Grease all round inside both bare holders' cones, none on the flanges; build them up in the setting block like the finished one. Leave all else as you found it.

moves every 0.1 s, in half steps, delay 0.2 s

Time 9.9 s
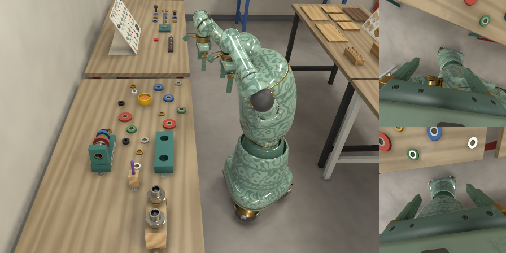C540 R521719640500600500487500599110e524684709 L546704567500600499486501599110e575685511

hold
R503500500
R503500497498500499500
R505502494495500496500 L502498501
R508506491492502493500e497504503 L503498500
R512508486491504492500e499504507
R514508481488504489500e498506506
R518508476485506484500e493512508
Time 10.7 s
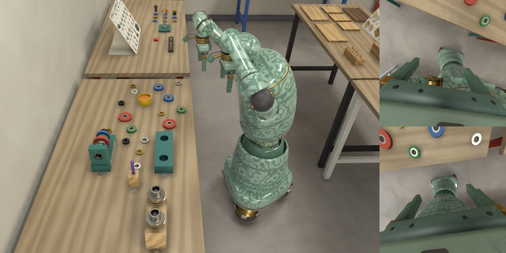C540 R523720638504600496488504599110e523685709 L546704567500600499487501599110e575685511

R522508472482508479500e492514509
R529508467477510475500e491516511
R534504461475514470500e489520512
R538498456474518466500e488522511
R539490452472522459500e488524514
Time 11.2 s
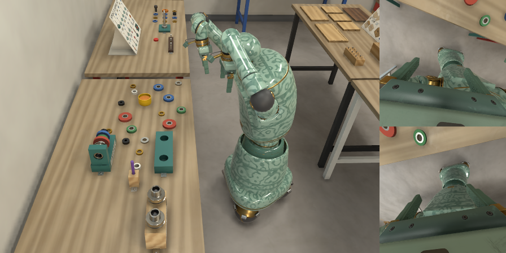C540 R528723631520596480497521598110e522688711 L546704567500600499486501599110e575685511

R540480448470526452500e490524515
R540470445471532445500e490526518
R534458442472538438500e490526515
R524444442473542431500e489532522
R512434444475546422500e489534519
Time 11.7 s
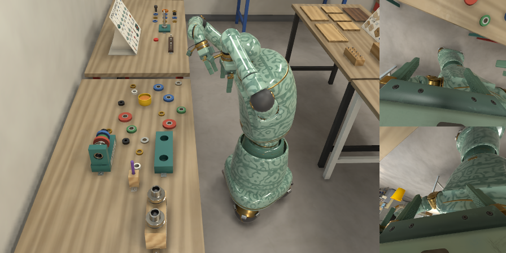C540 R538718618547573451532538587110e519693714 L546704567500600499487501599110e575685511

R492426445477550414500e489536519
R470424450481554406500e491534519
R445428457486556400500
R417436464490558393500
R392454475495560387500
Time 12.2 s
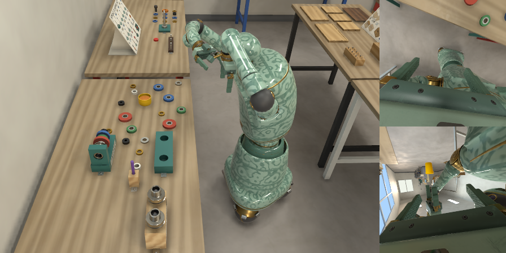C540 R536701604552522418584506555110e517701719 L546704567500600499486501599110e575685511

R370476485499562382500
R354500497501562381500
R339526514500564378500
R335550531502568379500e503522518
R337570549501570381500e504516517
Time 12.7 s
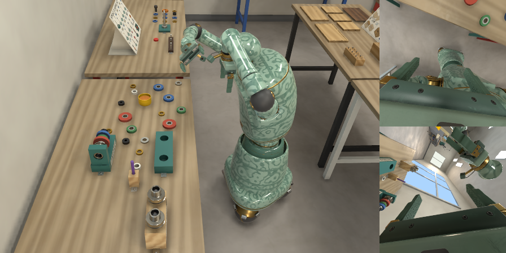C540 R505694599503489401562422510110e515710724 L546704567500600499487501599110e575685511

R349586567501572384500e505510515
R363590587498574387500e508500512
R386596603499576392500e508496509
R414596611499576398500e509492511
R440594615499576404500e508490507
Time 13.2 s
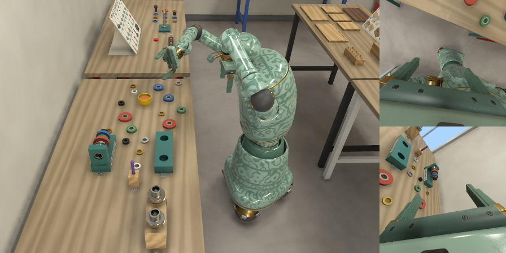C540 R466715615445520419464407502110e516713728 L546704567500600499487501599110e575685511

R468586616498574411500e509488508
R493578611500570418500e509488508
R513566607502566425500e507486504
R528554599507562432500e508488507
R540542591509556438500e505490504
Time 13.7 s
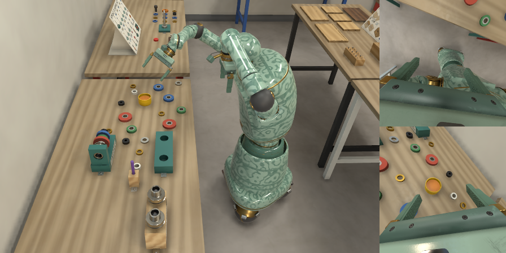C540 R456738644441570459420458544110e519711730 L546704567500600499487501599110e575685511

R545532579509550444500e506492505
R547522571509544450500e507490504 Le500500500
R547512565510538455500e506492502
R543506557509532463500e506492502
R539500547509528468500e504492501
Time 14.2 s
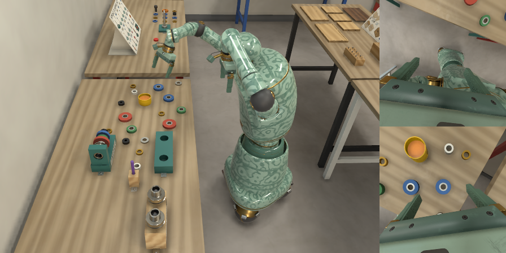C540 R467747665471595486436492576110e521709732 L546704567500600499487501599110e575685511

R535496542510524474500e506492502
R531494535508518478500e501494498
R525494530507514483500e503498503
R518494521506510484500e500496497
R515494516505508488500e503494500
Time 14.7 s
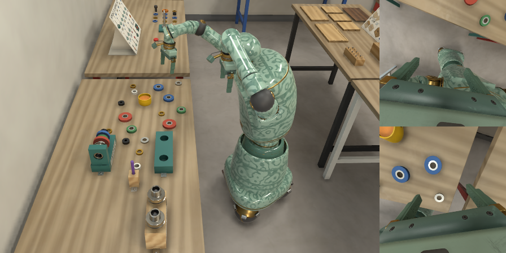C540 R476747676493600497452499588110e522708734 L546704567500600499487501599110e575685511

R509496511504506493500e500500500
R505498507e500500500
R503500503
hold
hold
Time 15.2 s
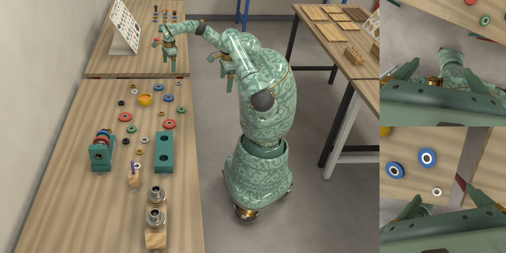C540 R478746680500600500457500590110e523708734 L546704567500600499487501599110e575685511

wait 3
L502500501
L502502504501500498500
L503504505503498497500
L502506507507496495500e498506496
L503508508508496494500
L505510512509496492500e495508496
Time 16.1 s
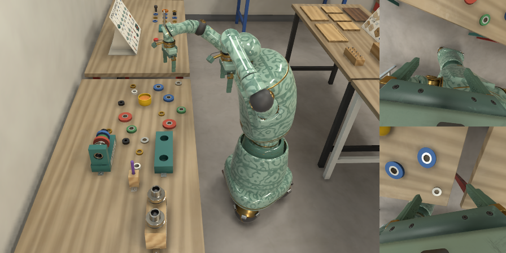C540 R478746680500600500457500590110e523707734 L546704568501600500486500599110e574686511

L507512517511494491500e497508495
L508512521513492488500e495510493
L510512525516490485500e490514494
L512512529519488482500e487518491
L514510533523484477500e487520491
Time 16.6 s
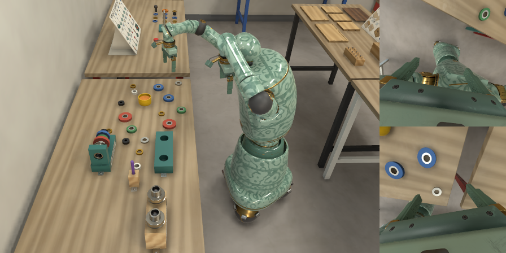C540 R478746680500600500457500590110e523707734 L547707571508599509481492598110e573688510

L517506539525482474500e491520489
L520502544526480470500e488522489
L522496548526476464500e487522491
L526486552528472458500
L526476555531468450500
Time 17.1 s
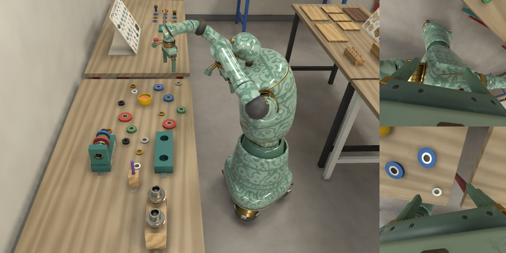C540 R478746680500600500457500590110e523707734 L550710581526591531464479591110e570692508

L525466554532466443500
L520454552530464433500
L513440552527462423500
L503428548524460415500e489534488
L489418540522460405500e491538486
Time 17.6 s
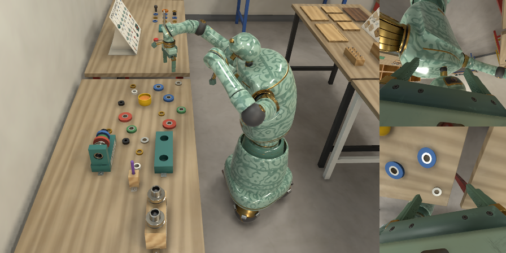C540 R478746680500600500457500590110e523708734 L557703594549561562430484570110e567699505

L471410530521464394500e495538485
L452408522519468384500e496536486
L430414510516472376500e498540485
L408424499514476366500e499542486
L387442489515484359500e501540487
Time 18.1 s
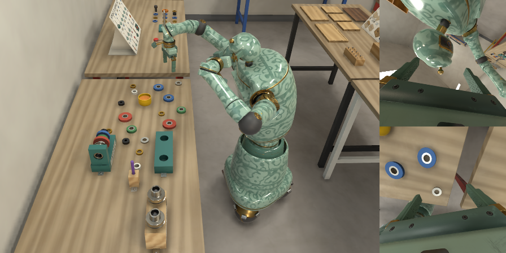C540 R478746680500600500457500590110e523707734 L552682604551501586422544545110e565707502

L367466482516490354500e501540487
L353494477516492352500e501536490
L342526474518494349500e502530491
L337558471517492350500e501528493
L341588472515486359500e498520496
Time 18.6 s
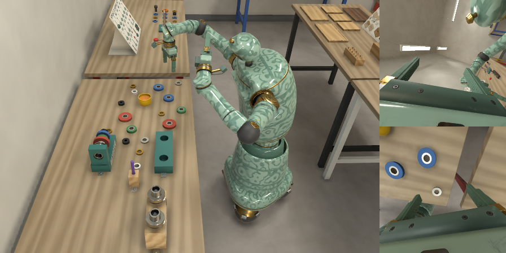C540 R478746680500600500457500590110e523708734 L521670602503453588511588547110e564717499

L356606473509480372500e494510500
L378616473501476387500e486504504
L397616469493474401500e485498508
L418616466489474413500e481490513
L437612463482474420500e481486513
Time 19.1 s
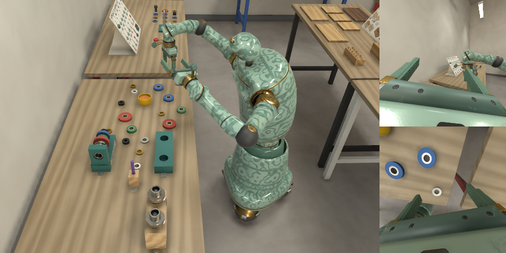C540 R478746680500600500457500590110e523707734 L483692595443479579577520561110e562721499

L458608460480474426500e481480515
L477600459478474431500e481482515
L493594457477476435500e481484515
L505586454477478438500e480484517
L518576455478480441500e484482515
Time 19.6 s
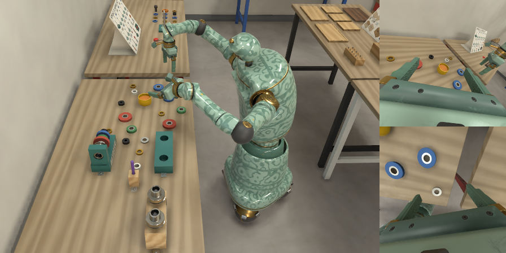C540 R478746680500600500457500590110e523708734 L468721586431536562559479578110e558718502

L527564454476482445500e481482518
R503496500 L534552455475486449500e486478517
L537544458477488453500e487482515
L537536458477488456500e487484515
L538524459478490462500e487484515
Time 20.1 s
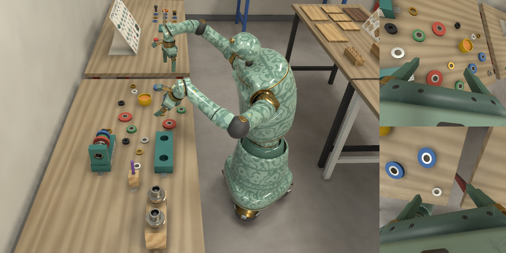C540 R478746680500600500457500590110e523707734 L473740574451578540531472591110e554714506

L539516462476492466500e487486515
L536512462478494470500e489488512
L529506464481496473500e489490512
L528500468481496476500e489490512
L525498471483498480500e489492509
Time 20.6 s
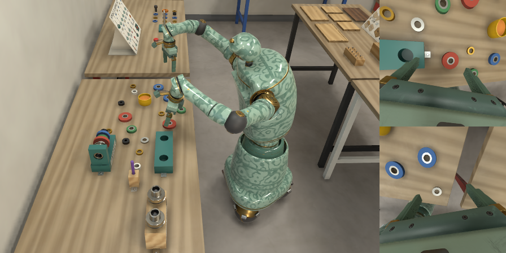C540 R478746680500600500457500590110e523707734 L482747563478595520515483597110e551710509

L521498473485498484500e494492510
L518496476486500485500e494494510
L514494481488500489500
L512496484491500492500
L509496487492500493500
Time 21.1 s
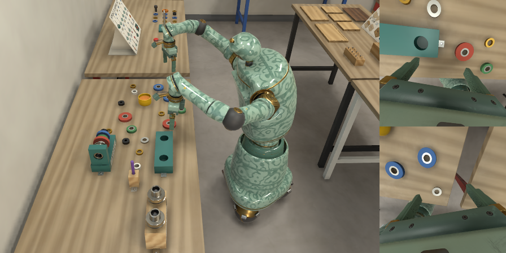C540 R478746680500600500457500590110e523707734 L488747556494600506511494599110e549708512

L508496491494500495500
Le495502503
L503498500498500499500
L501498498
hold
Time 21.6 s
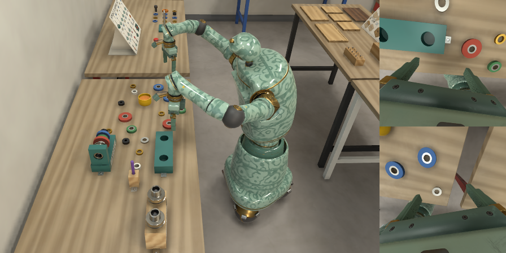C540 R478746680500600500457500590110e523707734 L490746553500600500511500599110e549707513

hold
L504488490500500500486
L507476474500500500460
L508456454500500500460
L509444441500500500472
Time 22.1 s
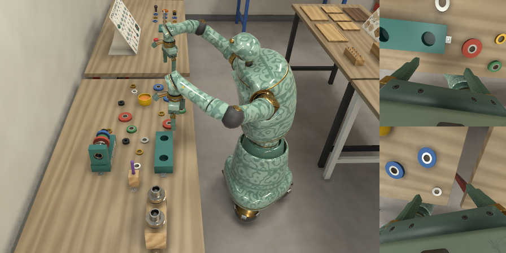C540 R478746680500600500457500590110e523707734 L490745552500600500511500599105e549707513

L510444440
L511452448500500500500e530462499
L506468466e532446509
L503482484e525456511
L501494496499500502500e509484505
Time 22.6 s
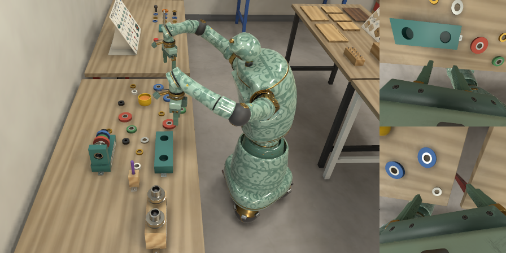C540 R478746680500600500457500590110e523708734 L492733539500600500511500599046e555701511

hold
hold
R502496501 L503496500
R504488501e506486500 L504488501e504490501
R503476500e510472498 L504476501e506478505
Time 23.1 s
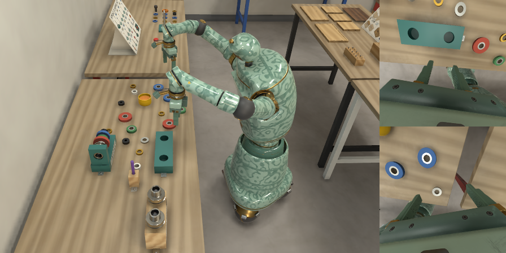C540 R478746679500600500457500590110e523708734 L492731536500600500511500599046e558696512

R504462501e514458496 L504462501500500503500e508466507
R504454501499500502500e515450495 L504454501e509456511
R503446500e518444492 L504446501e508450515
R503446500e515446489 L504446501e504452517
R501448498e512450489 L501448498e505454515
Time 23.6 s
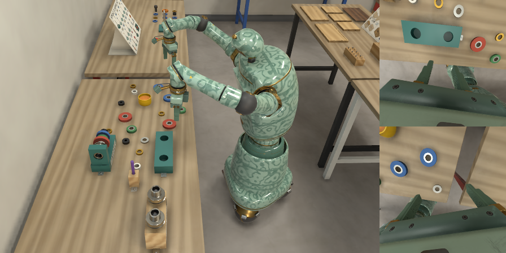C540 R479739680500600500457500590110e525699733 L492724537499600500511500599046e560689514

R500454500e512452492 L501452498e504454514
R502456501e512452492 L503456500e505456512
R503456500e512452492 L502456501e504456514
R501454498e511452491 L500454500e502456515
R500454500e511452491 L500454500e504456514
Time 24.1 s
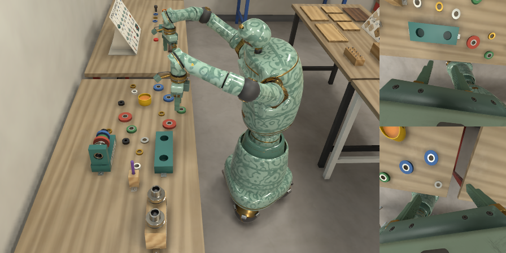C540 R479726680500600500457500590110e529686730 L493711537499600500511500599046e561676518

R502454501e511452491 L501454498e504458514
R502458501e509456492 L502458501e502460513
R500456500e508456491 L500456500e501460514
R500454500e509454489 L500454500e501458514
R501454498e509454489 L500454500e501458514
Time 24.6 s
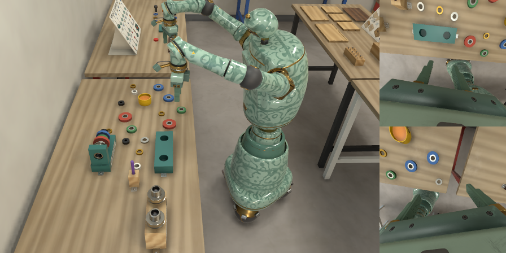C540 R479714680500600500457500590110e532674727 L493700537499600500511500599046e562665522

R500454500e509456489 L500454500e500460516
R500458500e506460490 L500458500e499462513
R500462500e506460490 L500460500e499464513
R500462500e506462490 L500462500e499466513
R500466500e505466491 L500466500e496472510
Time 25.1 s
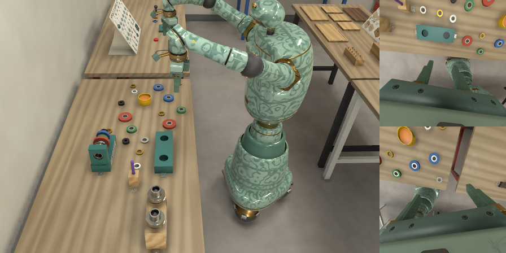C540 R479703680500600500457500590110e534662725 L492688537499600500511500599046e562655526

R500474500e502472494 L500476500498500499500e496476507
R498484499e501480496 L498486499e497482503
R500496500
hold
R500500500501500498500
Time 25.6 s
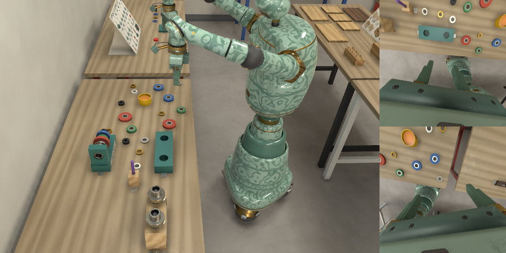C540 R478696679500600500457500590110e535654723 L492681537500600500511500599046e561648528

hold
R503496500
hold
B502504499
B505508498
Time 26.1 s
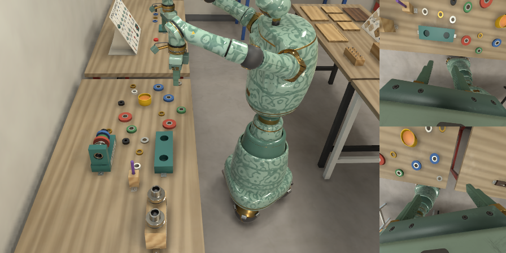C540 R478696679500600500457500590110e534654722 L492681536500600500511500599046e561648528

B508514497
B511518496
B514523494
B517527493
B519530492
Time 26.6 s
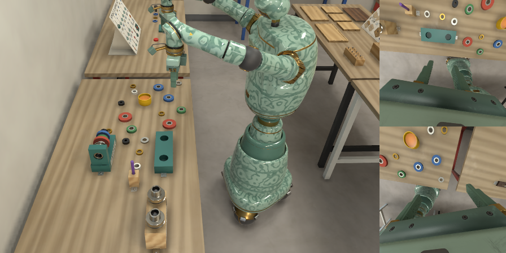C540 R476696675500600500458500591110e533654718 L489681532500600500512501599046e558648523

B520533492
B522536491
B523538491
B524539490
B524540490
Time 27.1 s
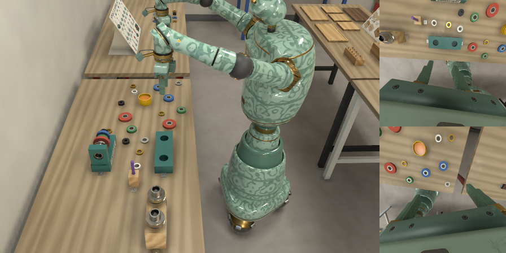C540 R470696662500600500460500592110e528654703 L478681519500600500514500599046e547648508

B525540490
B524540490
B523538491
B522536491
B521533492
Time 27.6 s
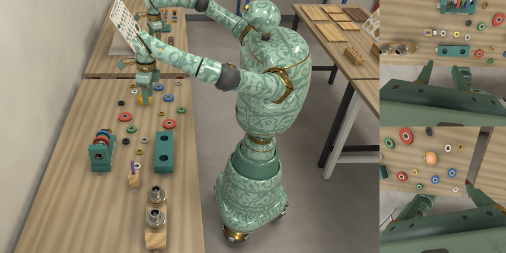C540 R461696646500600500464500593110e520654684 L464681502500600500518500598046e533648489

B518530492
B516527493
B514523494
B511519496
B508514497
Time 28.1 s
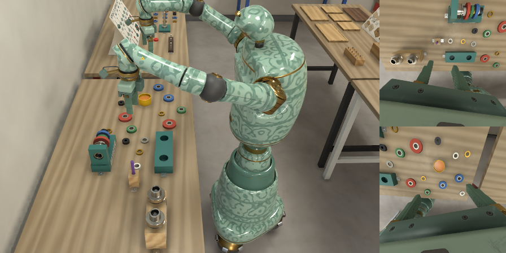C540 R453696633500600500466500594110e514654670 L453681489500600500521500598046e521648473

B505508498
hold
hold
hold
hold
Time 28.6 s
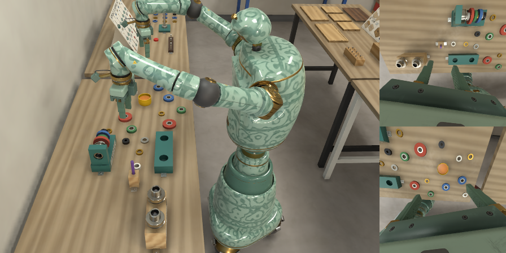C540 R450696627500600500467500595110e511654664 L448681484500600500522500598046e516648468

hold
hold
hold
L501516498
L501536496
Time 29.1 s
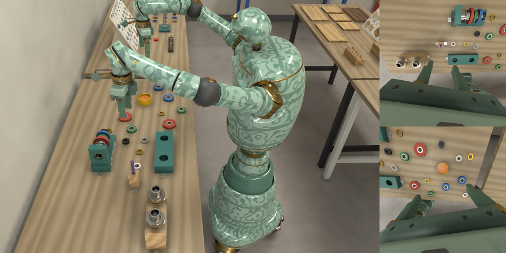C540 R451696628500600500467500595110e511654664 L448681484500600500522500598046e516648468

L501564493
L502584491
L504600490
L502606491
L502608491
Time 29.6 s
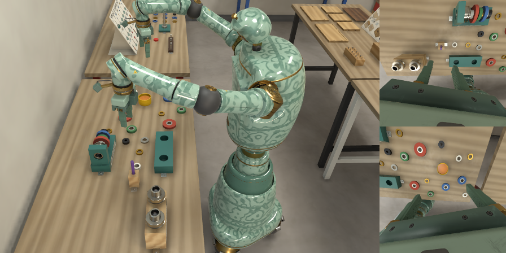C540 R451696628500600500467500595110e512654664 L448693483500600500522501598046e517654462

L502608489
L502602489
L502592491
L502568494500500500500
L501542496
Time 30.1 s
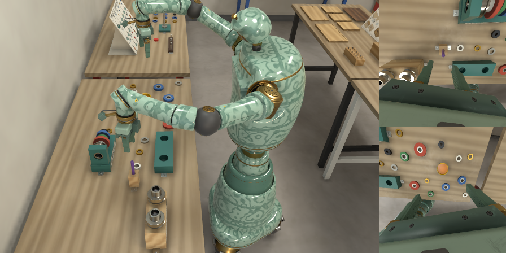C540 R451696628500600500467500595110e512654664 L449721480500600500522500598046e517668455

L501520498
L501510498
hold
hold
hold
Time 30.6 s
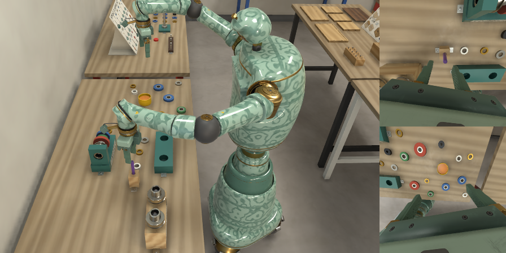C540 R451696628500600500467500595110e512654664 L449732479500600500522500598046e517674453

hold
hold
L503498500
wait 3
L502510504
L502524507
L501542508
L501554508500500500493
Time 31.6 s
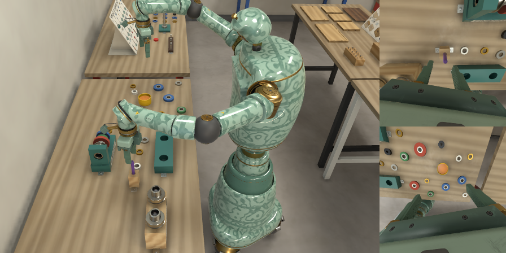C540 R451696628500600500467500595110e512654664 L449733480500600500522500598046e517674453

L500562506
L502560501500500500489
L501548498e497516503
L502532501
L502516501
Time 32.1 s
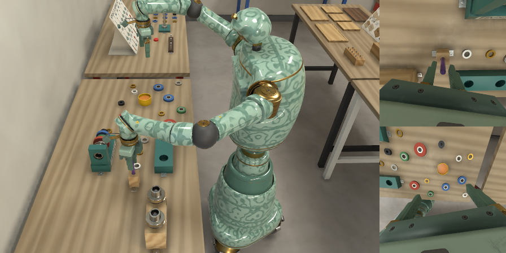C540 R451696628500600500467500595110e512654664 L449747481500600500522500598030e516681454

hold
hold
L500498500500500500470
hold
hold
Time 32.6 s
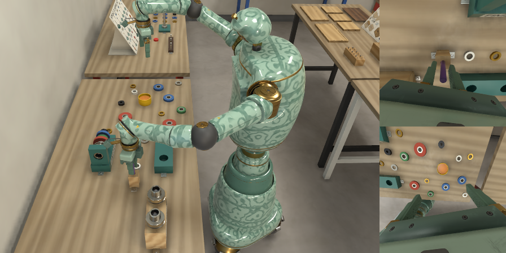C540 R451696628500600500467500595110e512654664 L449751481500600500522500598030e516682454

hold
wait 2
R515508508 L503480500
R530520518 L503458500
R550536531 L502426501
R565548538 L500408506
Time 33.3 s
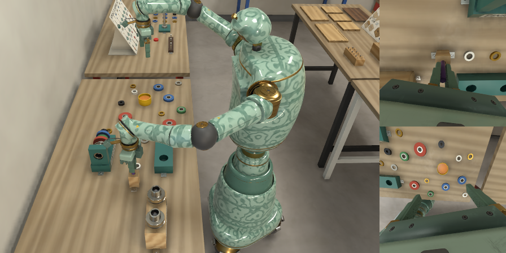C540 R451697628500600500467500594110e512654665 L449750481500600500522500598011e516682454

R575556545 L502410525502502501500
R578558547 L503428551502506504500
R581560547 L503462582503510508500
R581560547 L504490605506512511500
R578560547 L505504616506512511500
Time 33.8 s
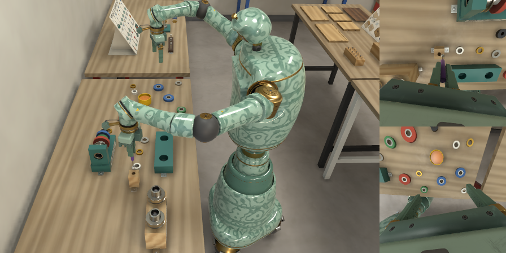C540 R468709638500600500467500595110e524661682 L449730486498600501524500597011e516672455

R571554543 L504506617508512512500
R555540532 L502506619508514512500e472500542
R538528520 L504506617508514512500e473496546
R519514511 L504504617508512512500e472498550
L505504619508512512500
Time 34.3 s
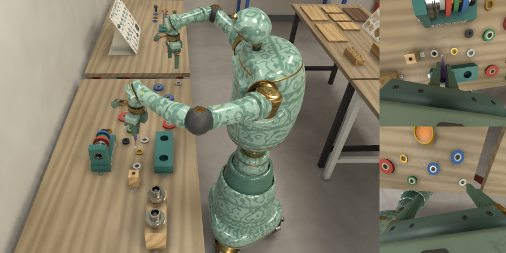C540 R486723649500600500467500594110e541672696 L450730515489599507534498594011e511672463

L504506617507514514500
L502504619507514514500
L504504617508514512500
L506504617508512512500
L504504617507512514500
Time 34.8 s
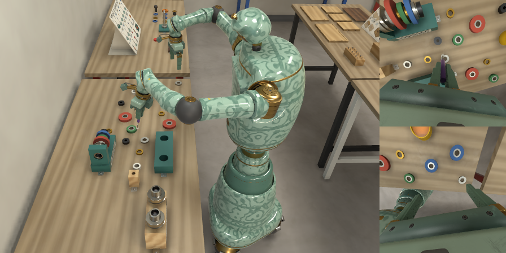C540 R489725650500600500467500594110e543673697 L451732546479597514545497589011e503672478

L504504617507514514500
L504504617508514512500
L504504617508514512500
L504504617507512514500
L502504619507512514500
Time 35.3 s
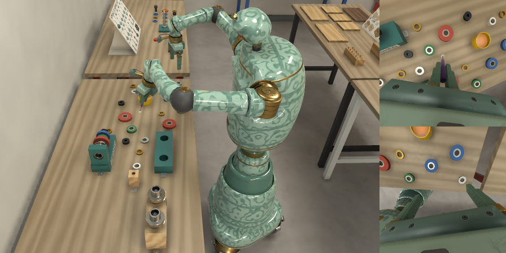C540 R489725650500600500467500594110e543673697 L452733577472593523556497583011e498676498

L502504619507514514500e512514596
L503504615507514514500
L503508606507512514500
L502514592506510511500
L501520559
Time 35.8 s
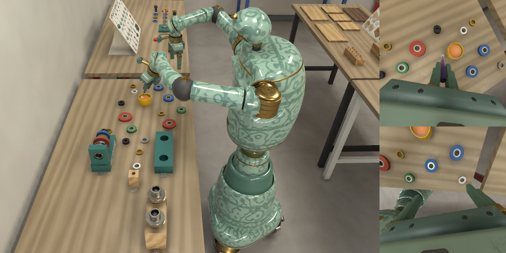C540 R489725650500600500467500594110e543673697 L453734607465588532566499575011e500680523

L499524526502502504500
L499518504
L498510499
hold
hold
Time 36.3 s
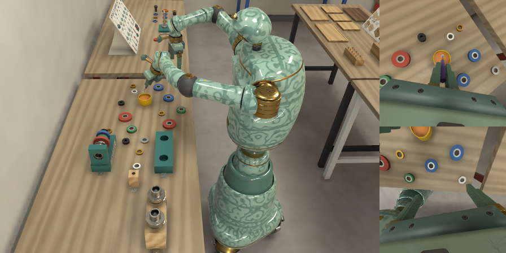C540 R489725650500600500467500594110e543673697 L454739621462585536569500572011e504685535

L501500498
hold
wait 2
L505514497
L510530495
L508538494
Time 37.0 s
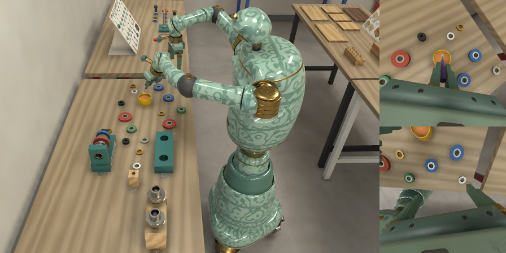C540 R489725650500600500467500594110e543673697 L453740621463585536569500572011e504686535

L504534495
L501526498
L502518501
L500510500
L501508498
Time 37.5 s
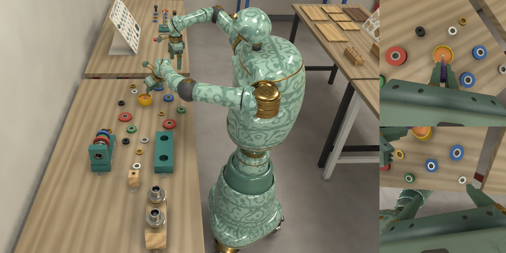C540 R489725650500600500467500594110e543673697 L455748620463585536569500572011e504690534

hold
hold
R500500500
hold
hold
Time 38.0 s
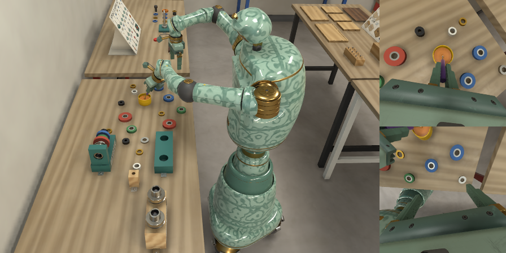C540 R489725650500600500467500594110e543673697 L455748620461585537569500572011e504691534

L501488498
L501468496e497474495
L504450474498498496500
L508448446498496496500
L510458413497494495500
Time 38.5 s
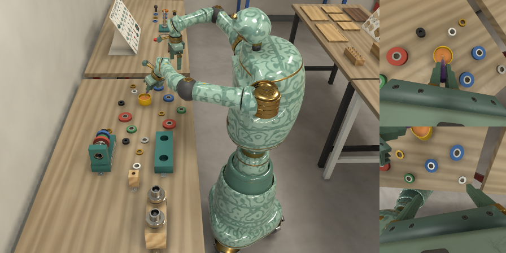C540 R488725650501600500467500594110e543673697 L455744620462585536569500572011e504689534

L511472393495492490500
L515478383494490489500e483464398
L516478381494490489500e492464397
L516478381494490489500e500466397
L515480380495490488500e507472397
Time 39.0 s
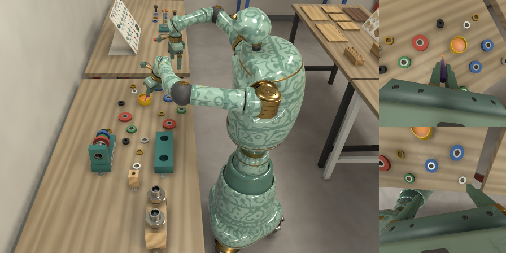C540 R489725650500600500467500594110e543673697 L458736595465589531564499577011e498679512

L513480381496488489500
L515480380495488490500
L516480381494490489500
L516478381494490489500
L515478383494490489500
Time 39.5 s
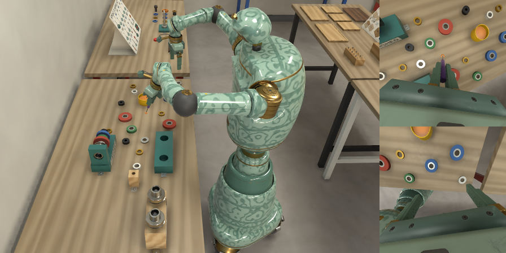C540 R489725650500600500467500594110e543673697 L461730565470592524556497582011e501672486

L515478380494490489500
L515480380494490489500
L516480381495490490500
L515478383495490490500
L515478383495490490500
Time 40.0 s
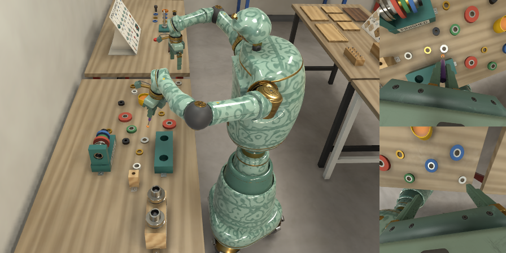C540 R489725650500600500467500594110e543673697 L464725535477596518549496587011e511668463

L516478381494490489500
L516478381494490489500
L515478380494490489500
L515480380494488492500
L516480381494488492500
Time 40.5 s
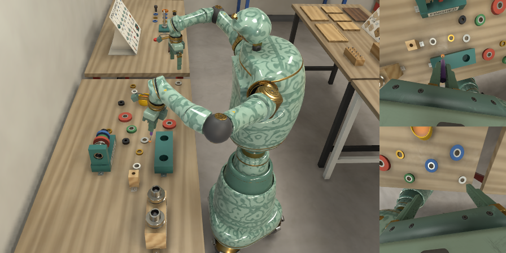C540 R489725650500600500467500594110e543673697 L468719505484598512541496591011e525667447

L515478383494490489500
L515478383494490489500
L516478381495490490500
L516478381494490492500e537494482
L516478381492490491500e530494487
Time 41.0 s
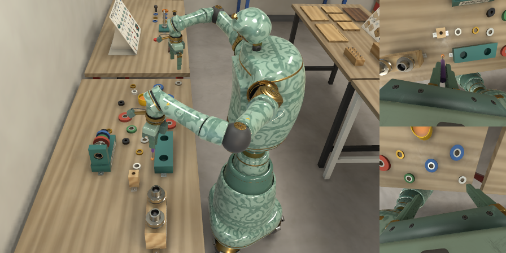C540 R489725650500600500467500594110e543673697 L472714475491599506532497595011e539668437

L515478386492490491500
L513482394495490490500
L510486419495492493500
L509490447
L505494473497498497500
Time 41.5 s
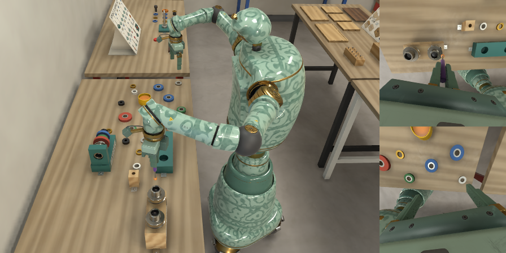C540 R489725650500600500467500594110e543673697 L475709447498600502524499597011e546668433

L502496486
hold
hold
hold
L497512500
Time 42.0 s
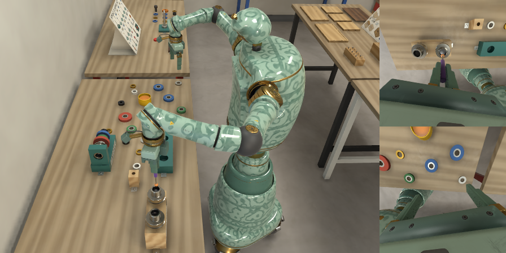C540 R489725650500600500467500594110e543673697 L476708441500600500522500597011e547668433

L496528499499498502500
L496538499
L498540499
L500536500
L500532500
L500524500
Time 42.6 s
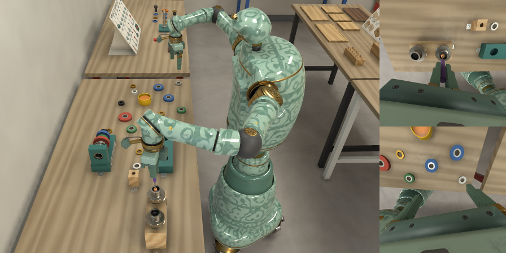C540 R489725650500600500467500594110e543673697 L475715441500600500521500598011e547670433

L503518500
hold
L501514498
hold
hold
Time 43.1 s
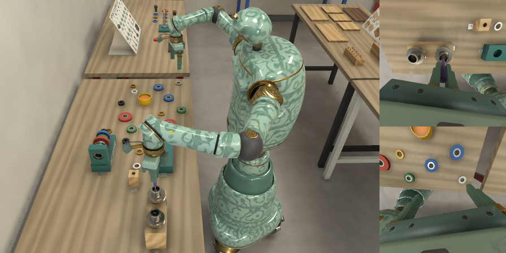C540 R489725650500600500467500594110e543673697 L475719441498600499521501598011e547672432

L508504491
L512496484
L516494482
L515494492
L514496502
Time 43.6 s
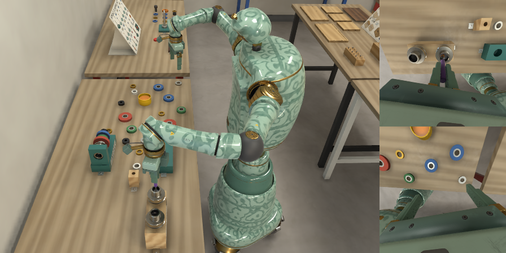C540 R489725650501600500467500594110e543673697 L476719440499600500521500598011e548673432

L513498509
L509500514
L504500517
L500498518
L495498517
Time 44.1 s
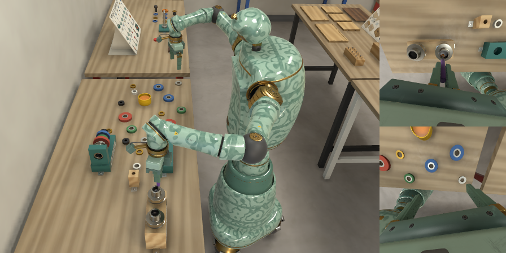C540 R489725650500600500467500594110e543673697 L478719441498600500521500598011e551673431

L490500515
L487500512
L483498507
L482498503
L483498498
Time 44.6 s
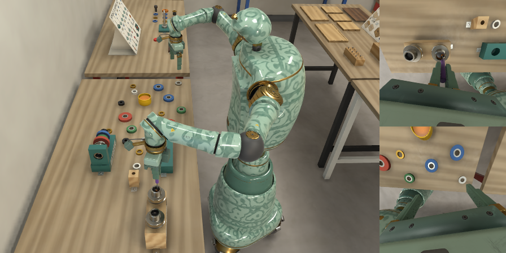C540 R489725650500600500467500594110e543673697 L476719444500600499521501598011e548672432

L484498494
L485496490
L488498487
L490498484
L495498482
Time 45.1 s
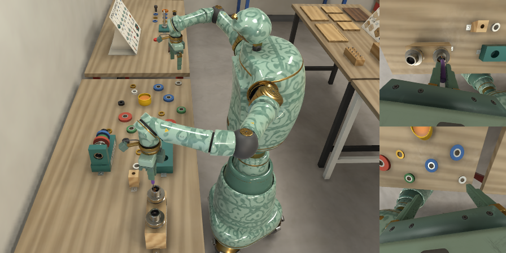C540 R489725650500600500467500594110e543673697 L472719443501600500521500598011e544671434

L499498480
L504498480
L509498481
L513498482
L516500488
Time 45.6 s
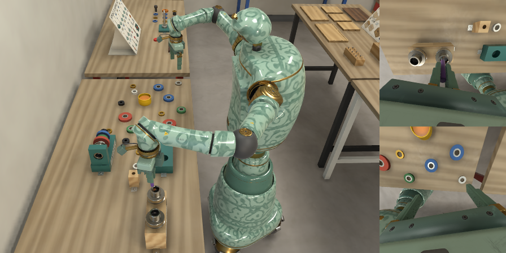C540 R489725650500600500467500594110e543673697 L472719440501600502522498598011e544672434

L519500490
L520500496
L520500502
L519500506
L515500510
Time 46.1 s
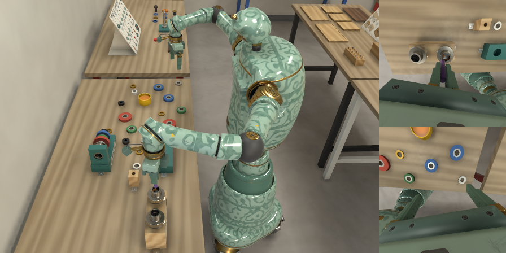C540 R489725650500600500467500594110e543673697 L476718439498600502522499598011e549673432

L509494514
L505490515
L501488517
L495490517
L491494516e485486508
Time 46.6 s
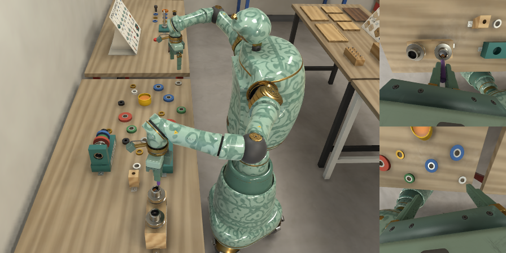C540 R488725650500600500467500594110e543673697 L478718441498600500521501598011e550673431

L487498512
L483496507
L483496501
L483496498
L484498494
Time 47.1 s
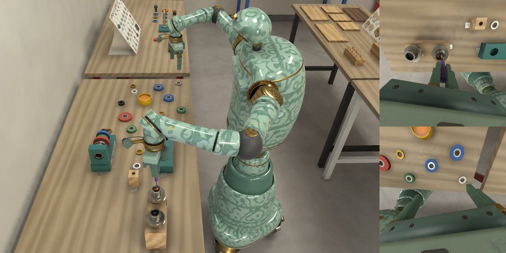C540 R489725650500600500467500594110e543673697 L475717444500600499521501598011e547670433

L485496490
L489496485
L493496483
L497496482
L500496482
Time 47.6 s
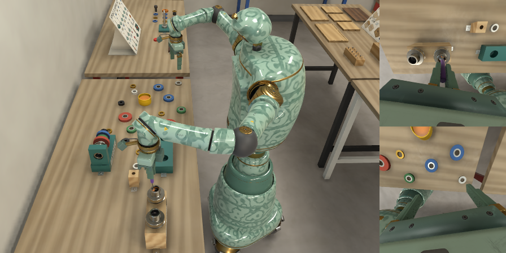C540 R489725650500600500467500594110e543673697 L472717442501600500522500598011e543670434

L504496480
L510498482
L514498483
L518498489
L519498490
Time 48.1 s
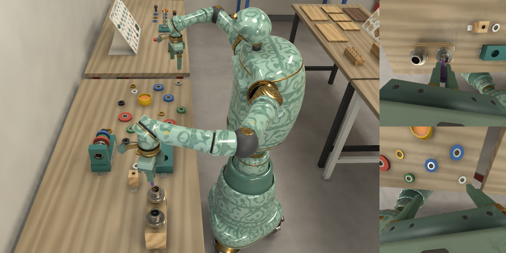C540 R489725650500600500467500594110e543673697 L473717439501600502522498598011e545671434

L518498497
L520498502
L517498507
L515498510
L511498515
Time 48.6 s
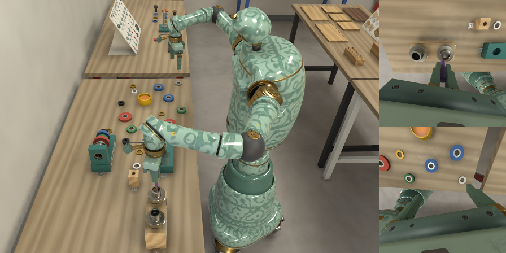C540 R489725650500600500467500594110e543673697 L476717439499600501522499598011e549672431

L507498517
L501498517
L495498517
L491496516
L488496511
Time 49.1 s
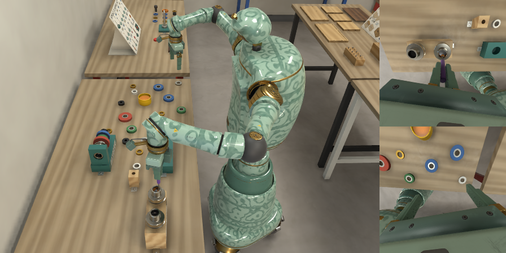C540 R489725650500600500467500594110e543673697 L478717442498600499521501598011e550672431

L490494499
L492492491
L496494489
hold
hold
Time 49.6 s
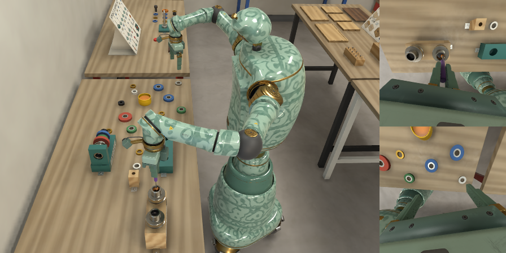C540 R489725650500600500467500594110e543673697 L475716443500600500521500598011e547671433

L502498501
hold
L498498506
L493496508
L489496504
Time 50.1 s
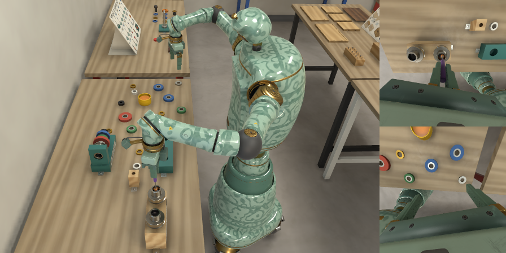C540 R489725650500600500467500594110e543673697 L475716443499600500521500598011e547671433

L487498497
L488498492
L491498489
L493498486
L498498485
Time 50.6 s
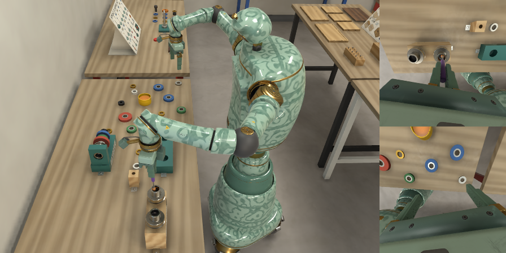C540 R489725650500600500467500594110e543673697 L473715443501600500522500598011e544670434

L500498484
L505500483
L509500484
L512500486
L514500491
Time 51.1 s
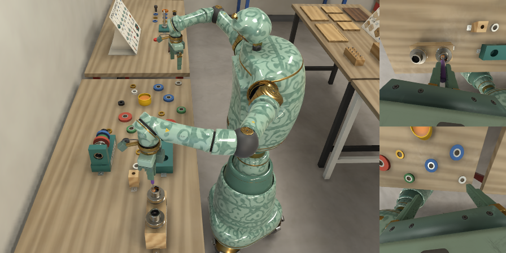C540 R489725650500600500467500594110e543673697 L473715440501600501522499598011e544670434

L515500492
L517500496
L516500500
L514500505
L512500508
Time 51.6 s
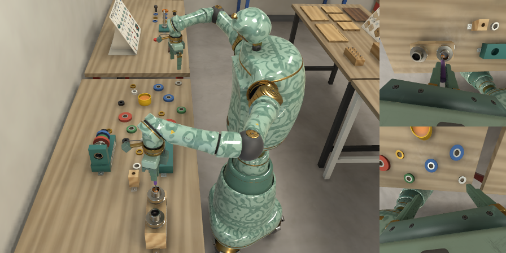C540 R489725650500600500467500594110e543673697 L476715439499600501522499598011e548672432

L509500511
L505500512
L501500514
L497500516
L494500513
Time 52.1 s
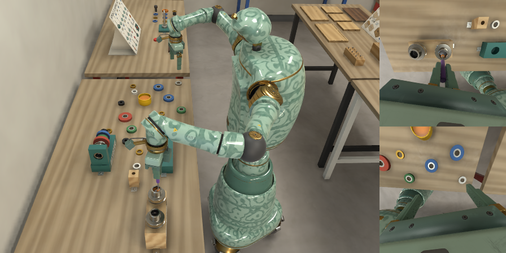C540 R489725650500600500467500594110e543673697 L477715441498600500521501598011e550672431

L491500511
L488500505
L486498504
L487498499
L488498495
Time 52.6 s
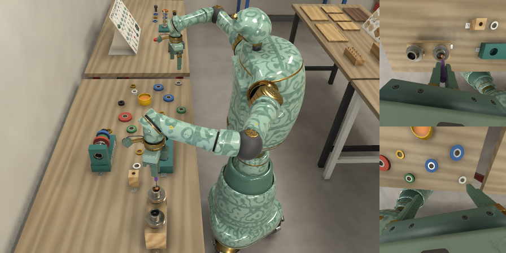C540 R489725650500600500467500594110e543673697 L475715444500600499521501598011e547671433

L492498491
L496498489
L505500488
L511500491
L511498496
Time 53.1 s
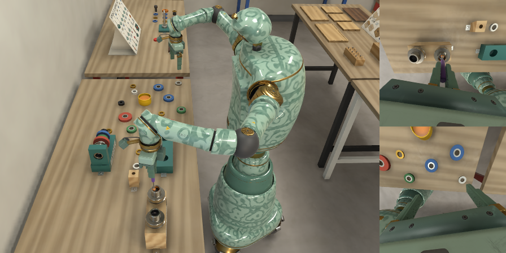C540 R489725650500600500467500594110e543673697 L473715442500600500522500598011e544671434

L507498498
hold
hold
hold
hold
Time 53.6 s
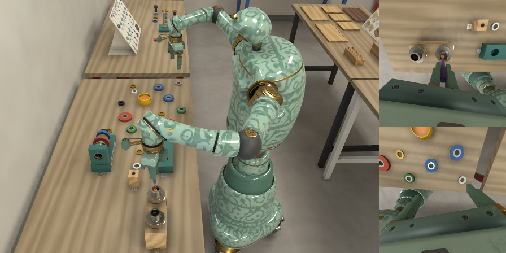C540 R489725650500600500467500594110e543673697 L474715441499600500521500598011e547671433

L500480500
L499464504
L499456523502502501500
L496464547503504503500e493478508
L492484578503508505500e491482508
L488504601503510508500
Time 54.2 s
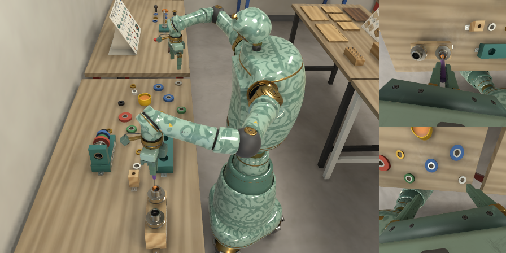C540 R489725650500600500467500594110e543673697 L474710442499600500522500598011e546669433

L488516611505510510500
L489518613506510508500
L489518613506510508500
L488518614506510508500
L488518614506510511500
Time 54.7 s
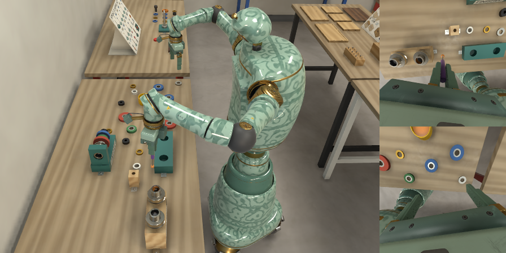C540 R489725650500600500467500594110e543673697 L471710467493600503529499596011e541667436

L488518614506510511500
L488518614506510508500
L488518614506510508500e452490540
L488518614505510510500
L488516611506510511500
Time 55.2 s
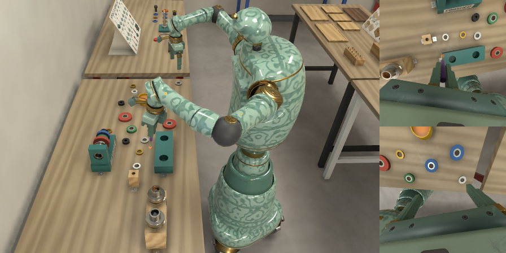C540 R489725650500600500467500594110e543673697 L468715496486599509538497593011e530666443

L488516614506510511500
L488518614506510511500
L488518614505510510500
L488518614505510510500
L486516613506510511500
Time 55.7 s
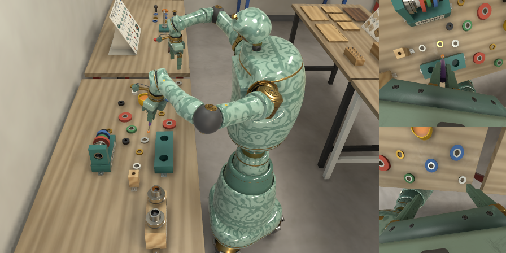C540 R489725650500600500467500594110e543673697 L465720526479597514546497589011e517665457

L488516614506510511500
L488516614506510511500
L488518614505510510500
L486518613505510510500
L486516616508510509500
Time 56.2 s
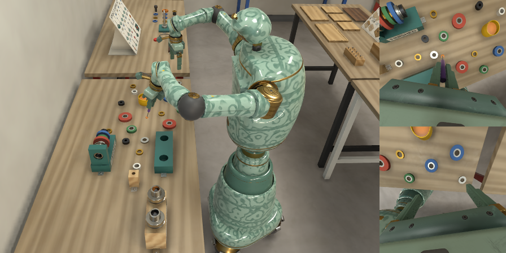C540 R489725650500600500467500594110e543673697 L462724555473594521554497584011e505667476

L488516614506510511500
L488516614506510511500
L488518614506510511500
L486516613506510511500
L486516613506510511500
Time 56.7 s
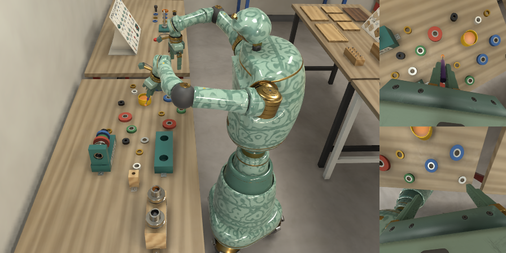C540 R489725650500600500467500594110e543673697 L459729584468591527561498579011e499673500

L488516611506508511500
L490520603505508510500e521526601
L492526588505508510500
L494528556
L496526523
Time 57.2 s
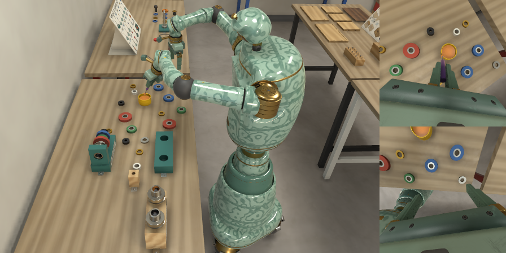C540 R489725650500600500467500594110e543673697 L456734613464587534568499574011e501680526

L496518505
L499510502
hold
hold
hold
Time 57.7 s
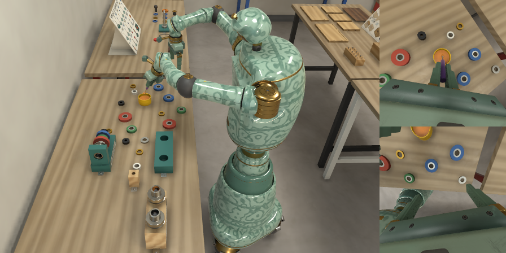C540 R489725650500600500467500594110e543673697 L455740620462585536569500572011e504685534

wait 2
L500516500
L499532502
L499538502
L500532500
L500524500
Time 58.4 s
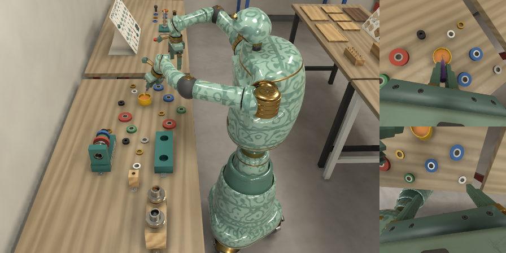C540 R489725650500600500467500594110e543673697 L455743621462585536569500572011e504687534

L500516500
L503510500
hold
L501508498498502499500
hold
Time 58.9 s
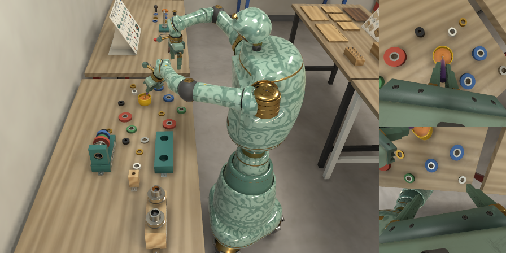C540 R489725650500600500467500594110e543673697 L454748621461585537569500572011e504690535

hold
hold
L502488501
L501468496
L502450473498496496500
L508444443498494496500e476452439
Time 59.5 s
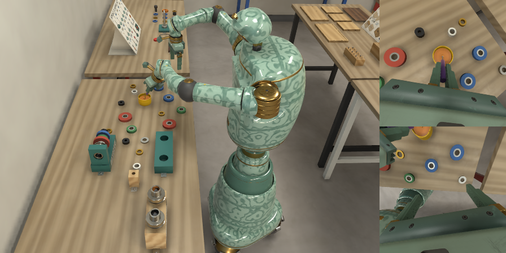C540 R489725650500600500467500594110e543673697 L455748621462585537570500572011e504690534

L510454413497494495500e473448413
L511466393495492493500e476458397
L512474383495492490500e483466392
L513474381494492489500
L513474381494492489500
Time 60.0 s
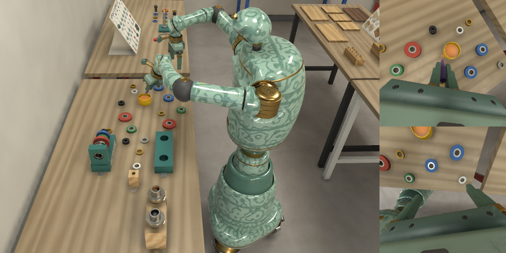C540 R489725650500600500467500594110e543673697 L456736605463587533566500575011e499680518

L513472381494490492500
L513472381494490492500
L513474381494490492500
L513474381495492490500
L513474381495492490500
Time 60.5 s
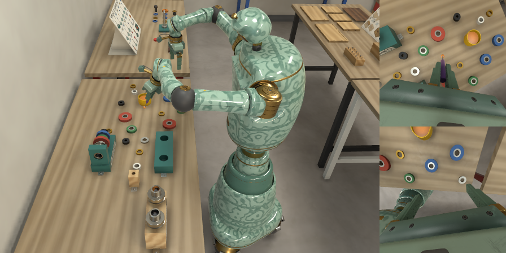C540 R489725650500600500467500594110e543673697 L459730575467591526560499580011e500672491

L513472381495492490500
L513472381494490492500
L513472381494490492500
L513474381494492492500
L513474381495492490500
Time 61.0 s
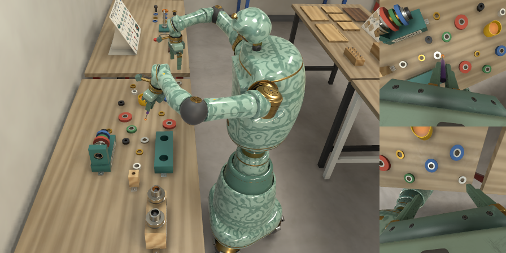C540 R489725650500600500467500594110e543673697 L462723544471594520554498584011e509667467

L513474381495490490500
L513472381494490492500
L513474381494492492500
L515474380494492492500
L515476380495490490500
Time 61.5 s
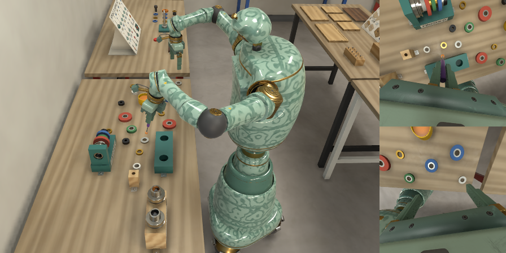C540 R489725650500600500467500594110e543673697 L465716514477596514546498589011e523666449

L513478381495490490500
L513480381494492492500e548498470
L515482380494492492500
L513486379495490490500
L513490379495490490500
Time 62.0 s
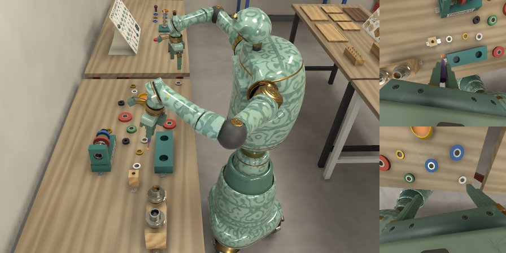C540 R489725650500600500467500594110e543673697 L468710484483598509540499592011e537666438

L513492379495490490500
L516494378495490490500
L516498378495490490500
L515502377494490492500
L513502379495492493500
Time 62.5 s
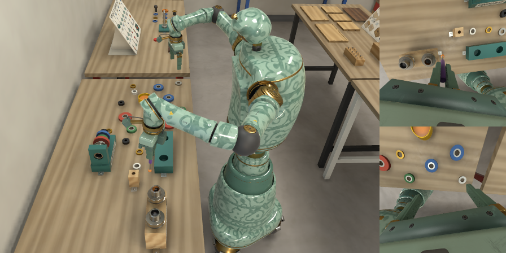C540 R489725650500600500467500594110e543673697 L471707453491599505532499595011e545668434

L514502384497492492500
L514502393497492492500
L510502419495494493500
L508502446495496496500
L504500471
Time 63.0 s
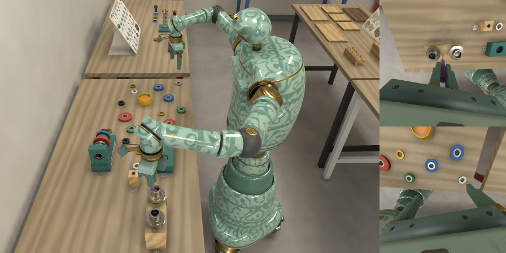C540 R489725650500600500467500594110e543673697 L474708424498600502525499597011e546670433

L502498486498498499500
L501498493
hold
hold
hold
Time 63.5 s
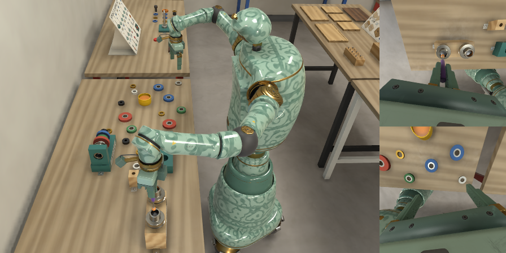C540 R489725650500600500467500594110e543673697 L475708416500600500522500597011e544669434

L503512503
L503526505500498500500e512506495
L505538504e517508493
L503538503
L502536501
L500528500
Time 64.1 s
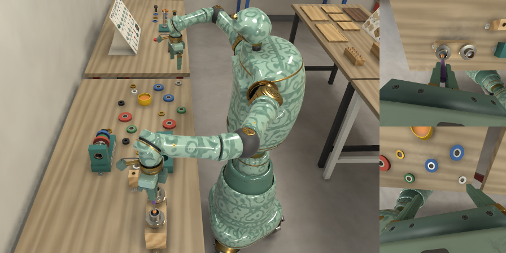C540 R489725650500600500467500594110e543673697 L475713416500600500521500598011e545670433

L500522500499500502500
L500516500
hold
hold
hold
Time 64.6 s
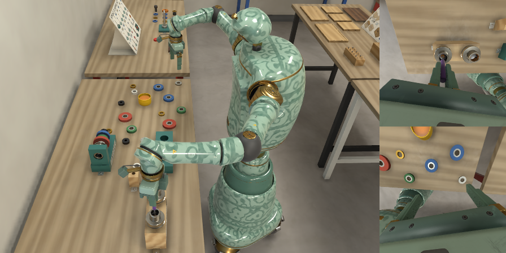C540 R489725650500600500467500594110e543673697 L476719416499600499522501598011e546673432

L508502491
L512496484
L514494483
L514496493
L516498503
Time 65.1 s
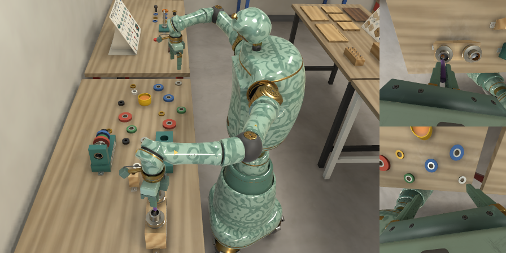C540 R489725650500600500467500594110e543673697 L477719415499600500522500598011e547673432

L516498509
L511498512
L505500515
L500500518
L497500519
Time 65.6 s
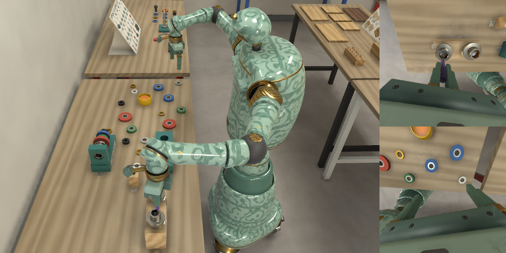C540 R489725650500600500467500594110e543673697 L479718416498600500522501598011e551674431

L491500516
L488498514
L485498508
L482498505
L482498500
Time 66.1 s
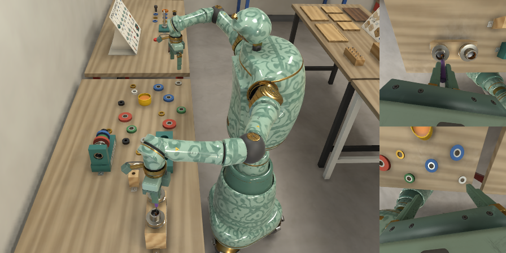C540 R489725650500600500467500594110e543673697 L477719419499600499521501598011e549673432

L483498495
L485498490
L488498487
L492496485
L496496483
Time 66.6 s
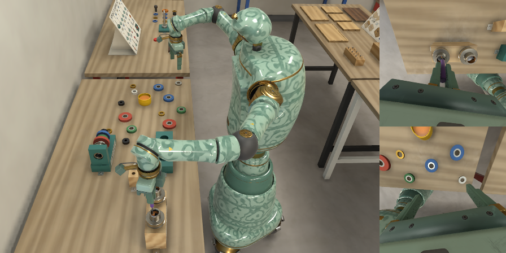C540 R489725650500600500467500594110e543673697 L473719418501600499522500598011e543672434

L499498483
L503498481
L509498484
L513500485
L518500489
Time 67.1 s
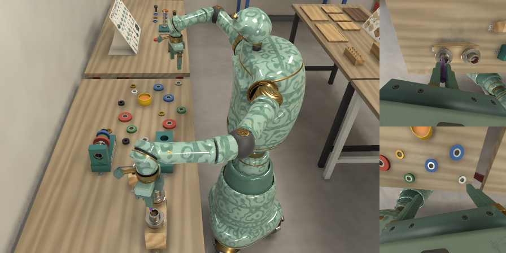C540 R489725650500600500467500594110e543673697 L473719415501600501522498598011e542672435

L521500492
L520500499
L519500503
L517500507
L515498510
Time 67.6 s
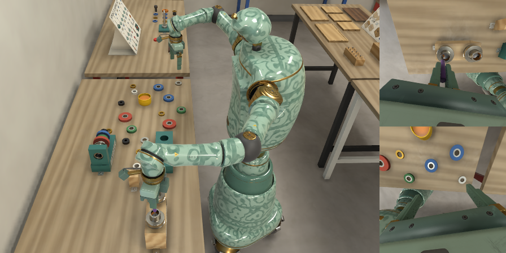C540 R489725650500600500467500594110e543673697 L476719414498600501522499598011e547673432

L512494513
L507490517
L501488517
L495490517
L491494516
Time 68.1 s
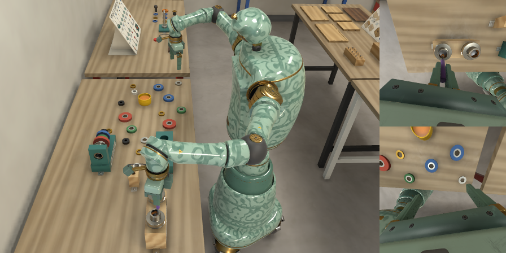C540 R488725650500600500467500594110e543673697 L479718417498600499522501598011e551674431

L488496514
L485498508
L482498505
L482496500
L483496495
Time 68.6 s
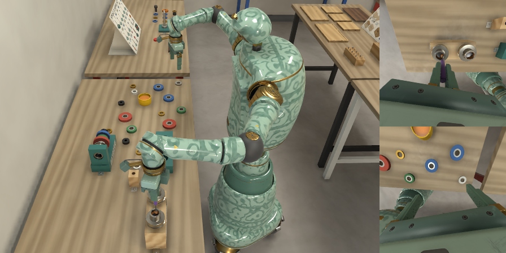C540 R489725650500600500467500594110e543673697 L476717419500600499521501598011e547673432

L485496490
L488496487
L492496485
L496496483
L500496482
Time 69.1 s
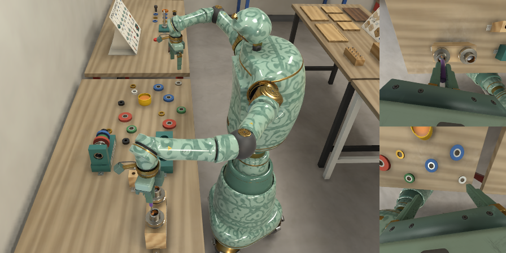C540 R489725650500600500467500594110e543673697 L473717417501600500522500598011e542672434

L506498481
L510498482
L515498486
L516498490
L519498493
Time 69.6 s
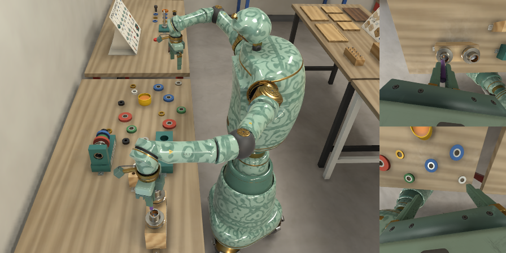C540 R489725650500600500467500594110e543673697 L474717414500600501522499598011e542672434

L520498499
L521498503
L517498507
L514498512
L510498516
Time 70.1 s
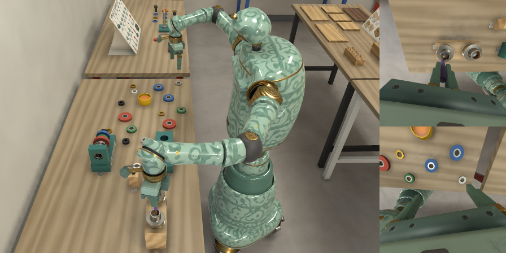C540 R489725650500600500467500594110e543673697 L477717414499600501522500598011e548673432

L507498517
L501498517
L495498517
L491498516
L488496511
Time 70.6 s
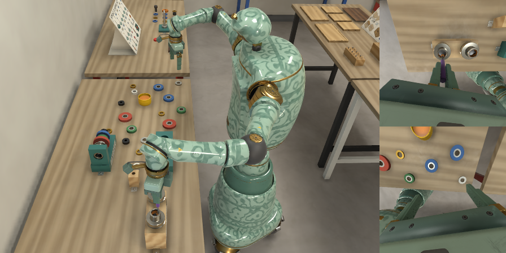C540 R489725650500600500467500594110e543673697 L479717418498600499521501598011e550674431

L489494501e484490510
L491492492e486490507
L497492492e493490505
Le502496501
hold
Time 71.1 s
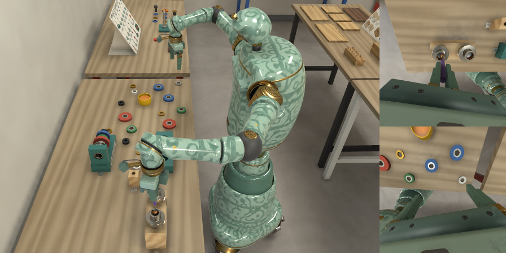C540 R489725650500600500467500594110e543673697 L476716419500600500521500598011e547672432

hold
L497498503
L493496508
L489496504
L489496498
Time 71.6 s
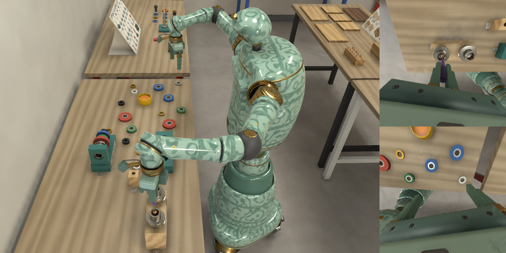C540 R489725650500600500467500594110e543673697 L475716418499600500522500598011e546672433

L488498492
L489498491
L493500486
L496498486
L500498484
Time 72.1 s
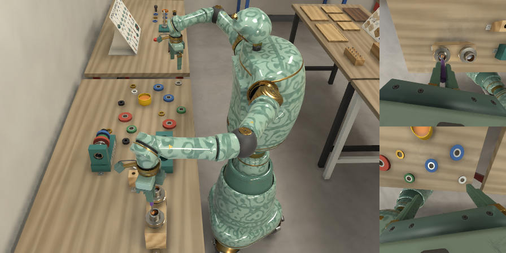C540 R489725650500600500467500594110e543673697 L473715417501600500522500598011e543671434

L505498486
L509500487
L511500488
L514500491
L517500493
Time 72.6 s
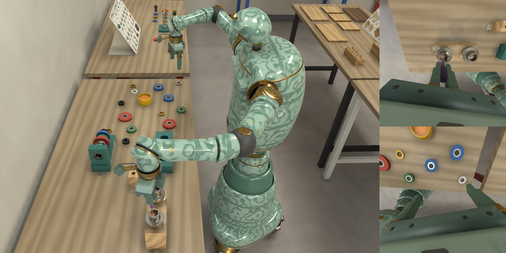C540 R489725650500600500467500594110e543673697 L474715415500600501522499598011e543671434

L518500497
L517500502
L516502506
L513502509
L509500511
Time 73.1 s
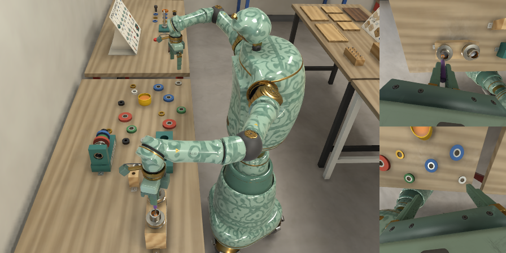C540 R489725650500600500467500594110e543673697 L477715415498600501522500598011e547672432

L505500512
L501500514
L498500514
L494500513
L489500512
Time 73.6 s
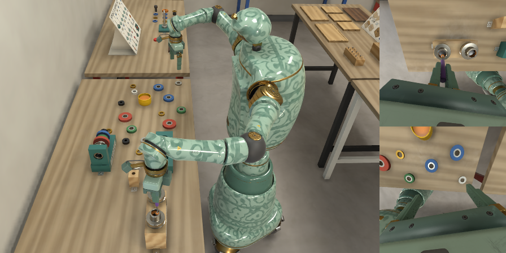C540 R489725650500600500467500594110e543673697 L478715417498600499521501598011e549672431

L488498508
L488498505
L487498499
L488498495
L492500491
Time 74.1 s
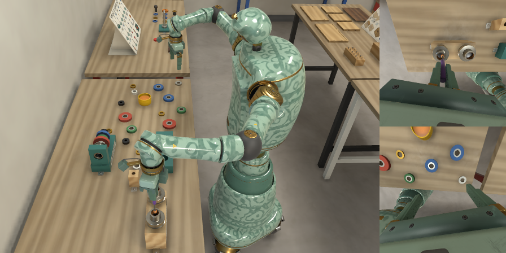C540 R489725650500600500467500594110e543673697 L475715419500600499521501598011e546672433

L496500489
L504498490
L512498492
hold
hold
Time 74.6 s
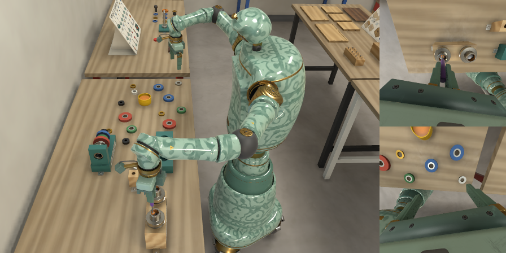C540 R489725650500600500467500594110e543673697 L474715417500600500522500598011e544671434

hold
hold
L503482500
L502464504
L493456523
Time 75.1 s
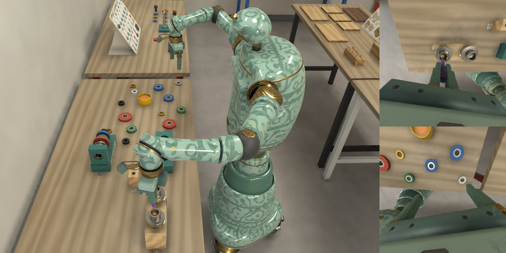C540 R489725650500600500467500594110e543673697 L475715416500600500522500598011e545672433

L482460548
L469474574
L462490592
L460508600
L460520600
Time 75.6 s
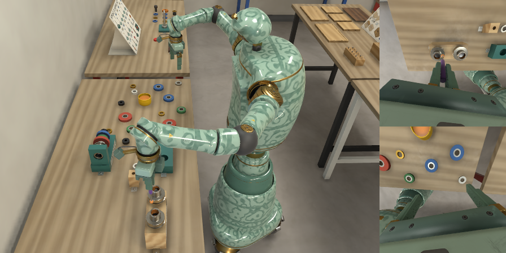C540 R489725650500600500467500594110e543673697 L472707425499600499522501598011e543668435

L461528599502500501500e467494522
L463532597e465492525
L464534596e463500527
L462536595502500501500e455502533
L461536596e451506537
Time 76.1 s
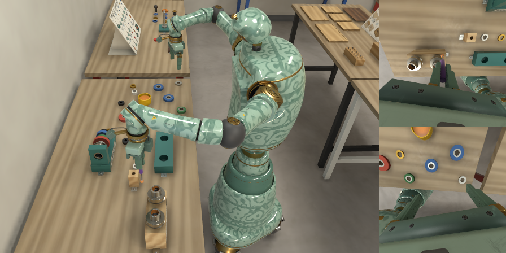C540 R489725650500600500467500594110e543673697 L461712451499600499522501598011e533666441

L462536595
L466538584
L472538571
L483534544
L494530519
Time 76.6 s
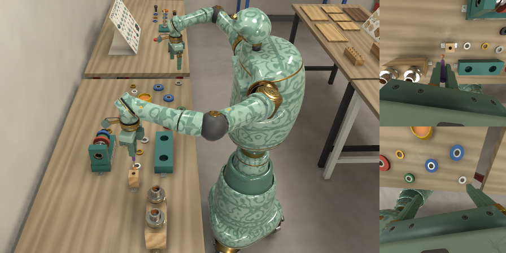C540 R489725650500600500467500594110e543673697 L452722475499600500522500598011e521668451

L499518504
L500508500
L500502500
hold
hold
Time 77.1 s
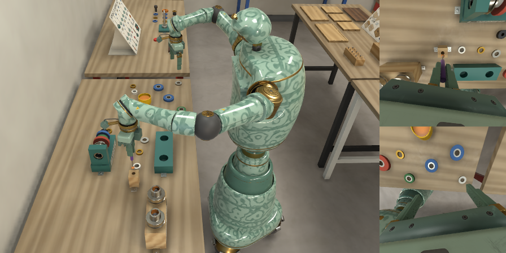C540 R489725650500600500467500594110e543673697 L449729481499600500522500598011e517670454

hold
L500514500
L500528500
L503534500
L503528500
L501524498
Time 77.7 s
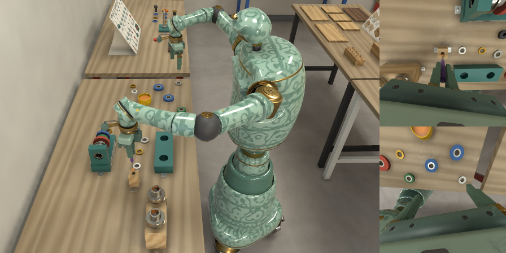C540 R489725650500600500467500594110e543673697 L449732481499600500522500598011e517672454

L500520500
hold
L502504501
hold
hold
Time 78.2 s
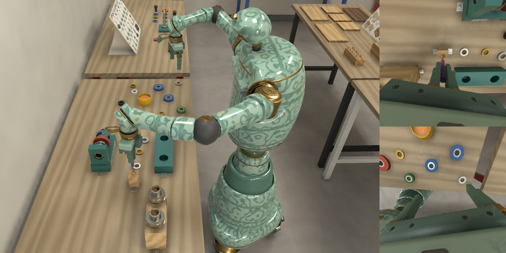C540 R489725650500600500467500594110e543673697 L449738481499600500522500598011e517675453

L501510498
L501522498
L500532500
L500534500
L500536500
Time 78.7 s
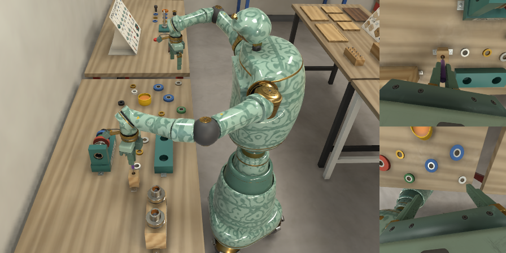C540 R489725650500600500467500594110e543673697 L449741481499600500522500598011e517676453

L501534498
L501532498
L500526500
L502514501
hold
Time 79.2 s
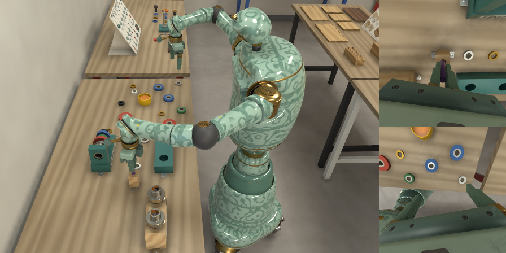C540 R489725650500600500467500594110e543673697 L449750481499600500522500598011e516681454

hold
hold
L500500500500500500515
hold
hold
hold
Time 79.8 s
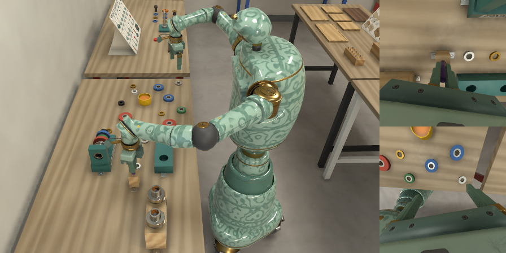C540 R489725650500600500467500594110e543673697 L449751481499600500522500598013e516682454

L501496498
L501482498
L502462501
L502434501e504462498
L502412501
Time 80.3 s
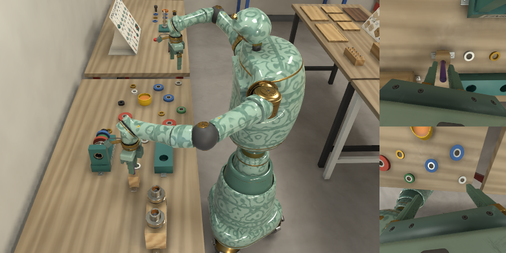C540 R489725650500600500467500594110e543673697 L449750481499600500522500598026e516681454

L501396498500500503500
L504398495500498506509
L510418479503492518500
L516444466505486534511
L524472452506484545500
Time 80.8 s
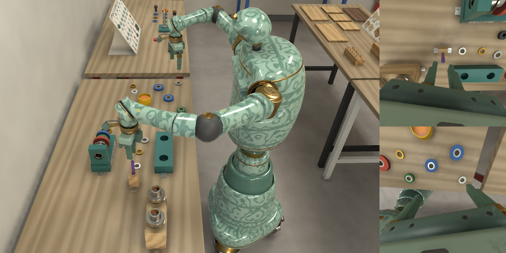C540 R489725650500600500467500594110e543673697 L449728481496600500521501598035e519670452

L525488447506482551511
L526498446505480552500
L526502446502480552511
L527510444499482552500
L526514443498482554511
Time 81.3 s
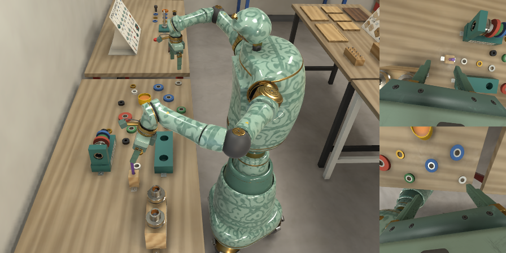C540 R489725650500600500467500594110e543673697 L455720469458591501506502600057e542674434

L527514441495480554500
L532512443494480553508
L538514448492480554500
L544514453491482553500
L551512463488482553500
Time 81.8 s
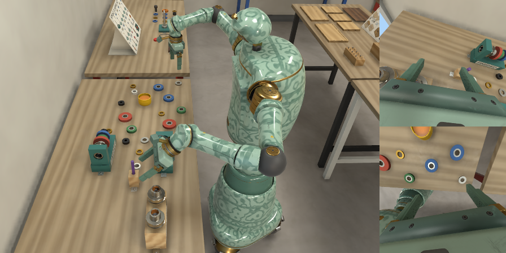C540 R489725650500600500467500594110e543673697 L462723455422562488487502599087e568683426

L558512471486480552500
L564518479484480552500
L564528484483482549500
L550548491487488539500
L529562494492494525500
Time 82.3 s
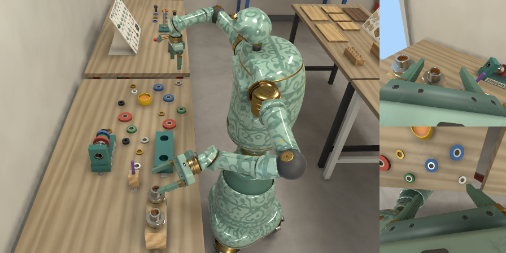C540 R489725650500600500467500594110e543673697 L476728445407519469469502595087e582686426

L513556498497496513500
L503540500498498506500
L500522500e483514504
L500512500
hold
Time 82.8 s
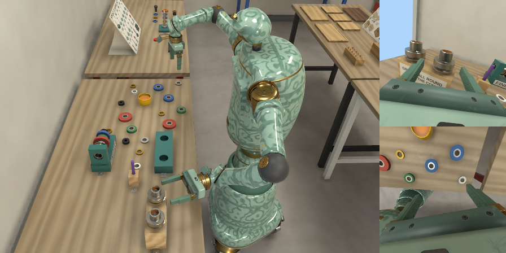C540 R489725650500600500467500594110e543673697 L483741444407498463463500593087e569690427

hold
hold
hold
L486500495501500498500
L470498492
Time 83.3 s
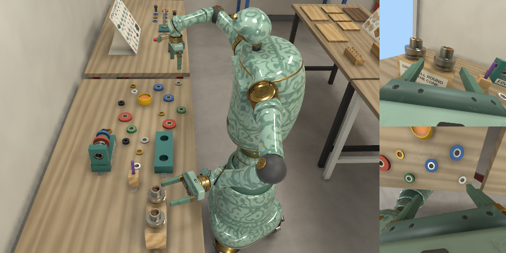C540 R489725650500600500467500594110e543673697 L483743444407498463463500593087e568691427

L455498490
L452498488500500500492
L457498486
L467498487
L483498493
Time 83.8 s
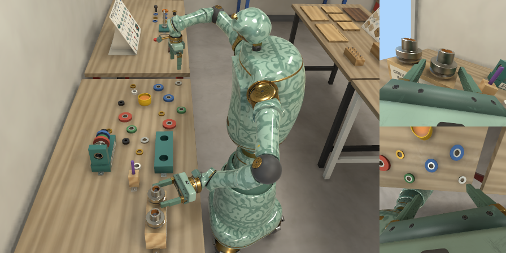C540 R489725650500600500467500594110e543673697 L474743442407499463463500593079e564692427

hold
hold
L500500500500500500460
L500500500500500500460
L500500500500500500460
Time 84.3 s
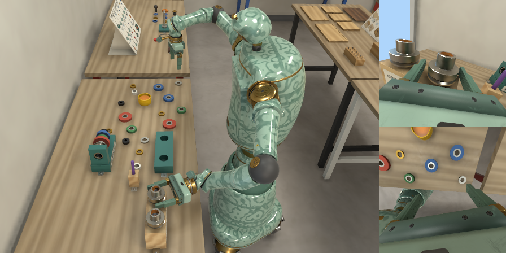C540 R489725650500600500467500594110e543673697 L471742441407499463463500593078e562692428

L501500498500500500490
L501500498500500500490
L501500498500500500490
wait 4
L502480501
L502458501
L500426500
L502402501
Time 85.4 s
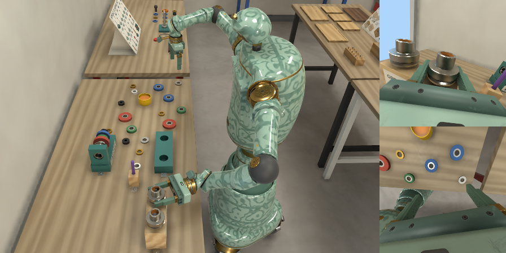C540 R489725650500600500467500594110e543673697 L471742440407500463463500593062e563692428

L502394501500500503500
L500398506
L499418523494502500500
L498442541484504500500
L496472550458508493500
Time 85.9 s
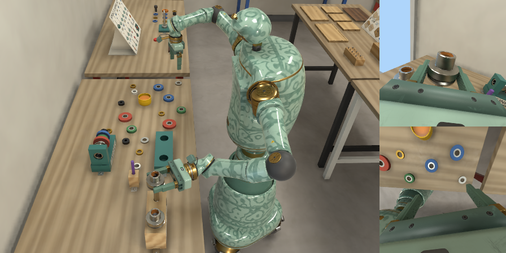C540 R489725650500600500467500594110e543673697 L471721440407500463463500593062e575686426

L495494549433512489500
L496508547418516484500
L498514548415516484500
L498514548415516484500
L498514548414516486500
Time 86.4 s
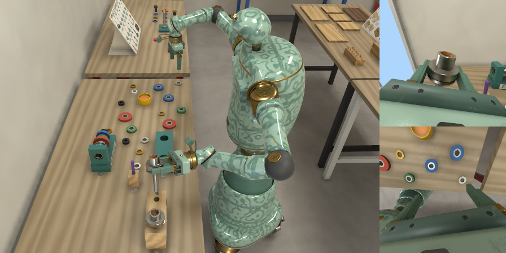C540 R488725650500600500467500594110e543673697 L469715452404493472472542586062e573686426

L498514548414516486500
L499516550413516490500
L498518551413514493500
L497522556412514497500
L497524558412512500500e463508505
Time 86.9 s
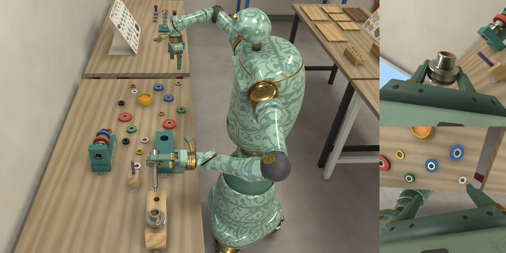C540 R489725650500600500467500594110e543673697 L468720464401492493490593534062e570688426

L498526560412512503500e459508507
L498524560413512509500e458510508
L498530562413514511500e457514510
L499530565413516514500
L497532567413516517500
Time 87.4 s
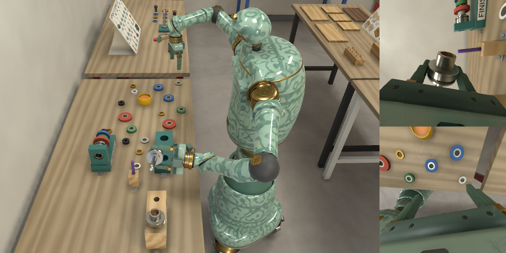C540 R489725650501600500467500594110e543673697 L467727479401492510488590459062e561691428

L500534567416516517500
L499536565418516518500
L498540560422514517500
L501544551434512514500e470522516
L501542533458508508500e482526514
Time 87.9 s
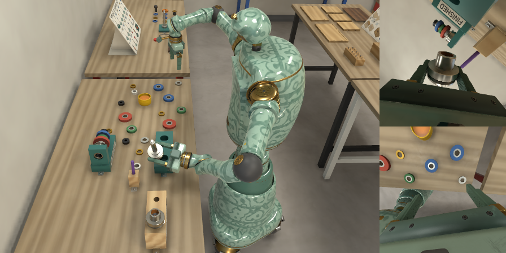C540 R488725650500600500467500594110e543673697 L467737496405493530469534411062e549695432

L502534515480504504500
L502518504493502502500
L503506500
hold
L503496500
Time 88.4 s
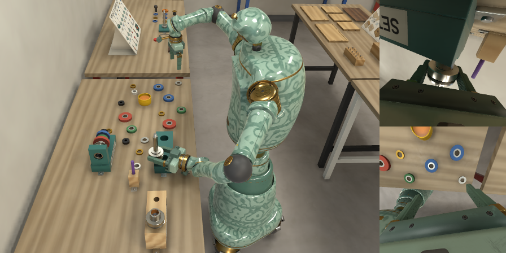C540 R489725650500600500467500594110e543673697 L466747504407499538462500407062e544700435

hold
hold
L502496501
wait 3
L504494514
L506492532
L511490557
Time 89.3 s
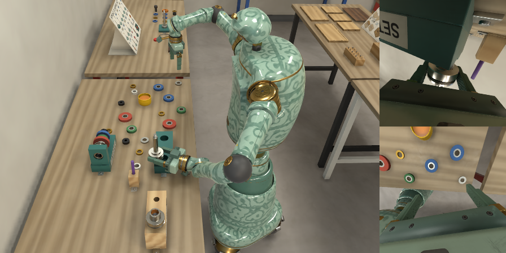C540 R488725650500600500467500594110e543673697 L466748504407499538462500407062e544700435

L516488575
L519488591e454532537
L519488597e449536546
L519488599499502502500e451540553
L520488595e457542555
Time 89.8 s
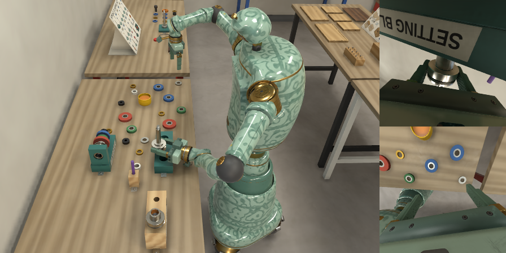C540 R489725650500600500467500594110e543673697 L469747519407499537463501407062e537705441

L518490580e465538552
L514496560e476532543
L509504535e486522528
L505506515e494512516
L502506504
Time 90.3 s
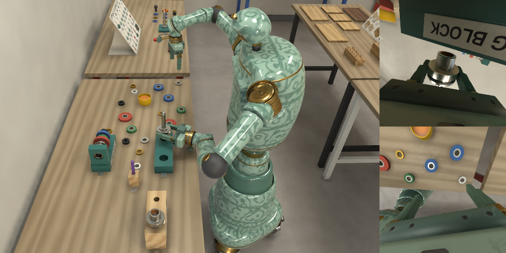C540 R488725650500600500467500594110e543673697 L473746540407499538462500407062e526715453

L502500501
hold
L503498500
L501504498
L501510498
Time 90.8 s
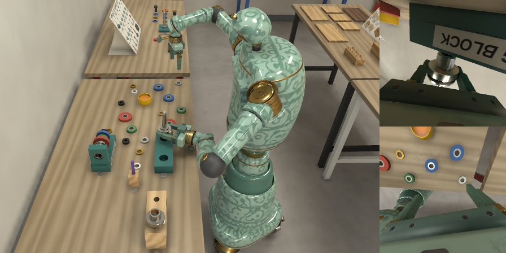C540 R488725650500600500467500594110e543673697 L474747543408499538462500408062e526717455

L500512500
L502512501
hold
hold
hold
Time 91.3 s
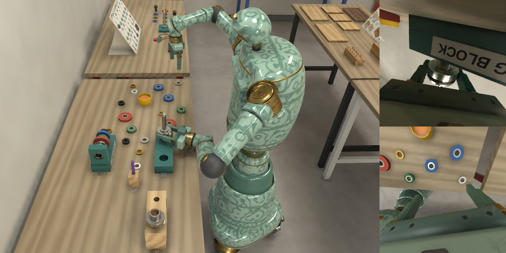C540 R488725650500600500467500594110e543673697 L473751542408499538462500408062e526719456

hold
L503508500
L503520500
L503522500
L503516500
L503512500
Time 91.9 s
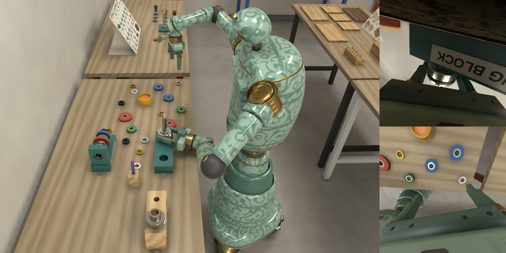C540 R488725650500600500467500594110e543673697 L473753543407498538462500407062e526720457

hold
hold
hold
L504508498509500502526
hold
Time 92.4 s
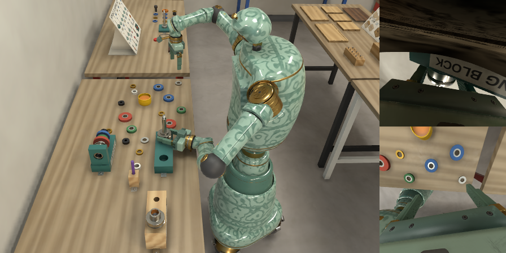C540 R489725650500600500467500594110e543673697 L473755543407501538462497408062e526720457

hold
L503510497
L505510497
L518508492
L536500483
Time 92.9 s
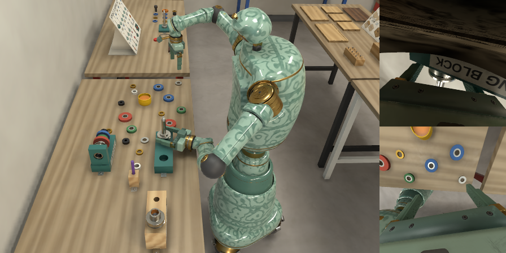C540 R489725650500600500467500594110e543673697 L473755543408499538462497408088e526720457

L558482473508498499500e528498471
L566462464511498499500e534488461
L552456444531494495500e548482449
L529460422553490491500
L511462406570486487500
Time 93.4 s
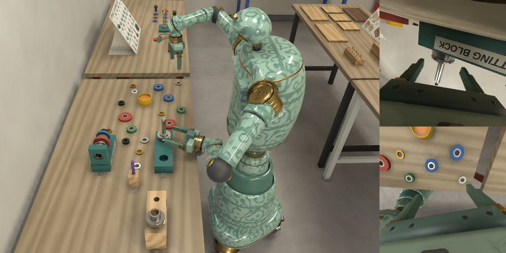C540 R489725650500600500467500594110e543673697 L485750537407498537463504407088e531720452

L503466399577484485500
L502466398580484485500
L502468395581484483500e564456455
L502470395581484483500e561448458
L502470395581484486500e561444463
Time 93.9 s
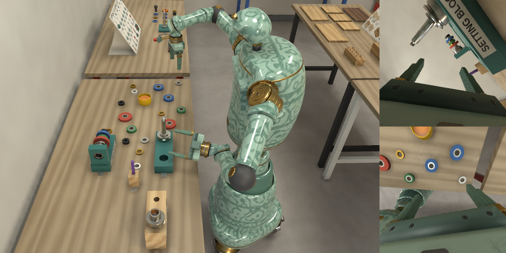C540 R489725650500600500467500594110e543673697 L487741512403492521478564426088e549713437

L502472395583484487500
L502476395583484490500
L500482394582484495500
L500486394582486500500
L499492395584486504500
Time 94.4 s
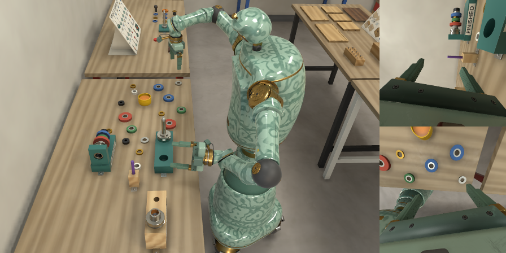C540 R489725650500600500467500594110e543673697 L487734485400494503494599487088e565698428

L499494392583486509500
L497498394583486512500
L497502394582484513500
L497506394582484516500
L499506392581484517500
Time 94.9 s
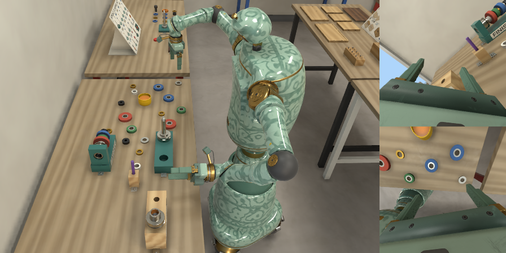C540 R489725650500600500467500594110e543673697 L486733457401492487486582556088e576687426

L497506394581484517500
L497508397580484515500
L497516407572484512500
L498526424559488512500
L495530454536492508500
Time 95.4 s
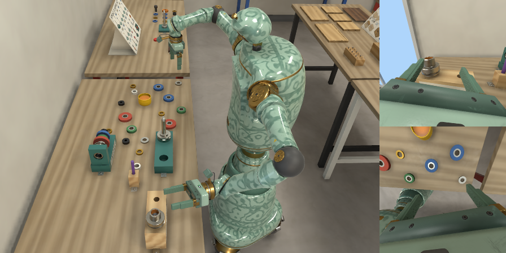C540 R489725650500600500467500594110e543673697 L485735430405495468468523592088e579682426

L496528480516496503500
L498520496
L501510498
hold
hold
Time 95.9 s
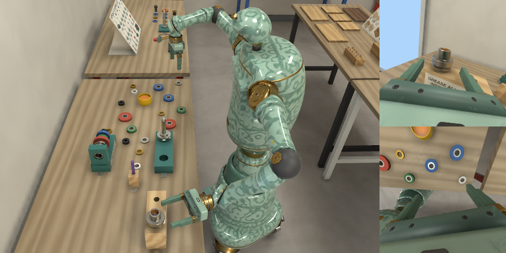C540 R489725650500600500467500594110e543673697 L485741421407499463463500593088e578684426

L500500500
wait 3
L486502495
L468504488502500501500
L455504482
L451502481501500498492
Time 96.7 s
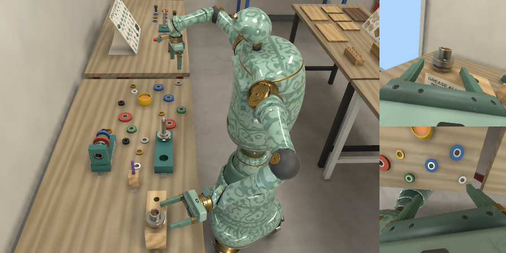C540 R489725650500600500467500594110e543673697 L483742420407499463463500593088e577685426

L456500483
L465500485500500500500
L481498491
hold
L500498500
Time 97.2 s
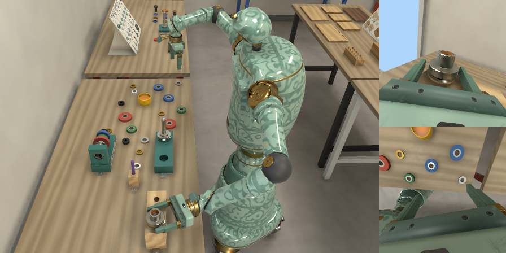C540 R489725650500600500467500594110e543673697 L472743416407499463463500593080e572690426

hold
L500500500500500500460
L501500498500500500460
L503500500500500500460
L502500501500500500490
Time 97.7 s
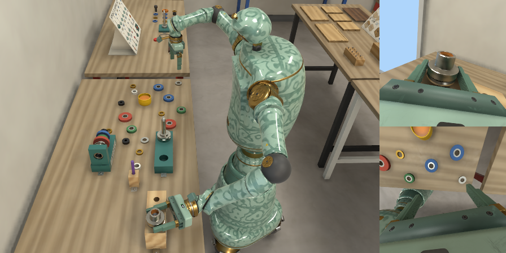C540 R489725650500600500467500594110e543673697 L471743416407499463463500593062e571690426

L502500501500500500490
L502500501500500500490
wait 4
L502482501
L502458501
L502424501
L503402503
L502392501e549462498
L502396504
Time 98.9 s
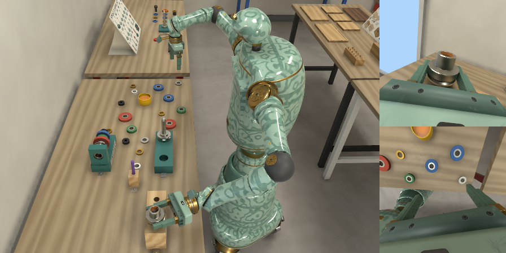C540 R488725650501600500467500594110e543673697 L471736416407500463463499593062e575686426

L501416523496502502500
L502444547486504498500
L500472564458508493500
L502494571431512488500
L502508574417516486500
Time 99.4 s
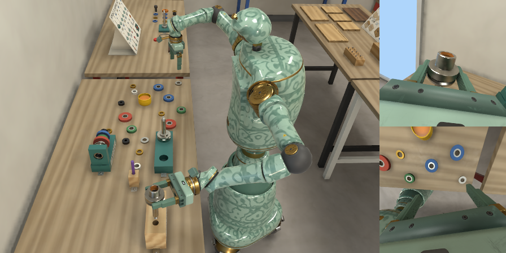C540 R489725650500600500467500594110e543673697 L471715420407499464464504593062e584678426

L502512574415518484500
L501514575415518484500
L501514575414516486500
L502516576413516487500
L502516579411516489500
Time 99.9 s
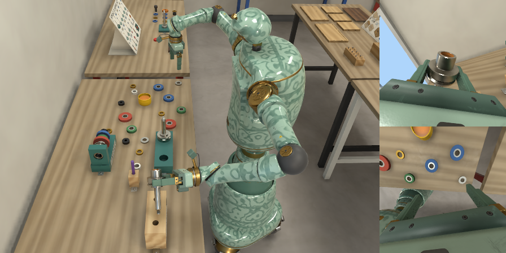C540 R489725650500600500467500594110e543673697 L472717438402492480480567572062e581680426

L503518582412516492500
L504518583413514496500
L504520589412514500500
L503522590411514504500
L503524593411514510500
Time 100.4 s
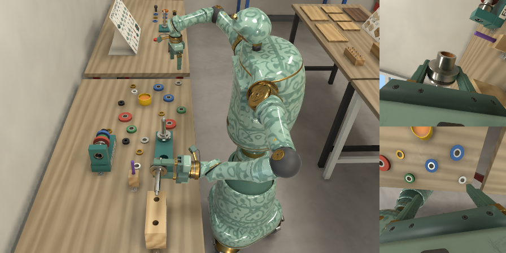C540 R489725650500600500467500594110e543673697 L472722459400493500493600504062e576684426

L506526596413514514500
L507528599415516516500
L505528600413516517500e457542513
L507530602413516517500e453538514
L507530599416518517500
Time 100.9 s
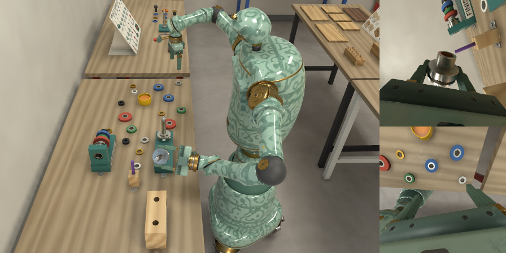C540 R489725650500600500467500594110e543673697 L473730483402492518482573434062e567695427

L507538592423516515500
L505542576434514514500
L505540549457510510500
L504532522480504504500
L503518505493502502500
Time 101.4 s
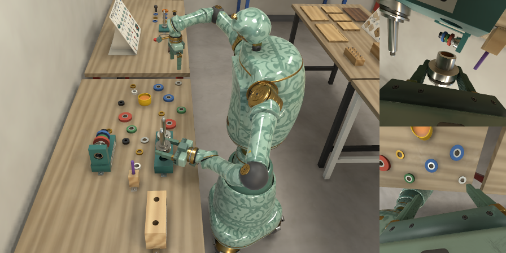C540 R489725650500600500467500594110e543673697 L474740507407497536464510407062e556705432

L502506501
hold
L502498501
hold
hold
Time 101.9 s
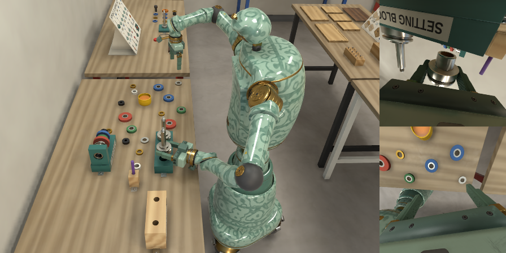C540 R489725650500600500467500594110e543673697 L474745510408499538462500408062e554708434

hold
L503500500
L503506500
L502510501500498503500
L502512501
L502512501
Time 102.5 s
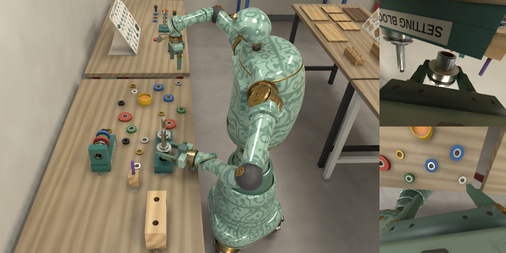C540 R489725650500600500467500594110e543673697 L475747510408499538462500408062e554708434

L503510500
L502506501
L502500501
hold
hold
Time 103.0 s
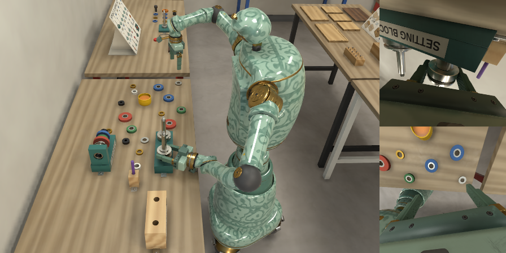C540 R489725650500600500467500594110e543673697 L475750510407498537463500407062e553711435

L503508500
L503518500
L503528500
L502536501
L503536500
hold
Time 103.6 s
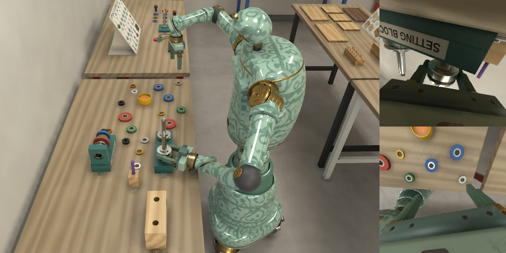C540 R489725650500600500467500594110e543673697 L474750510407496537463500407062e552712436

hold
hold
L507508498
L497498503
L493496505
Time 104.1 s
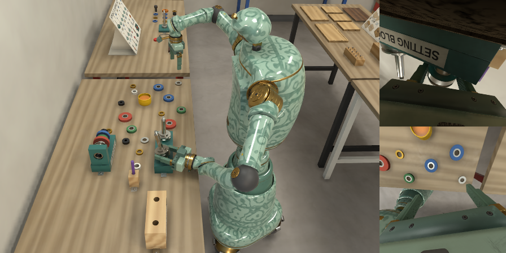C540 R489725650500600500467500594110e543673697 L473752511407496537463500407062e551713437

L490496505
Le489496504
hold
hold
hold
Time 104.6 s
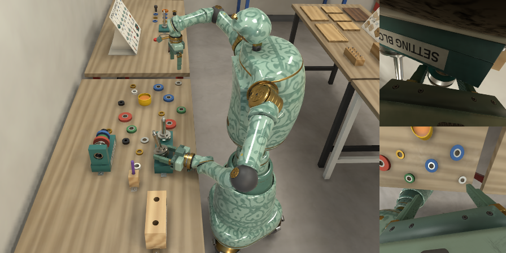C540 R489725650500600500467500594110e543673697 L471752511407499537463500407062e550713437

L500492500505500512500
L504490498508502521500
L503494500507502517500
L500500500
L499502502
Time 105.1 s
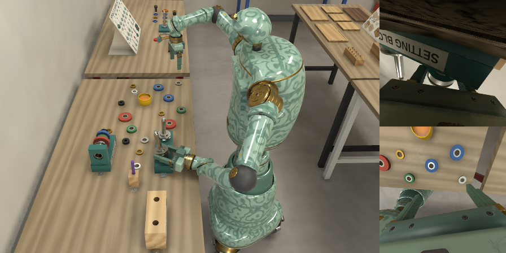C540 R489725650500600500467500594110e543673697 L472752511408491538462500407062e550714438

L497504500
hold
hold
L500494500
L500488500503496503500
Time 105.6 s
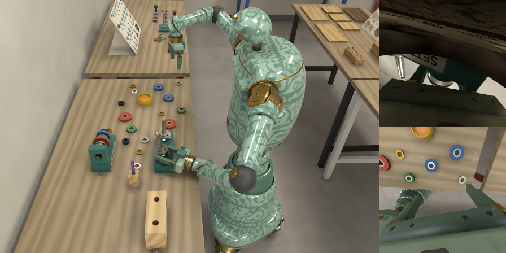C540 R489725650500600500467500594110e543673697 L472752511408490538462499408062e550715438

L498486499503486503500
L496488499502474501500
L494494498500470500500
L494496498498472499500
L494496500500480500500
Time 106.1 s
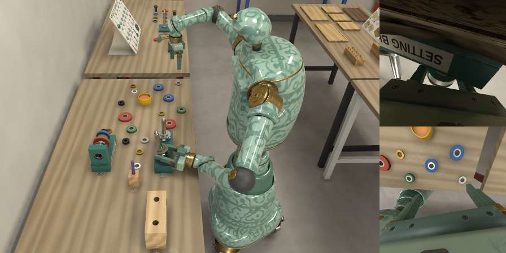C540 R489725650500600500467500594110e543673697 L472751511404489526474500403062e550718439

L496494502502490501500
hold
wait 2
L496498505
L496504505
L496508505
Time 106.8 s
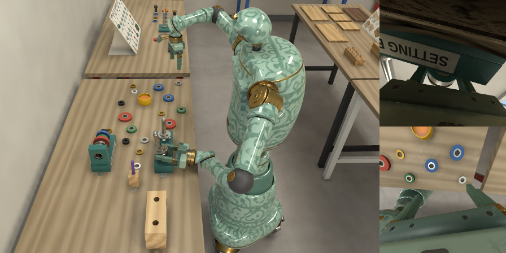C540 R489725650500600500467500594110e543673697 L471751510401491514486500401062e549722442

L496510505
L493504505502500501500
hold
hold
L496500505500500500507
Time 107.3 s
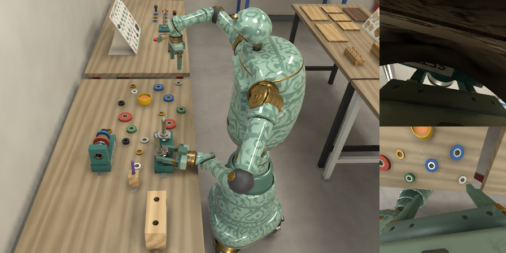C540 R489725650500600500467500594110e543673697 L472753510401490513486500401062e550723443

L502502504
L503504503501500498500
L507502504501500496500
L507504504500500494500
L510508504500500494500
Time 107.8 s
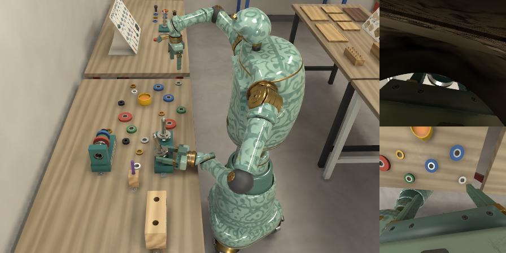C540 R488725650500600500467500594110e543673697 L472754509401491513487500401062e550724443

L511512502501502493500
L511514502501502490500
L511518502
L510518504499500492500
L507516504
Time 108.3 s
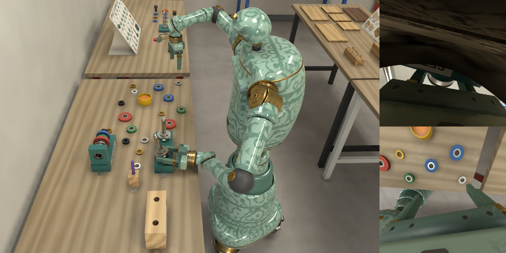C540 R489725650500600500467500594110e543673697 L472754509401495514486500401062e550723442

L505514504
hold
L502508504
L500502506
hold
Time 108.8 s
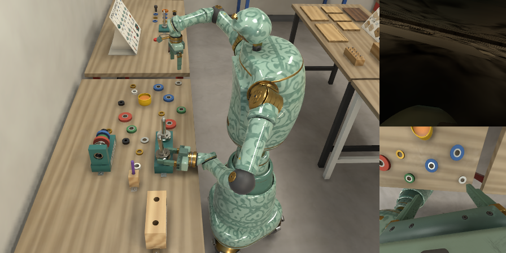C540 R489725650500600500467500594110e543673697 L473757509401497513487500401062e551723442

L500502506500502497508
L502502504
hold
L502502504
L502506504
hold
L502508504
hold
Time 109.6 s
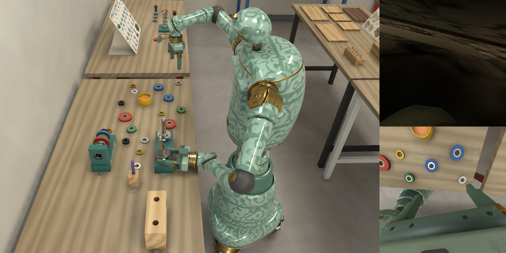C540 R489725650500600500467500594110e543673697 L473757509401498513487501401062e551723442

hold
L499500504498500499490
L496496505498500499518
L496494505
hold
hold
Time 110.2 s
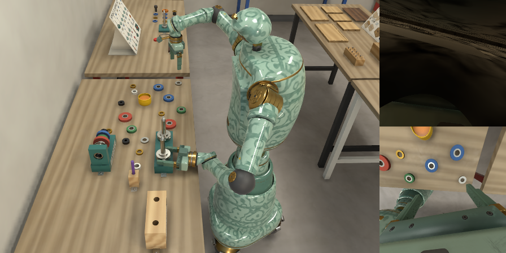C540 R489725650500600500467500594110e543673697 L473756510401498513487501401080e551723442

hold
hold
hold
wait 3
L501500498
hold
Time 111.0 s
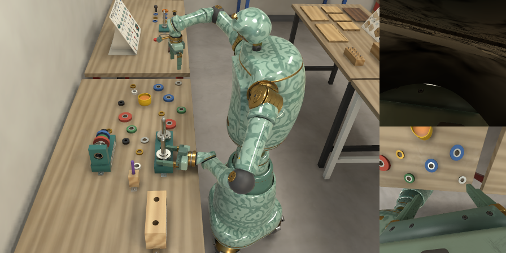C540 R489725650500600500467500594110e543673697 L473756510401498513487501401080e550723442

hold
L500500500
hold
L500498500500500500516
hold
L510496498500506500500
L528492495500516500500e511468475
L547476486500524500500e526444459
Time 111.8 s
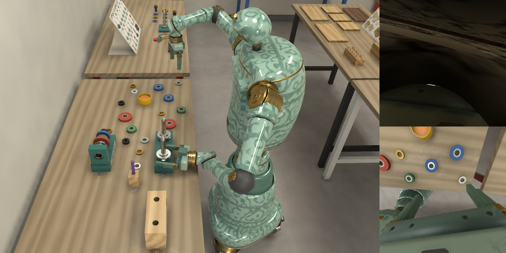C540 R489725650500600500467500594110e543673697 L473756510401498513487501401096e550723442

L562454477501528498500
L553442461511520488500
L524440442528504471500
L495446427541492456500
L482450420546484447500
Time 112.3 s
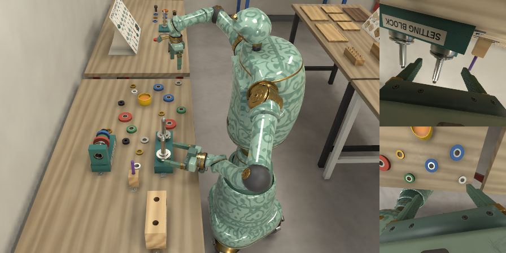C540 R489725650500600500467500594110e543673697 L484747503405503531469507405096e559708432

L478452419547478446500
L478454422549476444500
L477458435545476449500
L477462453540474455500
L475470468537472458496
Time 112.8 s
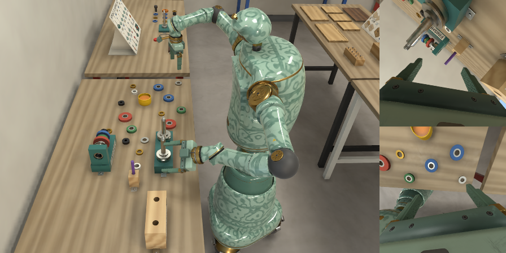C540 R489725650500600500467500594110e543673697 L479735483410536524499554416096e576684426

L473476479534466458500
L472478489534458455493
L470484503534452455500
L467486514532448454494e407562512
L465490525530444454500
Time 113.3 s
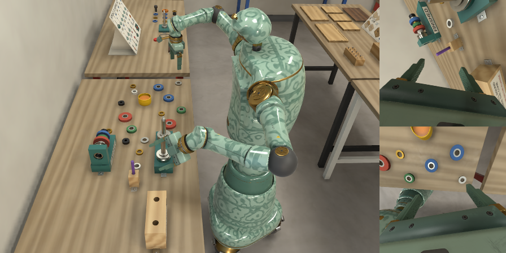C540 R489725650500600500467500594110e543673697 L472727476423562514545568443086e574682426

L467494535525440456494
L466494542521438457500
L465494546518436458494
L463494548517438456500
L465492549516438458492
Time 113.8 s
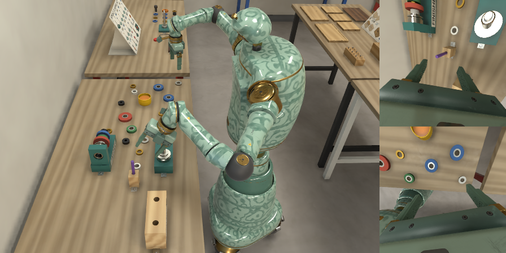C540 R489725650500600500467500594110e543673697 L463725484450586498586550493067e544696434

L466498550516438458500
L469508550517440459500
L473524543515448465500
L478538534512458474500
L485564524509472484500
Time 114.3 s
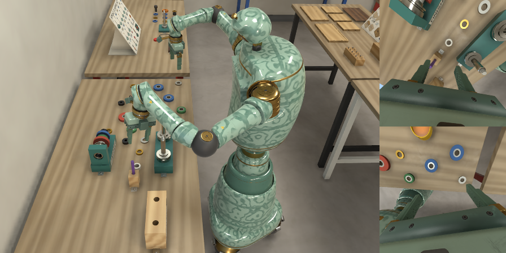C540 R489725650500600500467500594110e543673697 L454726497489599496587512547060e517689454

L491592513505484491497
L496608505501494496497
L499608502500498500500
L500588500
L500560500
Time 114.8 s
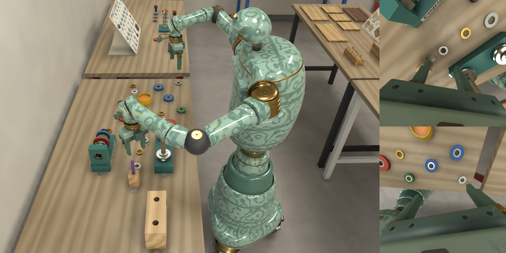C540 R489725650500600500467500594110e543673697 L450747502502600500578499563057e511696463

L500532500
L500514500
L500504500
hold
hold
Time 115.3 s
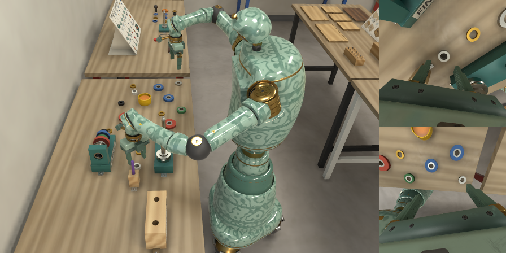C540 R489725650500600500467500594110e543673697 L450758502501600500578499563057e512704464

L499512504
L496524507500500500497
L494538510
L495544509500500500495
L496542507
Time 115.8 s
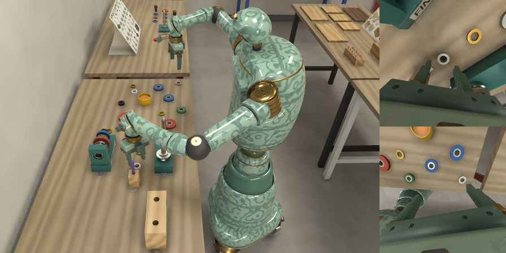C540 R489725650500600500467500594110e543673697 L450762503501600500578499563054e512706466

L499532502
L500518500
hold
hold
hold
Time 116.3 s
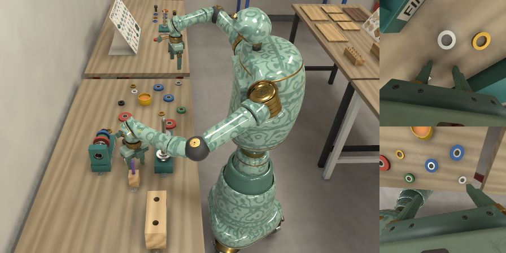C540 R489725650500600500467500594110e543673697 L449770504501600500578499563049e512710469

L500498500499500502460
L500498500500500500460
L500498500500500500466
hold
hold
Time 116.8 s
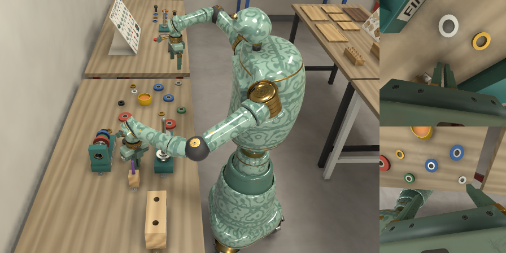C540 R489725650500600500467500594110e543673697 L449770504501600500578499563000e512710469

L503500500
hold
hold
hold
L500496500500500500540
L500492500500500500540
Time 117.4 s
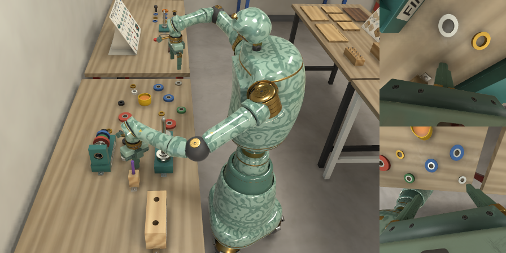C540 R489725650500600500467500594110e543673697 L449770504501600500578500563000e512710469

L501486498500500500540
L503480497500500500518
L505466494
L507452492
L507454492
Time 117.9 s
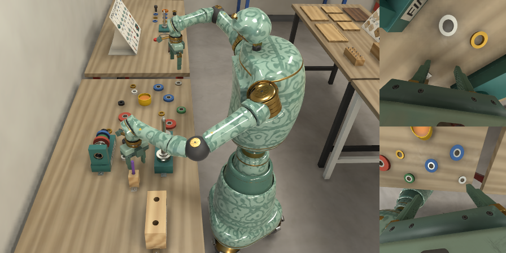C540 R489725650500600500467500594110e543673697 L449767504501600500578500563058e512709468

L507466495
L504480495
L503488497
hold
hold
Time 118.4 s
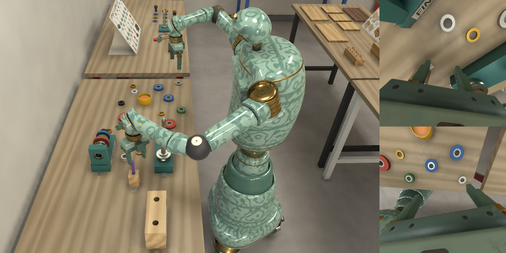C540 R489725650500600500467500594110e543673697 L450759502501600500578500563058e512704465

hold
L491494513505492504500
L479486524509486511500
L468480536511478515500
L464478541512474516500
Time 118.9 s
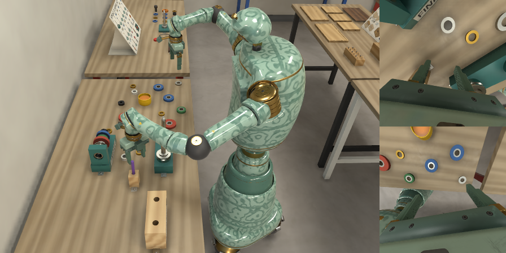C540 R489725650500600500467500594110e543673697 L449758504499600502576500566058e512704465

L460478542514474518500
L462480541515474519500
L466494536515476516500
L471510530512480513500
L480522520506488508500
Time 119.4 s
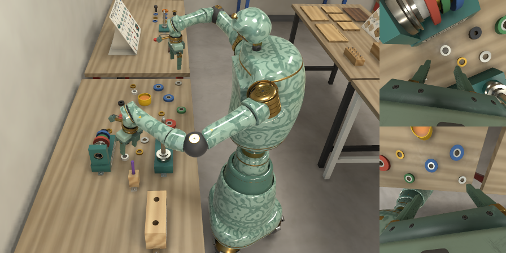C540 R489725650500600500467500594110e543673697 L439752514483598511559501581058e510704468

L492524509502494504500
L500516503
L500506500
L500502500502500501500
hold
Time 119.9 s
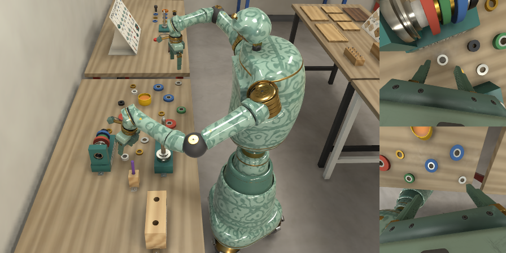C540 R489725650500600500467500594110e543673697 L436757517477596514552500585058e510707471

hold
hold
L497512503
L493526505500500500496
L491540508
L489546506499500502495
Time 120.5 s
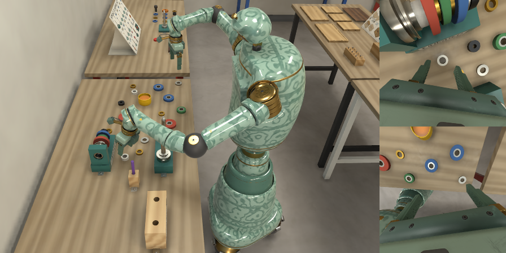C540 R489725650500600500467500594110e543673697 L435758518477596514552500585058e510708471

L493542505
L499534502500500500500
L500518500
hold
hold
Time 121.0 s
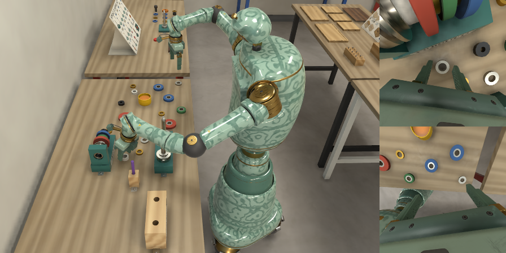C540 R489725650500600500467500594110e543673697 L433769519477596514552500585049e510712476

L501498498500500500460
L501500498500500500460
L500500500500500500462
hold
hold
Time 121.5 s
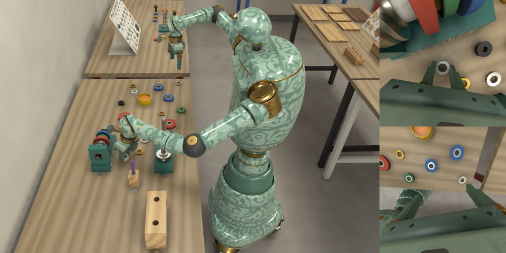C540 R489725650500600500467500594110e543673697 L433770519477596514552500585031e510713476

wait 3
L503482500500500500507
L507460498
L517434496
L529416494
L547408488
L561408485
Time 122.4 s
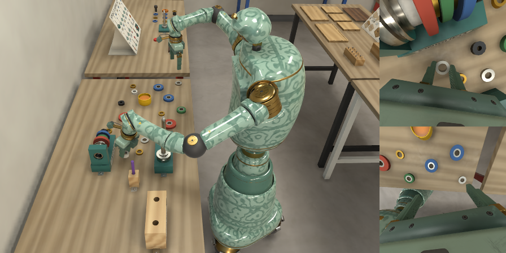C540 R489725650500600500467500594110e543673697 L435763519477596514552500585032e510710473

L570410484
L573410484
L573410484
L573412484
L577418482
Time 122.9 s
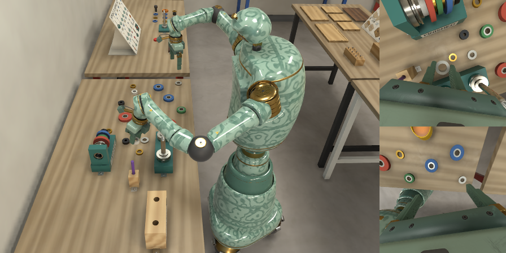C540 R489725650500600500467500594110e543673697 L450739515476596514552501585032e515700459

L582428482
L589458480
L587490480
L561512485
L532520494
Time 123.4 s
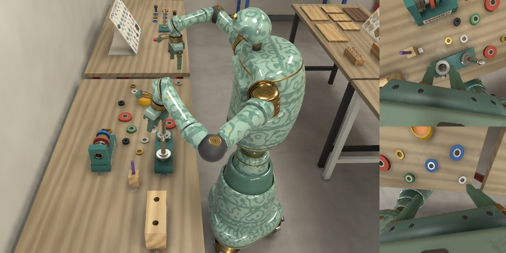C540 R489725650500600500467500594110e543673697 L470721510476596514552501585032e524688446

L511518499500500497500
L503510500
L501502498
hold
hold
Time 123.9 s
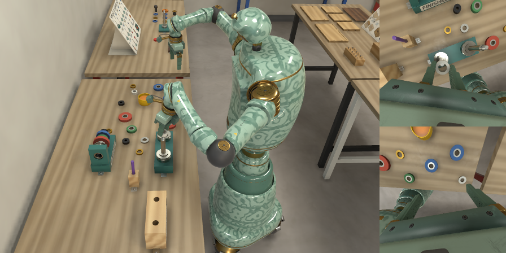C540 R489725650500600500467500594110e543673697 L478724508477596514552500585032e529689442

hold
L496512502
L495524503
L495534503
L499538502
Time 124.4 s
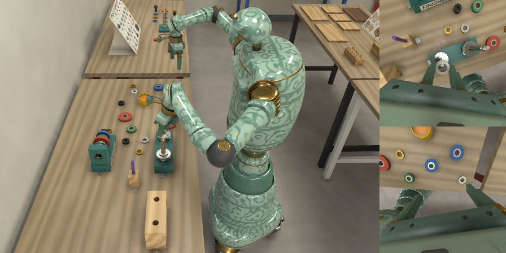C540 R489725650500600500467500594110e543673697 L478726508477596514552500585032e529690442

L500544500
L501550498
L501562498
L500570500
L500562500
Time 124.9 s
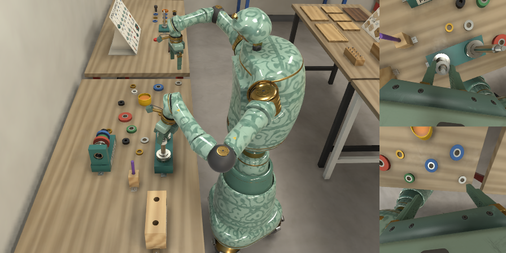C540 R489725650500600500467500594110e543673697 L477737509477596514552500585031e530695442

L501548498
L501526498
hold
hold
L501500498500500500515
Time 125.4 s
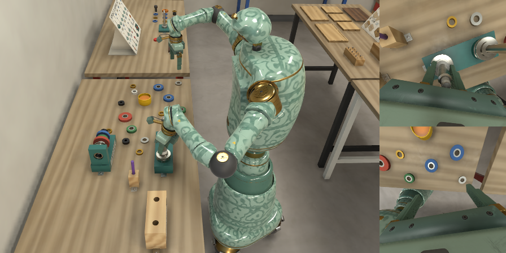C540 R489725650500600500467500594110e543673697 L477750509477596514552500585031e533702442

hold
hold
L502498501
L502496501
L502480501
L500458500
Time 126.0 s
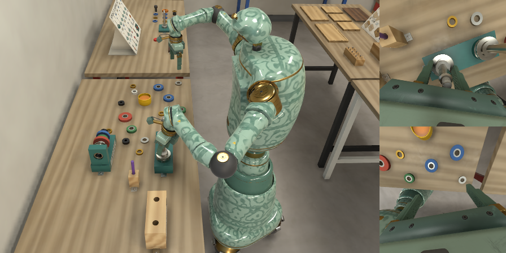C540 R489725650500600500467500594110e543673697 L477750509477596514552500585046e533702442

L500428500
L502406501
L502392501
L502390507498500499508
L502402531498500496500
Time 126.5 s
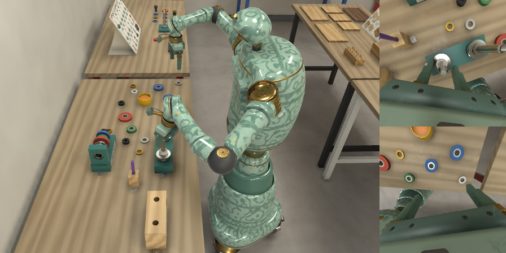C540 R489725650500600500467500594110e543673697 L477736509477596514552500585046e531696442

L505420561497500495511
L509456587495500490500
L511488606494500489511
L512514611494500489500
L510528610495500490511e438498592
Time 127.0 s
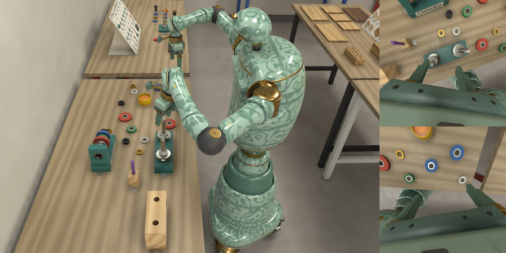C540 R489725650500600500467500594110e543673697 L478714520481597512552500585065e519681450

L510536607495500490500e444512597
L511542606495500490507
L511544606495500490500
L511544606495500490500
L511548603495500490500
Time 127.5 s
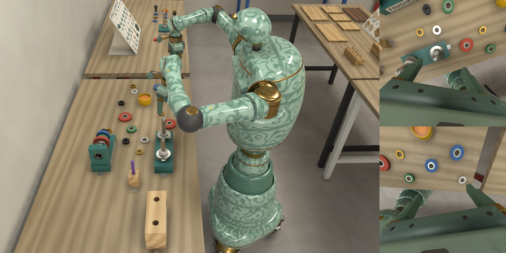C540 R489725650500600500467500594110e543673697 L481721548490599506552500585094e503679475

L511556597497500492500e485534602
L508574579497500495500e494554583
L507592559498500496500
L502604534
L501602514
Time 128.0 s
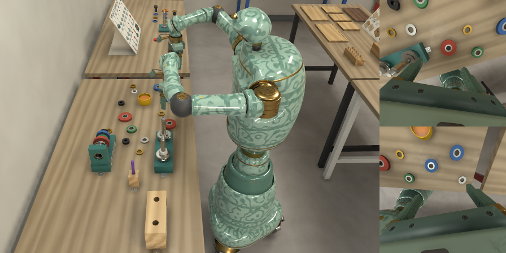C540 R489725650500600500467500594110e543673697 L484735573499600500552501585094e498685501

L502580501
L501552498
L498526499
L500512500
L500504500
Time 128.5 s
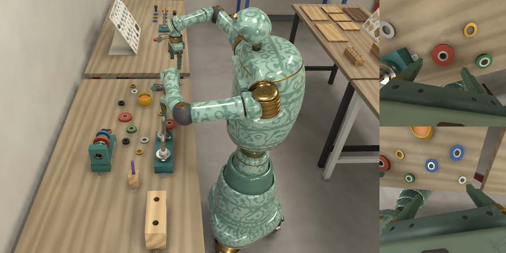C540 R489725650500600500467500594110e543673697 L484757578500600500552500585094e500700506

L501502498
hold
hold
hold
L497512500
L493528502500500500496
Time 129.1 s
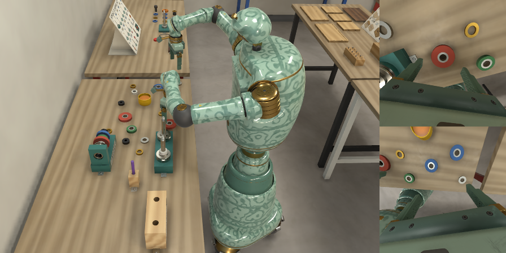C540 R489725650500600500467500594110e543673697 L484759578500600500552500585094e500701506

L492542503
L492548503500502500493e512538511
L496544502
L498534499
L500518500
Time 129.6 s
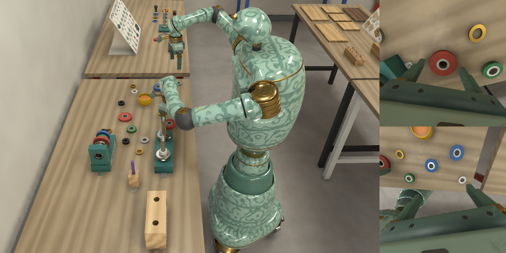C540 R489725650500600500467500594110e543673697 L482768578500600500552500585085e502707508

L500506500
hold
L501498498500500500460
L501498498500500500460
L500500500500500500460
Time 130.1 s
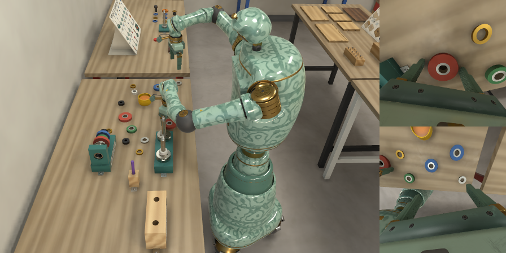C540 R489725650500600500467500594110e543673697 L482771578500600500553500585085e503710509

L500500500500500500490
L500500500500500500490
L501500498500500500490
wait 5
L500480500500500500507
L502458501
L502428501
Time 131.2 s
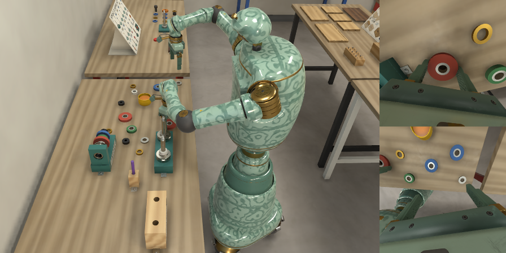C540 R489725650500600500467500594110e543673697 L482771578500600500552500585067e503710508

L502408501
L500390500
L500384500
L501384493
L500390482e493426483
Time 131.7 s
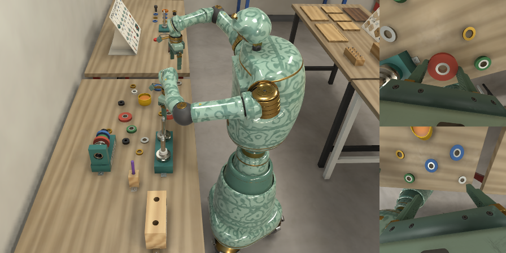C540 R489725650500600500467500594110e543673697 L482752578500600501553500585067e499698507

L498406453e497440460
L498428424
L495456400
L494478388
L494488386e522500399
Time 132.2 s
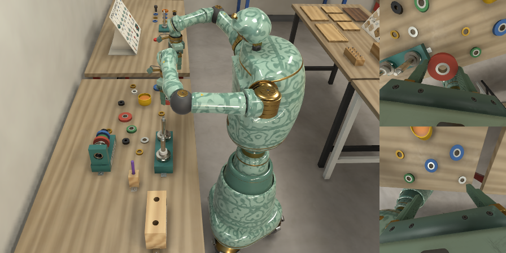C540 R489725650500600500467500594110e543673697 L481727569499600500553500585067e498680498

L495492384e529506400
L495494384e535506406
L494494383e542504407
L494494383e547502413
L495494384e551506417
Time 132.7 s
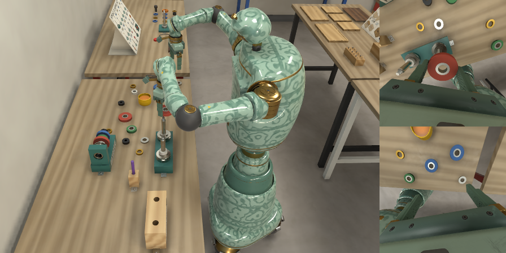C540 R489725650500600500467500594110e543673697 L480724540499600500553500585067e505680473

L496494390498500499500e552510426
L495500403e547510440
L496510435
L498518469
L501516490
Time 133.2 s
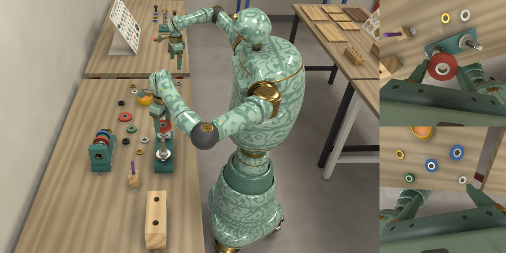C540 R489725650500600500467500594110e543673697 L478722512500600500553500585067e517682453

L501508498
L501502498
hold
hold
hold
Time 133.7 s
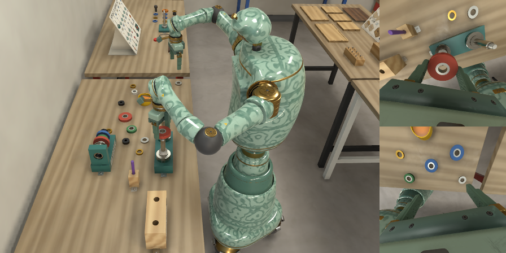C540 R489725650500600500467500594110e543673697 L478725508500600500553500585067e519683450

L501512498
L501524498
L503532500
L501532498
L501536498
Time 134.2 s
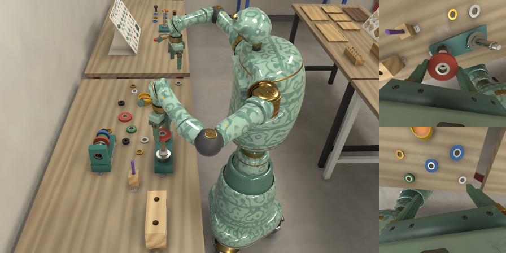C540 R489725650500600500467500594110e543673697 L478729508500600500553500585067e520685450

L500542500
L501556498
L501562498
L501554498
L500540497
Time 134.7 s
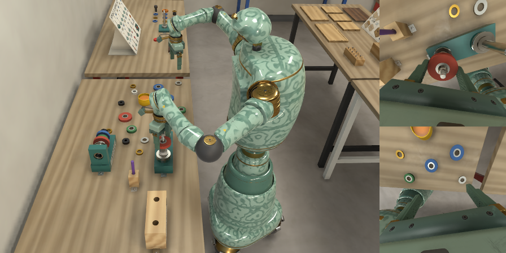C540 R489725650500600500467500594110e543673697 L478741508500600500553500585067e521692450

L501522498
hold
hold
hold
L500498497500500500515
hold
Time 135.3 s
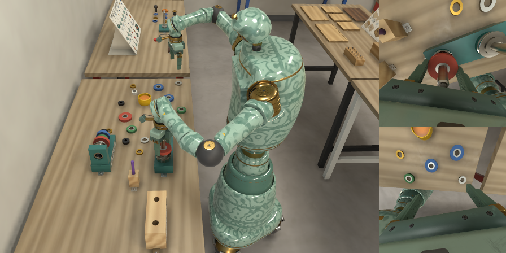C540 R489725650500600500467500594110e543673697 L478748508500600500553500585067e522697450

hold
hold
L502490501
L502474501
L489462509500494500497
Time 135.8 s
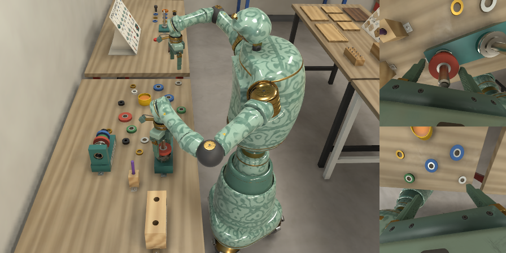C540 R489725650500600500467500594110e543673697 L478748508500600500553500585082e522697450

L469460523500486500500
L446478540500480500500e457492550
L431508551500472500500
L423534558500468500500
L422546556500468503500
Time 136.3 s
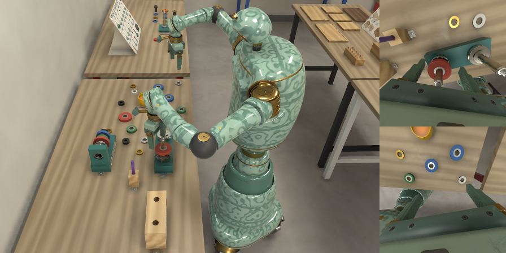C540 R489725650500600500467500594110e543673697 L470741514501600500543500590082e516693455

L430554550500472503497
L444562539500478503500
L463558527500486503497
L482546514
L493530505500498503497
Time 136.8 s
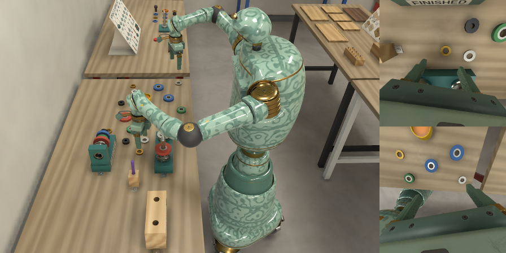C540 R489725650500600500467500594110e543673697 L453754526502600500520500598073e505699475

L499516502500498503500
L500506500500498503497
hold
L501500498500500500497
hold
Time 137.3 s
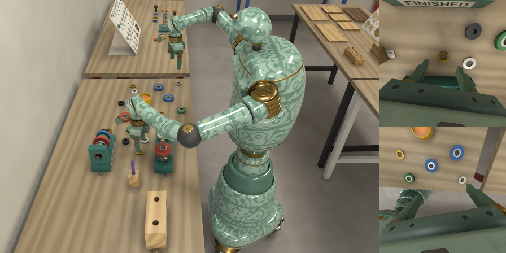C540 R489725650500600500467500594110e543673697 L451760527500600500517500598067e505703478

L500500500500500500497
hold
L502498501500500500497
L500504500
L494516500
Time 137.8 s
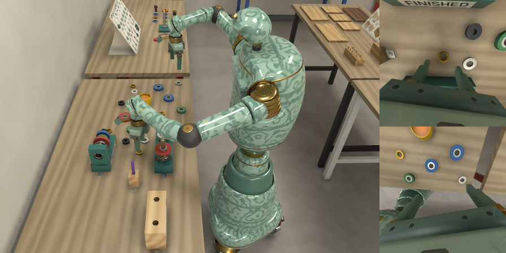C540 R489725650500600500467500594110e543673697 L451760527500600500517500598058e505703478

L492530501500500500496
L492540503
L493542502500502500495
L497536500
L500524500
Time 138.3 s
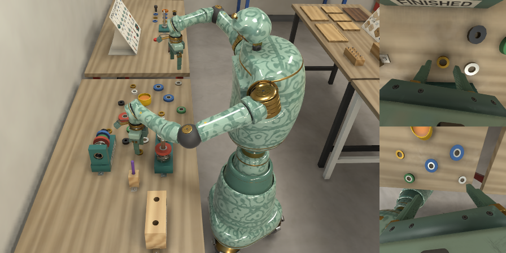C540 R489725650500600500467500594110e543673697 L450767528501600500518500598049e505706481

hold
hold
hold
L500500500500500500460
L500500500500500500460
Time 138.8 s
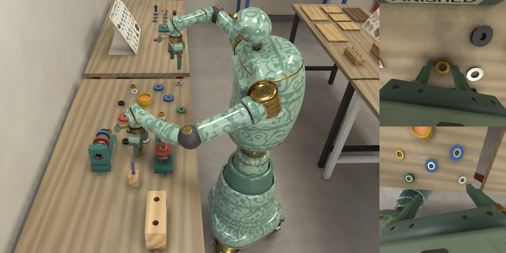C540 R489725650500600500467500594110e543673697 L449771528501600500518500598049e505708483

L500500500500500500467
hold
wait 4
L503484500502500501507
L504464498
L510440495
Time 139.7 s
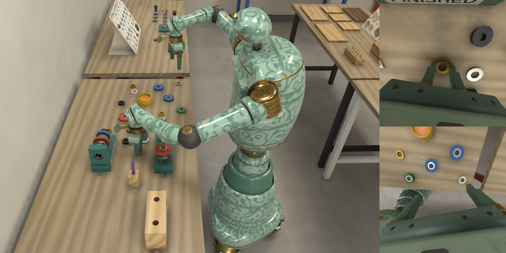C540 R489725650500600500467500594110e543673697 L449771528501600500518500598032e505708483

L516422488
L528412480
L538408475
L545408470
L546408469
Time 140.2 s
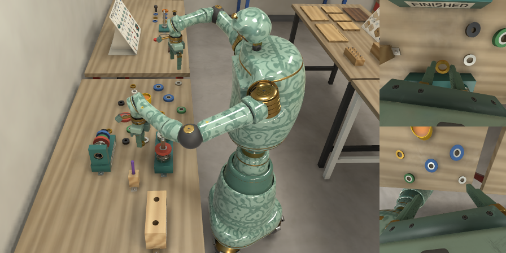C540 R489725650500600500467500594110e543673697 L453753525499600501518500598032e506701475

L547408467
L549410468
L550412467
L553422464
L558454461e537474452
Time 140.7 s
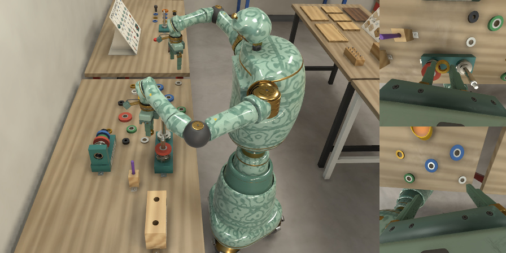C540 R489725650500600500467500594110e543673697 L465730517499600500518500598032e511686462

L560488459
L542512470
L520518486
L507516495
hold
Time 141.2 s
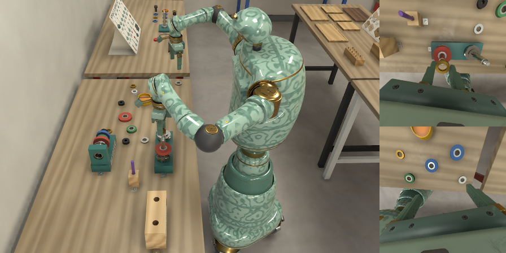C540 R489725650500600500467500594110e543673697 L477724508499600500518500598032e519681450

L501502498
hold
hold
hold
L502510501
L502520501
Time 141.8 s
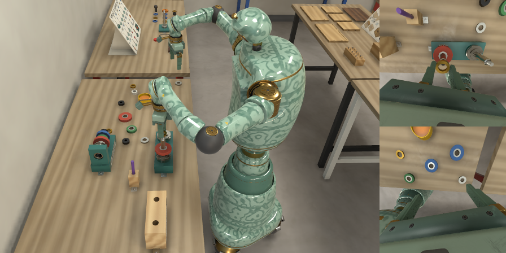C540 R489725650500600500467500594110e543673697 L478726508500600500518500598032e520682450

L502528501
L502530501
L501532498
L501534498
L501542498
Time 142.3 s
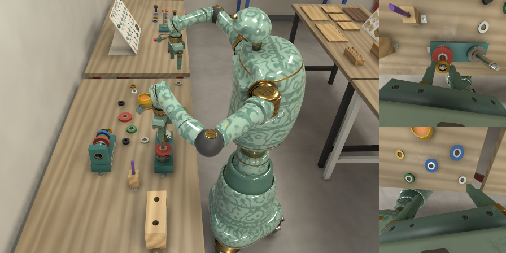C540 R489725650500600500467500594110e543673697 L478732508500600500518500598032e520685450

L500550500
L500546500
L501534498
L501518498
hold
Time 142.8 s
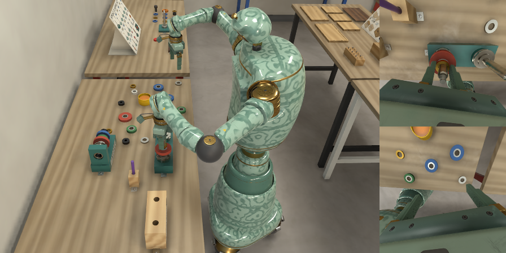C540 R489725650500600500467500594110e543673697 L478743508500600500518500598032e521692450

hold
L501500498498500499515
hold
L502498501500500500500
L502498501
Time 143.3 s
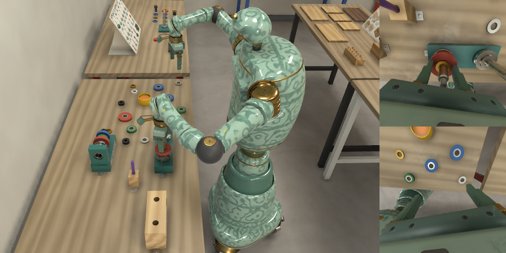C540 R489725650500600500467500594110e543673697 L478745508500600500518500598047e521693450

L502496501
L500484500
L500464500
L500438500
L503418500e494456500
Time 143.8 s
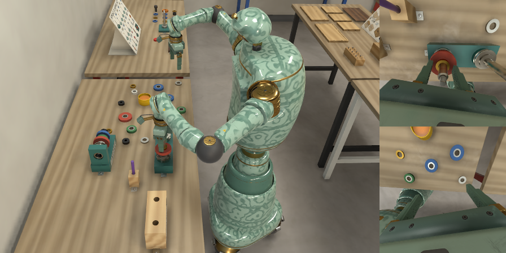C540 R489725650500600500467500594110e543673697 L478743508500600500518500598047e521692450

L500404500e493448505
L497404500500498500505
L490426496500496500500
L481464494500494500511
L470518489500490500500
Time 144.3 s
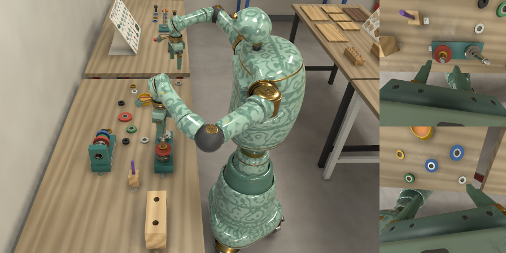C540 R489725650500600500467500594110e543673697 L477721508499600500518500598052e520680450

L459560486500486500510
L458586484500484500500
L459592486500484500500
L461592487500486500500
L464584490499488502500
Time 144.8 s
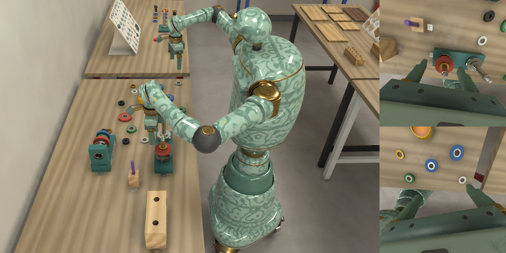C540 R489725650500600500467500594110e543673697 L468731505500600500507500600074e518684452

L471564491499490502500e497548513
L483544493500494503500e499534507
L493522496
L498506499
L500500500
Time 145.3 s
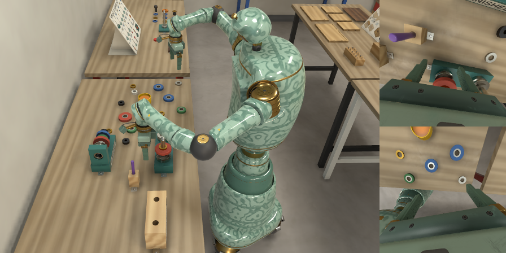C540 R489725650500600500467500594110e543673697 L461748503500600500498500600074e516695456

hold
B500499499
B503494490
B509485474
B514475455
B518467442
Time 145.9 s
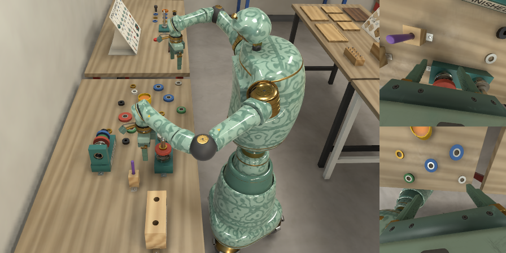C540 R489725651500600500468500595110e544673698 L460748504500600500499500600074e515696457

B519463435
B519463436
B517468444
B513476457
B507486475
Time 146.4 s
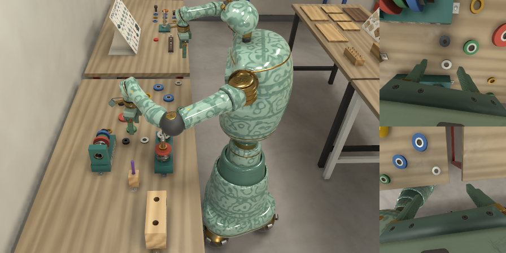C540 R500725687500600500488500599110e563673721 L442749549500600500519500598074e487696491

hold
hold
hold
hold
hold
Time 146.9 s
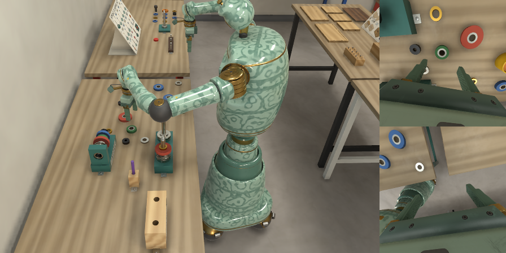C540 R507725701500600500496500600110e572673730 L438748567500600500527500596074e477696506

hold
hold
hold
hold
L500510500
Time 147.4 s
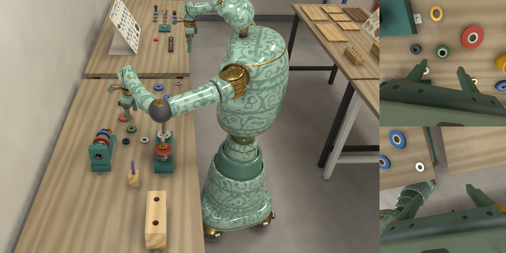C540 R507725700500600500496500600110e572673730 L438748567500600500527500596074e477696506

L500520497
L501534498
L500540500
L500536500
L500524500
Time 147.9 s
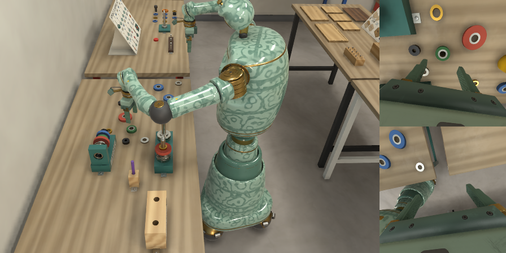C540 R507725701500600500496500600110e572673730 L438752567500600500527500596074e478698506

L500512500
L502506501
hold
hold
hold
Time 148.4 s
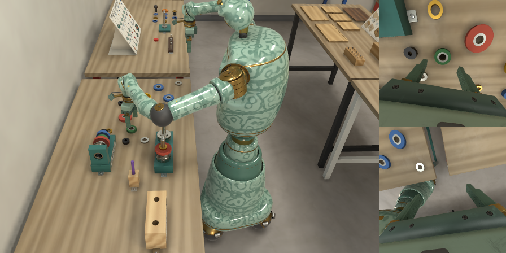C540 R507725701500600500496500600110e572673730 L437758567500600500527500596074e478701507

hold
hold
hold
L500498500
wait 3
L496512499
L493526499500500500497
L491542498
L493548499500500500494
L494544498
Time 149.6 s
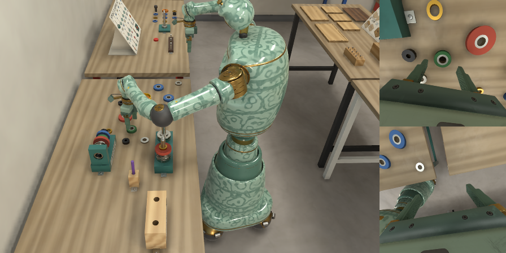C540 R507725701500600500496500600110e572673730 L436762567500600500527500596071e478702508

L497534500
L500518500
hold
hold
hold
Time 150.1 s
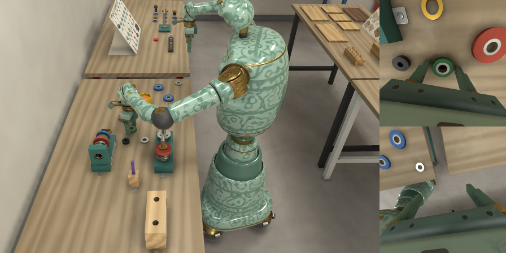C540 R507725701500600500496500600110e572673730 L435771567500600500527500596064e479707510

L500498500500500500460
L500498500500500500460
L500500500500500500460
L501500498500500500490
L501500498500500500490
L500500500500500500490
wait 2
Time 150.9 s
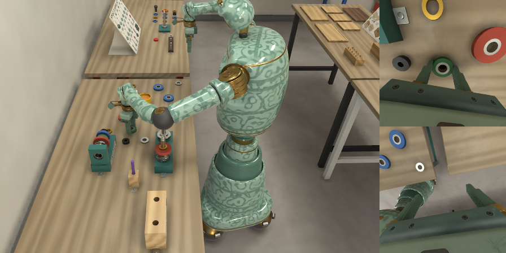C540 R507725701500600500496500600110e572673730 L435771567500600500527500596047e479707510

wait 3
L503482497500500500507
L505462494
L513438485
L522426472
L534422452
L546426439
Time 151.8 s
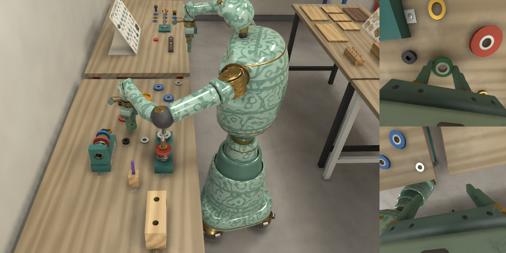C540 R507725701500600500496500600110e572673730 L437762565500600500527500596048e479704507

L553428430
L555430428
L553430427
L553430427
L553430427
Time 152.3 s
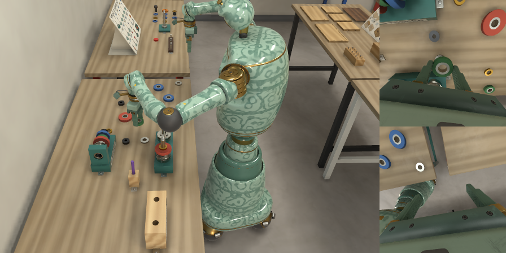C540 R507725701500600500496500600110e572673730 L449743549499600500527500596048e487693489

L556432427
L556434427500500497500
L557440423
L560456417
L562472414
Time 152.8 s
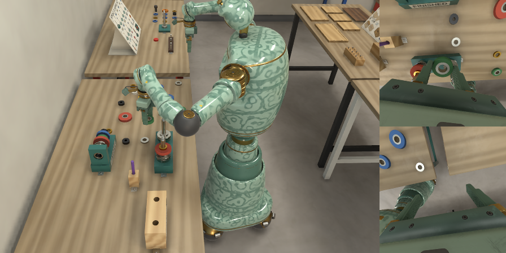C540 R507725701500600500496500600110e572673730 L462726530499600500527500596048e502683473

L561492415
L555506426
L538516451
L518520476
L505516491500500500500
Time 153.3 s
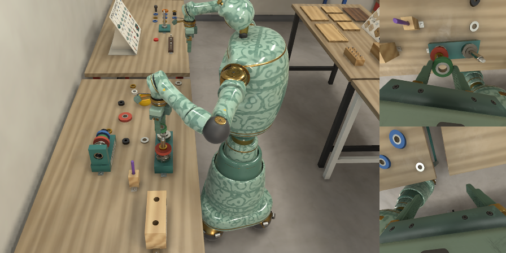C540 R507725700500600500496500600110e572673730 L477722510500600500527500596048e526681461

L501508498
L501502498
hold
L500500500
hold
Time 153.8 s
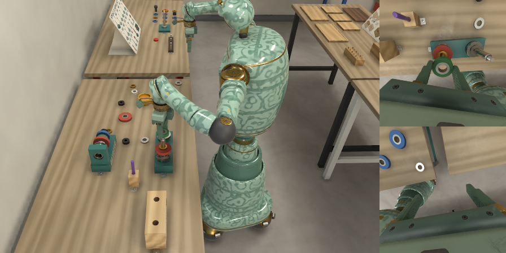C540 R507725701500600500496500600110e572673730 L478725508500600500527500596048e531680459

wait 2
L498512499
L496524499
L498532499
L500534500
L501542498
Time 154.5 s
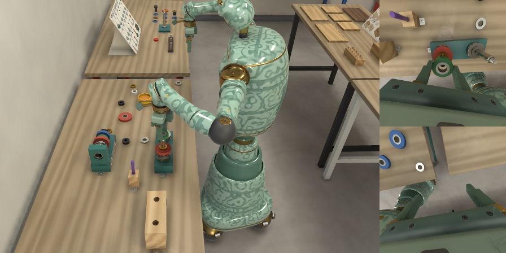C540 R507725701500600500496500600110e572673730 L477729508500600500527500596048e531681459

L500546500
L500546500
L500540500
L500524497
hold
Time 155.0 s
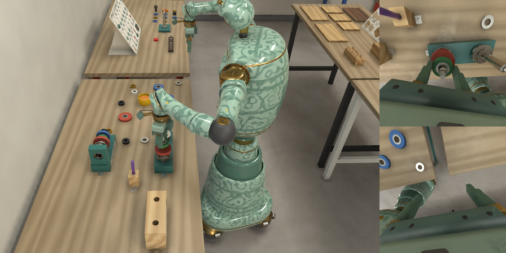C540 R507725701500600500496500600110e572673730 L478740508500600500527500596048e531681459

hold
hold
hold
R501488498e500498500 L501488498e500484500
R501472498e501488498 L500472497e502462501
R503456500e503472497 L500454497499500502500e500440500
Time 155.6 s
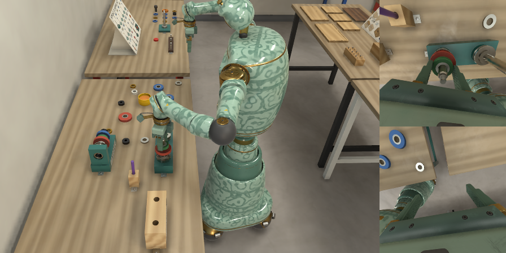C540 R507725701500600500496500600110e572673730 L478742508500600500527500596048e532681459

R503446500e503464497 L500444497e500434500
R501442498e501460496 L498440499e500436500
R498442499e498460496 L498440499e500440500
R498448499e498460496 L500446500e499444502
R500460500e501464496 L500458500e499450502
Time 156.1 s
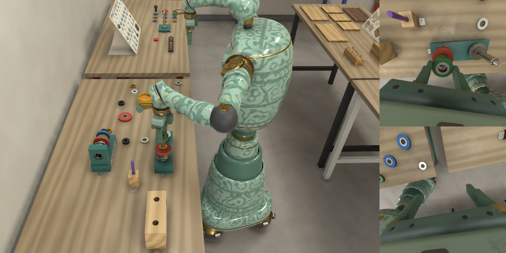C540 R507712701500600500496500600110e573666729 L478729508500600500527500596048e532668459

R500476500e503472497 L500474500e499458502
Re501490498 L500490500e499476502
Le500492500
hold
hold
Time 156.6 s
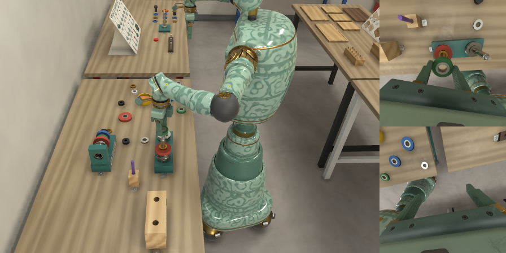C540 R507705700500600500496500600110e572658728 L478722508500600500527500596048e531656460

hold
hold
L494500500500496500500
L484504500500488500500
L470508498500476500500
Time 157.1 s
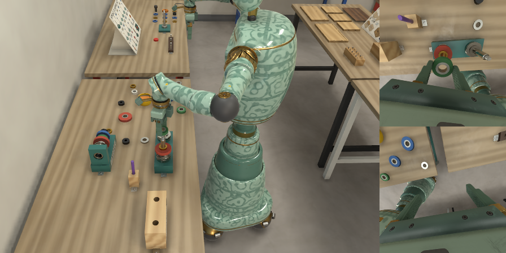C540 R507705700500600500496500600110e572659728 L477722508500600500527500596048e531656460

L456512496500466500500
L440516498500454500500
L428520503500446500500e449552522
L417522510500438500500e436546534
L405520518499432502500e428538543
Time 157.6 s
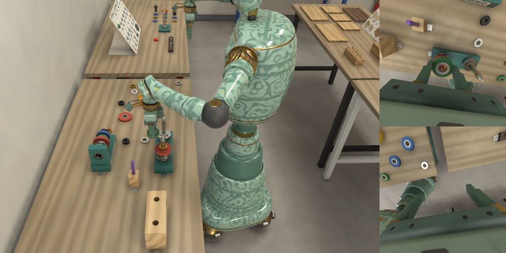C540 R507705700500600500496500600110e572659728 L467725507501600500498500600048e525665462

L397518527499428502500e417530555
L390506537499426502500e414516565
L388490543500424503500e411496574
L393472547500426503500e419480578
R502500501 L400452545499430504500e423464582
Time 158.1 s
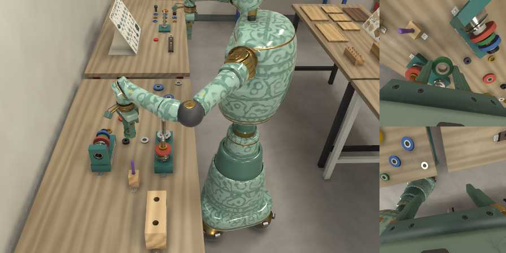C540 R507705700500600500496500600110e572659728 L441729514502600500440501580048e505674474

L410436539499434502500e433452582
L421422532499438502500e447444579
L435416526500446503500e458442572
L448414520500452503500e466444569
L461420514499460502500e476448564
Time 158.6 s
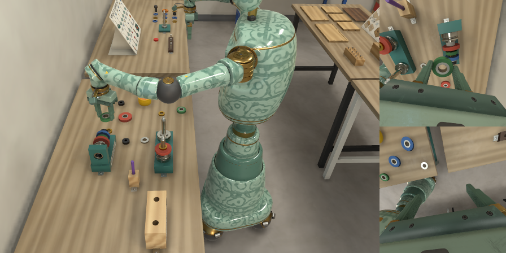C540 R507705701500600500496500600110e572659728 L417716524501600500405501532048e486665495

L472432510499468502500
L481442507499476502500
L489458504500482500500
L493470502500488500500
L496482502500492500500
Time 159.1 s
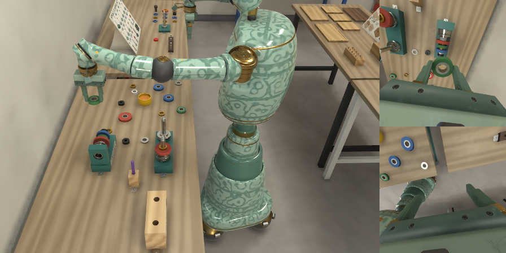C540 R507705701500600500496500600110e572659728 L409698527500600500400500502048e479653511

L499490502
hold
hold
hold
R501506498e500512500 L500506500e500506497
R500520500e497528503 L500522500e497528495
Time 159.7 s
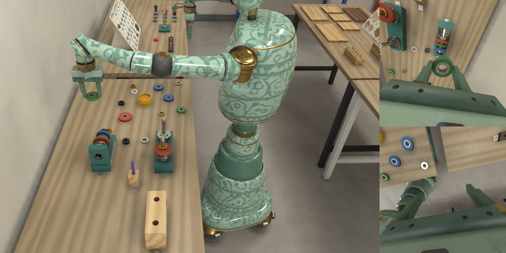C540 R507705701500600500496500600110e572659728 L408695527500600500400500497048e479651515

R500538500e497544503 L500540500e493550486
R499550502498500499500e496552505 L500552500e493566483
R500550500e498548506 L500550500e495558485
R500542500e497542503 L500540500e495546488
R503536500e497540503 L503534500e495542488
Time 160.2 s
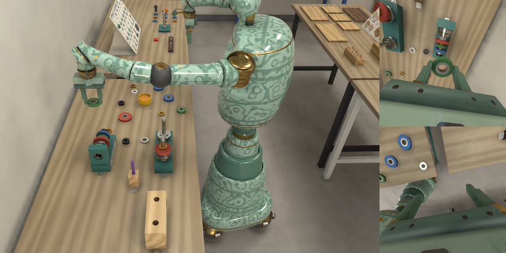C540 R506714701501600499496501600110e572667729 L408704527500600500400500497048e478660512

R503530500e497536503 L503530500e495538488
R501530498e499534504 L501530498e495536488
R501530498e498538506 L501530498e495538488
R503524500e496540505 L503522500e495534488
R503510500502500501500e499526502 Le498516490
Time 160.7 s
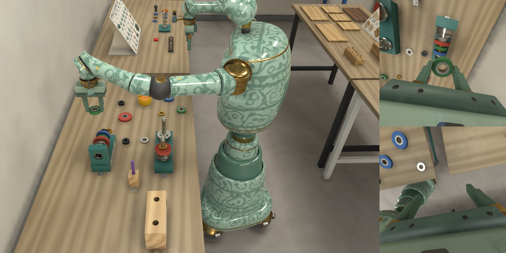C540 R506723700501600499496501600110e571677730 L408713527500600500400500497048e477671509

hold
hold
hold
hold
R500500500 L517502496500504500500
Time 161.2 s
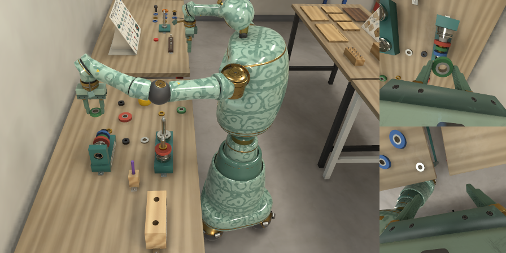C540 R507725700500600500496500600110e571682730 L408715527500600500400500497048e476675507

L539502489500510500500
L567506479500520500500
L588508476501526498500
L602510472501530498500
L609510470500530497500
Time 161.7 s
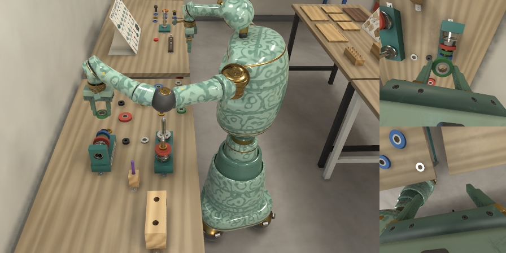C540 R507725700500600500496500600110e571682730 L417716524499600500400499507048e481676497

L611510470500532497500
L611510470500532497500
L611510470501532496500
L610510469501532496500
L609510470501532498500
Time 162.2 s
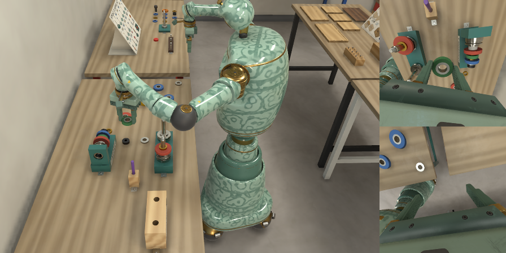C540 R507725700500600500496500600110e571682730 L445718517499600499406499534048e499679475

L609510470501532498500
L604512472500530497500
L591514476500526497500
L560520483501518498500
L529522491
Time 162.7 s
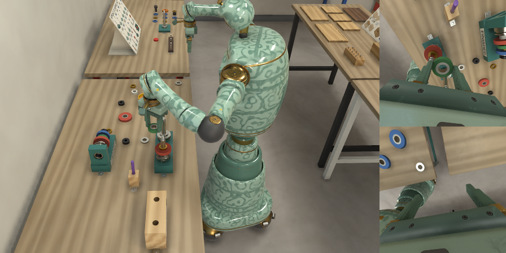C540 R507725700500600500496500600110e571682730 L471721509499600500419500558048e522681462

L510516498
L503508500498502499500
hold
hold
hold
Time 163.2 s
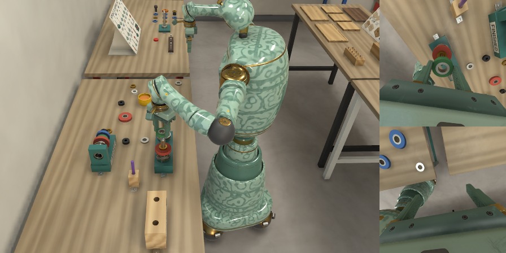C540 R507725700500600500496500600110e571682730 L477725508500600500422500563048e531681459

L503512497
L505526497
L505532497
L503534497
L501542498
L500548500
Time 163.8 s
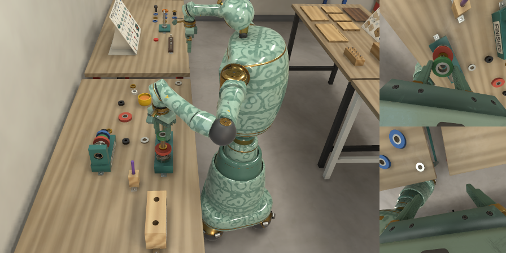C540 R507725700500600500496500600110e571682730 L478730507500600500423501563048e532681459

L501548498
L501542496
L503524497
L503508497
hold
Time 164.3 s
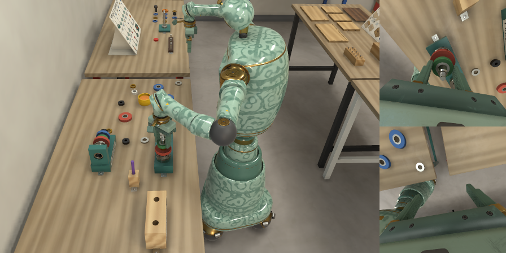C540 R507725701500600500496500600110e571682730 L478741508500600500423500563048e532682459

L501500498
L501500498500500500515
hold
hold
hold
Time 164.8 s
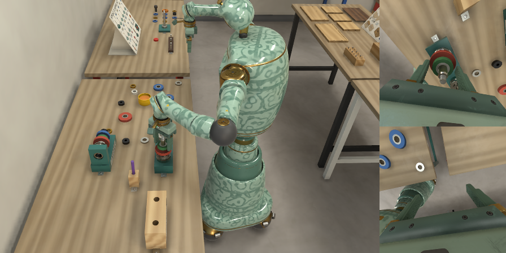C540 R507725700500600500496500600110e571682730 L478742507500600500423500563063e532682459

L500496500
L500480500
L500460500
L500432500
L497410503500498500500
L483406517500494500500
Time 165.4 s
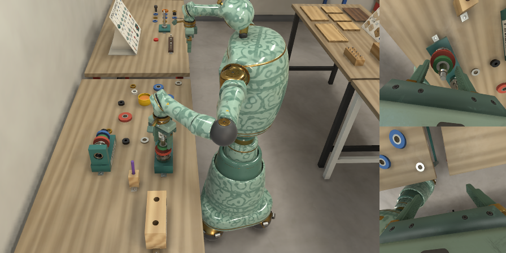C540 R507725700500600500496500600110e571682730 L478738507500600500422500563063e533682459

L464416532500490500500
L440450551498484499500
L423486563498478499497
L416512572500476500500e398502549
L414520574500474503500e405498557
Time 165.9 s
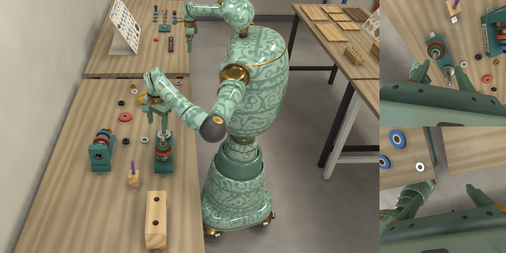C540 R507725700500600500496500600110e571682730 L471718513500600500418500558063e521681463

L414522574500474503500
L414524574499476502500
L413524572500476503500
L414526574500474503497
L416524572500474503500
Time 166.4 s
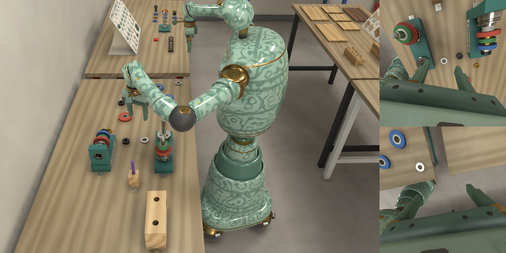C540 R507725701500600500496500600110e571683730 L449723531501600499408501538060e496681478

L414524574500476503500
L413526572500476503500
L413526572500474503500
L414530571500474503500
L419538568500476503500
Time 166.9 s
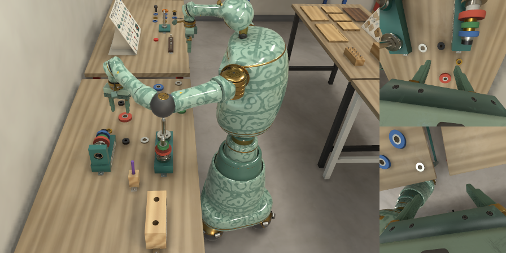C540 R507725700500600500496500600110e571683730 L427729550501600499402501517057e479683500

L433562555500482503500
L449584543499486504500
L469596523499492504500
L484596510
L494576500500498503500
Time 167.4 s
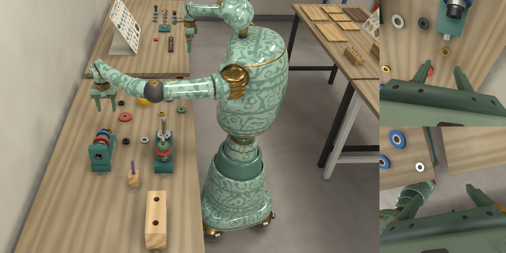C540 R507725701500600500496500600110e571683730 L409743566501600500400501499057e471688529

L498552499
L500526500500500503500
L500512500
L500504497
hold
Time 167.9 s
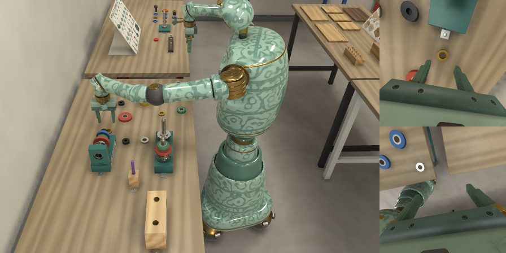C540 R507725700500600500496500600110e571683730 L407759567500600500400500497057e471696535

L501500498
hold
hold
hold
L502510494
L502522489500500500497
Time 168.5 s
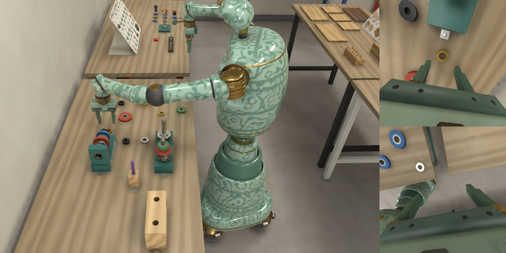C540 R507725701500600500496500600110e571683730 L407760567500600500400500497057e471697534

L505536486
L503542487500500500495
L502542491
L501532496
hold
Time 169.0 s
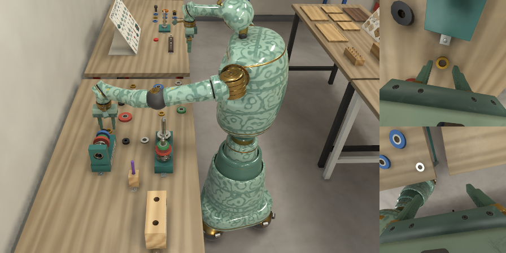C540 R507725700500600500496500600110e571683730 L407768564500600500400500497049e472700533

L501504498
hold
L500500500500500500460
L500498500500500500460
L500498500500500500466
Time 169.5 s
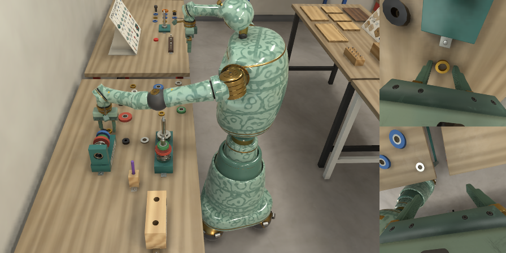C540 R507725700500600500496500600110e571683730 L408771564500600500400500497048e472702534

hold
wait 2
L503480500500500500507
L503458500
L501428498
L502406501
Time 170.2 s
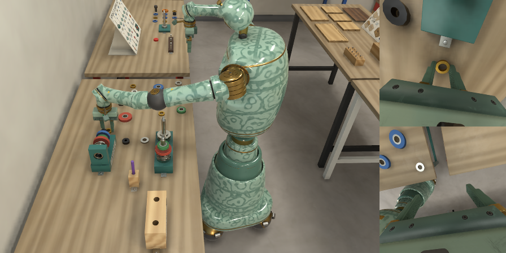C540 R507725701500600500496500600110e571683730 L408770564500600500400500497032e472702534

L503388500
L510386495500502500500
L526394480501506498500
L544408464501510498500
L566434446500516497500
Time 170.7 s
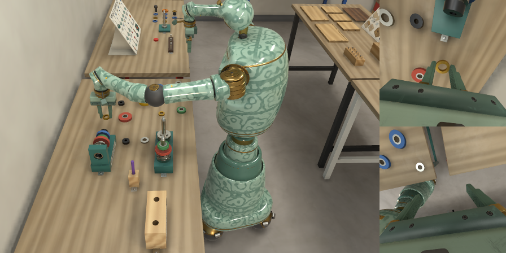C540 R507725701500600500496500600110e571683730 L408746564499600500400499497032e471691527

L582460434500520497500
L590478427500522497500
L591484426500522497500
L593486427501522496500
L593486427501524496500
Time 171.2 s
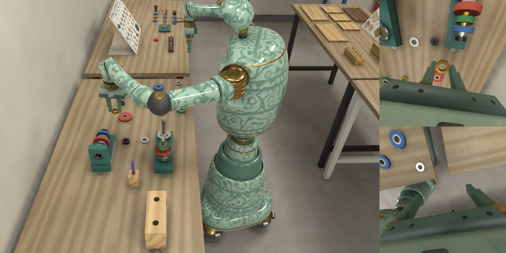C540 R507725700500600500496500600110e571683730 L424731550498600500401498512032e478685501

L593484427500524497500
L591484426500524497500
L591484426500522497500
L593486427500522497500
L593486427500524497500
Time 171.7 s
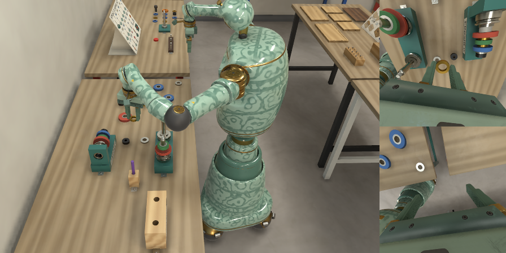C540 R507725700500600500496500600110e571683730 L448727532499600500405499532032e496683478

L590486427500524497500
L586486429500522497500
L578492438500518497500
L551504460500512497500
L524516481
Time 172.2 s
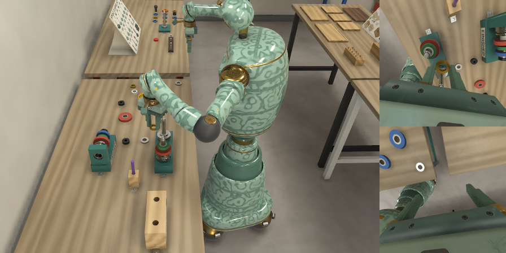C540 R507725700500600500496500600110e571683730 L471723513499600500414499550032e522682462

L507516492
L503510497500502500500
hold
hold
hold
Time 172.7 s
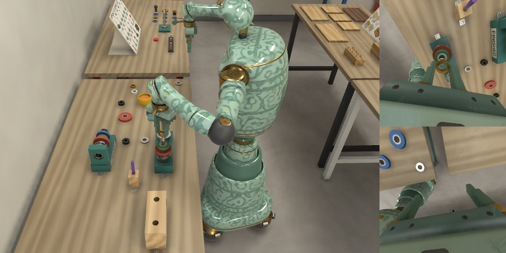C540 R507725701500600500496500600110e571683730 L477725507500600500417500555032e531681459

hold
L501510498
L504522498
L504530498
L501530498
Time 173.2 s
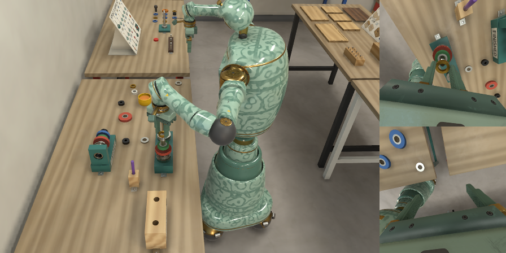C540 R507725700500600500496500600110e571683730 L478727507500600500417500555032e531681459

L500532500
L500534500
L503536500
L503534497
L501520498500500500507
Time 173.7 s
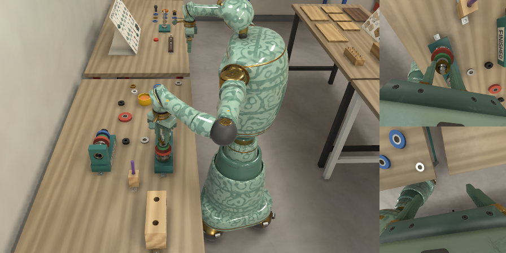C540 R507725701500600500496500600110e571683730 L478735507500600500417500555031e533682459

hold
hold
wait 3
L501502498500500500515
hold
hold
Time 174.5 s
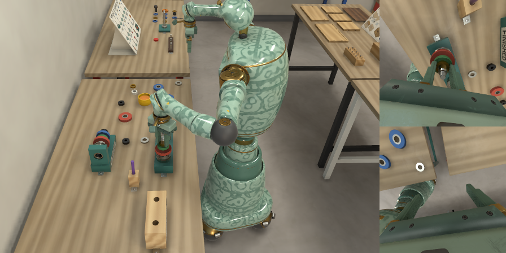C540 R507725701500600500496500600110e571683730 L478739507500600500417500556031e533682459

hold
L502488501
L502468501
L500442500
L502416501
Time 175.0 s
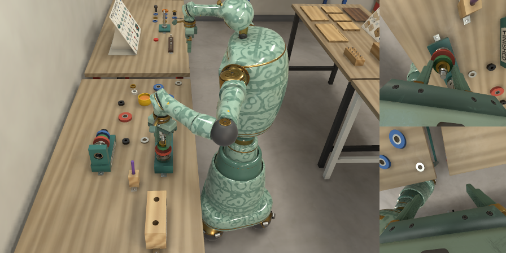C540 R507725700500600500496500600110e571683730 L478738507500600500417500555046e533682459

L502406515500502500503
L503412540498506499500
L502440568500508497505
L501480594501512498500e414502528
L501512608500514500504e406500537
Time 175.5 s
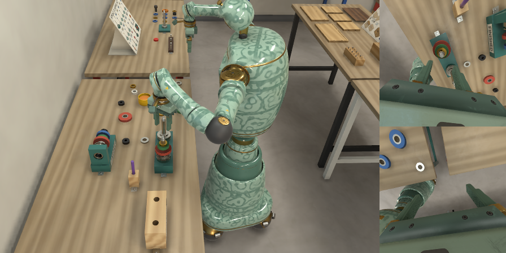C540 R507725700500600500496500600110e571683730 L478717512500600500418500558054e528680460

L503528612500514500500
L505532613500514500505
L505534613500516500500
L505534613500516500505e409494577
L505534613503514500500e418478585
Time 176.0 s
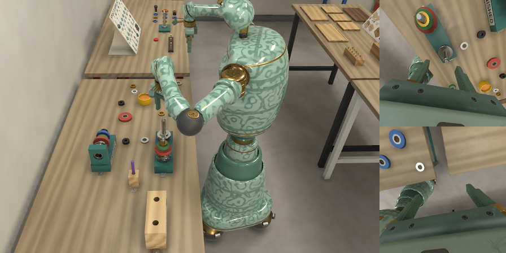C540 R507725700500600500496500600110e571682730 L479721540500600500426500567063e504681471

L503532615503514500505e424470590
L502534613502516501500e429480600
L502534613502516501505e436486609
L503534612502514501500e446492610
L503532612502514501505
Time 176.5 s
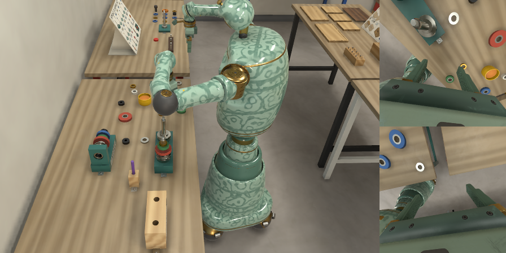C540 R507725700500600500496500600110e571682730 L479730569500600499436501577078e483677494

L502534613502514501500
L502534613503516500500
L502534613503516500500
L503534612502516501500e492534610
L503534612502514501500e500538609
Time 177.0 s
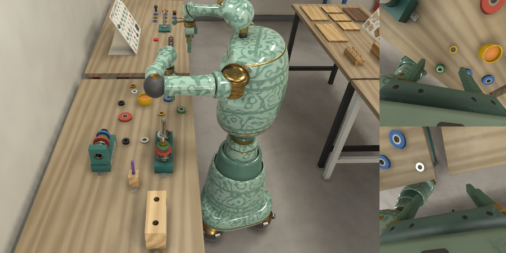C540 R507725701500600500496500600110e571682730 L480739598501600499446501584083e471678523

L502534613502514501500e510538610
L502536613503514503500
L501540605503514503500
L501548586502512501500
L501548559502510501500
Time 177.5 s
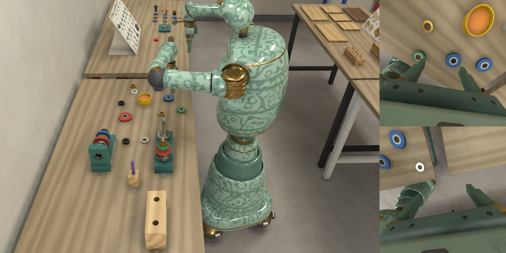C540 R507725701500600500496500600110e571682730 L481748627500600499457501590083e472687552

L499544531
L498532511
L499518502
hold
L500502500
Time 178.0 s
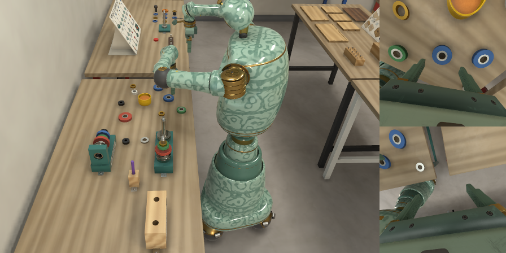C540 R507725700500600500496500600110e571682730 L481758638500600500462501593083e477695566

hold
hold
hold
L497512495
L492526491500500500497
L489542488
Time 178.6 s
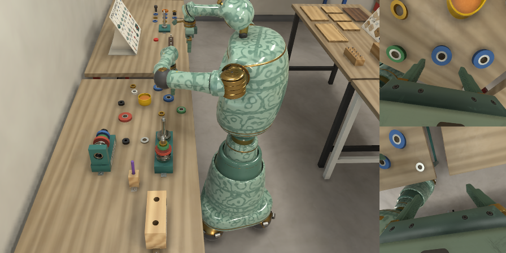C540 R507725701500600500496500600110e571682730 L481759638500600500462500593083e477696566

L491548489500500500495
L494546492
L498536496
L501518498
L500506500
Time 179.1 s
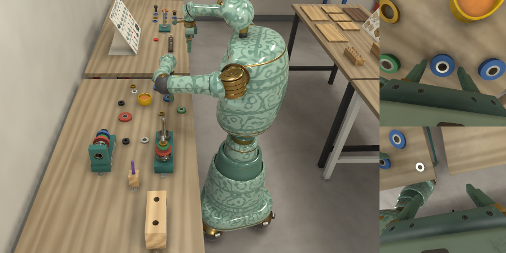C540 R507725701500600500496500600110e571682730 L479770636500600500462500593075e478702564

hold
hold
L501498498500500500460
L501498498500500500460
L500498500500500500460
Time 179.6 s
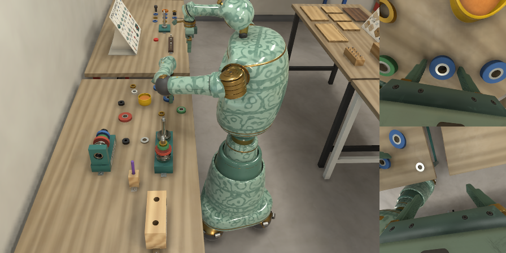C540 R507725701500600500496500600110e571682730 L479771636500600500462500593075e479703564

L500500500500500500490
L500500500500500500490
L501500498500500500490
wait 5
L501482498500500500507
L501462493
L500442476
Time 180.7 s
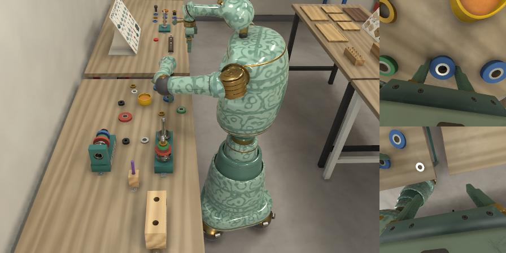C540 R507725701500600500496500600110e571682730 L479771636500600500462500593058e479703564

L500432455
L501434429e471462427
L501444408
L502450395
L501452392
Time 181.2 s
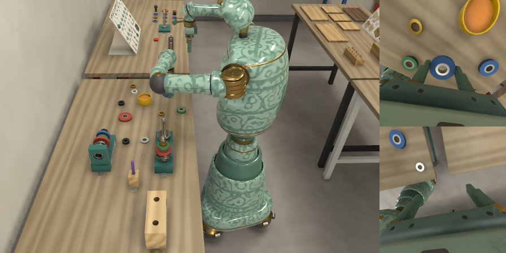C540 R507725701500600500496500600110e571682730 L479756625500600501462499593059e473695554

L501452392
L500454394498500499500
L500452394e511472393
L501452392
L501452392498500499500
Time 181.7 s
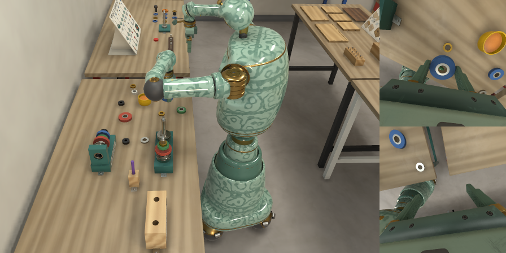C540 R507725701500600500496500600110e571682730 L479744597499600501462499593059e471685527

L500454394
L500454394
L500452394
L501454392500500497500
L501456392
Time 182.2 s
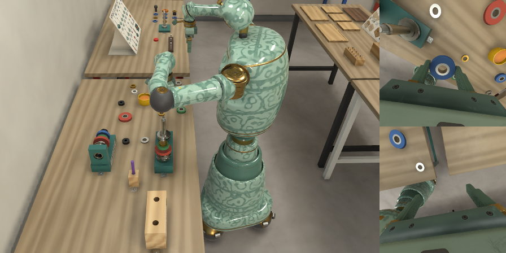C540 R507725701500600500496500600110e571682730 L478732570499600501462499593059e479678500

L500460391
L500466391
L499476385
L501486384
L499494382
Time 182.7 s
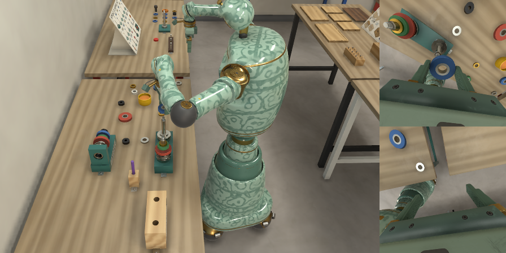C540 R507725700500600500496500600110e571682730 L478722542500600501462499593059e499676475

L499500385
L500504391500500500500
L501510402
L500516433
L499520467
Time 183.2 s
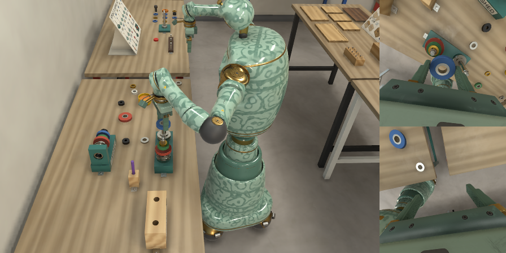C540 R507725700500600500496500600110e571682730 L478722514500600501463499593059e524682461

L499516489
L500508497
L501502498
hold
hold
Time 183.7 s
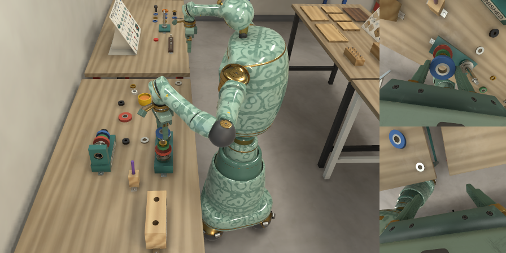C540 R507725700500600500496500600110e571682730 L478725507500600500462500593059e531683459

L500500500
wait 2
L499512502
L497526500
L499536502
L500536500
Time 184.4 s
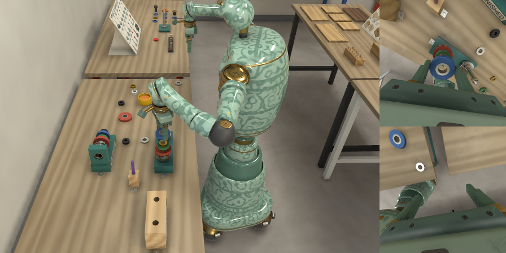C540 R507725700500600500496500600110e571682730 L478727507500600500463500593059e531683459

L502536501
L501534498
L501522498
L501508498499500502500
hold
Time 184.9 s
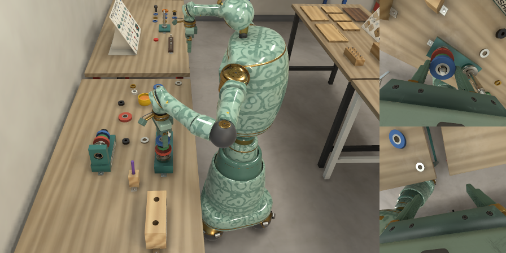C540 R507725701500600500496500600110e571682730 L478736507501600501463500593059e532684459

hold
L500498497500500500515
hold
hold
hold
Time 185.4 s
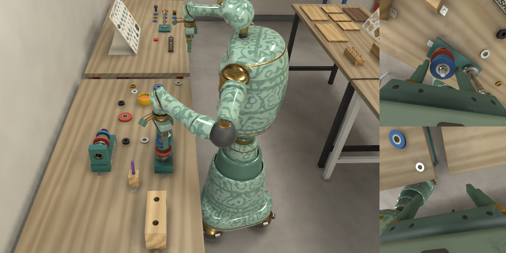C540 R507725701500600500496500600110e571682730 L477737507500600500463500593074e532684459

L502496501
L502480501
L500460503
L498438509500502500500
L494428522500504500500
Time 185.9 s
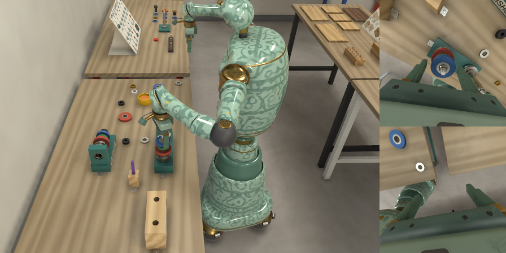C540 R507725700500600500496500600110e571682730 L478734507500600500463500593074e532684459

L486444549500510500500
L478474577500516500496
L475508595498520499500
L473530604500522500500e403490548
L472540605500522500500e404490555
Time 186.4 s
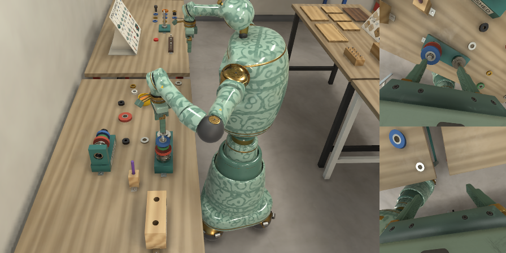C540 R507725700500600500496500600110e571682730 L474722519500600500471500596074e522681462

L472542605502522501500
L472542605502522501500
L472544605502522501497
L472544605502522501500
L470544607502522501497
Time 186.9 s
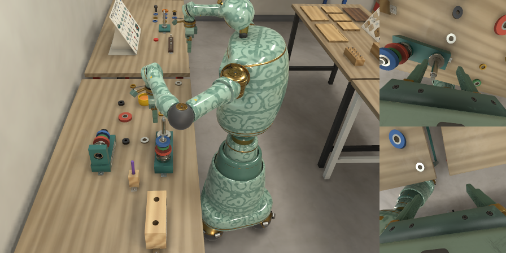C540 R507725700500600500496500600110e571682730 L467733546501600500490500599067e497680477

L470544607502522501500
L472544605500522503500
L470544604500522503500
L470542604502522501500
L471542603502520501500
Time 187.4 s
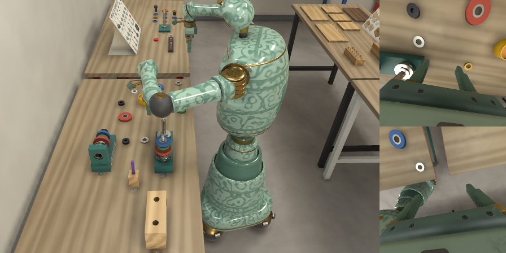C540 R507725700500600500496500600110e571682730 L459744574500600499509501600064e478685501

L474538594502520501500
L479530572502516504500
L486520549502510504500
L492510525
L496504507502502501500
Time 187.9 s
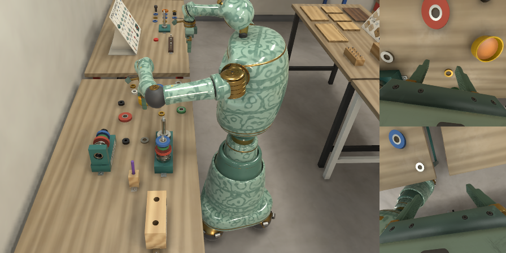C540 R507725701500600500496500600110e571682730 L453754597500600500525500597064e472692525

hold
hold
L500500500500500500500 B500500501
B500503510
B499508526
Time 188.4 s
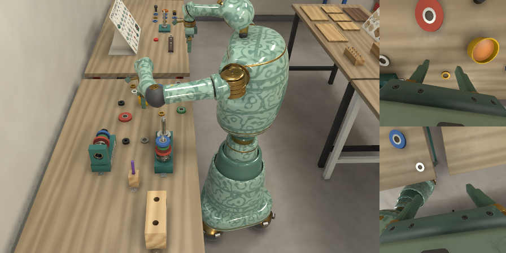C540 R507725700500600500496500600110e571682730 L452755599499600500527500596064e471694528

B498513544
B497517557
L501498496 B496519564
B496519564
B497516558
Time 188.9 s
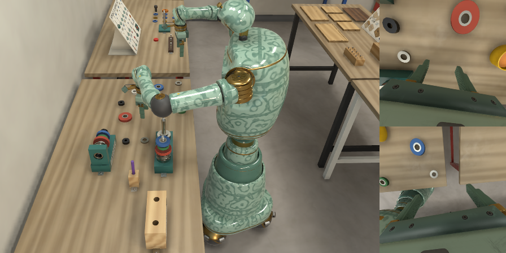C540 R492725684500600500482500598110e555682723 L452755576500600500514500599064e478694512

B498513546
B498508528
hold
hold
hold
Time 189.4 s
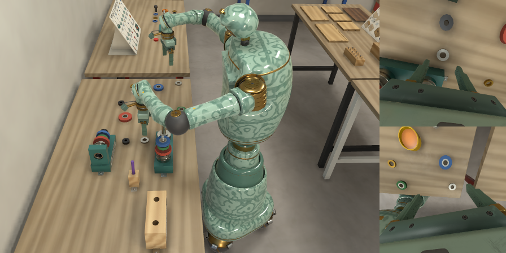C540 R477725661500600500467500594110e531682709 L456755548500600500497500600064e494694487

hold
hold
hold
hold
hold
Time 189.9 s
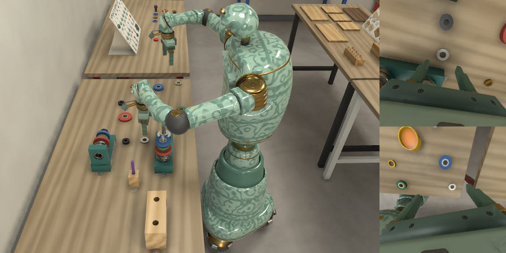C540 R478725662500600500467500594110e531682709 L456755548500600500498500600064e494694487

hold
L501502498
L501508496
L501520496
L501528498
L501522498
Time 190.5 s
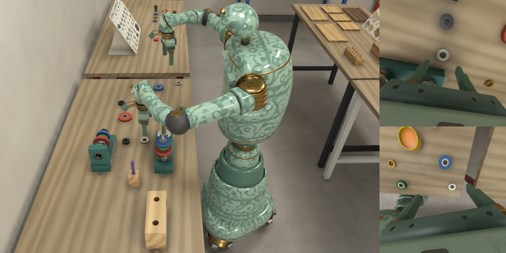C540 R478725662500600500467500594110e531682709 L456756548500600500498500600064e494694487

L501512498
L500504500
hold
hold
hold
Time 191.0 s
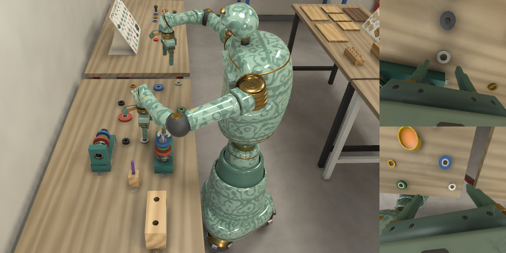C540 R478725662500600500467500594110e531682709 L456760548500600500498500600064e495697487

L497510500
L493524499500500500496
L490538499
L490544499500500500495
L494538500
L498530499
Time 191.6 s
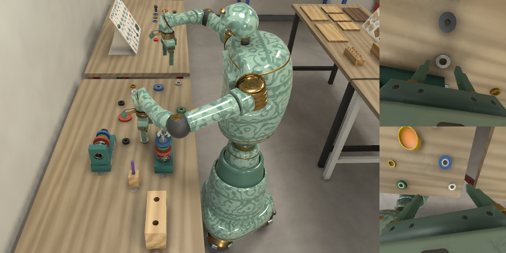C540 R478725662500600500467500594110e531682709 L454766548500600500498500600055e495700488

L500516500
hold
hold
L500498500500500500460
L501500498500500500460
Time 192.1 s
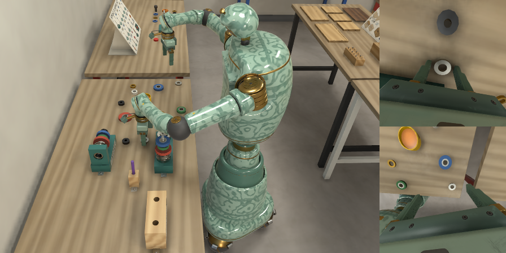C540 R478725662500600500467500594110e531682709 L453771548500600500498500600055e495704490

L501500498500500500460
L501500498500500500490
L500500500500500500490
L500500500500500500490
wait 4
L501482498500500500507
L504460495
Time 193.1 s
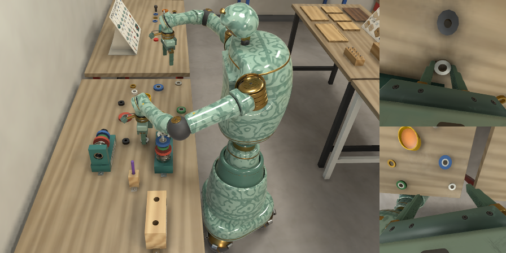C540 R478725662500600500467500594110e531682709 L453771548500600500498500600037e495704490

L509432487
L518414473
L527406457
L535408445
L538410438
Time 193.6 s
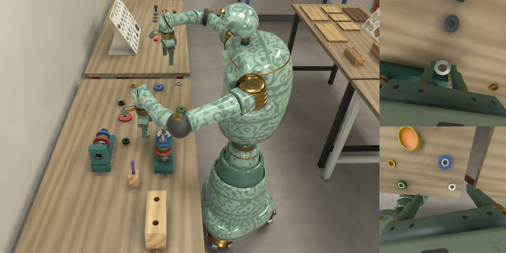C540 R478725662500600500467500594110e531682709 L456757544499600500498500600038e496696485

L541410435500500497500
L541410435
L541410435
L542414431
L545426428501500498500
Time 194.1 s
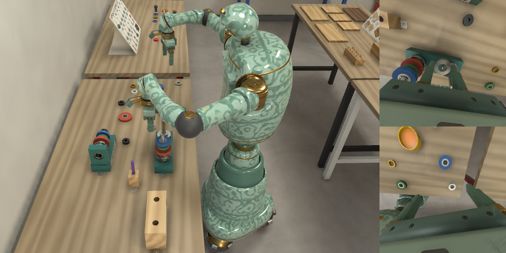C540 R478725662500600500467500594110e531682709 L465734528500600500498500600038e504682468

L547458422
L547490422
L533512444
L517520472
L505516491
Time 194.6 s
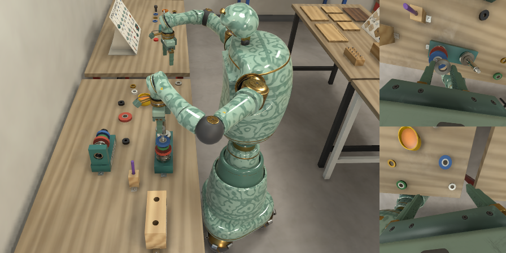C540 R478725662500600500467500594110e531682709 L476723509499600501498499600038e520675453

L503508497
hold
hold
hold
L500500500
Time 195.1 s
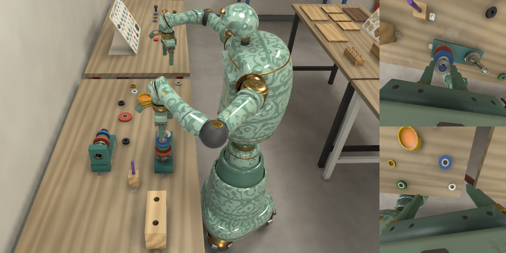C540 R478725662500600500467500594110e531682709 L478725507500600500498500600038e523677451

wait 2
L503508503
L502518504
L502526504
L502528501
L501526498
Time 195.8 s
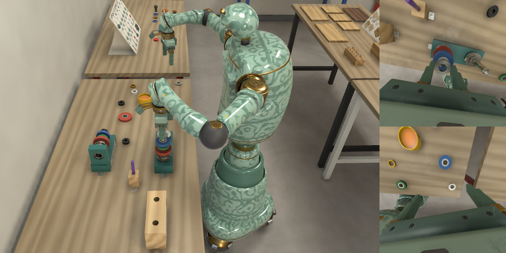C540 R478725662500600500467500594110e531682709 L478728508500600500498500600038e523678451

L501522498
L500514500
hold
hold
L501498498500500500507
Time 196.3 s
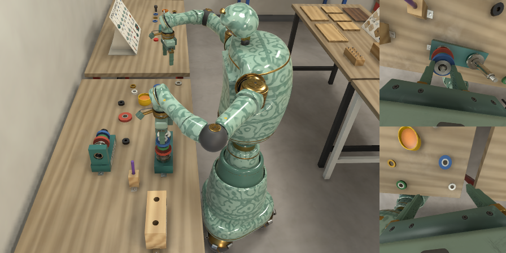C540 R478725662500600500467500594110e531682709 L478734508500600501498499600037e523681451

R498500499500500500494 L501500498500500500515
R487506497500496500500
R470516495500492500481 L501496498
R445530489500484500500 L500482500
R427540486500480500484 L500462500
R414546483502476501500 L500440494
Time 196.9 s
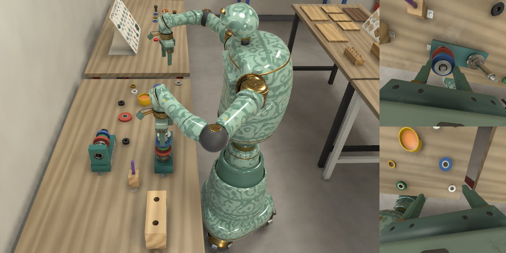C540 R475727661500600500464500593091e528683708 L478734508500600501498499600051e523681451

R410548482500474503485 L502428483500502500500
R408550481500474503500 L504434456500506500500
R408552481500474503500 L505452430500510500500
R408552481500474503500 L507480407500514500500
R410552482500474503500 L506504396498516499500
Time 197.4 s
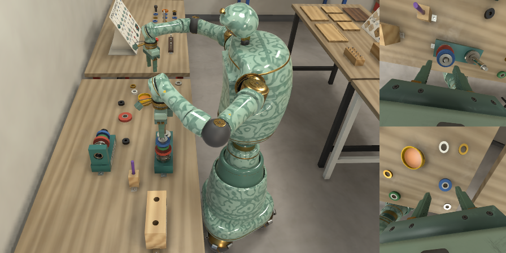C540 R453739657501600500446501584060e512690697 L478720503500600500500500600051e526674449

R424556484500478503500 L507518392498516499500
R443560490500484503497 L507520392500514500500
R467550495500490503497 L507520392499514502500
R486536498 L508520393499516502500
R497520500 L507520397497516500500
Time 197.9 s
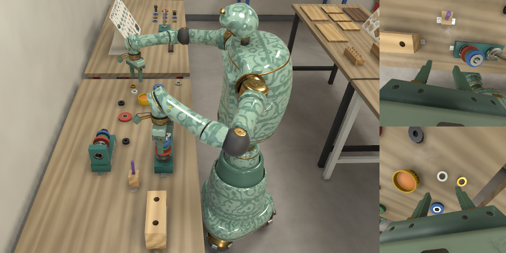C540 R433753653501600500430501571057e499699680 L479720477500600501513499599051e542678442

R500508500 L506518405497514500500
R500502500 L504514426499510502500
L502508452500506500500
L501504477
hold
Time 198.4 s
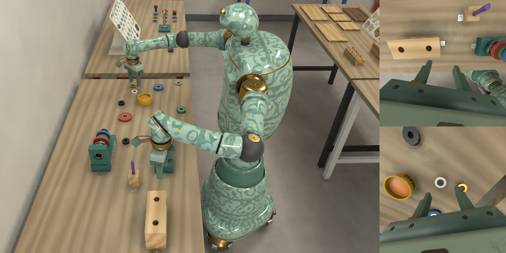C540 R431758653500600500428500570057e498702678 L481724452500600500525500597051e552681439

hold
hold
hold
hold
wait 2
R500510494
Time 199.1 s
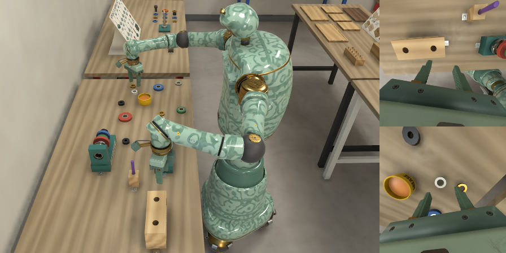C540 R431759653500600500429500570057e498702678 L481725449500600500526500596051e552681439

R496524489500500500497
R495540485
R493548486502500501493
R495544490
R498534496
R500518500
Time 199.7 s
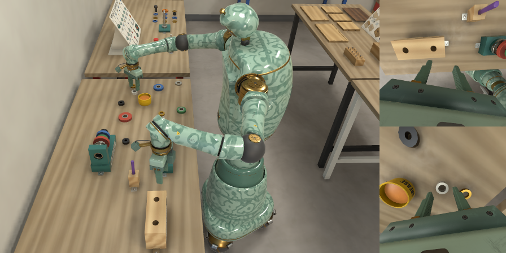C540 R430766650500600500429500570048e497705674 L481725449500600500526500596051e552681439

hold
hold
R501500498500500500460
R501500498500500500460
R500500500500500500460
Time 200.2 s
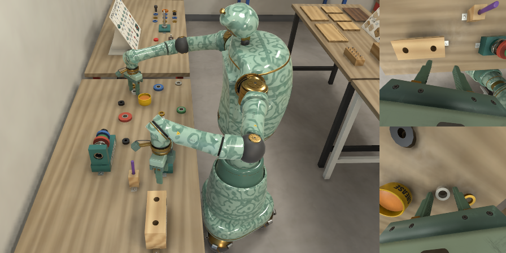C540 R430771650500600500428499570048e497707673 L481725449500600500526500597051e552681439

R502498501500500500490
R502498501500500500490
R500500500500500500490
R500500500
hold
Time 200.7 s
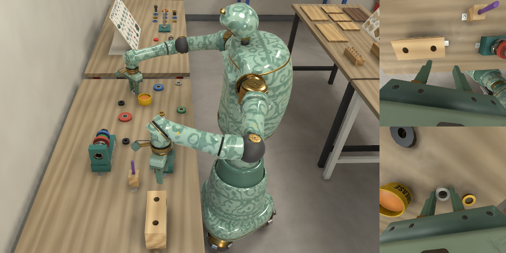C540 R430771650500600500428500570033e497707673 L481725449500600500526500597051e552681439

hold
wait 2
R501482498500500500507
R504460493
R513440476
R521430457
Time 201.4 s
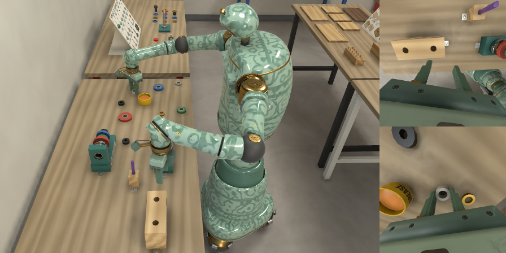C540 R430769649500600500428500570033e497707673 L481725449500600500526500597051e552681439

R531432434
R538440414
R542448404
R544448401
R544448401
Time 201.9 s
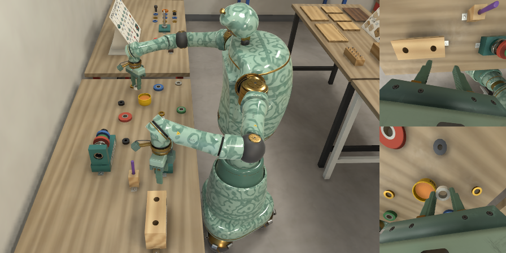C540 R436753634499600501429499570033e496700675 L481725449500600500526500597051e552681439

R544450401
R544450401
R546448402
R546448402
R545448403
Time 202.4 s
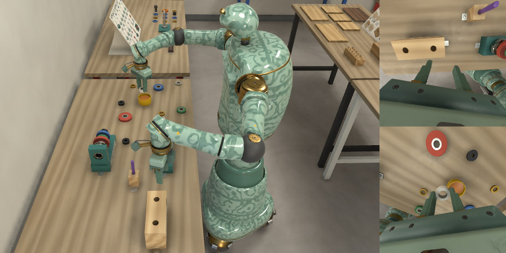C540 R447740609499600501429499570033e491693667 L481725449500600500526500597051e552681439

R545450403498500499500
R545450403
R544454401
R546460399
R547470398e496474417
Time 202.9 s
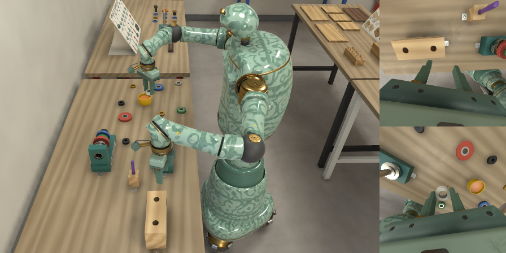C540 R459727584499600501429499570033e486681652 L481725449500600500526500597051e552681439

R548478396e500482409
R547488395e505488406
R547496395
R546502399498498499500
R541508411
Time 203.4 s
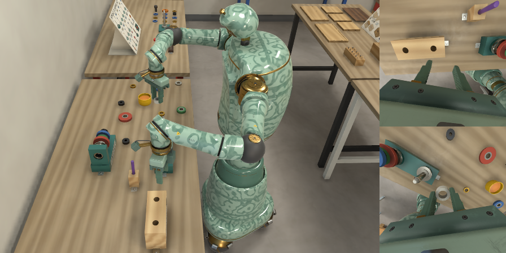C540 R471721557500600501429499570033e485674629 L481725449500600500526500597051e552681439

R527516441
R512522474
R502516494
R501508498
hold
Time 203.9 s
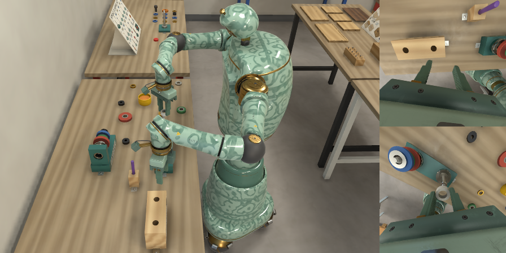C540 R478725541500600500428500570033e489674611 L481725449500600500526500596051e552681439

hold
hold
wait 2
R493508502
R486518504
R489526504
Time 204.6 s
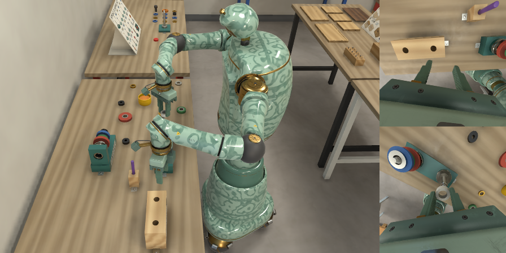C540 R478725540500600500428500570033e489675611 L481725449500600500526500597051e552681439

R496530502
R500532500
R502534501
R502544501
R499558502
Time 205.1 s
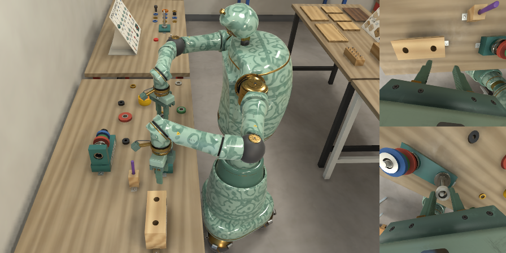C540 R476732541500600500428500570033e488680611 L481725449500600500526500597051e552681439

R496562502e503546500
R499562502e504546498
R499552502e504538498
R499540502
R499520502
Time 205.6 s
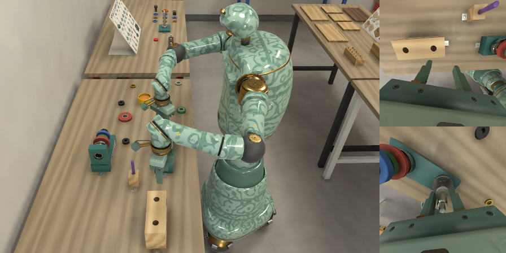C540 R476746541501600500428500569033e489689611 L481725449500600500526500597051e552681439

hold
R499500502
hold
R499500502502502501515
hold
R500498500500500500500
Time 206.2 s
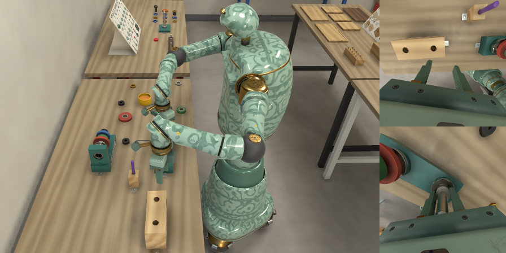C540 R476751541500600500428500569033e489693611 L481725449500600500526500597051e552681439

hold
R502496501
R502482501
R502460501
R503432500
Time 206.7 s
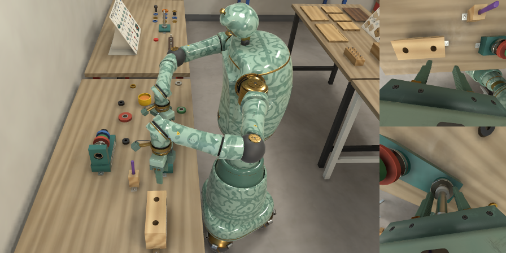C540 R476751541500600501428500570048e489693611 L481725449500600500526500597051e552681439

R503410500
R502396501
R499392504500500500506
R483402520
R466418539500500500511
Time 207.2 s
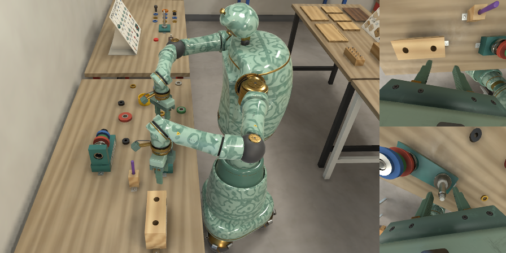C540 R476733541500600500428500570048e488681611 L481725449500600500526500597051e552681439

R443450562
R431484575500500500509
R427516577
R428536576500500500508
R433550574e487550545
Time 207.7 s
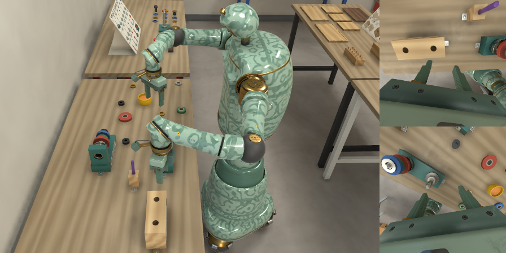C540 R465716552500600500429500570074e487671620 L481725449500600500526500597051e552681439

R435558571502500501509
R438564568
R438564568502500501503
R438562568
R436562567
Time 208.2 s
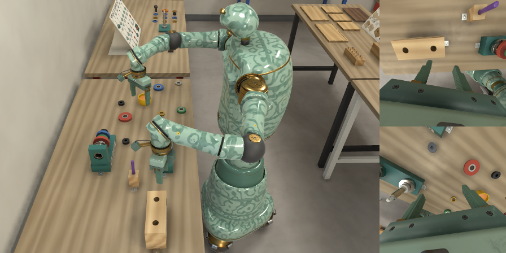C540 R448729571500600500428500570091e484682632 L481725449500600500526500597051e552681439

R436562567
R439564566
R448566556
R460566542
R476554521
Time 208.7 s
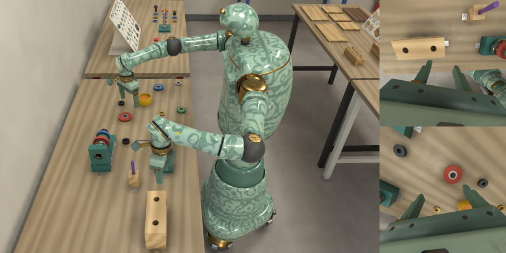C540 R431746588501600501428500570094e485693636 L481725449500600500526500597051e552681439

R491538508
R497520500
R500510500
R500502500499500502500
hold
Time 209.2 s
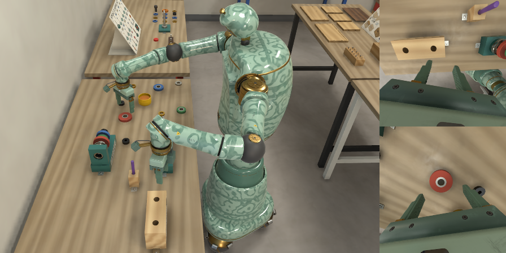C540 R426758594500600501428500570094e486698633 L481725449500600500526500597051e552681439

hold
R497512495
R495528490500500500497
R493544486
R493552486500500500494
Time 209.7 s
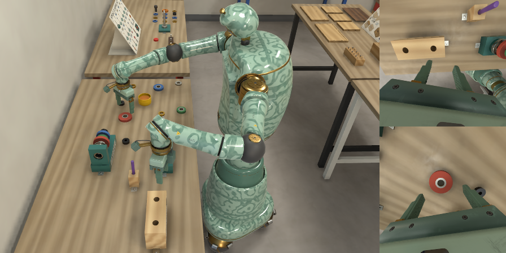C540 R425760594500600500428500570094e486699633 L481725449500600500526500597051e552681439

R497550492
R498538496
R498520499
hold
hold
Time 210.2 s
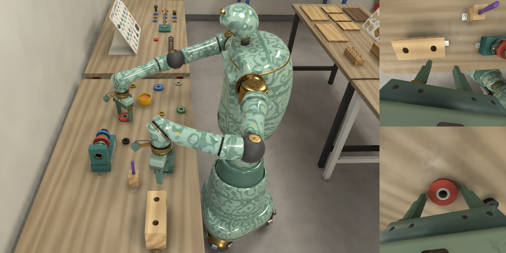C540 R424771591501600500428500570085e488702620 L481725449500600500526500596051e552681439

hold
R502500501500500500460
R502500501500500500460
R502500501500500500460
R500500500500500500490
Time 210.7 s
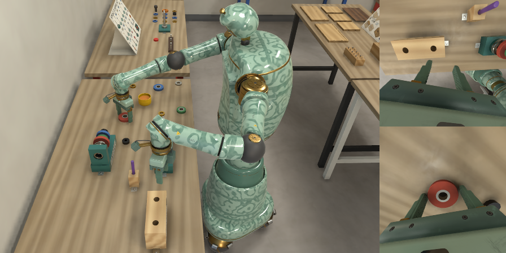C540 R424772591500600500428500570067e489702619 L481725449500600500526500597051e552681439

R500500500500500500490
R502500501500500500490
hold
hold
hold
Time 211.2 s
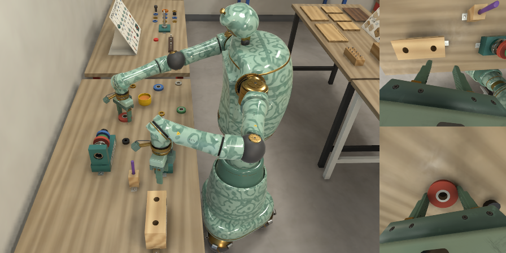C540 R424772591500600500428500570067e489702619 L481725449500600500526500597051e552681439

hold
hold
R501482498500502500507
R504462495
R515438486
R528424477
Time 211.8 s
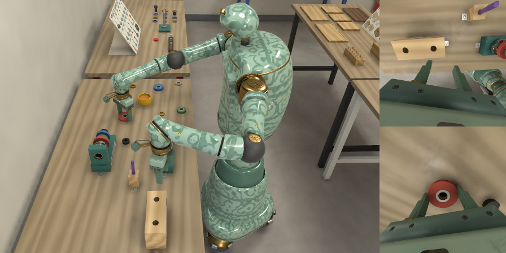C540 R424770591500600500429500570067e488702620 L481725449500600500526500597051e552681439

R543418460e489474543
R555422447e492470527
R564426439e494468513
R567428439
R568428437
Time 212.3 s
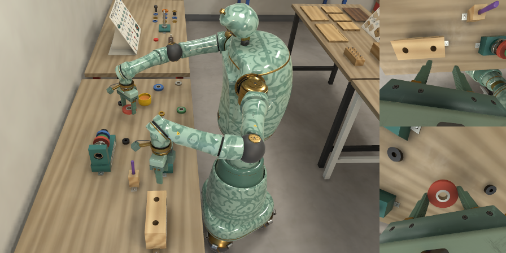C540 R433752582499600500429499570067e486697632 L481725449500600500526500596051e552681439

R567428436
R565428435
R567430436
R568432435
R568438435
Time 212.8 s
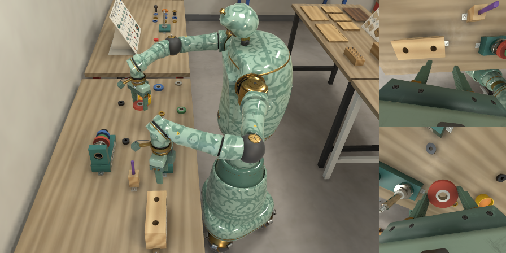C540 R450734566499600500429499570067e485687630 L481725449500600500526500597051e552681439

R573454429498498499500
R577472427
R576492428
R567504436
R544516459
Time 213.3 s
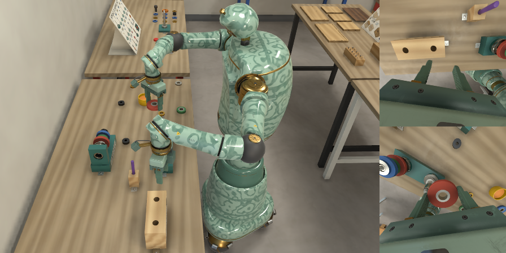C540 R468722548500600500428500570067e487676619 L481725449500600500526500597051e552681439

R520520483
R505516497
R503508500
hold
hold
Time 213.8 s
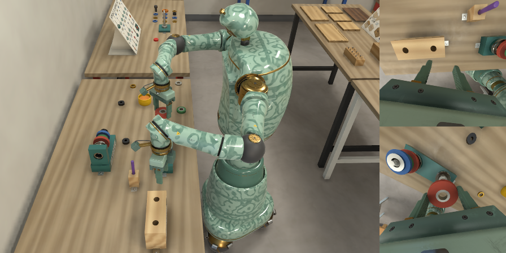C540 R476726541500600499428500570067e489677611 L481725449500600500526500596051e552681439

hold
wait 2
R499510502
R499522502
R499532502
R500534500
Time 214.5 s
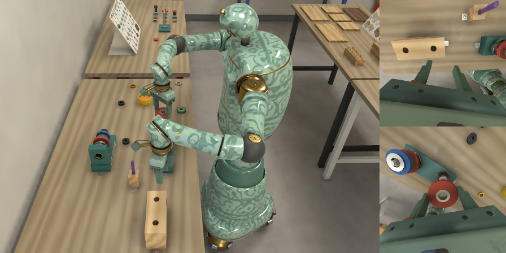C540 R476727541500600500428500570067e488678612 L481725449500600500526500597051e552681439

R502538501
R502542501
R499552502
R499560502e503544500
R499556502e504544498
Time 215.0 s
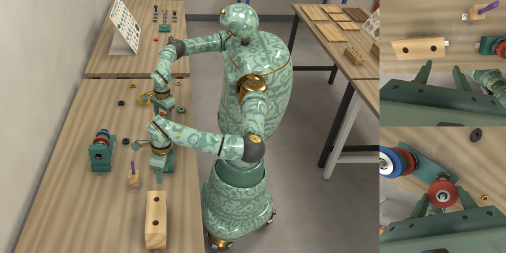C540 R476736541500600499428500570067e488684612 L481725449500600500526500597051e552681439

R499542502
R499522502
hold
hold
hold
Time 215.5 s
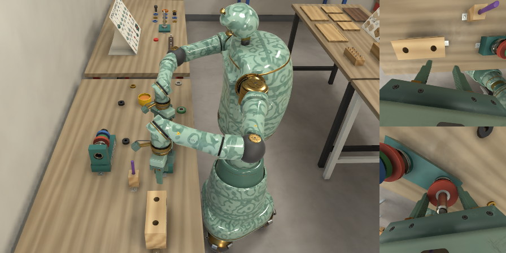C540 R476749541500600500428500570067e489693612 L481725449500600500526500597051e552681439

R499498502500500500515
hold
hold
R500498500
R500488500
R502470501
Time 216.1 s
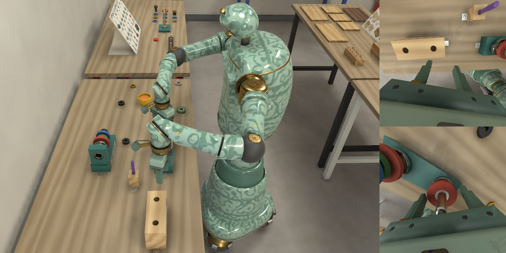C540 R476749541500600500428500570082e489693612 L481725449500600500526500596051e552681439

R503442500
R502414501
R502398507
R501396523
R499418550501500498497
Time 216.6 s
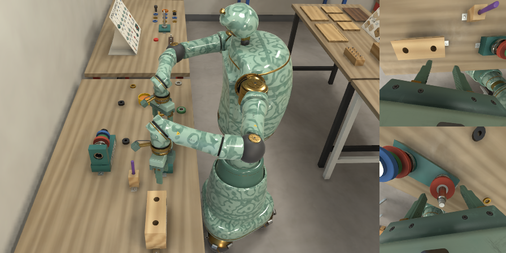C540 R476738541500600499428500570082e488686612 L481725449500600500526500597051e552681439

R496454584
R493494605501500498497e481502600
R493526611502500501497e486526607
R496550605503500500497e494542604
R497564601501500498497
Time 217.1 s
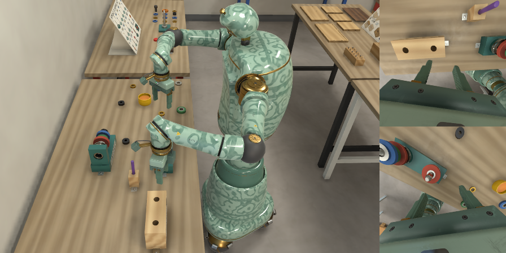C540 R475721556500600499428500570078e485675627 L481725449500600500526500596051e552681439

R497570598501500498497
R495572597501500498497
R494570595501500498497
R494568595502500501497e531558586
R496570587502500501497e535560576
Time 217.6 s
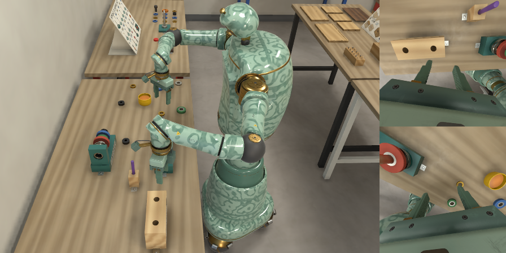C540 R473737582500600500428500570070e486687653 L481725449500600500526500597051e552681439

R496574574500502500497
R499568552501502498497
R498550527502500501497
R501532508502500501497
R502516501500500500497
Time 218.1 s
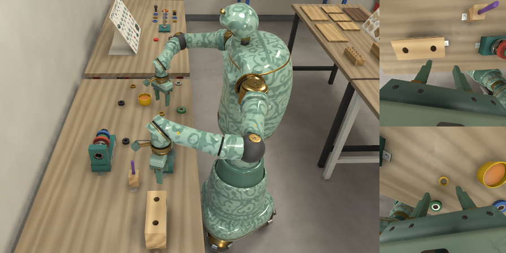C540 R472755602500600500429500570063e494701671 L481725450500600500526500596051e552681439

R502506501
hold
R500500500
hold
hold
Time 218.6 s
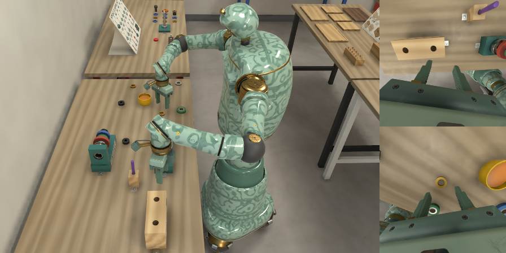C540 R472760603500600500428500570058e496704671 L481725449500600500526500597051e552681439

hold
R498512496
R495524490500500500496
R492538488
R492546488500500500495
R495544493
R498532496
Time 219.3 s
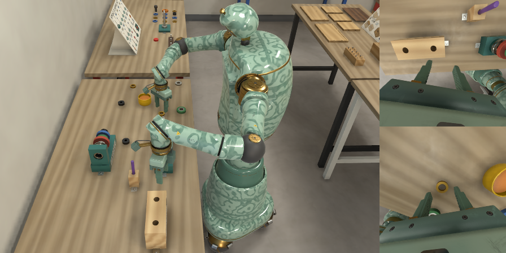C540 R471766601500600500428500570049e495707669 L481725449500600500526500597051e552681439

R500518500
hold
hold
hold
R500498500500500500460
R500500500500500500460
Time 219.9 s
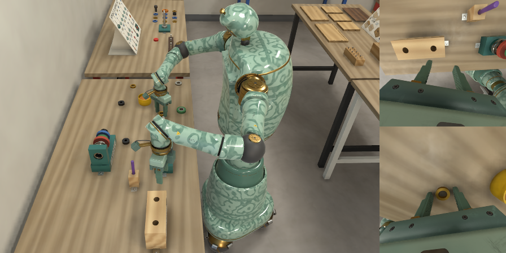C540 R471772601500600500428500570049e496712667 L481725449500600500526500597051e552681439

R500500500500500500468
hold
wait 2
R501482498500500500507
R502462494
R505436483
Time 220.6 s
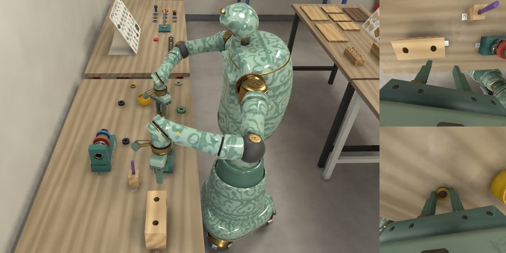C540 R470772601500600500428500570031e496712667 L481725449500600500526500597051e552681439

R505422467
R505414446e467450458
R507418429
R509420420
R510422419
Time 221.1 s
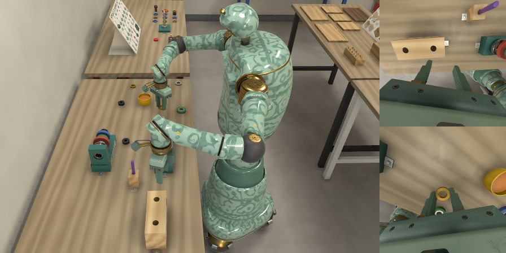C540 R471756594500600500428500570032e491702663 L481725449500600500526500597051e552681439

R510422419
R510422419
R509422417e492444421
R509426417e499450419
R510438410
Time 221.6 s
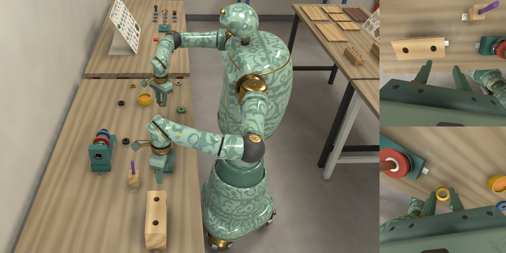C540 R473736573500600501429500570032e484686644 L481725449500600500526500597051e552681439

R511454403
R512480401
R510502410
R505518440
R502522473
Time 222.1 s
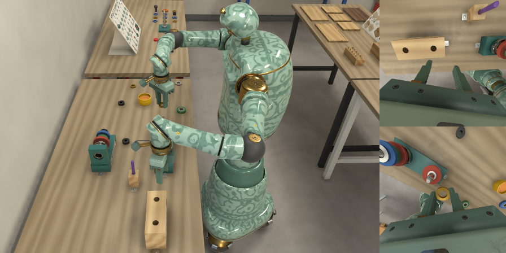C540 R475722549500600501428500570032e487675619 L481725449500600500526500597051e552681439

R500518494 L500498503
R500510500
hold
hold
hold
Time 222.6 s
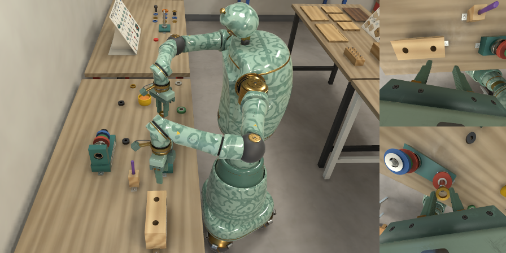C540 R476726541500600500429500570032e489678611 L481725450500600500526500597051e552681439

hold
hold
R501510498
R501520498
R503528500e499528502
R502530501
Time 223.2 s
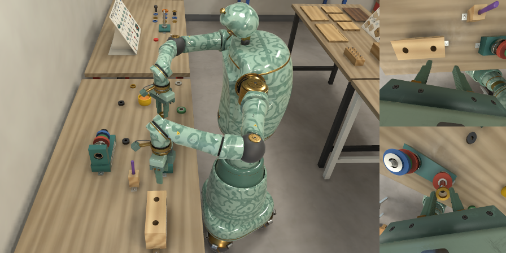C540 R476728541500600500428500570032e489678611 L481725449500600500526500597051e552681439

R502532501
R500532500
R502542501
R500550500
R500546500
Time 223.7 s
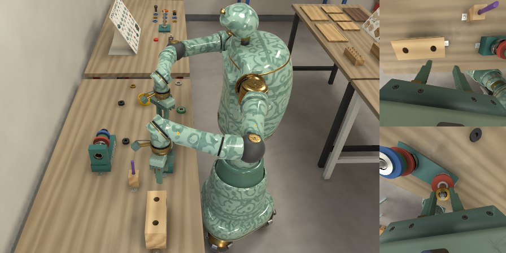C540 R476736541500600500428500570031e489685611 L481725449500600500526500596051e552681439

R500534500
R500518503
hold
hold
R500500500500500500515
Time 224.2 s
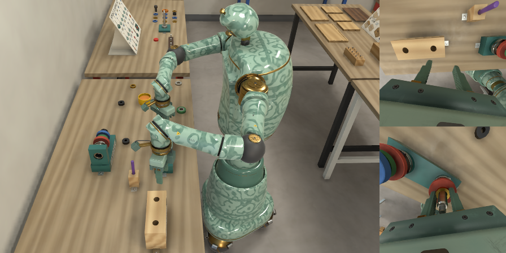C540 R476745541500600500428500570031e489691611 L481725449500600500526500597051e552681439

hold
hold
R502498501
R502496501
R502482501
R502462501
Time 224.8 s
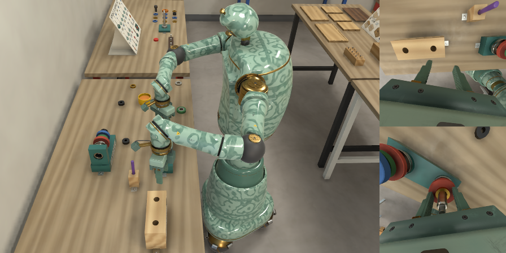C540 R476745541500600500428500570046e489691611 L481725449500600500526500597051e552681439

R502434501
R502412501
R503398503
R505400510500500500504
R511420530
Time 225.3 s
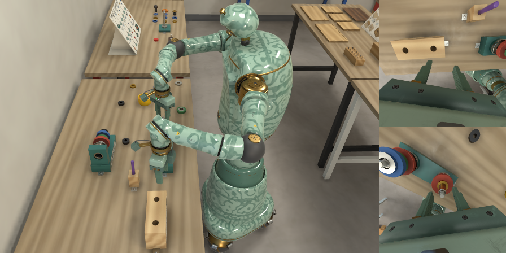C540 R476730541500600500428500570046e488683612 L481725449500600500526500597051e552681439

R518450553500500500506
R523492574e482498575
R528526586501500498505
R530548593
R532554594501500498506
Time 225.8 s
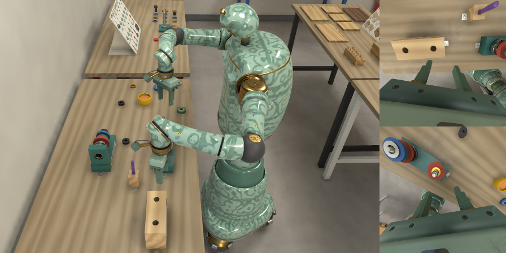C540 R480718553499600500428500570061e486671622 L481725449500600500526500596051e552681439

R532556594e498542594
R530556593501500498505e505546592
R530556593e512546590
R532556591
R533556593
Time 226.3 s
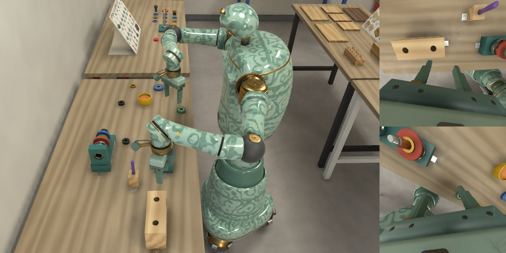C540 R487731577500600500428500570072e485680646 L481725449500600500526500597051e552681439

R532556594
R530554593500500500500
R530556590500500500503e550550589
R526560576e552554575
R519562557
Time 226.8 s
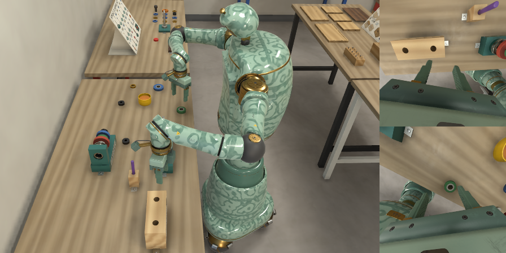C540 R495745600500600499428500570072e492691670 L481725449500600500526500597051e552681439

R512552532
R505538512
R500520503
R499510502
hold
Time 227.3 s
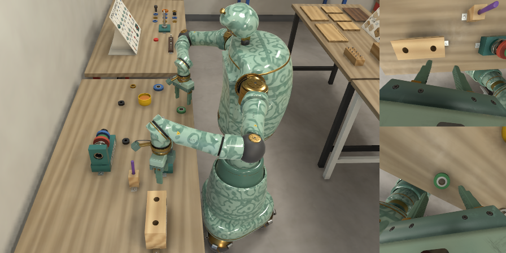C540 R499758611500600500428500570075e502702683 L481725449500600500526500597051e552681439

hold
hold
R498514496
R494530492500500500496
R491544489
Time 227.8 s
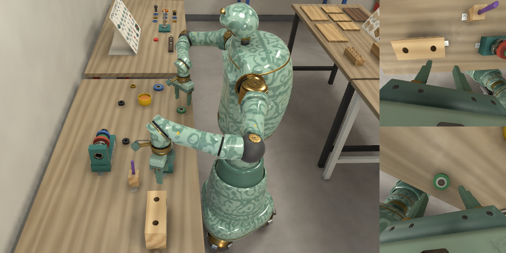C540 R499759611500600500428500570075e502703683 L481725449500600500526500597051e552681439

R489550488500500500494
R494548492
R498538496
R501520498
R500506500
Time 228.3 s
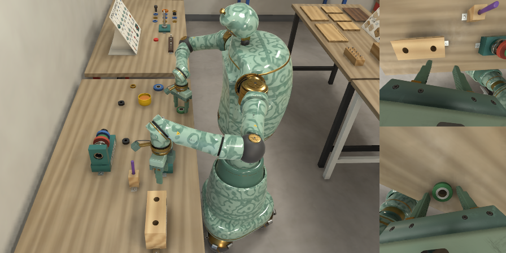C540 R497770608501600500428500570065e503710680 L481725449500600500526500596051e552681439

hold
hold
R500500500500500500460
R500500500500500500460
R500500500500500500460
R500498500500500500490
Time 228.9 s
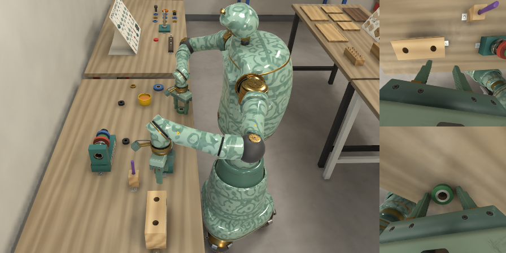C540 R497772608500600500428500570053e504712680 L481725449500600500526500597051e552681439

R502498501500500500490
R503500500500500500490
hold
R500500500
hold
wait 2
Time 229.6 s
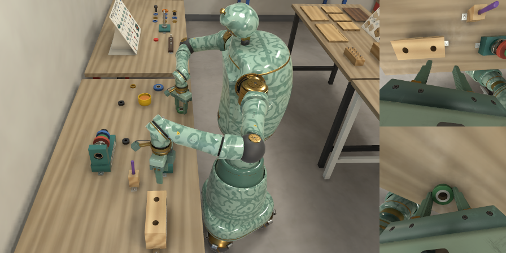C540 R497772608500600500428500570048e504712680 L481725449500600500526500597051e552681439

R501482498500500500507
R500462494
R496440483
R491426468e464460471
R485422447
R481426430
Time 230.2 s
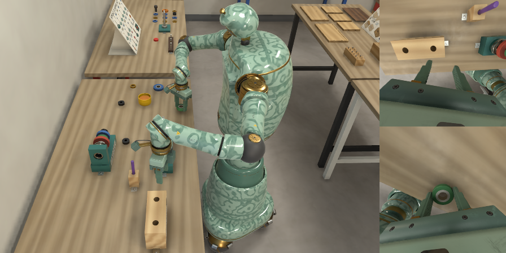C540 R496765607500600500428500570048e501708679 L481725450500600500526500597051e552681439

R479426421
R478428419
R476430418
R476430418
R478430419e480452419
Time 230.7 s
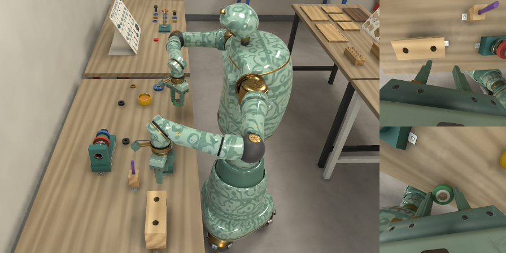C540 R491746589500600500428500570048e489694661 L481725449500600500526500597051e552681439

R478430419
R477432416
R474438414
R473454407
R471472403e512492401
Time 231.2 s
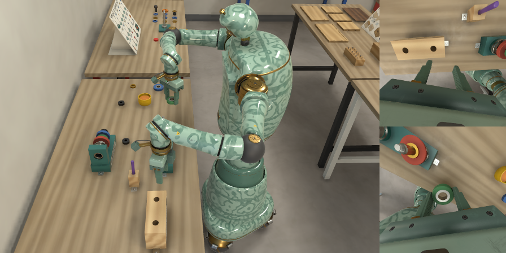C540 R485728568501600501428500570048e484680639 L481725449500600500526500597051e552681439

R473492407
R476508418
R484520446
R491522474
R497518495
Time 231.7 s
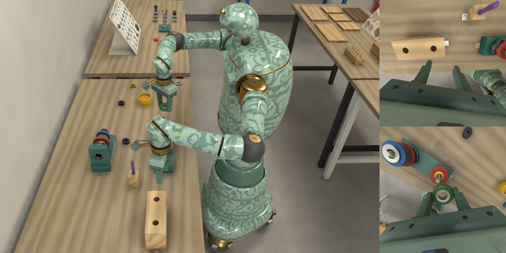C540 R478722544501600501428500570048e488676614 L481725449500600500526500597051e552681439

R499510502
hold
hold
hold
hold
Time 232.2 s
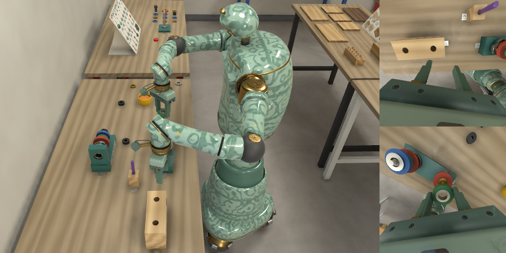C540 R476726541500600500428500570048e489679611 L481725449500600500526500597051e552681439

R502512501
R502526501
R500534500
R499534502
R500540500
R502546501
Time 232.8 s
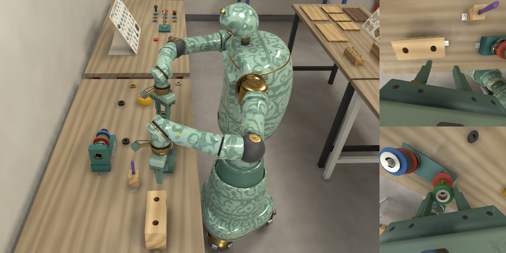C540 R476731541500600500428500570048e488682611 L481725449500600500526500597051e552681439

R499548502
R500542500
R500524500
hold
hold
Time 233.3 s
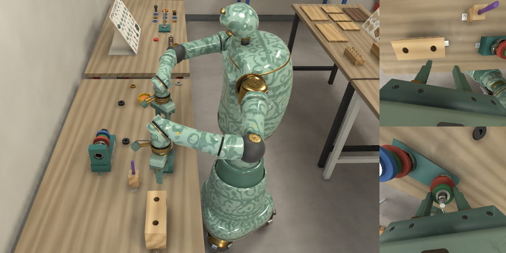C540 R476742541500600500428500570048e489689612 L481725449500600500526500597051e552681439

hold
R502498501500500500515
hold
hold
hold
R500490500
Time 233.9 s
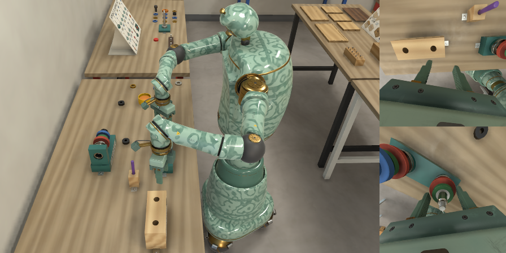C540 R476743541500600500428500570063e489690612 L481725449500600500526500597051e552681439

R500472500
R502444501
R503418503e497452500
R497402513
R489400533
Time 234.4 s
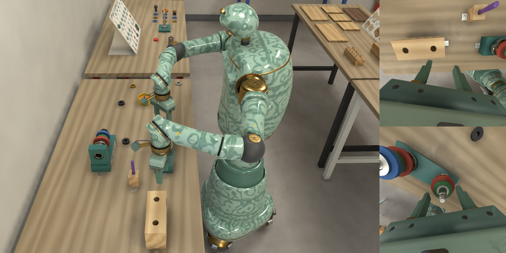C540 R476735541500600500428500570063e488686612 L481725449500600500526500597051e552681439

R480418559
R469448584
R463474600
R459492608e488506593
R459502610501500498497e494516595
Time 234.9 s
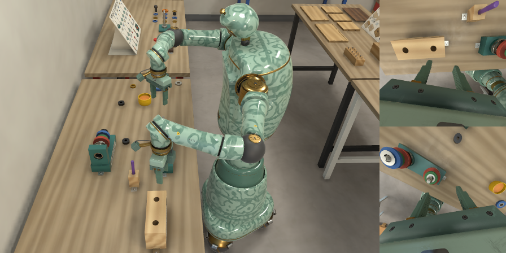C540 R471715554500600500429500570063e486672622 L481725449500600500526500597051e552681439

R459512610e499524595
R460518609
R459528608
R460532603
R461536602502500501500
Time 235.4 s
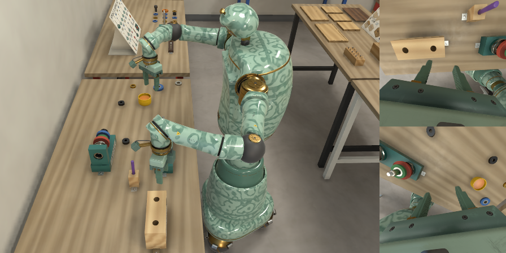C540 R460717582500600500428501570060e485676646 L481725449500600500526500597051e552681439

R461538602
R461540602e524546564
R461542602
R461542602
R463540600500500500497
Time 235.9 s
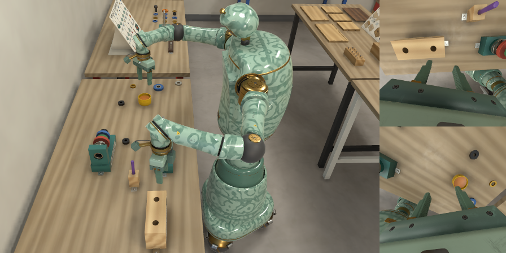C540 R450727609500600500428500570060e489685665 L481725449500600500526500597051e552681439

R463540600
R463540600
R463540600
R463540600
R463540600
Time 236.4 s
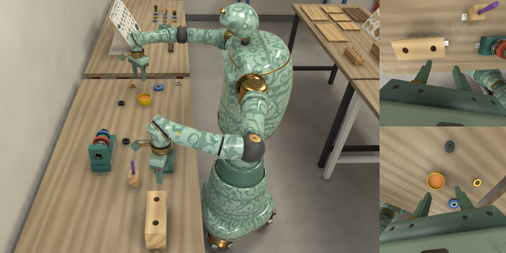C540 R440738635501600499428501569057e496694677 L481725449500600500526500597051e552681439

R461540602
R461542599
R466546590
R471552576
R478550552502502504500
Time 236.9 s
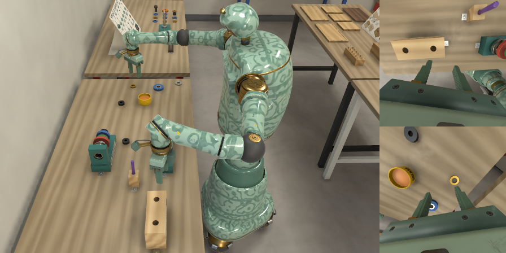C540 R430749661502600499428502570057e499699680 L481725450500600500526500597051e552681439

R489542525
R495528506
R498514499
R498506499
hold
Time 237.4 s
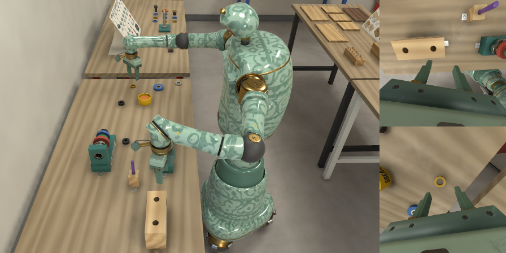C540 R427760670500600500429500570057e498703677 L481725449500600500526500597051e552681439

hold
hold
R500510494
R496524489500500500497
R493540483
R493546483500500500495
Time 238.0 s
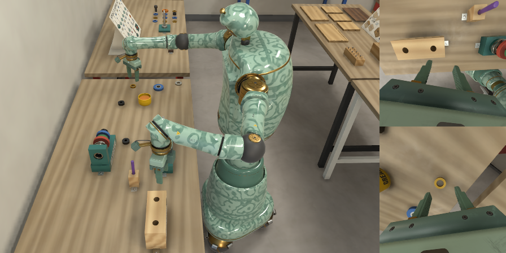C540 R426762669500600500429500570057e498704676 L481725450500600500526500597051e552681439

R496544489
R498534496
R501518498
hold
hold
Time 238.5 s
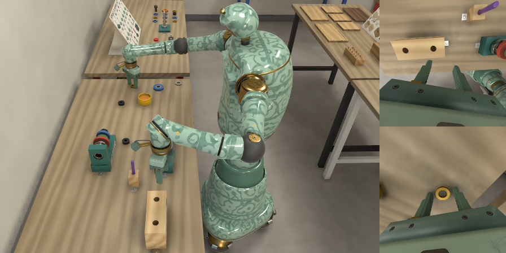C540 R425772667500600500429500570049e496708671 L481725450500600500526500596051e552681439

hold
R500500500500500500460
R500500500500500500460
R500498500500500500468
hold
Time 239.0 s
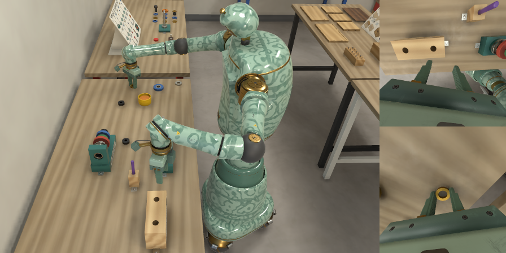C540 R425772667500600500429500570031e497708671 L481725449500600500526500597051e552681439

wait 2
R501482498500500500507
R504462493
R511442475
R521436452
R531444426
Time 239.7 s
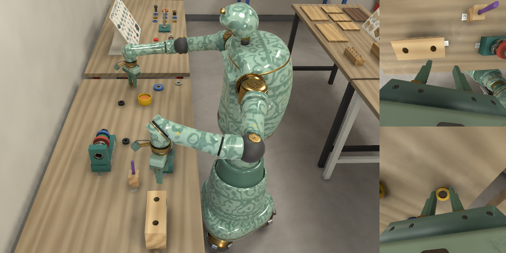C540 R425769666500600500429500570031e497707672 L481725449500600500526500597051e552681439

R539456407
R544464395
R544464392
R544466392
R544466392
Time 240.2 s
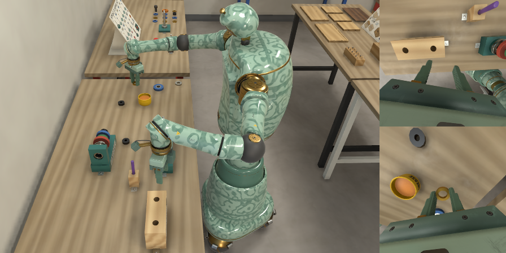C540 R433756647499600501429499570031e499705676 L481725449501600500526500597051e552681439

R544466392
R544466392
R545466391
R545466391498498499500
R545466394
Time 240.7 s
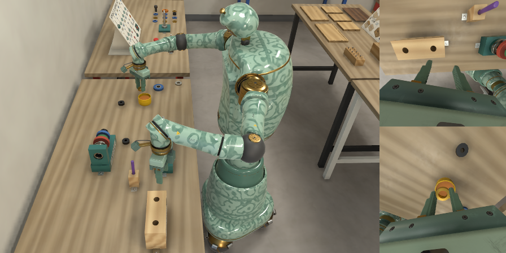C540 R444747620499600501429499570031e494701670 L481725449500600500526500597051e552681439

R544466395e473478437
R544466395e476476431
R544466395e477472424
R544464395e481468422
R544466395e484468415
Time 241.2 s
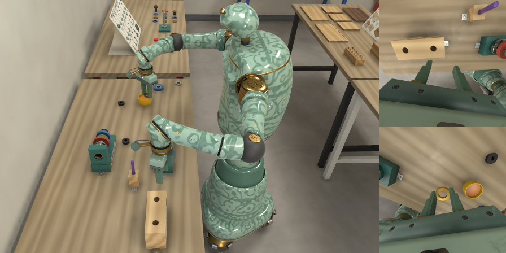C540 R455739592500600500428500570031e487695655 L481725449500600500526500597051e552681439

R544466395498500499500e491468413
R544466395e497468410
R544466395e504470408
R543468397500500500500
R540470402
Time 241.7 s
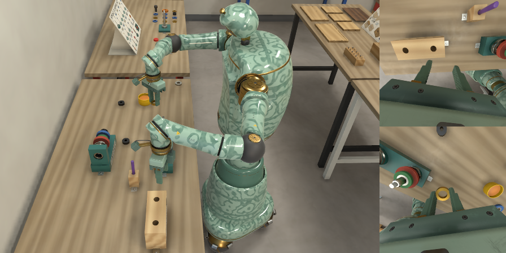C540 R466730565500600500428500570031e484686633 L481725449500600500526500597051e552681439

R538476414
R526494443
R512510474
R502514494
R501508498
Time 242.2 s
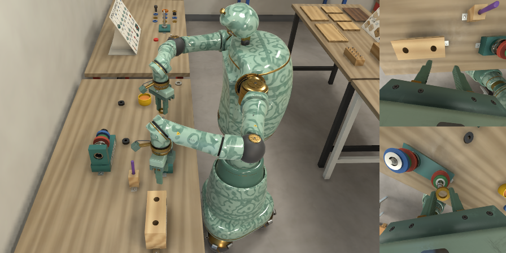C540 R476724542500600501428500570031e488679612 L481725449500600500526500597051e552681439

R501502498
hold
hold
hold
hold
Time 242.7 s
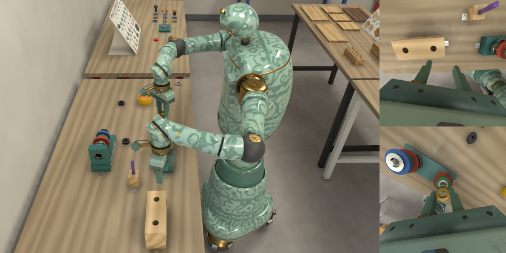C540 R476726541500600500428500570031e489681611 L481725449500600500526500597051e552681439

R502510501
R502522504
R502530504
R500530503
R500534500
R500534500e502530501
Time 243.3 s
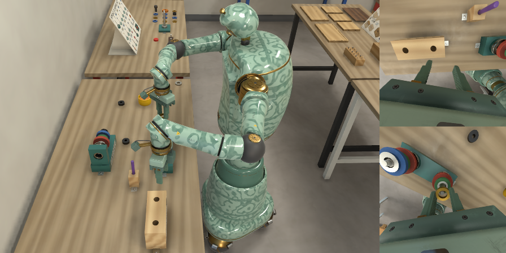C540 R476731541500600500428500570031e489684611 L481725449500600500526500597051e552681439

R500534500e503532500
R499532502
R500520503
hold
hold
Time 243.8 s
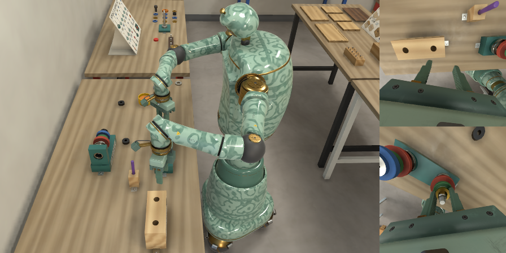C540 R476740541501600500428500570031e489691611 L481725449500600500526500597051e552681439

R499498502
R499498502500500500515
hold
hold
hold
R503496500
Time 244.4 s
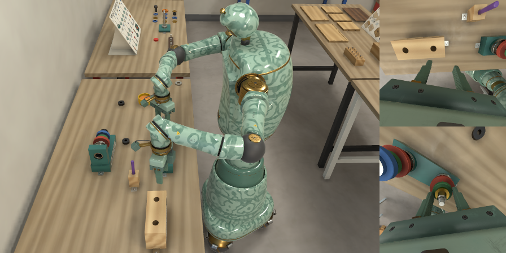C540 R476740541501600500428500570046e489691612 L481725449500600500526500597051e552681439

R503482500
R502462501
R502432501
R502410501
R502396504
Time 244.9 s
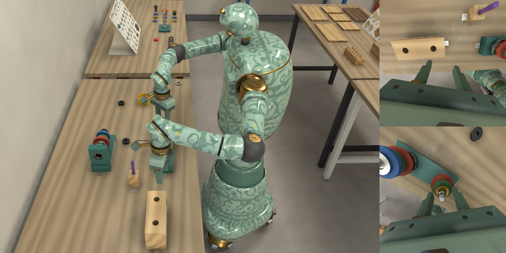C540 R476735541501600500428500570046e489689612 L481725449500600500526500597051e552681439

R501398511500500500504
R498416536
R496444565500500500509e487468560
R493484590
R490516603501500498504
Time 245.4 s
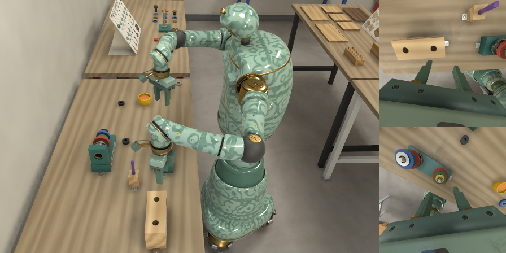C540 R476711546500600500428500570055e488671614 L481725449500600500526500597051e552681439

R489536607
R492540607501500498505e493538605
R492540607e501540605
R490540608500500500505e508542600
R490542608e517542600
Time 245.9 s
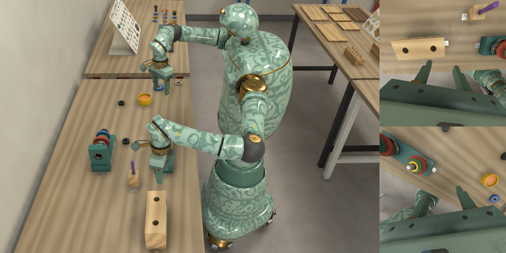C540 R473716572500600500428500570064e484675639 L481725449500600500526500597051e552681439

R492544607503500500505e523542598
R492542607e530538593
R492540607501500498504e537540591
R492540607500500500500
R492540607500500500505
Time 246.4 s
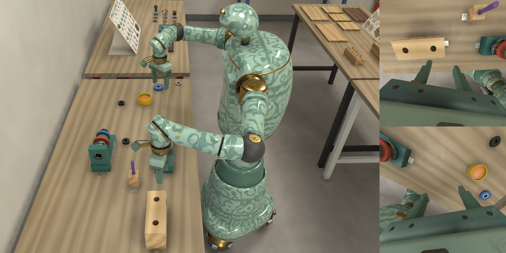C540 R471726599500600500428500570078e489685664 L481725449500600500526500596051e552681439

R492540607
R490538606
R491538604e559532563
R491538604502500501500e562532557
R490538606
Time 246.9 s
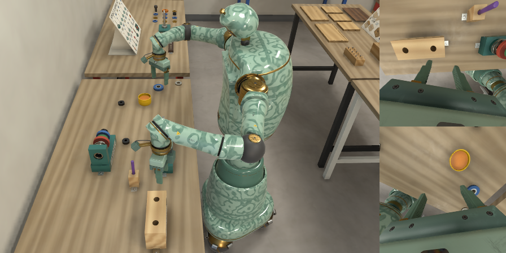C540 R468736627500600499428501569083e502694686 L481725449500600500526500597051e552681439

R490538606
R492538607
R493540603
R493546587
R495552567
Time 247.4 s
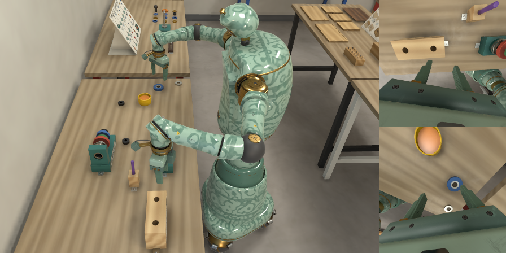C540 R466747654500600500428500569083e519700700 L481725449500600500526500597051e552681439

R495546539
R498534517
R500520503
R502510501
R500504500
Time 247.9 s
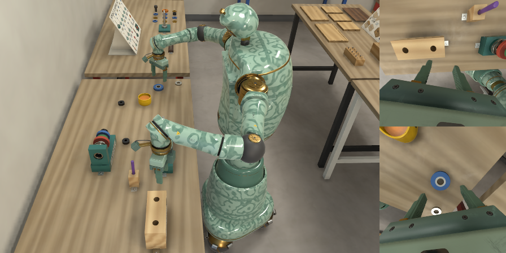C540 R465758666500600500428500569083e526703703 L481725449500600500526500597051e552681439

hold
hold
hold
R498512493
R495528488
R493544483
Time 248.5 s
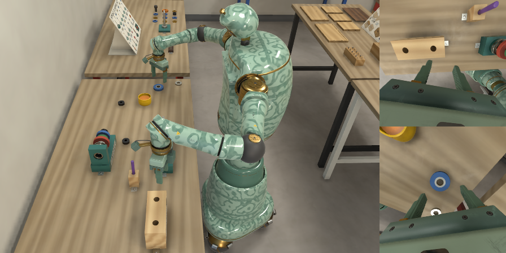C540 R465759666500600500428500569083e526704703 L481725449500600500526500597051e552681439

R492552482500500500492
R494548489
R498538496
R501520498
R501508498
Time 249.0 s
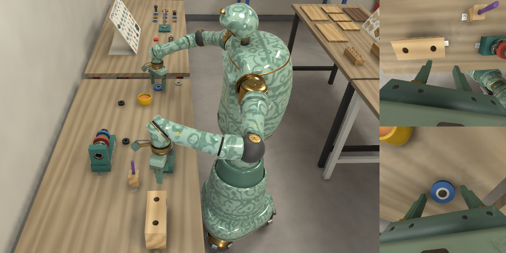C540 R463770663501600500428500569083e524709700 L481725449500600500526500597051e552681439

hold
hold
R502498501500500500460
R502498501500500500460
R500498500500500500490
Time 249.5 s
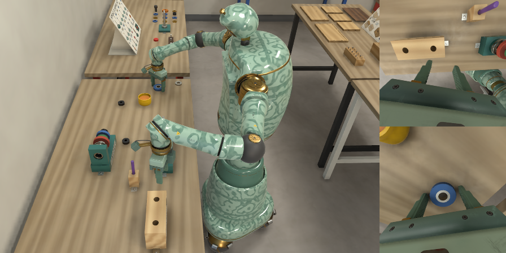C540 R463772662500600500428500569061e524711699 L481725449500600500526500597051e552681439

R500498500500500500490
R500498500500500500490
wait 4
R501484498499500502507
R502464494
R504444480
R506434460
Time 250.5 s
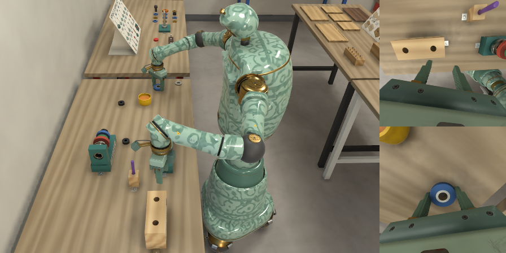C540 R463771662500600500428500569058e524710700 L481725450500600500526500597051e552681439

R507434434501500498500
R510442413
R512450401
R512452399
R513452400e443488453
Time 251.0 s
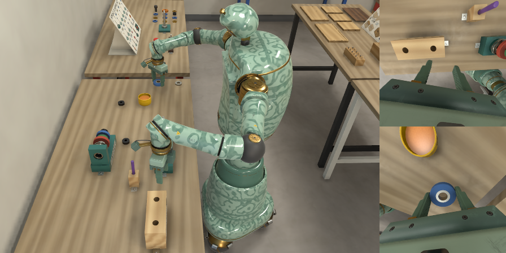C540 R464756650500600500428500569058e518705697 L481725449500600500526500597051e552681439

R512452401
R512452401
R512452399
R512452399
R512452401e448464428
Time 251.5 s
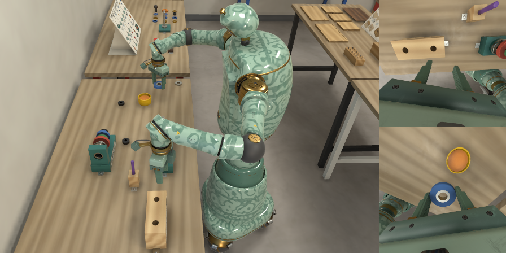C540 R467744624500600500428499569058e503700685 L481725450500600500526500597051e552681439

R512452401e454466422
R513454400e458462418
R513454400e463458415
R513456400e469458411
R513458397e475462407
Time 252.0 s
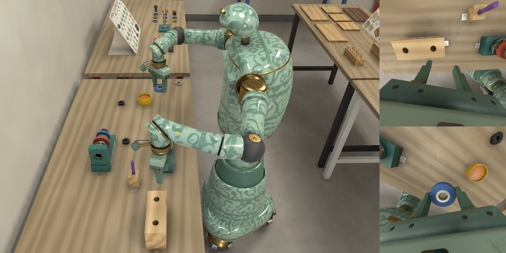C540 R470732598500600500428499570058e490690665 L481725450500600500526500597051e552681439

R513466397e482468402
R513474394e489476397
R513484391e497484397
R514494390e504492395
R513500391e512498396
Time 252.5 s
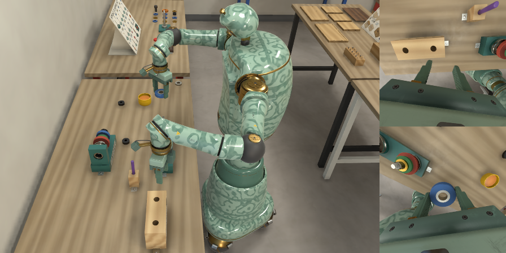C540 R473722571500600501428499570058e484681640 L481725449500600500526500597051e552681439

R512506399e518504401
R508508412e521506412
R506516444e515514444
R504520474
R500516494498502499500
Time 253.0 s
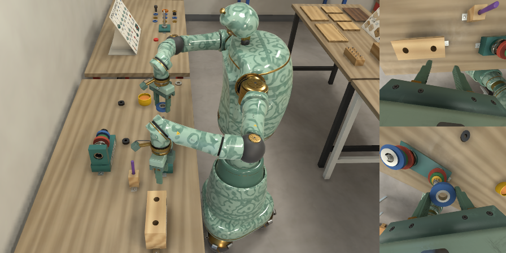C540 R476723544500600501428499570058e488680614 L481725449500600500526500597051e552681439

R500508500
R500502500500500500500
hold
hold
hold
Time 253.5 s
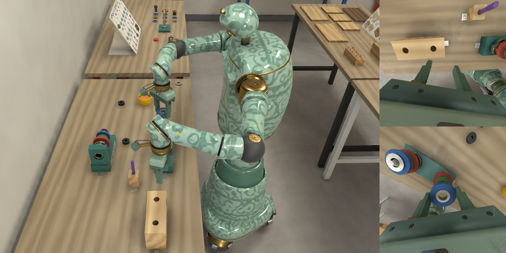C540 R476726541500600500429500570058e489682611 L481725449500600500526500596051e552681439

hold
R502510501
R500520503
R500526503
R502528501
R500528500
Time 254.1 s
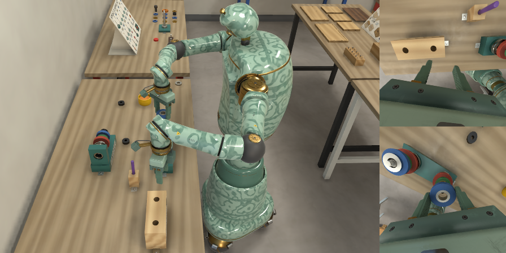C540 R476729541500600500429500570058e489684611 L481725449500600500526500597051e552681439

R500528500
R500528500
R502526501
R500516503
hold
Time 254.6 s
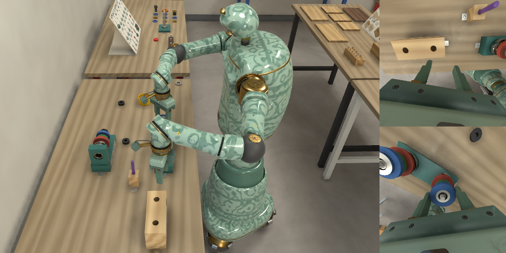C540 R476736541500600500428500570058e489689611 L481725449500600500526500597051e552681439

hold
R500500503500500500515
hold
hold
hold
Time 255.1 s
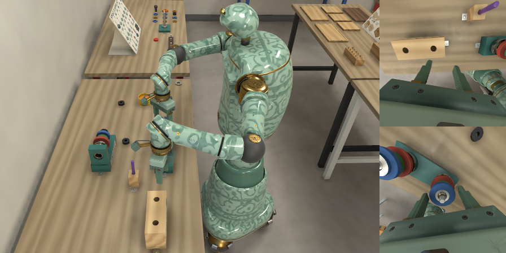C540 R476738541500600500428500570073e489690611 L481725449500600500526500597051e552681439

R501494498
R500480500
R502460501
R502436510
R504424522e493452517
R509436553e485460551
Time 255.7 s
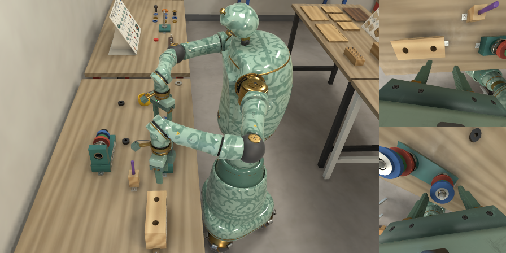C540 R476734541500600500428500570073e489688611 L481725449500600500526500597051e552681439

R513462583500500500497e480474584
R513494604e481496603
R513516613e488512611
R516528615e496522614
R516530615e505524613
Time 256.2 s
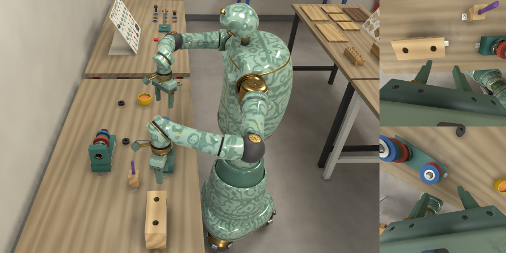C540 R478722556499600499428500570070e485680627 L481725449500600500526500596051e552681439

R516530615e514526611
R518530616503500500497e523526610
R516530615e533526611
R516530615e543528609
R516530615e552528607
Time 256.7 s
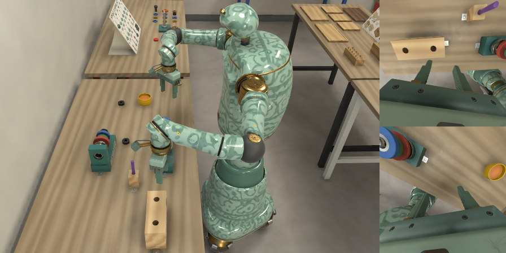C540 R482729586499600499428500570067e487686657 L481725449500600500526500597051e552681439

R515530617e562528605
R515530617
R516530615501500498497
R516530615
R515530617
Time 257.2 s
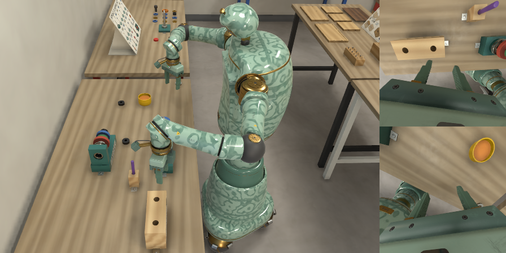C540 R485736615499600500428500570067e501693685 L481725449500600500526500596051e552681439

R516530615
R516530615
R515528614
R515528614
R515528614
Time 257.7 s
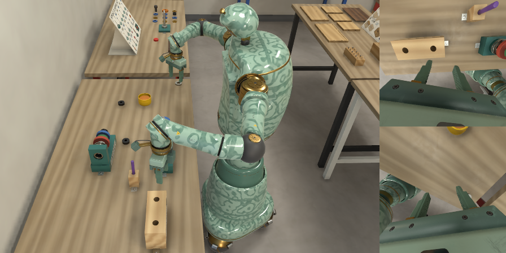C540 R489744645500600500428500570064e527694706 L481725450500600500526500597051e552681439

R514530611502500501500
R512536598
R511544579
R507544546
R504536520
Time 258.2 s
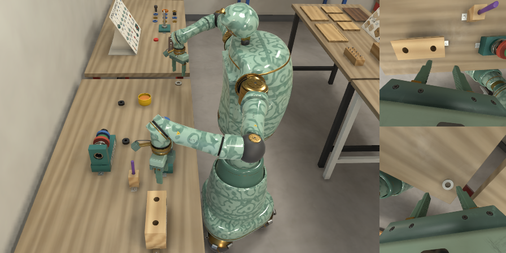C540 R493752673500600500429500570064e551685715 L481725450500600500526500597051e552681439

R502522504
R500510500
hold
R500500500
hold
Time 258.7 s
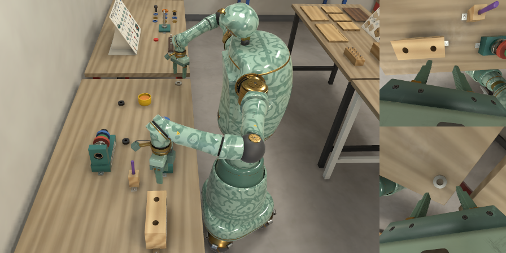C540 R494760679500600500428500570064e553685715 L481725449500600500526500597051e552681439

hold
R498512493
R493524486500500500496
R493538483
R493544483500500500493
R496542489
R498532496
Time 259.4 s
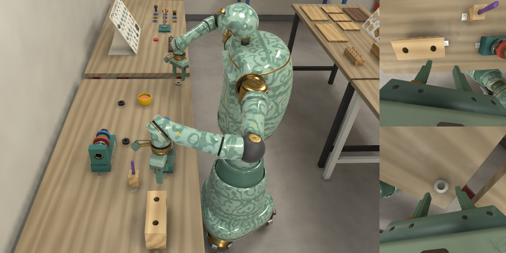C540 R493765677500600500428500570060e550688714 L481725449500600500526500597051e552681439

R500518500
hold
hold
hold
R500500500500500500460
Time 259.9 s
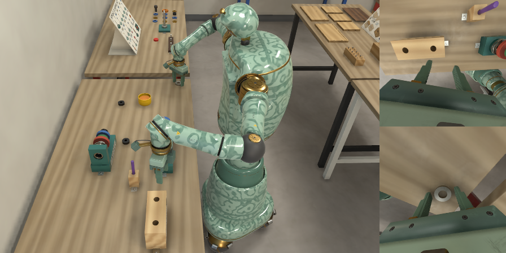C540 R492772676500600500428500570055e548691714 L481725450500600500526500597051e552681439

R500500500500500500460
R501500498500500500462
hold
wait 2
R501482498500500500507
R500464494
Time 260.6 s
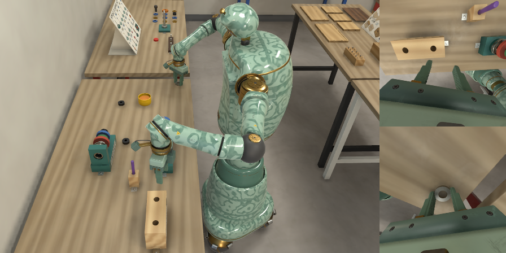C540 R492772675500600500428500570036e548691714 L481725449500600500526500597051e552681439

R497446479
R496436459
R493438432
R490446411
R489454400
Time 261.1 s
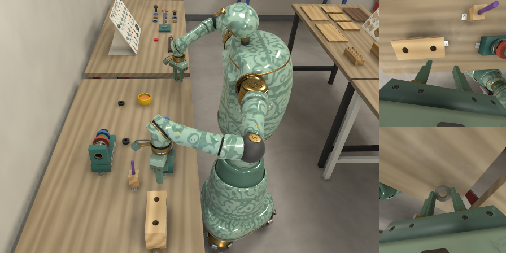C540 R492762671500600500429500570036e547690714 L481725450500600500526500597051e552681439

R489456397
R489458397
R489458397
R489456397
R489456397
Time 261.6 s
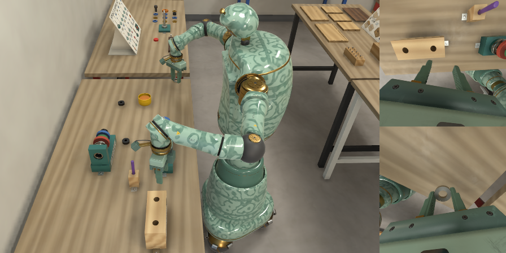C540 R489750647500600501428499570036e529697706 L481725450500600500526500597051e552681439

R489456397
R489458397
R489458397498500499500
R490456399
R490456399
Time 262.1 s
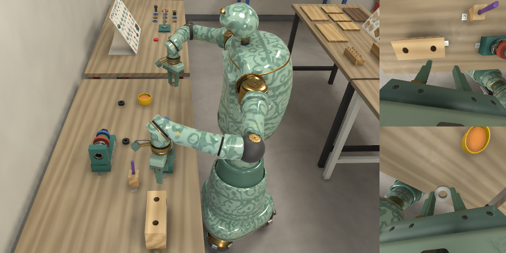C540 R486739620499600501429499570036e504694688 L481725450500600500526500597051e552681439

R489456397e447466406
R489460397e455470402
R489462397e464470399
R489468394e472472398
R489474392e480478395
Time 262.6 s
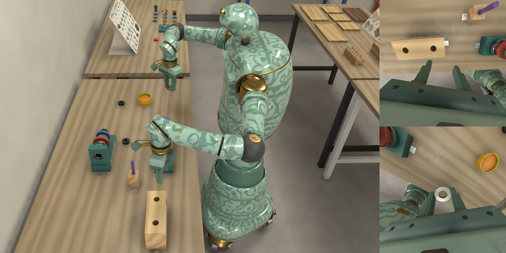C540 R482728593500600501429499570036e489684664 L481725449500600500526500597051e552681439

R489484392e487488393
R487490390e494494394
R486496392e503500394
R486500392e511504393
R488506399e517510398
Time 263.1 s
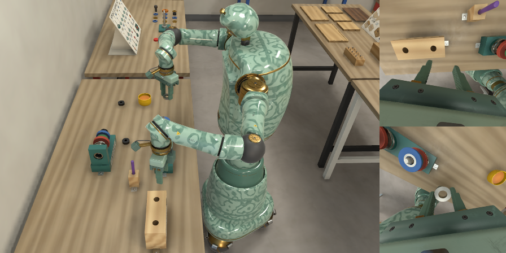C540 R479722565500600501429499570036e484679636 L481725449500600500526500597051e552681439

R490510411
R492516442
R494520473
R497518495
R500510500
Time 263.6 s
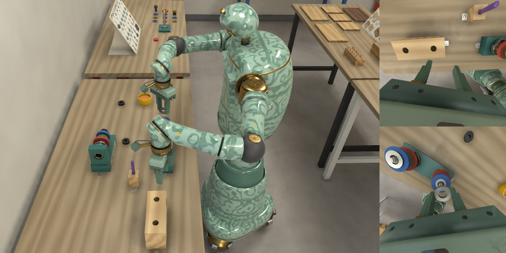C540 R477724542500600501429499570036e489680611 L481725449500600500526500597051e552681439

hold
hold
hold
hold
hold
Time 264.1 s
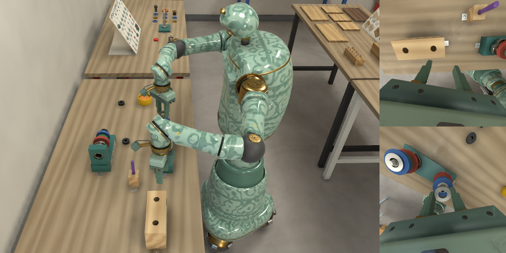C540 R476727541499600500429499570036e489682611 L481725449500600500526500597051e552681439

R500508500
R500520500
R500526500
R500528500
R502526501
R502522501
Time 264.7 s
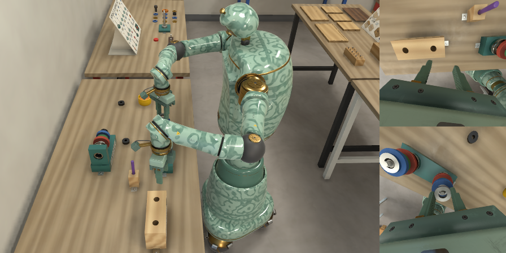C540 R476731541500600500428499570036e489685611 L481725449500600500526500597051e552681439

R502512501
R499504502
hold
hold
R499500502500500500515
hold
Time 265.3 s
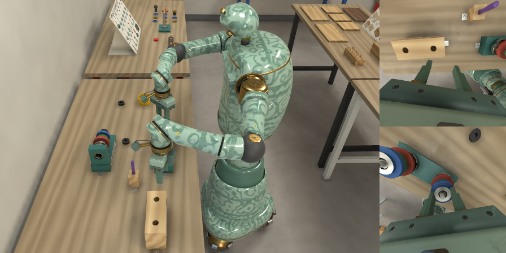C540 R476735541500600500428500570036e489688611 L481725449500600500526500597051e552681439

hold
hold
R503490500
R503472500
R500446503500502500500
R495422509500504500500
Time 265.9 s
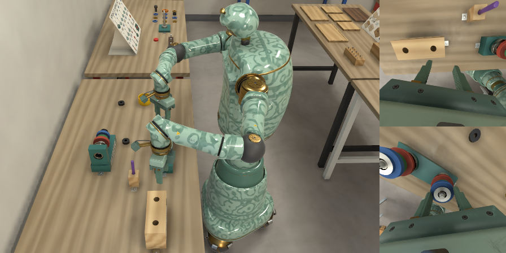C540 R476734541500600500429500570051e489687611 L481725449500600500526500597051e552681439

R483416528500510500500e494444519
R468428555500522500500e490452545
R454454580501532498503e486466565
R445478593500536497500
R444502597498538499500
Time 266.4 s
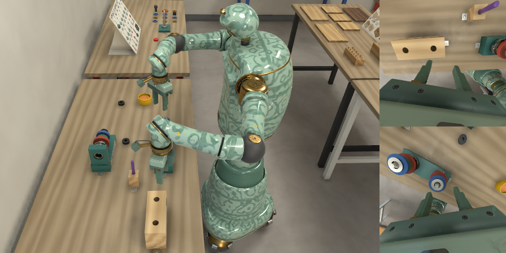C540 R472717546499600500435499576051e487675616 L481725449500600500526500596051e552681439

R441516597500540500500
R444530594500540500503
R445538593500538500500
R445544590500536500500e500534564
R445544590501536498500e504536556
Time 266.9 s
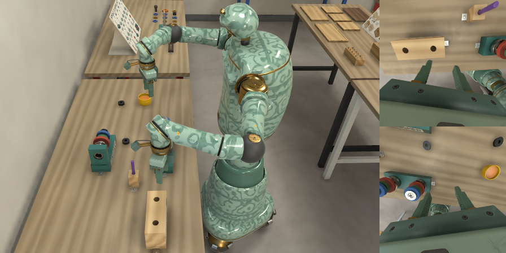C540 R458718571500600500464500593057e484674637 L481725449500600500526500597051e552681439

R445546590501538498500
R445546593502538501500
R447546591502536501503
R447544591500536500500
R446544589500536500500
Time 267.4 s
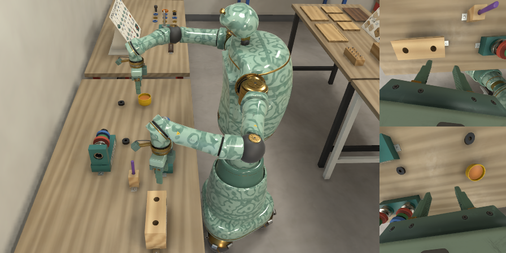C540 R443730594501600500497500600057e486682652 L481725449500600500526500597051e552681439

R447542584499536502500
R458536572500530503500
R470526553502522501500
R482516530500512500500
R492506512
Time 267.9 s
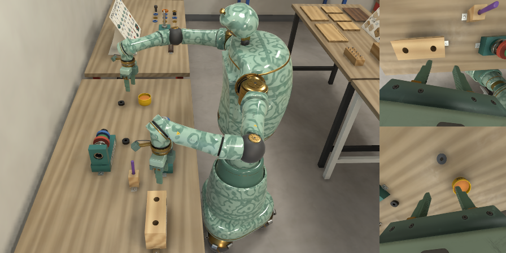C540 R430741616501600499528500596060e488688660 L481725450500600500526500597051e552681439

hold
hold
B500500501
B499502509
B497506523
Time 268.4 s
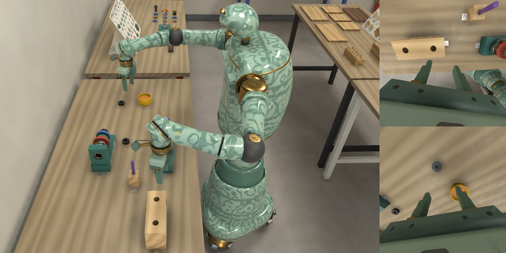C540 R428743620501600499533500594060e488689660 L481725449500600500526500597051e552681439

B494509540
R504496495502500501500 B492512555
B490515566
B490516571
B489516571
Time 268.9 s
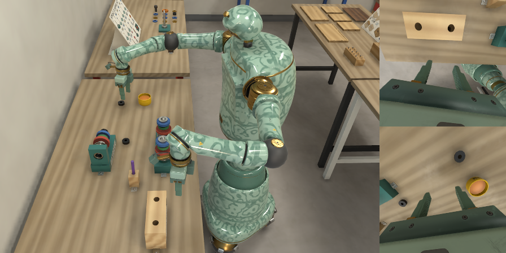C540 R426743596500600500520500598060e482689647 L501725434501600500514500599051e568681434

B490515568
B491514560
B493511548
B495508532
B498503515
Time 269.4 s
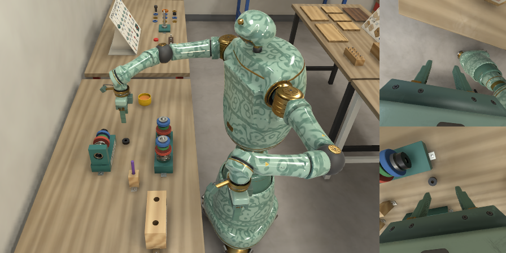C540 R432743552500600500497500600060e474689613 L543725411500600501490500599051e610681428

R497500503
hold
hold
hold
R503512500
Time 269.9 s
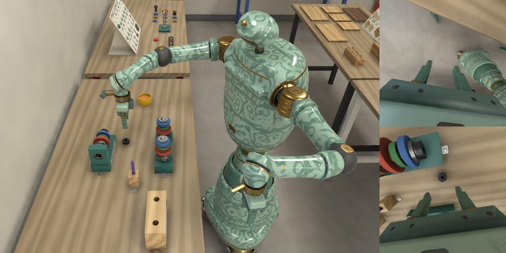C540 R434743545500600500493500600060e473689605 L550725409500600500486500599051e620681428

R499530502
R499552502
R500560500
R503552500
R502536501
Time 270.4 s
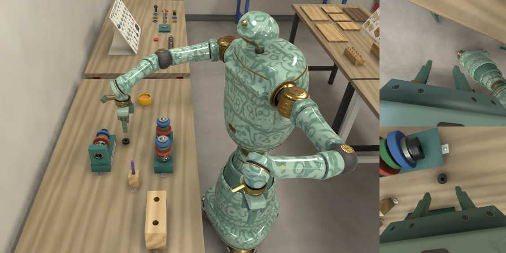C540 R434751545500600500493500600060e474692605 L550725409500600500486500599051e620681428

R502520501
R500508500
hold
hold
hold
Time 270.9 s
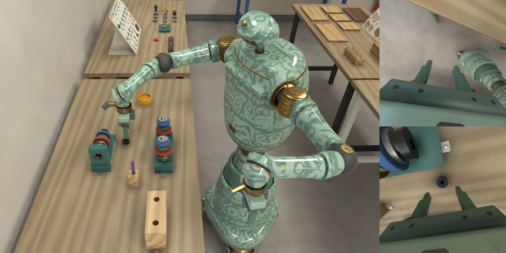C540 R434758545500600500493500600060e475697604 L550725409500600500486500599051e620681428

R499490502
R499482502
R497486503
R497500503
R499512502
R500518500
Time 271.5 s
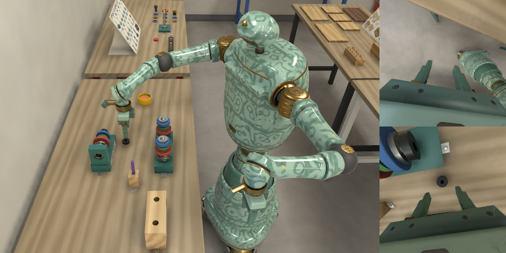C540 R433756545500600500493500600060e474696604 L550725409500600500486500599051e620681428

R500516500502502501500
hold
R502502501
hold
hold
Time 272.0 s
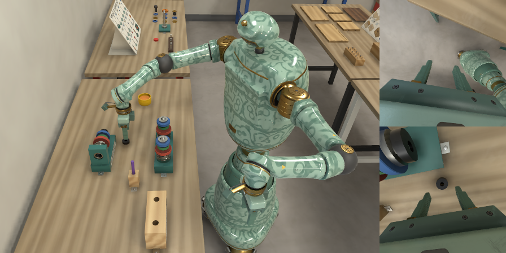C540 R433759545500600501493499600060e475698603 L550725409500600500486500599051e620681428

R500500500
hold
hold
R502486501
R502476501
R500480500498500499500
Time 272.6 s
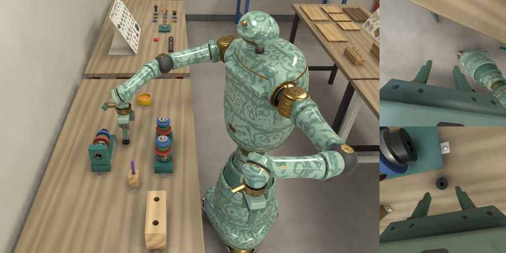C540 R433759545500600501494499600060e475698603 L550725409500600500486500599051e620681428

R500494500
R500508500
R500516503
R502514501
hold
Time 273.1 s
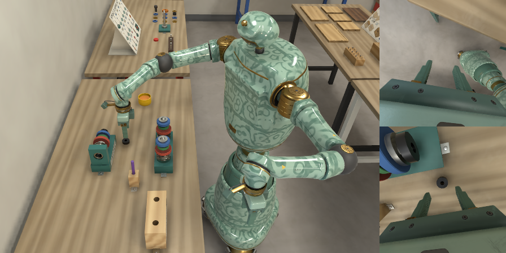C540 R433757545500600500494500600060e475697604 L550725409500600500486500599051e620681428

R500502500
hold
hold
hold
R502488501
R502478501
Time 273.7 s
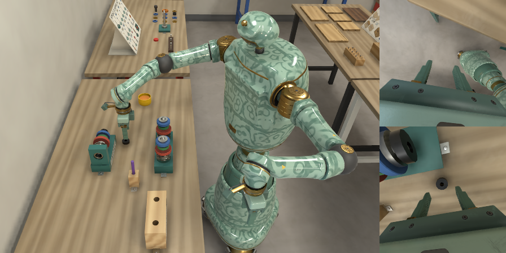C540 R433759545500600500494500600060e475698603 L550725409500600500486500599051e620681428

R500482500499500502500
hold
R500508500
R502516501
R502514501
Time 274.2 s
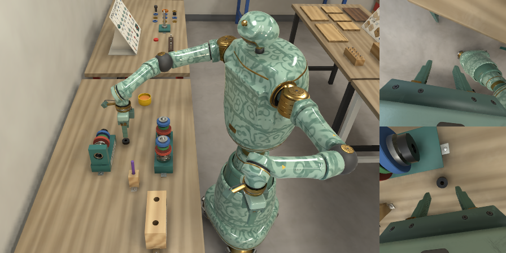C540 R433756545500600499494501600060e474697604 L550725409500600500486500599051e620681428

R502506501
R500502500
hold
hold
hold
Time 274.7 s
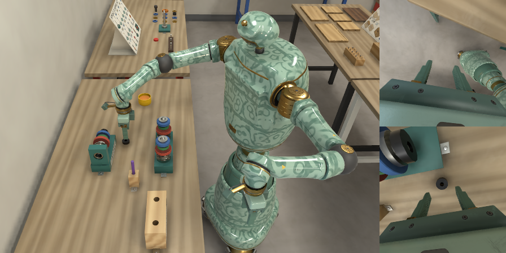C540 R433759545500600499493501600060e475698604 L550725409500600500486500599051e620681428

R502498501500488500500
R500498503502476501500
R500500503502468501500
R500500503500466500500
R500498503500466500500
R499498504500468500500
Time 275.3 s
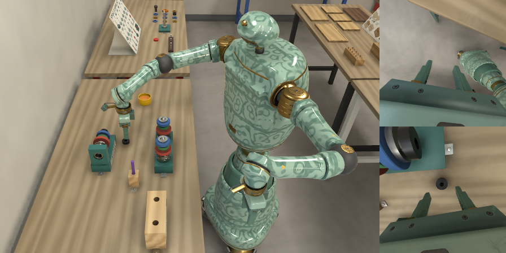C540 R433759545499600500479500598060e475698604 L550725409500600500486500599051e620681428

R500500503500470500500
R500500503500476500500
R502500501502484501500
R502498501502492501500
R502500501500496500500
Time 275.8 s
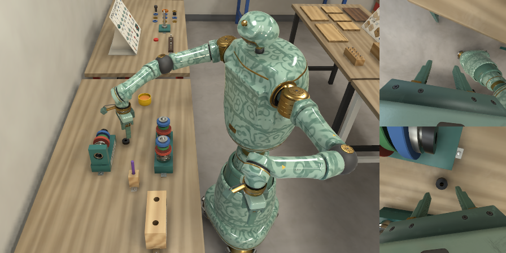C540 R433759546500600500453500588060e475699604 L550725409500600500486500599051e620681428

hold
hold
hold
R497512497
R494528495500500500496
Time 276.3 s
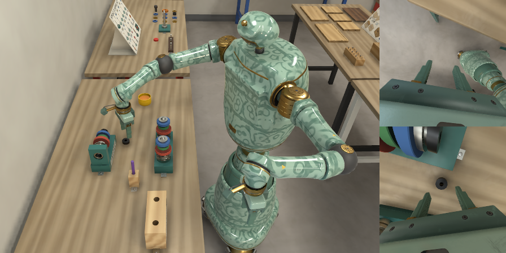C540 R433759546500600500450500586060e475699604 L550725409500600500486500599051e620681428

R492544493
R492550493500500500494
R494546498
R497536497
R500520500
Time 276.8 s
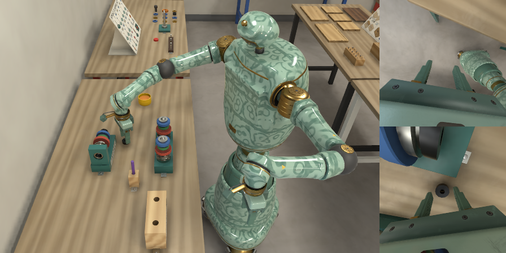C540 R431769545500600500450500587050e477703600 L550725409500600500486500599051e620681428

hold
hold
R500498500
R500498500500500500460
R500498500500500500460
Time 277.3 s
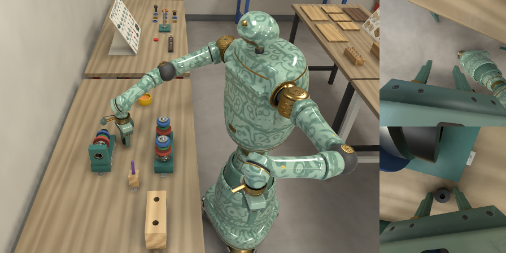C540 R431772545500600500450500587050e478705598 L550725409500600500486500599051e620681428

R500500500500500500467
hold
hold
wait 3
R502482501499498502504
R504462501499492502500
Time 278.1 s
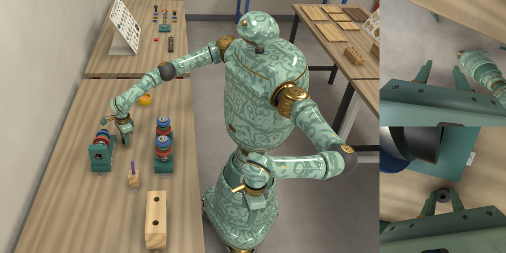C540 R431772544500600500450500587033e478705598 L550725409500600500486500599051e620681428

R507446501500478500500
R513440501501462498500
R523440499500432500500
R531444498500408500500
R534452498502392501500e494484522
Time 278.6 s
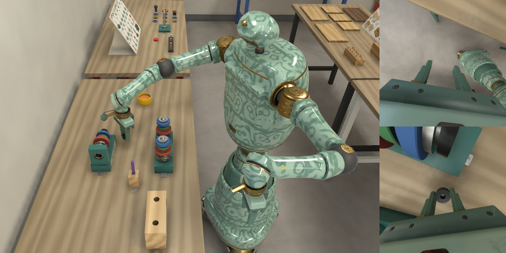C540 R432763544500600500437500578033e476702601 L550725409500600500486500599051e620681428

R534454498502386501500
R537454498502384501500
R537454498500386500500
R537456498500386500500
R537456498500386500500
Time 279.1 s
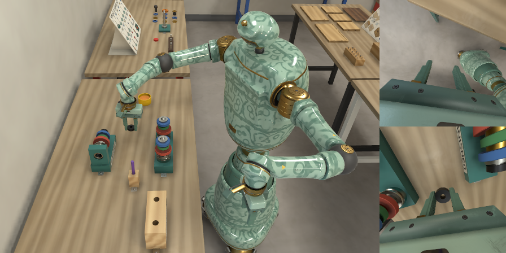C540 R440750544499600500400499495033e474698607 L550725409500600500486500599051e620681428

R537456498502386501500
R537456498502386501500
R537456498502384501500
R535456499500384500500
R535454499500386500500e500500494
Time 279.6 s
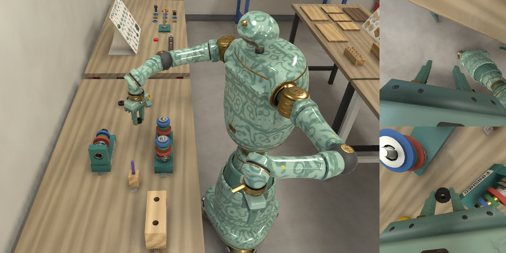C540 R450739543500600500452500412033e474697609 L550725409500600500486500599051e620681428

R537454498500386500500e500492494
R535456496502386501500e496474499
R535456496502386501500e495460503
R537464498500386500500e495462506
R537472498500384500500e498470506
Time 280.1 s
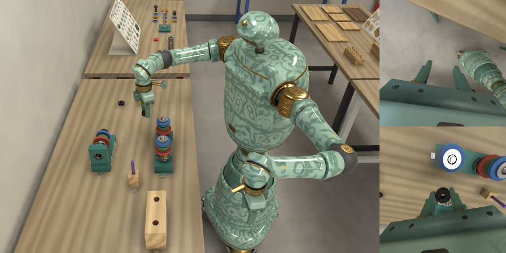C540 R459727542500600500552500414033e474694609 L550725409500600500486500599051e620681428

R535486499500386500500e499488504
R535496496500386500500e500500500
R537502498500384500500e500504500
R537502498500384500500e501514496
R535504499500390500500e504526493
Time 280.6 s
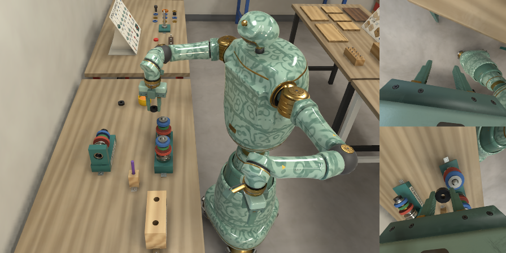C540 R468722541500600500600500500033e473689609 L550725409500600500486500599051e620681428

R531508498500400500500
R520516499500432500500
R511522499500466500500
R504516501500488500500
R502506501500496500500
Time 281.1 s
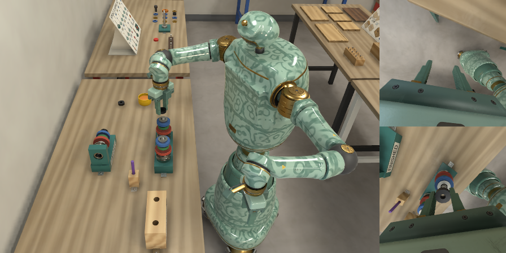C540 R476724541500600500563500578033e474695608 L550725409500600500486500599051e620681428

hold
R500500500
hold
hold
hold
R502506504
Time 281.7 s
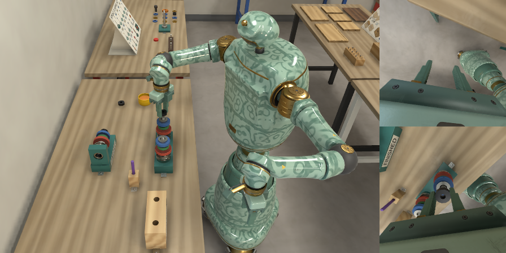C540 R476726541500600500558500581033e474698607 L550725409500600500486500599051e620681428

R502514504
R502518504
R502514501
R502514501
R500512500
hold
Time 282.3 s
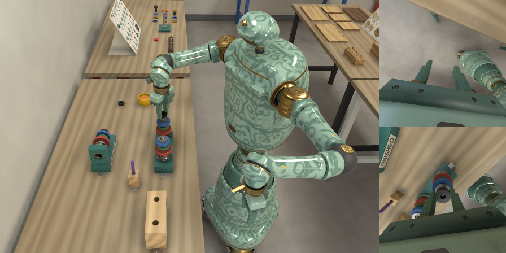C540 R476730541500600500558500581033e475701608 L550725409500600500486500599051e620681428

hold
hold
R499502502500546500500
R499502502500592500500
R499502502500616500500e492468512
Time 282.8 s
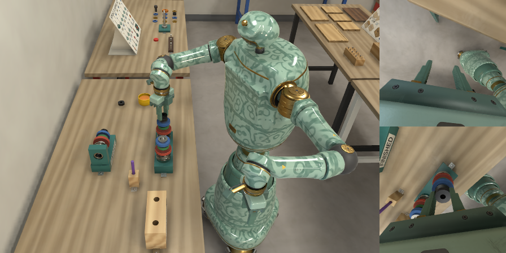C540 R476731541500600500560500580033e475702608 L550725409500600500486500599051e620681428

R499502502501618498500
R497502500501618498500
R497502500501618498500
R497504500500618500500
R497504500500618500500
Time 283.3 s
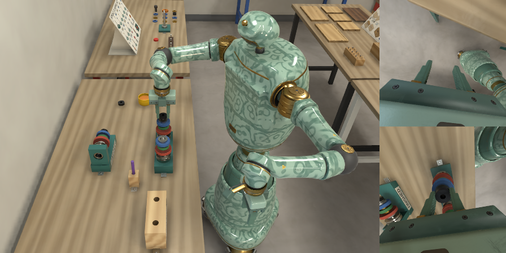C540 R476731541500600500600500492033e473693611 L550725409500600500486500599051e620681428

R496504502501618498500
R496504502501618498500e499468504
R496504502500618500500
R497504503502618501500
R496504502500618500500
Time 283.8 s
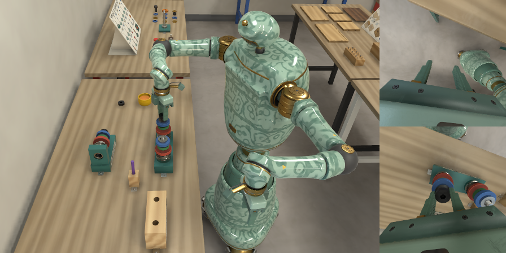C540 R477731541501600500543500410033e473683612 L550725409500600500486500599051e620681428

R495504503501618498500
R495504503500618500500
R496504505500618500500
R497504503500620500500
R496504505501620498500
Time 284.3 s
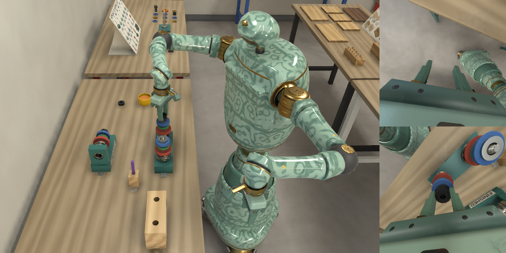C540 R477731541501600500444501417033e473673613 L550725409500600500486500599051e620681428

R497504503501618498500
R497504503500618500500
R497504503502618501500
R496504505500618500500
R496504505500618500500
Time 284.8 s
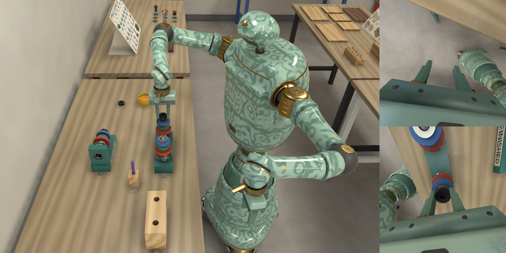C540 R476731541501600500400501508033e475664612 L550725409500600500486500599051e620681428

R499504504500618500500
R499504504500618500500
R499504504500618500500
R497504503500618500500
R497504503500618500500e515470489
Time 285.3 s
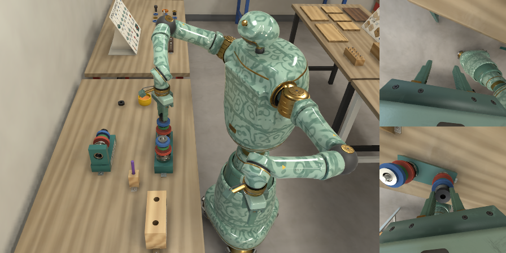C540 R476731541500600500457500590033e478654610 L550725409500600500486500599051e620681428

R499504504500618500500
R499504504497618500500e515472492
R497504503499618502500
R497504503499610502500
R496504502499572502500
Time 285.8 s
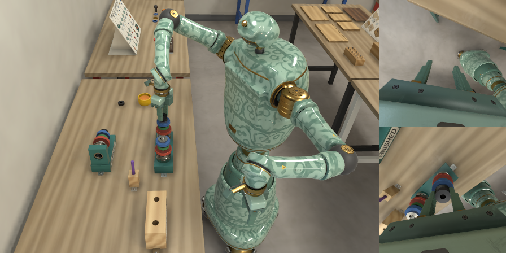C540 R476731541500600500556500583033e482645606 L550725409500600500486500599051e620681428

R496502502499530502500
hold
hold
R496504502499500502514
hold
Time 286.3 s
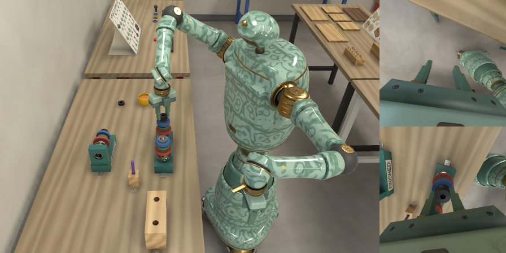C540 R477731541500600500585500552033e486640603 L550725409500600500486500599051e620681428

hold
hold
R503498500500492500500
R502498501500454500500
R500498500502412501500
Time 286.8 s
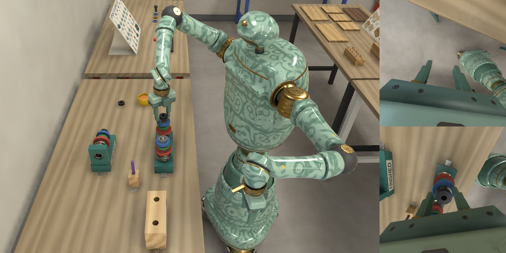C540 R476732542500600500585500553047e485641604 L550725409500600500486500599051e619681428

R499500502502388501500
R502500501500384500500
R502498501500384500500
R502498501500384500500
R500500500502384501500
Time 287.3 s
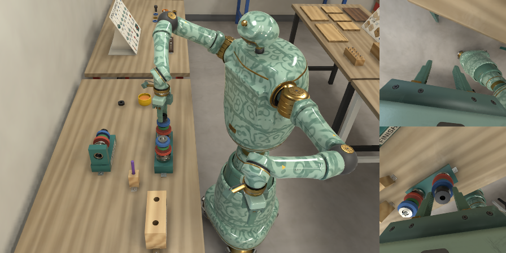C540 R476732541500600500518500598047e480649608 L550725409500600500486500599051e620681428

R500500500500384503500
R502500501500384500500
R502498501500384500500
R502500501500384500500
R502500501500384503500
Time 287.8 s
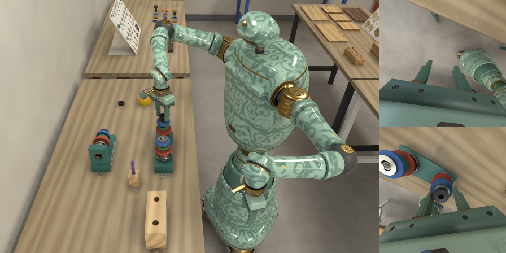C540 R476732542501600500424500565047e476659612 L550725409500600500486500599051e620681428

R502500501502384501500
R500498500500384500500
R500498500500384500500
R502500501499384502500
R502500501499384502500
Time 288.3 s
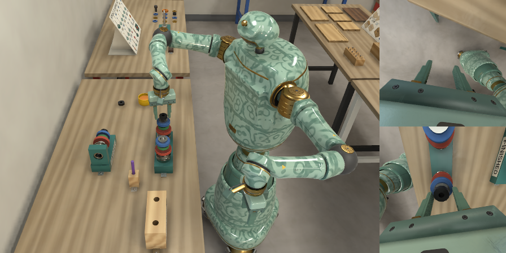C540 R476731541501600500406501467047e474669613 L550725409500600500486500599051e620681428

R502498501499384502500
R500498500502384501500
R502500501502384501500
R502500501499384502500
R502500501499384502500
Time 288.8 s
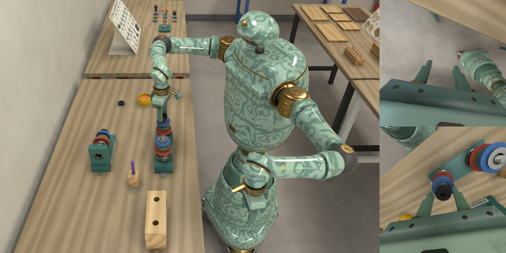C540 R476731541500600501481501402047e473679613 L550725409500600500486500599051e620681428

R500500500499384502500
R500498500500384500500
R502498501502384501500
R502500501499384502500
R502500501499384502500
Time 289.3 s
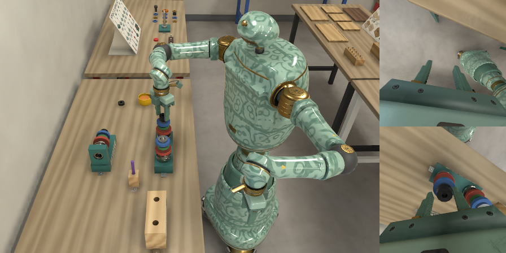C540 R476731542500600501575500434047e473688612 L550725409500600500486500599051e620681428

R502500501500384500500e508542488
R500498500500384500500e506532490
R500500500500384500500
R502500501499384502500
R502500501499392502500
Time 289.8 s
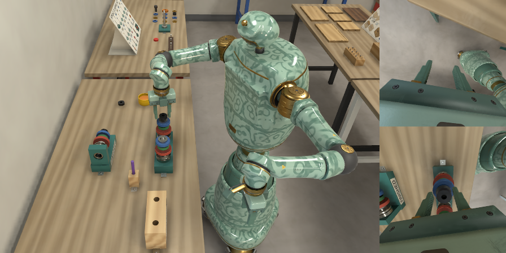C540 R476731541500600500595500532047e474697610 L550725409500600500486500599051e620681428

R502498501499430502500
R500500500500472500500
R500498500
R502500501502500501460
R502500501502500501460
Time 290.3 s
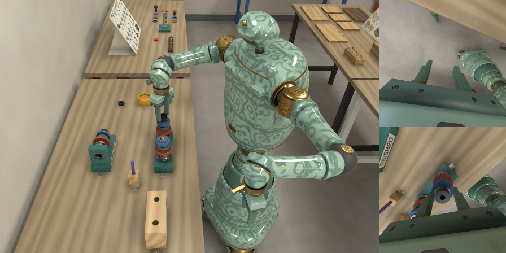C540 R476731541500600500557500582047e476703608 L550725409500600500486500599051e620681428

R502500501500502500460
R502500501498502499490
R502500501500508500490
R502500501500546500490
R502500501500590500500
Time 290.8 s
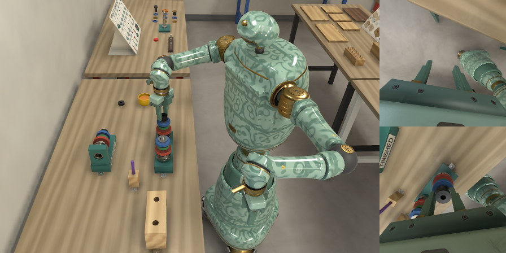C540 R476731541500600500558500581035e475703608 L550725409500600500486500599051e620681428

R502500501500612500500
R500500500500616500500
R498500499500616500500e494464510
R497500500500618500500
R497500500500618500500
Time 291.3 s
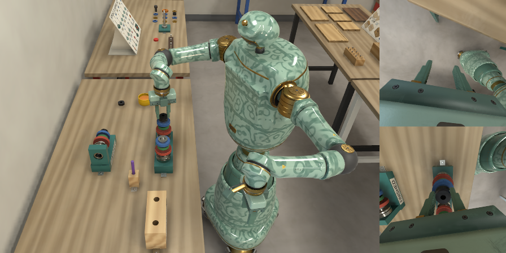C540 R476731542500600500599500512035e474695611 L550725409500600500486500599051e620681428

R496500502502618501500
R494500500502616501500
R494500500502616501500
R493500502502618501500
R495500503502618501500e500468503
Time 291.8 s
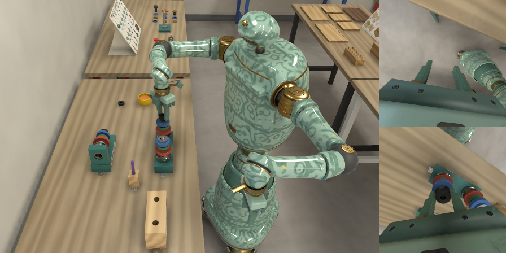C540 R477731541501600500561499420035e473685613 L550725409500600500486500599051e620681428

R495502503503618503500
R495502503503616503500
R495502503503616500500
R496502505503616500500
R496502505503618500500
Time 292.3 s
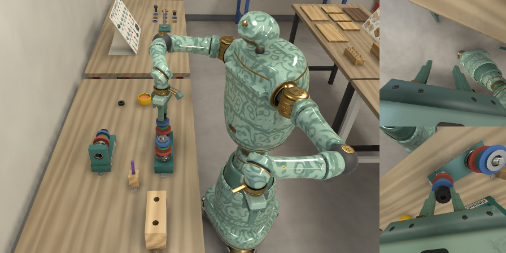C540 R477731541501600500461500408035e473676613 L550725409500600500486500599051e620681428

R496502505502618501500
R496502505502618501500
R497502503502616501500
R497502503502616501500
R497502503502616501500
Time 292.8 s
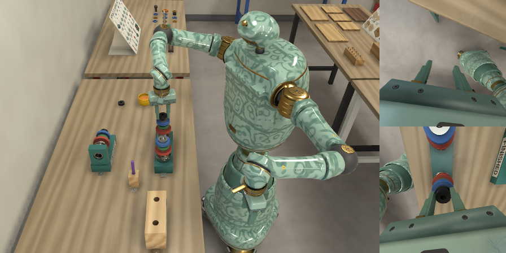C540 R476731541501600500401501488035e474666613 L550725409500600500486500599051e620681428

R497502503500616500500
R497502503502616501500
R499502504502616501500
R499502504502618501500
R499502504502618501500
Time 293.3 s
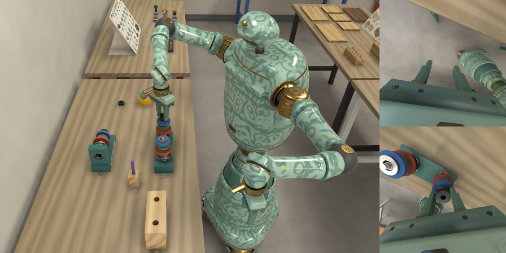C540 R476731541501600500439501579035e477656610 L550725409500600500486500599051e620681428

R499502504500616500500e516466488
R502502504500616500500e514474491
R503502503500616500500
R502502501500616500500
R500502500499608502500
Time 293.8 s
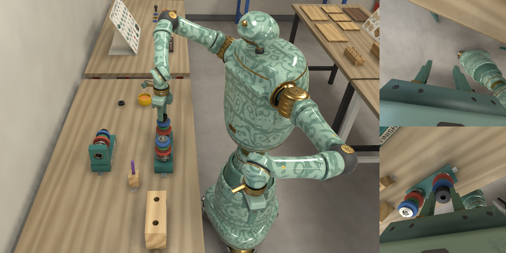C540 R476732541501600500539500592035e481647607 L550725409500600500486500599051e619681428

R500500500499570502500
R498500499499528502500
hold
hold
R498500499499500502512 L488502514499502504500
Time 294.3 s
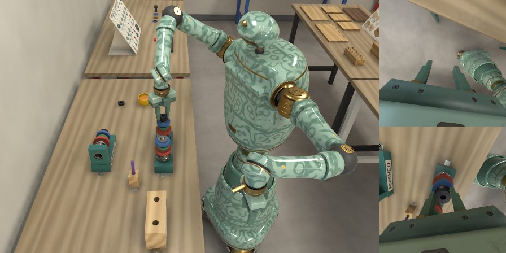C540 R476732542501600500585499552035e485641603 L550725409500600500486500599051e619681428

L475506531501504508505
L458510551501508514500
R500500500499490502500 L445514569500512521504
R502498501502452501500 L436516582502514525500
R502498501502412501500 L432516587500514527505
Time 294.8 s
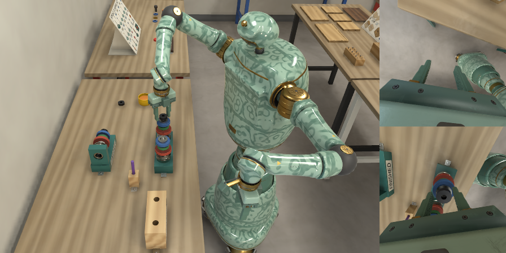C540 R476732541500600500585500552047e485641603 L544727416493600501490499599061e619681428

R500500500500388500500 L431516588500514527500
R499500502500384500500 L429516590502514528504
R499500502500384500500 L429516590502514528500
R502500501499384502500 L431516591502514528504
R503500500499384502500 L434516594502516528500e460510497
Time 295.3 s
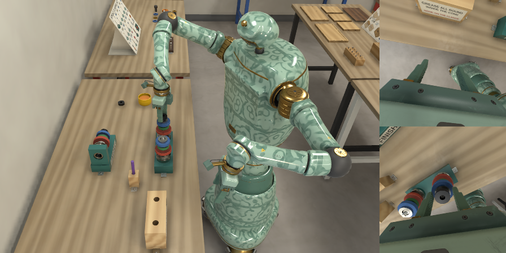C540 R476732542500600500518500598047e480648608 L526731439470595503503497600070e615683427

R502498501502384501500 L438516595502516528505
R500498500502384501500 L444516597503516527500
R500500500500384500500 L450518603503514527504
R502500501500384500500 L456516605505514528500
R502500501500384500500 L463516609505516528503
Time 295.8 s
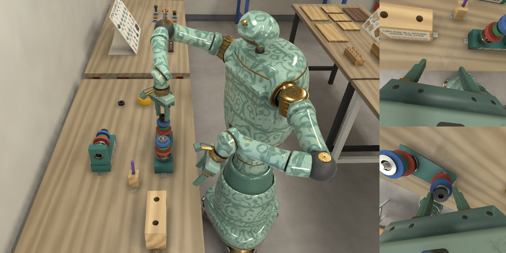C540 R476732541500600500424500565047e476659611 L510736463450586510517498599083e605687426

R502500501500384503500 L473514609506516527500
R502500501500384503500 L478516611508514528500e453544512
R502500501499384502500 L485516612509514526500
R500500500500384500500 L491514614507516525500
R500498500500384500500 L496514614507516525500
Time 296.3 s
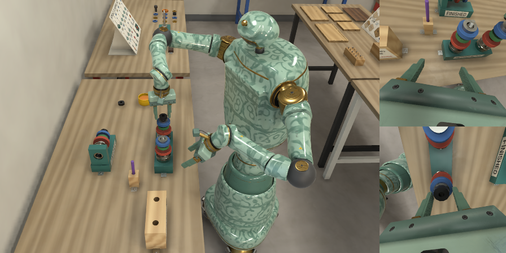C540 R476732542500600500406500467047e474669613 L502740491433570522529498596086e592697428

R503498500502384501500 L499514613509514526500
R502500501500384503500 L500514609509514524500
R502500501499384502500 L499512598508512521500
R502500501500384500500 L501510575507510517500
R502500501500384500500 L499506552504506511500e483534528
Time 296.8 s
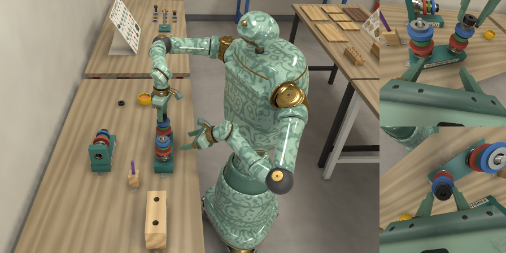C540 R476732542500600501481501402047e473679613 L501743520423553536542499591086e581715436

R501500498499384502500 L487508533502504507500e476518521
R500500500499384502500 L469512526500502503500e469512523
R500500500499384502500 L447520528e457514531
R500498500500384500500 L434524533e447514539
R502500501502384501500 L442522529
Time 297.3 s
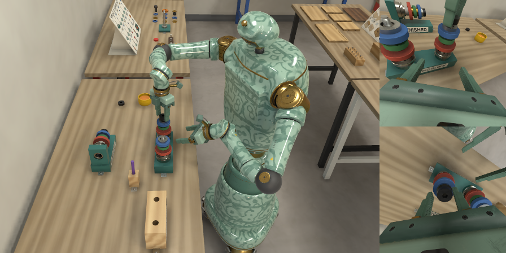C540 R476732542500600500575500434047e473689612 L496746531421546540545500589086e575725444

R502500501499384502500 L457514521
R503500500499384502500 L478508510
R503500500500384500500
R502500501502384501500e510540485
R502500501500392500500
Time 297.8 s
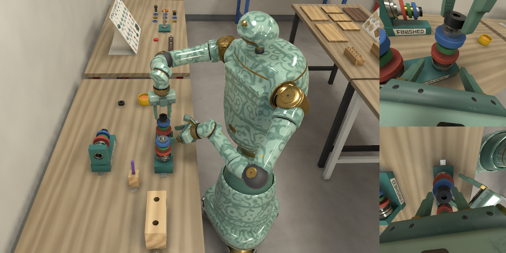C540 R476732542500600500595500532047e474698610 L485750537421546540545500589086e565727452

R502500501500430500500
R500498500500472500500
R500498500
R500498500500502500460
R502500501500502500460
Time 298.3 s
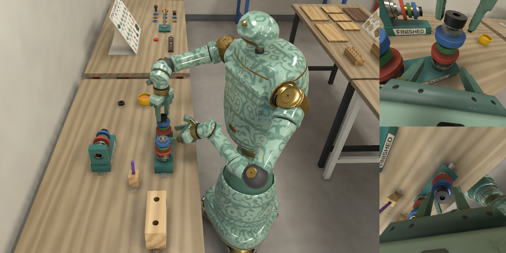C540 R476732541500600500557500582047e476705607 L485750537421546540545500589086e565727452

R502500501500500500467
hold
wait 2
R502500501499508502500
R502500501500548500500
R502500501500590500500
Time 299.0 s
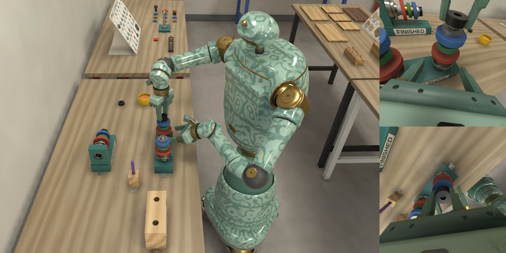C540 R476732541500600500557499582032e476704607 L485750537421546540545500589086e565727452

R502500501500612500500
R500500500499616502500e492468512
R498500499502616501500
R497500500502618501500
R497500500502618501500
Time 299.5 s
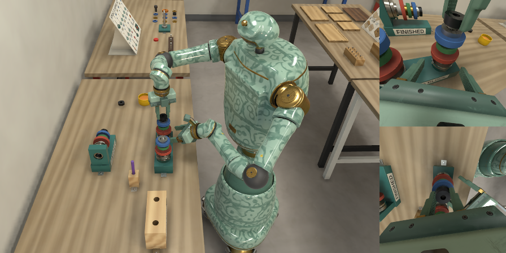C540 R476732542501600500597499523032e474698610 L485750537421546540545500589086e565727452

R494500500500618503500e496466507
R494500500502618501500
R493500502503618503500
R493502502503618503500
R493502502503618503500
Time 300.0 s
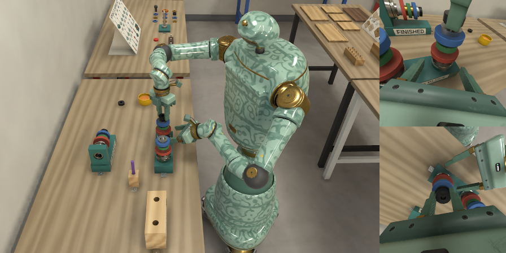C540 R477732541502600500569499427032e473689612 L485750537421546540545500589086e565727452

R495502503503618503500
R493502505503618503500
R493502505504618501500
R493502505504618501500
R496502505504618501500
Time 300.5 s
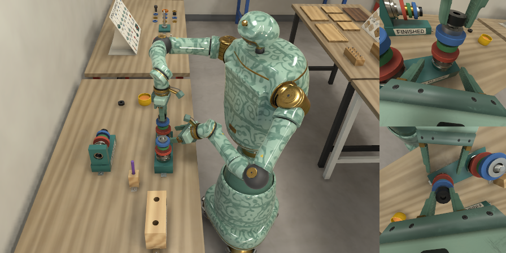C540 R477732541502600499472500404032e473678613 L485750537421546540545500589086e565727452

R496502505504618501500
R496504505503618500500
R496502505503618500500
R498504506503616500500
R499504504503616500500
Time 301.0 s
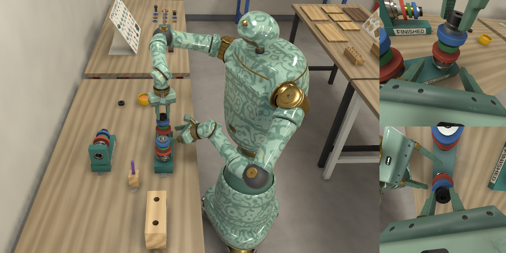C540 R476732541501600499403501477032e474668613 L485750537421546540545500589086e565727452

R499504504502618501500
R499504504502618501500
R499502504500618500500
R500502503500616500500
R500502503500616500500
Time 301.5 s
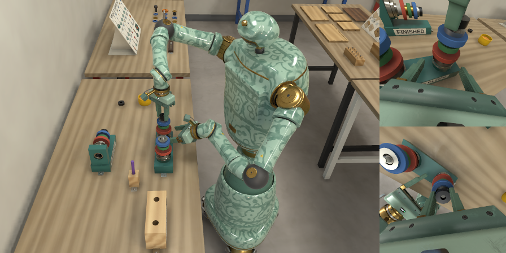C540 R476732541501600500431501573032e476658611 L485750537421546540545500589086e565727452

R500502503500618500500
R500502500500618500500
R500502500502616501500
R500502500500616503500
R500502500499608502500
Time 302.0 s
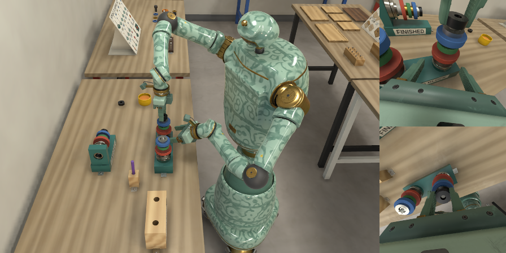C540 R476732542501600500529499596032e481648607 L485750537421546540545500589086e565727452

R501502498499570502500
R500502497500528503500
hold
hold
hold
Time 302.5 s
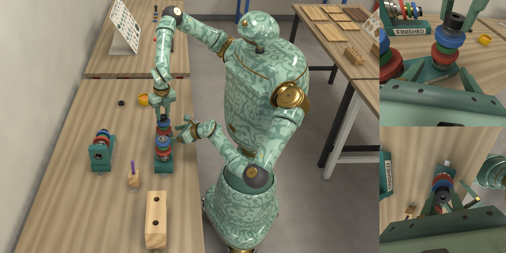C540 R476732542501600501585499552032e485641603 L485750537421546540545500589086e565727452

hold
hold
L500500497
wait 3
R497502497499498502514 L488506505
L475512510
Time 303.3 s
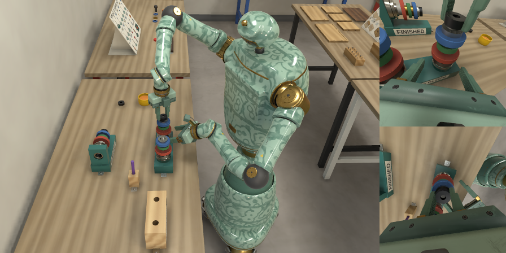C540 R476732542501600501586499552032e485641603 L485750537421546540545500589086e565727452

R498500499 L470514513
R502498501500492503500 L471514515
R503498500500454503500 L475514513
R503498500500412500500 L479514511
R500500500500390500500 L481514510
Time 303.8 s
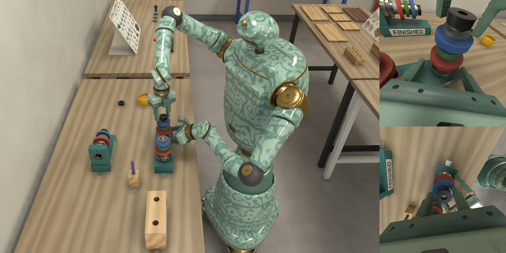C540 R476732542500600500583500556046e485641603 L478754539421546540545500589086e561728455

R499500502500388500500 L484512510
R502500501502388501500 L492506506
R502498501502386501500 L499502502
R503498500500386500500
R500500500500386500500
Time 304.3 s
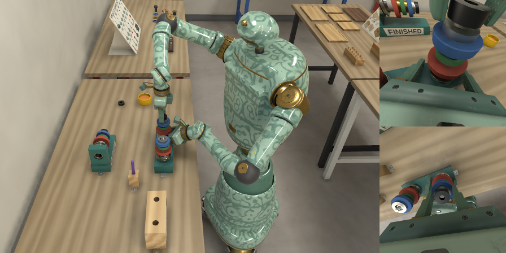C540 R476732542500600500500500600046e479651609 L474757541421546540545500589086e559729459

R502500501500386500500
R502500501502386501500 L500498500500500500493
R503500500500386503500
R501500498500386500500 L500498500500500500493
R500500500500386500500
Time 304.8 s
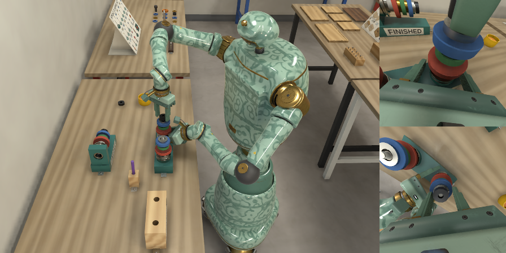C540 R476732542500600500414500551046e475661612 L474757541421546540545500589079e559729459

R502500501500386500500 L502500501500500500493
R502500501499386502500
R502498501499386502500 L500500497500500500493
R500498500502386501500
R500500500502386501500 L498500496499500502493
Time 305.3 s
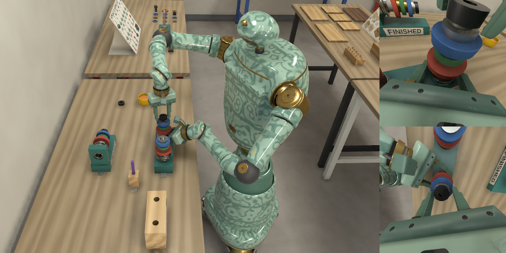C540 R476732542501600500412501453046e473671613 L475757542421546541545499589062e559729459

R501500498500386500500
R502500501499386502500
R502500501499386502500 L498500496499500502504
R501500498500386503500
R501500498502386501500 L498504496
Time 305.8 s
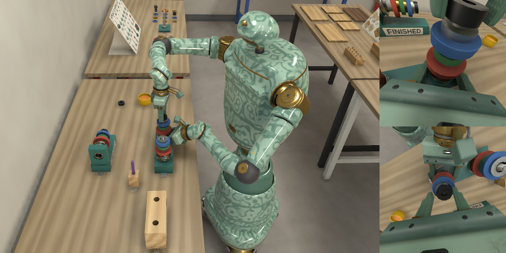C540 R476732542500600500494500400046e473680613 L475757542421546541546499589062e559729459

R501500498500386500500 L498506496
R500500500500386500500 L498508496
R500500500499386502500
R500500500499386502500
R500500500500386500500e506542490
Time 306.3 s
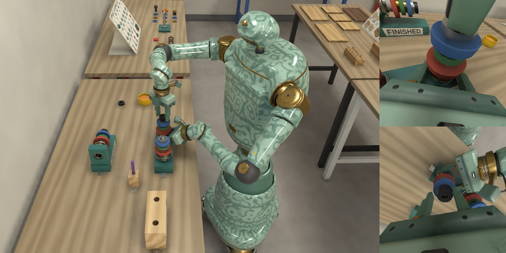C540 R476732542500600501582500443046e473689612 L475757542421546541546499589062e559730459

R500500500500386500500
R498500499500388500500
R500500500499388502500
R500500500499394502500
R500500500500432500500
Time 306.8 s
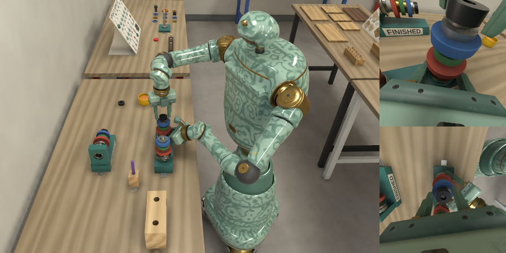C540 R476732542500600500591500541046e474699610 L475756542421546541546499589062e559730459

R500500497502474501500
hold
R500500500500500500493
hold
R500500500500500500493
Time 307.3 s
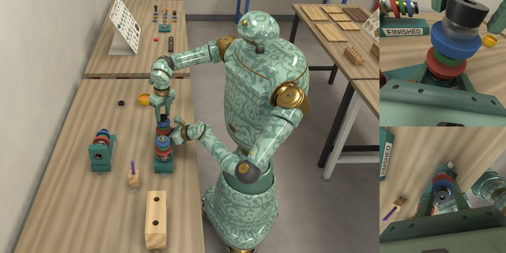C540 R476732541500600500568500574046e476703608 L475756542421546541546499589062e559730459

hold
R502500501501500498493 L498508496498498499500
hold
hold
hold
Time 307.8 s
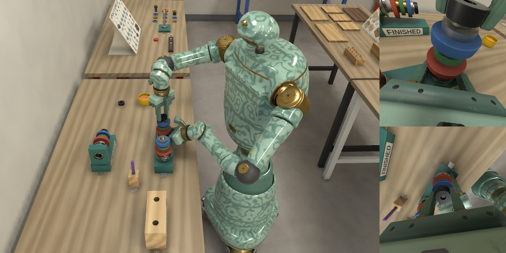C540 R476732541500600500567500574034e476703608 L475757542421545541546499589062e559730459

R503500503500508500500
R503500503500546500500e497492503
R502500501501588498500
R502500501501610498500
R500500500501616498500
R497500500501616498500e494464510
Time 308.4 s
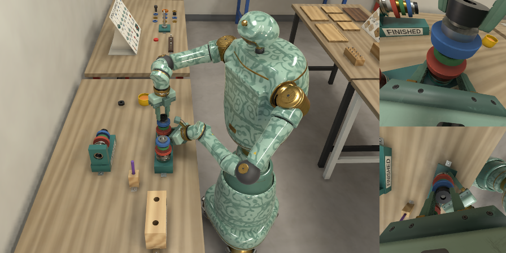C540 R476732541500600500587500550034e475701609 L475757542421546541546499589062e559730459

R497500500500616500500
R494500500500616500500
R493500499500616500500
R492500501503616500500
R492502501502618501500
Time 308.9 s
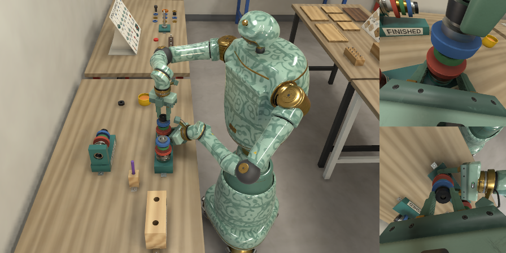C540 R477732541500600500588500453034e473692612 L475757542421546541546499589062e559730459

R493502502502618501504
R492502503502616501500
R492502503502616501500e500468503
R490502505502616501500
R492502506503616500500
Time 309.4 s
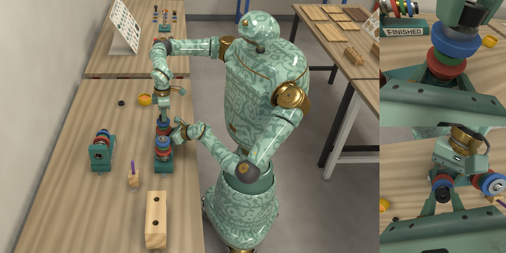C540 R477732541501600500505500400033e473681613 L475756542421546541545499589062e559730459

R492502506503616500500
R492504506503616500500
R495504506503616500500
R495504506503616500500
R495504506503616500500
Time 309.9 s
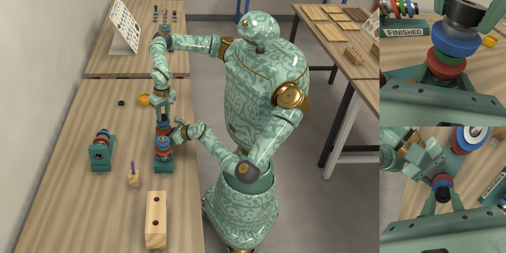C540 R477732541501600499417501444033e473673613 L475756542420545540545500589062e559730460

R496504507503616500500
R496504507503616500500
R498504506503616500500
R498506506503616500500
R498506506501616498500
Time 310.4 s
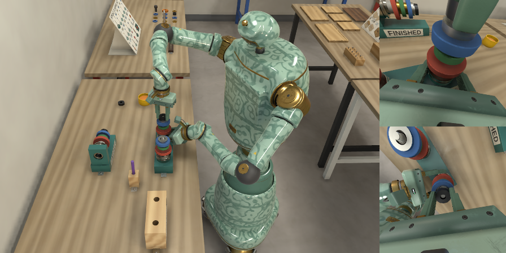C540 R476732541501600499409501542033e475663612 L475756542420545540545501589062e559730460

R499506507501614498500
R500506506501616498500
R499506504501616498500
R500506503500618500500
R503506503498620499504
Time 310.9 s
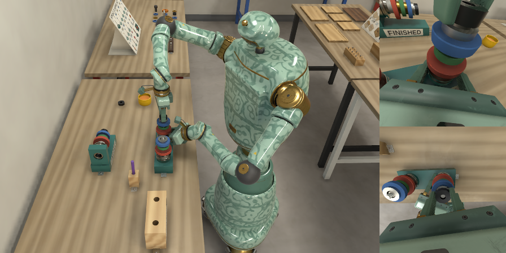C540 R476732541500600500488500599033e478653609 L475756542420545541545500589062e559730459

R507506501498622499504
R507506495497612497504
R502506494498572499500
R500504494498530499500
hold
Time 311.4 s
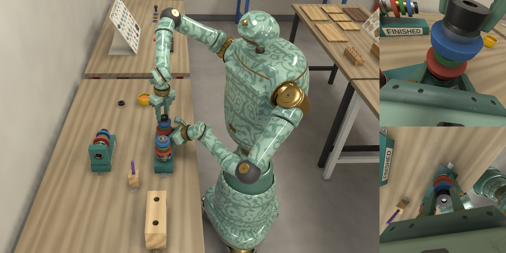C540 R476733542499600501578500563034e484643605 L475757542421546541546499589062e559730459

hold
hold
hold
L498506496496498502524
hold
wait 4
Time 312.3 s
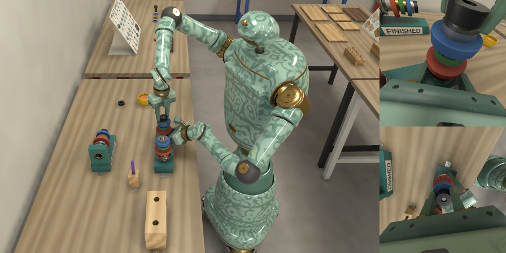C540 R476733542500600501584500554034e484642604 L475757542421546542546499589062e559729459

hold
hold
R501504496 L507496495
L519488490
R501504496499502502515 L538476480e519488469
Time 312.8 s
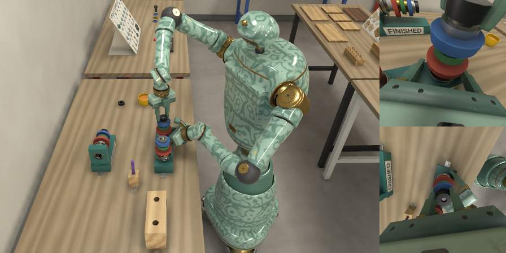C540 R476733542501600501585499553034e484642604 L475757541421546540545500589086e559730459

L558460471
R500494497499500502500 L564440466
R499474504499498502500 L559420472
R489468519499494502500 L549410477
R472476542500486500500 L541408480e503450466
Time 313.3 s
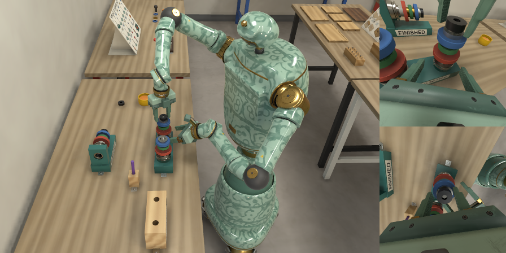C540 R476732541500600500585500552049e484642604 L487747535421546540545500589086e565727451

R455494564500478500503 L533422484501500498500e498452472
R442512582500474500500 L523442489e497464482
R435524592500470500500e476556591 L513466485498498496500e499470483
R431526594502468501500e478572595 L505482470495498490500
R431528594502468501504e486576592 L499494446492496482500
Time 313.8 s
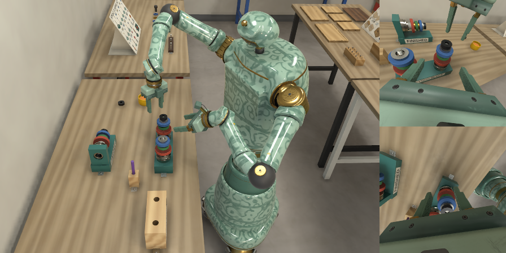C540 R466730556500600499575500566052e483644617 L496729530421547540545500589086e567716443

R432528592502470501500e496574584 L498498421488494474500
R434528594502470501500e502566571 L502500403486494467500
R433528595502470501500e508552560 L505498398486494464500
R434528594502468501504e513538549 L509496399486492464500
R434528594502468501500 L513496400486492464500
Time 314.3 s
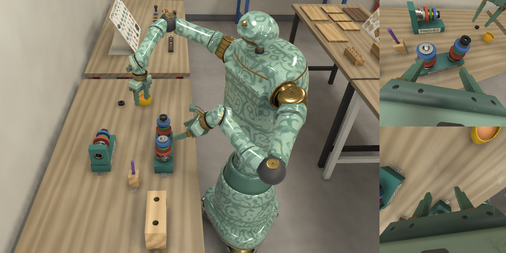C540 R448737580500600500554500584056e480662640 L496728512431565532542499591086e571701435

R432528592502468501500 L519498400485492463500
R431526591500468503500 L522498399485494463500
R432526592500468503500 L526496400485494463500
R434526594502470501500 L530496402485492463500
R439532585502472501500 L536496401485492463500
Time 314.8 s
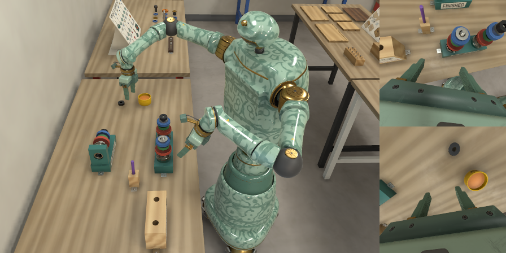C540 R430745604500600500528500596060e482672650 L500727486455587519536498593086e580686429

R447542570500474503500 L540496402486492461500
R463544548500482503500 L545496403488494463500
R480540523 L548496406486494464500
R492528506500496500500 L544496419488494468500
R498516499500498500500 L534496440490496475500
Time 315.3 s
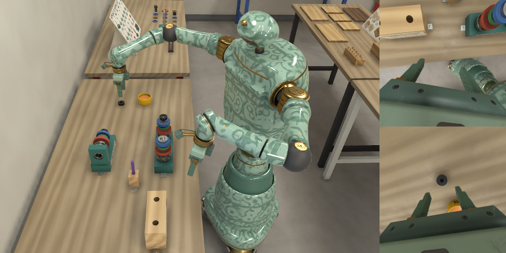C540 R417755623500600500507500600060e482680650 L510726461484599506529499596086e584679428

R498506499 L522498463493498483500
L512500484497498492500
L504500495
hold
hold
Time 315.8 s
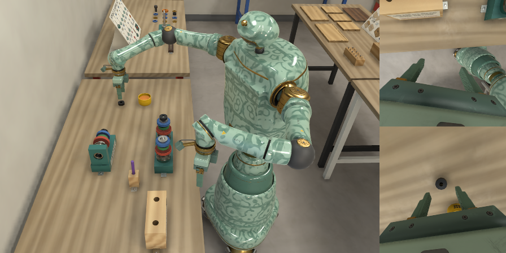C540 R417758623500600500506500600060e481682649 L516725450500600501527499596086e586676428

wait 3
L502498501
hold
R502500501
L502500501
hold
R500502500
R498514499
R494530498500500500497
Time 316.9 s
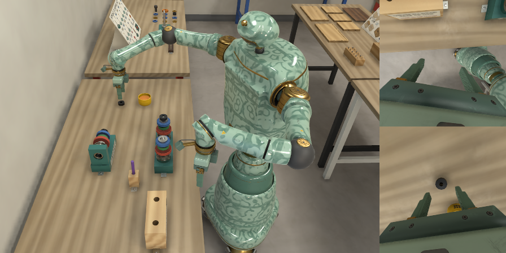C540 R417758623500600500506500600060e481682649 L516725450500600500527500596086e586676428

R491546498e489520477
R490556499500500500494e490524472
R494552500
R498538499
R500520500500500503500
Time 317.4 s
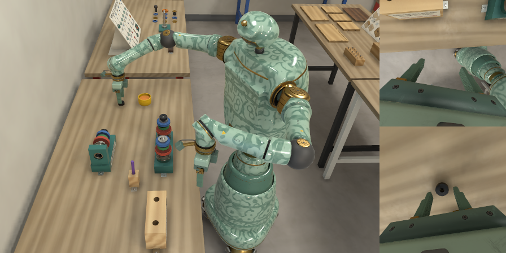C540 R415767622501600500506500600051e479687644 L517725450500600500526500596086e586676428

R500506500
R500500500
hold
R502498501500500500460
R502498501500500500460
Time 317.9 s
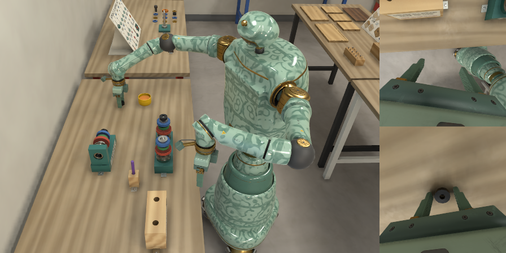C540 R415772622500600500506500600051e478690643 L517725450500600500526500596086e586676428

R500500500500500500460
R500500500500500500490
R500500500500500500490
R500500500500500500490
hold
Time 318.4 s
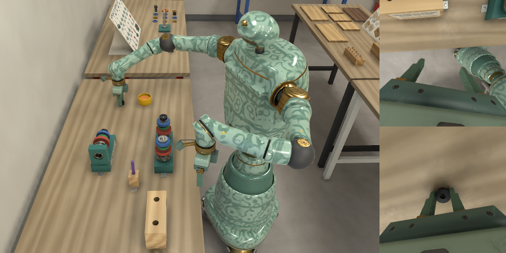C540 R415772622500600500506500600033e478690642 L517725450500600500527500596086e586676428

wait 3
R501484498500498500504
R504466495500494500500
R509448487500482500500
R515442476500464500500
R526444459500438500500
R534450440500414500500
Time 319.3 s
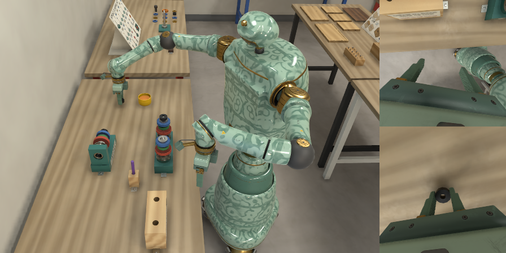C540 R415767621500600500500500600033e479686645 L516725450500600500526500596086e586676428

R542454428502398501500e500476503
R543458423502392501500
R544460422501392498500
R544462422501390498500
R544462422500390500500
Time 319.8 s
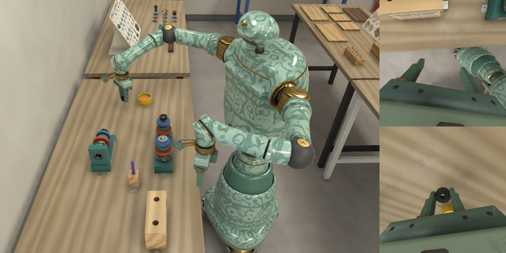C540 R424754606499600500431500572033e480680647 L517725450500600500526500596086e586675428

R543460423500390500500
R544460422500390500500e488486471
R543460423502390501500
R544462422502390501500
R543460423500390500500
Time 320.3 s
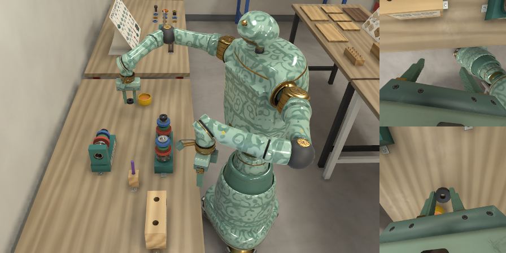C540 R435744586500600500402500481033e478678642 L517725451500600500527500596086e586676428

R543462423500390500500
R543462423500392500500
R544462422500392500500
R546460423500390500500
R545460425499390502500e492494442
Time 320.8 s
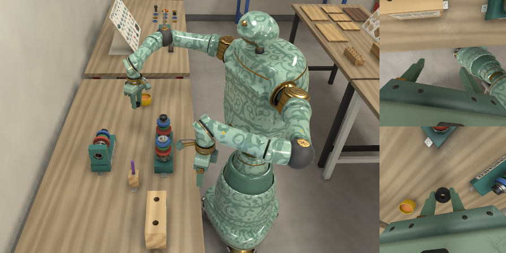C540 R446734566500600501462501408033e475677631 L516725450500600500527500596086e586676428

R543462423499390502500e495492439
R543462423500390500500e497496434
R545466425500390500500
R543478423500390500500
R543492423499390502500
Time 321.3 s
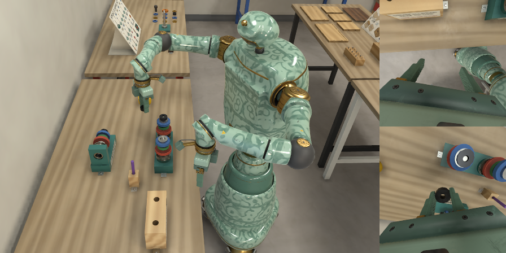C540 R457724545500600501557500418033e473676615 L517725450500600500526500596086e586675428

R543500423499390502500
R545502425499392502500
R545502425500392500500
R545502425500390500500
R542504428499394502500
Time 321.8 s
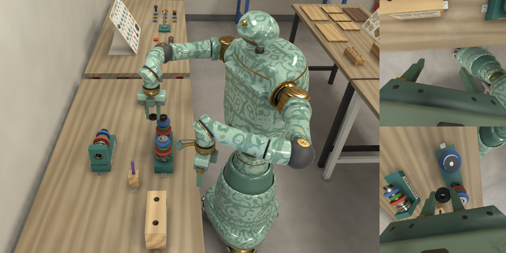C540 R468722525500600500600500502033e475682595 L516725450500600500526500596086e586675428

R537508434499406502500
R524514457499438502500
R511520481499470502500
R504516495500488500500
R502508501500496500500
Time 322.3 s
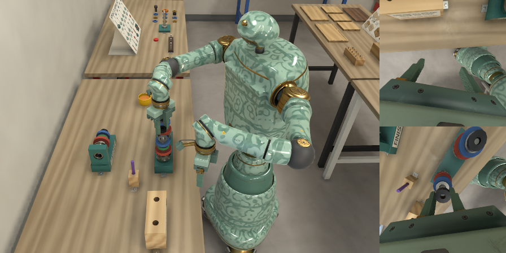C540 R477724508500600501565500576033e482690577 L517725450500600500526500596086e586675428

hold
hold
R500498500
hold
hold
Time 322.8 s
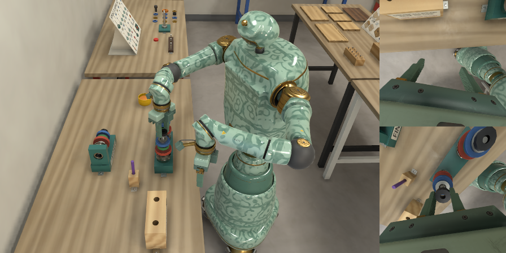C540 R478726508500600500561500579033e484695575 L517725450500600500526500596086e586675428

hold
R499506504
R498514506
R498516506
R499514504
R502514501
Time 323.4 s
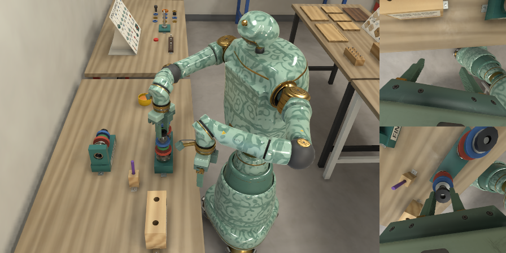C540 R477728508500600500561500579033e484696576 L517725450500600500526500596086e586675428

R502514501
hold
hold
R500502500500546500500e497498503
R500502500500592500500
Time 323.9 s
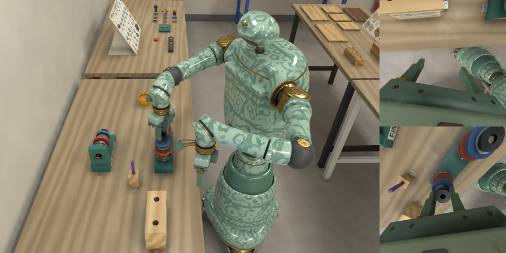C540 R477731508500600500561500579033e485700576 L517725450500600500526500596086e586675428

R500502500500616500500
R499502502500618500500
R499502502500618500500
R497502500500616500500
R497502500500618500500
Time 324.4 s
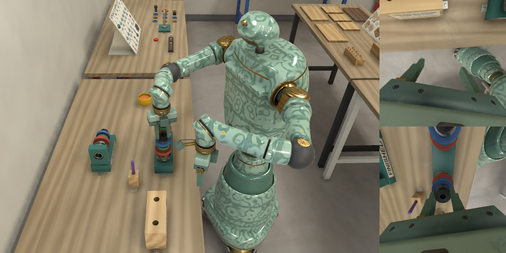C540 R477731508500600500598500518033e483695577 L517725451500600500527500596086e586676428

R497502500500618500500
R497502500500618500500
R496502502500618500500
R496502502500618500500
R496502502500618500500
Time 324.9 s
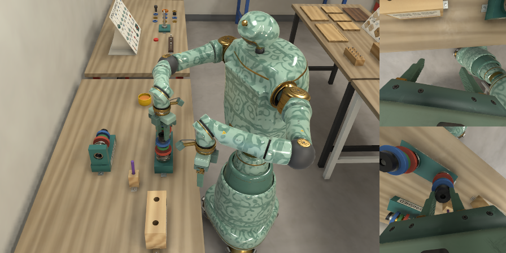C540 R478731508500600501566501424033e481686579 L517725450500600500526500596086e586676428

R496502502500618500500
R496502502500618500500
R496502502500618500500
R496502502500618500500
R497502503500618500500
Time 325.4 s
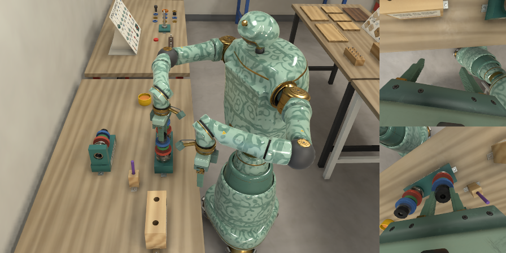C540 R478731508500600501467501406033e480677580 L517725450500600500526500596086e586676428

R496502505499618502500
R496502505500618500500
R497502503500618500500
R497504503500616500500
R497504503500616500500
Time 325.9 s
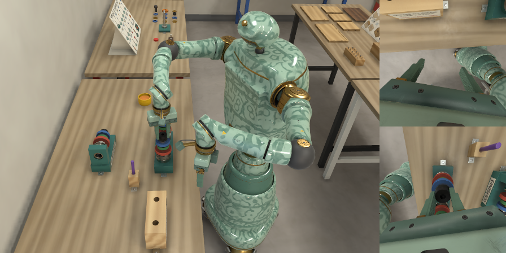C540 R477731508500600500402501481033e482669580 L517725450500600500526500596086e586676428

R497504503500618500500
R499504504500618500500
R499504504500618500500
R499502504500618500500
R499502504500618500500e505488497
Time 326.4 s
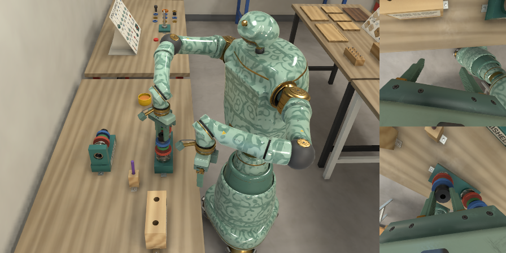C540 R477731508500600500434500575033e484661578 L517725450500600500526500596086e586676428

R499502504500618500500e498502506
R499504504498616499500
R500504503498616499500
R499504502500618500500
R499504502500610500500
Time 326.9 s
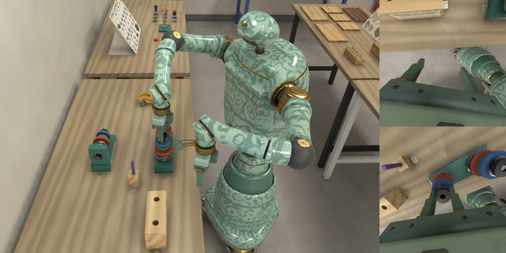C540 R477731509500600500532500595033e486657577 L517725450500600500527500596086e586676428

R499504502499572502500
hold
hold
hold
R497504500499500502514
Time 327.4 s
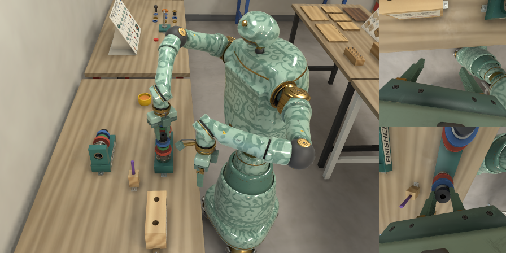C540 R477732509500600501587500549033e490651575 L517725450500600500527500596086e586676428

hold
hold
R502498501
R502498501500492500500
R502498501500454500500
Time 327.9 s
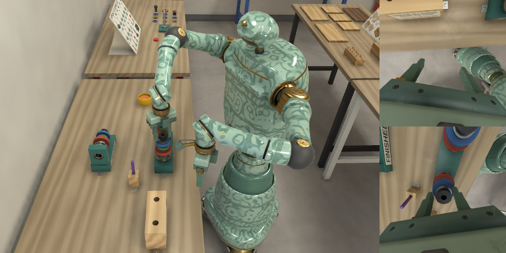C540 R477732509500600500587500549047e490652575 L516725450500600500527500596086e586676428

R502498501500412500500
R502498501502388501500
R500500503502384501500
R500500500502384501500
R500498500500384500500
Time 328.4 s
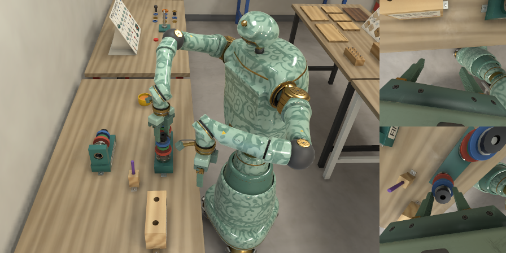C540 R477732509500600500551500586047e487656577 L516725450500600500526500596086e586676428

R502498501500384500500
R500500503500384500500
R502500501502384501500
R500500500500384503500e493526502
R502498501499384502500
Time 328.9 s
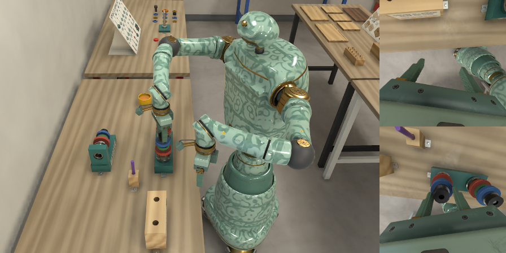C540 R477732509500600500451500587047e482666580 L517725450500600500526500596086e586676428

R502498501500384500500
R502500501502384501500
R500500500502384501500
R502500501502384501500
R502498501500384500500
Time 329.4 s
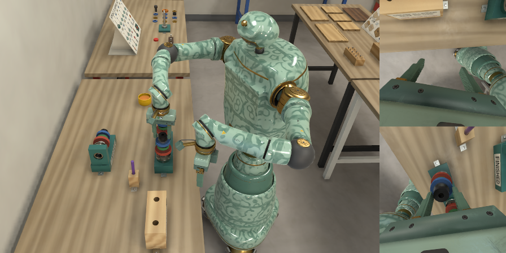C540 R477732509500600500400500502047e480674581 L517725450500600500526500596086e586676428

R502498501500384500500
R500500500499384502500
R503500500499384502500
R502500501500384503500
R502498501502384501500
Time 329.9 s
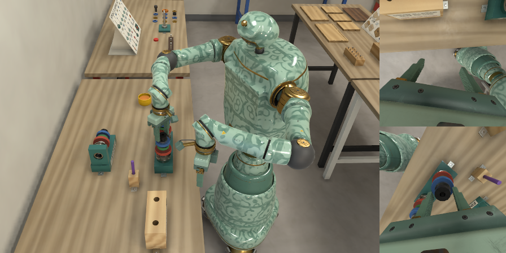C540 R477732509500600500448500415047e480683580 L517725450500600500526500596086e586676428

R502500501500384500500
R502500501500384500500
R502500501499382502500
R500498500499384502500e511536491
R502498501500384500500
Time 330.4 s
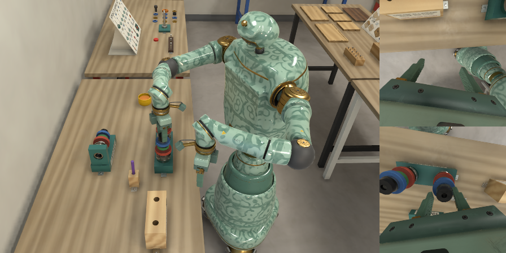C540 R477732509500600501548500412047e481691579 L517725450500600500526500596086e586676428

R502500501502384501500e509522492
R500500500499384502500e503508497
R500498500499384502500
R502498501500384500500
R502498501500384500500
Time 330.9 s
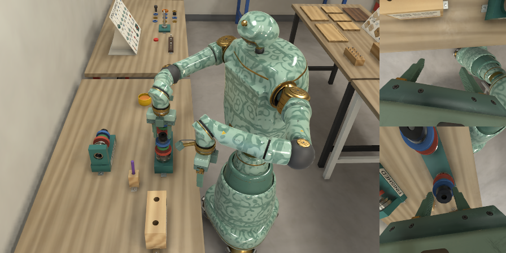C540 R477732509500600500600500498047e483697577 L517725450500600500526500596086e586676428

R502500501500392500500
R502500501500430500500
R502500501499472502500
hold
R500498500500500500460
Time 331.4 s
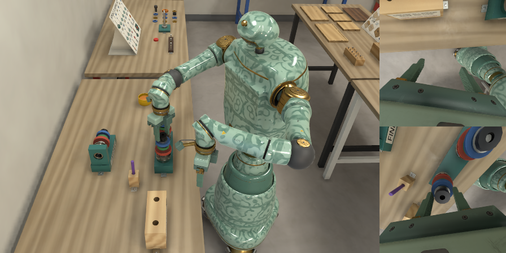C540 R477731509500600500563500578047e486703575 L517725450500600500527500596086e586676428

R500498500502502501460
R500500500502502501461
R502500501500500500500
R502500501500508500500
R502500501500546500500
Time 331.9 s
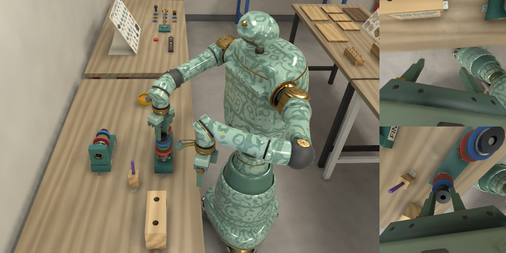C540 R477731509500600501561500579035e486702575 L517725450500600500526500596086e586676428

R502500501500588500500
R502500501500612500500
R500500500500618500500
R500500500500618500500e488472511
R497500500500616500500
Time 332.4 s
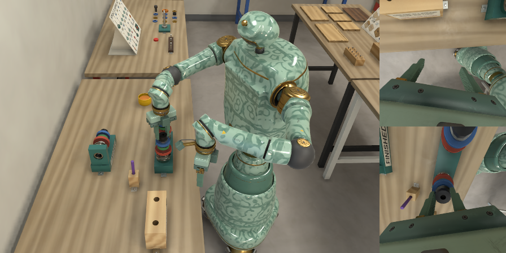C540 R477731509500600501592500538035e484698577 L517725451500600500527500596086e586676428

R497500500502616501500
R497500500502618501500
R497500500500618503500
R494500500500618503500
R494500500502618501500
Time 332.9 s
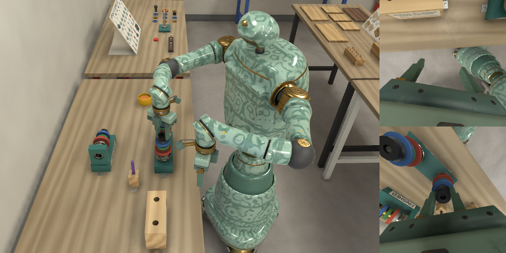C540 R478731509501600501580500440035e481690579 L517725450500600500526500596086e586676428

R493500502502618501500
R495500503502618501500
R495500503502618501500
R497502503502616501500
R497502503502616501500
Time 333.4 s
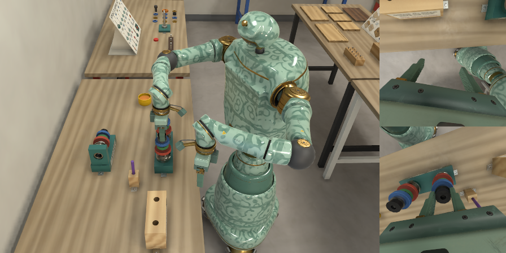C540 R478731508501600500487500401035e480681580 L517725450500600500526500596086e586676428

R497502503502616501500
R496502505500618500500
R496502505500618500500
R497502503500616500500
R497502503502616501500
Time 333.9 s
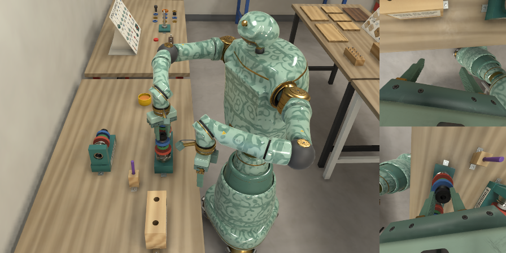C540 R477731508500600500408500461035e481672580 L517725450500600500526500596086e586676428

R497502503502618501500
R499502504500618500500
R499502504500616500500
R500502503500616500500
R500502503502616501500
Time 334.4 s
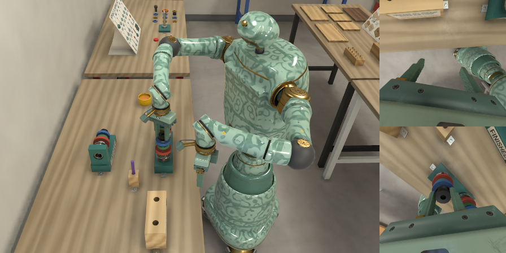C540 R477731508501600500421501561035e483664579 L517725450500600500527500596086e586676428

R500502503500616500500
R500502503500616500500e507486498
R502502501500616500500
R502502501500618500500
R503500500499616502500
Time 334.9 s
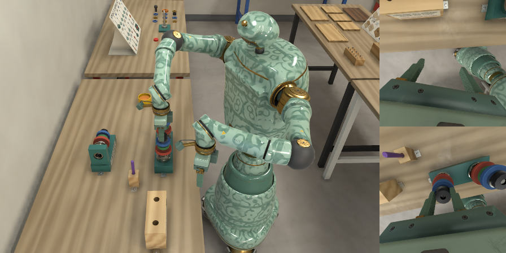C540 R477732509500600500512500599035e486657578 L517725450500600500527500596086e586676428

R503500500499608502500
R501500498499570502500
R500500497499528502500
hold
hold
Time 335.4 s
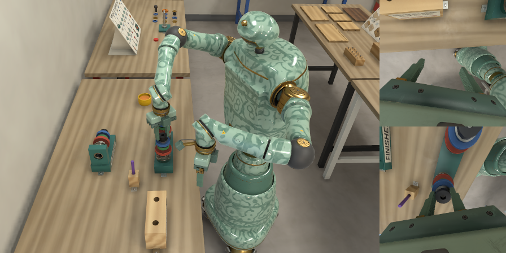C540 R477732509500600501586499550035e490651575 L517725451500600500527500596086e586676428

R500500497499500502512 L490508515503502508500
L479516530507506517500
R500500500499498502500 L470526546512508526500
R502498501499490502500 L467530556515510532500
R502498501499452502500 L464530562516510533500
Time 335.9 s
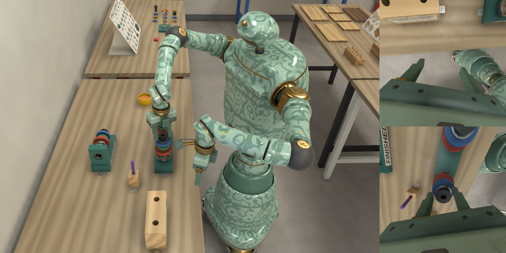C540 R477732509500600501588499548047e491651574 L514727453495600503528499596086e586677428

R502500501500412500500 L463530561515512534500
R500500500502388501500 L462530562515512534500
R500500500502384501500 L462530562517512536500
R502498501502384501500 L464530562517510536500
R500498503500384500500 L466530560517510536500
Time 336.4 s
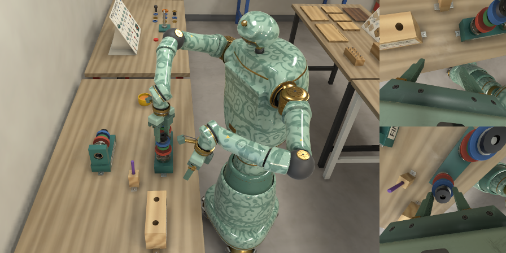C540 R477732509500600500551500586047e487656577 L505735468468593517538496592086e588687427

R502500501500384500500 L464528562518512534500
R500500500502384501500 L466528563518512534500
R500500500502384501500 L466528563517510536500
R502500501500384500500 L467528562515510534500
R502500501500384500500 L467526562515512534500
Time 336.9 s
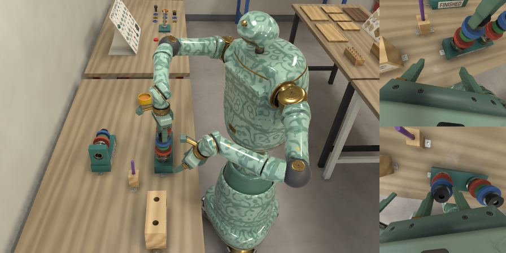C540 R477732509500600500452500588047e482665580 L496742484445576535548495588086e589699429

R502500501502384501500 L467526559515510534500
R502500501502384501500 L474522551515508529500
R502500501500384500500e497526500 L481518540511508523500
R500498500499384502500 L490508523
R502498501499384502500
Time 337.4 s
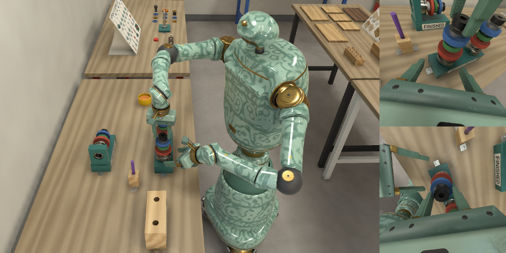C540 R477732509500600501400500502047e480675580 L487749499430552549556499583086e587713434

R502500501502384501500
R502500501502384501500 L500500500
R501500498500382500500
R502500501499384502500
R502500501499384502500
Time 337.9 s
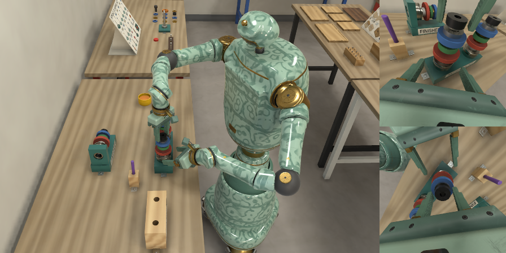C540 R477732509500600501448501415047e480682580 L486750502428547551558500581086e586715435

R502498501500384500500
R500498500502384501500
R500500500500384503500
R502500501499384502500e509540492
R502500501500384500500
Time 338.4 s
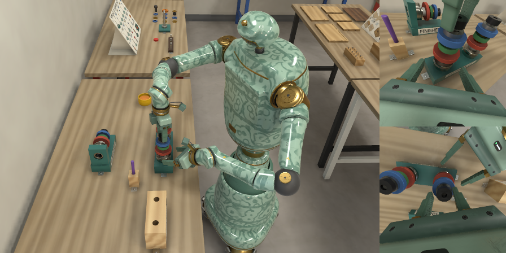C540 R477732509500600501548501412047e481691579 L486750502428547551558500581086e586715435

R502500501500384500500e508522494
R500500500500382500500e503508497
R502498501499384502500
R502498501499384502500
R502498501500384500500
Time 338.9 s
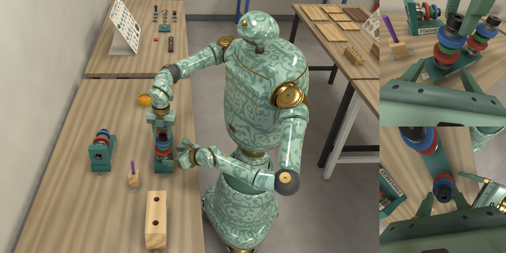C540 R477732509500600500600500498047e483697577 L486750502428547551558500581086e586716435

R502500501502392501500
R502500501500430500500
R500500500500472500500
hold
R500500500500500500460
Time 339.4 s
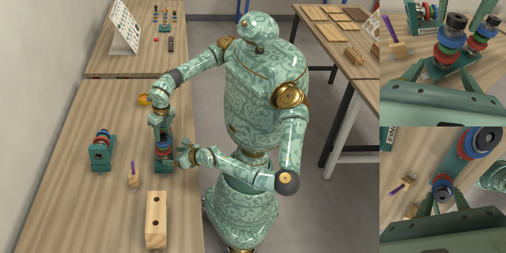C540 R477732509500600500563500578047e486703575 L486750502428547551558500581086e586716435

R502498501500500500460
R502498501500502500464
hold
hold
hold
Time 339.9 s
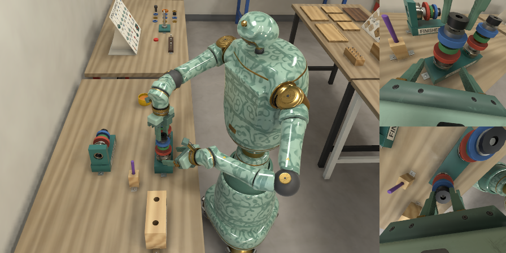C540 R477732509500600500561500579032e486703575 L486750502428547551558500581086e586716435

R502500501500508500500
R502500501500546500500
R502500501500588500500
R502500501500612500500
R500500500500618500500
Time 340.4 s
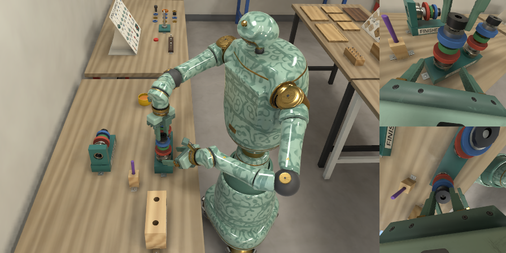C540 R477732509500600501576499565032e485702575 L486750502428547551558500581086e586716435

R500500500500618500500
R498500499502618501500
R497500500502618501500
R496500499499618502500e493472508
R494500500500616503500 L500500500
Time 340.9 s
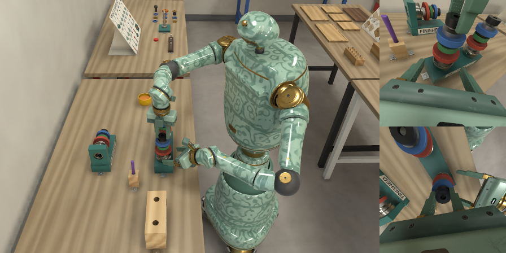C540 R478732509501600501594500467032e482693578 L486750502428547551558500581086e586716435

R494500500502618501500
R494500500502618501500
R495500503502618501500
R495500503502618501500
R495502503502618501500
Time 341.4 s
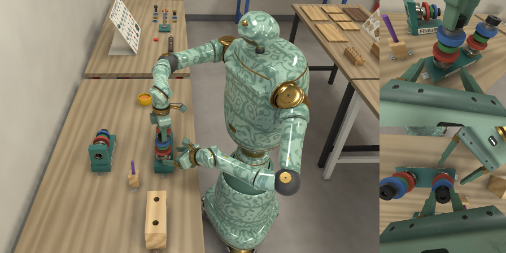C540 R478732508501600500519500402032e480685580 L486750502428547551558500581086e586716435

R495502503503618503500
R496502505503618503500
R496502505503618500500
R496502505503618500500
R496502505503618500500
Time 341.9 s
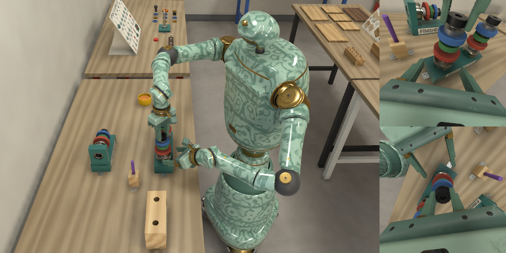C540 R478732508500600500424500435032e480676580 L486750502428547551558500581086e586716435

R499502504503618500500
R499502504500616500500
R499502504500616500500
R499502504501616498500
R500502503501618498500
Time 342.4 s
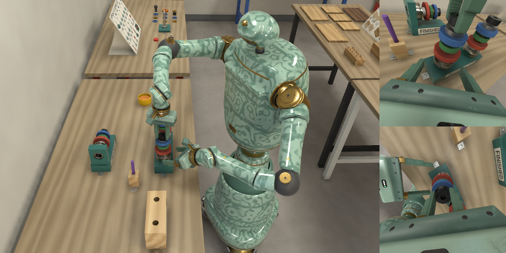C540 R477732508500600500405500532032e482668580 L486750502428547551558500581086e586716435

R500502503500618500500e516460490 Le501500498
R500502503500618500500
R500502503500618500500e511478494
R502502501500616500500e507488495
R502502501499616502500e504490501
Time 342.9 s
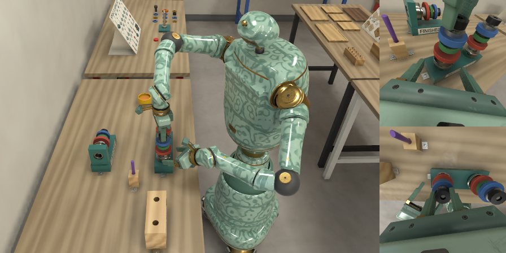C540 R477732509500600500481500598032e485659578 L486750502428547551558500581086e586716435

R502502501499616502500
R503502500497616500500
R501502498497610500500
R501502498499570502500
R500502497499528502500
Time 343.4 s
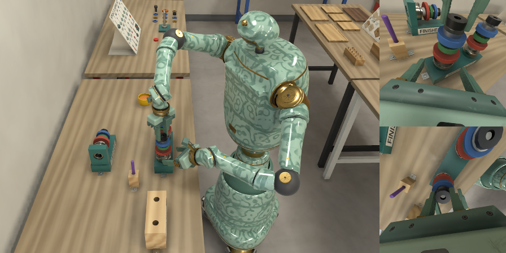C540 R477732509500600501575499566032e488655576 L486750502428547551558500581086e586715435

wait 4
L498500499
hold
L498500499
hold
hold
R500502497499498502514 L491506508
L480514517
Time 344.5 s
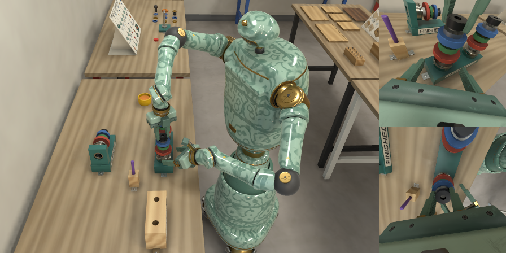C540 R477732509500600501588499548032e490652575 L486750502428547551558500581086e586715435

R500500497 L470518525
R500498500499492502500 L470518525
R502498501500454500500 L475516523
R502498501500412500500e485518511 L480516517
R500500500500390500500 L482514514
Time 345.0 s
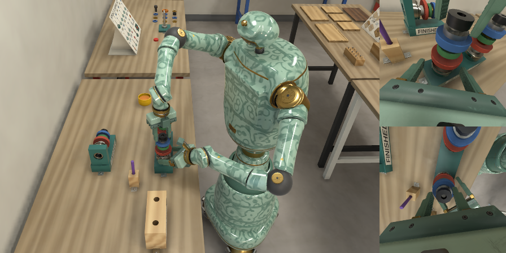C540 R477733509499600501587500550046e490652575 L480753506428547552558500581086e581719439

R502498501500386500500 L484512512
R502500501502386501500 L491508508
R502500501502386501500
R502500501500386500500
R500498500500388500500
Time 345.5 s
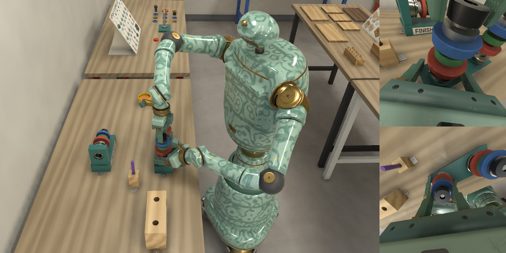C540 R477732509500600500514500599046e485660578 L476757510428547552558500581086e576722442

R500500500500388500500
R502500501502386501500 L502498501500500500493
R502500501500386503500
R502498501499386502500
R502498501500386500500 L500500500500500500493
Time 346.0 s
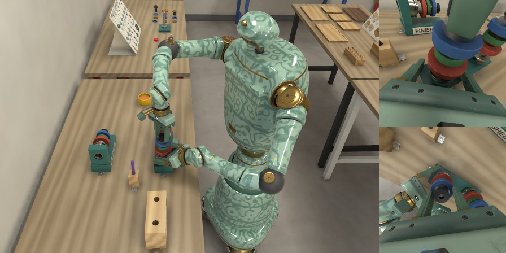C540 R477732509500600501423500563046e481669580 L476757510428547551558500581084e576723442

R502500501502386501500
R500500500502386501500 L500500500502500501493
R503500500500386500500
R502500501500386500500 L500498500500500500493
R502500501499386502500
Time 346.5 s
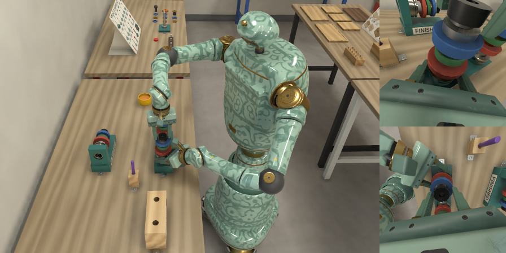C540 R477732509500600501406500467046e480678580 L476757510428546552558500581065e576723442

R500500500500386503500 L500498497499500502493
R500500500502386501500
R500498500500386500500
R502498501500386500500 L498500499499500502504
R502500501499386502500 L498502499
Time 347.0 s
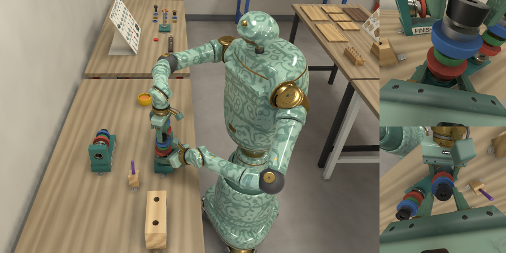C540 R477732509500600501480501402046e480686580 L476757510428546552558499581062e576723442

R501500498499386502500 L500506497
R500500500500386500500
R500500500502386501500
R500500500499386502500
R500500500499386502500e507520495
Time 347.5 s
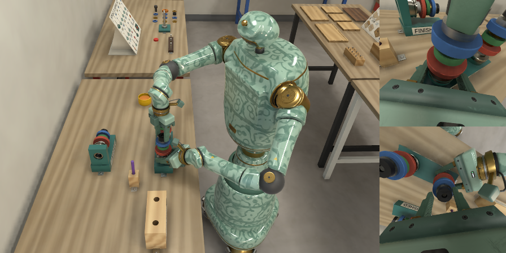C540 R477732509500600500573500432046e482694578 L476757510428546552558499581062e576722442

R500500500500386500500e503508497
R501500498502386501500
R500500500500386500500
R500500500500392500500
R500500500500432500500
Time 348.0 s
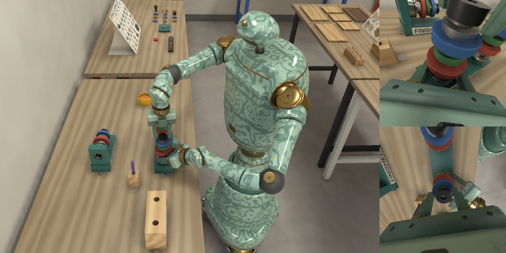C540 R477732509500600501596500527046e484699577 L476757510428546552558499581062e576723442

R501500498500474500500
hold
R500500500500500500493
hold
R500500500500500500493
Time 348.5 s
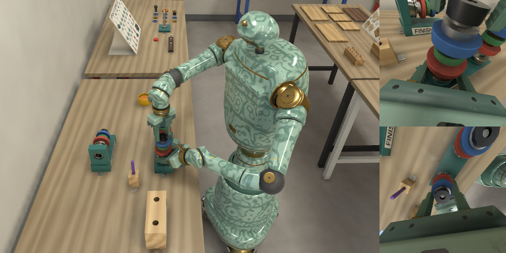C540 R477732509500600500570500571046e485702575 L476757510428546552558499581062e576723442

hold
R502498501500500500493
hold
hold
hold
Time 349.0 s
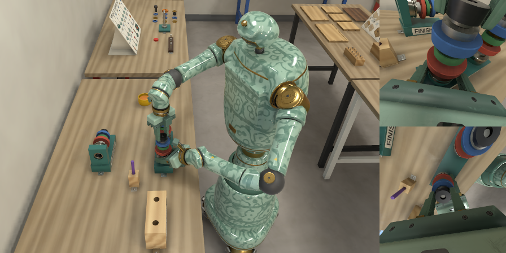C540 R477732509500600500570500571035e485702575 L476757510428545552558499581062e576723442

R502500501500508500500
R502500501500546500500
R502500501500588500500
R502500501500610500500
R500500500500616500500
R497500500500616500500
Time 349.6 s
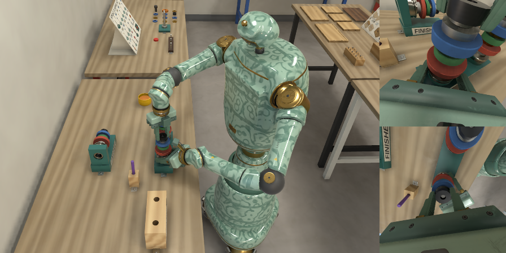C540 R477732509500600500589500546035e484700576 L476757510428545552558499581062e576723442

R497500500500616500500
R496500499501614498500
R494500500500616500500
R494500500500616500500
R494502500500616500500
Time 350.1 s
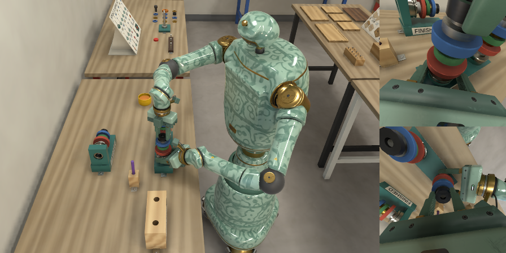C540 R478732509500600500586500449035e481691579 L476757510428546552558499581062e576723442

R492502501500616500500
R493502502500616500500
R492502503500616500500
R492502503502616501500 L500508497
R492502503503616500500
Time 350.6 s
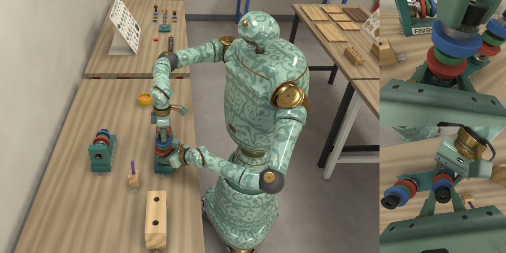C540 R478732508500600500500500400035e480683580 L476757510428546552559499581062e576722442

R493502505503616500500
R493504505503614500500
R495504506503614500500
R495504506503616500500
R495504506501616498500
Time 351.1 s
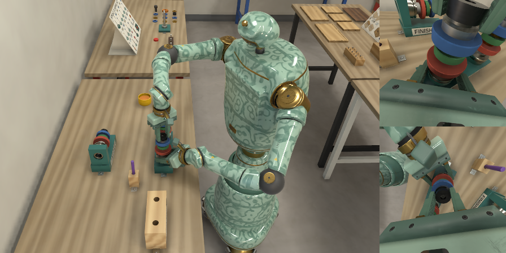C540 R478732508500600500415500448035e480674580 L476757510428545552559500581062e576723442

R498504506501616498500
R498504506501614498500
R498504506503614500500
R500504506503614500500
R500504506501616498500
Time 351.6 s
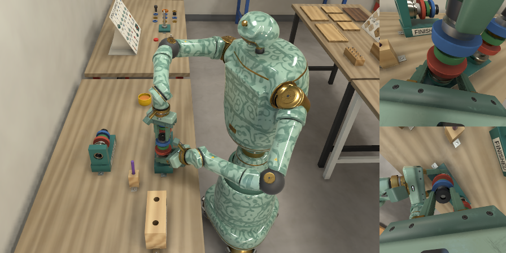C540 R477732508500600499411501546035e482666579 L476757510427545552559501581062e576723442

R499504504500616500500
R497504503500614500500
R496504502500616500500e507488495
R496504502500616500493 Le500498500
R497504503498618499493e510482495
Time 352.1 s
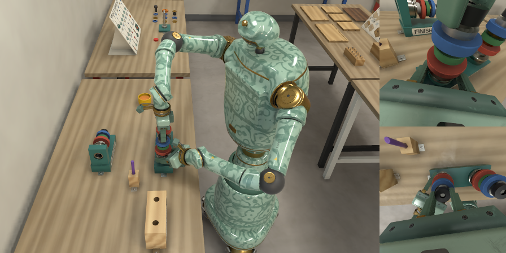C540 R477733509500600500493500600033e486658577 L476757510428545553559500581062e576723442

R499502502498618499500
R500502500498610499500
R500502500500570500500
R501502496499530502500
R501502496
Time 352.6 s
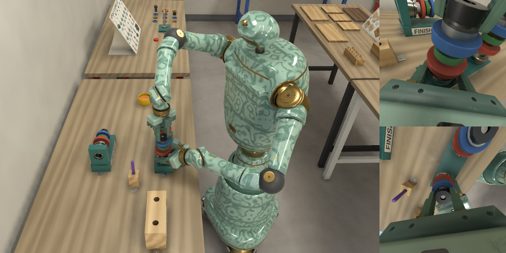C540 R477733509500600501580499560035e489653575 L476757510428545553559500581062e576721442

hold
R501502496497502500504
hold
hold
R501502496499502502525 L500506497498496499524
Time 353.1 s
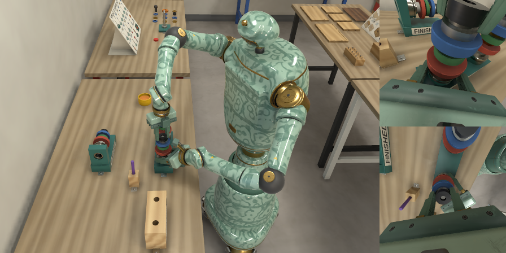C540 R477733509500600501587500549035e490652575 L476757510428545553559500581062e576721442

hold
R500500497500500500500
hold
R502490501 L505496497
R502476501 L518488489
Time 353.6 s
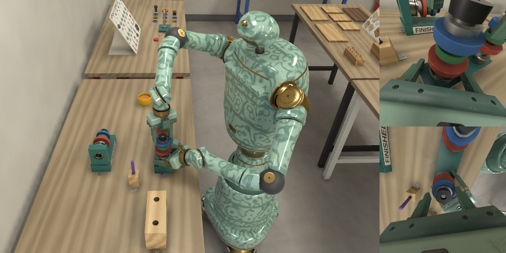C540 R477733509500600501587500548060e490652575 L476758509428546552558500582086e576722442

R502454504500498500500 L535474475
R504434511500494500500 L553458464
R510428528500486500500 L560438459
R515436550500476500500 L554420462
R517448565500470500500 L545410470
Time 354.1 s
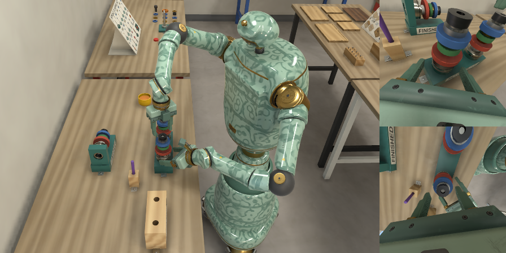C540 R477723510500600500586500551060e491648577 L484752503428546551558500582086e583719437

R518462574500466500500 L538408475
R519472575500464500500 L531420480
R519474575502462501500 L522440484
R519474575503464500500 L512464492
R519474575503464500500
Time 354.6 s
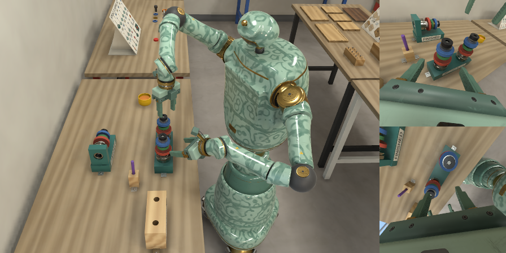C540 R482712527499600499568501573060e489639595 L495731496428546551558500582086e595704429

R516478567501468498500 L502496501
R513484552501476498500
R509490532501484498500
hold
R502498504
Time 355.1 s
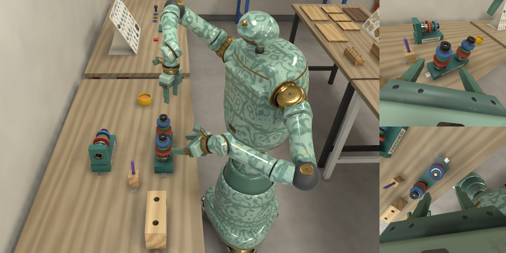C540 R486706543499600499546501589060e488636613 L496728496428546551558500582086e597701428

hold
hold
hold
R500500500
L502498501
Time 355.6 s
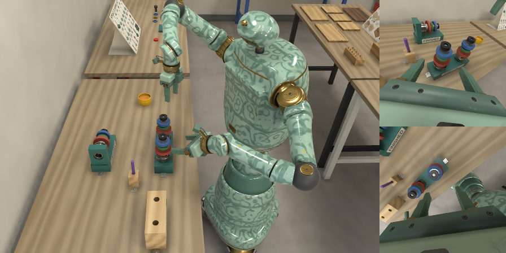C540 R486706544500600500545500589060e488636615 L496728495428546551558500582086e597701428

hold
hold
hold
hold
hold
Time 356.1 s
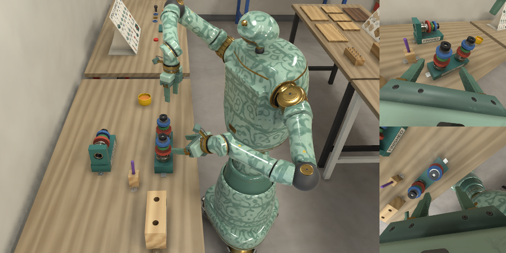C540 R486706544500600500545500589060e488636615 L496728496428546551558500582086e597701428

done
